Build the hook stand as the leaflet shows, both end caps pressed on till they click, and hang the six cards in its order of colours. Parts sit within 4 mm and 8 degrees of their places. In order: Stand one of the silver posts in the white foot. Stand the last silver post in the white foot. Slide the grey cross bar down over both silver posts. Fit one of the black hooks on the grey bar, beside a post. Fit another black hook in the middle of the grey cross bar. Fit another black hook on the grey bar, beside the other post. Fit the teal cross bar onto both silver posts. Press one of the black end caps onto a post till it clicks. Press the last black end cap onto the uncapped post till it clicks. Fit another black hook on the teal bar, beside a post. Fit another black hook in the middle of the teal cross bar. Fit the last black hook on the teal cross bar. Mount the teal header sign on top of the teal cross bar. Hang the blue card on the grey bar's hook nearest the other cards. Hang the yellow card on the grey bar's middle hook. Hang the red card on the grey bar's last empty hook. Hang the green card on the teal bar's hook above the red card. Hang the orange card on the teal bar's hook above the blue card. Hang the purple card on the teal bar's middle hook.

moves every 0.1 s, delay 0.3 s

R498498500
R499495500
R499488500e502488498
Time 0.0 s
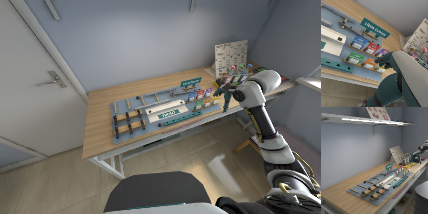C548 R580606352500600500493500600096t515488623i521606624m504606625r487607622l472604602e601605266 E496547

R499479499e501480498
R498472499e499475499
R498473499e499476499
R498476500e499477499
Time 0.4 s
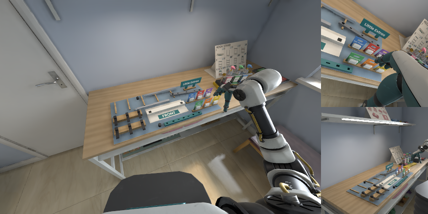C548 R580604352500600500493500600096t515488623i521606624m504606625r487607622l472604602e601605267 E496547

R499482500e500479496
R499491500e501486495
hold
hold
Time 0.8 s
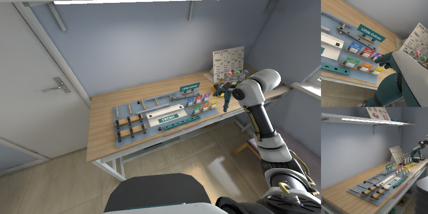C547 R579605353500600500493500600096t515488623i521606624m504606625r487607622l472604602e600606269 E496547

hold
R498497500
hold
hold
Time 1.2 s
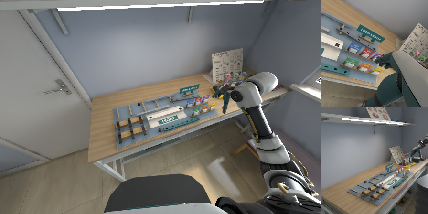C547 R579607354500600499493501600096t515488623i521606624m504606625r487607622l472604602e599607269 E496547

Ri501500500r500494501l500499500
Ri502500500m501500500r500467498l502482507
Rm502500500r502439474l505451500
Rm502500500r502446453l507438474
Ri501500500r504471452l505458454
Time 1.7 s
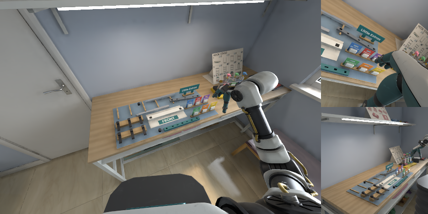C547 R579606354500600500493500600096t515488623i522605624m504606625r487602622l472603603e599607269 E496547

Rr502494474l503487462
Rr500499492l501500483
Rr500500495l501500494
Rl500500496 B500500503
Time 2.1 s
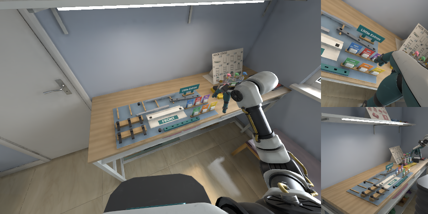C547 R579606354500600500493500600096t515488623i523605624m506606625r490540574l478538571e599607269 E496547

Rr500500498l500500498 B502500513
Rr500501499l500500499 B505500528
B507500543
B509499555
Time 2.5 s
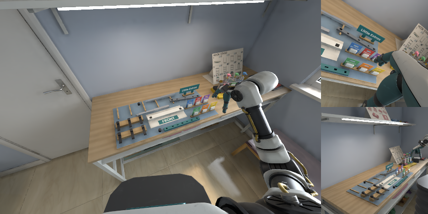C547 R579606354500600500493500600096t515488623i524605624m506606625r490540567l479539560e599606270 E496547

B510499564
B511500570
B511500573
B511500569
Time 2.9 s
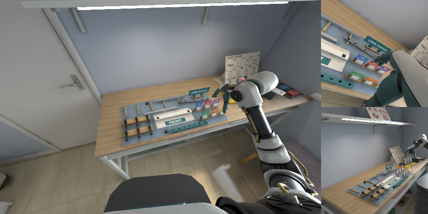C547 R579606354500600500493500600096t515488623i524605624m506606625r490540566l479539560e598607272 E496547

B510500563
B509500555
B507500543
B505500528
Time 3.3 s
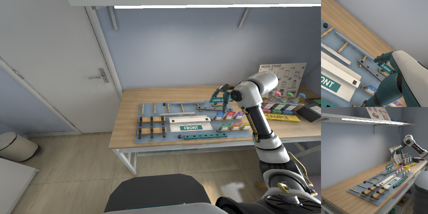C547 R579606354500600499493501600096t515488623i524605624m506606625r490541566l479539560e598607272 E496547

B502500513
hold
hold
hold
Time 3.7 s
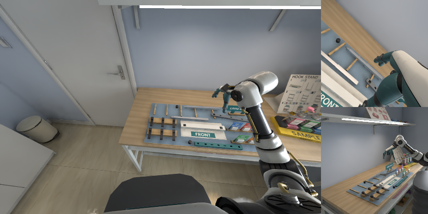C547 R579606353500600499493501600096t515488623i524605624m506606625r490541566l479539560e599606268 E496547

hold
hold
R501508509500501498500t500504501i500494501m500495500
R504518518500502496500t500512501i500485501m500488500
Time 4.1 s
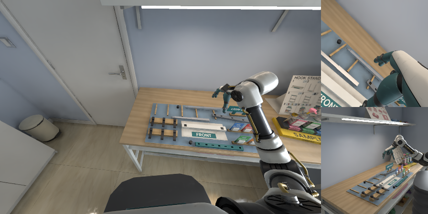C547 R579606354500600500493500600096t515488623i524605624m506606625r490541566l479539560e599606269 E496547

R506529527500503493500i500486501m500488500
R508534532500504491500t500513500i500489500m500488500
R509538535500504491500t500512500i500489500m500488500
R509539536500504490500t500513500i500489500m500488500
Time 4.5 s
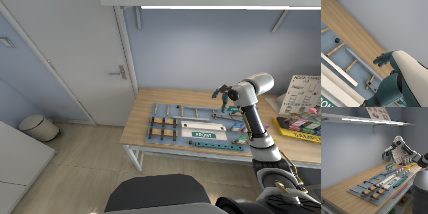C547 R581611358503600500494501600085t515496624i524594626m506598625r490541566l479539560e588613274 E496547

R510538535501505490500t500513500i500489500m500488500
R510539535501505490500t500511500i500489500m500488500
R510538535501504490500t500510500i500494500m500489500
R510537535501504490500t500502500i500495500m500495500
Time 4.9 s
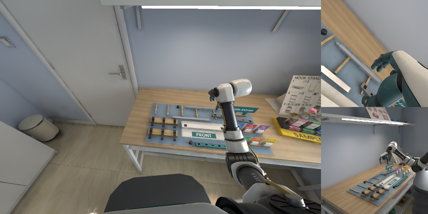C547 R585627372514599498500502600056t515511624i524580626m506583625r490541566l479539560e571619282 E496547

R510537534501504491500t500502500m500497500
R510536533501504491500
R508529528501504492500t500508499i500495499m500495499r500500498l500500499
R506521521501503494500t500503499i500498499m500498499r500500499
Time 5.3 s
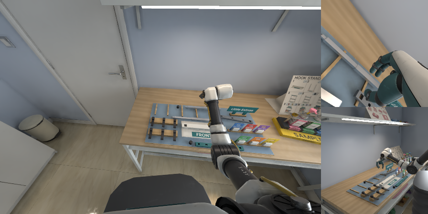C547 R590642386526596497506501600036t515520624i524571626m506571625r490541566l479539560e561616290 E496547

R504511511t500501500i500501500m500501500r500499500l501500500
Rr500500501l500500501
R500498499
hold
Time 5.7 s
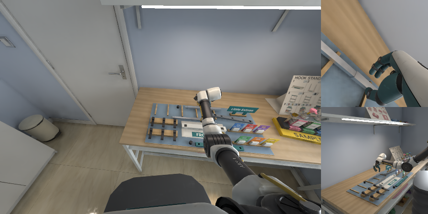C547 R594654396535594495511501599028t515525624i524568625m506568625r490540565l479539559e556610298 E496547

R499498499
R498504499
R497513498500499499500
R497520496
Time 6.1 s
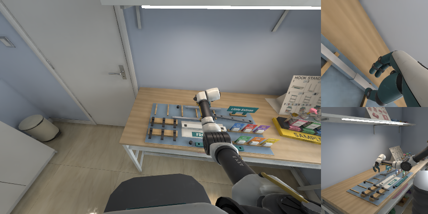C547 R594655397535594496511500599032t515524624i524570625m506570625r490540566l478539560e556610298 E496547

R498521497
R499515498501500500500
hold
hold
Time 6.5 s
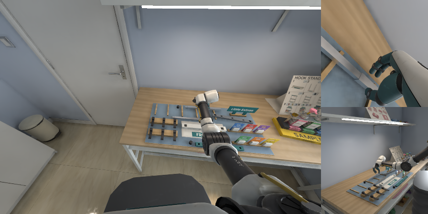C547 R593661396536593496510500599032t515524624i524570625m506570625r490540566l478539560e556611297 E496547

hold
hold
hold
hold
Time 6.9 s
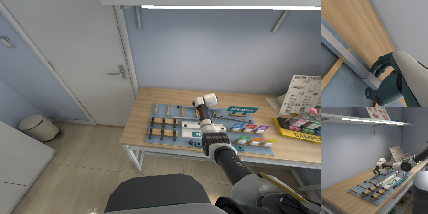C547 R593664396535593496510500599032t515524624i524570625m506570625r490540566l478539560e555611297 E496547

R499497499
R499496498
hold
R499497498
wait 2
Rt500501500i499500500
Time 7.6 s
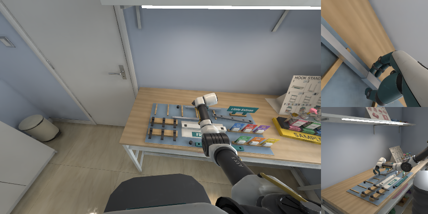C547 R593663396535593497510500599032t515524624i524570625m506570625r490540566l478539560e555611297 E496547

Rt501510500i498495500m498494501
hold
Ri499495500m498493500
Ri499495500m500493499
Rt500502500i499494500
Rt500503500m500492498
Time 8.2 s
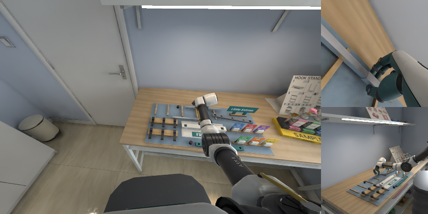C547 R593663396535593496510500599018t516532624i522565626m504564626r490540566l478539560e555611297 E496547

Rt500506500i500494499m500491498
Rt500509499i500493498m500491497
Rt500512498i500492498
Rt500513496m501493496
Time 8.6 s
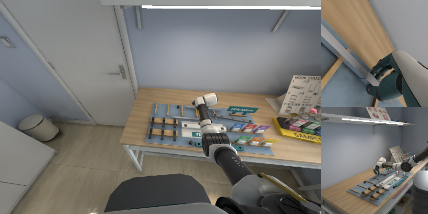C547 R593663396535593497510500599015t516531625i521561626m504560626r490540566l478539560e555611297 E496547

Rt499511496i499492497m501494496
hold
hold
R499488498
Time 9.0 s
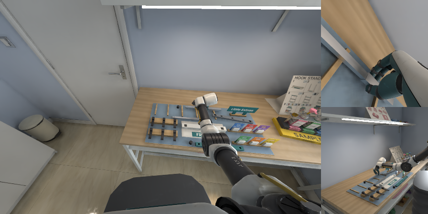C547 R593663396535593497510500599013t516531625i521560626m504559625r490540566l478539560e555611297 E496547

R499478497
R500472495504503502500
R501476490506506505500
R502481484509508508500
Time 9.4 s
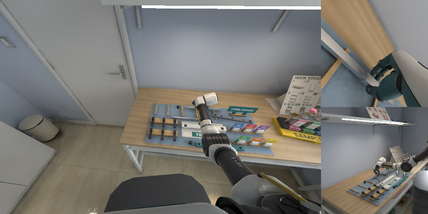C547 R593660396535593497510500599014t515530625i521559625m504558624r490540566l478539560e556612296 E496547

R502485481512510509500
R503488479513511510500
R502488480513512510500
R503488480512512511500
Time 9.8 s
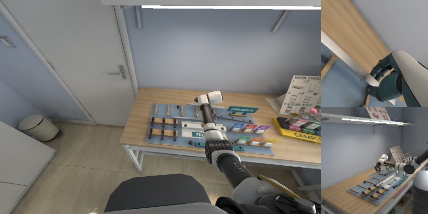C547 R594653391527596505521490597014t515530625i521559625m504558624r490540566l478539560e560618288 E496547

R502489481512511511500
R504488482513511510500
R503488482513511510500
R503488483513511510500
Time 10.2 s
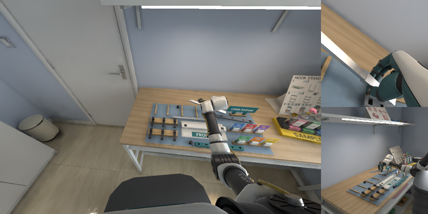C547 R595649384514597518539477589014t515530625i521559625m504558624r490540566l478539560e566624276 E496547

R503488483512511510500
R504488484512511510500
R504489484513512511500
R504489485513512511500
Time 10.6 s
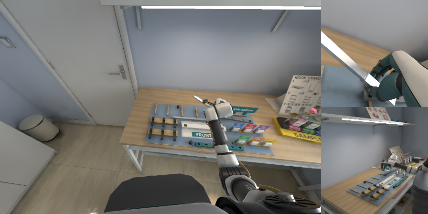C547 R596645378505594534555469577014t515530625i521559625m504558624r490540566l478539560e571627265 E496547

R503489485513511510500
R503489485513511510500
R504489486512511510500
R504489487512512511500
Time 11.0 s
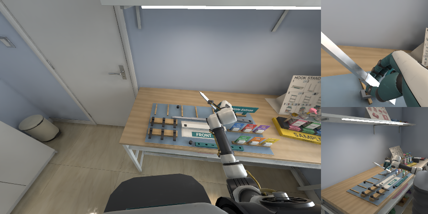C547 R597641373498587550572466561014t515530625i521558625m504558624r490540566l478539560e576628256 E496547

R504489487513512510500
R503490486513512510500
R503489486513511510500
R503490485513511511500
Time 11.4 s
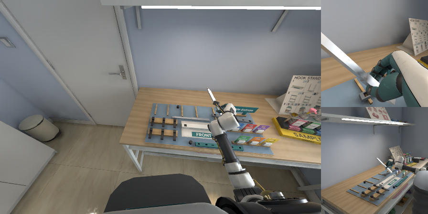C547 R599637368496576565585468543014t515530625i521558625m504558624r490540566l478539560e579628249 E496547

R503491484513511511500
R503492483513512511500
R503492483513512510500
R503494480512511510500
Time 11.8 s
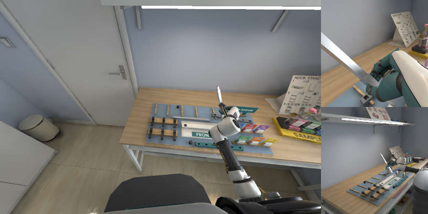C547 R601633363497563578594475523014t515530625i521558625m504558624r490540566l478539560e581628242 E496547

R502496478512511510500
R502497475513511510500
R502499474512511510500
R501499477510509508500
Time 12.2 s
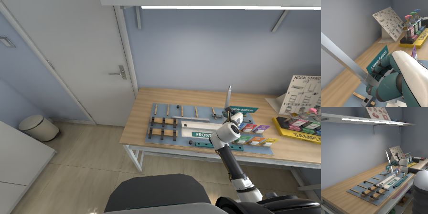C547 R603630356502548587599486505014t515530625i521558625m504558624r490540566l478539560e582627235 E496547

R501499482508507506500
R500499490505504504500
hold
hold
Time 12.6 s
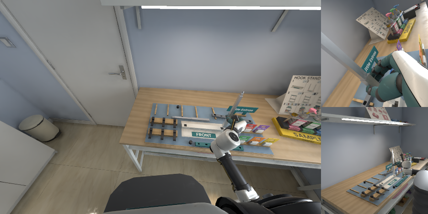C547 R604630347509536593600498491014t515530625i521558625m504558624r490540566l478539560e583626227 E496547

hold
hold
hold
R498500501
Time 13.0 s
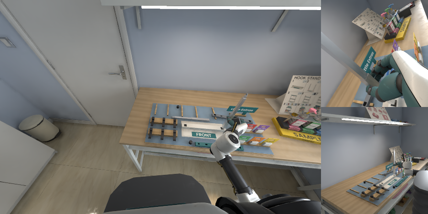C547 R604630346510534593599500489014t515530625i521558625m504558624r490540566l478539560e583626227 E496547

R498500502
hold
hold
hold
R500501500501498500500
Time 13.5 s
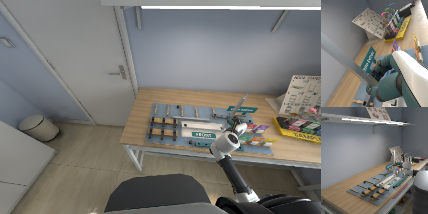C547 R604630346510534593599500489014t515530625i521558625m504558624r490540566l478539560e582627227 E496547

R501505500501497501500
R502507500502496501500
R502507500502495501500
R502506500
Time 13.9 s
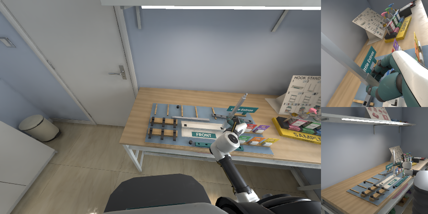C547 R604631346509534594600500491014t515530625i521558625m504558624r490540566l478539560e584625226 E496547

R501506500501497501500
R499505500
R499505500
R499506500
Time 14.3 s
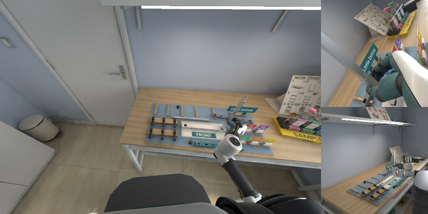C547 R605634346503532595600502496014t515530625i521558625m504558624r490540566l478539560e587623224 E496547

R499506501
hold
hold
R498499500
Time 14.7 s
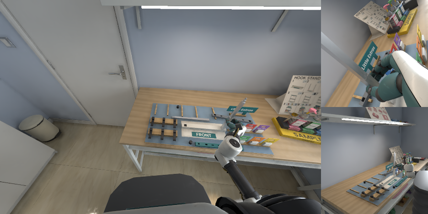C547 R606637346502531595600502497014t515530625i521558625m504558624r490540566l478539560e587623223 E496547

hold
hold
R499502500
R499505500
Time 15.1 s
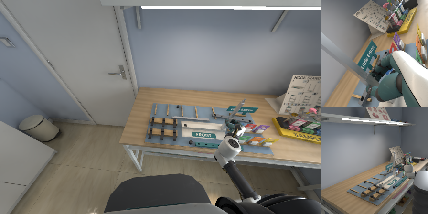C547 R605638346502531595600503497014t515530625i521558625m504558624r490540566l478539560e586624223 E496547

R499507501
R499506501
hold
R499500500
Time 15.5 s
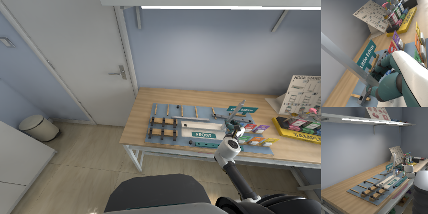C547 R605640346502531595600502497014t515530625i521558625m504558624r490540566l478539560e585624223 E496547

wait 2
Rt499504499i500501500m500501500
Rt500501500
R499499501t500499500
R499498499t500497500i500502500m500502500
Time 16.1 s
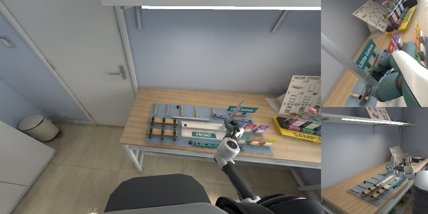C547 R606641346502531595600502497014t515530625i521558625m504558624r490540566l478539560e585624224 E496547

R498495488500500499500t500495500i499504500m500504500
R496492477499499498500t500493499i501508500m501508500
R491495477495496495500t500496499i502507500
R486500486492492493500t500499499i503505500
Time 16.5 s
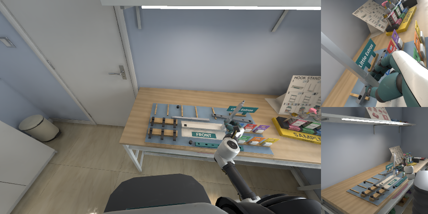C547 R605640344502531595600502497020t515527625i520562625m504562625r490540566l478539560e586623222 E496547

R483506495489489490500t500501500m501502501
R482507500488488489500
R481507504488488489500t500501500
R482507506488488490500
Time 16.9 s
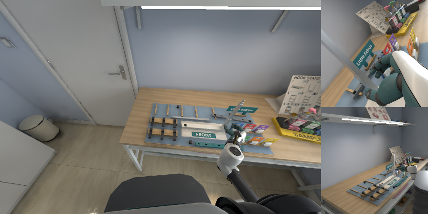C547 R601641338497541591600493507031t515523624i523569625m505568625r490540566l478539560e589619215 E496547

R483506507488488489500
R483505509488488489500
R483504511488488489500
R484504512488488489500
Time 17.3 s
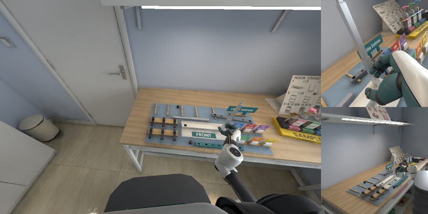C547 R594645339489556582595481525030t515524624i523569625m506569626r490540566l478539560e586621215 E496547

R485503513487488489500
R485503513487488489500
R484503515488488489500
R485503515488488489500
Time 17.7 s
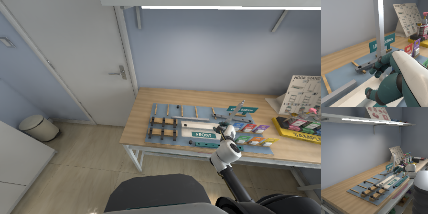C547 R588647343486571569586474544030t515524624i523569625m506569626r490540566l478539560e581626219 E496547

R485503516488488489500
R485502516487488489500
R485503517487488489500
R486502518488488488500
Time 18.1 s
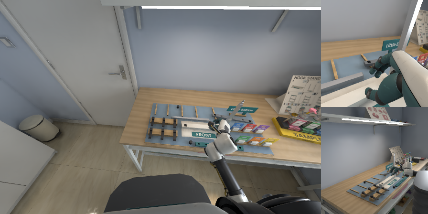C547 R582649348487583554573471562030t515524624i523569625m506569626r490540566l478539560e574631227 E496547

R486502518488488488500
R485502518488488489500
R485502518488488489500
R485502518488488489500
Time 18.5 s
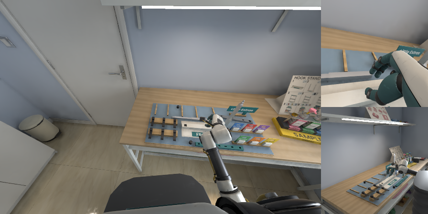C547 R577651354493592537557473577030t515524624i523569625m506569626r490540566l478539560e565634239 E496547

R485502518488488489500
R485502518488488489500
R485503518488488489500
R485502517488489489500
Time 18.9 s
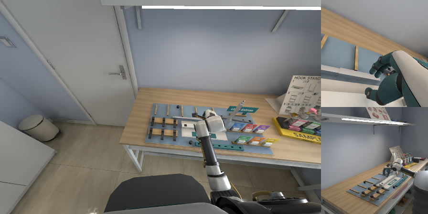C547 R572653361502598521539480590030t515524624i523569625m506569626r490540566l478539560e556635253 E496547

R485502517488489489500
R486502516489489490500
R488502514491490492500
R490501510493493494500
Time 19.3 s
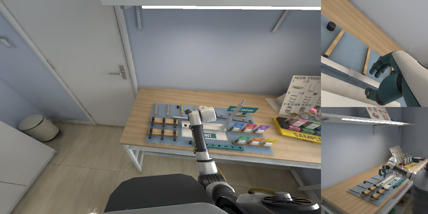C547 R567654367515599506522491597030t515524624i523569625m506569626r490540566l478539560e547633266 E496547

R494499505496496496500
hold
hold
hold
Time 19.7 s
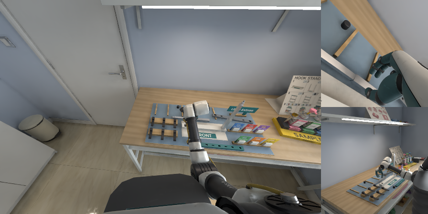C547 R563655372524597497511500599030t515524624i523569625m506569626r490540566l478539560e542630273 E496547

hold
R500498498
R500498497
hold
hold
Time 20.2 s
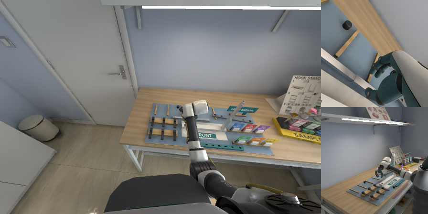C547 R563655372524597497511500599030t515524624i523569625m506569626r490540566l478539560e542630273 E496547

hold
R500510500m500499500
R500520500t500505499i500498500m500497499r500500499l501500499
R500525499t500502500m500498500r499500500l501500500
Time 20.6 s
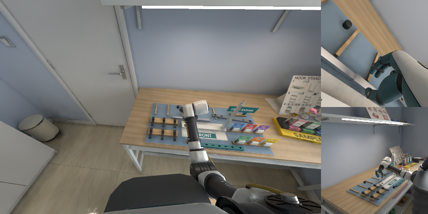C547 R563655371524597497511500599030t515524624i523569625m506569626r490540566l478539560e542630273 E496547

R499520499t500506499i500498500m500497499r500500499l500500499
R499512499t500499500i500501500m501500500r500500501l500500501
Ri501500500m500501500l500500501
Rt500497501l501500500
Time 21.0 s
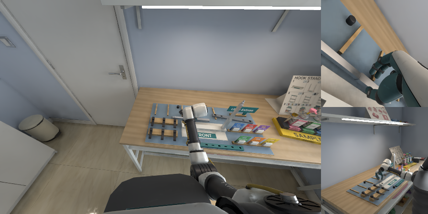C547 R564663371524597497511500599026t515527624i523568625m506567625r490540566l479539560e543631271 E496547

Rt500497501i500499500
Rt500496501r500500499
Rt501503501i497495501m498494501
Rt501508501
Ri498494500m499493500
Rt501506500i499495499
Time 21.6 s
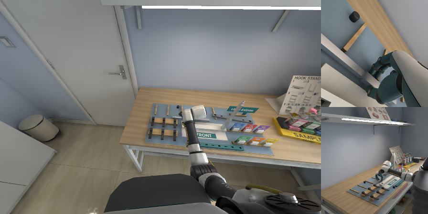C547 R564665371524597497511500599023t515529624i524567625m506567625r490540566l479539560e543631271 E496547

Rt501505500i499493499m500494498
Ri500493498m500491496
Rt501506499m500490495
Ri500496498m500490495
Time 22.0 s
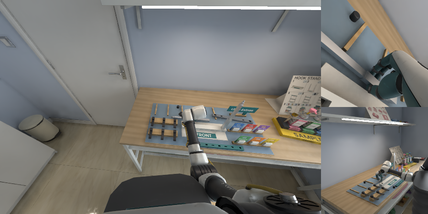C547 R564666371524597497511500599015t515533626i521562626m504562626r490540566l479539559e543631271 E496547

Ri500497499
hold
hold
R499489499
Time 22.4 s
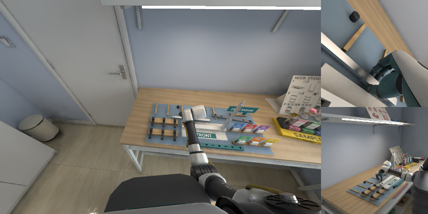C547 R564665371524597497511500599014t516531626i521560625m503559625r490540566l479539559e543631271 E496547

R499479499500500501500
R500475499501500505500
R502479499502500510500m501504502
R500481499502500515500m502507503
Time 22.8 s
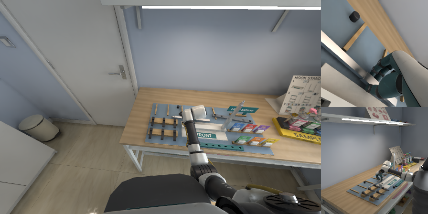C547 R564664371524597497511501599014t517530627i521560626m503558624r490540566l479539559e543630271 E496547

R497481498502500518500m502508503
R493478497502500520500
R490477496502500521500t501506499i500495499m500498500
R489476495502500520500t502505499m499495499
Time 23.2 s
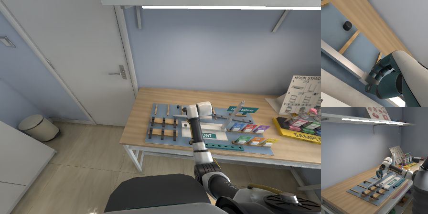C547 R563656371509600499511500599015t516532626i521561626m505563626r490540566l479539559e550630272 E496547

R489478494502500520500
R491479494502500520500
R493481493502500520500m499495497
R494483492502500520500m499494497
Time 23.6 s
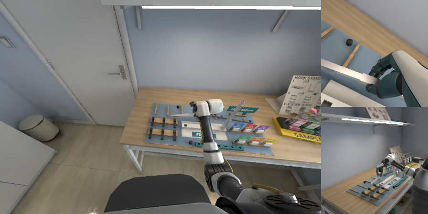C547 R559648370481598502511500599015t516532626i522561626m505563627r490540566l479539559e561629270 E496547

R494485492502500521500m499493496
R495486492502500521500i500496499m500493496
R495487491502500520500t500507498i500497499
R496489490502500520500t499507498m502495498
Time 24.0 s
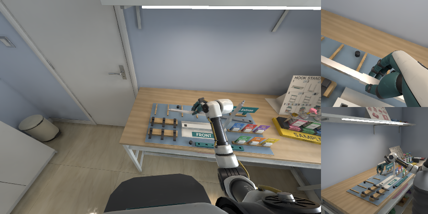C547 R555641368455589504511501599014t517531626i522561626m503560625r490540566l479539559e574626265 E496547

R496490490503500520500
R496490490503500521500
R496490490502500520500
R496491490502500520500
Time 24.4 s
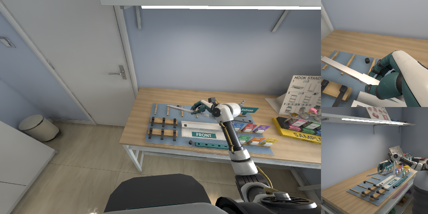C547 R552636364432573507511501599014t517530626i522560626m504558624r490540566l479539559e587622257 E496547

R495492490502500520500
R493494489502500520500
R492495488502500519500
R489499486502500516500
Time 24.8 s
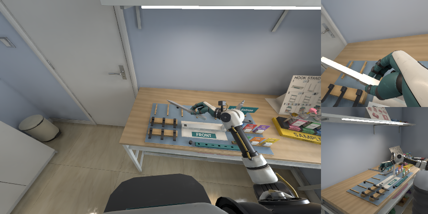C547 R550632361414551509511500599014t517530626i522560626m505558624r490540566l479539559e596617251 E496547

R488503485501500512500
R491503489501500507500
hold
R498498500500499501500
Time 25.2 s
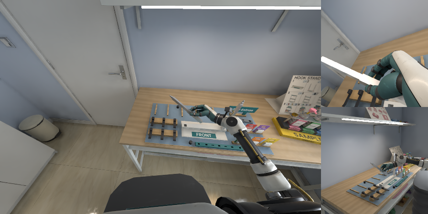C547 R547630356405528510511500599014t517530626i522560626m505558624r490540566l479539559e598615245 E496547

hold
hold
hold
hold
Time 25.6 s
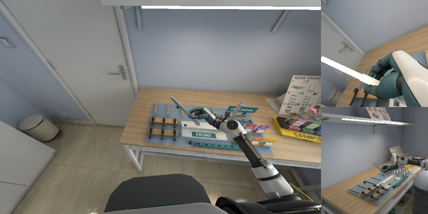C547 R545631354403524510510500599014t517530626i522560626m505558624r490540566l479539559e599615245 E496547

hold
R497499500
hold
hold
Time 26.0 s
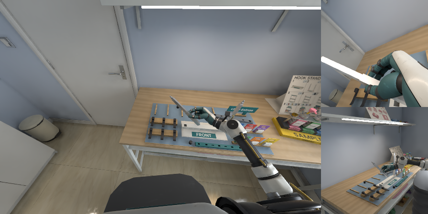C547 R545631354403524510510501599014t517530626i522560626m505558624r490540566l479539559e599615245 E496547

hold
R499503509500500495500
R500509519499499490500
R499513525499498486500
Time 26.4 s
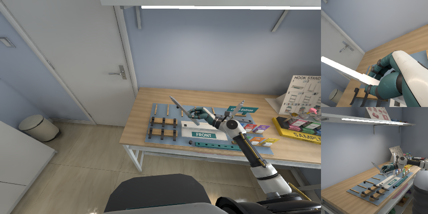C547 R545631354403524510510501599014t517530626i522560626m505558624r490540566l479539559e598616245 E496547

R499514525499498485500
R498514523499498485500
R498515520499498485500
R499515517499498485500
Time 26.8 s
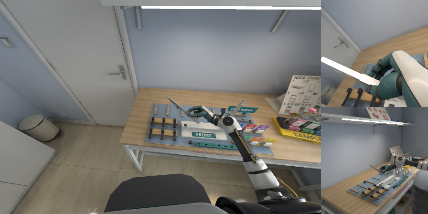C547 R545636361407537507508500600014t517530626i522560626m505558624r490540566l479539559e589621254 E496547

R501515516499498485500
R506514517499498485500
R511514519499498485500
R517514520499498485500
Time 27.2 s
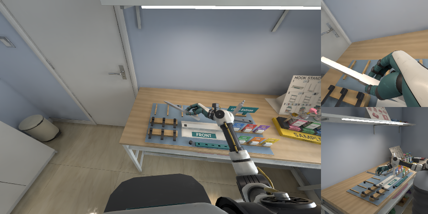C547 R546643369417555504505500600014t517530626i522560626m505558624r490540566l479539559e580624263 E496547

R521513520499498485500
R524512520499498485500
R526511521499498485500
R525511519499498486500
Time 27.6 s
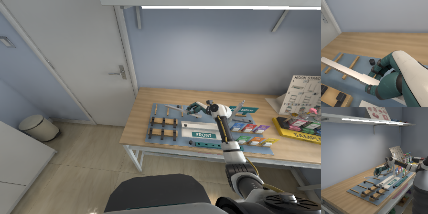C547 R552651377429571500502501600014t517530626i522560626m505558624r490540566l479539559e574622274 E496547

R521509516499499488500
R511505509500499493500
R504500503
R500498499500500499500
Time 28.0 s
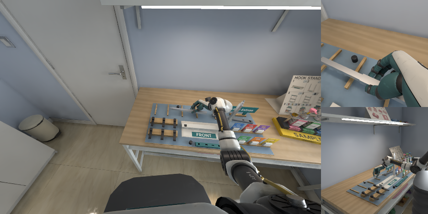C547 R562657385444583497499503600014t517530626i522560626m505558624r490540566l479539559e571617284 E496547

hold
hold
R499504498501500500500
R498511497502500500500
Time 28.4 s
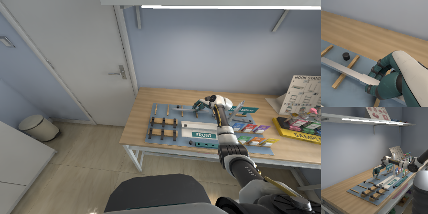C547 R565658387448585497499503600014t517530626i522560626m505558624r490540566l479539559e571616286 E496547

R498513496
R499509498
hold
hold
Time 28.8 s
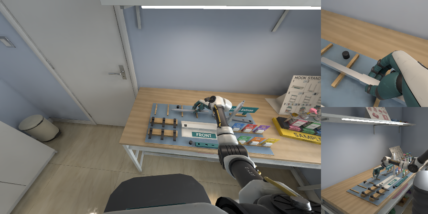C547 R564661386448585498499502600014t517530626i522560626m505558624r490540566l479539559e570617285 E496547

hold
hold
hold
R499498498
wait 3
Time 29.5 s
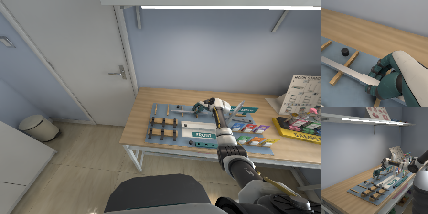C547 R565663386448585498499502600014t517530626i522560626m505558624r490540566l479539559e570617285 E496547

Rt500504499i500499500m500501501
Rt500501500i500499500m500499500
Rt500498500i500502500m500502500
Rt500496500i500504500m500504500
Rt499490498i500511499m500511500
Rt499492498i501509499m501511500
Rt499496499m501506501
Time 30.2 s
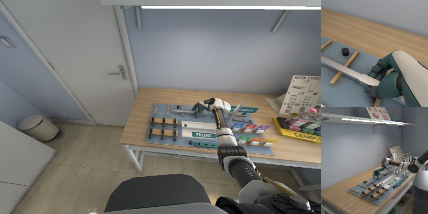C547 R565663386448585498499502600019t517528626i522562626m505560624r490540566l479539559e570617285 E496547

Rt499501500m501502501
Rt499502500
Ri501499501
R499497499501500499500t500501500
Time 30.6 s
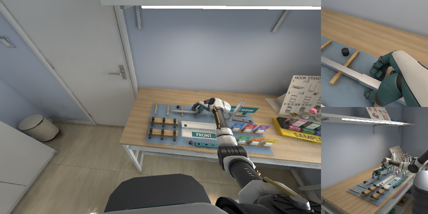C547 R565663386448585498499502600034t515522625i523571625m506570625r490540566l479539559e570617285 E496547

R499494498500501496500
R498492498500501492500
R497492499500501489500
R496494499500501488500
R497495498500501488500
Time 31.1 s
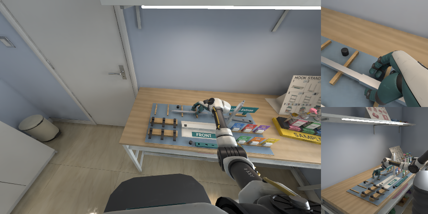C547 R565662386453588498500502600032t515523625i524570626m506570625r490540566l479539559e569618284 E496547

R497495498500501488500
R497494499500502487500
R496495499499502487500
R497495499499501487500
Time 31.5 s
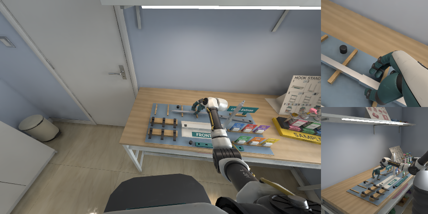C547 R565660386468595499502501600032t515523625i524570626m506570625r490540566l479539559e565620283 E496547

R497495499500501487500
R497495499500501487500
R497495498500501488500
R496495499500501488500
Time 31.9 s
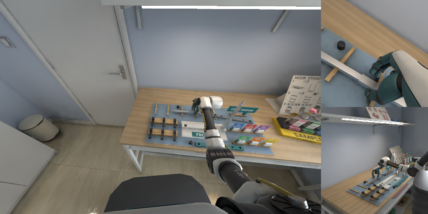C547 R564659386485599499504502600032t515523625i524570626m506570625r490540566l479539559e558622284 E496547

R496495499500502487500
R497496499499502487500
R497496498499501487500
R497496498500501487500
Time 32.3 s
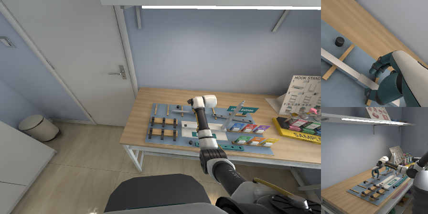C547 R564658386502600499506501600032t515523625i524570626m506570625r490540566l479539559e551623284 E496547

R497495498500501487500
R496496499500502488500
R497496499500501488500
R497497499500501489500
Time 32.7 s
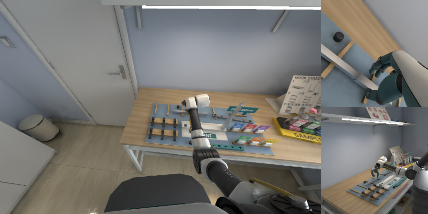C547 R564657385520598498508501600032t515523625i524570626m506570625r490540566l479539559e545623284 E496547

R498497499499501492500
hold
R499497499500500499500
hold
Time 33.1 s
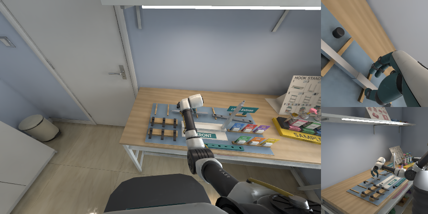C547 R564656385534594497510500599032t515523625i524570626m506570625r490540566l479539559e540623285 E496547

R499498499
R499500499
R498507499
R497515499
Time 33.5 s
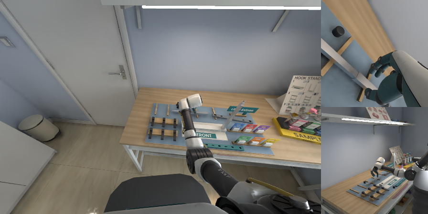C547 R564656385534594497510500599032t515523625i524570626m506570625r490540566l479539559e539623285 E496547

R497518499
R498516499
R499509499
hold
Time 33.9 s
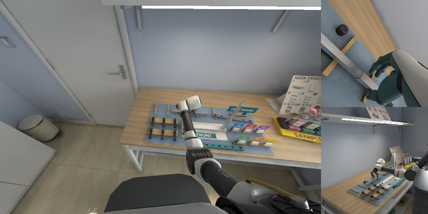C547 R563661385534594497510500599032t515523625i524570626m506570625r490540566l479539559e539623284 E496547

hold
hold
Rt501511500i497495501m498494501
hold
Ri498493499m499493500
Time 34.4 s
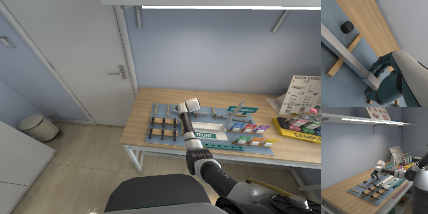C547 R563664385534594497510500599032t515523625i524570626m506570625r490540566l479539559e539623284 E496547

Ri499493499m500494499
Rt500504499i500495499
Rt499505498i500494499m500493498
Rt499506498i500492498m500491498
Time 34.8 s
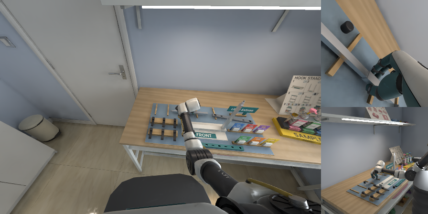C547 R563664385534594497510500599016t516532625i521563626m504563626r490540566l479539559e539623284 E496547

Rt499507498i500490497m500491497
Rt499510497i499491497m500491497
Rt499513496i499493497m500493496
Rt499516496i499495498m500495497
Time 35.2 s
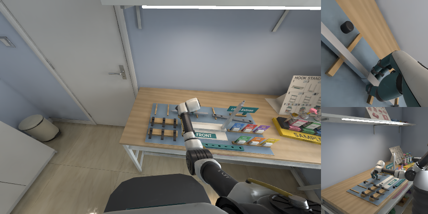C547 R563664385534594497510500599014t516530625i521559626m504559626r490540566l479539559e539623284 E496547

hold
hold
R499488499
R499478498500500501500
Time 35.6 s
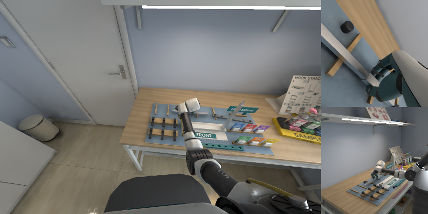C547 R563664385534594497510500599013t515531625i521560625m503559625r490540566l479539559e539623284 E496547

R498475495501500505500
R496480491501500510500
R494485487501500515500
R494488486502500518500
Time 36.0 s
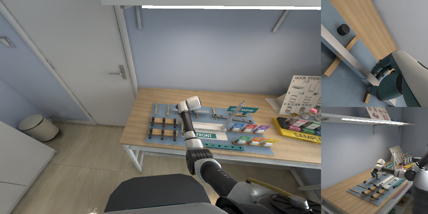C547 R563658385532595497510500599013t515532625i521560626m503560625r490540566l479539559e539623284 E496547

R495489485502500520500
R495488486502500521500
R495486487502500520500
R495485488502500520500
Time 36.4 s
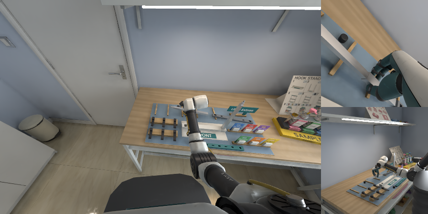C547 R560654380509600500510500599013t515532625i521560626m503560625r490540566l479539559e546626279 E496547

R495485488502500520500
R496484488502500521500
R496483488502500521500
R496483488502500521500
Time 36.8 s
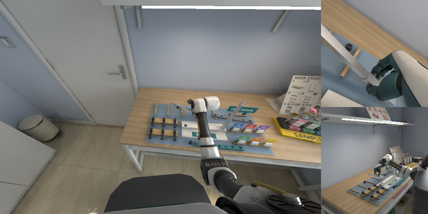C547 R557649375481598502510499599013t515532625i521560626m503560625r490540566l479539559e556628275 E496547

R496483488502500520500
R496484489502500520500
R496484489502500520500
R496485489502500520500
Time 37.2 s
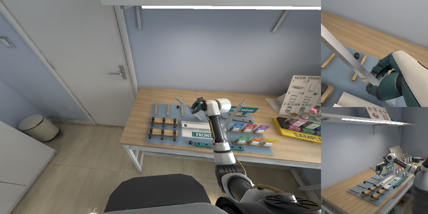C547 R555643371455589505510500599013t515532625i521560626m503560625r490540566l479539559e570627268 E496547

R495485488502500520500
R495486487502500521500
R493486486502500521500
R492488486502500520500
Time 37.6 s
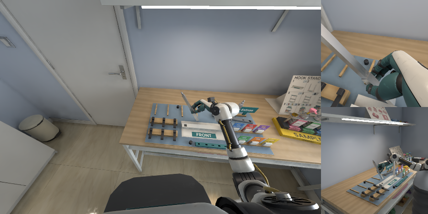C547 R552637367432573507510500599013t515532625i521560626m503560625r490540566l479539559e583623261 E496547

R490490483502500520500
R488493480502500519500
R486497478502500516500
R486500480501500513500
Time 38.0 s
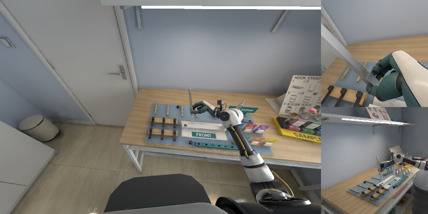C547 R549631361414551509511500599013t515532625i521560626m503560625r490540566l479539559e593619252 E496547

R490501487
hold
hold
hold
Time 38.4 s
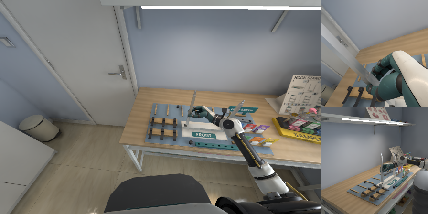C547 R544631354407535510511500599013t515532625i521560626m503560625r490540566l479539559e597617245 E496547

hold
hold
hold
R498499500
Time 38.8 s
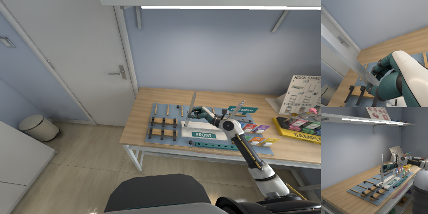C547 R544631354407535510511500599013t515532625i521560626m503560625r490540566l479539559e597617244 E496547

hold
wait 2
R498502501501498501500
R498505502501496501500
R498507502501496501500
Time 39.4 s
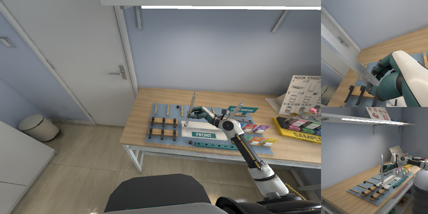C547 R544631354407535510511500599013t515532625i521560626m503560625r490540566l479539559e596617244 E496547

R498506502501498500500
R499506501
R499505500
R499505499
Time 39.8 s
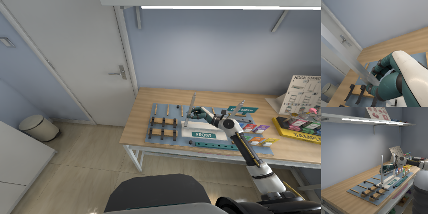C547 R543634355406533506507499600013t515532625i521560626m503560625r490540566l479539559e595618246 E496547

R499506499
hold
hold
hold
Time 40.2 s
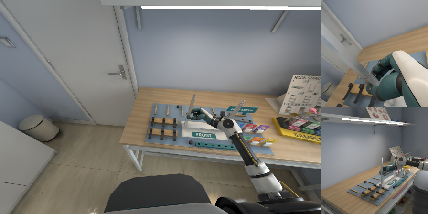C547 R544636355406533507506499600013t515532625i521560626m503560625r490540566l479539559e594619247 E496547

R499502500
R498505500
R498507500
R499506500
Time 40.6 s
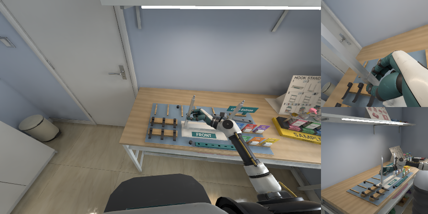C547 R544638355406533507506499600013t515532625i521560626m503560625r490540566l479539559e593620246 E496547

R499504500
hold
R499499499
hold
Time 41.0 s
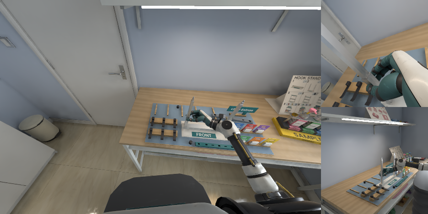C547 R544640355406533507507499600013t515532625i521560626m503560625r490540566l479539559e592621247 E496547

hold
Rt499502500i500499500m501500500
R499498500t501500500i500499500m500499500
Rt500498500i500502500m499502500
R500497500t500497500i499504500m499504500
R509495499t500491499i500511500m500511500
R518491497t500490499i502511500m502511500
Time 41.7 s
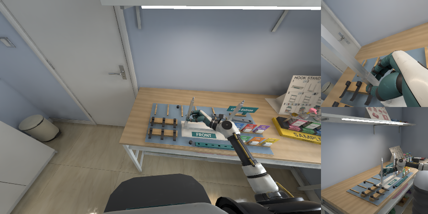C547 R544640355406533507507499600016t515530626i521561626m503560626r490540566l479539559e592621247 E496547

R522487488t500493499m503508500
R519484479i502503500
R512485475500499500500i502501500
R505487477
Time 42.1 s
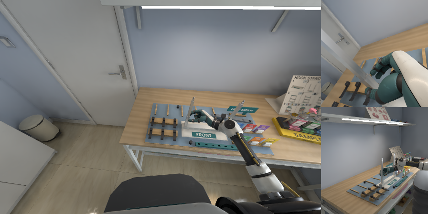C547 R549638354406533507507499600036t515521625i521572626m504571626r490540566l479539559e600614245 E496547

R500492486
R498496495t500501500
R498499500500500500500
R498499501
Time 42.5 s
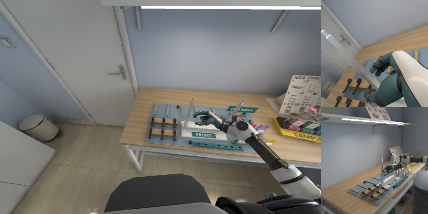C547 R553633345406534506506499600039t515520624i524573626m506573626r490540566l479539559e612600241 E496547

hold
hold
B499498500
B496492500
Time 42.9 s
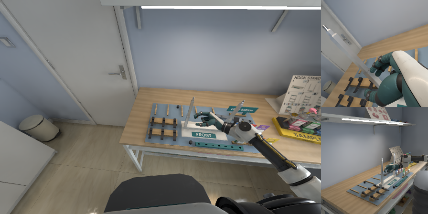C547 R553633344406534506506499600038t515521624i524573626m506573626r490540566l479539559e612599240 E496547

Rm501500500 B491484500
B487477500
B484472500
B483470500
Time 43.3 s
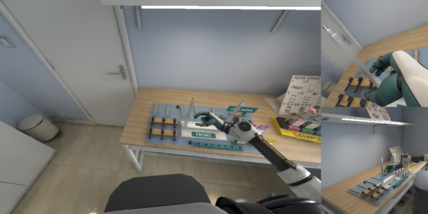C547 R554633344406534506506499600038t515521624i524573626m506573626r490540566l479539559e615599239 E496547

B484471500
B486475500
B490481500
B494489500
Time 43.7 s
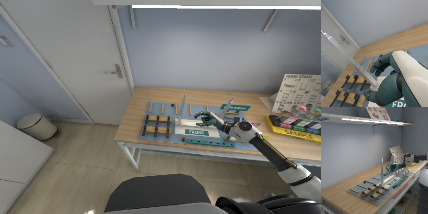C547 R554633344406533506506499600038t515521624i524573626m507573626r490540566l479539559e613599240 E496547

hold
hold
hold
hold
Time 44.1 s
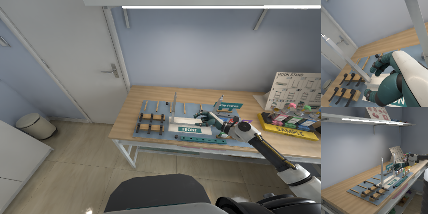C547 R552633344406533506506498600038t515521624i524573626m507573626r490540566l479539559e610600241 E496547

hold
hold
hold
hold
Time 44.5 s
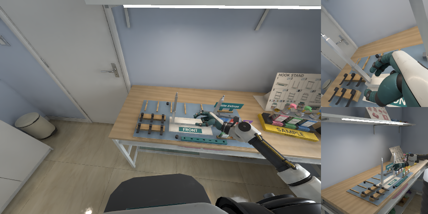C547 R553633344406534506506499600038t515521624i524573626m507573626r490540566l479539559e613599240 E496547

hold
hold
hold
hold
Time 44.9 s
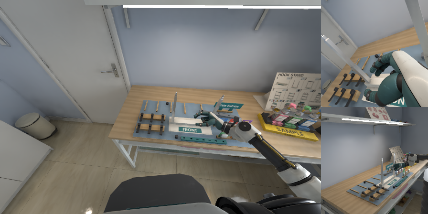C547 R553633344406534506506499600038t515521624i524573626m507573626r490540566l479539559e612599240 E496547

hold
R513502498
R528505496501500500500
R544507494502500499500
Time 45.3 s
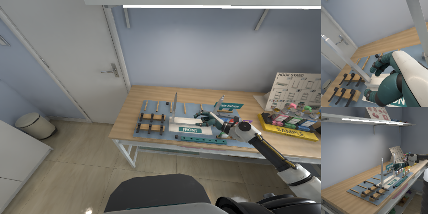C547 R553633344406534506506499600038t515521624i524573626m507573626r490540566l479539559e612599240 E496547

R550507494503500499500
R555505496503500499500
R555502500504500498500
R551495510505501494500
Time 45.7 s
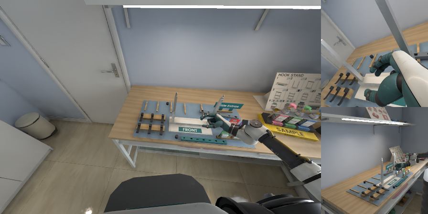C547 R569636342406534507506496600038t515521624i524573626m507573626r490540566l479539559e617589242 E496547

R544488521505503491500
R531480534505504487500
R519478541505505484500
R513485541503505482500
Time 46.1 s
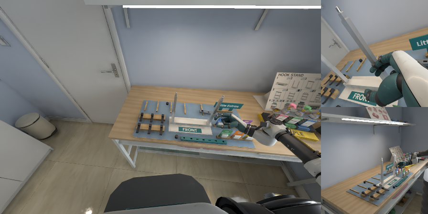C547 R590635346409540511508489599038t515521624i524573626m507573626r490540566l479539559e618587246 E496547

R512496536501506481500
R512508529498506481500
R513516523497507481500
R514524518495507481500
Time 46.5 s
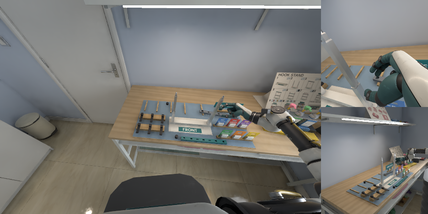C547 R598631361422559518510483598038t515521624i524573626m507573626r490540566l479539559e616591252 E496547

R514528515495506481500
R514530513494506481500
R514531513494506481500
R514529515494506481500
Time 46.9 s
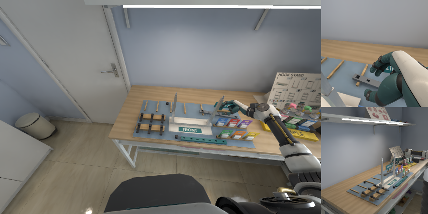C547 R605641370441578520514486598038t515521624i524573626m507573626r490540566l479539559e608600259 E496547

R512525518495506482500
R509514522496505484500
R506505523498503487500
R502499515
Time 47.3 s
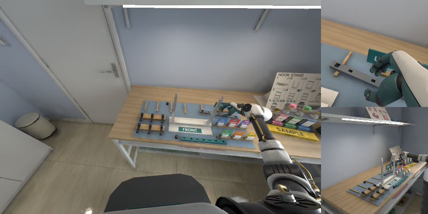C547 R612653376464592517519490598038t515521624i524573626m507573626r490540566l479539559e598608268 E496547

R500498506
R499499501500500499500
Rm500504500
Rm499505500
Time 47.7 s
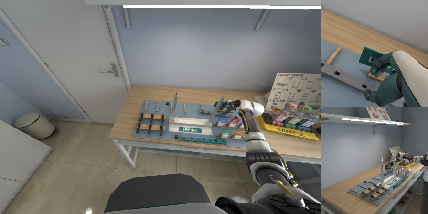C547 R615655382475595516521489597036t515521624i524573626m507570625r490540566l479539559e592609276 E496547

R498504500
R499516499499500500500m499506500
R500525499
R499527501m500505500
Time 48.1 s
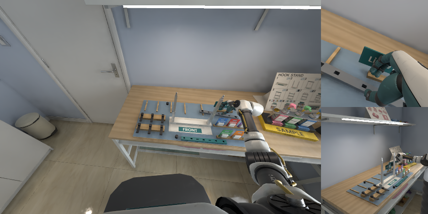C547 R615655382476596516521489597037t515521624i524573626m506570625r490540566l479539559e591610277 E496547

R498519502m500505500
R497511502m500506500
R497504503
R497502503498500501500m500507501
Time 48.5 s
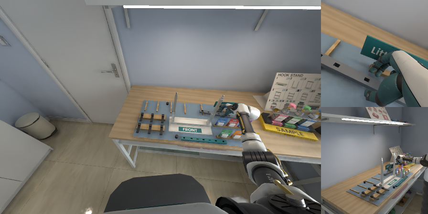C547 R616664382476596517521488597037t515521624i524573626m506572625r490540566l479539559e589611279 E496547

hold
hold
Rt501507500i497494500m498500500
Rt501511500m499500500
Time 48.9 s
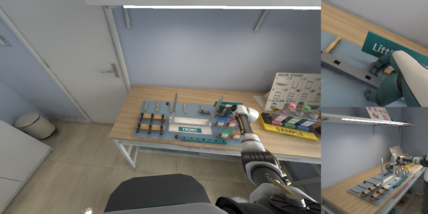C547 R616665382476596517522488597038t515521624i524573626m506573625r490540566l479539559e589611278 E496547

Ri498494500
Ri500493499
Rt500503500
Rt500504500i500493499
Rt500506499
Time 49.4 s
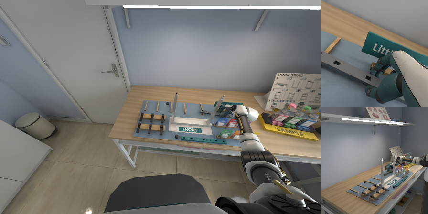C547 R616665382476596517522488597024t516530624i521567626m505569625r490540566l479539559e588611278 E496547

Rt500507498i499493499
Rt499508498i499492499
Rt499509497i499491498
Ri499489497
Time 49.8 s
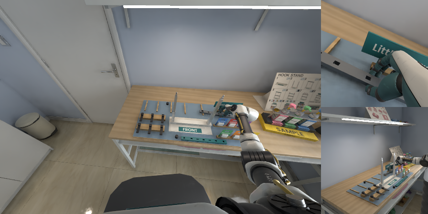C547 R616665382476596517522489597022t516530625i521565626m505569625r490540566l479539559e588611279 E496547

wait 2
R498491502
R497480501
R496467500t499502500i501497499
R492459496t501503500i501496498m500502500
R487452491t502505500i501496498
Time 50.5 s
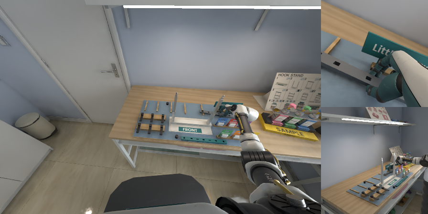C547 R616664381476596516522490597022t514530624i520564626m505569625r490540566l479539559e589611277 E496547

R482448487500499500500t503508499i500494498m499500500
R478446487t503510498i500492498
R475447489500498500500t504511497i499491498
R472450492
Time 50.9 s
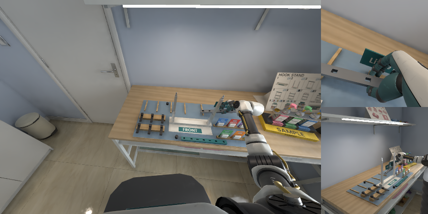C547 R612648379476596516522490597023t513529625i522564625m505571625r490540566l479539559e595610270 E496547

R469452494500497500500
R466453496500497500500
R465454497500497500500
R462455498500496500500
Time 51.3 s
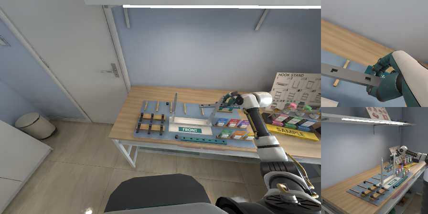C547 R603628376476596515520489597022t514531625i522565626m504571625r490540566l479539559e600607267 E496547

R462457498500496500500
R460458497500496500500
R459460494500497499500
R456463490500497499500
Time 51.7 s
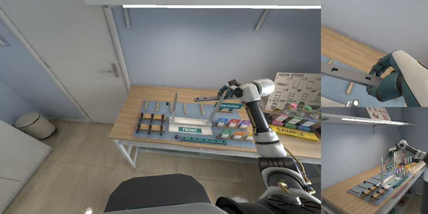C547 R589611374476596514515489598022t515531625i522565626m504571625r490540566l479539559e596607274 E496547

R455467485
R456475479500498500500
R458482474
R464488474499499500500
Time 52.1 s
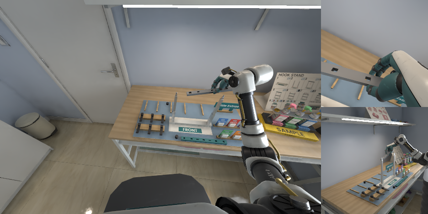C547 R572596372476596514511489599022t515531625i522565626m504571625r490540566l479539559e583609285 E496547

R473492479
R485496488
R493498495
Rt502500500i499496499
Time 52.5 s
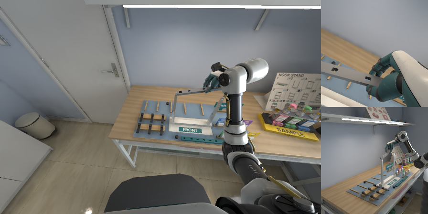C547 R558590362476596513510489599022t515531625i522565626m504571625r490540566l479539559e570614289 E496547

Rt503501499i499494498
Rt504502499i499491498
R497499500t504506498i500490497
R498499500499500501500t504509498i500490498
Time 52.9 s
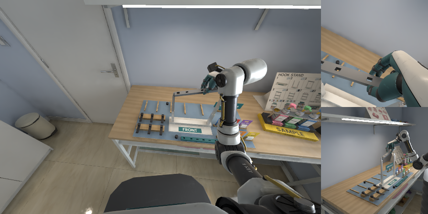C547 R555589360476596513510489599024t513530625i521565626m504571625r490540566l479539559e567614290 E496547

R498499500499500504500t505513497i501491497
R498499501498500506500
R497500501497500508500
R496500500497500508500
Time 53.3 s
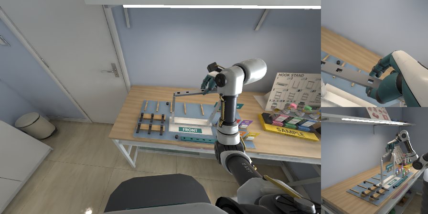C547 R555589360476596512510490599024t515528625i521562626m504571625r490540566l479539559e569614290 E496547

R496500500497499508500
R495499500497499508500
R495499500497500508500
R495499500497500508500
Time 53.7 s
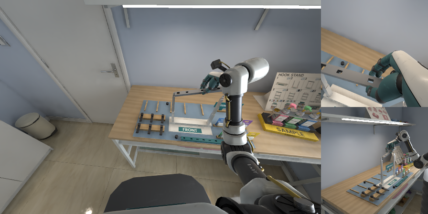C547 R554589360466594509511495599023t515529624i522562625m504571625r490540566l479539559e575612288 E496547

R495500501496500509500
R496500501497500508500t502503500i499499500
R496499500498500505500t503506500i498499500
Rt502505500
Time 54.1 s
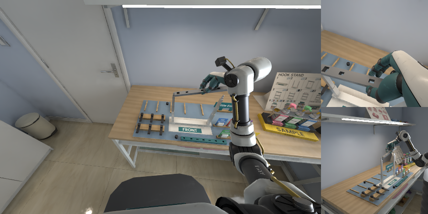C547 R554589360457590505512500599023t515529624i522562625m504571625r490540566l479539559e582609286 E496547

R499499500500500501500t501500500
Rt500498500i501501500
Rt500497500
hold
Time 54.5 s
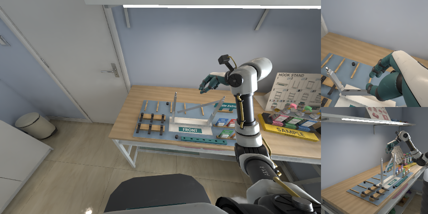C547 R553589360452588502511504599017t517534624i520561625m504571625r490540566l479539559e585609284 E496547

hold
hold
hold
hold
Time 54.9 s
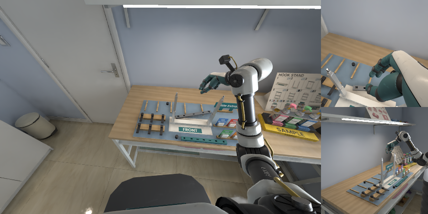C547 R553589361451587502511504599020t517532624i521562625m504571625r490540566l479539559e585609284 E496547

hold
hold
E493500
E470499
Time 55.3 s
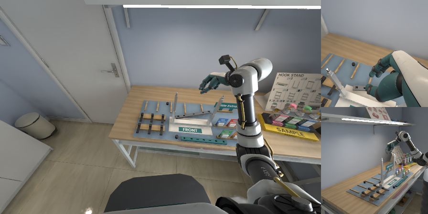C547 R553589361451587502511504599020t517531624i521562625m504571625r490540566l479539559e585609284 E496547

E439497
E412496
E402496
E415497
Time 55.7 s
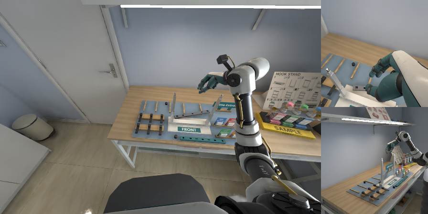C547 R545589364451587499505504600020t517531624i521562625m504571625r490540566l479539559e582609289 E492547

E446498
hold
hold
hold
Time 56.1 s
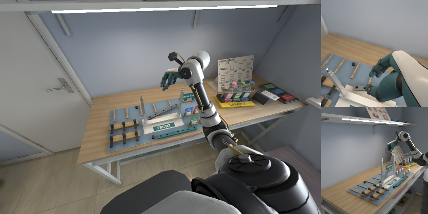C546 R492590371455587481468504595020t517531624i521562625m504571625r490540566l479539559e554609316 E470546

hold
hold
hold
hold
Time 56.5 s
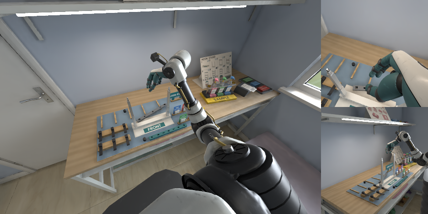C546 R484590371456587479463504593020t517531624i521562625m504571625r490540566l479539559e549609319 E467546

hold
hold
hold
hold
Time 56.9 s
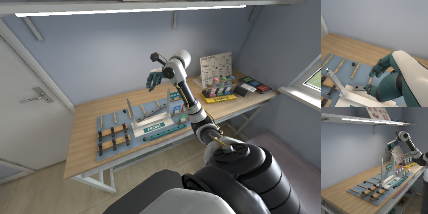C546 R484590371456587479462504593020t517531624i521562625m504571625r490540566l479539559e549609319 E467546

R499511505501499499500t498495500i502504500m502497500
R498525511502498497500t498489500i503511500m502502500
R497540515504496495500i502510500
R495546516506495492500
R494550516508494489500
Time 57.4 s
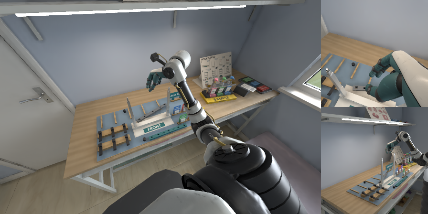C546 R484593372457588479462503592024t516529624i522564625m505570625r490540566l479539559e548611317 E467546

R493550514509492487500
R494551513509491486500
R494552513509492486500
R496552514509492487500
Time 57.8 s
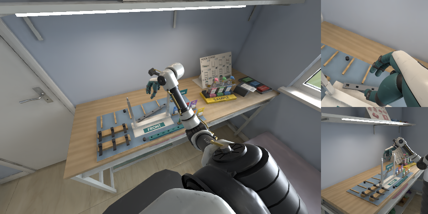C546 R483612379469594484455501589037t515521624i524573625m506573625r490540566l479539559e538619310 E467546

R497551514509492488500
R499549516508493489500
R501547516507495491500
R502539514505496493500
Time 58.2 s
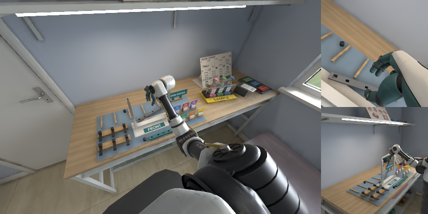C546 R482634386488599492444500583038t515521624i524573625m506573625r490540566l479539559e529623304 E467546

R502529510504497495500
R501515506
hold
R500498499
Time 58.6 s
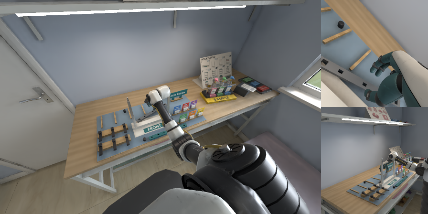C546 R483652392500600499438501579038t515521624i524573625m506573625r490540566l479539559e526624302 E467546

hold
hold
R499498499
R499500499
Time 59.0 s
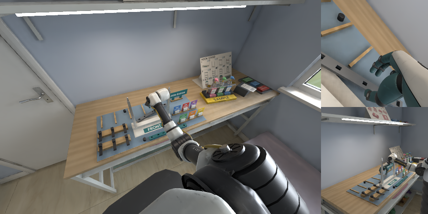C546 R483655393502600501438501578038t515521624i524573625m506573625r490540566l479539559e525624302 E467546

R496509497501500500500
R493519495
R494525494
R497521496
R499513498
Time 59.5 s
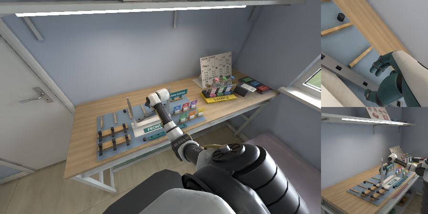C546 R482657393502600501438500578038t515521624i524573625m506573625r490540566l479539559e524625301 E467546

hold
hold
hold
hold
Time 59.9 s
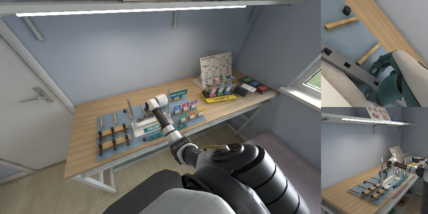C546 R481665392502600501438500578038t515520624i524573625m506573625r490540566l479539559e524626299 E467546

hold
R501497499
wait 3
Rt501508500i497494500m498493500
Rt501511500i498495501m498494501
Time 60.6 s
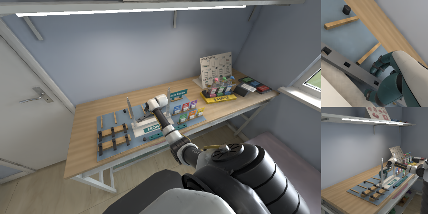C546 R481665392502600501438500578038t515520624i524573625m506573625r490540566l479539559e524626299 E467546

Ri498495501m498494501
Ri499493500m500494500
Rt500503500m500495499
Rt500504500i500493499m500492498
Rt500507499i500492498m500490497
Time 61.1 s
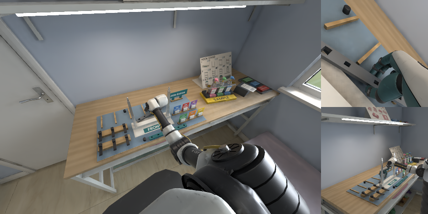C546 R482665392502600501438500578023t516530625i521568626m504567626r490540566l479539559e524626299 E467546

Rt500509498i500492497m501490496
Rt500512497m501490496
Rt500513497m501491496
Rt500515496m500492496
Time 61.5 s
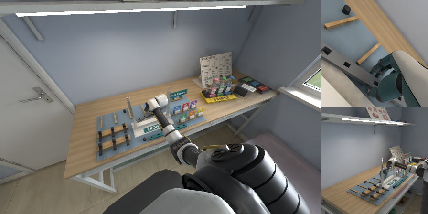C546 R481665392502600501438500578020t516528626i521563626m504562626r490540566l479539559e524626299 E467546

hold
hold
hold
R499489498
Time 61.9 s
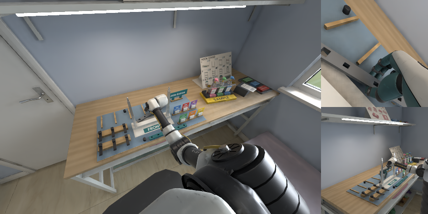C546 R482665392502600501438500578019t516528625i521562625m504562625r490540566l479539559e524626299 E467546

R499478499
R497467501
R496461504
R497455507
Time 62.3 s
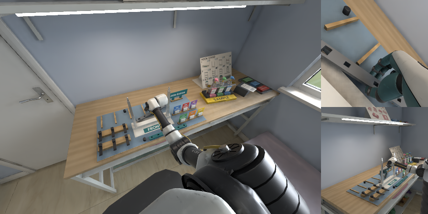C546 R481662392502600501438500578019t516528625i521562625m504562625r490540566l479539559e524626300 E467546

R501449511500501500500
R509447514500502500500
R518449516500503500500
R526453517500504500500
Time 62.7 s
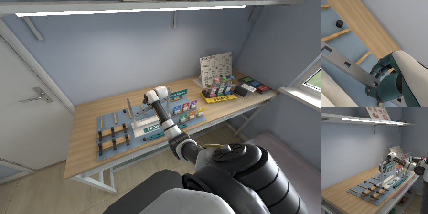C546 R481645395501600502438500579019t516528625i521562625m504562625r490540566l479539559e522621306 E467546

R531455517500504500500
R534459516500504500500
R536461516500504500500
R537463516500504500500
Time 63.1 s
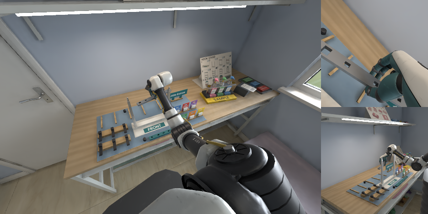C546 R490627402502600501442500582019t516528625i521562625m504562625r490540566l479539559e527614316 E467546

R539464517500505500500
R540465517500505500500
R540466516500505500500
R540466516501504500500
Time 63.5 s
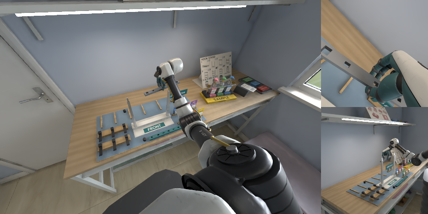C546 R505612409501600501447500585019t516528625i521562625m504562625r490540566l479539559e537605324 E467546

R540466516501504500500
R539466515500505500500
R538467515500505499500
R532472512500504499500
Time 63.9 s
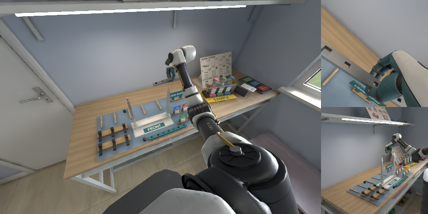C546 R521599417501600501452499588019t516528625i521562625m504562625r490540566l479539559e545594330 E467546

R524479508
R513487504501501500500
R504493500501501500500
hold
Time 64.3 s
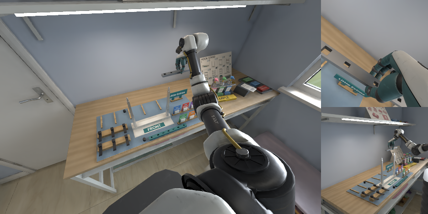C546 R534589422502600501457500590019t516528625i521562625m504562625r490540566l479539559e547583334 E467546

hold
hold
R500498498
hold
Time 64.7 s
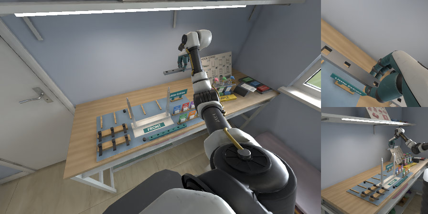C546 R536588423501600501458500591019t516528625i521562625m504562625r490540566l479539559e548582334 E467546

hold
R500498498
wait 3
B500502500
B498509500
B496519500
B494529500
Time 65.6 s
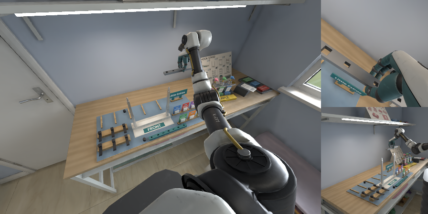C546 R536588423501600501458500591019t516528625i521562625m504562625r490540566l479539559e548583334 E467546

B493538500
B491545500
B490551499
B489556499
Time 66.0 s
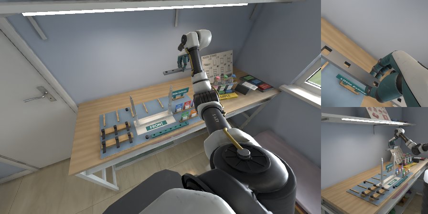C546 R534588422501600501458499591019t516528625i521562625m504562625r490540566l479539559e546583333 E467546

B488560500
B488562500
B488561500
B488560499
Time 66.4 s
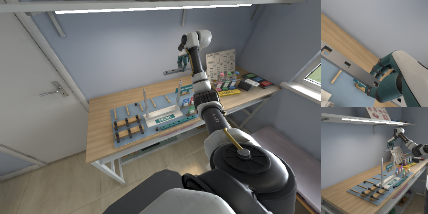C546 R535588422502600501458500591019t516528625i521562625m504562625r490540566l479539559e547583334 E467546

B488557500
B490552500
B491546500
B492539499
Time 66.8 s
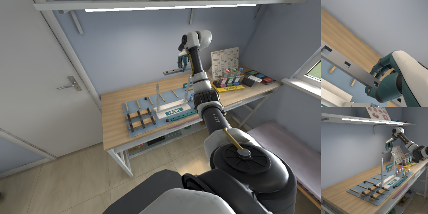C546 R536588423502600501458500591019t516528625i521562625m504562625r490540566l479539559e548583335 E467546

B494529500
B496520500
B498510500
hold
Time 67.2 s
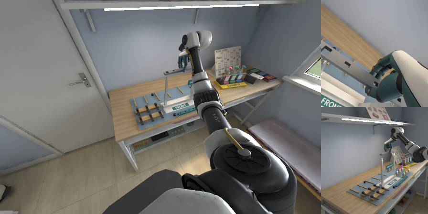C546 R537588424502600501458499591019t516528625i521562625m504562625r490540566l479539559e549582335 E467546

hold
hold
hold
hold
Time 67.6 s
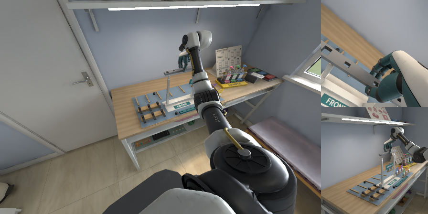C546 R537588423501600501458500591019t516528625i521562625m504562625r490540566l479539559e548582334 E467546

hold
hold
hold
hold
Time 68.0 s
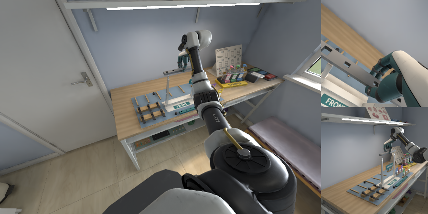C546 R536588423502600501458499591019t516528625i521562625m504562625r490540566l479539559e548583334 E467546

hold
R500498499
R505500505500501500500
R510503511
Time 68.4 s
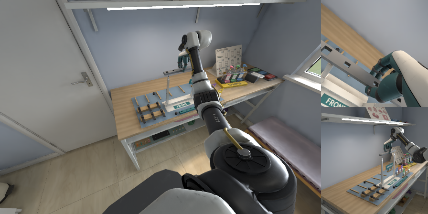C546 R536588423502600501458500591019t516528625i521562625m504562625r490540566l479539559e548583334 E467546

R509502510500501500500
hold
hold
hold
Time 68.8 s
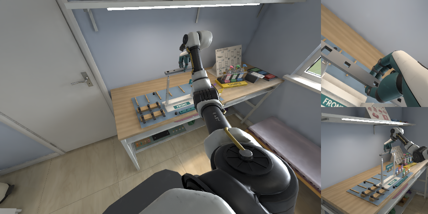C546 R539589427501600501459500591019t516528625i521562625m504562625r490540566l479539559e547580335 E467546

hold
hold
R500501498498500500500
R500504498496500499500
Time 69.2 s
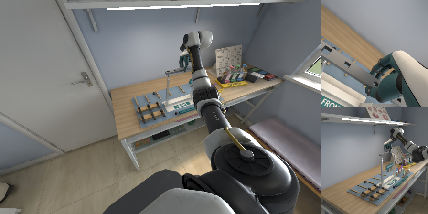C546 R539589427501600501459500591019t516528625i521562625m504562625r490540566l479539559e546580335 E467546

R500505498495500498500
R499505498495500498500
R499505498
R500507498
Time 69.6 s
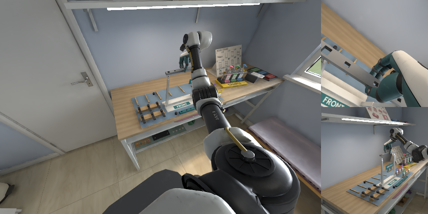C546 R539591427503600496459504591019t516528625i521562625m504562625r490540566l479539559e544578336 E467546

R500507498500500500500
R500507497
R500506497
R500506498
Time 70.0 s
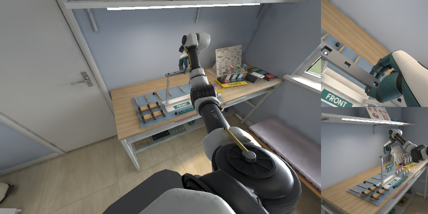C546 R539595427503600494459507591019t516528625i521562625m504562625r490540566l479539559e544578336 E467546

R500506498
R499507498
R499506498
R499508498
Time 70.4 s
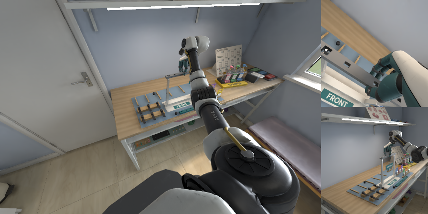C546 R539598427503600493459507591019t516528625i521562625m504562625r490540566l479539559e544580336 E467546

R500515497
R500521497
R500525498
R500527498
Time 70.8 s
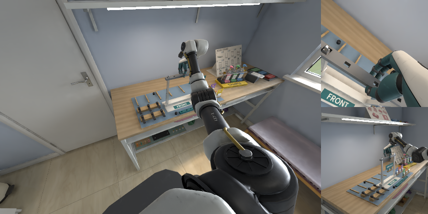C546 R539603427503600494459507591019t516528625i521562625m504562625r490540566l479539559e545583334 E467546

R500528498
R500527498
R499526498
R499527497
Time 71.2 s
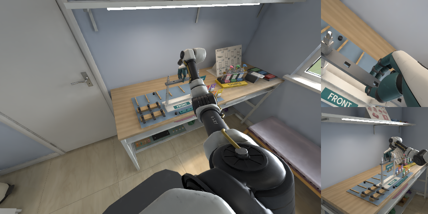C546 R539615427503600493459507591019t516528625i521562625m504562625r490540566l479539559e547588332 E467546

R500526498
R500524498
R500518498
R499512498
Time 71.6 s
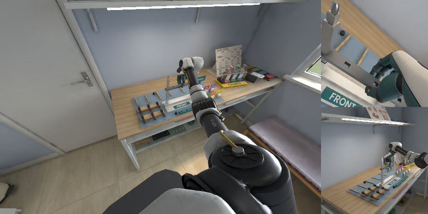C546 R539626427503600493459507591019t516528625i521562625m504561625r490540566l479539559e547592330 E467546

hold
hold
R500499497
hold
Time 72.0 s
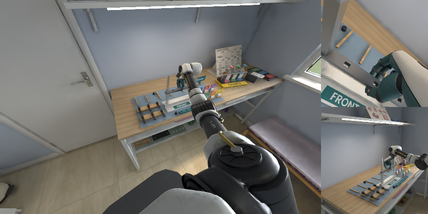C546 R539632427503600494459507591019t516528625i521562625m504561625r490540566l479539559e547594329 E467546

R500499498
Rt499502499i500500501m500501500
Rt499500500i500499500m500499500
R499498498t500498500i500502500m500502500
Rt500496500i500504499m500503500
R499490496t500492499i500510500m500509500
R498476494t500494499i501508500m501508500
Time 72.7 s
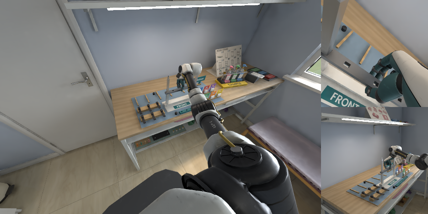C546 R539632427503600494459507591022t516526625i521563626m504562625r490540566l479539559e547594329 E467546

R497467486500500501500t500498499i502505500m502506500
R494466475501500502500i502501500
R491470466502500502500t499502500
R483477459503500501500
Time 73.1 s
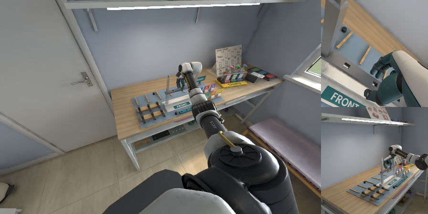C546 R539627425503600494459507591037t516519624i522572625m504571625r490540566l479539559e549594328 E467546

R474485453502500501500
R466498451501500501500
R461507453
R458516456
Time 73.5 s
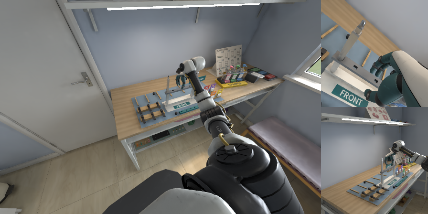C546 R533617412502600497459503591036t515521624i523572625m506572625r490540566l479539559e562601320 E467546

R457520461499501500500
R455524468
R453525475
R451526489499500500500
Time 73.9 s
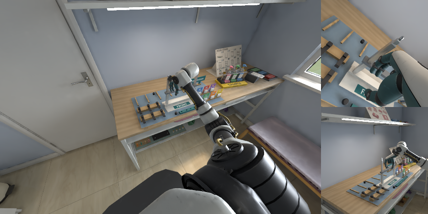C546 R519621395501600498459502591036t515521624i523572625m506572625r490540566l479539559e560612311 E467546

R450526504
R449525514
R449524517
R448524517501500500500
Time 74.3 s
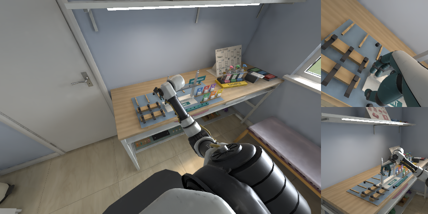C546 R500631388501600497460503592036t515521624i523572625m506572625r490540566l479539559e535623305 E467546

R448524515503500501500
R448523513504501501500
R448523511504501501500
R453522510503501501500
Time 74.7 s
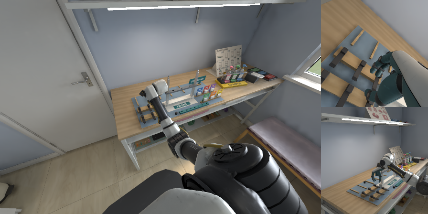C546 R480642394501600497460504592036t515521624i523572625m506572625r490540566l479539559e514620304 E467546

R461521508503501502500
R476520505
R490518502
R498512501
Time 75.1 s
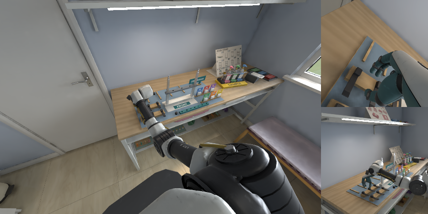C546 R460651399500600500461500592036t515521624i523572625m506572625r490540566l479539559e501614305 E467546

hold
hold
hold
hold
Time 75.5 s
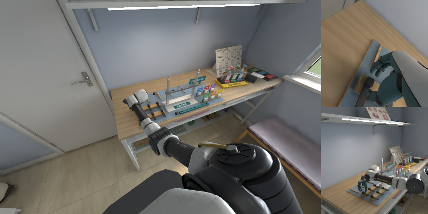C546 R455658400499600501461498592036t515521624i523572625m506572625r490540566l479539559e499613305 E467546

R501502499501500499500t500511500i500490500m500490500
R501505499t500503500i500499500m500499500
R500506499t501509498i500496499m500496499r500500498l500500499
R500503499t500504500i500495500m500495500r500500501l499500500
Rt500503500i500496500m500496500r500500501
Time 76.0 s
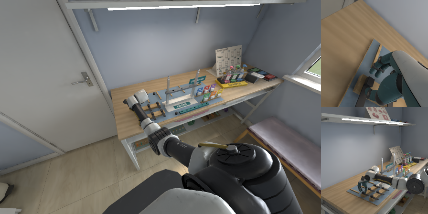C546 R456660401499600502461498592025t515527624i523567625m506567625r490540566l479539559e500614305 E467546

Rt500501501i500496501m500496501l500500501
R500500499t500501500i500499500m500499500
Rt501508497i499495498m500496498r500500498l501500498
Rt501515495i499493497m500494497r500500497
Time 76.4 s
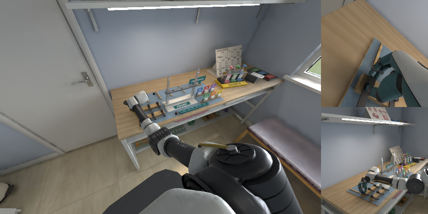C546 R456660401499600503461497592019t515531624i524564626m506564625r490540566l478539559e500614305 E467546

R500499498t501517494i499492497m500493497r500500497l501500497
R500495498t501516495r500500497l501501497
R500490499i499492498m500493497r500500497
R499483499r500500497l500500498
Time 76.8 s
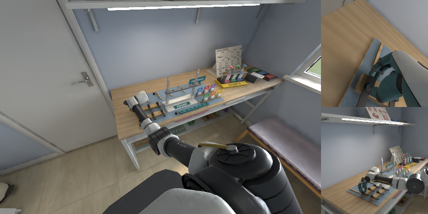C546 R456661401499600502461498592015t515532623i523562625m506563624r490540564l479539557e499613305 E467546

R501478498r500500497l500500498
R511479497501499500500
R525482495r500501497l500501498
R541485493501500500500
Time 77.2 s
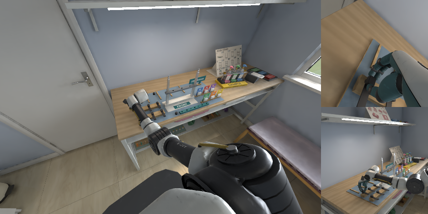C546 R456656401499600503461497592015t515532623i524562625m506563624r490540560l479540554e499613305 E467546

R551485492501500501500
R556485491501500501500r499501499l500501499
R557483493
R555480495
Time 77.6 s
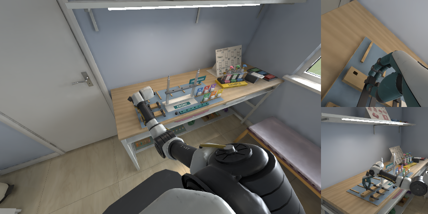C546 R470650399499600504461496592015t515532623i524562625m506563624r490541557l479541552e510620303 E467546

R554478497r500501499l500501499
R552475498
R552472500
R550468503499500500500
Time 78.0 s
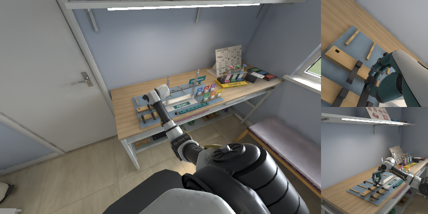C546 R492643397498600505461495592015t515532623i524562625m506563624r490542557l478542551e530624303 E467546

R549467507498500500500
R546466512
R541467518498500499500
R529471531
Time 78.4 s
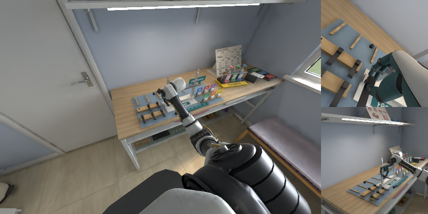C546 R513631399498600504461496592015t515532623i524562625m506563624r490542556l478542551e554617309 E467546

R514478541
R500487541499500500500
R493493533
R493497519
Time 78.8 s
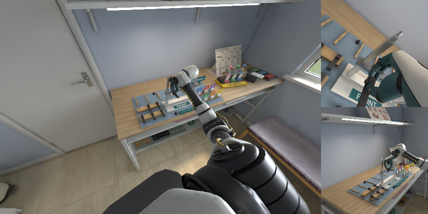C546 R525620410499600502461498592015t515532623i524562625m506563624r490542556l478542551e558606318 E467546

hold
hold
hold
hold
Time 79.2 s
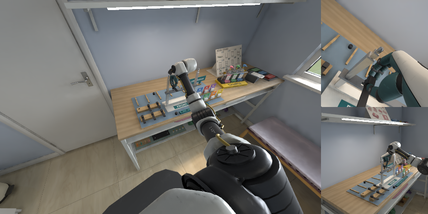C546 R524619419499600500461499592015t515532623i524562625m506563624r490542556l478542551e549601324 E467546

hold
hold
R497498499
hold
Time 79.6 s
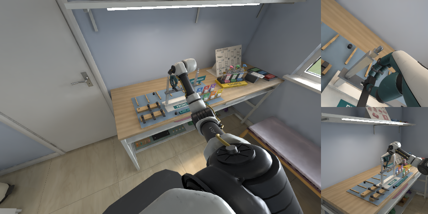C546 R524619419499600501461499592015t515532623i524562625m506563624r490542556l478542551e548602324 E467546

hold
hold
R500502498499502499500
R501505498497503499500
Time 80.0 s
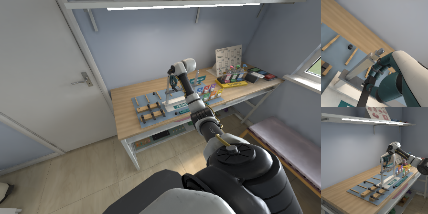C546 R523619419499600501461499592015t515532623i524562625m506563624r490542556l478542551e548602324 E467546

R501506498497502499500
R501505499497501499500
R500504498
R500503498
R500501498
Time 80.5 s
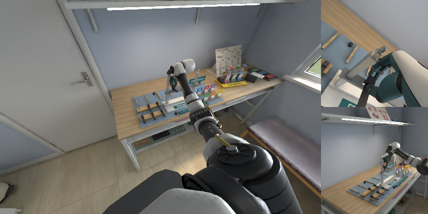C546 R524622419500600498463502593015t515532623i524562625m506563624r490542556l478542551e546602325 E467546

hold
hold
R499504499
R499507499499500500500
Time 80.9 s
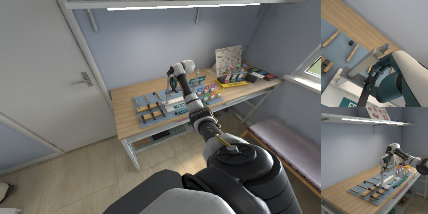C546 R524623419500600497464503593015t515532623i524562625m506562624r490542556l478542551e546602325 E467546

R500509498
R500510498499500499500
R500512498
R499513499498500499500
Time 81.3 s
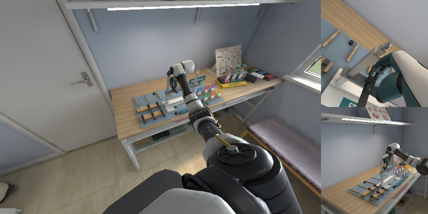C546 R524624420500600496464504593015t515532623i523562625m506562624r490542556l478542551e545602325 E467546

hold
hold
hold
hold
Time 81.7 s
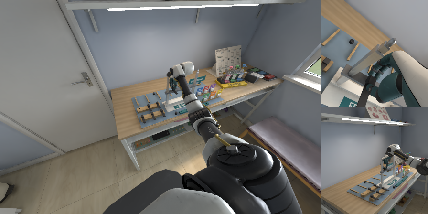C546 R524626420501600496464504593015t515532623i523562625m506562624r490542556l478542551e544602326 E467546

R500502498t501508498i500496499m500497499
R500499498500500500500t500501500i500499500m500499500
R500497499t500498500i500502500m500502500
R499496499t500496500i500504500m500504500
R499491498t500496500i500505500m500505500
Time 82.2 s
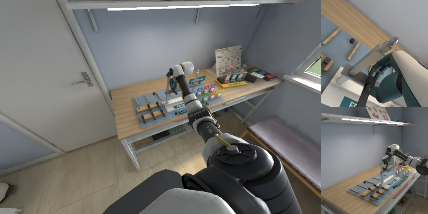C546 R524626420501600495464505593016t515531624i524562625m506562624r490542556l478542551e545602325 E467546

R499486498m500503500
R498486502t500498500i500503500m500502500r500498502l500499501
R496490506t500498500i500502500m500502501r500498506l501498505
R494495510t500498500i500502500l501497505
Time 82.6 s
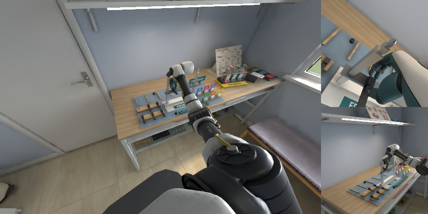C546 R524625419501600495464505593025t515527624i524567625m506567624r490542556l478542551e545601325 E467546

R494498511l501498505
R495501509r500500502l500500503
R496504506m500501500r500500502l500500503
R498505502r500500502
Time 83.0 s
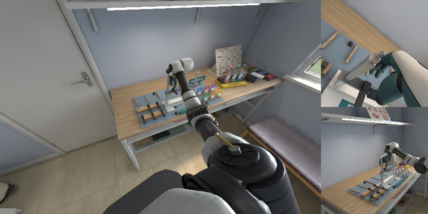C546 R522622423501600495464505593029t515525624i524569625m506569625r490540562l479540556e540597328 E467546

R499506499r500500502
R500509498r500500502
R500511498t500499501
R500511498
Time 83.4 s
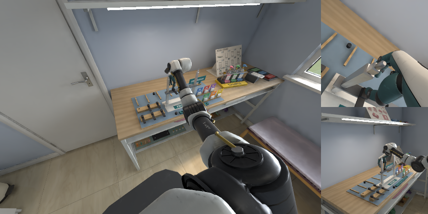C546 R521623426501600495464505593031t515524624i524570625m506570625r490540564l478539559e538596329 E467546

hold
Rt499499501
hold
hold
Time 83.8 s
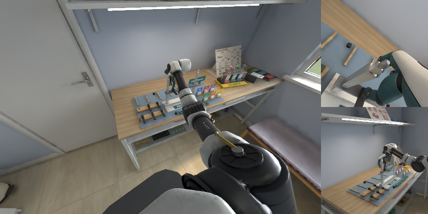C546 R521624426501600496464505593031t516524624i524570625m506570625r490540566l478539559e538596330 E467546

R499500498t499497500i500502500m500501500
R500493496t498497500
R503485488m500501500
R508479477t500499500
R513484462t501501500
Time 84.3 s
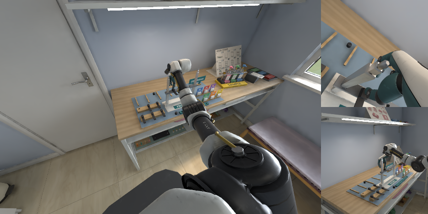C546 R521624426501600495464505593033t515523625i524571625m506570625r490540566l478539559e538596330 E467546

R513493451
R501507447
R486516449501500501500
R469524458501499501500
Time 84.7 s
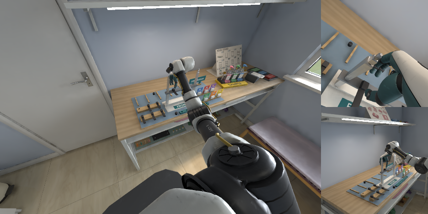C546 R525619415501600496464504593035t515522625i524572625m506571625r490540566l478539559e552603322 E467546

R459527468501499501500
R452528477501499501500
R450528482501499500500
R449529484501499500500
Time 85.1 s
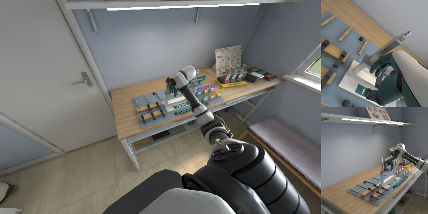C546 R518626398501600498463502593034t515522625i524572625m506571625r490540566l478539559e555615311 E467546

R449528484502499500500
R449526484
R449524482502499501500
R448522481
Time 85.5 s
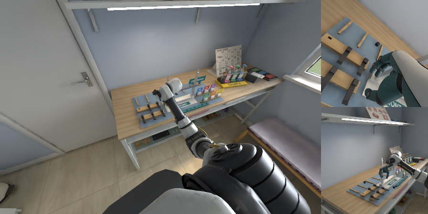C546 R499638391500600499462501593034t515522625i524572625m506571625r490540566l478539559e534625302 E467546

R450520480
R455518481501500500500
R462517483
R477517489501500500500
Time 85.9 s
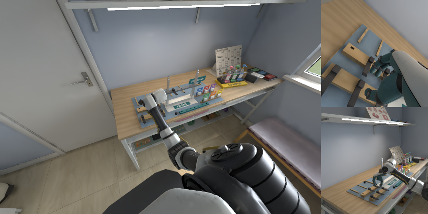C546 R478648384499600501461499592034t515522625i524572625m506571625r490540566l478539559e515628291 E467546

R489516494
R497511498
hold
R500499499
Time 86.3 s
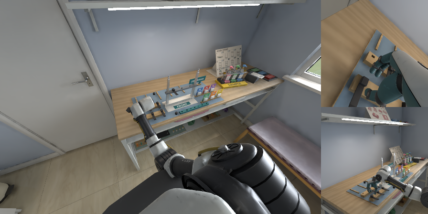C546 R466656379500600502461498592034t515522625i524572625m506571625r490540566l478539559e507628285 E467546

hold
hold
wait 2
R501498499
R502498499
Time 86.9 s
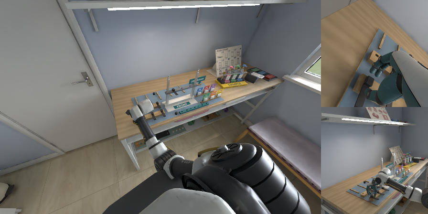C546 R465658379499600502461498592034t515522625i524572625m506571625r490540566l478539559e507628285 E467546

hold
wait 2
R498502499t500506500i500489500m500490500
R496505499500500501500
R496506499t500506500i500495500m500495500
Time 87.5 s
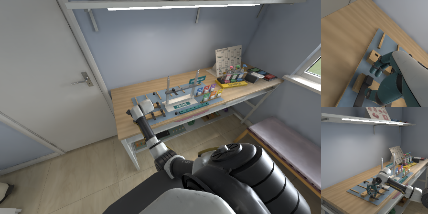C546 R466658379499600502461498592034t515522625i524572625m506571625r490540566l478539559e507629285 E467546

R498504499t500505500
Rt500505500
Rt500504498i499496499m500497499
R500500499t501510496i499492498m499493497r500501498l501500498
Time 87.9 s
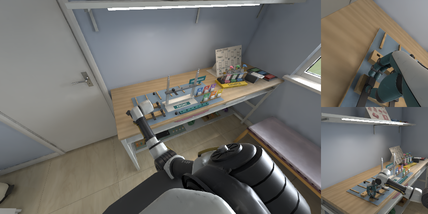C546 R464660379498600502461497592020t515529625i524564625m507564625r490540566l478539559e507628285 E467546

Rt502516494i498489497m499490496r500500497
Rt502517495r500500497l501500497
Rr500500497
R500495498r500500497l501500498
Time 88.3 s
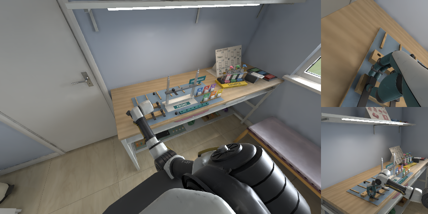C546 R464661379498600502461497592016t515531623i524562625m506562624r490541564l479539558e507628285 E467546

R500490499t501516495m500492497r500500497l500500498
R500483499
R501479499i499491497r500501497l500500498
R509477503
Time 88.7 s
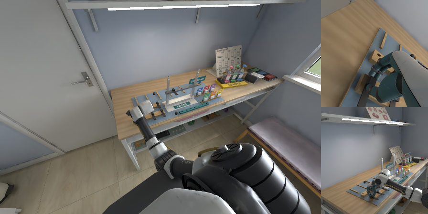C546 R465660379499600502461498592015t515532624i523562625m506562625r490540560l479539555e507628285 E467546

R519477508r500501498l500501498
R532476515
R542476519t501515495r500501498
R547474520
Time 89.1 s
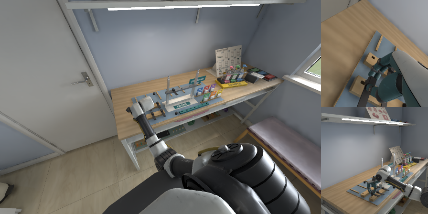C546 R468652381498600502461497592015t515532624i523562625m506562625r490541558l479540553e509628288 E467546

R547473518r499501499l500501499
R547471517
R547470517
R546469516
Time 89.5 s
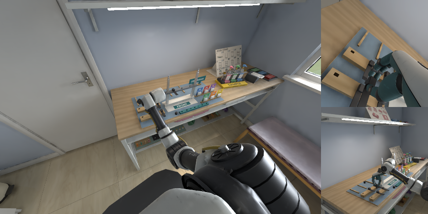C546 R486642389498600502461497592015t515532624i523562625m506562625r490542556l478541552e524627298 E467546

R546468516499500500500
R547467515
R547468515
R546469517
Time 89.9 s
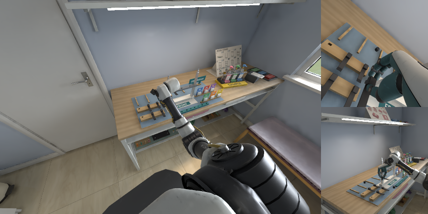C546 R504631396498600502461498592015t515532624i523562625m506562625r490542556l478541551e544620308 E467546

R545471520
R544477527
R541484533
R534495540
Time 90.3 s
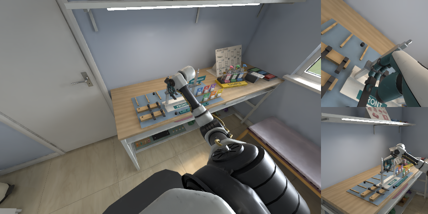C546 R523619403498600501461498592015t515532624i523562625m506562625r490542556l478541551e563607315 E467546

R527504543
R518509539500500499500
R512509530
R505505515
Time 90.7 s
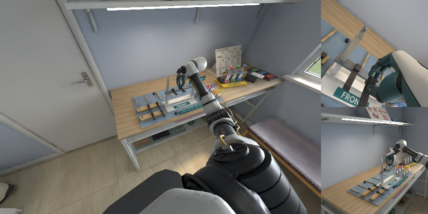C546 R537616418498600501461498592015t515532624i523562625m506562625r490542556l478541551e561598323 E467546

R502501504
R500498498
hold
hold
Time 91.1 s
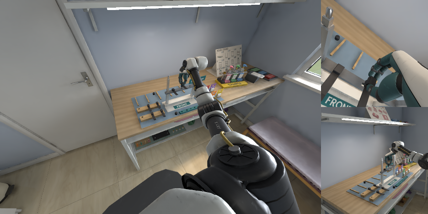C546 R541619427498600500461499592015t515532624i523562625m506562625r490542556l478541551e554593327 E467546

hold
hold
R499498498
hold
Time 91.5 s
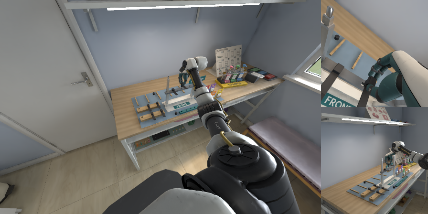C546 R541619427499600501461499592015t515532624i523562625m506562625r490542556l478541551e554594328 E467546

R499498498
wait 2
R500501498498500500500
R500505498497500499500
R500506498
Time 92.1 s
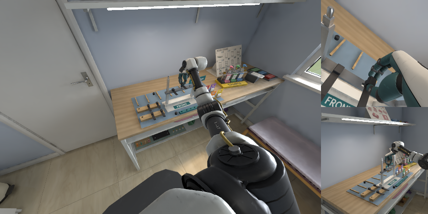C546 R541619427499600501461499592015t515532624i523562625m506562625r490542556l478541551e554594328 E467546

R499505498499501499500
R500503498
R499503498499500500500
hold
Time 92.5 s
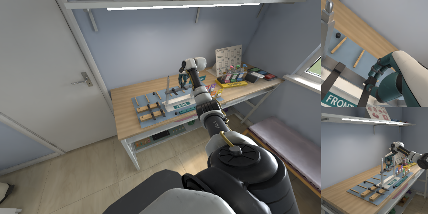C546 R541622427500600498462502592015t515532624i523562625m506562625r490542556l478541551e552593328 E467546

hold
hold
R500502498
R500505498
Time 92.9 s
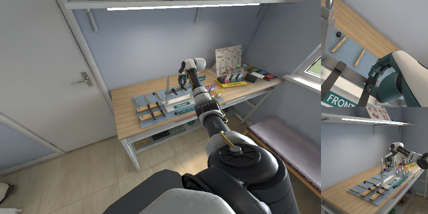C546 R541623427500600497462503592015t515532624i523561625m506562625r490542556l478541551e551593329 E467546

R500508498499500499500
R499509498
R499510499
R500511499499500500500
R500509499
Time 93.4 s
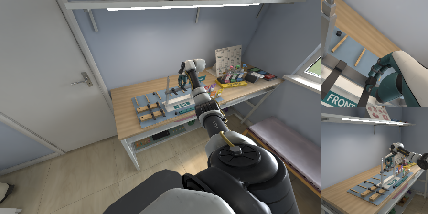C546 R541625427500600497462503592015t515531624i523561625m506561624r490542556l478541551e551593329 E467546

hold
R499504498
hold
hold
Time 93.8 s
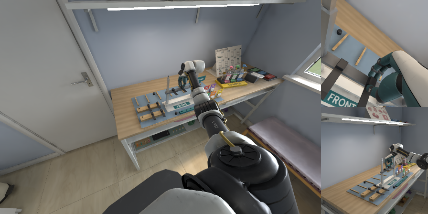C546 R541626427500600496462504592015t515531624i523561625m506561624r490542556l478541551e550593329 E467546

R499500498t500508498i500496499m500497499
R499497498t500501500i500499500m500499500
R499496499t500498500i500502500m500502500
R499495499t500496500i500504500m500504500
R499491498t500495500i500507500m500507500r500499502l500499501
R499486498i500506500r501497503l501497503
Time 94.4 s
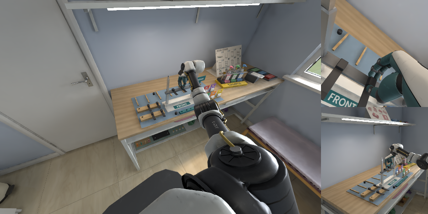C546 R541626427500600496462504592017t515529624i524561625m506562625r490542556l478541551e550593329 E467546

R499486501i500504500r500499506l501498505
R497489506r500500504
R495494510r500499503
R494497511r500500502l500500502
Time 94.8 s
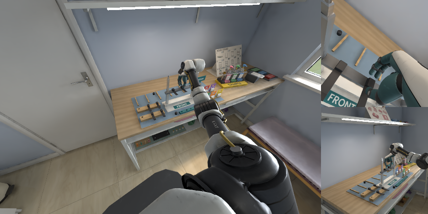C546 R541623427500600496462504592029t514525624i524568625m506568625r490540559l478539553e550592330 E467546

R495501508m500501500r500500502
R497504505r500500502l500500502
R499506501r500500502l501500502
R500506499r500500502
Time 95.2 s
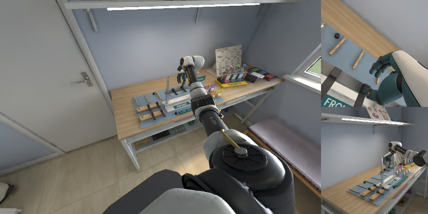C546 R539622432500600495462504592030t514524624i524569625m506569625r490540563l478539557e544586334 E467546

R500507497
R500510497
R500510498
Rm500500501
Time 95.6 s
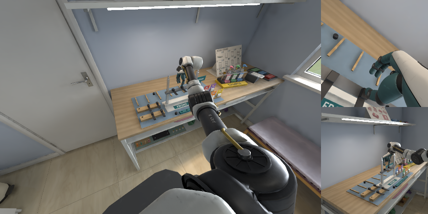C546 R539624433500600496462504592031t515524624i524569625m506570625r490540565l479539559e542584335 E467546

hold
hold
R499500498t500497501i500502500m500501500
R499492497
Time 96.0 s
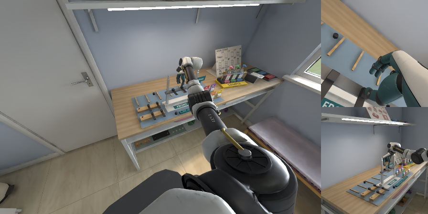C546 R539624434501600496462504592031t515524624i524569625m506570625r490540566l479539559e542584336 E467546

R501484491
R499477484502500500500
R481481485503500497500t500501500
R459487493503500494500
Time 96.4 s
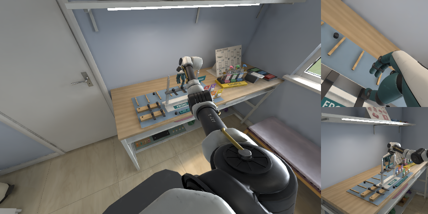C546 R539623433500600495462505592034t515522625i524571625m507571625r490540566l479539559e543585334 E467546

R442494501504500492500
R438496505504500492500
R440501504504499492500
R442506501504499492500
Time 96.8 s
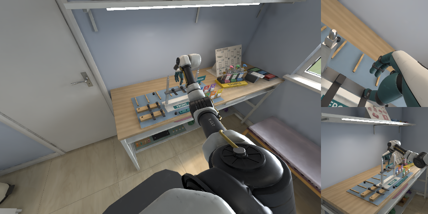C546 R529617430506600499462503592034t515522625i524571625m507571625r490540566l479539559e536591332 E467546

R448517494505499492500
R454527488505500493500
R466539481504500495500
R477545477504500497500
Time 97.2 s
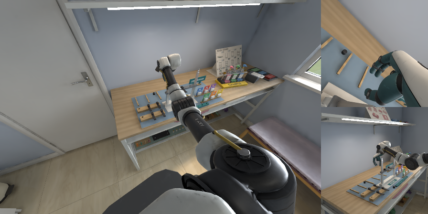C546 R507619431517598504462503592034t515522625i524571625m507571625r490540566l479539559e519591330 E467546

R487549474
R491549474503500500500
R494545477
R495539481
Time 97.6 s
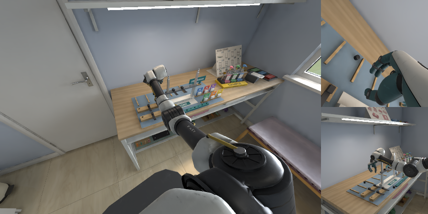C546 R494636424523597510462500592034t515522625i524571625m507571625r490540566l479539559e514605321 E467546

R496529488501500499500
R498521494
R500510498
R500503498
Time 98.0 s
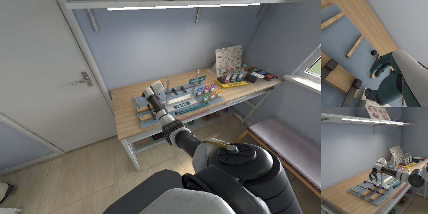C546 R492653417523597512462498592034t515522625i524571625m507571625r490540566l479539559e514614313 E467546

hold
hold
hold
hold
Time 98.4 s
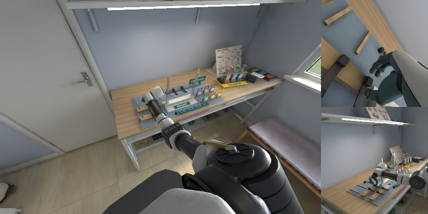C546 R492658416524596512462498592034t515522625i524571625m507571625r490540566l479539559e514614312 E467546

R500498499
R501498499
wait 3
R500502499500499501500t500506500i500490501m500495500
R500505499500498501500
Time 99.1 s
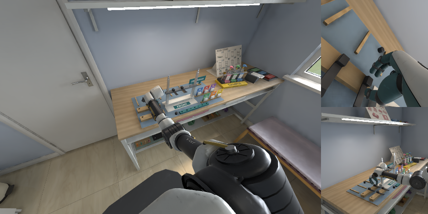C546 R492658416524596512462498592034t515522625i524571625m507571625r490540566l479539559e515614312 E467546

R500506499t500506500i500494500m500495500
R500503499t500506500i500497500m500494500
Rt500501499i500496499m500499499
Rt501507497i499493498m500498498r500500499l500500499
Rt502513496i498490497m499496498r500500497l500500498
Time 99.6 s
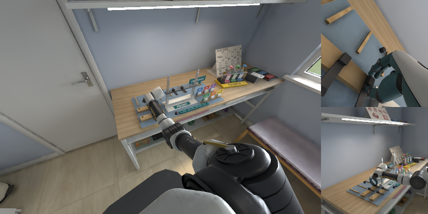C546 R492660416523597513460497592021t515528625i524563626m507566626r490540566l479539559e515614312 E467546

Rt502516495i498489497m499494498l501500497
R500495498t502516495i498489496r500500497
R500490498t502516495i498488496m500494498r500500497l501501497
R500483498r500500497
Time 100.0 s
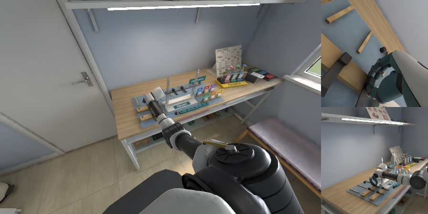C546 R492660416523597513460497592016t515531624i524562626m506563624r490540564l479539558e515614312 E467546

R500478497t502513496i499489496m500495498r500500497l500500498
R503473493501500500500t501511497i499491497m500497499r500501497l500500498
R508468487l500500498
R514461480r500501498l500501498
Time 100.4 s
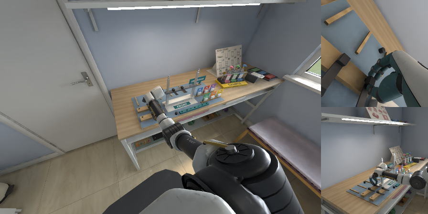C546 R492657416523597513460497592015t515532624i523561626m506562624r490540560l479540555e515614312 E467546

R518456474t502512497m500496499
R520453470500500500500t503514496i498490497m500495498r499501499l500501499
R522452470t503516495m500494497l500501499
R527454474500500500500r500501499
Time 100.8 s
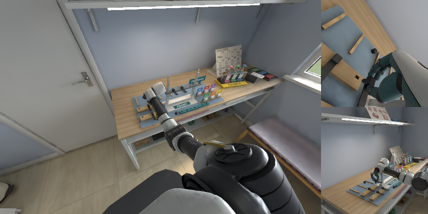C546 R496644411523596514460496592016t514531624i524561626m506562624r490541557l479540552e521619309 E467546

R534457481r500501499l500501499
R542464493r500502499
R548472505
R552483516498501500500t503513496i499491497m499496498
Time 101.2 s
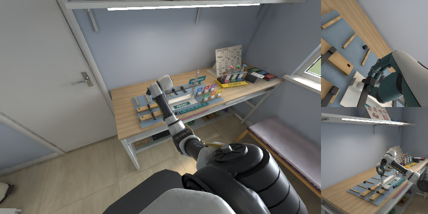C546 R506626400523596515460495591015t514531624i524561626m506562624r490542556l478541551e533620309 E467546

R552491523498501500500t503510497i499492498m499497499
R550497527498500500500
R548499530499500499500t502513497m500496499
R547500533499500499500t502515496i498491497m500495498
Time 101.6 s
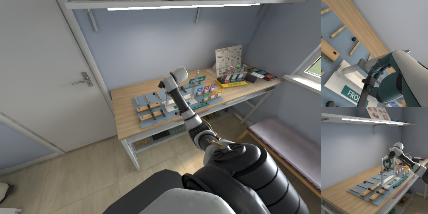C546 R525617403523597513460497592015t514531624i524561626m506562624r490543556l478542551e554612315 E467546

R545501534t502516495i498490496m500494498
R542501537t503514496m500495498
R537501539t503513496i498491497
R527501536
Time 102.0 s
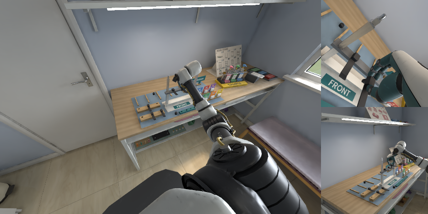C546 R544618416523597510460500592015t514531624i524561626m506562624r490543556l478542551e562602320 E467546

R517501529501500500500t503512496m500496498
R507499516i499491497
R501498505t502513496
Rt502512497m500496499
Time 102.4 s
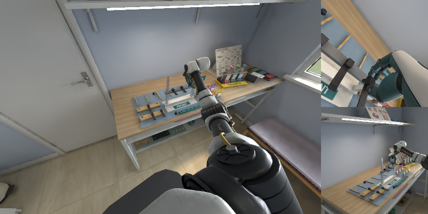C546 R558619431523597510461500592015t514531624i524561626m506562624r490543556l478542551e555592328 E467546

Rt502511497i498492498m500497499
hold
hold
R499501499501502500500
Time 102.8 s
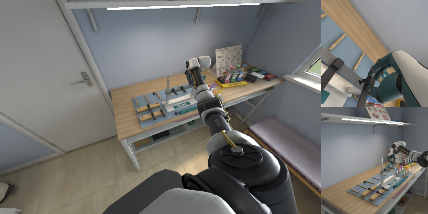C546 R559619434523597511461499592016t514531624i524560626m506562624r490543556l478542551e553590330 E467546

R499503499501504500500t502510498
R499505499
R499505499500502500500i499493498
R500505498t502509498i499494498m500498499
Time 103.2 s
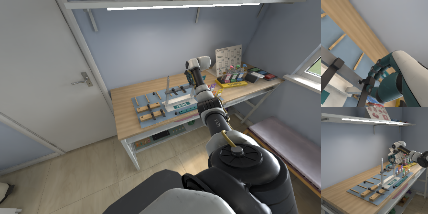C546 R559620434523597511462499592016t514531624i524561626m506562624r490543556l478542551e553591329 E467546

R499503498500501500500t502508498
hold
Rt502510497
Rt502509497
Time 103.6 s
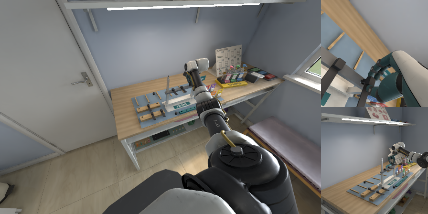C546 R559622435523597511465498593016t514530624i524560626m506562624r490543556l478542551e552591330 E467546

Rt502509498
Rt503511497i499493498m500497499
Rt503512497
R500499498t503513497
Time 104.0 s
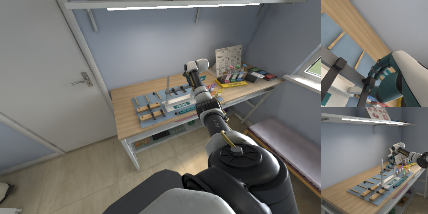C546 R559623435523597510465499594016t514530624i524560626m506562624r490543556l478542551e552591330 E467546

R500502498499500499500t502511497
R500505498
R499507498t503512497i499492497m499496499
R500508499
R500510499499500500500t503513496
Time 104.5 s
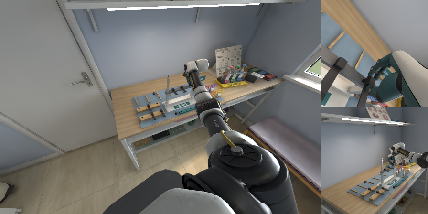C546 R559624435524597509465500594016t514531624i524560626m507562624r490543556l478542551e551591330 E467546

R500511499t503514496
hold
Rt503515495i498491497m500496498
Rt503516495
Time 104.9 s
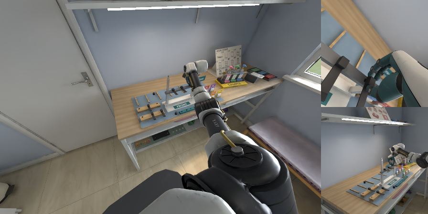C546 R559626435524597509465500594015t514530624i524560625m506561624r490543556l478542551e550591331 E467546

R499505498
Rt503517495i498490497m500495498
hold
hold
R499500499t502509498i499495498m500497499
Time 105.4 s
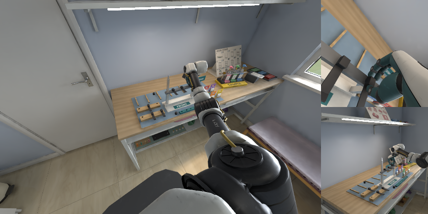C546 R559626435524597509465500594015t514530624i524560625m506561623r490543556l478542551e550591331 E467546

R499497498500500500500t501500500i500500499m499500500
Rt500498500i500502500m500502500
R499495498t500496500i500504500m500504500
R499491498t500494500i500510500m501507500r500499502l500499501
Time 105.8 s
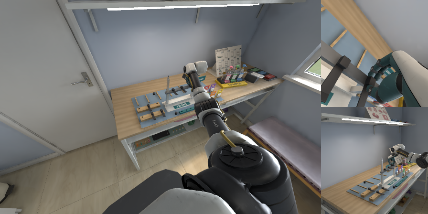C546 R559626435524597509465500594016t514530624i524560625m506561624r490543556l478542551e550591330 E467546

R499486498t501495500i500508500m500505501r500496504l501498505
R499485502m500504501r500499505l500499504
R497488506t501500500i500501500m500502501r500499503l501498504
R495494509r500501504l501499504
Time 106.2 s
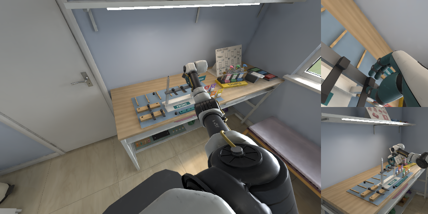C546 R559625434524597509465500594028t514525624i524568625m506567624r490543557l478541551e551591330 E467546

R495498510l501499504
R495501508r500500503
R497503505r500500502
R498505501l500500501
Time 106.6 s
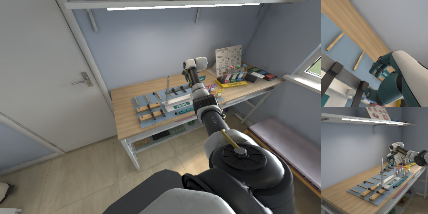C546 R558622438524597509465500594031t515524624i524570625m506569625r490541562l479539557e545585334 E467546

R499506498r500499501
R499509496r500499501
R500511497t501500501
Rt502500501
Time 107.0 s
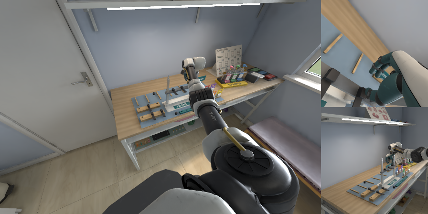C546 R557623441524597509465500594031t514524624i524570625m506570625r490541565l479539559e542580336 E467546

R500508498500500500500t503500501
Rt504500501
hold
Rt505499501
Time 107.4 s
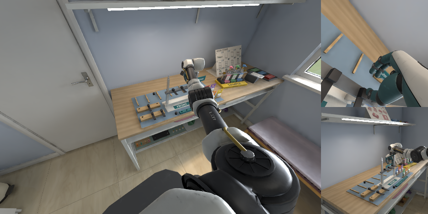C546 R557624441525597509465500594031t512524624i524570625m506570625r490540566l479539560e542580337 E467546

R501504497
R501497497t506499500m500501500
R503490494t506499500
R505482487
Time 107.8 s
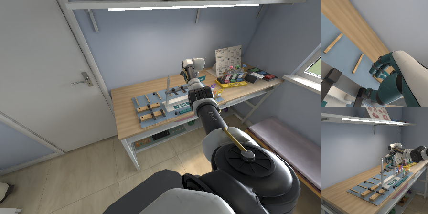C546 R557624441525596509465500594031t513524625i524570625m506570625r490540566l479539560e542580337 E467546

R505482476500500500500t499499500
R503490465498500499500t497500500
R502500458497500499500t497500500
R501508453496500499500
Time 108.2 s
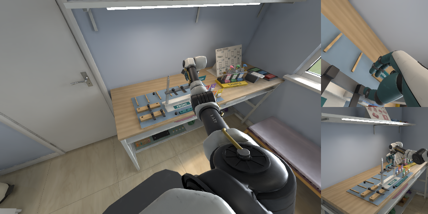C546 R558620436525596509465500594032t519523625i524570625m506570625r490540566l479539560e549588331 E467546

R501514449494500499500t499500500
R503523448494500501500
R507530453495500504500
R513539466496499508500
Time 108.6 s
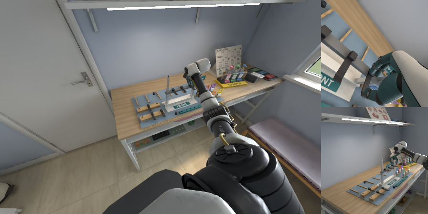C546 R559623419527596504465506594032t516523625i524570625m506570625r490540566l479539560e566599320 E467546

R519544480497499511500
R523548494499499513500
R523547502500499514500
R519540506501499512500
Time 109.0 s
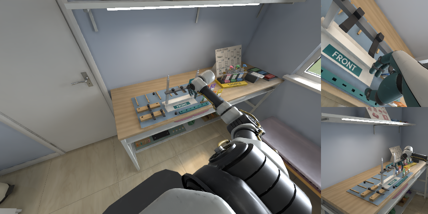C546 R563638405518598499463508593032t515523624i524570625m506570625r490540566l479539560e587594307 E467546

R514530505501499509500
R507516502501500505500
hold
R500499498500500500500
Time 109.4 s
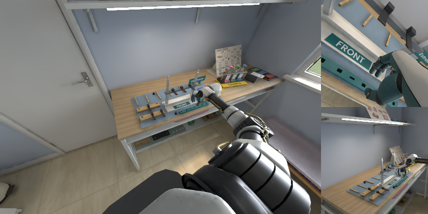C546 R571655407502600500461501592032t515523624i524570625m506570625r490540566l479539560e587596305 E467546

hold
hold
R499498499
R499504500
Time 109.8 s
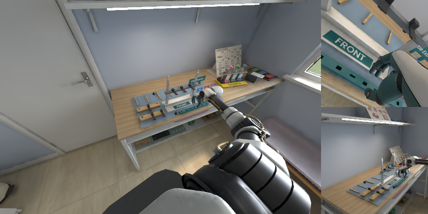C546 R571657407500600500461500592032t515523624i524570625m506570625r490540566l479539560e586597305 E467546

R499515500
R498523500
R498524499
R498517499
hold
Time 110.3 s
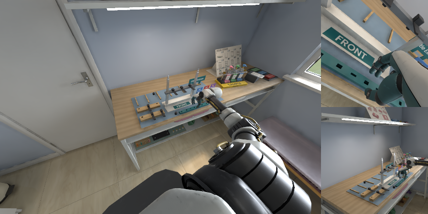C546 R571662407500600500461500592032t515523624i524570625m506570625r490540566l479539560e582601306 E467546

R499500499
hold
Ri500501500
Rt501508500i497500500m498494500
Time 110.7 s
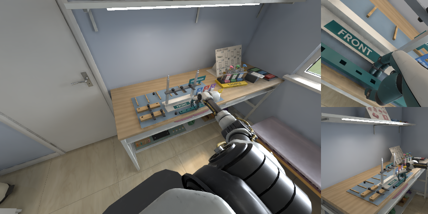C546 R571667408500600500461500592032t515523624i524570625m506570625r490540566l479539560e580603307 E467546

Ri496495500m498494501
Rm498494501
Rt500506499m499496500
Rt500507499m500493499
Rt500510498i499498500m500492498
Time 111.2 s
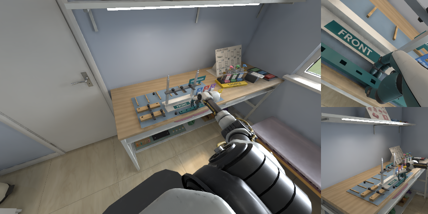C546 R571667408500600500461500592024t516528625i521568625m504566626r490540566l479539560e580603307 E467546

Rt500511498i499497500
Rt500513497m500491498
Rt500514496i499496500m500491497
R501500498m501490497
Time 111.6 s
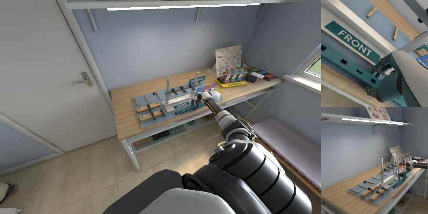C546 R571667408500600500461500592020t516530625i519566626m504564626r490540566l479539560e580603307 E467546

Rt500512496m501489495
hold
hold
hold
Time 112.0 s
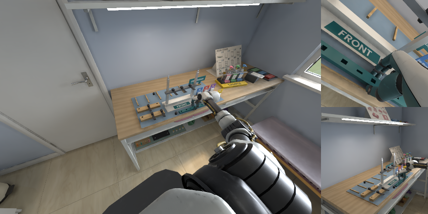C546 R571667408500600500461500592019t515531625i518565626m504564626r490540566l479539560e580603307 E467546

R501490498
R502480498
R507469501t497502499m500498499
R513463501t497503499m500497499
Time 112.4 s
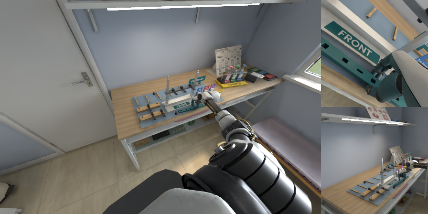C546 R571666408500600500461500592019t516530625i518565626m504564626r490540566l479539560e580603307 E467546

R518455504t497505499
R518450506t498509499i499496500m501495499
R510445509t499512498m501493498
R499443511t500515497m501492497
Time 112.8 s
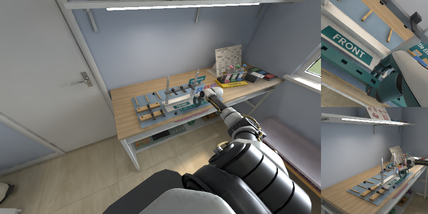C546 R575655408500600500461500592021t514528625i518564626m504564626r490540566l479539560e587594306 E467546

R488444511
R480448510499500499500
R474449510t499503498m499498498
R470451510499500500500t499504497m499496498
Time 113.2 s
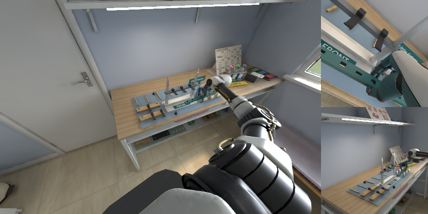C546 R578634412500600500461500592020t514530625i517564627m504564626r490540566l479539560e589584311 E467546

R468453510499500500500t500506496m499494497
R467454510t501510496m500493497
R466455510t502513496i500496499m501492497
R465456511t502516497i499496499m502491497
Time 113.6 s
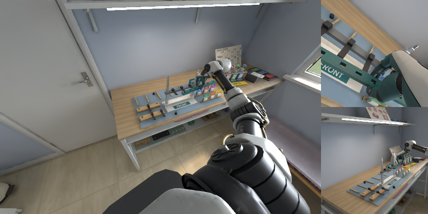C546 R568615417501600499461501592021t513528624i517564627m503564625r490540566l479539560e579586319 E467546

R463459512
R462463513
R465475512501500500500t498502500m500499500
R471486510502500500500t498503500m500498499
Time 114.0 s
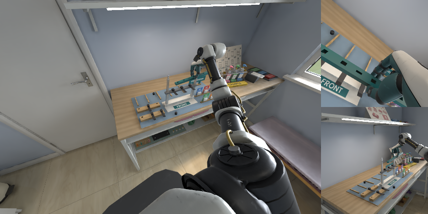C546 R554598422501600498461502592019t515530624i516564627m504563625r490540566l479539560e560583331 E467546

R484495505t498506500m500497499
Rt500510499
R498498498t503513498m500496499
Rt504516495
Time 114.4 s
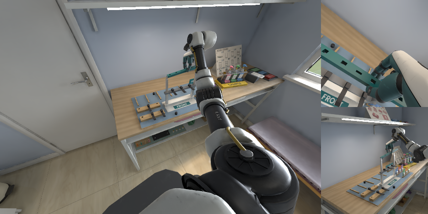C546 R542590427501600499461501592021t513528625i515564627m504563626r490540566l479539560e547578336 E467546

hold
R498498497500499502500
R498498497499499505500
R498498498499499507500
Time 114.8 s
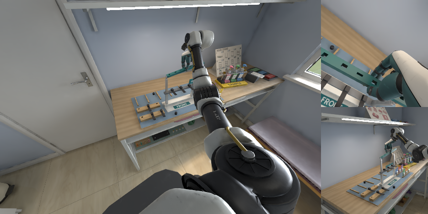C546 R541589427501600499461501592020t512530625i515565627m503564626r490540566l479539560e546578336 E467546

R497498498498498508500
R496498498498498508500
R495498497498498508500
R495499497498498508500
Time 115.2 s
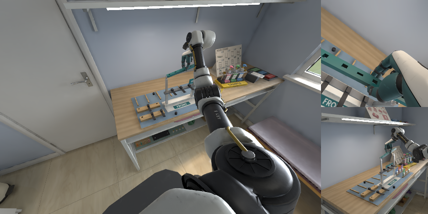C546 R541589427495600498460500592019t512531624i515565627m503565626r490540566l479539560e548576336 E467546

R495498497498498508500
R495498497498498507500
R495499496499499504500
hold
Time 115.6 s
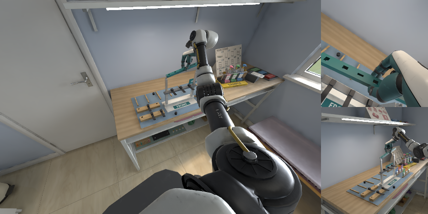C546 R540589427485599495458499591019t511531624i515566627m503565626r490540566l479539560e549574336 E467546

hold
hold
R496499496500499504500
R496500495499499507500
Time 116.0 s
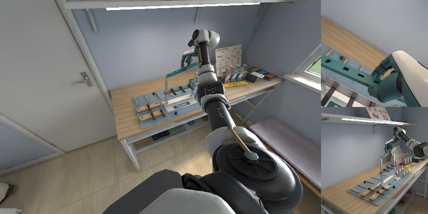C546 R539589427481598494457498590019t511531624i515566627m503565626r490540566l479539560e549573336 E467546

R497500494499500509500
R497500494499500509500
R496500494499499509500
R495499495499499510500
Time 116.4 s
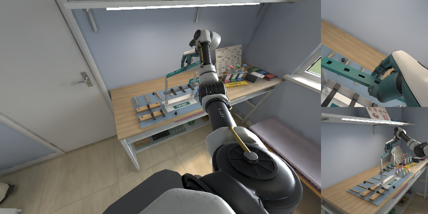C546 R539589427475597493457496590019t511531624i515566627m503565626r490540566l479539560e551573336 E467546

R495499495499500510500
R495499494499500509500
Rt504501500m501496499
Rt505501500m502494497
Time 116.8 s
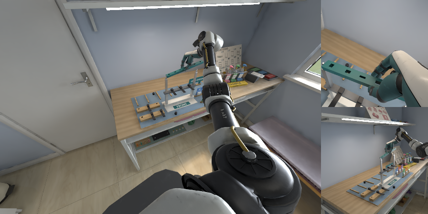C546 R539589426464593492458491590019t511531624i515566627m503565626r490540566l479539560e555574335 E467546

R496499496t506503500m502491496
Rt505508499
Rt505512497m500497499
R500500497500500501500t506516496m499498500
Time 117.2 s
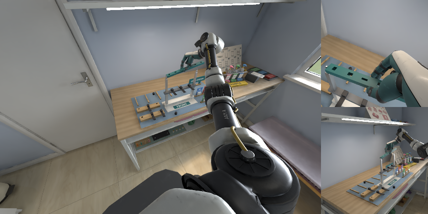C546 R538589426460591491458490590020t514527625i516563627m505562625r490540566l479539560e557574334 E467546

R500501498500500502500t506519494
R500502498499500503500t506520494m499497499
R499501498499500503500t505519494m500494497
R499501498499499503500t503514496m501489496
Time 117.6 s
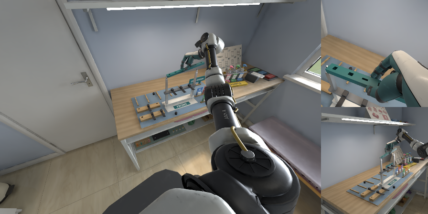C546 R538590426459591491458490590018t516531624i515564627m504565627r490540566l479539560e557574334 E467546

R500501498499500503500t502509498
R500502498499500503500
R500502498499500503500
R500502497499500503500
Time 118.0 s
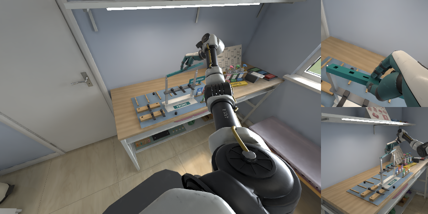C546 R539591426456589489457490590015t518536623i516563627m503568628r490540566l479539560e556572335 E467546

R500501497499500503500
R500502497499500503500
R499501498500500503500
R499501498500500502500
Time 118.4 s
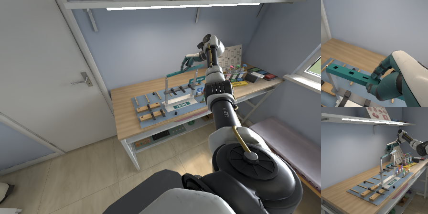C546 R539592427452587487457490590015t517534624i516562626m503567627r490540566l479539560e556571335 E467546

hold
hold
hold
R499498496500501501500t498494501i499506500
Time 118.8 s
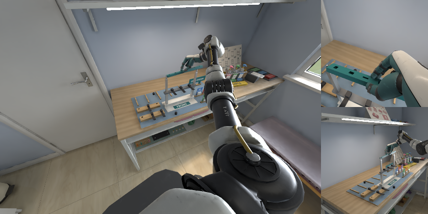C546 R539593427450586486457490590015t518534624i516562626m503567627r490540566l479539560e555569336 E467546

Rt497491501i499505500
Rt497490500
Rt498496499i499508500m501493497
Rt500505499i499507501
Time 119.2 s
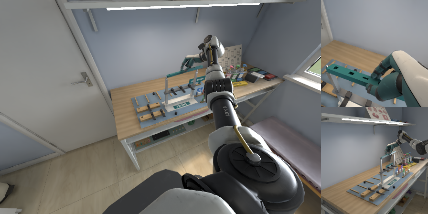C546 R539593427450585486457490590021t516528625i515565626m503562626r490540566l479539560e555569336 E467546

Rt501513498i499505500m500496498
hold
hold
Rt500507498m501493497
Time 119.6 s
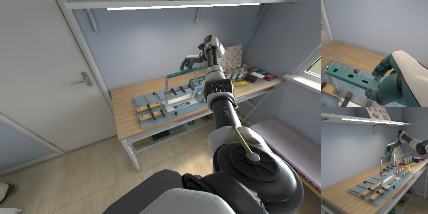C546 R539593427450585486458490590025t514525625i515570627m504560625r490540566l479539560e556569336 E467546

Rt500506499
Rt499506499
hold
hold
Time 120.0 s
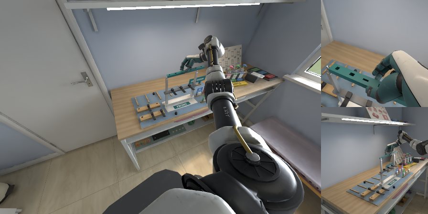C546 R539593427449585486458490590023t515528624i515571626m503561625r490540566l479539560e556569336 E467546

hold
hold
R499498495
R499498494
hold
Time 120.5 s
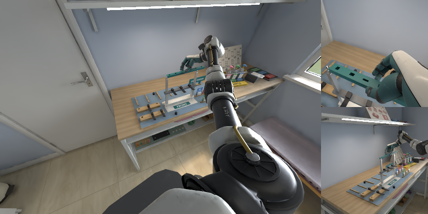C546 R539593427449585486458490590024t515527625i515571626m503561625r490540566l479539560e556569336 E467546

hold
hold
R501495497
R502493497
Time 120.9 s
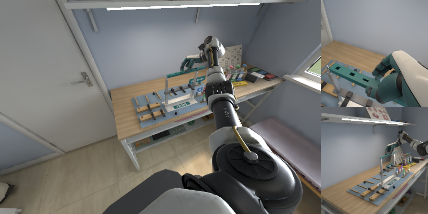C546 R539593426449585486458490590024t515527625i515571626m503561625r490540566l479539560e557571335 E467546

R502489497
R501488497
R500486496
R500487496
R500486496
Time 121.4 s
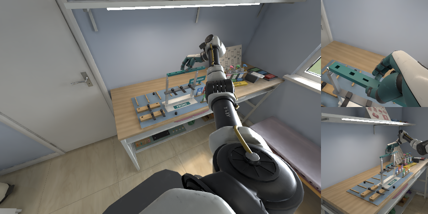C546 R540591427449585486458489590024t515527625i515571626m503561625r490540566l479539560e556568336 E467546

R499487496
R499491495
hold
hold
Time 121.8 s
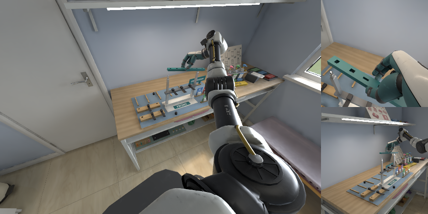C546 R540587427449585486458489590024t515527625i515571626m503561625r490540566l479539560e556565336 E467546

hold
hold
R498497497501500497500
R498497497501499494500
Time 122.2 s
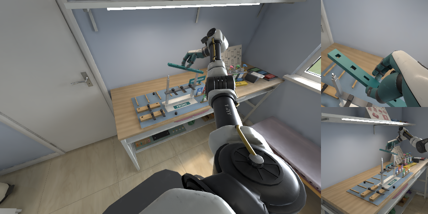C546 R540585426449585486458490590024t515527625i515571626m503561625r490540566l479539560e556566336 E467546

R497497496501499493500
R498497496501500493500
R498498496501500493500
R498497496501499493500
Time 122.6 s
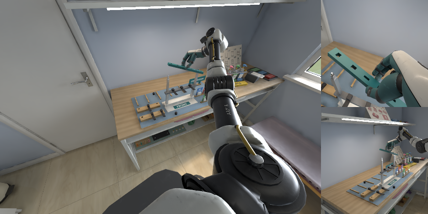C546 R540585427454588486456491590024t515527625i515571626m503561625r490540566l479539560e554565337 E467546

R498497496501499493500
R498498496502499493500
R498498497502499492500
R498498497501500492500
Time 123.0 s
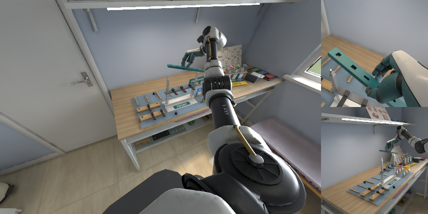C546 R540585426463592487455494589024t515527625i515571626m503561625r490540566l479539560e552566337 E467546

R498497497501500493500
R498498496501499494500
R499498496501499496500
R499498497
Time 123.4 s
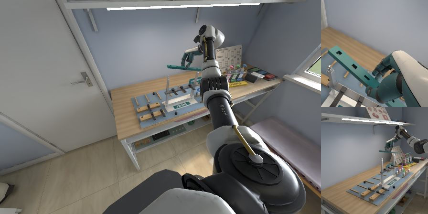C546 R540585426472595489454497589023t515527625i515571626m503561625r490540566l479539560e550568337 E467546

hold
hold
hold
Ri504493499
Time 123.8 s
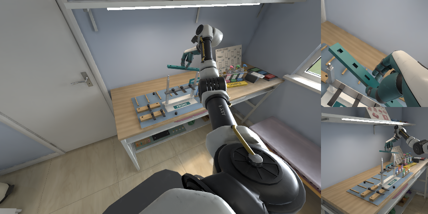C546 R540586426477597489453499588023t515527625i515571626m503561625r490540566l479539560e550568337 E467546

hold
hold
Ri503498500
Ri503497499
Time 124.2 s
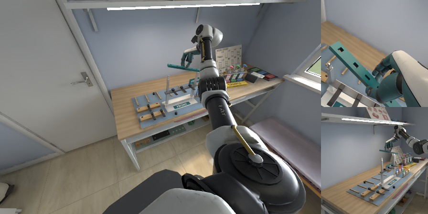C546 R540586426477597489453499588022t515527625i517567626m503560625r490540566l479539560e549568337 E467546

Ri503495499
hold
hold
hold
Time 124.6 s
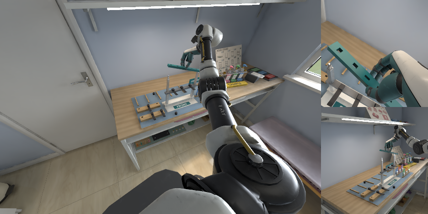C546 R540586426477597489453499588021t515527625i521564625m504560625r490540566l479539560e549568337 E467546

Ri498500500
R500497496500500499500i497501500
R501496493
R500496492501500497500
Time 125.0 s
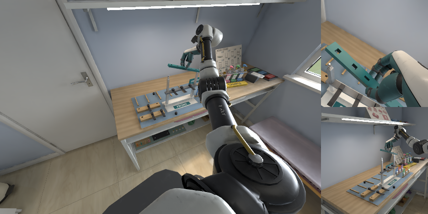C546 R540586426477597489453499588020t515526625i522563625m504560624r490540566l479539560e549568337 E467546

R499497493501500496500i501498500
R498498495502499495500i502497500
R497499496502499494500
R496500496502499493500
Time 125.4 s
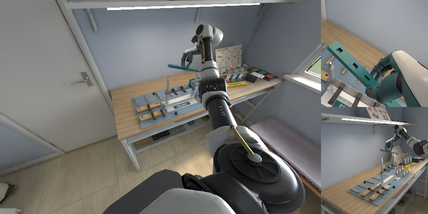C546 R540585425479597490453499588021t515526625i519564625m504560625r490540566l479539560e550571337 E467546

R496500497501499494500
R497499497502499494500
R498499496502499494500
R498499496502499493500
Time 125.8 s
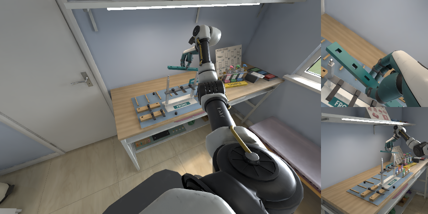C546 R539586424488599492452501588021t515526625i521564626m504560625r490540566l479539560e549573337 E467546

R497499496502499494500
R496499497502499494500
R496500497501499494500
R496500498501498494500
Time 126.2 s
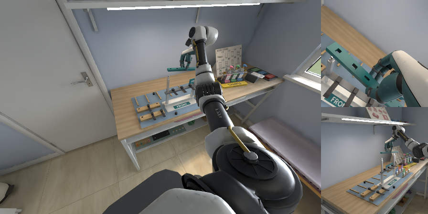C546 R539586424496600494451503587021t515526625i521564626m504560625r490540566l479539560e547575337 E467546

R495500498501497496500
R493501499501496497500
R492501500501496499500
R494500500501497500500
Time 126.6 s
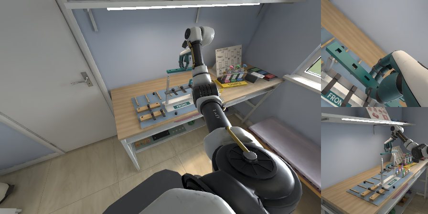C546 R538587424504600496450506586021t515526625i521564626m504560625r490540566l479539560e544576337 E467546

R497499499
hold
hold
hold
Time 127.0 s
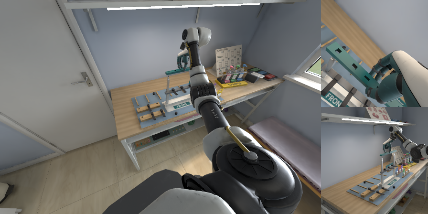C546 R536588425505600497446505584021t515526625i521564626m504560625r490540566l479539560e543576337 E467546

hold
hold
R500498499
hold
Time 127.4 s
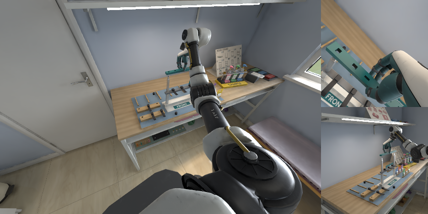C546 R535588425505600497446505584021t515526625i521564626m504560625r490540566l479539560e543576337 E467546

hold
hold
R499502498500499500500
R499507499
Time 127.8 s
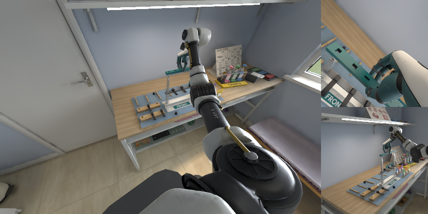C546 R536588425505600497446505584021t515526625i521564626m504560625r490540566l479539560e543575337 E467546

R500509499
R500507498500499500500
R500505498
R500504498
R500504498
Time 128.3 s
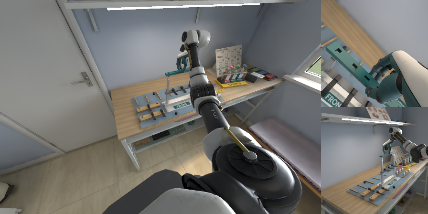C546 R536592425505600497445506583021t515526625i521564626m504560625r490540566l479539560e543577337 E467546

R500505497
R499505497
R499504498
R500504498i500500499
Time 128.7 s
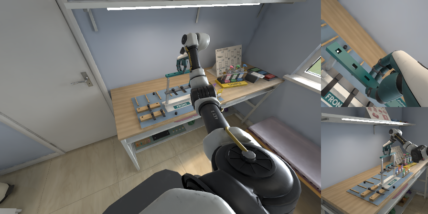C546 R536595425505600497444506583021t515526625i521564626m504560625r490540566l479539560e544579336 E467546

R500504498
R500502498
Ri499499499
Ri499498499
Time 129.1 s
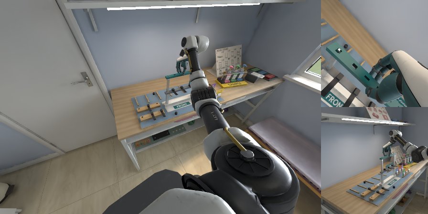C546 R536597425505600497444506583021t515526625i521564625m504560625r490540566l479539560e545580335 E467546

Ri499497500
hold
Rt500504499i501500500m500497499
Rt500501500i500500499m500500501
Rt500498500i500503499m500502500
R500497498t500496500i499505500m500504500
R499492498t500493500i500508501m500511500
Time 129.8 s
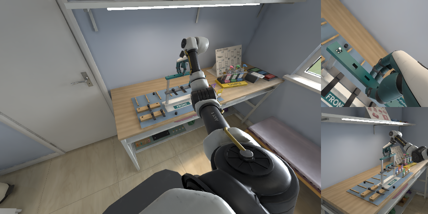C546 R536598425505600497444505583022t515526625i521564625m503560625r490540566l479539560e545580335 E467546

R498481498499500500500t500496499i502505500m501510500
R492477497t500499499i503502500m502507500
R484481498500502501500i503501500
R483490498501503501500
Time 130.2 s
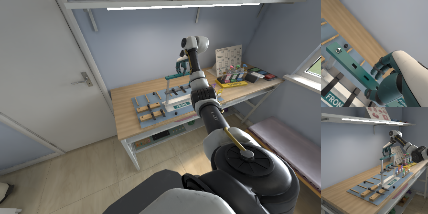C546 R535595425505600496444506583036t515520625i521571625m504570625r490540566l479539560e544578336 E467546

Rm501501500
R498498498
hold
R500498498t500501500
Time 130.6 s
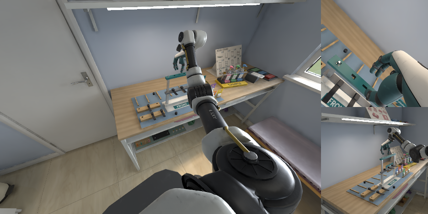C546 R531591425504600497446505584036t515521624i524572625m506572625r490540566l479539560e540577337 E467546

hold
B505498500
B514493500
B524488500
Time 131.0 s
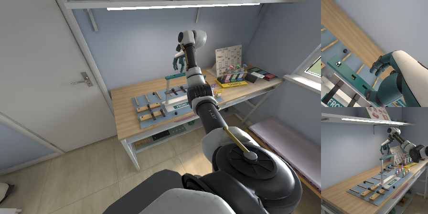C546 R531591425504600497446505584036t515521624i524572625m506573625r490540566l479539560e540577337 E467546

B531485501
B537482501
B541480501
B542480501
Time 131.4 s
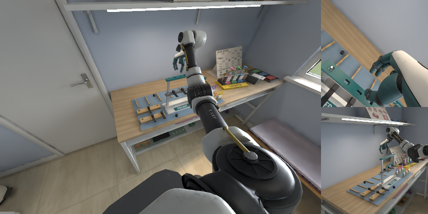C546 R531590427504600497446505584036t515521624i524572625m506573625r490540566l479539560e540576339 E467546

B538482501
B533484501
B526487501
B517491500
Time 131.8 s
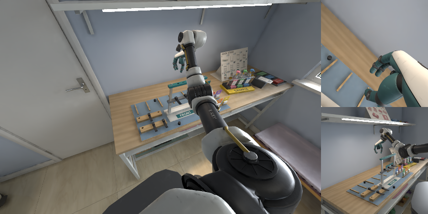C546 R530591425504600496446505584036t515522624i524572625m506573625r490540566l479539560e540577336 E467546

B508496500
hold
hold
hold
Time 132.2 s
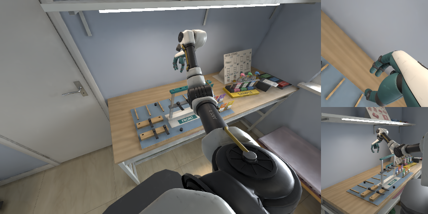C546 R531591424504600496446505584036t515522624i524572625m506573625r490540566l479539560e541577335 E467546

hold
hold
hold
hold
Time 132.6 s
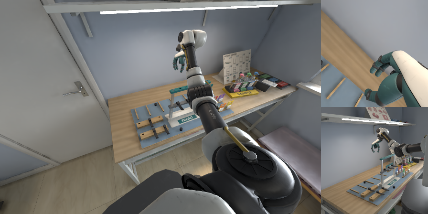C546 R531590426504600497446505584036t515522624i524572625m506573625r490540566l479539560e540577338 E467546

hold
hold
hold
R489507493500501500500
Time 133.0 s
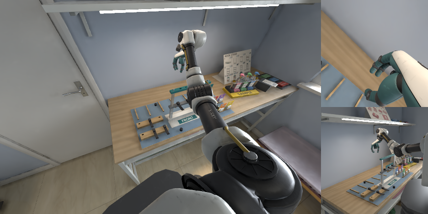C546 R530591425504600497446505584036t515522624i524572625m506573625r490540566l479539560e540577337 E467546

R478517488501502500500
R468527483501502501500
R465532481501503501500
R463537481500503501500
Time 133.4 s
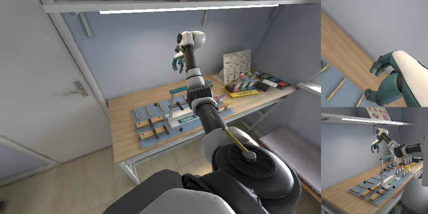C546 R526594424504600497447505585036t515522624i524572625m506573625r490540566l479539560e540582335 E467546

R463540482500504501500
R465540485501503501500
R466542487501503501500
R468544489501503501500
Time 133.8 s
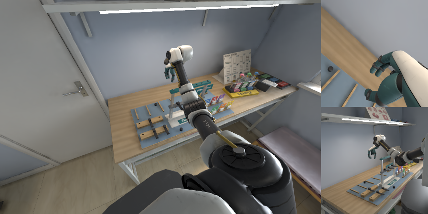C546 R512609417503600498451503587036t515522624i524572625m506573625r490540566l479539560e537597329 E467546

R470545491501504500500
R473547494501504500500
R474549497501504501500
R479549502501503501500
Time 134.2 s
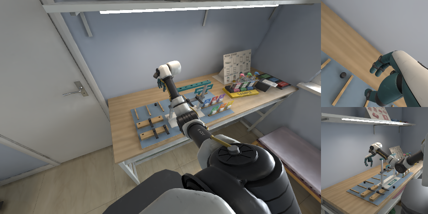C546 R500627413502600499456502590036t515522624i524572625m506573625r490540566l479539560e529608321 E467546

R484548506501503501500
R489539508
R491529506501502500500
R495515503
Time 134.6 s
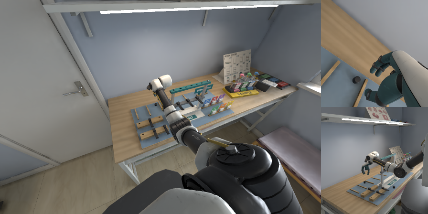C546 R491647414501600499460501592036t515522624i524572625m506573625r490540566l479539560e522612317 E467546

hold
R500498499
hold
hold
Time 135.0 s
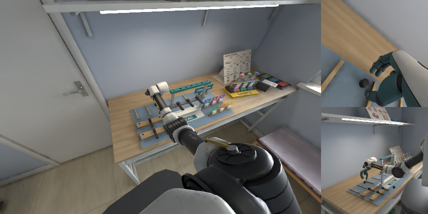C546 R489656416501600500461501592036t515522624i524572625m506573625r490540566l479539560e519611317 E467546

hold
hold
R500497501
hold
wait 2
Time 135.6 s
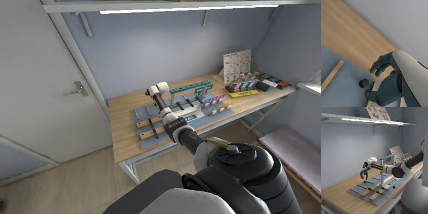C546 R489656416501600500461500592036t515522624i524572625m506573625r490540566l479539560e519610317 E467546

R500510498
R499521498500500501500
R499526498
R499521499
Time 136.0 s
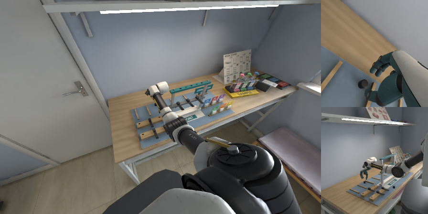C546 R489656417500600500461500592036t515522624i524572625m506573625r490540566l479539560e518610318 E467546

R499512499
hold
hold
hold
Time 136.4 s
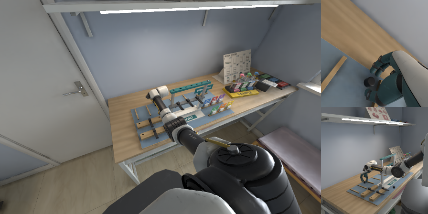C546 R489666417500600499461500592036t515522624i524572625m506573625r490540566l479539560e517609318 E467546

R500498498
Rt501511500i498495500m498494501
hold
Ri498495501m498494501
Ri499495500m500493499
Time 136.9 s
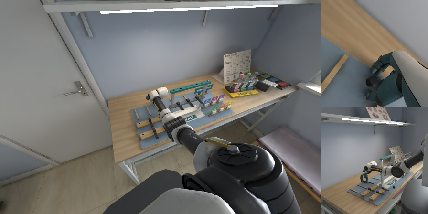C546 R489666417500600500461500592035t515522624i524572625m506572625r490540566l479539560e517610318 E467546

Ri499494500m500494499
Ri500494499
Rt500502500i500494500
Rt500504500i500494499m500498500
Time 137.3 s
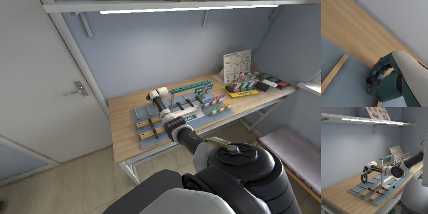C546 R489666417500600500461500592018t516532624i521565626m504564626r490540566l479539560e517610318 E467546

Rt500506499i500493499m500499500
Rt500508499i499492498
Rt501510498i499491497
Rt501511497i499492497
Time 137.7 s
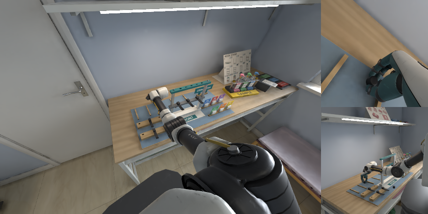C546 R489666417500600500461500592016t515531625i521562626m504561625r490540566l479539560e517610318 E467546

hold
R500496498
R500488499
R500478498
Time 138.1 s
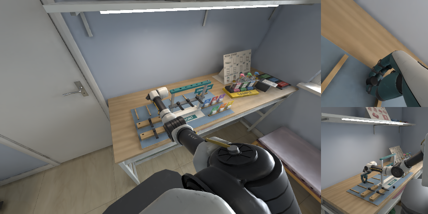C546 R489666417500600500462500592015t515532625i521562626m504561625r490540566l479539560e517610318 E467546

R502470496
R505465493
R510458489
R514452485
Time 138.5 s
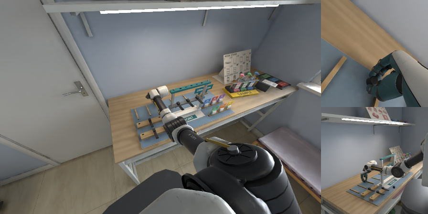C546 R489661417500600500462500592015t515532625i521562626m504561626r490540566l479539560e519611317 E467546

R517449482
R518448480
R518449479
R518450478
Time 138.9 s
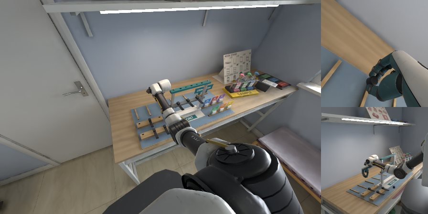C546 R493645413500600500462500592015t515532625i521562626m504561626r490540566l479539560e526614315 E467546

R518450478
R518451477
R519452476
R519452475
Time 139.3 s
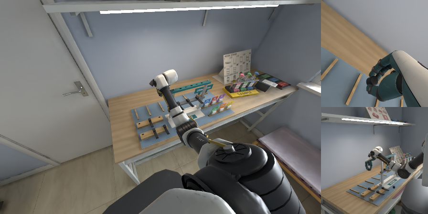C546 R500625405500600501461499592015t515532625i521562626m504561626r490540566l479539560e535614316 E467546

R519452473
R519454471
R520458468
R519464466
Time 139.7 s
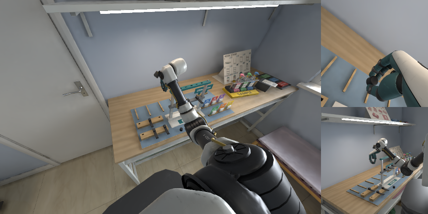C546 R508607395500600500461500592015t515532625i521562626m504561626r490540566l479539560e545609319 E467546

R516475467
R511485471
R505493482
R500496492
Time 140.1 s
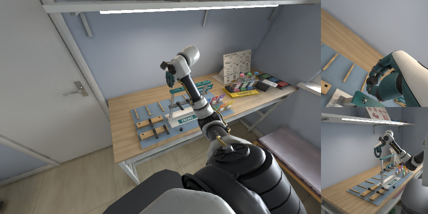C546 R516592383500600501461499592015t515532625i521562626m504561626r490540566l479539560e565600319 E467546

hold
hold
hold
R499498500
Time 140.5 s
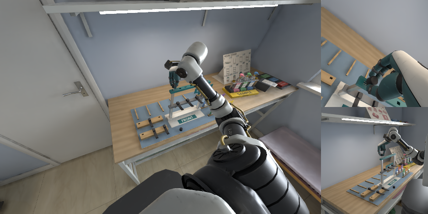C546 R518589377500600500461500592015t515532625i521562626m504561626r490540566l479539560e573595318 E467546

hold
R500502499
R499507499499501500500
R499508500
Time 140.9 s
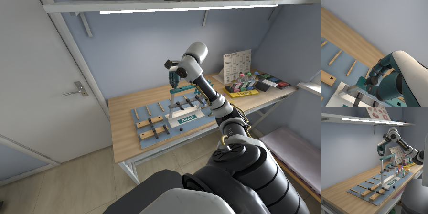C546 R518589377500600500461500592015t515532625i521562626m504561626r490540566l479539560e574595318 E467546

R498506500
R498505500
R499504499
R499502499
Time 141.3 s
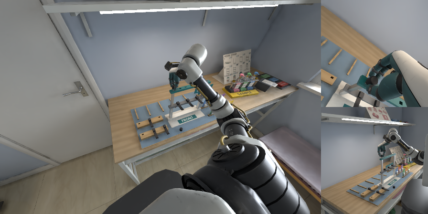C546 R518592377500600499462501593015t515532625i521562626m504561626r490540566l479539560e575596316 E467546

hold
hold
hold
hold
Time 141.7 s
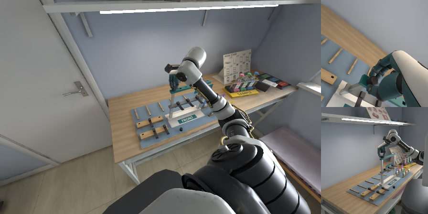C546 R518594377500600499462501593015t515532625i521562626m504561626r490540566l479539560e576596316 E467546

hold
R497499499
hold
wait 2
R498501500
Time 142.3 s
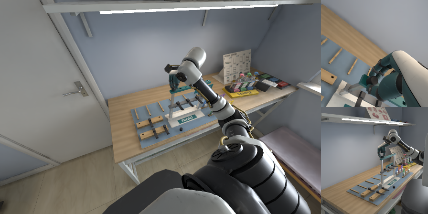C546 R518594377500600499462501593015t515532625i521562626m504561626r490540566l479539560e575597316 E467546

R498503500
R498505499
R499505499
R499506499t500501500i500498500
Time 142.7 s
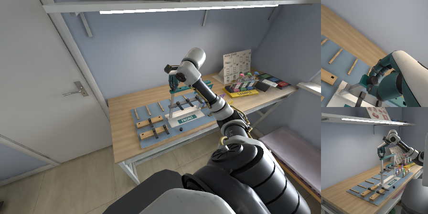C546 R518595377500600499462501593015t515532625i521562626m504561625r490540566l479539560e575597315 E467546

R499507500t500501499i500498499
R498507500t501503499i500497499
Rt502506498i500496498m500501502
R498502500t502509497
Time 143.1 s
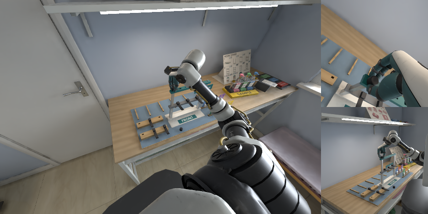C546 R518596378499600500462500593016t514530625i521562626m504560624r490540566l479539560e577597315 E467546

R499498500t503512497m500501502
R499496500
R499494499
R498492498t501501500i499498500
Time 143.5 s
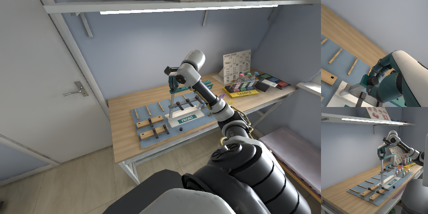C546 R518596378500600500462500593015t514531624i521561625m504560625r490540566l479539560e576597315 E467546

R498491498t500502500i499496500
Ri499495500
R498496499t501505500i499493499
Rt501507499i500492498m499500499
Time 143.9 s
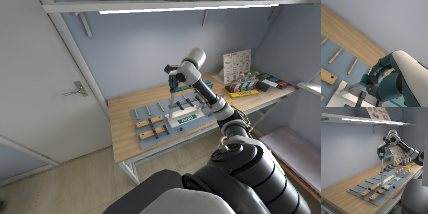C546 R518594377500600499462501593016t515531625i521563626m504561626r490540566l479539560e575597316 E467546

Rt502510498m500500499
hold
R499498499
R499500499
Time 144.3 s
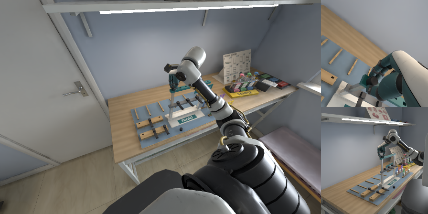C546 R518594377500600499462501593016t515531625i521561626m504561625r490540566l479539560e575597316 E467546

R499501499
hold
R498499499
R498498499
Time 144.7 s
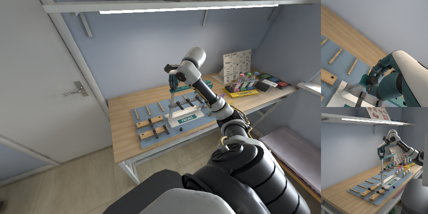C546 R518595377500600499462501593015t515531625i521562626m504561625r490540566l479539560e575597315 E467546

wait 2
Rt500501499i500500499
R499496499t500501500i500500499
Rt500499500i500501500m500501500
R498494499t500497500i499502500m500503500
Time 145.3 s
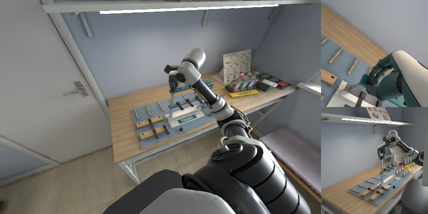C546 R518595377500600499462501593016t515531625i521562626m504561625r490540566l479539560e575597315 E467546

R497486497t500495500i499504500m500505500
R495477495501500500500t500490499i500510499m501510500
R491475489t500493499i502508499m501507500
R488481485m502505500
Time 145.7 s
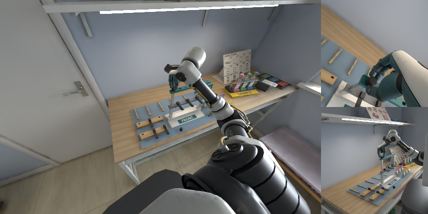C546 R518593377500600499462501593022t515528625i521565626m504564625r490540566l479539560e574597316 E467546

R490489488t501500500i502500500
R495495494t500501500
hold
hold
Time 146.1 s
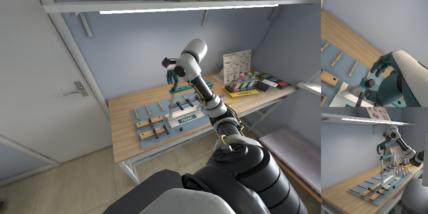C546 R515586373499600500462500593037t515521624i523573625m506572625r490540566l479539560e566598320 E467546

hold
hold
B499500500
B492505500
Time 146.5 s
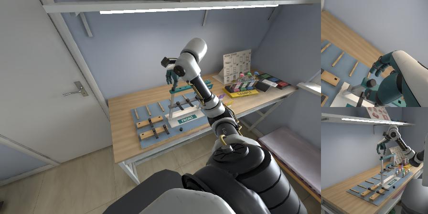C546 R515585373500600500462500593035t515522624i523572625m506572625r490540566l479539560e566598320 E467546

B480512499
B467520499
B461523499
B462523499
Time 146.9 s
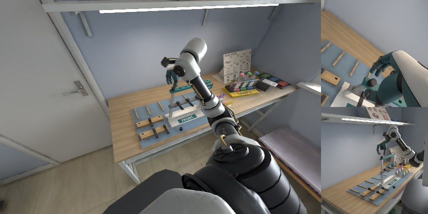C547 R514586371500600499462501593035t515522624i523572625m506572625r490540566l479539560e566598317 E467546

B470518499
B483510500
hold
hold
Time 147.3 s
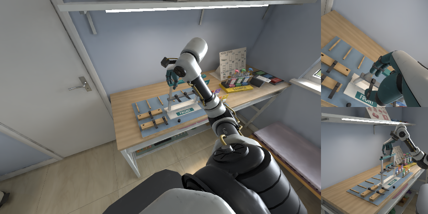C546 R514584373500600501462499593035t515522624i523572625m506572625r490540566l479539560e566598324 E467546

hold
hold
hold
hold
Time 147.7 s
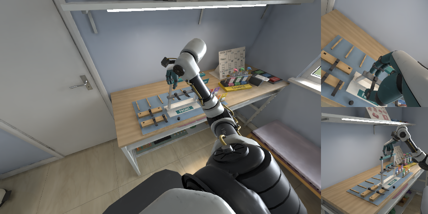C546 R515586373499600499462501593035t515522624i523572625m506572625r490540566l479539560e566598319 E467546

hold
hold
hold
hold
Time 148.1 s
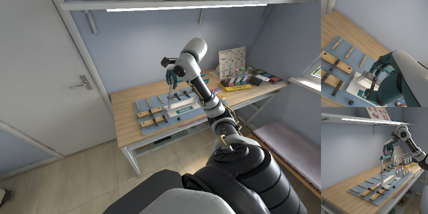C546 R515585373500600500462500593035t515522624i523572625m506572625r490540566l479539560e566598321 E467546

R498500499
R499510496
R501524494
R504538493
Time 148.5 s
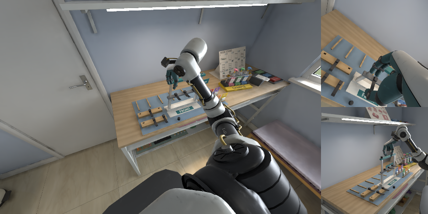C546 R515586372500600500462500593035t515522624i523572625m506572625r490540566l479539560e566598320 E467546

R505546492
R504550492499500500500
R503551492
R503552494
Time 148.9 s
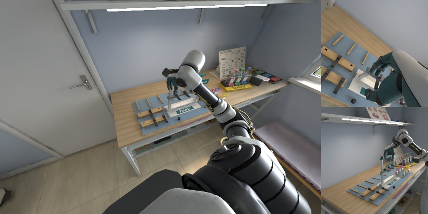C546 R517600371500600500462500593035t515522624i523572625m506572625r490540566l479539560e583594311 E467546

R505551495500499499500
R508552498
R511551501
R515549507
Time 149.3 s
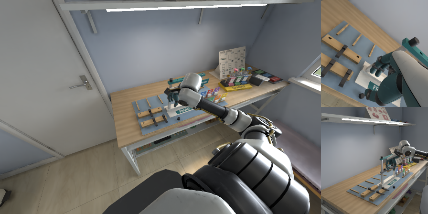C546 R519621368500600499462501592035t515522624i523572625m506572625r490540566l479539560e592594301 E467546

R518546512
R522543517501500500500
R523538519
R521530517
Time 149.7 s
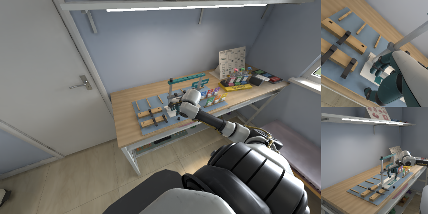C546 R525641370500600498462502592035t515522624i523572625m506572625r490540566l479539560e592602293 E467546

R515522514501500500500
R507511508
R502504502
hold
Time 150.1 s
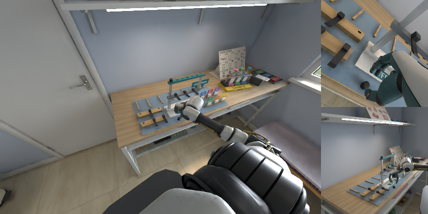C546 R534654377500600499461501592035t515522624i523572625m506572625r490540566l479539560e591605290 E467546

R499498499
hold
R499504500
R498516500
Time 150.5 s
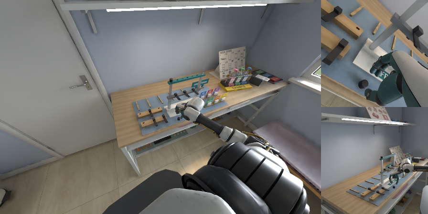C546 R535656378500600500461500592035t515522624i523572625m506572625r490540566l479539560e591606289 E467546

R498524500
R498524500
R499517500
hold
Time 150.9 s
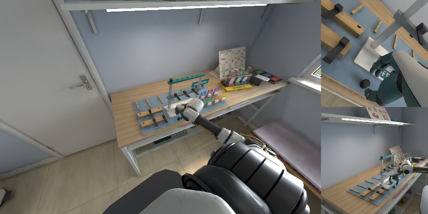C546 R534661378500600500461500592035t515522624i523572625m506572625r490540566l479539560e586611287 E467546

R499501499
hold
hold
hold
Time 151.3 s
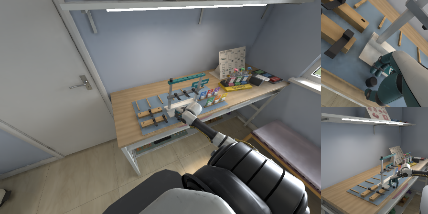C546 R534666378500600500461500592035t515522624i523572625m506572625r490540566l479539560e583615286 E467546

hold
R500499499
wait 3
Rt501511500i498495500m498494501
hold
Ri499495501m498494501
Ri499495500m499493499
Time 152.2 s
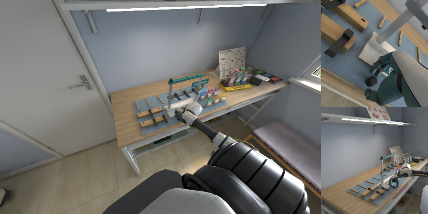C546 R534666378500600500461500592032t515524625i523571625m506571625r490540566l479539560e584614286 E467546

Ri500494500
Ri499492499
Rt500503500i500492499m501498500
Rt500505499i499490498m501498500
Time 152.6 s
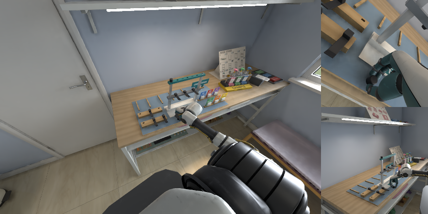C546 R534666378500600500461500592017t516531625i521565626m504562625r490540566l479539560e584614286 E467546

Rt501507498i499490497
Rt501508497i499492497
Rt501510497i500495498m499499499
hold
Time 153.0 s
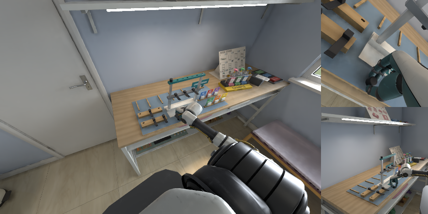C546 R534666378500600500461500592016t515530625i521561626m504561626r490540566l479539560e584614286 E467546

hold
R499489500
R498478499
R495468497
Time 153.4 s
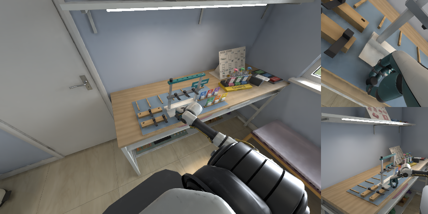C546 R535666378500600500461500592016t515531624i521562626m503561625r490540566l479539560e584614286 E467546

R489463493
R482457489
R477452485499500500500
R474449483
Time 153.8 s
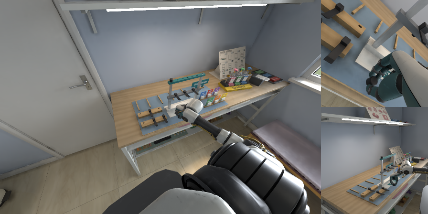C546 R533655377500600500461500592016t515531624i521562626m503561625r490540566l479539560e589608289 E467546

R473450483499500499500
R474450484498500499500
R476448488
R483446497
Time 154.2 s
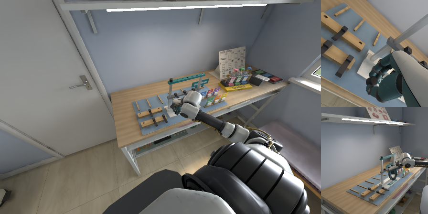C546 R524636371501600499462501592016t515531624i521562626m503561625r490540566l479539560e591601294 E467546

R492446508
R504451522
R514457532
R521465539
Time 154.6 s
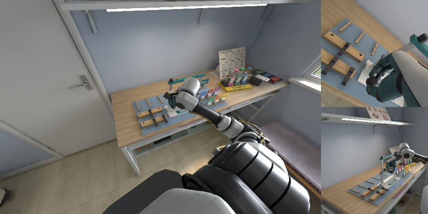C546 R518615369501600498461502592016t515531624i521562626m503561625r490540566l479539560e586599304 E467546

R525470542501500501500
R528475542
R530477543502500500500
R532479542
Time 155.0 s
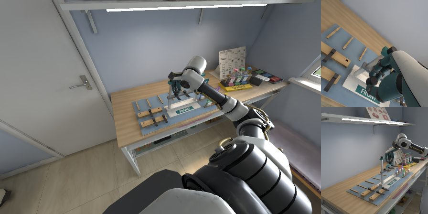C546 R525601383501600498461503592016t515531624i521562626m503561625r490540566l479539560e587587312 E467546

R534482541
R538485539501500500500
R541488537
R544491534
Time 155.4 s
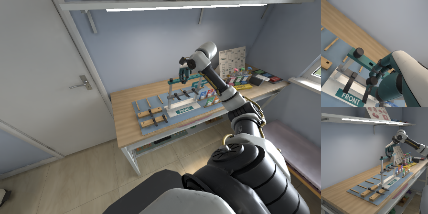C546 R539593400500600499461501592016t515531624i521562626m503561625r490540566l479539560e581586318 E467546

R546493532
R546496528
R546497526
R539498522
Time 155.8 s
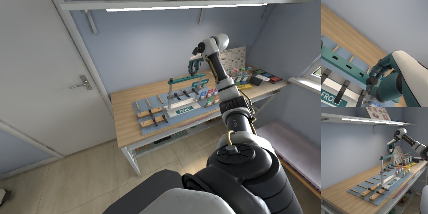C546 R556590415499600499461501592016t515531624i521562626m503561625r490540566l479539560e573582325 E467546

R531498517
R517498508
hold
hold
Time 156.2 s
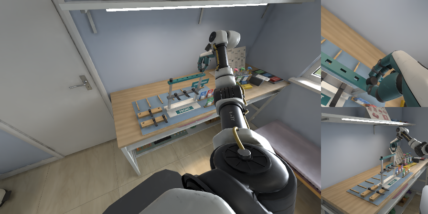C546 R572589424499600499461501592016t515531624i521562626m503561625r490540566l479539560e564571332 E467546

hold
hold
hold
R500498496
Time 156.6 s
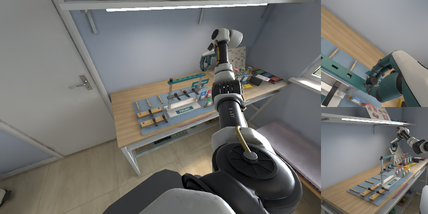C546 R574589426500600500461500592016t515531624i521562626m503561625r490540566l479539560e563569333 E467546

hold
R500498495
R499498496
hold
hold
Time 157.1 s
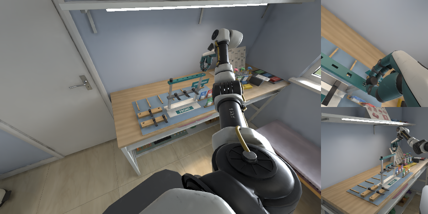C546 R574589425500600500461500592016t515531624i521562626m503561625r490540566l479539560e564570333 E467546

R498503497500500501500
R498507496
R498508496
R499506497
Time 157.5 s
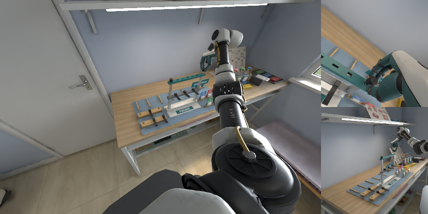C546 R574590425500600500461500592016t515531624i521562626m503561625r490540566l479539560e564571333 E467546

R499504498
R500504497500501501500
hold
hold
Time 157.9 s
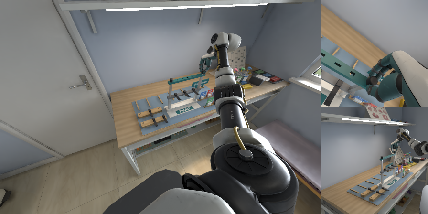C546 R573593425499600499461500592016t515531624i521562626m503561625r490540566l479539560e565573331 E467546

hold
R499501498
R499503498
R499505497
R499505497
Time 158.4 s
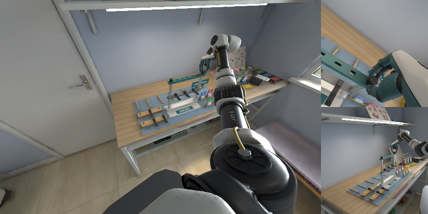C546 R574594425498600499462500592016t515531624i521562626m503561625r490540566l479539560e566574331 E467546

R499507498
R499506498t500501501i500499500m501500501
R500506498i499499499
Rt500503500i499498499m502501502
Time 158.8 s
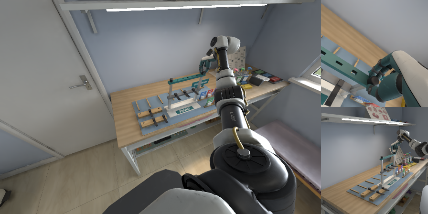C546 R574596425498600500462500592014t515532624i521561626m503561625r490540566l479539560e567575331 E467546

R499502498t500506499
R499499498t501509497i500497499
R498496498t501511496m500503503
R498494498
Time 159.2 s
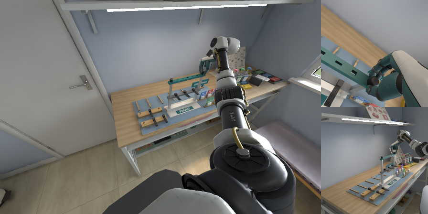C546 R574596425498600500462499592016t515530626i521561625m505559624r490540566l479539560e567575331 E467546

R498492498
R499491497
hold
hold
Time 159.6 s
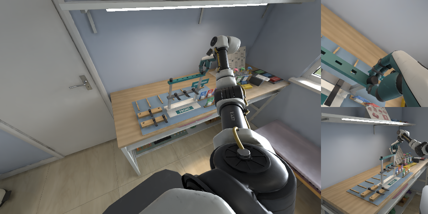C546 R574595425498600499462500592015t516533624i521563626m505561626r490540566l479539560e566574331 E467546

hold
hold
R499499497
R499502497
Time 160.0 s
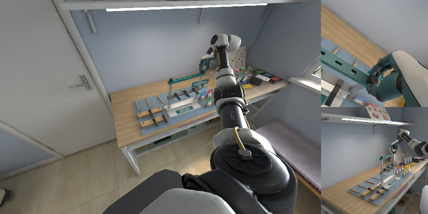C546 R574594425498600499462500592015t516533624i521564626m505562627r490540566l479539560e566573331 E467546

hold
hold
Rt498500501m499499498
Rt498499501i500493499m498499498
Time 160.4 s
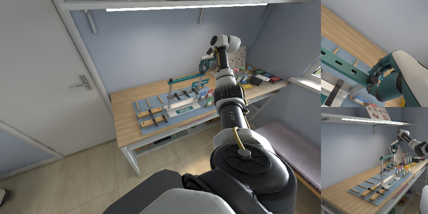C546 R574595425499600499462500592015t516533624i521564626m505562627r490540566l479539560e566574331 E467546

Rm498499498
Rt499503499i499494499m499498497
Rt500507498i499495499m500499499
Rt500504499i500498499
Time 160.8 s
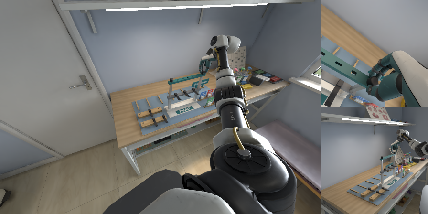C546 R574595425498600499462500592017t514530625i521560626m503562625r490540566l479539560e566574331 E467546

Rt501500500i501501500m500501501
R500497497t500497500i500503500m500503501
Rt500495500i500504500m500505501
R497490496t500490500i500510500m500510501
R493478494499500500500t501493499i501509500m502507500
R482469491t501497499i502506500m503504500
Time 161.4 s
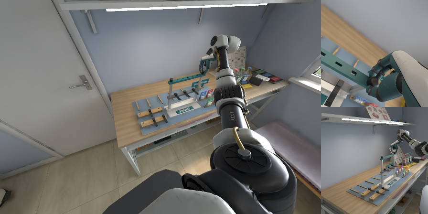C546 R574595425498600499462500592020t514528625i521562626m503563625r490540566l479539560e566574331 E467546

R467468486
R454473481t500501500
R449480476m501500500
R450489471
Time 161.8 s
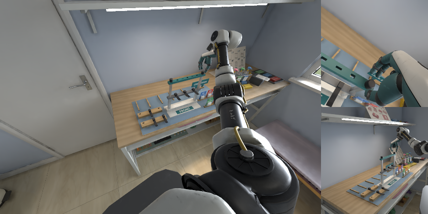C546 R569586423498600499462501592035t515521624i523571626m505571625r490540566l479539560e564573332 E467546

R452500466
R457511462
R461520460499499500500
R466526459499499499500
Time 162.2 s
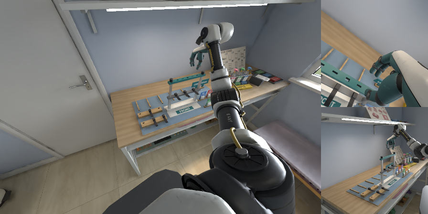C546 R550580414499600499462501592035t515522625i523572626m506571625r490540566l479539560e566581329 E467546

R469531458498500499500
R472535459
R473538462
R474541467499499500500
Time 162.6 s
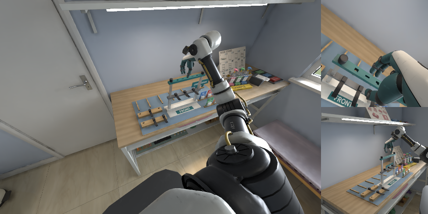C546 R535589399500600499461501592035t515522625i523572626m506571625r490540566l479539560e577588319 E467546

R473544472
R473548478500500500500
R474550485501500500500
R476552491502500500500
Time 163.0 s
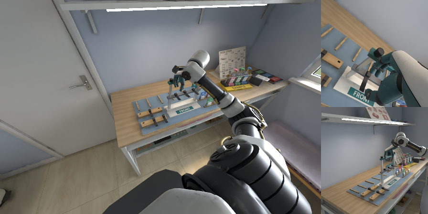C546 R525605384501600497461503592035t515522625i523572626m506571625r490540566l479539560e583595311 E467546

R477553496
R479555499502500501500
R479554501503500501500
R482551501
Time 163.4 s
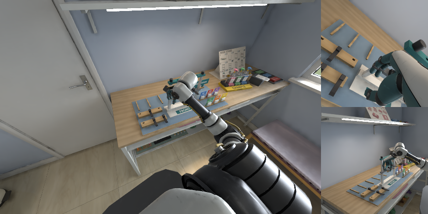C546 R515626379500600499461501592035t515522625i523572626m506571625r490540566l479539560e566618301 E467546

R484545501502500500500
R488536501502500500500
R493528500
R498517500
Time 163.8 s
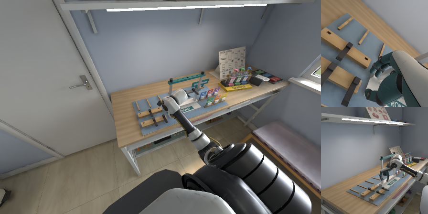C546 R508647380499600501462499592035t515522625i523572626m506571625r490540566l479539560e552629291 E467546

R500507499
hold
R499498499
hold
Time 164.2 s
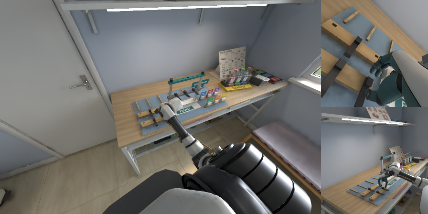C546 R505658380499600502462498592035t515522625i523572626m506571625r490540566l479539560e549631287 E467546

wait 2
R499498500
R499498501
R499498501
hold
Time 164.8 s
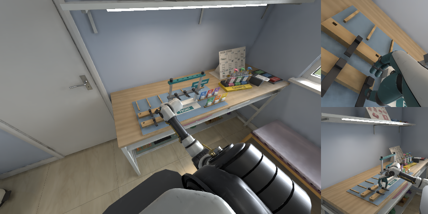C546 R505658380499600503462497592035t515522625i523572626m506571625r490540566l479539560e549631287 E467546

hold
hold
R500503499t500511500i500494500m500495500
R500506499
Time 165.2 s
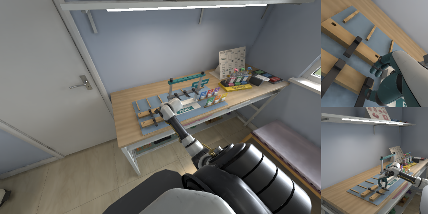C546 R505658381499600503462497592035t515522625i523572626m506571625r490540566l479539560e549631288 E467546

R499507499500499501500t500506500i500494500m500495500
R499504499t500503500i500494500m500495500
R499501499500500500500m500495500
Rt501506498i500498499m500499499
Rt502512496i499495498m500496498r500500497l500501498
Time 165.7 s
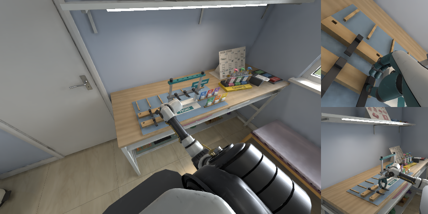C546 R505660381498600503461497592020t514530625i523565626m506566625r490540566l479539560e549631287 E467546

R500500499t502515495i499494497m500495497l501500497
R500496500t502515495i499492497m500494497r500500497l501501497
R499490500t502516495i499491497m499493497r500500497l501501497
R499483500m499493497r500500497
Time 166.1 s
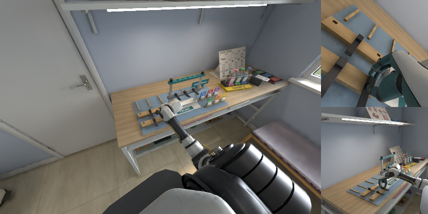C546 R505660381499600502461497592016t515533624i523564625m506564625r490540564l479539558e549631287 E467546

R499478499r500500497l500500498
R502471497r500500497l500500498
R505465493l500500498
R510456491
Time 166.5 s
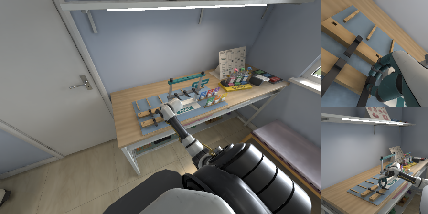C546 R505657381499600502461497592015t515533624i523563625m506563625r490540560l479540555e550630289 E467546

R513448490r500501498l500501498
R515443493
R516442497
R517443504499500500500r499501499l500501499
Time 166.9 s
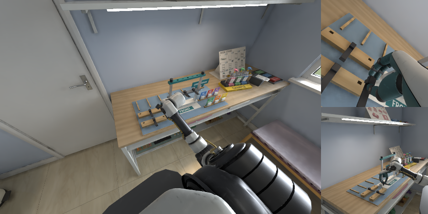C546 R508642378499600503461497592015t515533624i523563625m506563624r490540558l479540553e558626293 E467546

R519444511
R519447517
R519447522499500500500t501516495r500502500
R518449526
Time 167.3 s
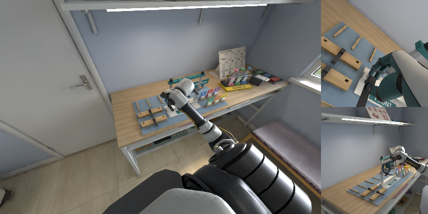C546 R515620379499600502461497592015t515533624i523563625m506563624r490541556l478542551e575609305 E467546

R518452530
R516456534
R514460537500500500500
R506475536
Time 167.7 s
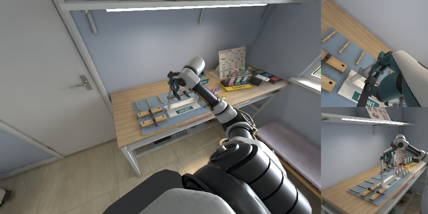C546 R523599388499600501461499592015t514533624i523563625m506563624r490543556l478542551e578594316 E467546

R499488531
R496498518
R498499506
hold
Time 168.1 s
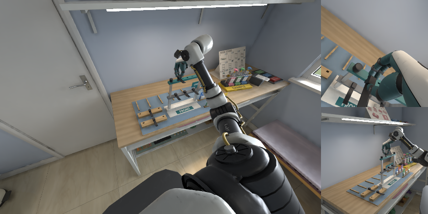C546 R528587402498600500461499592015t514533624i523563625m506563624r490543556l478542551e561592326 E467546

hold
hold
hold
R498499499
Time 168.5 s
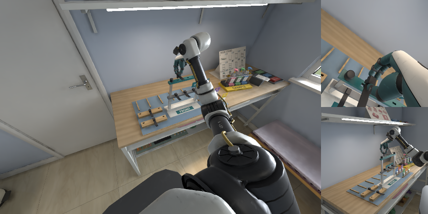C546 R528587405499600501461499592015t514533624i523563625m506563624r490543556l478542551e558592327 E467546

R498499498
hold
hold
hold
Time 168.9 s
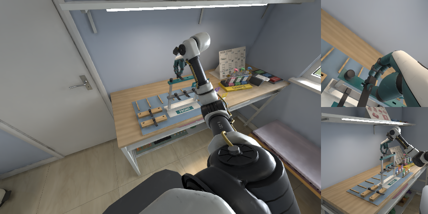C546 R527587405499600501461499592015t514533624i523563625m506563624r490543556l478542551e558592327 E467546

R500501498498501500500
R501504498496502500500
R501505498
R501504498498501499500
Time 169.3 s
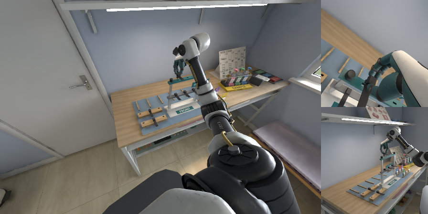C546 R527587405499600500462499592015t514533624i523563625m506563624r490543556l478542551e558592327 E467546

R501504498
R500503498
hold
hold
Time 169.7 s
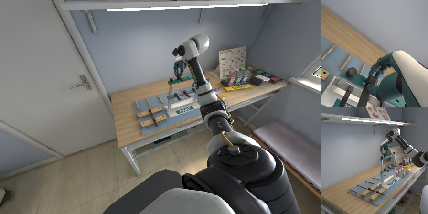C546 R528590405499600496463503593015t514533624i523563625m506563624r490543556l478542551e557593327 E467546

R499498499
hold
hold
R500498498
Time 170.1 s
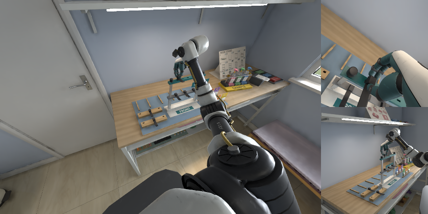C546 R528591405500600496463503593015t514533624i523563625m506563624r490543556l478542551e557593327 E467546

hold
R500501498499500500500
R499504498
R499506499
R499506499
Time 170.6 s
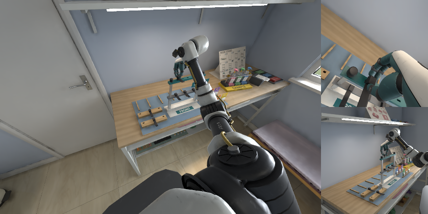C546 R528591405499600496463504593015t514533624i523563625m506563624r490543556l478542551e557593327 E467546

R500506499499500499500
R500505498
R499502498
R499501498
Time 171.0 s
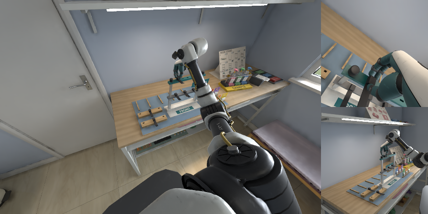C546 R528594405500600495463505593015t514533624i523563625m506563624r490543556l478542551e557595326 E467546

hold
hold
R500499499t501509497i499496499m500497499
R500498499t500501500i500500501m500499500
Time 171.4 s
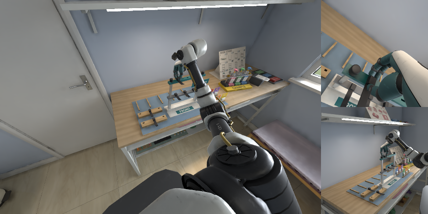C546 R528595405500600495463505593015t514533624i523563625m506563624r490543556l478542551e557595326 E467546

Rt500498500i500502500m500502500
R499497498t500496500i500504500m500504500
R499489497502499501500t500491499i500508499m500508500r500499502l500499501
R495481496503499502500t501491500i500507500m500507501r500498506l501497503
R481480491503500501500t501494500i500503500m500503501r500499504l500499504
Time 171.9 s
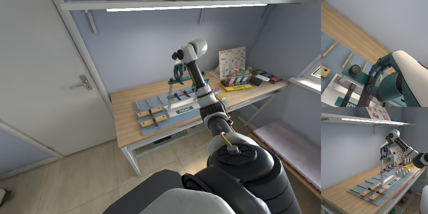C546 R528595405500600494463505593019t514531624i523564625m506565624r490543556l478542551e557595326 E467546

R463487485502500501500r500497504l500499503
R451500483r500498504l500499505
R448515483r500499505
R452530486i500501500l501500504
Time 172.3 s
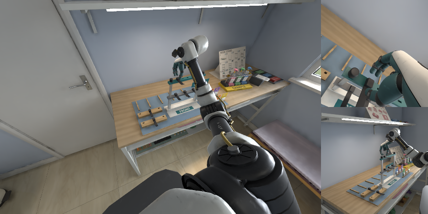C546 R523589403499600498463502593034t515522624i523571625m506571625r490542561l478540554e551595328 E467546

R459539489501500500500
R466545491
R470548492
R473551494501499499500
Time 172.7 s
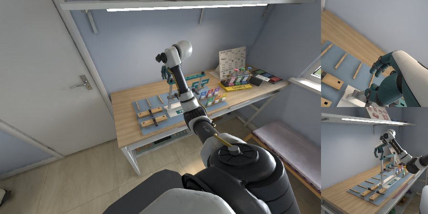C546 R504597398498600498462501593034t515522624i523571625m506571625r490540566l479539559e534606323 E467546

R475553495
R477554496502500500500
R478554496502500500500
R478554496
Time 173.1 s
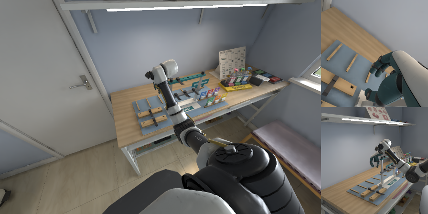C546 R492617396499600499462500592035t515522624i523572625m506571625r490540566l479539560e525617312 E467546

R478553496
R481547497501500500500
R485541497
R491531498
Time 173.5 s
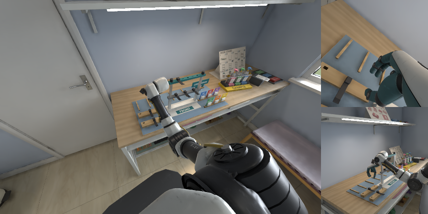C546 R483640395499600501462499592035t515522624i523572625m506571625r490540566l479539560e520623303 E467546

R495522499501500500500
R499511499
R500503499
hold
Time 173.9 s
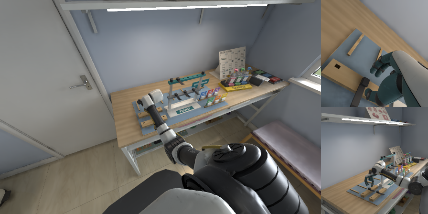C546 R478656394499600501462499592035t515522624i523572625m506571625r490540566l479539560e517625299 E467546

hold
hold
hold
hold
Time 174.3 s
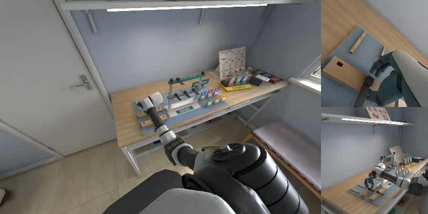C546 R478658394499600502462498592035t515522624i523572625m506571625r490540566l479539560e517625299 E467546

R500497499
R501496499
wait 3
R498503499t500511500i500489500m500490500
R497507499501499500500
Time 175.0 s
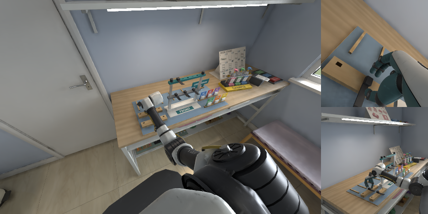C546 R479658394499600502462498592035t515522624i523572625m506571625r490540566l479539560e517625299 E467546

R497507499t500502500i501500500m500499500
R499505499t501506498i500499499m500497498r500500498l500500498
Rt501513496i499496498m500494497r500500497
Rt502518495i499491498m500490497r500500497l501500497
Rr500500497
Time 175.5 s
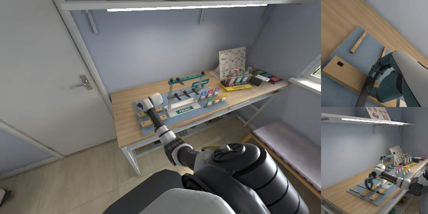C546 R478660395499600502461497592021t515529624i524565625m506565625r490540566l479539560e517625298 E467546

Rr500500497l501501498
Rr500500497l500500498
R499499499r500500497l500500498
R499495498l500500498
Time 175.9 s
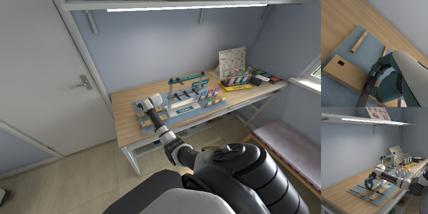C546 R478661395499600503461497592015t515532623i524563625m507563625r490540562l479539556e517625299 E467546

R499490498r500501497l500501498
R500484499
R500479499
R504472497r499501499l500501498
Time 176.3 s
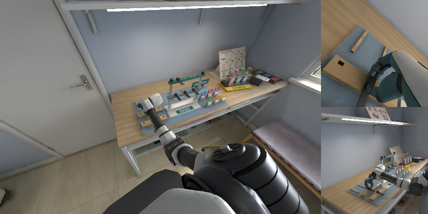C546 R478660395499600502461497592015t516533623i524563625m507563625r490540559l479540554e517625298 E467546

R509467495
R516459493
R521453491m499491496r500501499
R524449489
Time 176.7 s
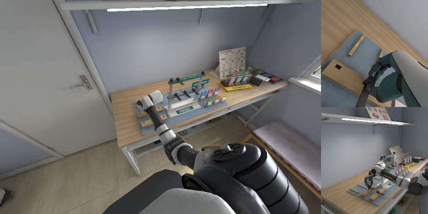C546 R479651394499600503461497592015t516533623i524563625m507563625r490541557l478541552e518625300 E467546

R525447489
R524447489
R524447489
R525446490
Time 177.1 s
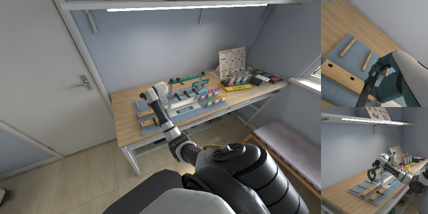C546 R487633391499600503461497592015t516533623i524563625m506562625r490542556l478541551e525623304 E467546

R527448492
R530449495
R532451498
R536455504
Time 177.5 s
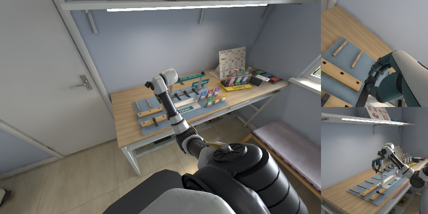C546 R497613387499600503461497592015t516533623i524563625m506562625r490542556l478541551e535617312 E467546

R540460509
R544465515499500501500
R545471520
R544479526t500515495m500492497r500501500
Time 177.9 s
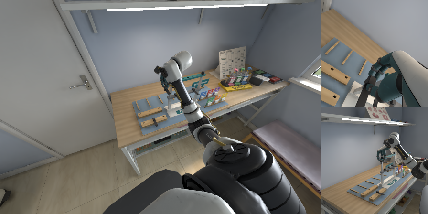C546 R511595388499600503461497592015t516533623i524563625m506562625r490542556l478541551e554604321 E467546

R542487531500500500500
R539497535
R536505536
R531506531500501499500
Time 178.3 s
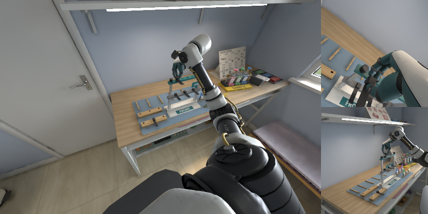C546 R529585397498600501461498592015t516533623i524563625m506562625r490543556l478542551e570589323 E467546

R525503523500501499500
R513500512
R504499503
hold
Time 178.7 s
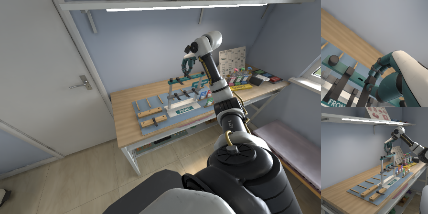C546 R543586410499600500461499592015t515533623i524563625m506563625r490543556l478542551e569585326 E467546

hold
hold
R500502499498499500500
R500505499497499499500
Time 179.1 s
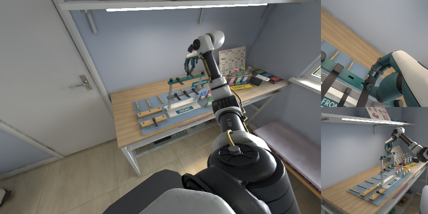C546 R545587413499600501461499592015t515533623i524563625m506563625r490543556l478542551e568585326 E467546

R500506498497499499500
R500505498
R500505498
R500503498
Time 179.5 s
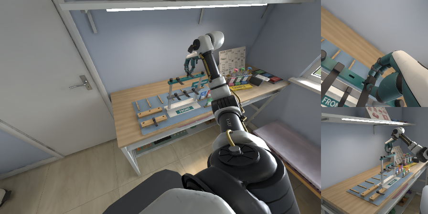C546 R546588413500600498460502592015t515533623i524563625m506563625r490543556l478542551e566585327 E467546

R499501498499500500500
hold
R499500499
hold
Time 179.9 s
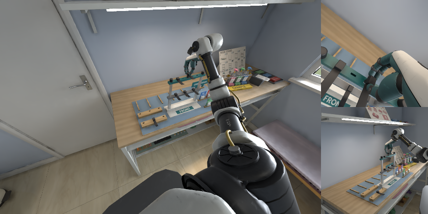C546 R546590413500600497460502592015t515533623i524563625m506562625r490543556l478542551e567586327 E467546

hold
R499503498
R499506499500500499500
R499508499
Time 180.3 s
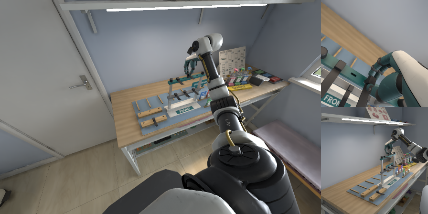C546 R546590413500600496460503592015t515533623i524563625m506562625r490543556l478542551e566586327 E467546

R499509499499500499500
R499510499
R499511499498500500500
hold
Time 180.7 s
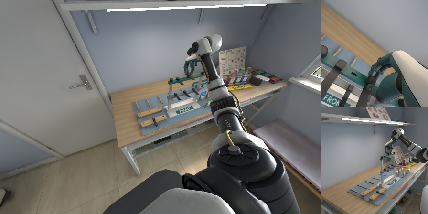C546 R546592413501600497460503592015t515533623i524563625m506562625r490543556l478542551e567586327 E467546

hold
hold
R499503499
hold
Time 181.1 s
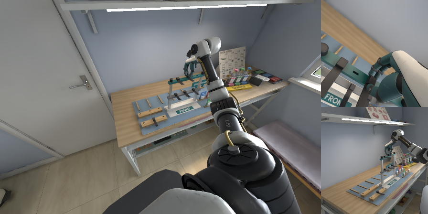C546 R546594413501600495460505592015t515533623i524563625m506562625r490543556l478542551e567587327 E467546

R499502499t500507498i499497499m500496498
R499500499t499500500i500499500m500499500
R499499499t500498500i500502500m500502500
Rt500496500i500505500m500504500
R498495498501499500500t500493500i500508500m500508500r500499502l500499501
R498487497503499501500t500492500r500498504l501497503
R494482490504499501500t500494501r500499503l501498505
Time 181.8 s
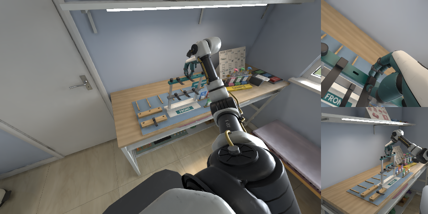C546 R546594413501600495460505592019t515530624i524564625m507564625r490543556l478542551e566587327 E467546

R485482477504500502500t500498501r500499506
R475487465504500501500l500500502
R469495457503501501500r500499505l500500502
R464503456i500500501r500500502
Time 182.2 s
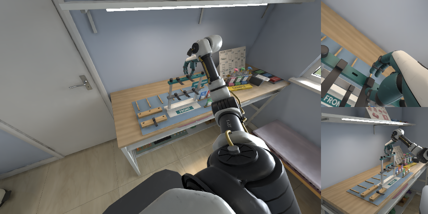C546 R544590411500600498459501591034t515522624i524571625m507571625r490541560l479539555e571586324 E467546

R461511457r500500502l500500502
R460518464500500501500
R460527470l500500502
R462534477499500500500
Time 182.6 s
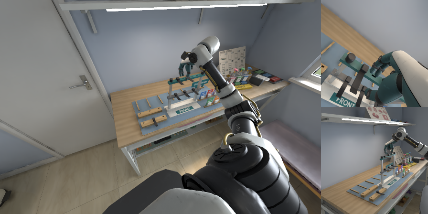C546 R532590395499600502460497592034t515522625i524572625m507571625r490540565l478539557e582587317 E467546

R464539482
R466543485499500499500
R468544486
R470545487
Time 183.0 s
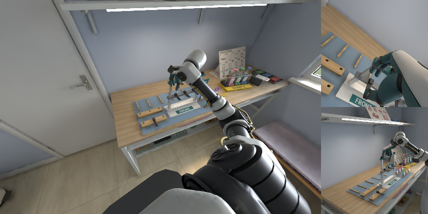C546 R517601384498600502461497592034t515522625i524571626m507571625r490540566l478539559e569605313 E467546

R472546488
R473548489
R473548490
R473548490501501500500
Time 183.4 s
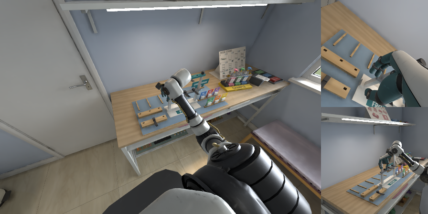C546 R505620379499600501461498592034t515522625i524571626m507571625r490540566l478539559e548623303 E467546

R474547489
R476543490
R480538492
R486531495
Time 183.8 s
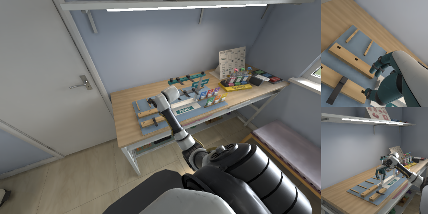C546 R494640375499600502461498592034t515523625i524571626m507571625r490540566l478539559e533632288 E467546

R493524497
R497515499
R499506499
hold
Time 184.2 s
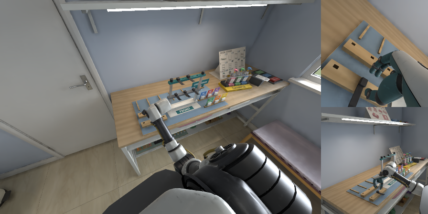C546 R488655373499600502461498592034t515523625i524571626m507571625r490540566l478539559e528634281 E467546

hold
R499502499501500500500t500506500i500493500m500495501
R498506500m500490501
R498507499t500506500i500493500m500495500
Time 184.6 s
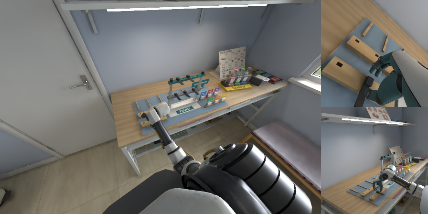C546 R487658373499600502461498592034t515523625i524571626m507571625r490540566l478539559e528635280 E467546

R499504500t500505500i500495500m500495500
Rt500501499i500498499m500498499
Rt500507498i499496498m500495498r500500499
Rt501512496i499493498m499493497r500500497l501501497
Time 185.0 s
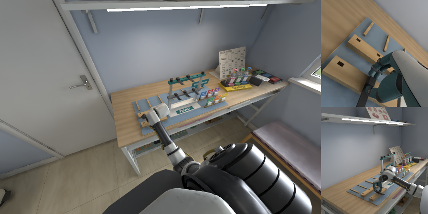C546 R487660373499600503461497592020t515529625i524563626m507564626r490540566l478539559e527635280 E467546

R500499499t502518494i499491497m499491496
R500495499r500500497
R500490499m500491496r500500497l501500498
R500484499t501516495i498491497r500500497l500500498
R500479499r500500497l500500498
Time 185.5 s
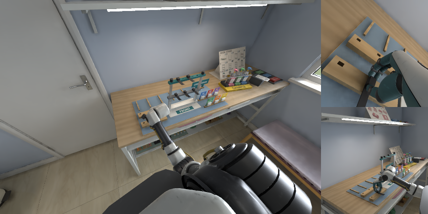C546 R487660373499600502461497592015t515532623i524562625m506562625r490540563l479540557e528635280 E467546

R504473501
R509468503m499491497r500501497l500501498
R517460506
R523453508
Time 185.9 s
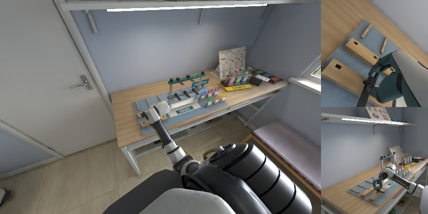C546 R488653373499600503461497592015t515531624i523561625m507561625r490540560l479540554e527634282 E467546

R527449509r499501498l500501498
R527448509
R527448509
R526448509
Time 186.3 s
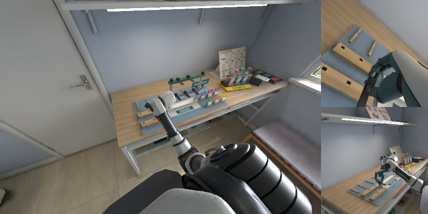C546 R496636377499600503461497592015t515531624i523561625m506561625r490541557l478541552e537630293 E467546

R526448509
R527448509
R528450511
R529450513
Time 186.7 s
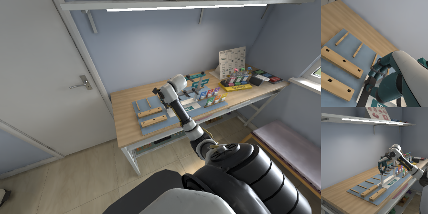C546 R507616381499600503461497592015t515531624i523561625m506561625r490542556l478542551e553619307 E467546

R530453516499500500500
R532455519
R534461524498500500500
R537467528
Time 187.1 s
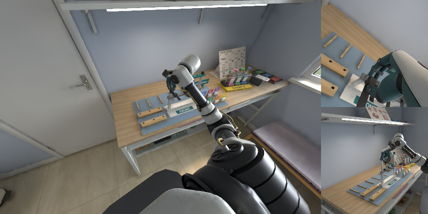C546 R519597386499600502461498592015t515531624i523561625m506561625r490542556l478542551e570600317 E467546

R540476532499500500500
R542484534499500499500
R543494534
R543501534501500500500
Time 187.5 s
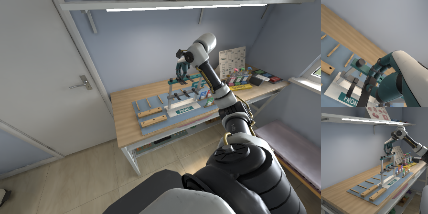C546 R534584397499600500461500592015t515531624i523561625m506561625r490542556l478542551e576586322 E467546

R544506534
R542508532502500500500
R535509527
R526507520
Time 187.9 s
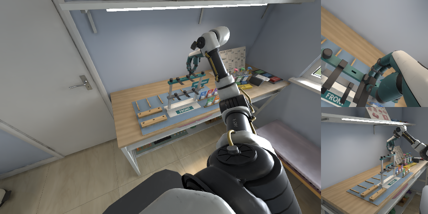C546 R552583411499600499461500592015t515531624i523561625m506561625r490542556l478542551e574581325 E467546

R513504511
hold
hold
hold
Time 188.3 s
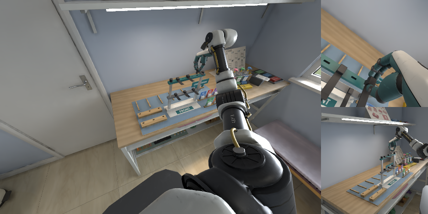C546 R563587420498600500461499592015t515531624i523561625m506561625r490542556l478542551e568577329 E467546

hold
hold
hold
hold
hold
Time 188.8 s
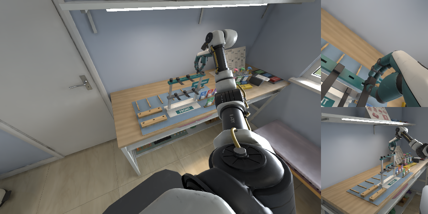C546 R563587420499600500461499592015t515531624i523561625m506561625r490542556l478542551e568577329 E467546

R499502498499500499500
R499505498498499498500
R499506498
R500505498498500499500
R500504498
R500503498t500516495i499492498r500501499
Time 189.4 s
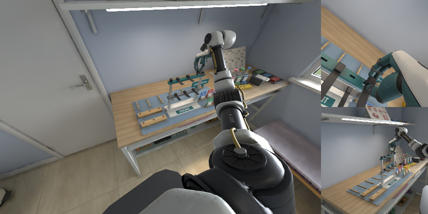C546 R563589420501600499460502592015t515531624i523561625m506561625r490542556l478542551e567578330 E467546

hold
hold
hold
R499498498
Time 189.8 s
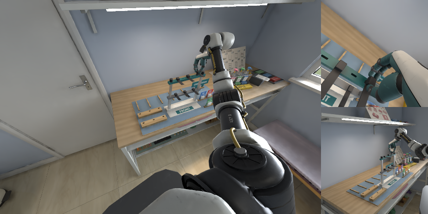C546 R563591420501600497461503592015t515531624i523561625m506561625r490543556l478542551e567578329 E467546

R499499498t501515496i499493498
R499501498
R499504498t501514496m500492497
R500505498499500500500i499494498m500493497
R500505498t500512496i500495498
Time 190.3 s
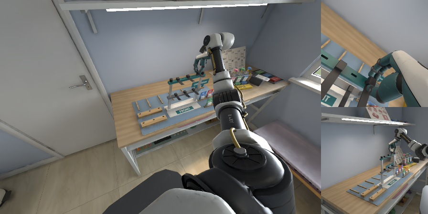C546 R563591420501600497461503592015t514531624i523561625m506561625r490543556l478542551e567579329 E467546

R499505498499500499500
R499506498t500511497m499494498
Rt501513496m499493497
Rt501515496i499494499
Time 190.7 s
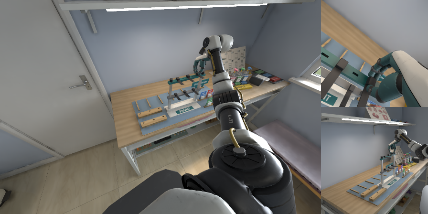C546 R563594420501600496461504592016t514531624i524561625m507561625r490543556l478542551e567579329 E467546

Rt501516495i499494498
Rm500492497
hold
Rt501508498i499497499m500496498
R499499498t499500500i500500501m499500500
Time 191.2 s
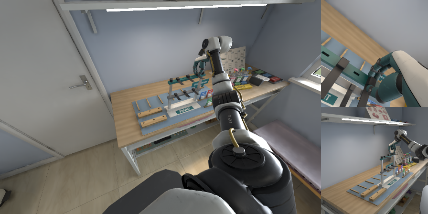C546 R563595421502600496461504592015t514531624i524561625m507561625r490543556l478542551e567580329 E467546

R499498498t500498500i500502500m499502500
Rt500496500i500504500m500504500
R499497498t500494500i500508500m500508500r500499502l500499501
R499495498501501500500t501493500r500498506l501497503
R496489498502502501500t501496500r500499504l500499504
R493481498504501502500t501500500r500499503l500499503
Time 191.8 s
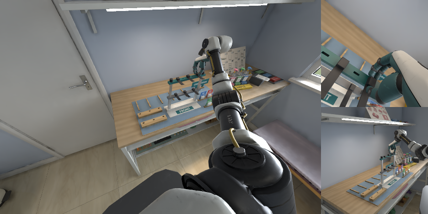C546 R563595420502600496461505592025t514526624i524565625m506566625r490542556l478542551e566580329 E467546

R482481501r500499505l500501504
R468490506503500501500l501499504
R460505513501500500500r500500504l501499504
R465519521
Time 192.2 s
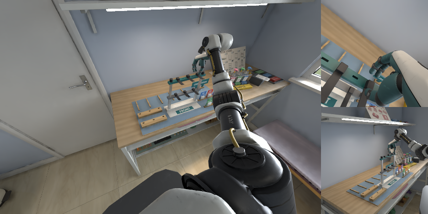C546 R560590421500600499462501592032t515523624i524570625m506570625r490540562l478540556e566579330 E467546

R471529523
R475535518
R479534511
R483528506
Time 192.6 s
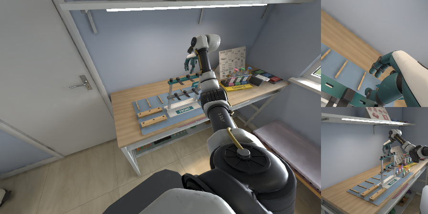C546 R547596429500600500462500592031t515524624i524570625m506570625r490540566l479539559e551580334 E467546

R489517502
R494507500
hold
hold
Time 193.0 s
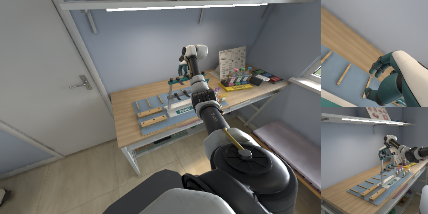C546 R539608432500600500462500592031t515524624i524570625m506570625r490540566l479539559e545583334 E467546

hold
hold
hold
R500497497
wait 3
B500499500
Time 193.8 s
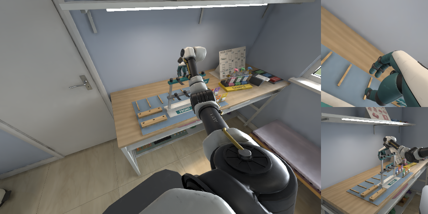C546 R539609433500600500462500592031t515524624i524570625m506570625r490540566l479539559e545583335 E467546

B500495500
B500489500
B500482500
B499476500
B499472499
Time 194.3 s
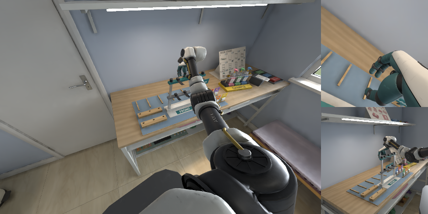C546 R539608433500600500462500592031t515524624i524570625m506570625r490540566l479539559e546583336 E467546

B500467499
B500462500
B499459500
B499455499
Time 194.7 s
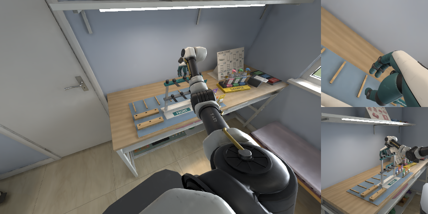C546 R540609433500600500462500593031t515524624i524570625m506570625r490540566l479539559e547583336 E467546

B500453499
B500451500
B499450500
B499449499
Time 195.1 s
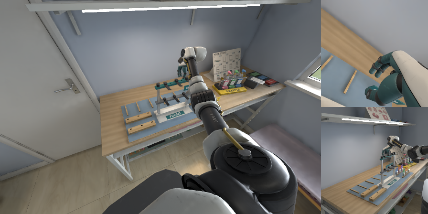C546 R540608433500600500462500592031t515524624i524570625m506570625r490540566l479539559e547583336 E467546

B499449499
R500498497 B500451500
B500453500
B499455499
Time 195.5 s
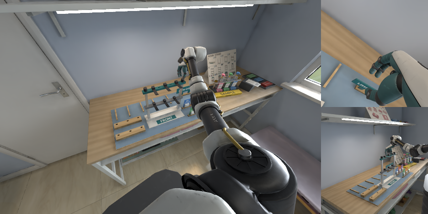C546 R539608433500600500462500592031t515524624i524570625m506570625r490540566l479539559e547583336 E467546

B499457499
B500461500
B500466500
B499471500
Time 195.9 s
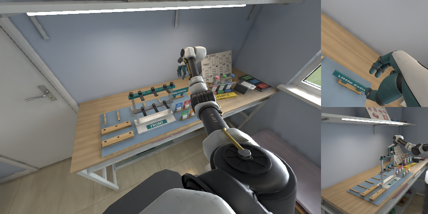C546 R539609432500600500462500593031t515524624i524570625m506570625r490540566l479539559e546583335 E467546

B499476500
B500481500
B500487499
B500493499
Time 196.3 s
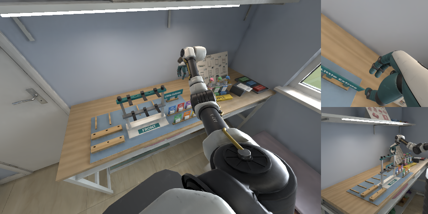C546 R538609432500600500462500593031t515524624i524570625m506570625r490540566l479539559e545583334 E467546

hold
hold
hold
hold
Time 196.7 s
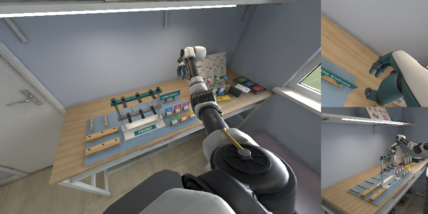C546 R538609432500600500462500592031t515524624i524570625m506570625r490540566l479539559e544583334 E467546

hold
R494510497t500504500i500496500m500496500
R485521495
R475533493500499500500t499500500i500499500m500501500
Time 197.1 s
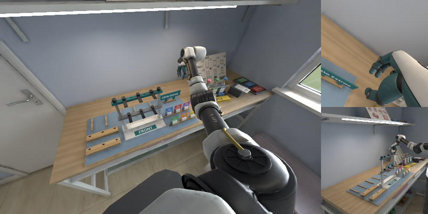C546 R539608433500600500462500592031t515524624i524570625m506570625r490540566l479539559e545583335 E467546

R472538493t500507499i499496499m500497499r500500499l500500499
R470542493t500502500i500499500m500498500r500500501l500501500
R472541493t501506499i499496499m500496499r500500499
R476534494500499500500t500498500i500501500m500501500r500500501l500500501
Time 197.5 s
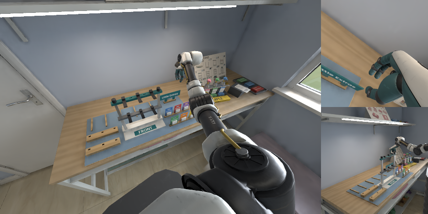C546 R532618431500600500461500592026t515526624i524567625m506568625r490540566l479539559e542591332 E467546

R482526494t500498501m500500501
R490513496
hold
Rl501500500
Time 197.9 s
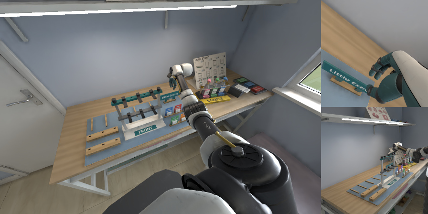C546 R522634430500600500461500592020t515530624i523564625m506565624r490540566l478539560e537597329 E467546

hold
hold
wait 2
R500498499
hold
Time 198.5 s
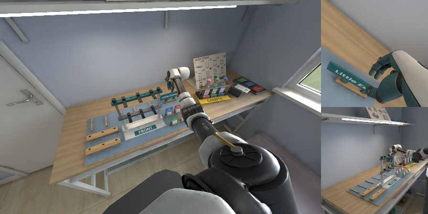C546 R521637429500600500460500592022t515528625i523565625m506565626r490540566l479539560e536598328 E467546

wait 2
R498509498
R497520498
R497525498
R498520498
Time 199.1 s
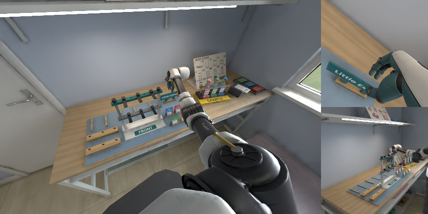C546 R521637430500600500461500592022t515528625i523565625m506565626r490540566l479539560e536598328 E467546

R499511498
hold
hold
hold
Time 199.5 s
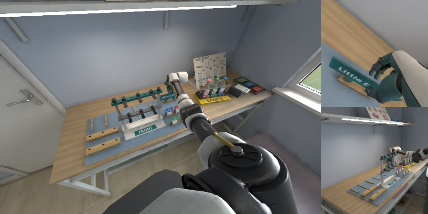C546 R520647429500600500460500592022t515528625i523565625m506565626r490540566l479539560e534599328 E467546

Rt500508500i498497500m498495499
hold
Rt501509499i499497500m499495499
Rt501510498i500497500m500495499
Ri500497500m500495499
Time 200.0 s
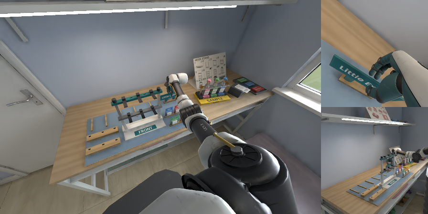C546 R520647429500600500460500592017t515532625i522564625m505562625r490540566l479539560e534599328 E467546

Ri500497500m500495499
Rt501504499i500496500m500495498
Rt500506499i499496500m500494498
Rt500509498i499495499m500494497
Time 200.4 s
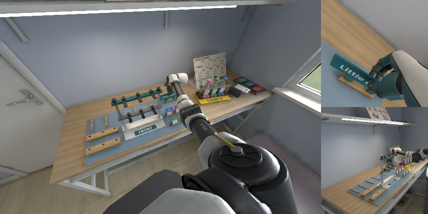C546 R520647429500600500460500592003t516541624i522560625m504557624r490540566l479539560e534599328 E467546

Rt500511497i499494498m500493497
Rt500511496i500493497
Rt500510496i500493497
hold
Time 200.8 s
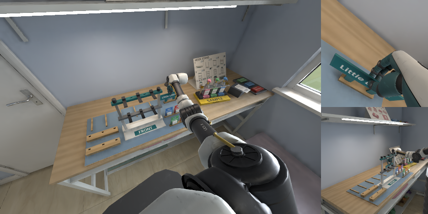C546 R520647429500600500460500592000t516542624i521556625m503556624r490540566l479539560e534599328 E467546

R499492498
R499482498
R494470497
R485461495500499500500
R476455493500498500500
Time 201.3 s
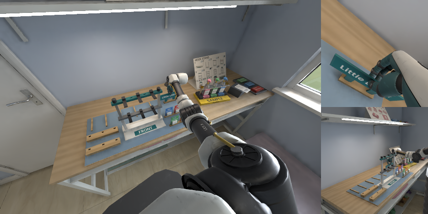C546 R520646429500600500460500592000t515541624i522556624m503555624r490540566l479539560e535599328 E467546

R471451493500497500500
R470450493500496500500
R469450493500496500500
R473455493500497500500
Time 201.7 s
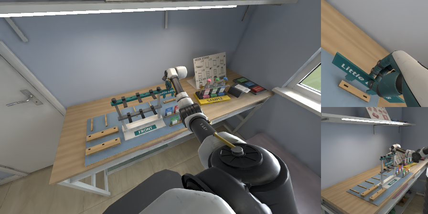C546 R513631428500600500459500591000t516541624i522556624m503555624r490540566l479539560e532597329 E467546

R477463494500497500500
R486475495
R493487497
hold
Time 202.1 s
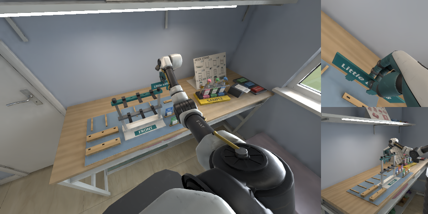C546 R502613426500600500455500589000t516541624i522556625m503555624r490540566l479539560e525591331 E467546

hold
hold
hold
B498503498
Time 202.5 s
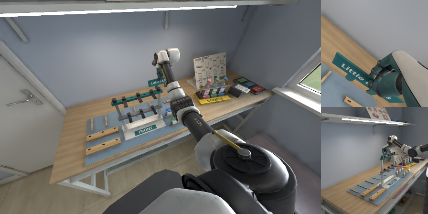C546 R500609426500600500453500588000t516541624i522556625m503555624r490540566l479539560e523590332 E467546

B494511492
B488522484
B483533477
B479541471
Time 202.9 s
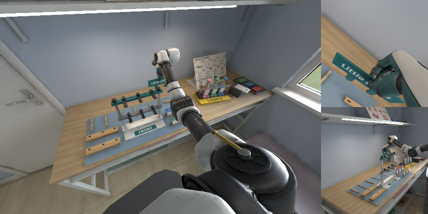C546 R499609425500600500453500588000t516541624i522556625m503555624r490540566l479539560e523590330 E467546

B477545468
B476544468
R501500502 B478540471
B483532476
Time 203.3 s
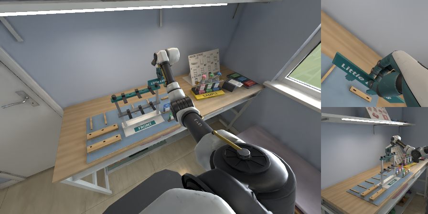C546 R499608424500600500453500588000t516541624i522556625m503555624r490540566l479539560e522591328 E467546

B488524483
B494511492
hold
hold
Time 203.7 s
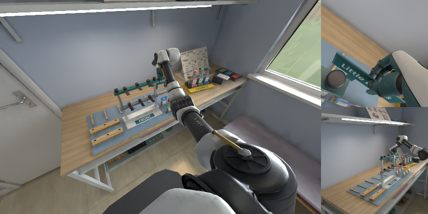C546 R500608427500600500453500589000t516541624i522556624m503555624r490540566l479539560e524589333 E467546

hold
hold
hold
hold
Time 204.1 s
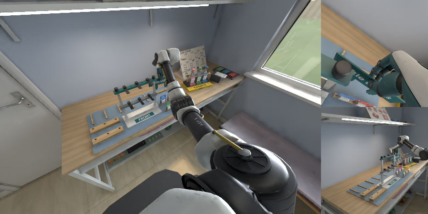C546 R500609426500600500453500589000t516541624i522556625m503555624r490540566l479539560e523589332 E467546

hold
hold
hold
hold
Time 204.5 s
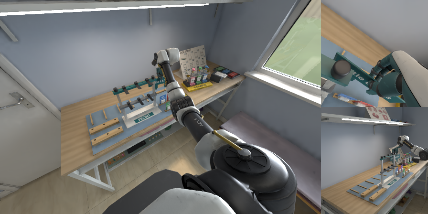C546 R499608426500600500453500588000t516541624i522556625m503555624r490540566l479539560e523590332 E467546

R490487493500499500500
R479475489500498500500
R469463486501495500500
R465458485502493501500
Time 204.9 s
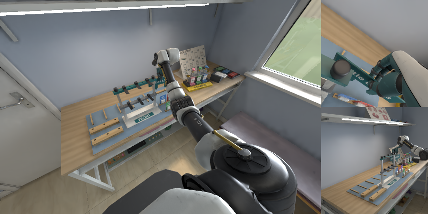C546 R499609426500600500453500588000t516541624i522556625m503555624r490540566l479539560e522589332 E467546

R462457481502493502500
R462460477503495502500
R461464472503498502500
R461466468504499503500
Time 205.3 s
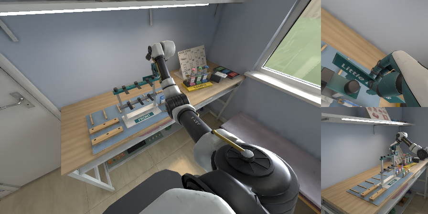C546 R487595421499600502447498585000t516541624i522556624m503555624r490540566l479539560e514585332 E467546

R462468465
R465469463501499501500
R472472462498497499500
R479476461496495498500
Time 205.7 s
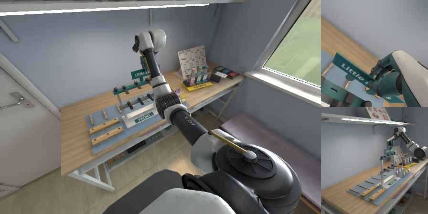C546 R472581410496600506445492583000t516541624i522556624m503555624r490540566l479539560e503585328 E467546

R488489470496495497500
R493501480497496498500
R497506490
R499502496499499499500
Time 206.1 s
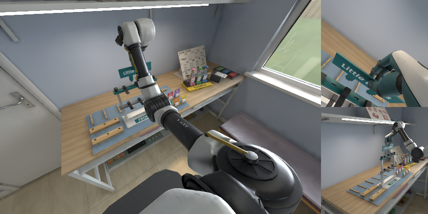C546 R462571396497600504441495580000t516541624i522556624m503555624r490540566l479539560e494582325 E467546

hold
R499497498499500500500
hold
R500498498500500500500
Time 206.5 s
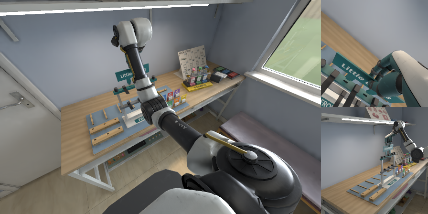C546 R461573392499600501439498579000t516541624i522556624m503555624r490540566l479539560e493583324 E467546

hold
R500500499
R500504499499501499500
R501508499498502498500
R501508498
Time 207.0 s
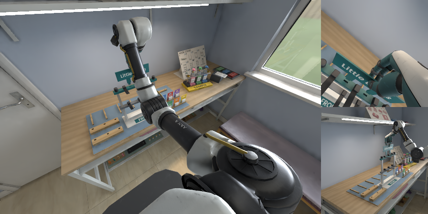C546 R461573392499600501439498579000t516541624i522556624m503555624r490540566l479539560e493583324 E467546

R500506498
R500504498
R500503498
R500504498
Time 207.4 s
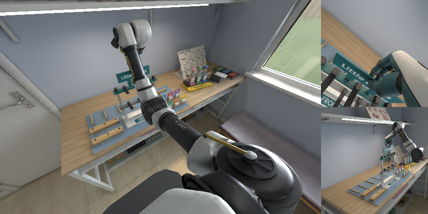C546 R461576392500600499440501580000t516541624i522556624m503555624r490540566l479539560e493585323 E467546

R499505498
R499504498
hold
hold
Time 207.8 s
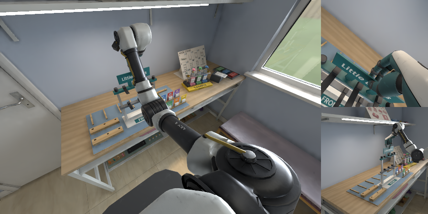C546 R461579392500600499440501580000t516541624i522556624m503555624r490540566l479539560e493587322 E467546

hold
Rt499501499i500498499m501497499
Rt500499500i500500501m500499500
Rt500498500i500502500m499502500
Rt500497500i500505500m499505500
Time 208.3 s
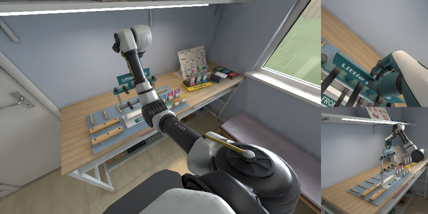C546 R461579393500600499440501580000t516541624i522556624m503555624r490540566l479539560e493587323 E467546

Rt500488500i500512500m500512501
Rt500484500i501514501m501514501
Rt500488500i501509501m502510501
Ri501503500m502505500
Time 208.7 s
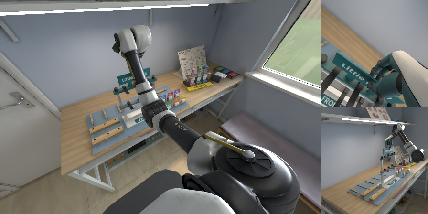C546 R461580392500600499440501580007t515537624i522559625m503558624r490540566l479539560e494587322 E467546

Rm502502500
R500498499i501500500
R500491499i501501500
R500479498
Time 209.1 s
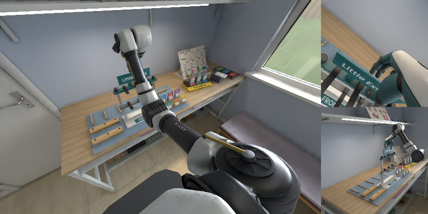C546 R461580392500600499440501580032t515523624i523570625m505570625r490540566l479539560e493587322 E467546

R507474497502501502500
R519478495506501504500
R535490494509502507500
R548502493511503510500
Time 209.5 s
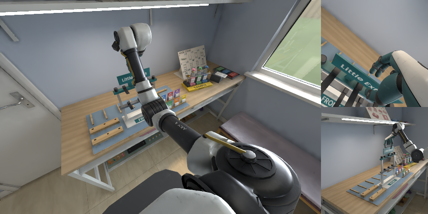C546 R461575392500600499440501580033t515523624i524571625m506571625r490540566l479539560e493584324 E467546

R555513495512504511500
R554520498512503511500
R547527502510502509500
R539534507508502507500
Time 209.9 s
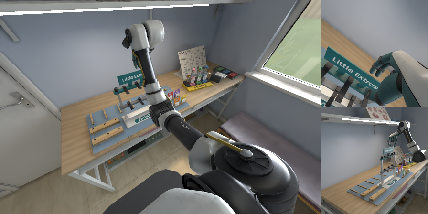C546 R476573391489599512444484581033t515523624i524571625m506571625r490540566l479539560e512598325 E467546

R531540513506502505500
R525544517504501504500
R521546520503500503500
R518547523502500502500
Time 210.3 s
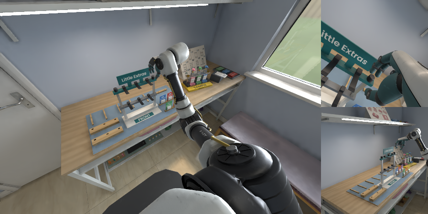C546 R493585394479594526450467580033t515523624i524571625m506571625r490540566l479539560e546610318 E467546

R515546524502501501500
R512547525
R511548524
R510548525
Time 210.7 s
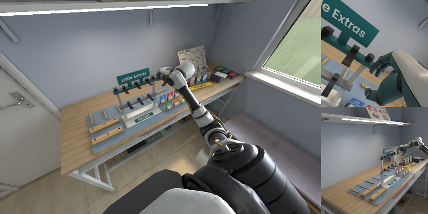C546 R502604403476593529451462579033t515523624i524571625m506571625r490540566l479539560e560612312 E467546

R510547524501500500500
R510546524
R510541521
R508532517
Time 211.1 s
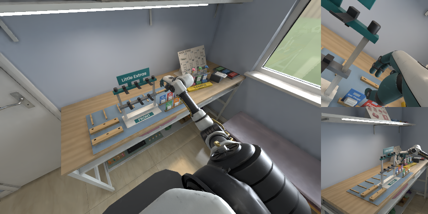C546 R506624413476592530452462579033t515523624i524571625m506571625r490540566l479539560e558615310 E467546

R505520510
R502508504
hold
hold
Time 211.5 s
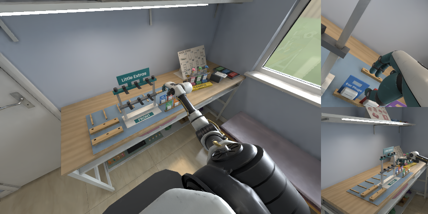C546 R510640422475592530452461579033t515523624i524571625m506571625r490540566l479539560e553615312 E467546

hold
R498505499500499501500
R496512499
R497515499
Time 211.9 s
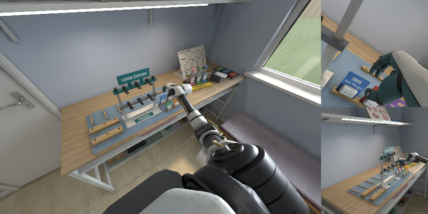C546 R511641423476592531452461579033t515523624i524571625m506571625r490540566l479539560e553615312 E467546

R498513499
R499507498
hold
R500498498
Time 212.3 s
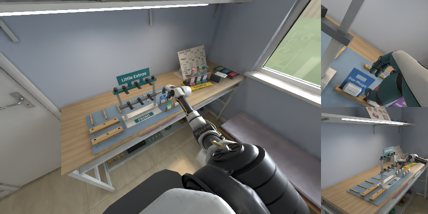C546 R510647423474592530452461578033t515523624i524571625m506571625r490540566l479539560e551615312 E467546

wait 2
Rt499504501i498498501m498497501
Rt500508500
Rt500509499i498498500
Rt501511499i499497500m500496500
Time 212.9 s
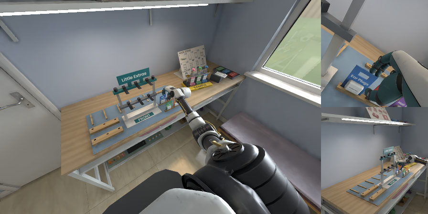C546 R510648423474592530452461578033t515523624i524571625m506571625r490540566l479539560e551615311 E467546

Rt502510499i499497500m500496500
Rt502509498i500497500m500496499
Rt502510498i500496500
Rt502509498i500496500m500499500
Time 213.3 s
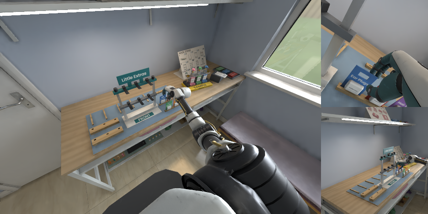C546 R510648423474592530452461578018t515534624i521568626m504566626r490540566l479539560e551615311 E467546

Rt501508498
Rt501506498i500498499
hold
Rt500504498
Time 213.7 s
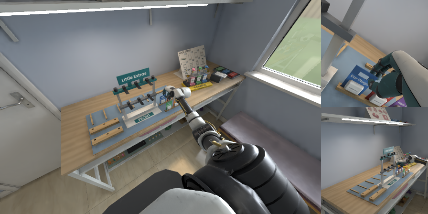C546 R510648423474592530452461578003t518546622i521563626m504564625r490540566l479539560e551615311 E467546

Rt500506498
R500493498t500507497i500497499
R499484496t499507497i499496499
R498478488m500499499
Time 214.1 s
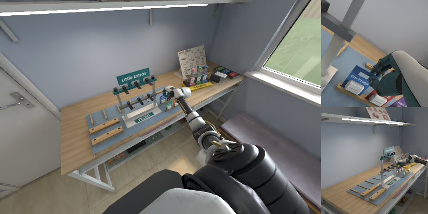C546 R510648423474592530452461578000t518550620i521563625m504564626r490540566l479539560e551615311 E467546

R494479474t499505498i499497500
R492482461500500501500
R490483453
R488484451499499501500
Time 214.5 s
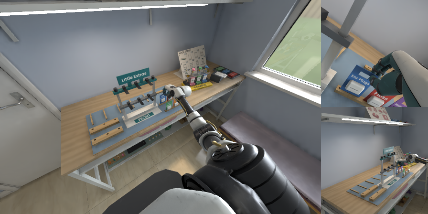C546 R509643420475592530452461578000t517552620i520564626m504564625r490540566l479539560e555617308 E467546

R485483451499499502500
R482481456
R478479461499499502500
R477479469499499503500
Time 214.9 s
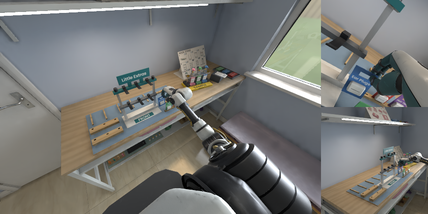C546 R505637402473592530452460578000t517552620i520564626m504564625r490540566l479539560e564621298 E467546

R479482477
R485487486
R491493493500499501500
R497497498
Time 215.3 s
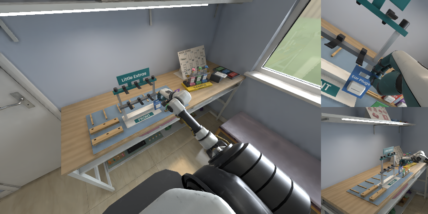C546 R497629388470591529453459578000t517552620i520564626m504564625r490540566l479539560e563624292 E467546

hold
hold
hold
hold
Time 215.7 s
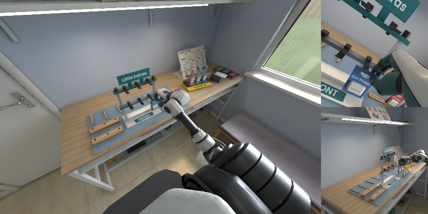C546 R494627386469591529453459578000t517552620i520564626m504564625r490540566l479539560e562625292 E467546

R498499499
R498499500
hold
hold
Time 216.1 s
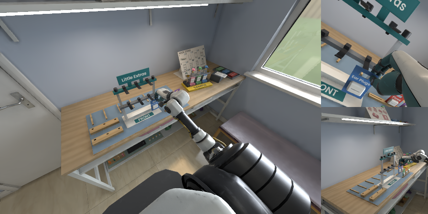C546 R494627386469591529453459578000t517552620i520564626m504564625r490540566l479539560e562625292 E467546

R499499499
hold
hold
R497500502498499501500
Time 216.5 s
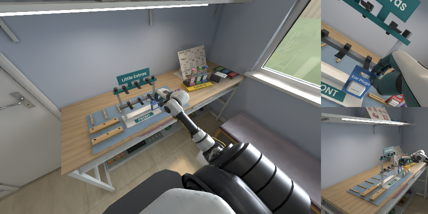C546 R494627386469591529453459578000t517552620i520564626m504564625r490540566l479539560e561625292 E467546

R496500506497498502500
R494501510497498502500
R493502511
R491502511
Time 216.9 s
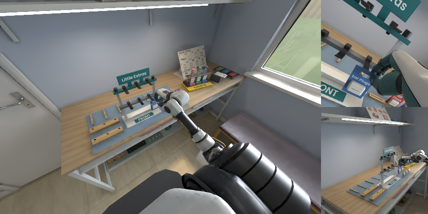C546 R493627387468591527452460578000t517552620i520564626m504564625r490540566l479539560e561625294 E467546

R491501511
R491501511500500500500
R492500510
R493500508
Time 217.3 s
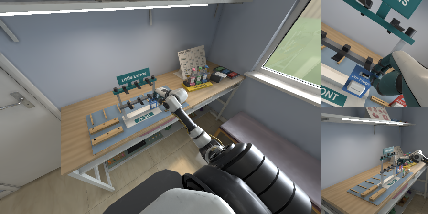C546 R491629391466591525452461578000t517552620i520564626m504564625r490540566l479539560e555625296 E467546

R495501506
hold
hold
hold
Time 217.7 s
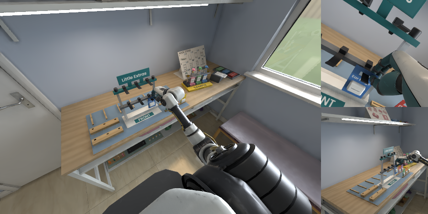C546 R488629395466591524452461578000t517552620i520564626m504564625r490540566l479539560e550625299 E467546

hold
hold
Rt499499500i500497499m500499500
Rt499500500i500499500m500499500
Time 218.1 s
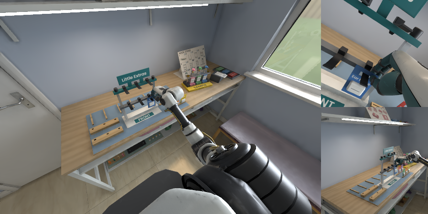C546 R488630396466591525452461578000t517552620i520564626m504564625r490540566l479539560e550625299 E467546

Rt500499500i500501500m500501500
Rt500498500i499504500m500504500
Rt500496500i499506500m500506500
Rt499479503i501511499m501510500
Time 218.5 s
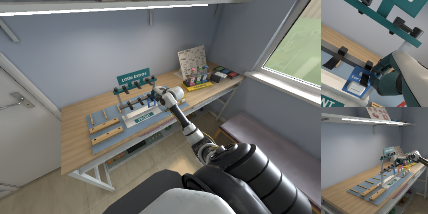C546 R488630396466591525452461578000t517550620i520564626m504564625r490540566l479539560e550625299 E467546

Rt499478503i503505499m502505500
Rt499482503i503500500m502500500
Rt499490501i502497500m501497500
R499498499
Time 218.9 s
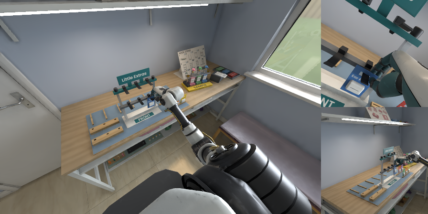C546 R488630396466591525452461578020t516538622i520573626m504573625r490540566l479539560e550625299 E467546

Ri501499500
R499495499
R500492499
R501491499502500501500
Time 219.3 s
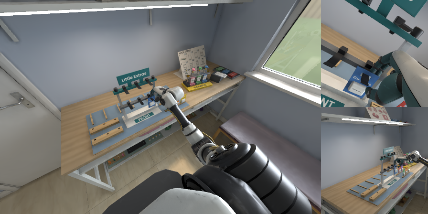C546 R487630396466591525452461578031t515525624i523571626m506571625r490540566l479539560e549625299 E467546

R502492499503500502500
R502494498504500503500
R502495497505500504500
R502496497506500504500
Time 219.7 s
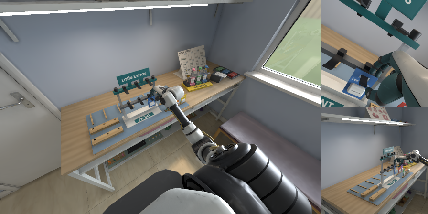C546 R488628396465590526452459578032t515524624i524571626m506570625r490540566l479539560e551625299 E467546

R503495497506499503500
R503495497506500503500
R505496494505500504500
R511497485504500503500
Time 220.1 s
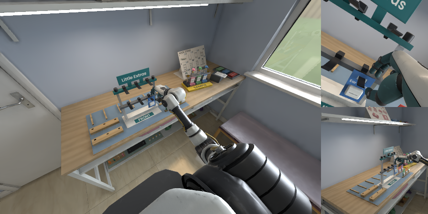C546 R489626396461586532454451575032t515524624i524571626m506570625r490540566l479539560e555625296 E467546

R520497477
R531501485500500499500
R539505501499501498500
R544510517498501497500
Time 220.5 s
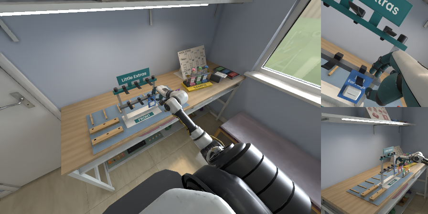C546 R492625392457582537456445571032t515524624i524571626m506570625r490540566l479539560e566623291 E467546

R544512526498501496500
R544511530497501495500
R543511531497502495500
R543510530498502496500
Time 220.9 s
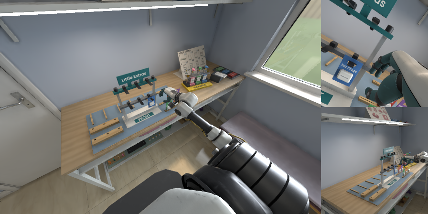C546 R508628394460584536455448572032t515524624i524571626m506570625r490540566l479539560e583610294 E467546

R545511530498502496500
R545511529498502495500
R545511529498502495500
R544511529497501495500
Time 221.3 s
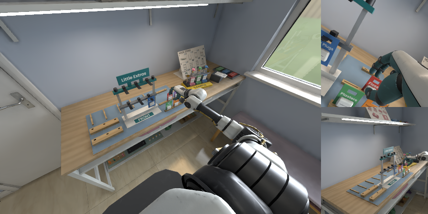C546 R526633406466588534454453575032t515524624i524571626m506570625r490540566l479539560e588600300 E467546

R541510528497501496500
R534508523498501497500
R525506516499501497500
R514502508
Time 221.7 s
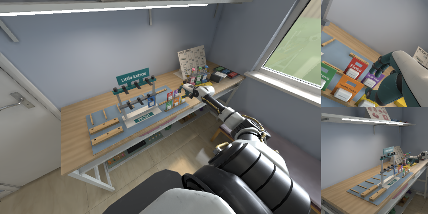C546 R545639418472591531453459578032t515524624i524571626m506570625r490540566l479539560e584598308 E467546

hold
hold
R499498498
hold
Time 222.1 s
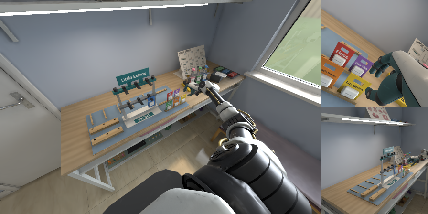C546 R554641424475592530452461579032t515524624i524571626m506570625r490540566l479539560e579597312 E467546

hold
R499505499
R498512499
R498515498
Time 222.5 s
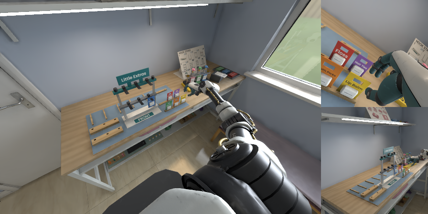C546 R554641425475592530452461579032t515524624i524571626m506570625r490540566l479539560e579597312 E467546

R499513498
R499507498
hold
hold
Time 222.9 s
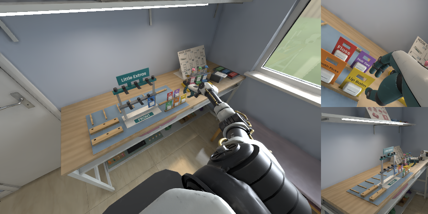C546 R554647425475592530452461579032t515524624i524571626m506570625r490540566l479539560e576599313 E467546

hold
hold
hold
R501497498
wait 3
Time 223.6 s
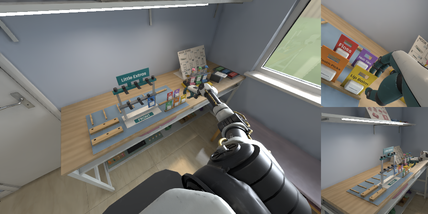C546 R554648425475592530452461579032t515524624i524571626m506570625r490540566l479539560e576599313 E467546

Rt501505501i498497501m498497501
Rt500506500i498498500
Rt500508500i498497500m499497500
Rt500509499i499496499m500495499
Rt501509499m500496499
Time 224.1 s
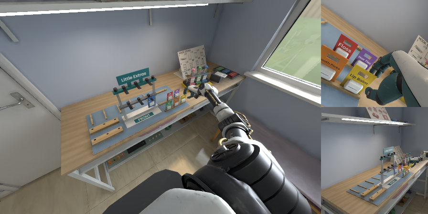C546 R554648425475592530452461579026t516528624i522569626m504568626r490540566l479539560e576599313 E467546

Rt502509499i500496500
Rt502509498i500497500
Rt502509498
Rt501509497
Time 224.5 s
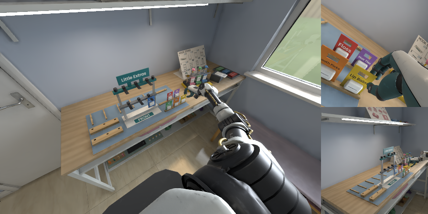C546 R554648425475592530452461579011t516538623i521565626m504564625r490540566l479539560e576599313 E467546

Rt501507498i500499500
hold
Rt500504499
Rt500505498i499497499
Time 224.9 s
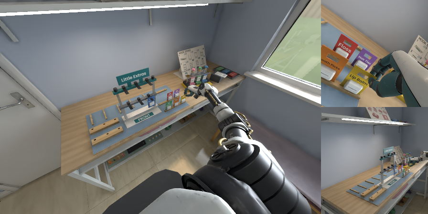C546 R554648425475592530452461579000t518548621i521563626m504564625r490540566l479539560e576599313 E467546

R499492497t500506497
R499482495t500506497
R497475486t499506497i500496499
R492476473t499504498i501495499
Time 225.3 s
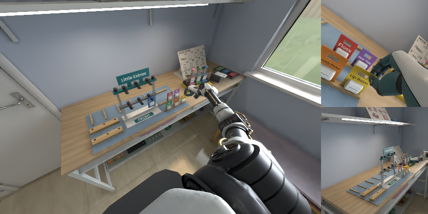C546 R554647424475592530452461579000t518551620i521563626m504564625r490540566l479539560e577599312 E467546

R481479463499500500500
R468483462498499500500
R456485464497499501500
R451487468496499501500
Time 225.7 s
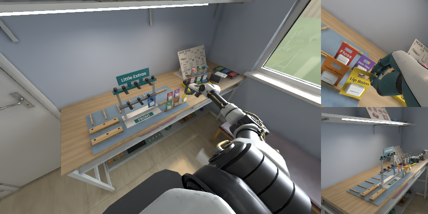C546 R551639416476592530452462579000t517551620i521563626m504564625r490540566l479539560e590593304 E467546

R450488471496500501500
R450489473497500501500
R450489473498500501500
R450490473
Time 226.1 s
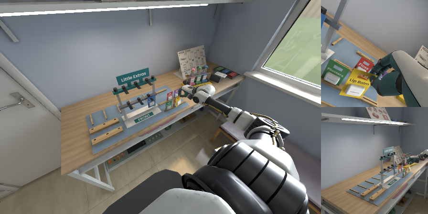C546 R534634403475593525451465580000t517551620i522563626m504564625r490540566l479539560e594592300 E467546

R449491473499499501500
R449492474500499502500
R449492474501499502500
R449493474502500502500
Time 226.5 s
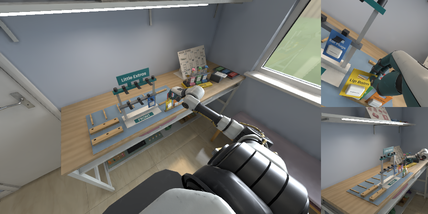C546 R514631392474594524452466581000t517551620i522563626m504564625r490540566l479539560e584607297 E467546

R449493475502500502500
R450494476503500502500
R454494478
R463496481502500501500
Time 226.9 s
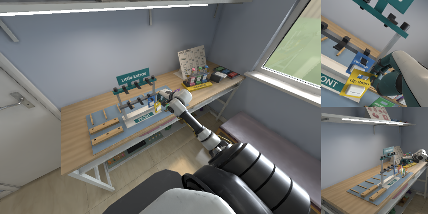C546 R494628383471592525452463580000t517551620i522563626m504564625r490540566l479539560e560626291 E467546

R474496486
R487498493
hold
hold
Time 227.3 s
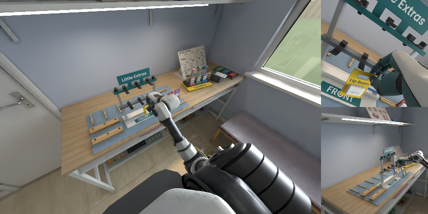C546 R479627376470591528453460579000t517551620i522563626m504564625r490540566l479539560e536634283 E467546

hold
hold
R499498498
R499498499501501500500
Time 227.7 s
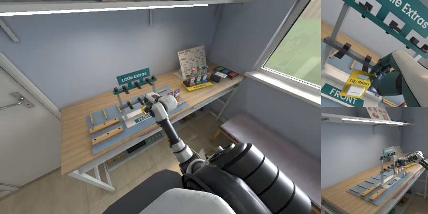C546 R478627375470591528453460579000t517551620i522563626m504565625r490540566l479539560e534634282 E467546

R499499500501503501500
R498500501500504502500
R497500501500505502500
R497499501500505501500
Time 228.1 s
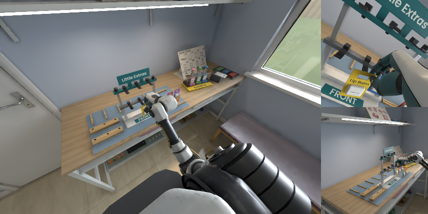C546 R478627375470591529454459579000t517551620i522563626m504565625r490540566l479539560e533634281 E467546

R497499501500505501500
R497500501500505501500
R498500501500506502500
R498500501500506502500
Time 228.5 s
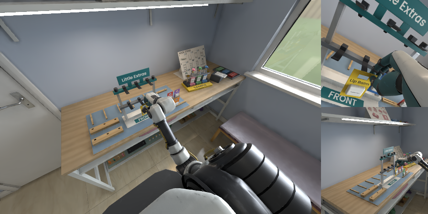C546 R477627376470590531461459582000t517551620i522563626m504565625r490540566l479539560e529635280 E467546

R498499501500505501500
R497500502500505501500
R495500504501504501500
R493501507501503501500
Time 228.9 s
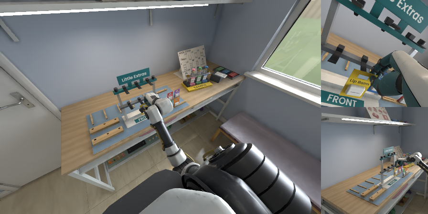C546 R477628377470590533468458585000t517551620i522563626m504565625r490540566l479539560e526635278 E467546

R492501510
R492501512
R492501512
R492500510
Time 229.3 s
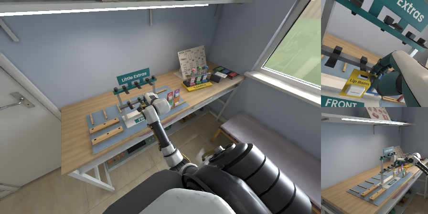C546 R474628380471589535472457586000t517551620i522563626m504565625r490540566l479539560e522634278 E467546

R493501508
R495500505
hold
hold
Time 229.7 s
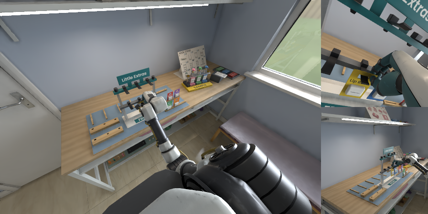C546 R472629385471589535472457586000t517551620i522563626m504565626r490540566l479539560e520633282 E467546

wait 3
R499499499
hold
hold
R500499499
hold
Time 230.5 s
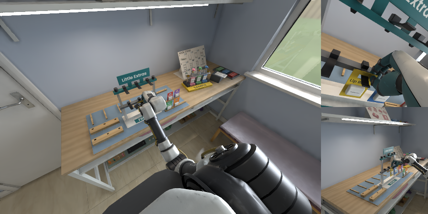C546 R471630386471589535472457586000t517551620i522563626m504565626r490540566l479539560e519633282 E467546

hold
Rt500499500i499500500
Rt500499500i499500500m500499500
R499495499t500498500i500502500m500502500
R500492499t500497500i500504500m500505500
R500490499501500501500t499485502i501509500m500510500
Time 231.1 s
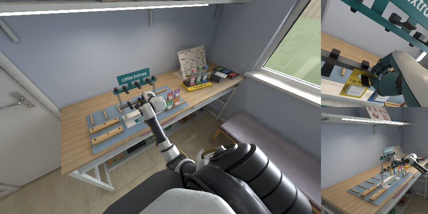C546 R471630386471589535472457586000t516550620i521563626m504564626r490540566l479539560e519633282 E467546

R501491499502500502500t499480504i501507500m501507500
R502493498504500503500t499481504i502503500m502501500
R503495497505500504500t499488502
R503496497505500504500t500493501
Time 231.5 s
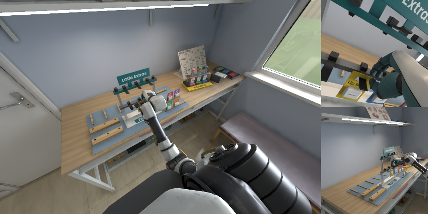C546 R471627386470588536473456586020t516537622i522571626m504573626r490540566l479539560e520633283 E467546

R503496497505500504500t500496500
R504496495506500503500
R506496492506500503500
R514496484504500502500t500499500
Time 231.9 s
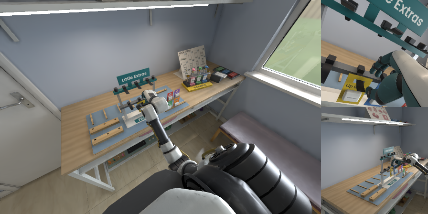C546 R473626385465584542476449582031t515525624i523571626m506571626r490540566l479539560e523634280 E467546

R522496481
R530497498
R533498521499499499500
R535502539499497497500
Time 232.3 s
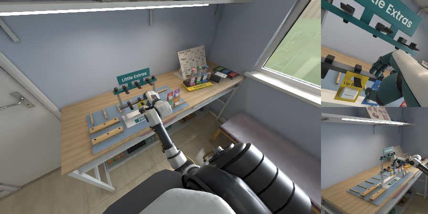C546 R478625381463580546477444579032t515524624i523571626m506571626r490540566l479539560e531636274 E467546

R534505545498497496500
R534509544498497495500
R534511541498496495500
R536513540498496495500
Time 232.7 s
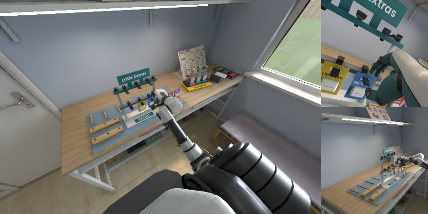C546 R492626393464582544473446579032t515523624i523571626m506571626r490540566l479539560e551630288 E467546

R537515540497496494500
R536516540497496494500
R535515541497495494500
R534514541497495494500
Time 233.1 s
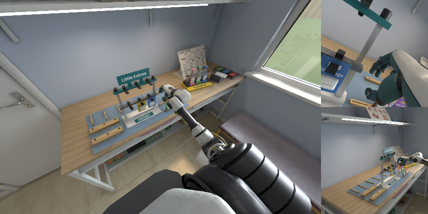C546 R506632410467586539465451580032t515523624i523571626m506571626r490540566l479539560e562620300 E467546

R532513539497496494500
R526510533498496495500
R520507525499497496500
R511503512499498497500
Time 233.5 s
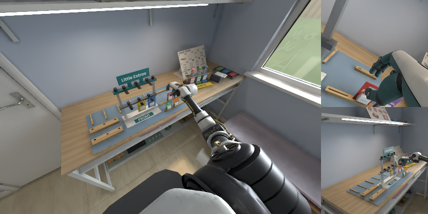C546 R520639426472590533456458579032t515523624i523571626m506571626r490540566l479539560e560611313 E467546

R504500503
hold
hold
hold
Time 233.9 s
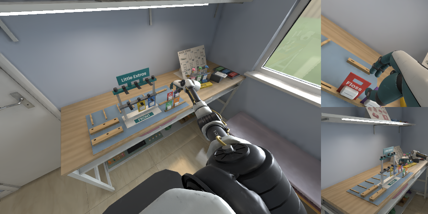C546 R526641433474592530452461578032t515523624i523571626m506571626r490540566l479539560e555604320 E467546

hold
R499506498
R499512498
R499515498501499500500
R499512499
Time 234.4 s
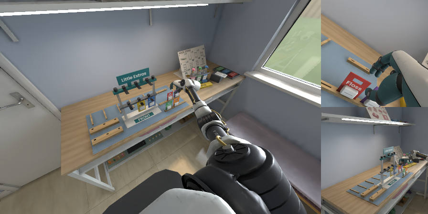C546 R526642433475592530452461578032t515523624i523571626m506571626r490540566l479539560e555605320 E467546

R499507498
hold
hold
hold
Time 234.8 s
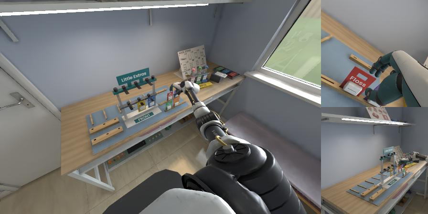C546 R526648433474592531451460578032t515523624i523571626m506571626r490540566l479539560e553605321 E467546

hold
hold
hold
R500497498
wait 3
Rt500504501i498498500m498497500
Rt500508500
Rt500508499i498497500m498497500
Rt501510499i499497500m500497500
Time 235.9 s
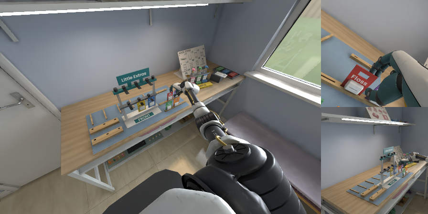C546 R526648433474592531451460578032t515524624i523571626m506571626r490540566l479539560e553605321 E467546

Rt501509499i500497500m500496500
Rt502508499i500496500m500496500
Rt502509498i500496500
Rt502509498
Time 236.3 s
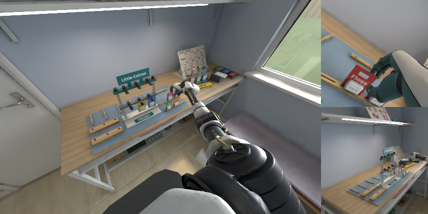C546 R526648433474592531451460578018t516534624i521567626m504567626r490540566l479539560e553605321 E467546

Rt501508498
Rt501507498
hold
Rt501504499
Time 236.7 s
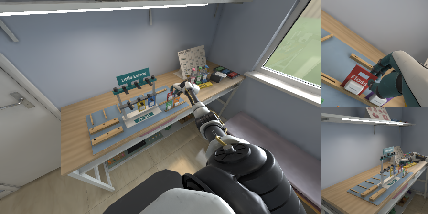C546 R526648433474592531451460578003t518545622i521563626m504563626r490540566l479539560e553605321 E467546

Rt500505498
R499492497t500506498
R498483496t499506497i500500499
R493477489
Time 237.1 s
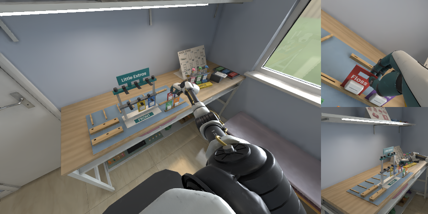C546 R526648433474592531451460578000t518549621i521563626m504563626r490540566l479539560e553605321 E467546

R484477478t499504498i500498499m500500499
R479482470t498501499i500495499
R479488470499500501500
R485494478
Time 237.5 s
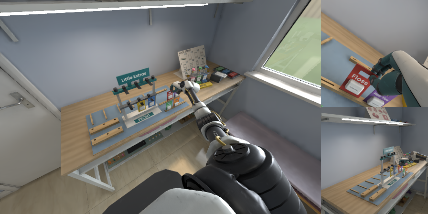C546 R524643431474592531451460578000t518553619i521565626m504564626r490540566l479539560e557608316 E467546

R492497489
hold
hold
hold
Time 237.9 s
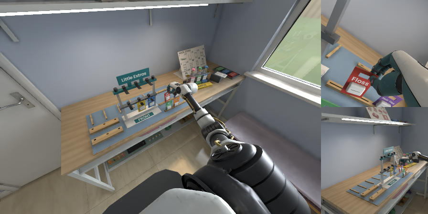C546 R517639421474592530452461578000t517551620i521563625m504565625r490540566l479539560e561612311 E467546

hold
hold
B498504500
B493513500
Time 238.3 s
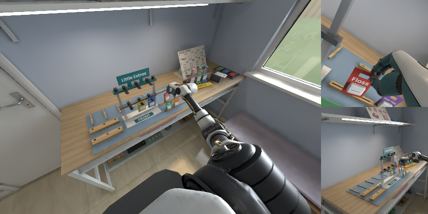C546 R517639421474592530451461578000t517551620i521563625m504565625r490540566l479539560e561612311 E467546

B487524500
B483531500
B483531500
B487524500
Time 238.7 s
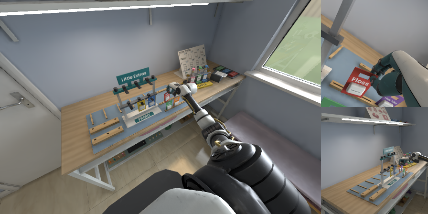C546 R516640420473592529452461578000t516551620i521563625m504565625r490540566l479539560e559612306 E467546

hold
hold
hold
hold
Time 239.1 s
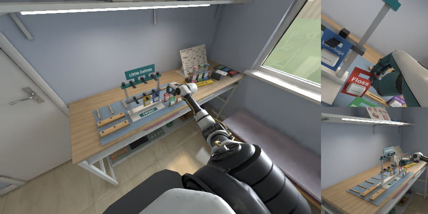C546 R518637422474592530451460578000t517551620i521563625m504565625r490540566l479539560e562612314 E467546

hold
hold
hold
hold
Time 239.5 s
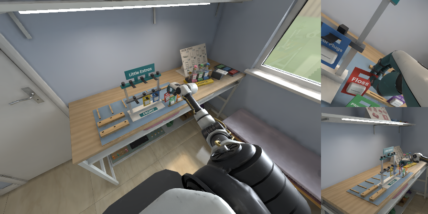C546 R517640421473592529452461578000t516551620i521563625m504565625r490540566l479539560e560612309 E467546

hold
hold
hold
R492493486
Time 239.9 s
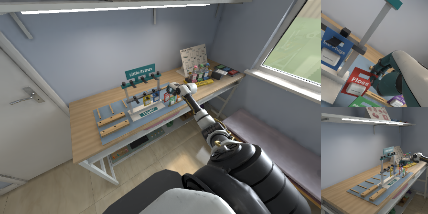C546 R517639421474592530451461578000t516551620i521563625m504565625r490540566l479539560e561612311 E467546

R485487473
R478483461
R473482456500500501500
R469483454
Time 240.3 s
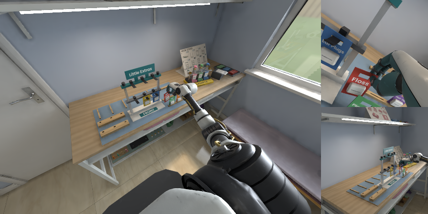C546 R515638418474592530451461578000t516551620i521563625m504565625r490540566l479539560e563614307 E467546

R467485456499499502500
R465486456499499502500
R463487458
R460488460499500502500
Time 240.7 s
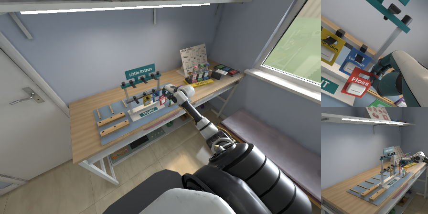C546 R505631402473591530452460578000t516551620i521563625m504565625r490540566l479539560e565620299 E467546

R457490465
R453494473
R451497483
R455500491
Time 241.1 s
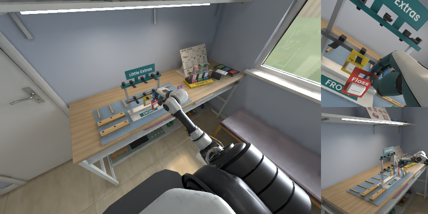C546 R490627386470591529453460578000t516551620i521563625m504565625r490540566l479539560e550629290 E467546

R465501496
R480501498500500501500
hold
hold
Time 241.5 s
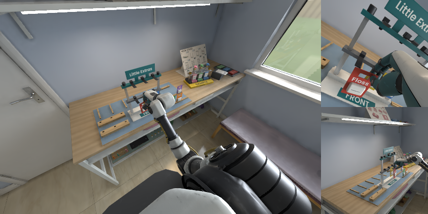C546 R472626380470591529453460578000t516551620i521563625m504565625r490540566l479539560e525633284 E467546

R501498499
hold
R498498500500501500500
R497499501499503501500
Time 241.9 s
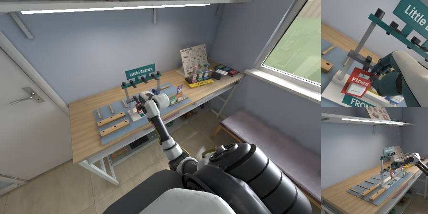C546 R469627380469591529453459578000t516551620i521563625m504565625r490540566l479539560e522633284 E467546

R497500502498504502500
R497500502498505502500
R497499503499505502500
R496500504499505502500
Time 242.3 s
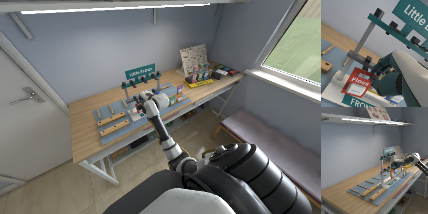C546 R469627380469591528455460580000t516551620i521563625m504565625r490540566l479539560e521633284 E467546

R494501507499504501500
R492501510
R491501512
R491501513
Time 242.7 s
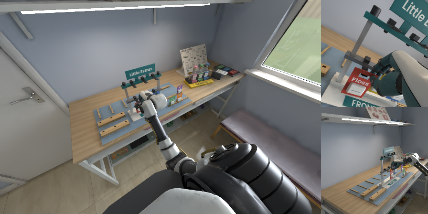C546 R467628382469591528462461584000t516551620i521563625m504565625r490540566l479539560e518632284 E467546

R492501511
R494501508
R496500505
R497499502
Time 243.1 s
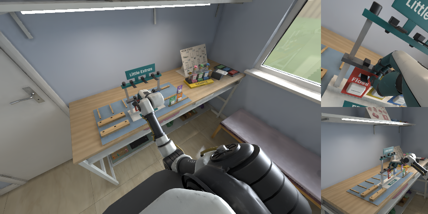C546 R464629387469591528463461584000t516551620i521563625m504565625r490540566l479539560e515630288 E467546

hold
hold
hold
Rt499500500i500499500m500499500
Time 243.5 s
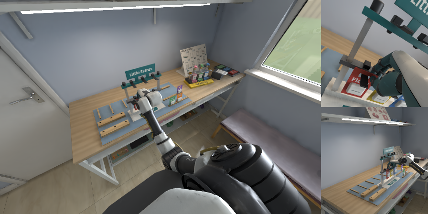C546 R463630390469591529463461584000t516551620i521563625m504565625r490540566l479539560e514629289 E467546

R500498498t500501500i500499500m500499500
R500495498500500501500t500498500i500502500m500502500
R500492499t500496500i500504500m500505500
R501490499501501502500t499482503i500510500m500511500
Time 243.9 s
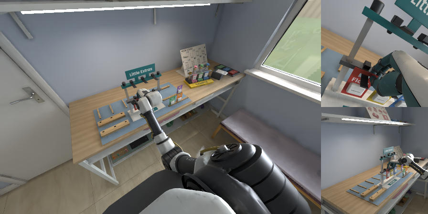C546 R463630390469591529463461584000t516551620i521563626m504565625r490540566l479539560e514629289 E467546

R502491499502501502500t499479504i501507500m501507500
R503494497504500502500t499482503i502502500m502500500
R503495497505500503500t499489502
R503496497506500504500t500494501
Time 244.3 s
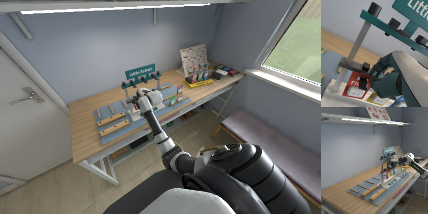C546 R463627389467590529464460584017t516540622i521570626m504573625r490540566l479539560e515629289 E467546

R503496497506500504500m501499500
R504496496506500503500t500498500
R506496493505500503500
R512496483504500502500
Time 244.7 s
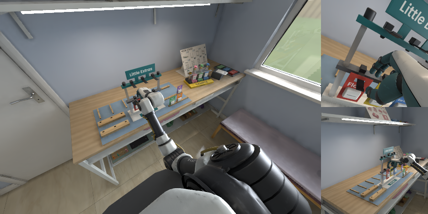C546 R464626389464586535466452581030t515525624i523570626m506570625r490540566l479539560e518631286 E467546

R521497476
R533500484500499498500
R542503501498497495500
R548506516497496492500
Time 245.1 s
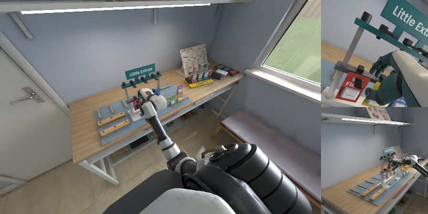C546 R468625385461583541468446578032t515524624i523570626m506570625r490540566l479539560e524634280 E467546

R549507523496496492500
R548508526496497492500
R547508527497497493500
R545509527498498494500
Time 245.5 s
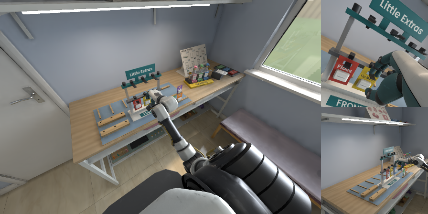C546 R485627387466586537461451578032t515524624i523570626m506570625r490540566l479539560e549630289 E467546

R545510529498498495500
R545512531498499496500
R543513533499499497500
R541514533
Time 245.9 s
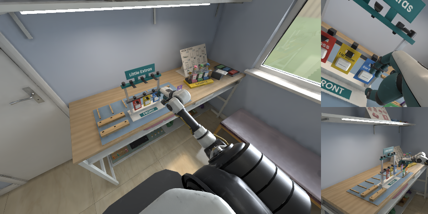C546 R504631398472591532454458578032t515524624i523570626m506570625r490540566l479539560e569618297 E467546

R538514533500500499500
R532512527
R524508521
R513504511
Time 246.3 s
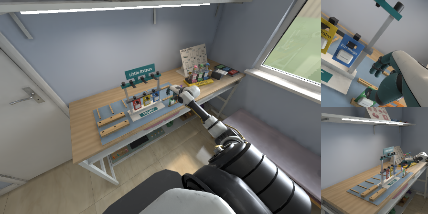C546 R521637411475592530452461578032t515524624i523570626m506570625r490540566l479539560e574610304 E467546

hold
R500499498
hold
hold
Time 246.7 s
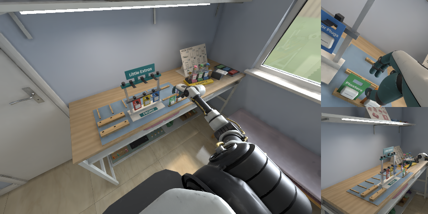C546 R530641418475592530452461578032t515524624i523570626m506570625r490540566l479539560e573608307 E467546

hold
R499498499
R499499500
hold
hold
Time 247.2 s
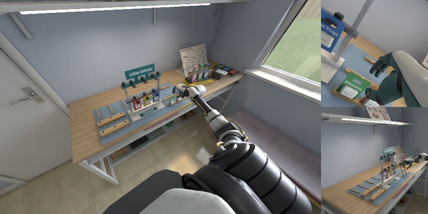C546 R530641418475592530452461578032t515524624i523570626m506570625r490540566l479539560e573608307 E467546

hold
R498505498500499500500
R498512498
R498516498500499500500
R499513499
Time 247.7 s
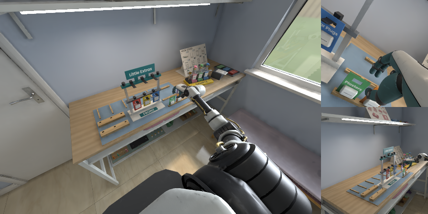C546 R530641419475592530452461578032t515524624i523570626m506570625r490540566l479539560e573608307 E467546

R499507499
hold
hold
hold
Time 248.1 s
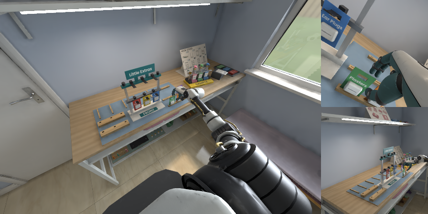C546 R530647418475592530451461578032t515524624i523570626m506570625r490540566l479539560e570610307 E467546

hold
Rt501506500i498497500m498497500
Rt500508499
Rt500508499m498497500
Rt501508499i500497500m499497500
Rt501507499i500497500m500497500
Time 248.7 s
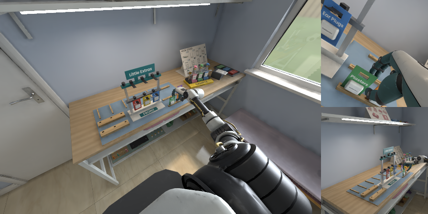C546 R530648418475592530451461578027t515527624i522569626m505569625r490540566l479539560e570610307 E467546

Rt501507499i500497500m500497500
Rt501507499i500496500
Rt501507499
Rt501507499
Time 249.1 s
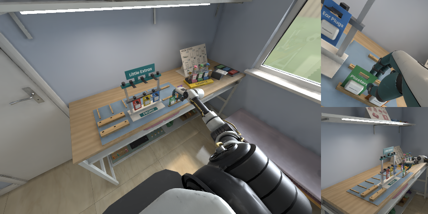C546 R530648418475592529451461578014t516536623i521565626m504565625r490540566l479539560e570610307 E467546

Rt501507498
Rt501507498
hold
Rt501505499i499501500
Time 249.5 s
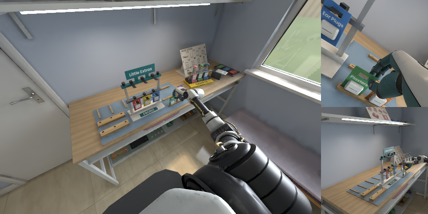C546 R530648418475592529451461578003t517545622i521562626m504564625r490540566l479539560e570610307 E467546

R498492498t500507498i499501500
R497482497t500508497i499502500
R490473491
R478469483t499505497i500499499m500498499
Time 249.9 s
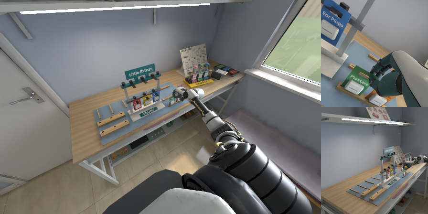C546 R530648418475592529451461578000t518550621i521564626m504564625r490540566l479539560e570610307 E467546

R467467475t499501498i500495499
R462467471500500501500
R460467470
R459467471
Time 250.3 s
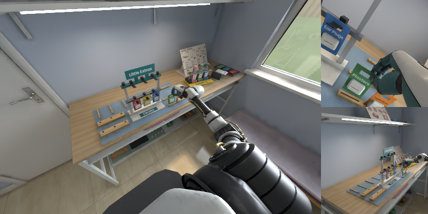C546 R524638414475592530451461578000t518553619i521566626m504564625r490540566l479539560e573610305 E467546

R459467471
R460467471500499501500
R460467471
R460467471499500501500
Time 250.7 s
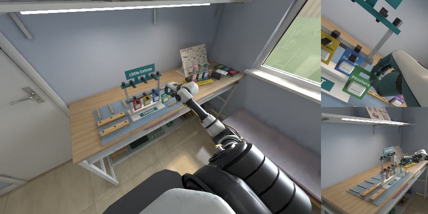C546 R508625403474592530451461578000t517551619i521564626m504564625r490540566l479539560e569615303 E467546

R459466472499500501500
R459466473500500501500
R459466475500500501500
R459467477499500502500
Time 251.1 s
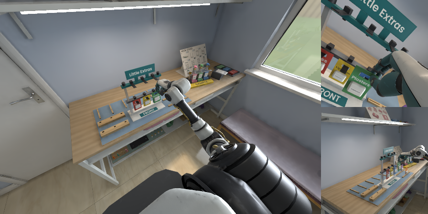C546 R492612392473592529452461578000t517551619i521564626m504564625r490540566l479539560e551622303 E467546

R462470481
R469475485499500501500
R479482490500500501500
R490491495
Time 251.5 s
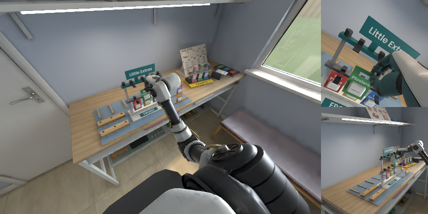C546 R477600382471591529452460578000t517551619i521564626m504563625r490540566l479539560e523624302 E467546

hold
hold
hold
R499498498
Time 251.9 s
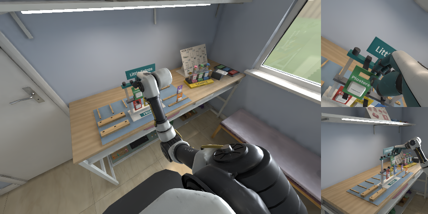C546 R470594379470591529453460578000t517551619i521564626m504563625r490540566l479539560e513622301 E467546

hold
hold
hold
R499499500500499502500
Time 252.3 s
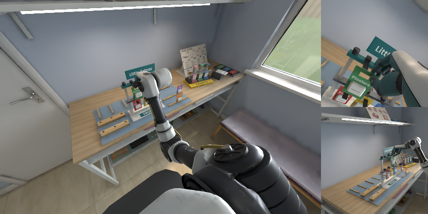C546 R469594379470591529453460578000t517551619i521564626m504563625r490540566l479539560e512622301 E467546

R498500502499497504500
R497501504499496504500
R497501504499497504500
R496501506500498504500
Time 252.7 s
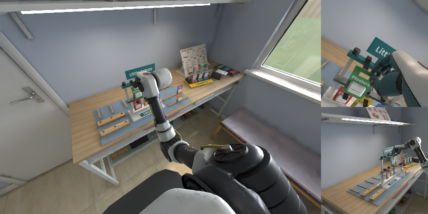C546 R469594380468591528453459578000t517551619i521564626m504563625r490540566l479539560e515622302 E467546

R494501507500498503500
R492501509
R491500510
R491501511
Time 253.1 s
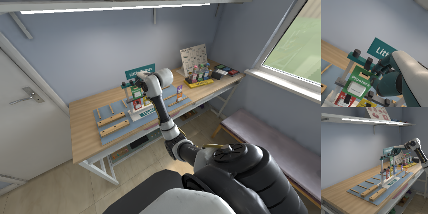C546 R467595382462589526452457577000t517551619i521564626m504563625r490540566l479539560e519622304 E467546

R492501510
R494500508
R495500505
R497500502
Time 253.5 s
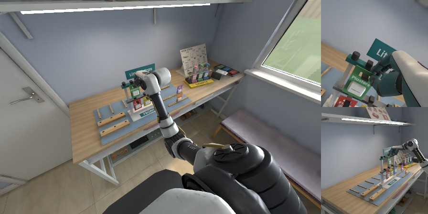C546 R464597387461589525451457576000t517551619i521564626m504563625r490540566l479539560e516620305 E467546

hold
R500498499
hold
hold
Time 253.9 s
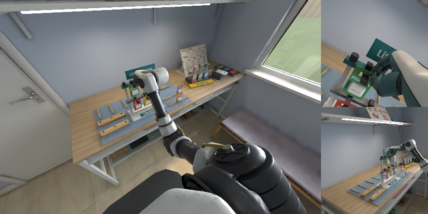C546 R463597389461589525452457576000t517551619i521564626m504563625r490540566l479539560e515620306 E467546

Rt500500501i500499499m500500501
Rt501500500i500499500m500499500
R500495498t500498500i500502500m500502500
R500492498501500500500t500496500i499504500m500504499
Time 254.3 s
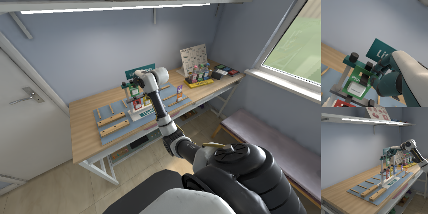C546 R463597390461589525452457576000t517551619i521564626m504563625r490540566l479539560e515620306 E467546

R501490498502500501500t499483503i500510500m500510500
R502491498504500502500t498480504i502506500m501507500
R503493497505500503500t498482503i503502499m502502500
R503495497506500504500t499488502
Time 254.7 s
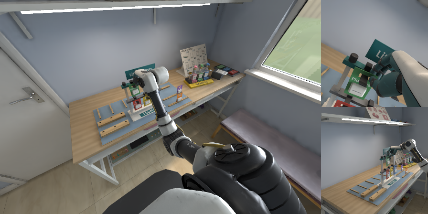C546 R463596390461588526452457576004t517548620i520567626m504567625r490540566l479539560e515619307 E467546

R503496497506500504500i501499500
R503496496506500504500t500496500
R505496492505500503500t500498500i501499500
R509496488505500503500
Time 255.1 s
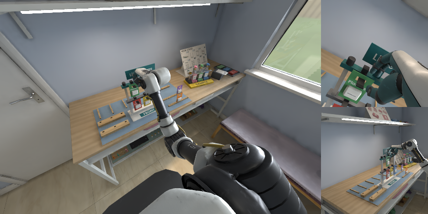C546 R464594389457585532454449573029t515527624i523571625m506571625r490540566l479539560e519622305 E467546

R519498481
R529502479
R538508490499500498500
R545514505498501497500
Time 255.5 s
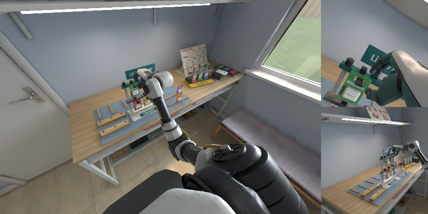C546 R467593387454580538456442569032t515524624i524570625m506571625r490540566l479539560e526625301 E467546

R548518517498501496500
R547521521498501496500
R546522523498502496500
R544523524498502496500
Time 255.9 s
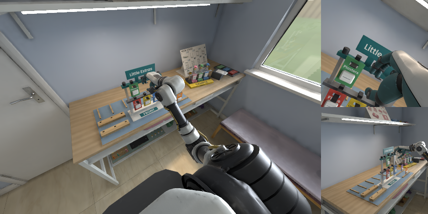C546 R483597385456582537456444570032t515524624i524570625m506571625r490540566l479539560e557621302 E467546

R543524526498502496500
R543526527498501496500
R541527528498501496500
R540528529498502496500
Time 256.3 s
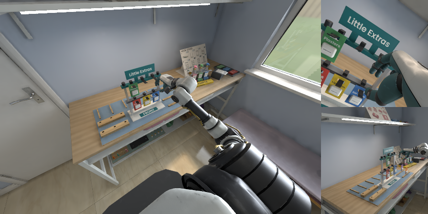C546 R502607395462585535454449573032t515524624i524570625m506571625r490540566l479539560e581606302 E467546

R539529531498502496500
R538529531498501496500
R537529531498501497500
R538530531499502497500
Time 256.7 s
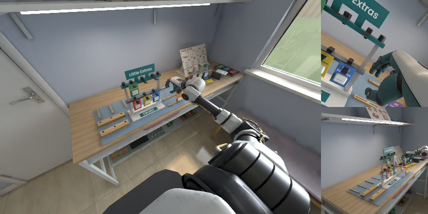C546 R519619406467588533453454575032t515524624i524570625m506571625r490540566l479539560e586600304 E467546

R537530530499502496500
R535528529498501496500
R529523524499501497500
R522517518499501497500
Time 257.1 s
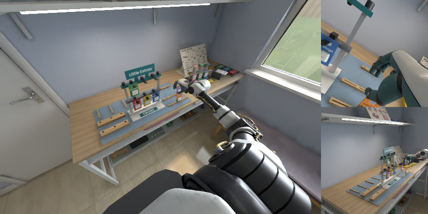C546 R535631419471590532453458577032t515524624i524570625m506571625r490540566l479539560e580601309 E467546

R513510509
hold
hold
hold
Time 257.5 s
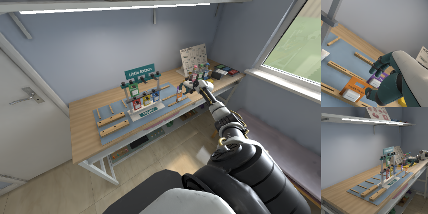C546 R546641428474592530452461579032t515524624i524570625m506571625r490540566l479539560e571600316 E467546

hold
hold
R499497498
hold
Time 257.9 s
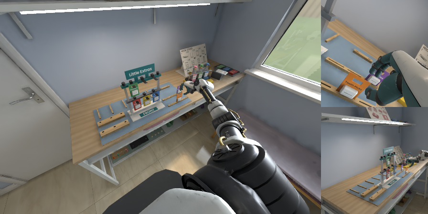C546 R546641429475592530452461579032t515524624i524570625m506571625r490540566l479539560e571600316 E467546

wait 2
R499505498
R498513498500499500500
R498517498
R498513499
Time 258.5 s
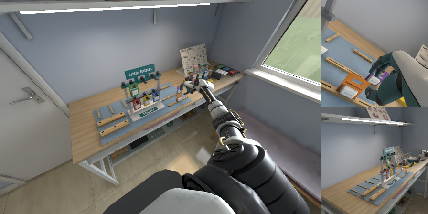C546 R546641429475592530452461579032t515524624i524570625m506571625r490540566l479539560e571600316 E467546

R499507498
R499501498
hold
hold
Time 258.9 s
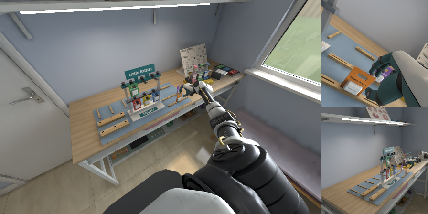C546 R546648429474592529451461578032t515524624i524570625m506571625r490540566l479539560e568601317 E467546

Rt500506501i498498501m498497501
Rt500507500i498498500
Rt500508499i498498500
Rt501510498i499497500m500496499
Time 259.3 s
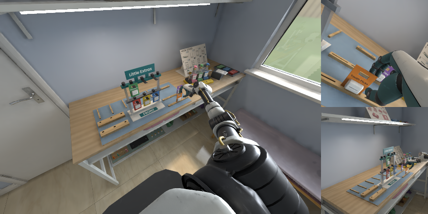C546 R546648429475592530451461578030t515525624i523570625m505570625r490540566l479539560e568601317 E467546

Rt501508499m500496499
Rt501507499i500497500
Rt501507499i500497500
Rt501508499i500496500
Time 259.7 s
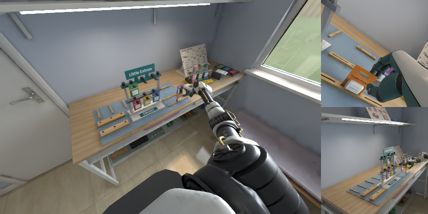C546 R546648429475592530451461578015t516536623i521566626m504565625r490540566l479539560e568601317 E467546

Rt501508498
Rt501508498
hold
Rt501505498
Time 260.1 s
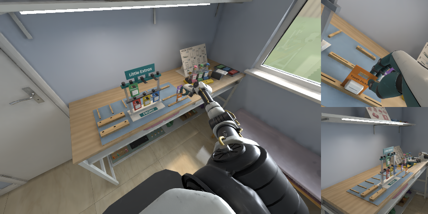C546 R546648429475592530451461578003t517545622i521562626m504564625r490540566l479539560e568601317 E467546

Rt501506497i499500499
R499492498t500508497i499501500
R497482497i499500499
R492472493t500507497i499497499m500499500
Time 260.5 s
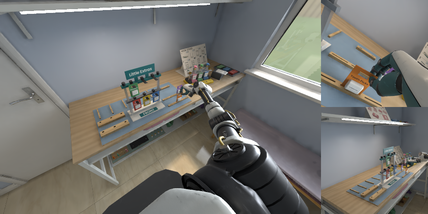C546 R546648429475592530451461578000t518550620i521563626m504564625r490540566l479539560e568601317 E467546

R482465486500500501500t499504498i500494498m500498500
R473463480t498501499i501495499m500497500
R466461477500500502500
R465461476
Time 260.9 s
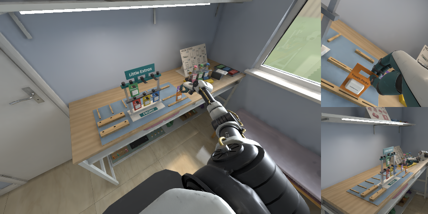C546 R543639426474592530451461578000t518553619i520565626m504564625r490540566l479539560e573601314 E467546

R464461476500500502500
R465461477
R464460477499499502500
R465461476
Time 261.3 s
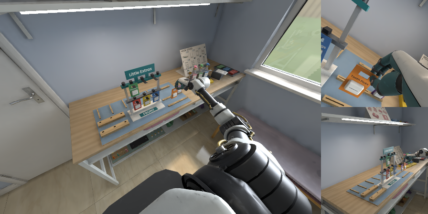C546 R530624418473592530452460578000t517551620i521564625m504563626r490540566l479539560e579601309 E467546

R464461476
R465462477500500501500
R466461478500500502500
R469466480
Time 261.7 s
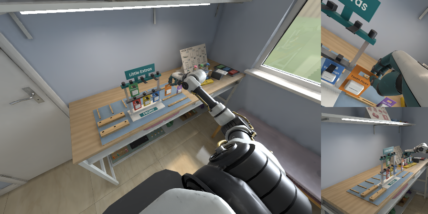C546 R516609409471591529452460578000t517551620i521564625m504563626r490540566l479539560e578601310 E467546

R475472483
R483481489
R492490494
hold
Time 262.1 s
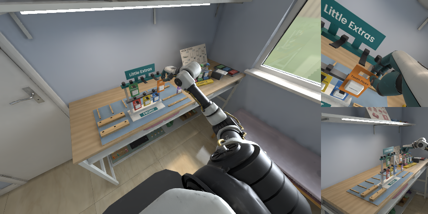C546 R504596401470591529453459578000t517551620i521564625m504563626r490540566l479539560e569605313 E467546

hold
R500498499500500501500
hold
hold
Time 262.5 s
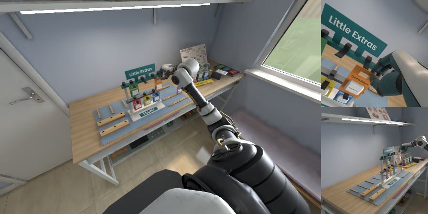C546 R502594400470591529453460578000t517551620i521564625m504563626r490540566l479539560e567606314 E467546

hold
hold
R498499499
hold
hold
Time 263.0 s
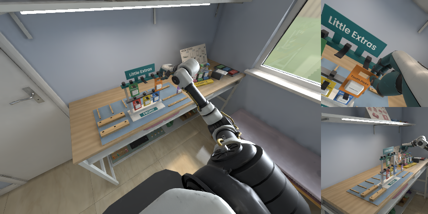C546 R502594400469591529453459578000t517551620i521564625m504563626r490540566l479539560e567606314 E467546

R499499499
hold
hold
R498499502502501498500
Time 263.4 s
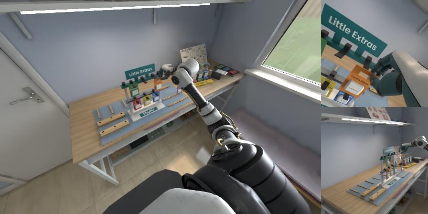C546 R502594400469591529453459578000t517551620i521564625m504563626r490540566l479539560e567606314 E467546

R496500505503502497500
R493501508503502497500
R492502509502502498500
R491502510
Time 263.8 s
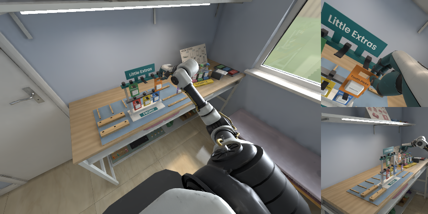C546 R501595401471591531453459578000t517551620i521564625m504563626r490540566l479539560e563608314 E467546

R491502511501501499500
R491501512
R492501511
R493500509
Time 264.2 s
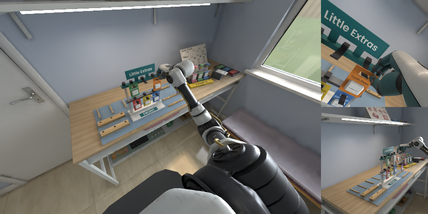C546 R498596406474591533454458578000t517551620i521564625m504563626r490540566l479539560e554611315 E467546

R494500506
hold
hold
hold
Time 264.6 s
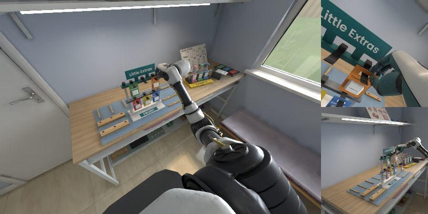C546 R496597410474591533454458578000t517551620i521564625m504563626r490540566l479539560e547611317 E467546

hold
hold
hold
R500498498
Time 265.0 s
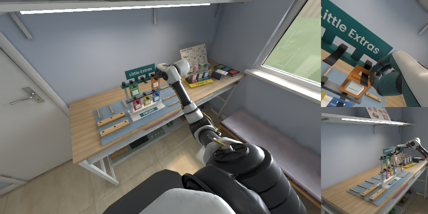C546 R495597410474591533454458578000t517551620i521564625m504563626r490540566l479539560e547611317 E467546

hold
hold
hold
Rt499500500i500499500m500500499
R500497499t500501500i500499500m500499500
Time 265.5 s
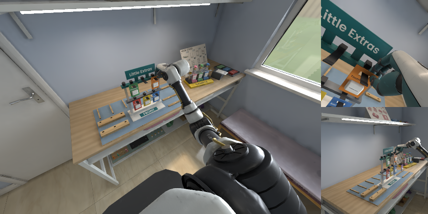C546 R496597410474591533454458578000t517551620i521564625m504563626r490540566l479539560e547611317 E467546

R500495499t500498500i500502500m500502500
R500492499501500501500t500496500i500504500m500504500
R501491498502500502500t499482502i500511500m500511500
R502491498503500502500t499478504i501508500m501507500
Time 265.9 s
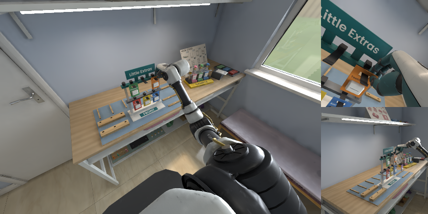C546 R496597411474591533454458578000t517551620i521564626m504564626r490540566l479539560e547611317 E467546

R502493498504500503500t499481503i502502500m502502500
R502495498505500503500t499489502i502497500
R503497497505500503500t499494501
R503496497505500503500
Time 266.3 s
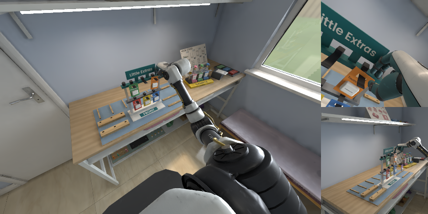C546 R496594411472589536455455577026t516532623i522573626m504573626r490540566l479539560e550610317 E467546

R503496496505500504500
R503495495505500503500t500499500m501500500
R508496487504500503500
R515497480503500502500
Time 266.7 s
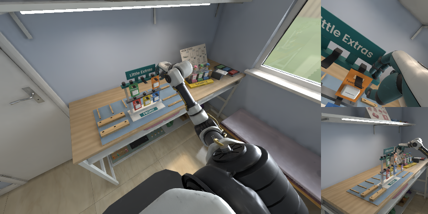C546 R497593410468585542457448574031t515524624i524570626m506571626r490540566l479539560e555611314 E467546

R523507481501499500500
R527517491499499499500
R528527506497499498500
R527533518496500498500
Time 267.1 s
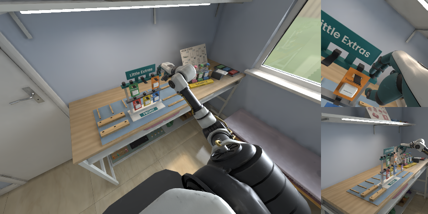C546 R502593406465582546459442571032t515523624i524570626m507571626r490540566l479539560e571608309 E467546

R526536524496500497500
R524535524496500497500
R520528520497499497500
R515521514498499498500
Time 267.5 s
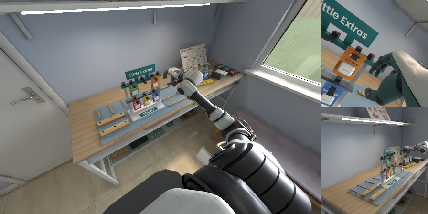C546 R513605409467584543457446573032t515523624i524570626m507571626r490540566l479539560e580603307 E467546

R508511507499500499500
R503503502
hold
hold
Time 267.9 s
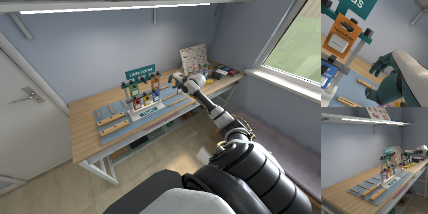C546 R521616416469587539455451574032t515523624i524570626m507571626r490540566l479539560e578603308 E467546

hold
B505492500
B513480500
B522467500
B527459500
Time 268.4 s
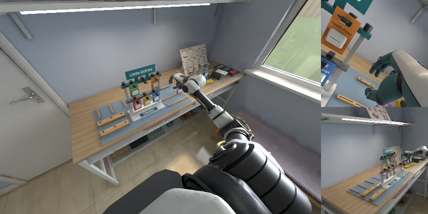C546 R522616417470587539455451575032t515523624i524570626m507571626r490540566l479539560e578603309 E467546

B527458500
B524463500
B516475500
B507490500
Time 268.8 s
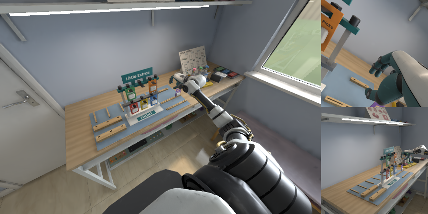C546 R522617418470587539455451575032t515523624i524570626m507571626r490540566l479539560e579604312 E467546

hold
hold
hold
hold
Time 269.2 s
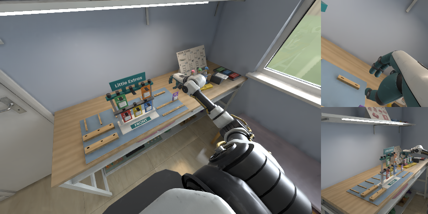C547 R520617415469587538455451575032t515523624i524570626m507571626r490540566l479539560e577603304 E467546

hold
hold
hold
hold
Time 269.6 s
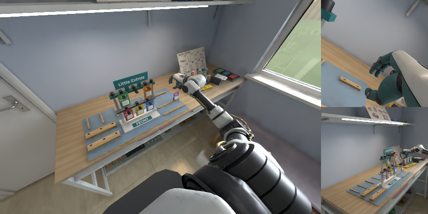C546 R522616417470587539455451575032t515523624i524570626m507571626r490540566l479539560e578603309 E467546

hold
hold
R507508506499500499500
R515519513498500499500
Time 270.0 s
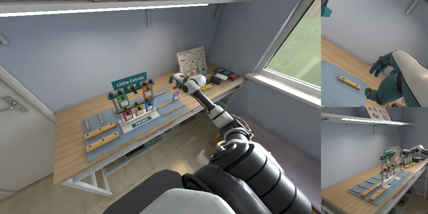C546 R521616417470587539455451575032t515523624i524570626m507571626r490540566l479539560e578604308 E467546

R521529520497500498500
R525534523496500497500
R526536524496500497500
R526534524496500497500
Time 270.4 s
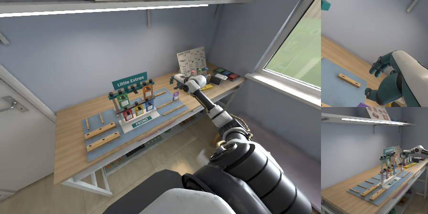C546 R525622420470588537455453576032t515523624i524570626m507571626r490540566l479539560e575604310 E467546

R521529520497500497500
R516521514498500498500
R509512506
hold
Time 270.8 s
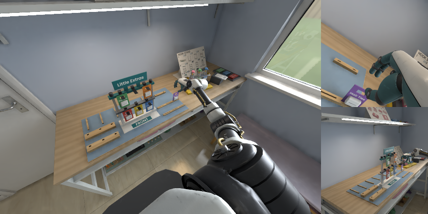C546 R536636430473591532453459578032t515523624i524570626m507571626r490540566l479539560e565602318 E467546

R500498498500500499500
hold
hold
R498505498
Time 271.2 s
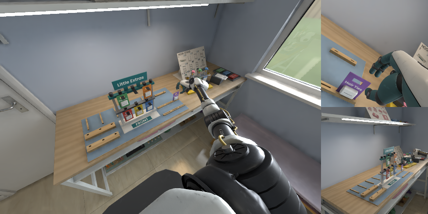C546 R539641433474592530452461579032t515523624i524570626m507571626r490540566l479539560e562601320 E467546

R497512498
R497515498
R499513498
R500507498
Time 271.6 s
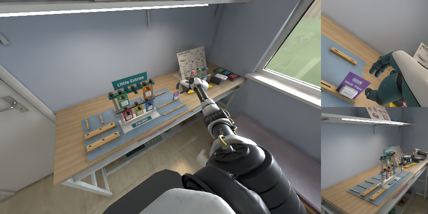C546 R539643433475592530452461579032t515523624i524570626m507571626r490540566l479539560e561601321 E467546

hold
hold
hold
hold
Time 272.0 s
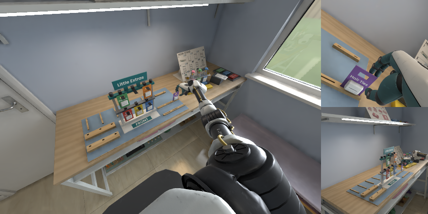C546 R539648433475592530452461579032t515523624i524570626m507571626r490540566l479539560e559601321 E467546

Rt501507500i498497500m498497500
Rt500508499
Rt500509499m498497500
Rt501509499i499497500m499496500
Rt501508499i499497500
Rt501508499i499497500m500497500
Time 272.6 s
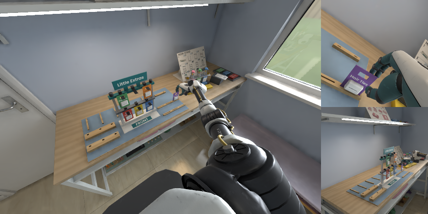C546 R539648433475592530452461579023t515530624i522568626m505568626r490540566l479539560e559601321 E467546

Rt501508499i500497500
Rt501508499
Rt502508498
Rt501507498
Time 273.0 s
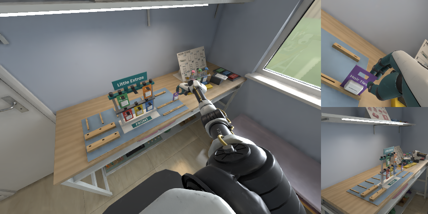C546 R539648433475592530452461579010t517540623i521564626m504564626r490540566l479539560e559601321 E467546

Rt501505498
Rt500504498i500499499
Rt500505497
R499492497t500506497i499498499
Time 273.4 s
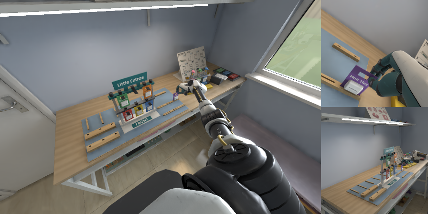C546 R539648433475592530452461579000t518548621i521563626m504564626r490540566l479539560e559601321 E467546

R497482495t500506497i499496499
R491475489t499506498
R482474479i500497500
R474475470
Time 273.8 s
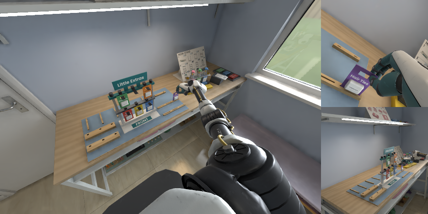C546 R539647433475592530452461579000t518551620i521564625m504564626r490540566l479539560e561601320 E467546

R469475463
R466473460500499501500
R467472459
R468472458499499502500
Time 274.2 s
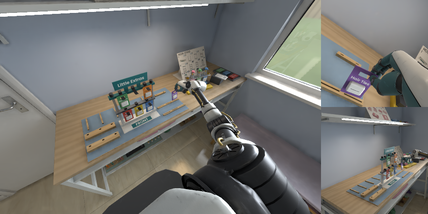C546 R531637425475592530452461579000t517552620i521564626m504565626r490540566l479539560e569607311 E467546

R469473458
R470472458
R470473458499500502500
R470472457
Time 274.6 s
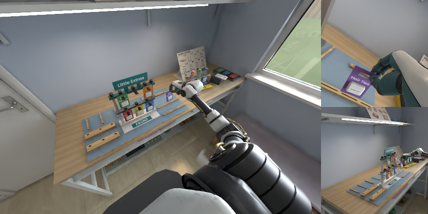C546 R519627409474592530452461578000t517552620i521564626m504565626r490540566l479539560e578608304 E467546

R471473458500499502500
R470472459
R469473460499499501500
R467472462
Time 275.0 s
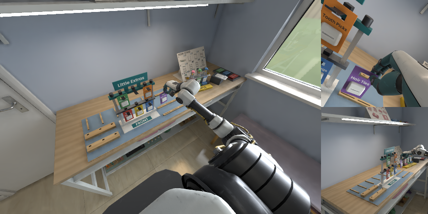C546 R507616392472591530453460579000t517552620i521564626m504565626r490540566l479539560e580609300 E467546

R465473464499500501500
R463474468
R462477475
R463480480
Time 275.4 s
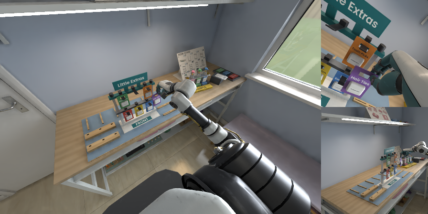C546 R495606377471591529453460578000t517552620i521564626m504565626r490540566l479539560e563621298 E467546

R466483484t499498500i500497499
R470485487t499497501i501497499
R480489491t498496501i501496499
R491494495i501495499
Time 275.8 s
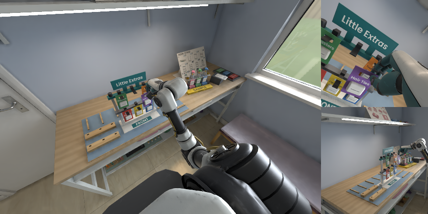C546 R481597367470591529453460578000t517552620i521564626m504565626r490540566l479539560e524629294 E467546

hold
Rt500503499i499497499
hold
hold
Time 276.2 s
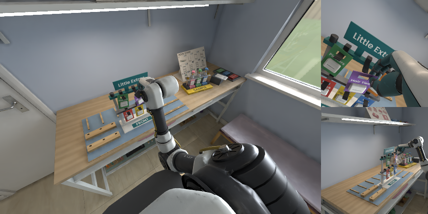C546 R475594365470591529453460578000t515547621i522560625m504564626r490540566l479539560e511627292 E467546

hold
R498499499
R498499499
hold
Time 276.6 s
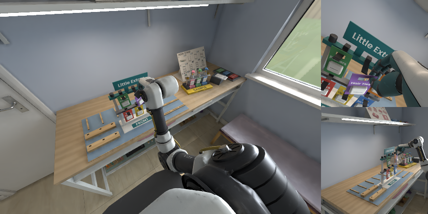C546 R474594365470591529453460579000t515548621i521560625m504564626r490540566l479539560e510627292 E467546

hold
hold
hold
hold
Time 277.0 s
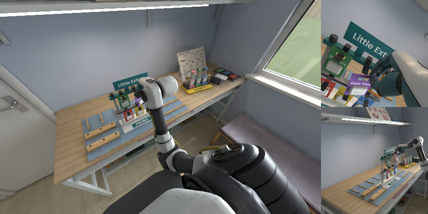C546 R474594365470591529453460579000t515548621i521560625m504564626r490540566l479539560e510627292 E467546

R499498498498502501500
R499498498496505502500
R500499498495506503500
R500499498496507503500
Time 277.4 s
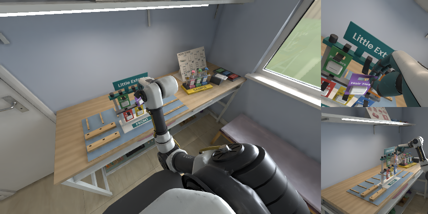C546 R474594365470591528453460579000t515548621i521560625m504564626r490540566l479539560e510627292 E467546

R500499498496507503500
R500498498496507502500
R500498499495507502500
R500498499495506502500
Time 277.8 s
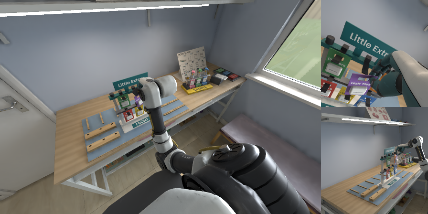C546 R474594364469592525462463585000t515548621i521560625m504564626r490540566l479539560e506626291 E467546

R499499498495506502500
R500499498496507502500
R500498498496507503500
R500498498496506502500
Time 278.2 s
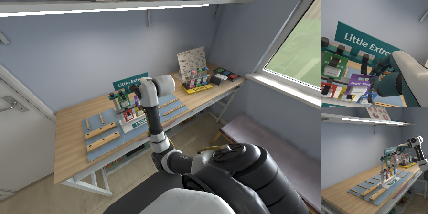C546 R475594364468592522470468590000t515548621i521560625m504564626r490540566l479539560e503624291 E467546

R500498498497504501500
hold
R499499499500500500500
hold
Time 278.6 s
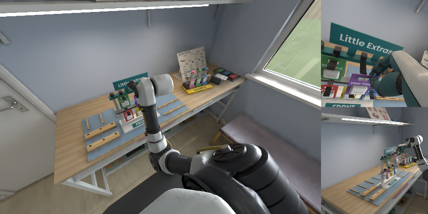C546 R475595364467592519480473594000t515548621i521560625m504564626r490540566l479539560e500623290 E467546

hold
hold
hold
R501498499
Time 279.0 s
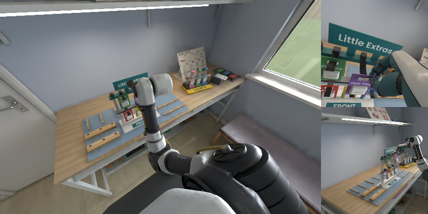C546 R475595364467592519480473594000t515548621i521560625m504565626r490540566l479539560e500623290 E467546

hold
hold
R499499498
hold
hold
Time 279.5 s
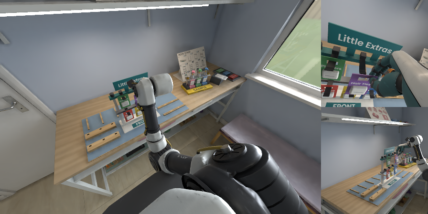C546 R475595364467592519480473594000t515548621i521560625m504565626r490540566l479539560e501623291 E467546

R496499503498500501500
R493499508497500501500
R492500511497500501500
R492501511
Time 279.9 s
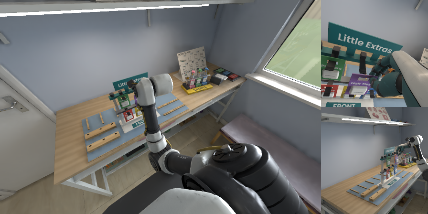C546 R475595364467592519480474594000t515548621i521560625m504564626r490540566l479539560e501623291 E467546

R491501511
R491501510
R492500509
R493500508
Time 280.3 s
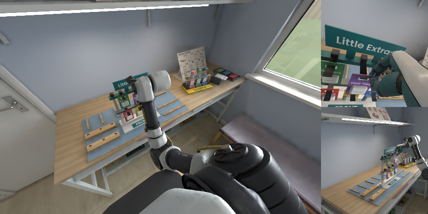C546 R472596369466593515480477595000t515548621i521560625m504565626r490540566l479539560e501622294 E467546

R494500507
R495500506
hold
hold
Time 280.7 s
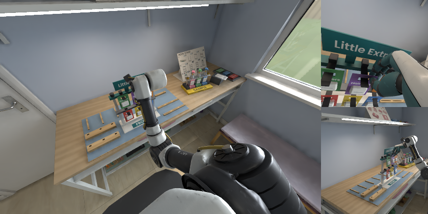C546 R469596373466593516480477595000t515548621i521560625m504565626r490540566l479539560e501621296 E467546

R500499498
hold
hold
hold
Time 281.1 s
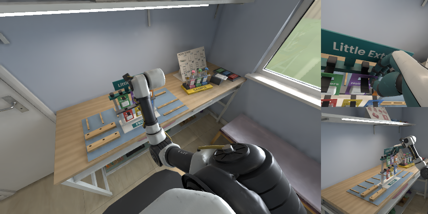C546 R468597374466593516480477595000t515548621i521560625m504564626r490540566l479539560e501620296 E467546

Rt501502499i500501500
Rt500499500i500499500
R499495498t500498500i500502500m500502500
R500492498500500499500t500495501i500504500m500505500
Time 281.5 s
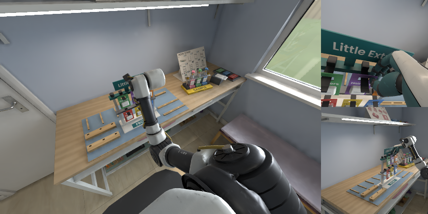C546 R468597374466593516480477595000t515548621i521560625m504564626r490540566l479539560e501621296 E467546

R500490499501500500500t500483502i500511500m500511500
R501491499502500501500t500481502i501508500m501506499
R502493498504500502500t500484502i502504500m502501499
R503495497505500502500t500491501
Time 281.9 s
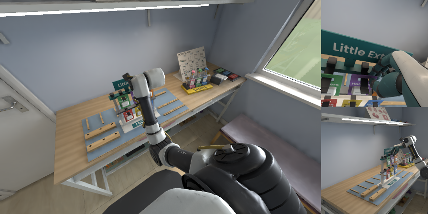C546 R468595374466593516480477595007t515544621i521564625m504568626r490540566l479539560e500620297 E467546

R503496496505500503500t500495501m501498500
R502496496505500503500
R502496497505500504500
R503496496505500503500t500499500
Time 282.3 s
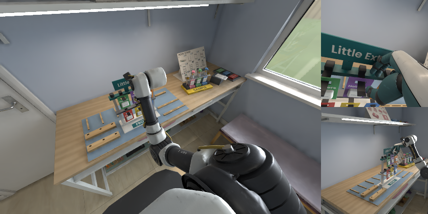C546 R469593374464591521481471594030t515526624i523570625m506571625r490540566l479539560e502621296 E467546

R508496488504500503500
R513496480504500502500
R515497475
R514497476
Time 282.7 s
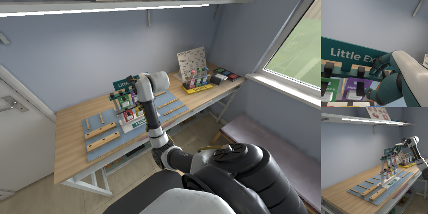C546 R470592374460588527482464592032t515524624i523570625m506571625r490540566l479539560e504624293 E467546

R509497483
hold
hold
hold
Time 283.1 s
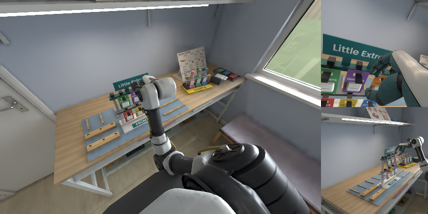C546 R476591365459586529483461591032t515524624i523570625m506571625r490540566l479539560e506627288 E467546

hold
hold
hold
B499507501
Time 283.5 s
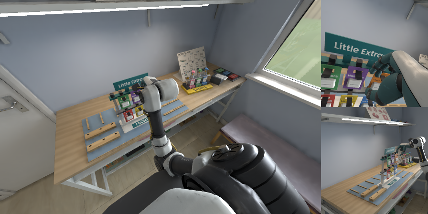C546 R476591364459586529483462591032t515524624i523570625m506571625r490540566l479539560e506627288 E467546

B498517501
B497523502
B498519502
hold
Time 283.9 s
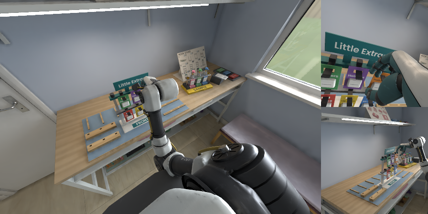C546 R476592364458586528483462591032t515524624i523570625m506571625r490540566l479539560e504627286 E467546

hold
hold
hold
hold
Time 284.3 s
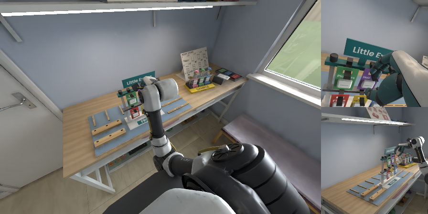C546 R477591365459587529483461591032t515524624i523570625m506571625r490540566l479539560e509627290 E467546

hold
hold
hold
hold
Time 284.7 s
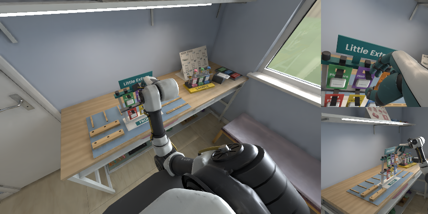C546 R476591364459586529483462591032t515524624i523570625m506571625r490540566l479539560e505627287 E467546

hold
hold
R498496501503498498500
R496494503507497497500
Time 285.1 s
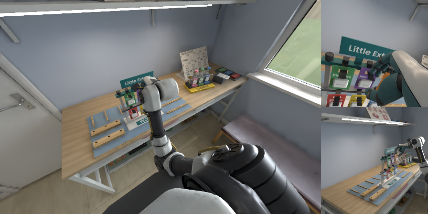C546 R476591365459586529483462591032t515524624i523570625m506571625r490540566l479539560e507627288 E467546

R495491505511495495500
R496490507513494494500
R496489509514494494500
R496490510514494494500
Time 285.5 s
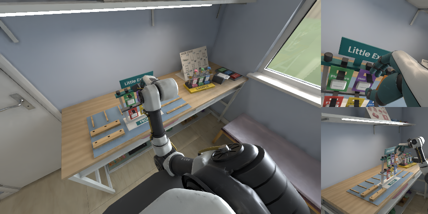C546 R476590366461585534478455587032t515524624i523570625m506571625r490540566l479539560e506627288 E467546

R496491509514493494500
R496491507513493494500
R497492506511495495500
R497493504508497497500
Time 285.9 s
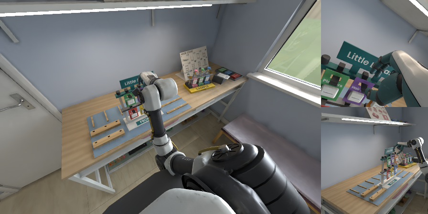C546 R474586371464581547466442574032t515524624i523570625m506571625r490540566l479539560e509627289 E467546

R498496501505498498500
hold
R499498499
hold
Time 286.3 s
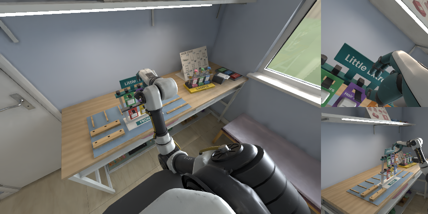C546 R474584373466577554459436565032t515524624i523570625m506571625r490540566l479539560e511628290 E467546

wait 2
R496499503
R493499508500500501500
R492499510
R493499508
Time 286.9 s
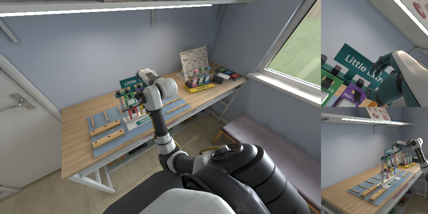C546 R473584374466577554459436565032t515524624i523570625m506571625r490540566l479539560e511628290 E467546

R494498506
R495498505
R495498505
R495498506
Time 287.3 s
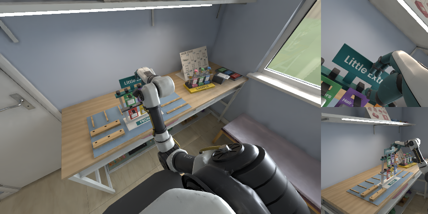C546 R470584378465577554459436565032t515524624i523570625m506570625r490540566l479539560e510626292 E467546

R495498506
R495499506
R495499505
R495499505
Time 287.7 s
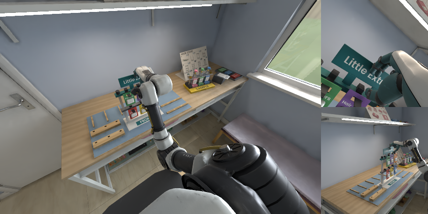C546 R469584381465577554459436565032t515524624i523570625m506570625r490540566l479539560e509625294 E467546

R494498505
R494498506
R496498504
R498498501
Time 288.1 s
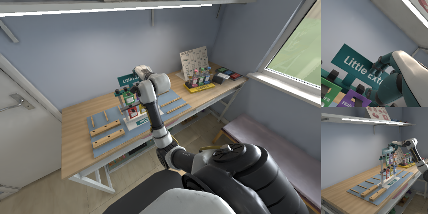C546 R467584384465577554459436565032t515524624i523570625m506570625r490540566l479539560e508624295 E467546

R500498498
R501498496
R502499495
R502499495
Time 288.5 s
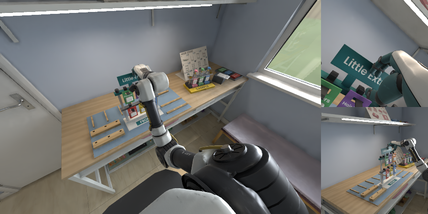C546 R466584385465577554459436565032t515524624i523570625m506570625r490540566l479539560e508624296 E467546

R502498495
R502498495
R501498495
R501498495
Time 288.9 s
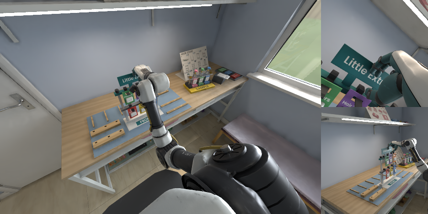C546 R467584384465577554459436565032t515524624i523570625m506570625r490540566l479539560e508624295 E467546

R501498495
R502499495
R502499494
R502498494
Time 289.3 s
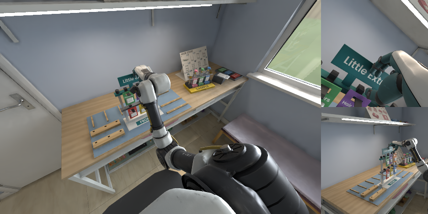C546 R468584382465576554459436565032t515524624i523570625m506570625r490540566l479539560e508625295 E467546

R502498495
R502498495
R502499495
R501498495
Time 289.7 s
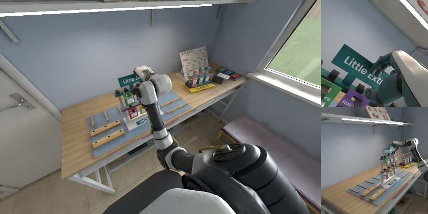C546 R469584381465576554459436565032t515524624i523570625m506570625r490540566l479539560e509625294 E467546

hold
hold
hold
R504498492
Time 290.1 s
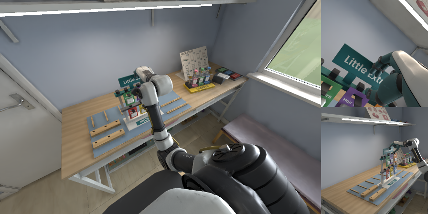C546 R469584380465577554459436565032t515524624i523570625m506570625r490540566l479539560e509626293 E467546

R510498487499500499500
R516495489495499498500
R520491496490498497500
R524488503486498495500
R527487506484498494500
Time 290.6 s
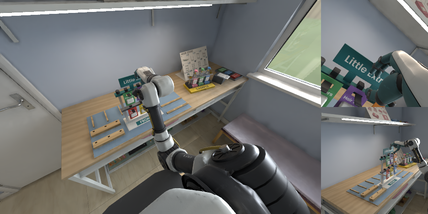C546 R472584377466577553459437565032t515524624i523570625m506570625r490540566l479539560e513627294 E467546

R528486507483497494500
R527486506483497494500
R527487505483498494500
R525487504484498494500
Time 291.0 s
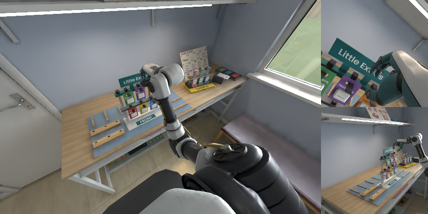C546 R482580378470588536453453575032t515524624i523570625m506570625r490540566l479539560e531617313 E467546

R521489504487498495500
R516491503490498497500
R508494501
R502496499498500499500
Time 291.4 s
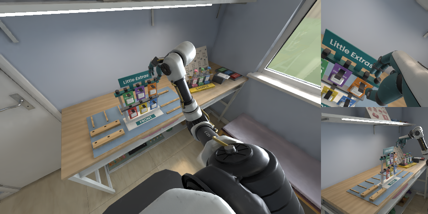C546 R493576379477596514448475582032t515524624i523570625m506570625r490540566l479539560e547603324 E467546

hold
hold
hold
hold
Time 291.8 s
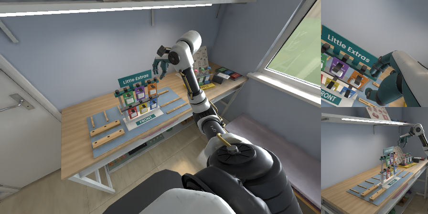C546 R496575380479598507446482582032t515524624i523570625m506570625r490540566l479539560e549600326 E467546

R494505495504501502500
R488513491509501504500t501506499i500498499m500498499r500500499l500500499
R482520486513502505500t501500500i501500500m500501500l500500499
R478523484516502506500t501507499i500497500m500497500r500500499
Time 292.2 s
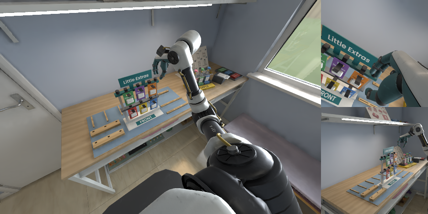C546 R496575380479597508446482582032t515524624i523570625m506570625r490540566l479539560e549601325 E467546

R476525483517503507500t501513497i499494499m500494498r500500497l500500497
R477525483517503507500t501518495i499491498m500491497l501500497
R482521486514502505500t499494502i501502501m500501501r500500501l500500501
R487516490510502504500l500500502
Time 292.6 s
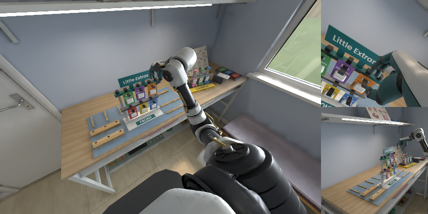C546 R489583376472592526451463579025t516528623i523568625m506569625r490540565l479539559e543618311 E467546

R493508494506501502500t499487503
Rl500500501
R499499499
hold
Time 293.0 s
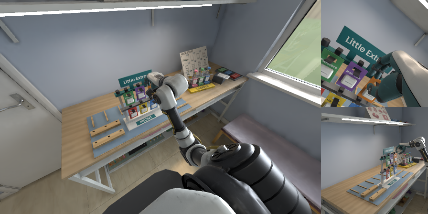C546 R483591372467584542457446572025t515528624i524568626m506567625r490540565l479539559e533629295 E467546

hold
hold
hold
R498498498
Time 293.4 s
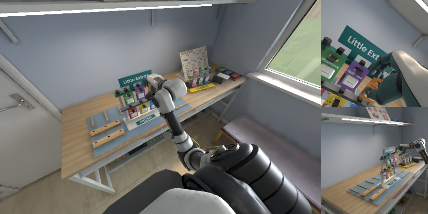C546 R482592372467584543456445572028t515526624i524568626m506568625r490540566l478539559e532629294 E467546

hold
R498498499
hold
hold
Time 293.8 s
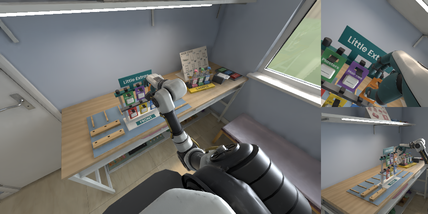C546 R482592372467584543456446572028t515526624i524568626m506568625r490540566l478539559e532629294 E467546

hold
R494499507
R489500515
R486500520500501500500
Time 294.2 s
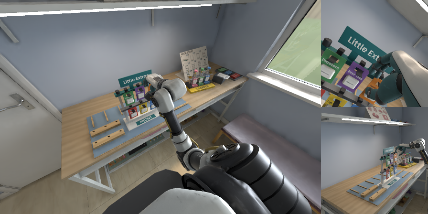C546 R482592372467584543456445572028t515526624i524568626m506568625r490540566l478539559e532629294 E467546

R487500519499501500500
R489500515498501499500
R491500511497500498500
R494500505496500497500
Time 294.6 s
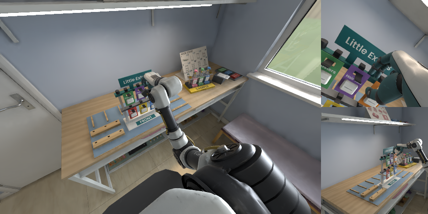C546 R478592379467584543457446572028t515525624i524568626m506568625r490540566l478539559e526627297 E467546

R496500501496500497500
R497500499496500497500
R497500499496500497500
R497500500496500497500
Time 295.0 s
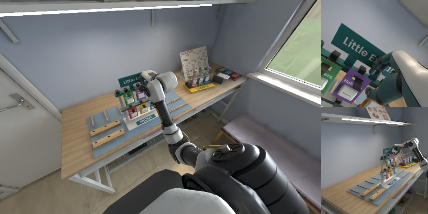C546 R475593382470587538455451575028t515525624i524568626m506568625r490540566l478539559e521625301 E467546

R497501500496500498500
R497501500496500498500
R497503499496500498500
R497504498
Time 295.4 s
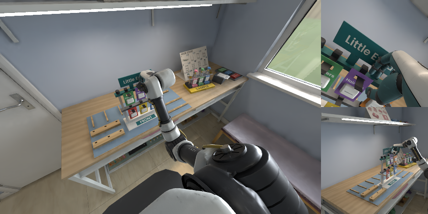C546 R474594382473590533453457578028t515525624i524568626m506568625r490540566l478539559e518623303 E467546

R498506498
R499504498
hold
hold
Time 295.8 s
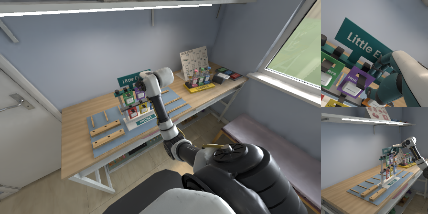C546 R474596382475592530453461579028t515525624i524568626m506568625r490540566l478539559e516622302 E467546

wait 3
R500499498
hold
hold
R500498499
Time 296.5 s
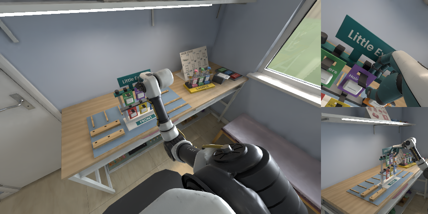C546 R474597382475592530453461579028t515525624i524568626m506568625r490540566l478539559e517623302 E467546

hold
hold
R499498498
Rt500503501i498498500m499497500
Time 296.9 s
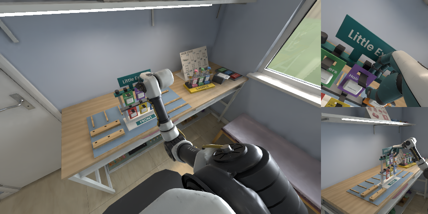C546 R474597382475592530453461579028t515525624i524568626m506568625r490540566l478539559e517623302 E467546

Rt500507499
Rt501508499i498498500m499497500
Rt501510499i498497500m499498500
Rt501508499i499497500
Rt501508499i500496500m499499500
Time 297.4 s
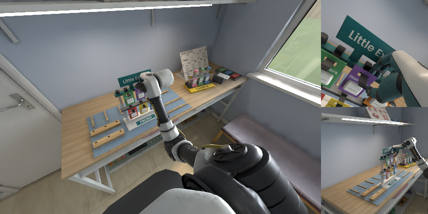C546 R474597382475592530453461579020t515531624i522566626m505565625r490540566l478539559e517623302 E467546

Rt501509498
Rt501509498
Rt502509498
Rt501506498
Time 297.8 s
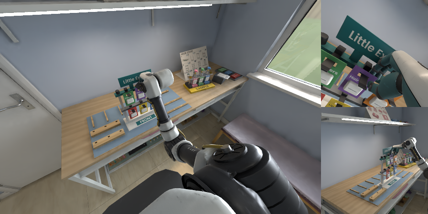C546 R474597382475592530453461579007t517541623i521562626m504563625r490540566l478539559e517623302 E467546

Rt501504498
Rt501506497i499501499
Rt500507497i499501500
Rt500507497i499500499
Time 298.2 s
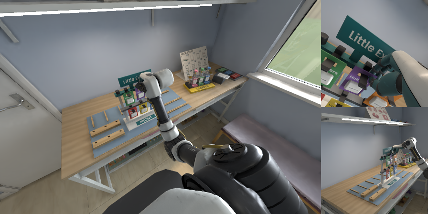C546 R474597382475592530453461579000t518549621i521563626m504563625r490540566l478539559e517623302 E467546

R500497498i499497499
R501495496500500501500t499503499i500494499
R501495495500499502500t499500500i501496499
R502497495499499503500
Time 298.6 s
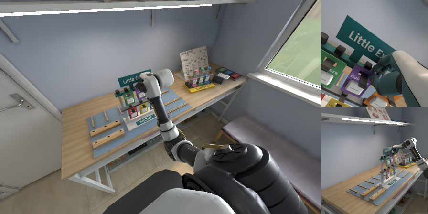C546 R474597382475592530453461579000t518553619i520565626m504564625r490540566l478539559e517623302 E467546

R502498495499499503500
R502498495499499503500
R501498496
R500498497
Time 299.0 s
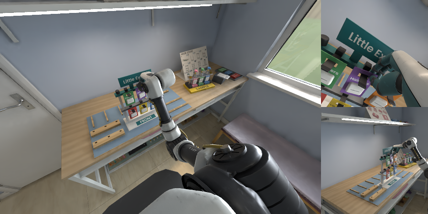C546 R475596381471591529453460579000t517551620i521564625m504564626r490540566l478539559e520623303 E467546

hold
hold
hold
R500499499500501500500
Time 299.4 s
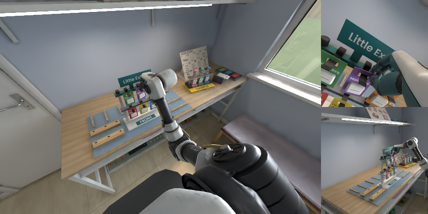C546 R475596380470591528453460579000t517551620i521564625m504564625r490540566l478539559e522624303 E467546

R500499499500502500500
R500499499500503500500
hold
R499498498499502501500
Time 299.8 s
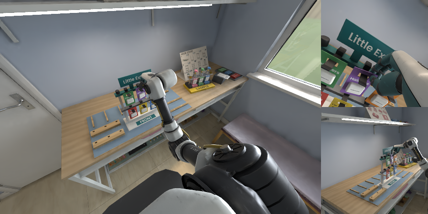C546 R475596380470591529454460579000t517551620i521564625m504564625r490540566l478539559e521624302 E467546

R499499498499503501500
hold
R500499499500502500500
R500498499500502500500
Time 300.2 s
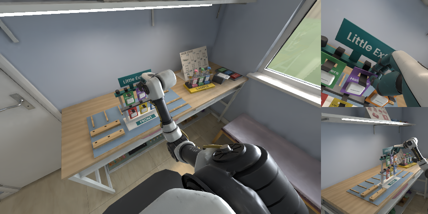C546 R475596380470591529458460581000t517551620i521564625m504564625r490540566l478539559e520624301 E467546

R499498499499503500500
R499498498499503500500
R499499498
R500499499500502500500
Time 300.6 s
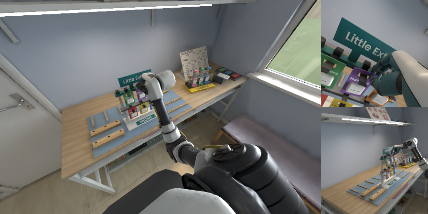C546 R475597381471591529460461583000t517551620i521564625m504564626r490540566l478539559e518624301 E467546

R500499499500503500500
R499498499500503501500
R499498498499503501500
hold
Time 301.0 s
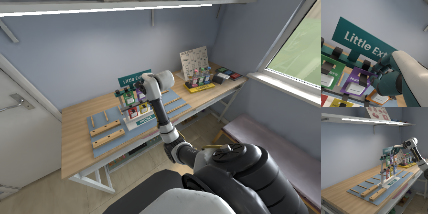C546 R475597381472591529463462585000t517551620i521564625m504564625r490540566l478539559e516624300 E467546

R500499499500502500500
R500499499
hold
hold
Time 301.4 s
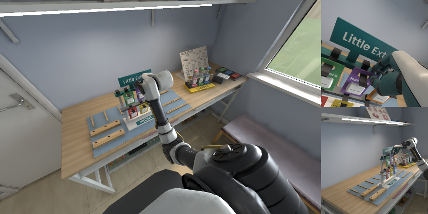C546 R475597381472591529466462586000t517551620i521564625m504564625r490540566l478539559e515624299 E467546

Rt499500500i500499500
Rt500499500i500501500
Rt500498500i500502500m500502500
Rt500496500i500504500m500505500
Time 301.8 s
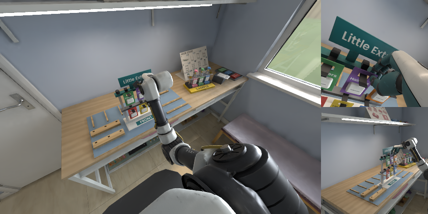C546 R475597381472591530467462586000t517551620i521564625m504564625r490540566l478539559e514624299 E467546

Rt499482503i500509500m500510500
Rt499479504i501506500m501506500
Rt499481503i502501500m502501500
Rt499489502
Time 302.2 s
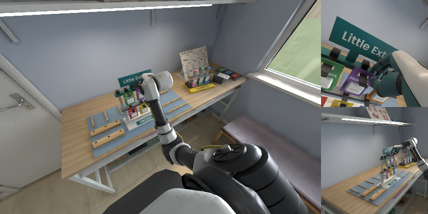C546 R475597381472591530467462586010t517545621i521569626m504569625r490540566l478539559e514624299 E467546

Rt499494501
hold
R499496498499500500500t500498500
R499493498499501500500
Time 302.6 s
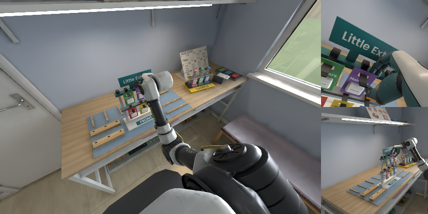C546 R475597381472591530467462586030t515526624i523570625m506571625r490540566l478539559e514624299 E467546

R500491498500501501500t500499500
R501492497502501502500
R503494497504500503500
R503495497506500504500
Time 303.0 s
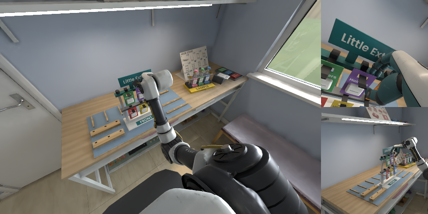C546 R475595381472591529468462587032t515524624i523570625m506570625r490540566l478539559e513623300 E467546

R503496497506500504500
R503496497506500504500
R505496493505500503500
R509496486505500503500
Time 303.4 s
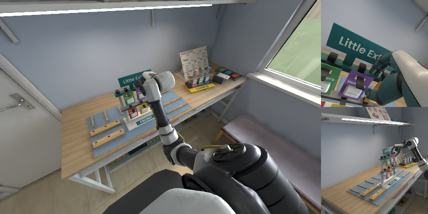C546 R476594380468588535470455584032t515524624i523570625m506570625r490540566l478539559e517625298 E467546

R516492481502499501500
R522487479498497498500
R524480488493494495500
R523475502489492492500
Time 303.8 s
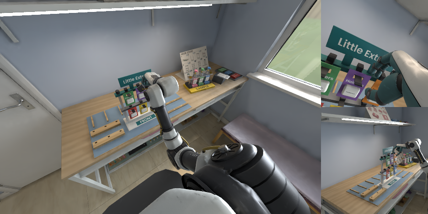C546 R480592376464584540471449581032t515524624i523570625m506570625r490540566l478539559e523628295 E467546

R522471513486491490500
R520470516485490489500
R517472514487491490500
R513477511490492492500
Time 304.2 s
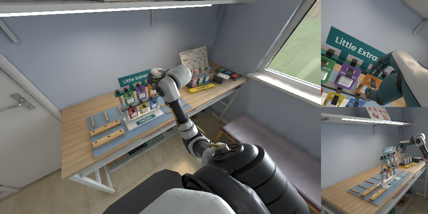C546 R490584375470592525459464584032t515524624i523570625m506570625r490540566l478539559e544616313 E467546

R508484506493495495500
R503491502
hold
hold
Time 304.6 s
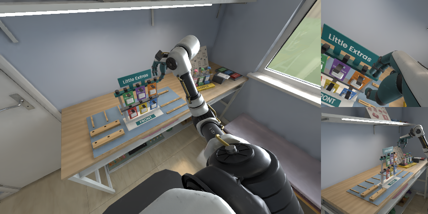C546 R496575380479597508447482583032t515524624i523570625m506570625r490540566l478539559e549600325 E467546

R494505494505500502500t500499500i500501500
R489512490509501503500
R483520485513502505500
R480523483516502506500
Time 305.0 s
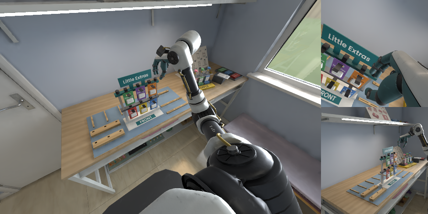C546 R496576380478597509447481582032t515523624i523570625m506570625r490540566l478539559e549601325 E467546

R478526482517502507500
R479525482517503507500
R483521485514503506500
R487516488511502504500
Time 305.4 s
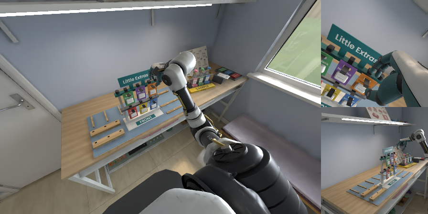C546 R489585375471591529451460578033t515523624i524571626m506570625r490540566l478539559e545617311 E467546

R493508494
hold
R499499500501500500500
R499499499
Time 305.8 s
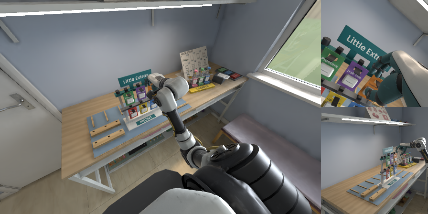C546 R484592371467584543456446572033t515523624i524571626m506570625r490540566l478539559e535629295 E467546

hold
R496498502
R491499511
R487500518
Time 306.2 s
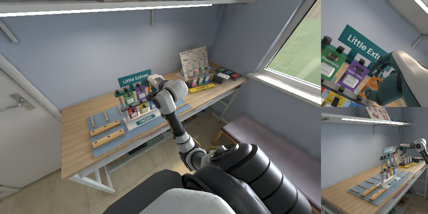C546 R483592371467584544456445571033t515523624i524571626m506570625r490540566l478539559e534630294 E467546

R486500520499501500500
R487500518
R489500513497500498500
R492500508496500497500
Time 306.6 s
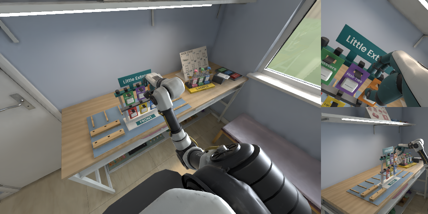C546 R480592377467584543457446572033t515523624i523571626m506570625r490540566l478539559e529628297 E467546

R494500503496500497500
R496501500496500497500
R497500499496500497500
R497500499496500498500
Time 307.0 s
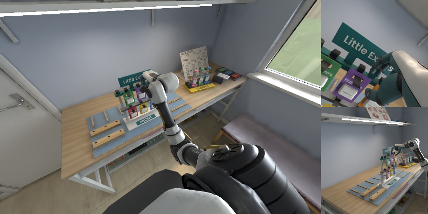C546 R476593381469587539455451575033t515523624i524571626m506570625r490540566l478539559e523625300 E467546

R497500500496500498500
R497501500496500497500
R497501499496500497500
R498503499497500498500
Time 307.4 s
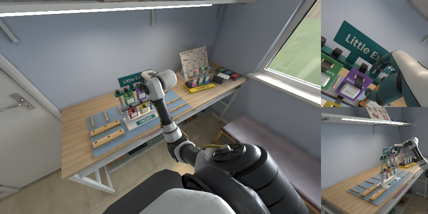C546 R476594382472590534454456577033t515523624i524571626m506570625r490540566l478539559e520624302 E467546

R498506498
R499506498
hold
hold
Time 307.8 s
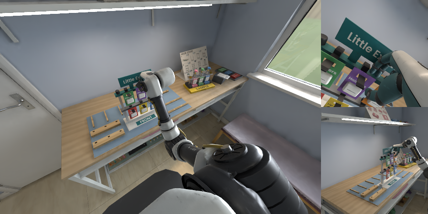C546 R475596382475592530452461579033t515523624i524571626m506570625r490540566l478539559e518623303 E467546

hold
Rt500504501i498498501m498497501
Rt500508499i498498500
Rt500509499i498497500m499496500
Rt501510499i499496500m500495499
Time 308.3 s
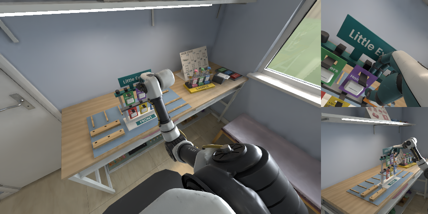C546 R475597382475592530452461579032t515523625i523571626m505570626r490540566l478539559e518623302 E467546

Rt501508499
Rt501508499i500496500
Rt501508498i500496499
Rt501508499
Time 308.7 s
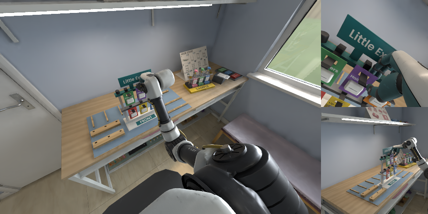C546 R475597382475592530452461579015t516535624i521566626m504564626r490540566l478539559e518623302 E467546

Rt502508499
Rt502508498
Rt501506498
hold
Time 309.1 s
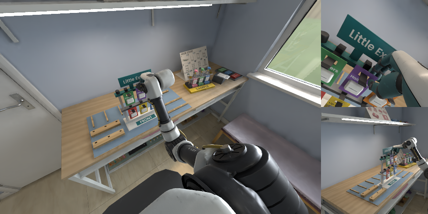C546 R475597382475592530452461579004t517544622i521563625m504564625r490540566l478539559e518623302 E467546

Rt500505498i500498500
R500498498t500507497
R500497497500501500500t500508496
R500496496500502500500t500508496i500497500
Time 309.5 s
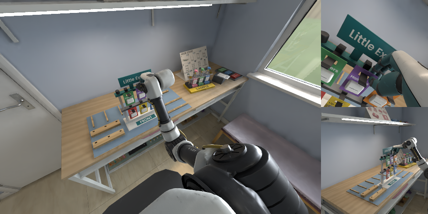C546 R475597382475592530452461579000t518549621i521563625m504564625r490540566l478539559e518623302 E467546

R500496495500503500500t499506497
R501498495t499504498i500495499m500498499
R501500496500502500500
hold
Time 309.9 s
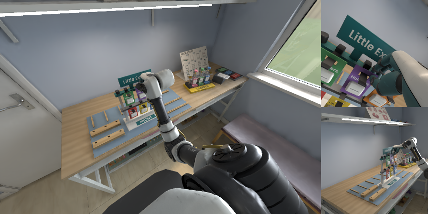C546 R475597381476592531454461580000t518552619i521564626m504564626r490540566l478539559e516623301 E467546

R500499498
hold
hold
hold
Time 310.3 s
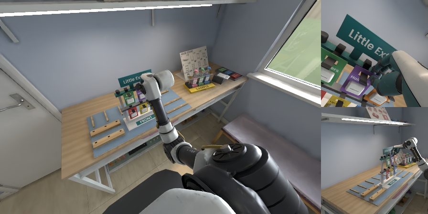C546 R476597380476592531456461581000t517552619i521563626m504564625r490540566l478539559e516624300 E467546

hold
hold
Rt499499500i500499499m500499500
Ri500499500m500499500
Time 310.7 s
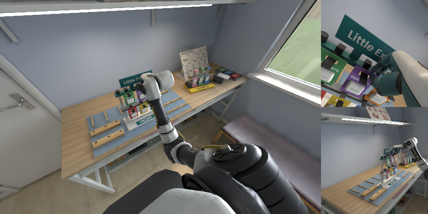C546 R476597380476592531456461581000t517552619i521563626m504564625r490540566l478539559e516624300 E467546

Rt500499500i500501500m500501500
Rt500498500i500503500m500504500
Rt500496500i499505500m500506500
Rt499480504i500509500m501509500
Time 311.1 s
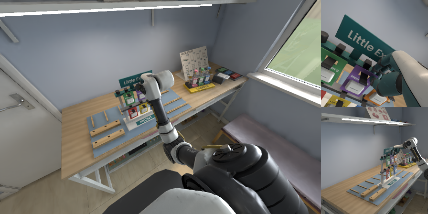C546 R476597380476592531456461581000t517550620i521564626m504564626r490540566l478539559e516624300 E467546

Rt499478504i502504500m501504500
Rt499482503i502501499m502500500
Rt499490501i502499499
Rt499495501
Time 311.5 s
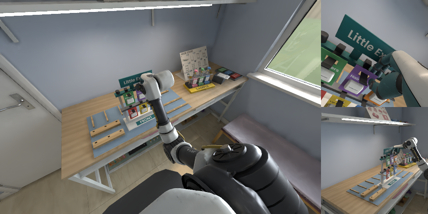C546 R476597380476592531456461581023t516534623i522572626m505572626r490540566l478539559e516624300 E467546

Rt499497501
R499497498501500501500
R499496498501500502500t500499500
R500495497501499502500
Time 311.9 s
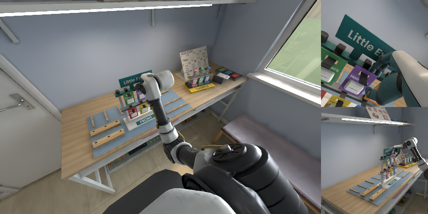C546 R476597380476592531456461581031t515524624i524571625m506570626r490540566l478539559e516624300 E467546

R500494498502499502500
R500494498502499502500
R500495498501500503500
R500495497502500503500
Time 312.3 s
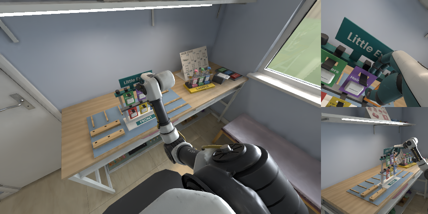C546 R475596380473591532456459580032t515523624i524571625m506570626r490540566l478539559e517624300 E467546

R500495497503500503500
R501495497504499503500
R502496497505500504500
R503496497506500504500
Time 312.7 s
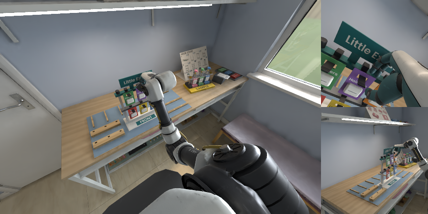C546 R475594380470589535458455579032t515523624i524571625m506570626r490540566l478539559e519625299 E467546

R503496497506500504500
R503496497506500503500
R504496495505500503500
R509496485504500503500
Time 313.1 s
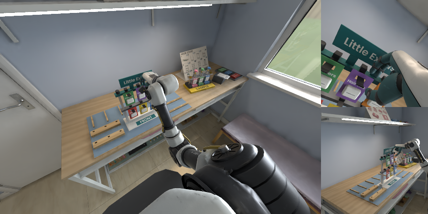C546 R477593379465584541460447575032t515523624i524571625m506570626r490540566l478539559e524627297 E467546

R516494477
R521488480496498498500
R523480491490497494500
R522475504486496492500
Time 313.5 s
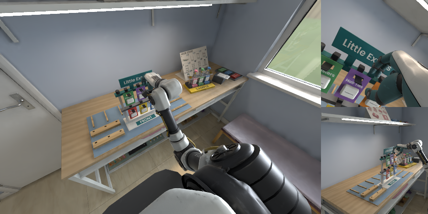C546 R480592375462581545462442572032t515523624i524571625m506570626r490540566l478539559e532630293 E467546

R519474513483496491500
R517473517482496490500
R515473517484497490500
R512476513487497492500
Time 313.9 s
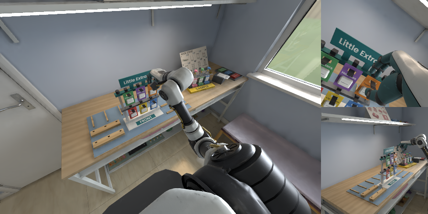C546 R489584374469590529454459578032t515523624i524571625m506570626r490540566l478539559e550616311 E467546

R509481509490498494500
R506489504494499497500
R502495500498499499500
hold
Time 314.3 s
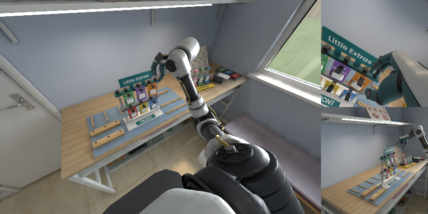C546 R496576379479597509447480582032t515523624i524571625m506570626r490540566l478539559e549601325 E467546

hold
hold
hold
hold
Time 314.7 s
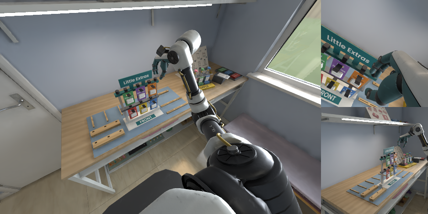C546 R496575380479598507446483582032t515523624i524571625m506570626r490540566l478539559e548600326 E467546

R498498499
hold
hold
hold
R492501496504501501500
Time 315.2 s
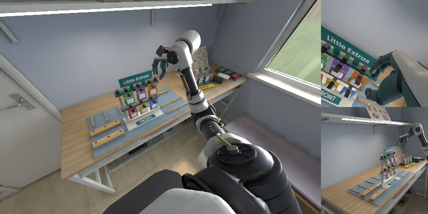C546 R496575380479598507446482582032t515523624i524571625m506570626r490540566l478539559e548600326 E467546

R484505494509501503500
R476508491514502505500
R474509490516502506500
R472509489517502506500
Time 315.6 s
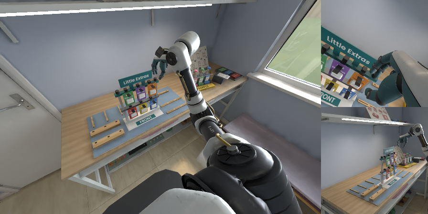C546 R493576379478597513447477582032t515523624i524571625m506570626r490540566l478539559e544603324 E467546

R471510489518503506500
R471511489518503506500
R474511490516503506500
R479508492514502505500
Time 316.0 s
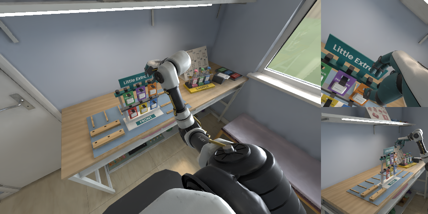C546 R482580377470589535452454575032t515523624i524571625m506570626r490540566l478539559e528618311 E467546

R484505494511502503500
R491502496
hold
R499499499
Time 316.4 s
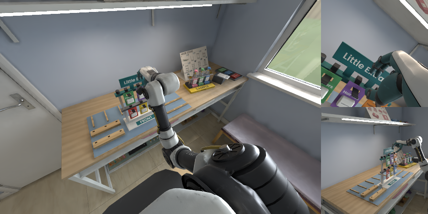C546 R474583375466578553458437566032t515523624i524571625m506570626r490540566l478539559e513627293 E467546

hold
hold
R496498502501500501500
R494498507
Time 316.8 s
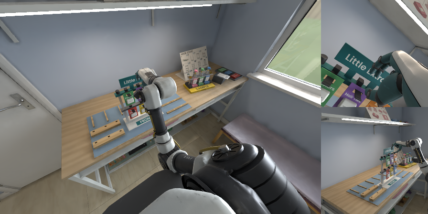C546 R473584375466577554459436565032t515523624i524571625m506570626r490540566l478539559e510627291 E467546

R493499509
R494499509500499500500
R495499506
R496498504
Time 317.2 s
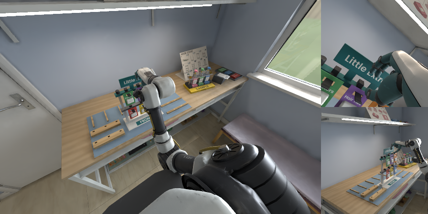C546 R471584377465576554459435565032t515523624i524571625m506570626r490540566l478539559e510627292 E467546

R496498502
R497498502
R497498502
R497498502
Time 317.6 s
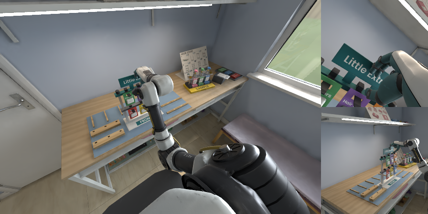C546 R469584380465577554459436565032t515523624i524571625m506570626r490540566l478539559e510626294 E467546

hold
hold
hold
hold
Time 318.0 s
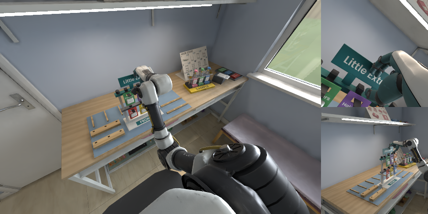C546 R469584381465576554459436564032t515523624i524571625m506570626r490540566l478539559e510625294 E467546

hold
hold
R501499498
hold
hold
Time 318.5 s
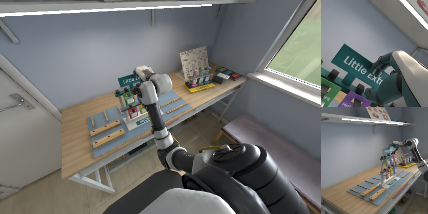C546 R469584381465576554459436564032t515523624i524571625m506570626r490540566l478539559e510625294 E467546

hold
R503498492
R508497487
R513496486498500499500
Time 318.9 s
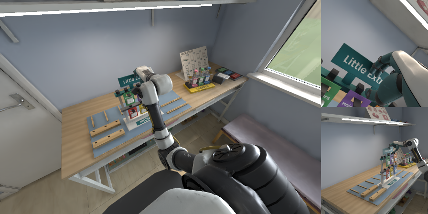C546 R469584381465576554459436564032t515523624i524571625m506570626r490540566l478539559e510626294 E467546

R517494489494499498500
R522490497489498496500
R526487503485498494500
R530485507482498493500
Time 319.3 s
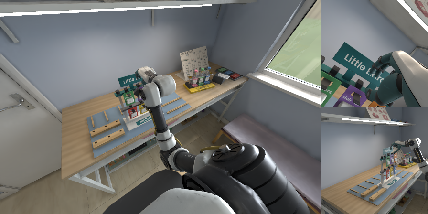C546 R474583377466579551458438566032t515523624i524571625m506570626r490540566l478539559e515626296 E467546

R530486507481497493500
R530485506481497494500
R529486505482498494500
R525487504485498495500
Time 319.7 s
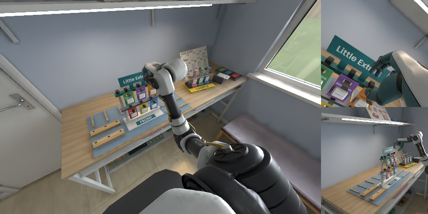C546 R485579378472591531451459577032t515523624i524571625m506570626r490540566l478539559e535615315 E467546

R518489502489498496500
R509493501493499498500
hold
hold
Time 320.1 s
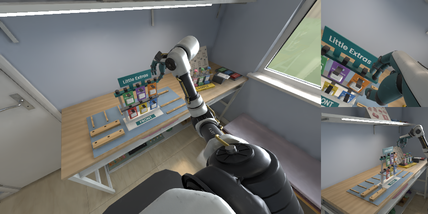C546 R496575380478597510447479582032t515523624i524571625m506570626r490540566l478539559e550601325 E467546

hold
R499498498
hold
hold
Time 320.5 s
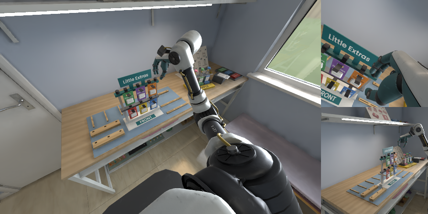C546 R497575380478597507446482582032t515523624i524571625m506570626r490540566l478539559e551599325 E467546

hold
hold
hold
hold
hold
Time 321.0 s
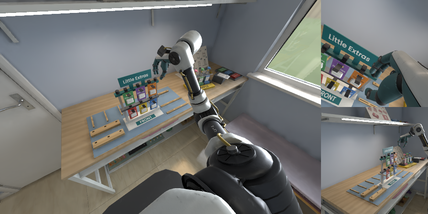C546 R497575380478597507446482582032t515523624i524571625m506570626r490540566l478539559e551599325 E467546

hold
hold
hold
hold
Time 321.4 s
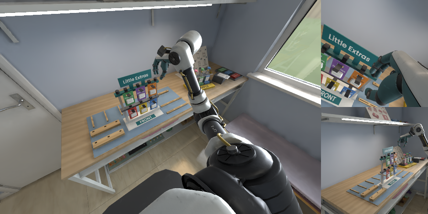C546 R497575380478597507446482582032t515523624i524571625m506570626r490540566l478539559e551599325 E467546

done
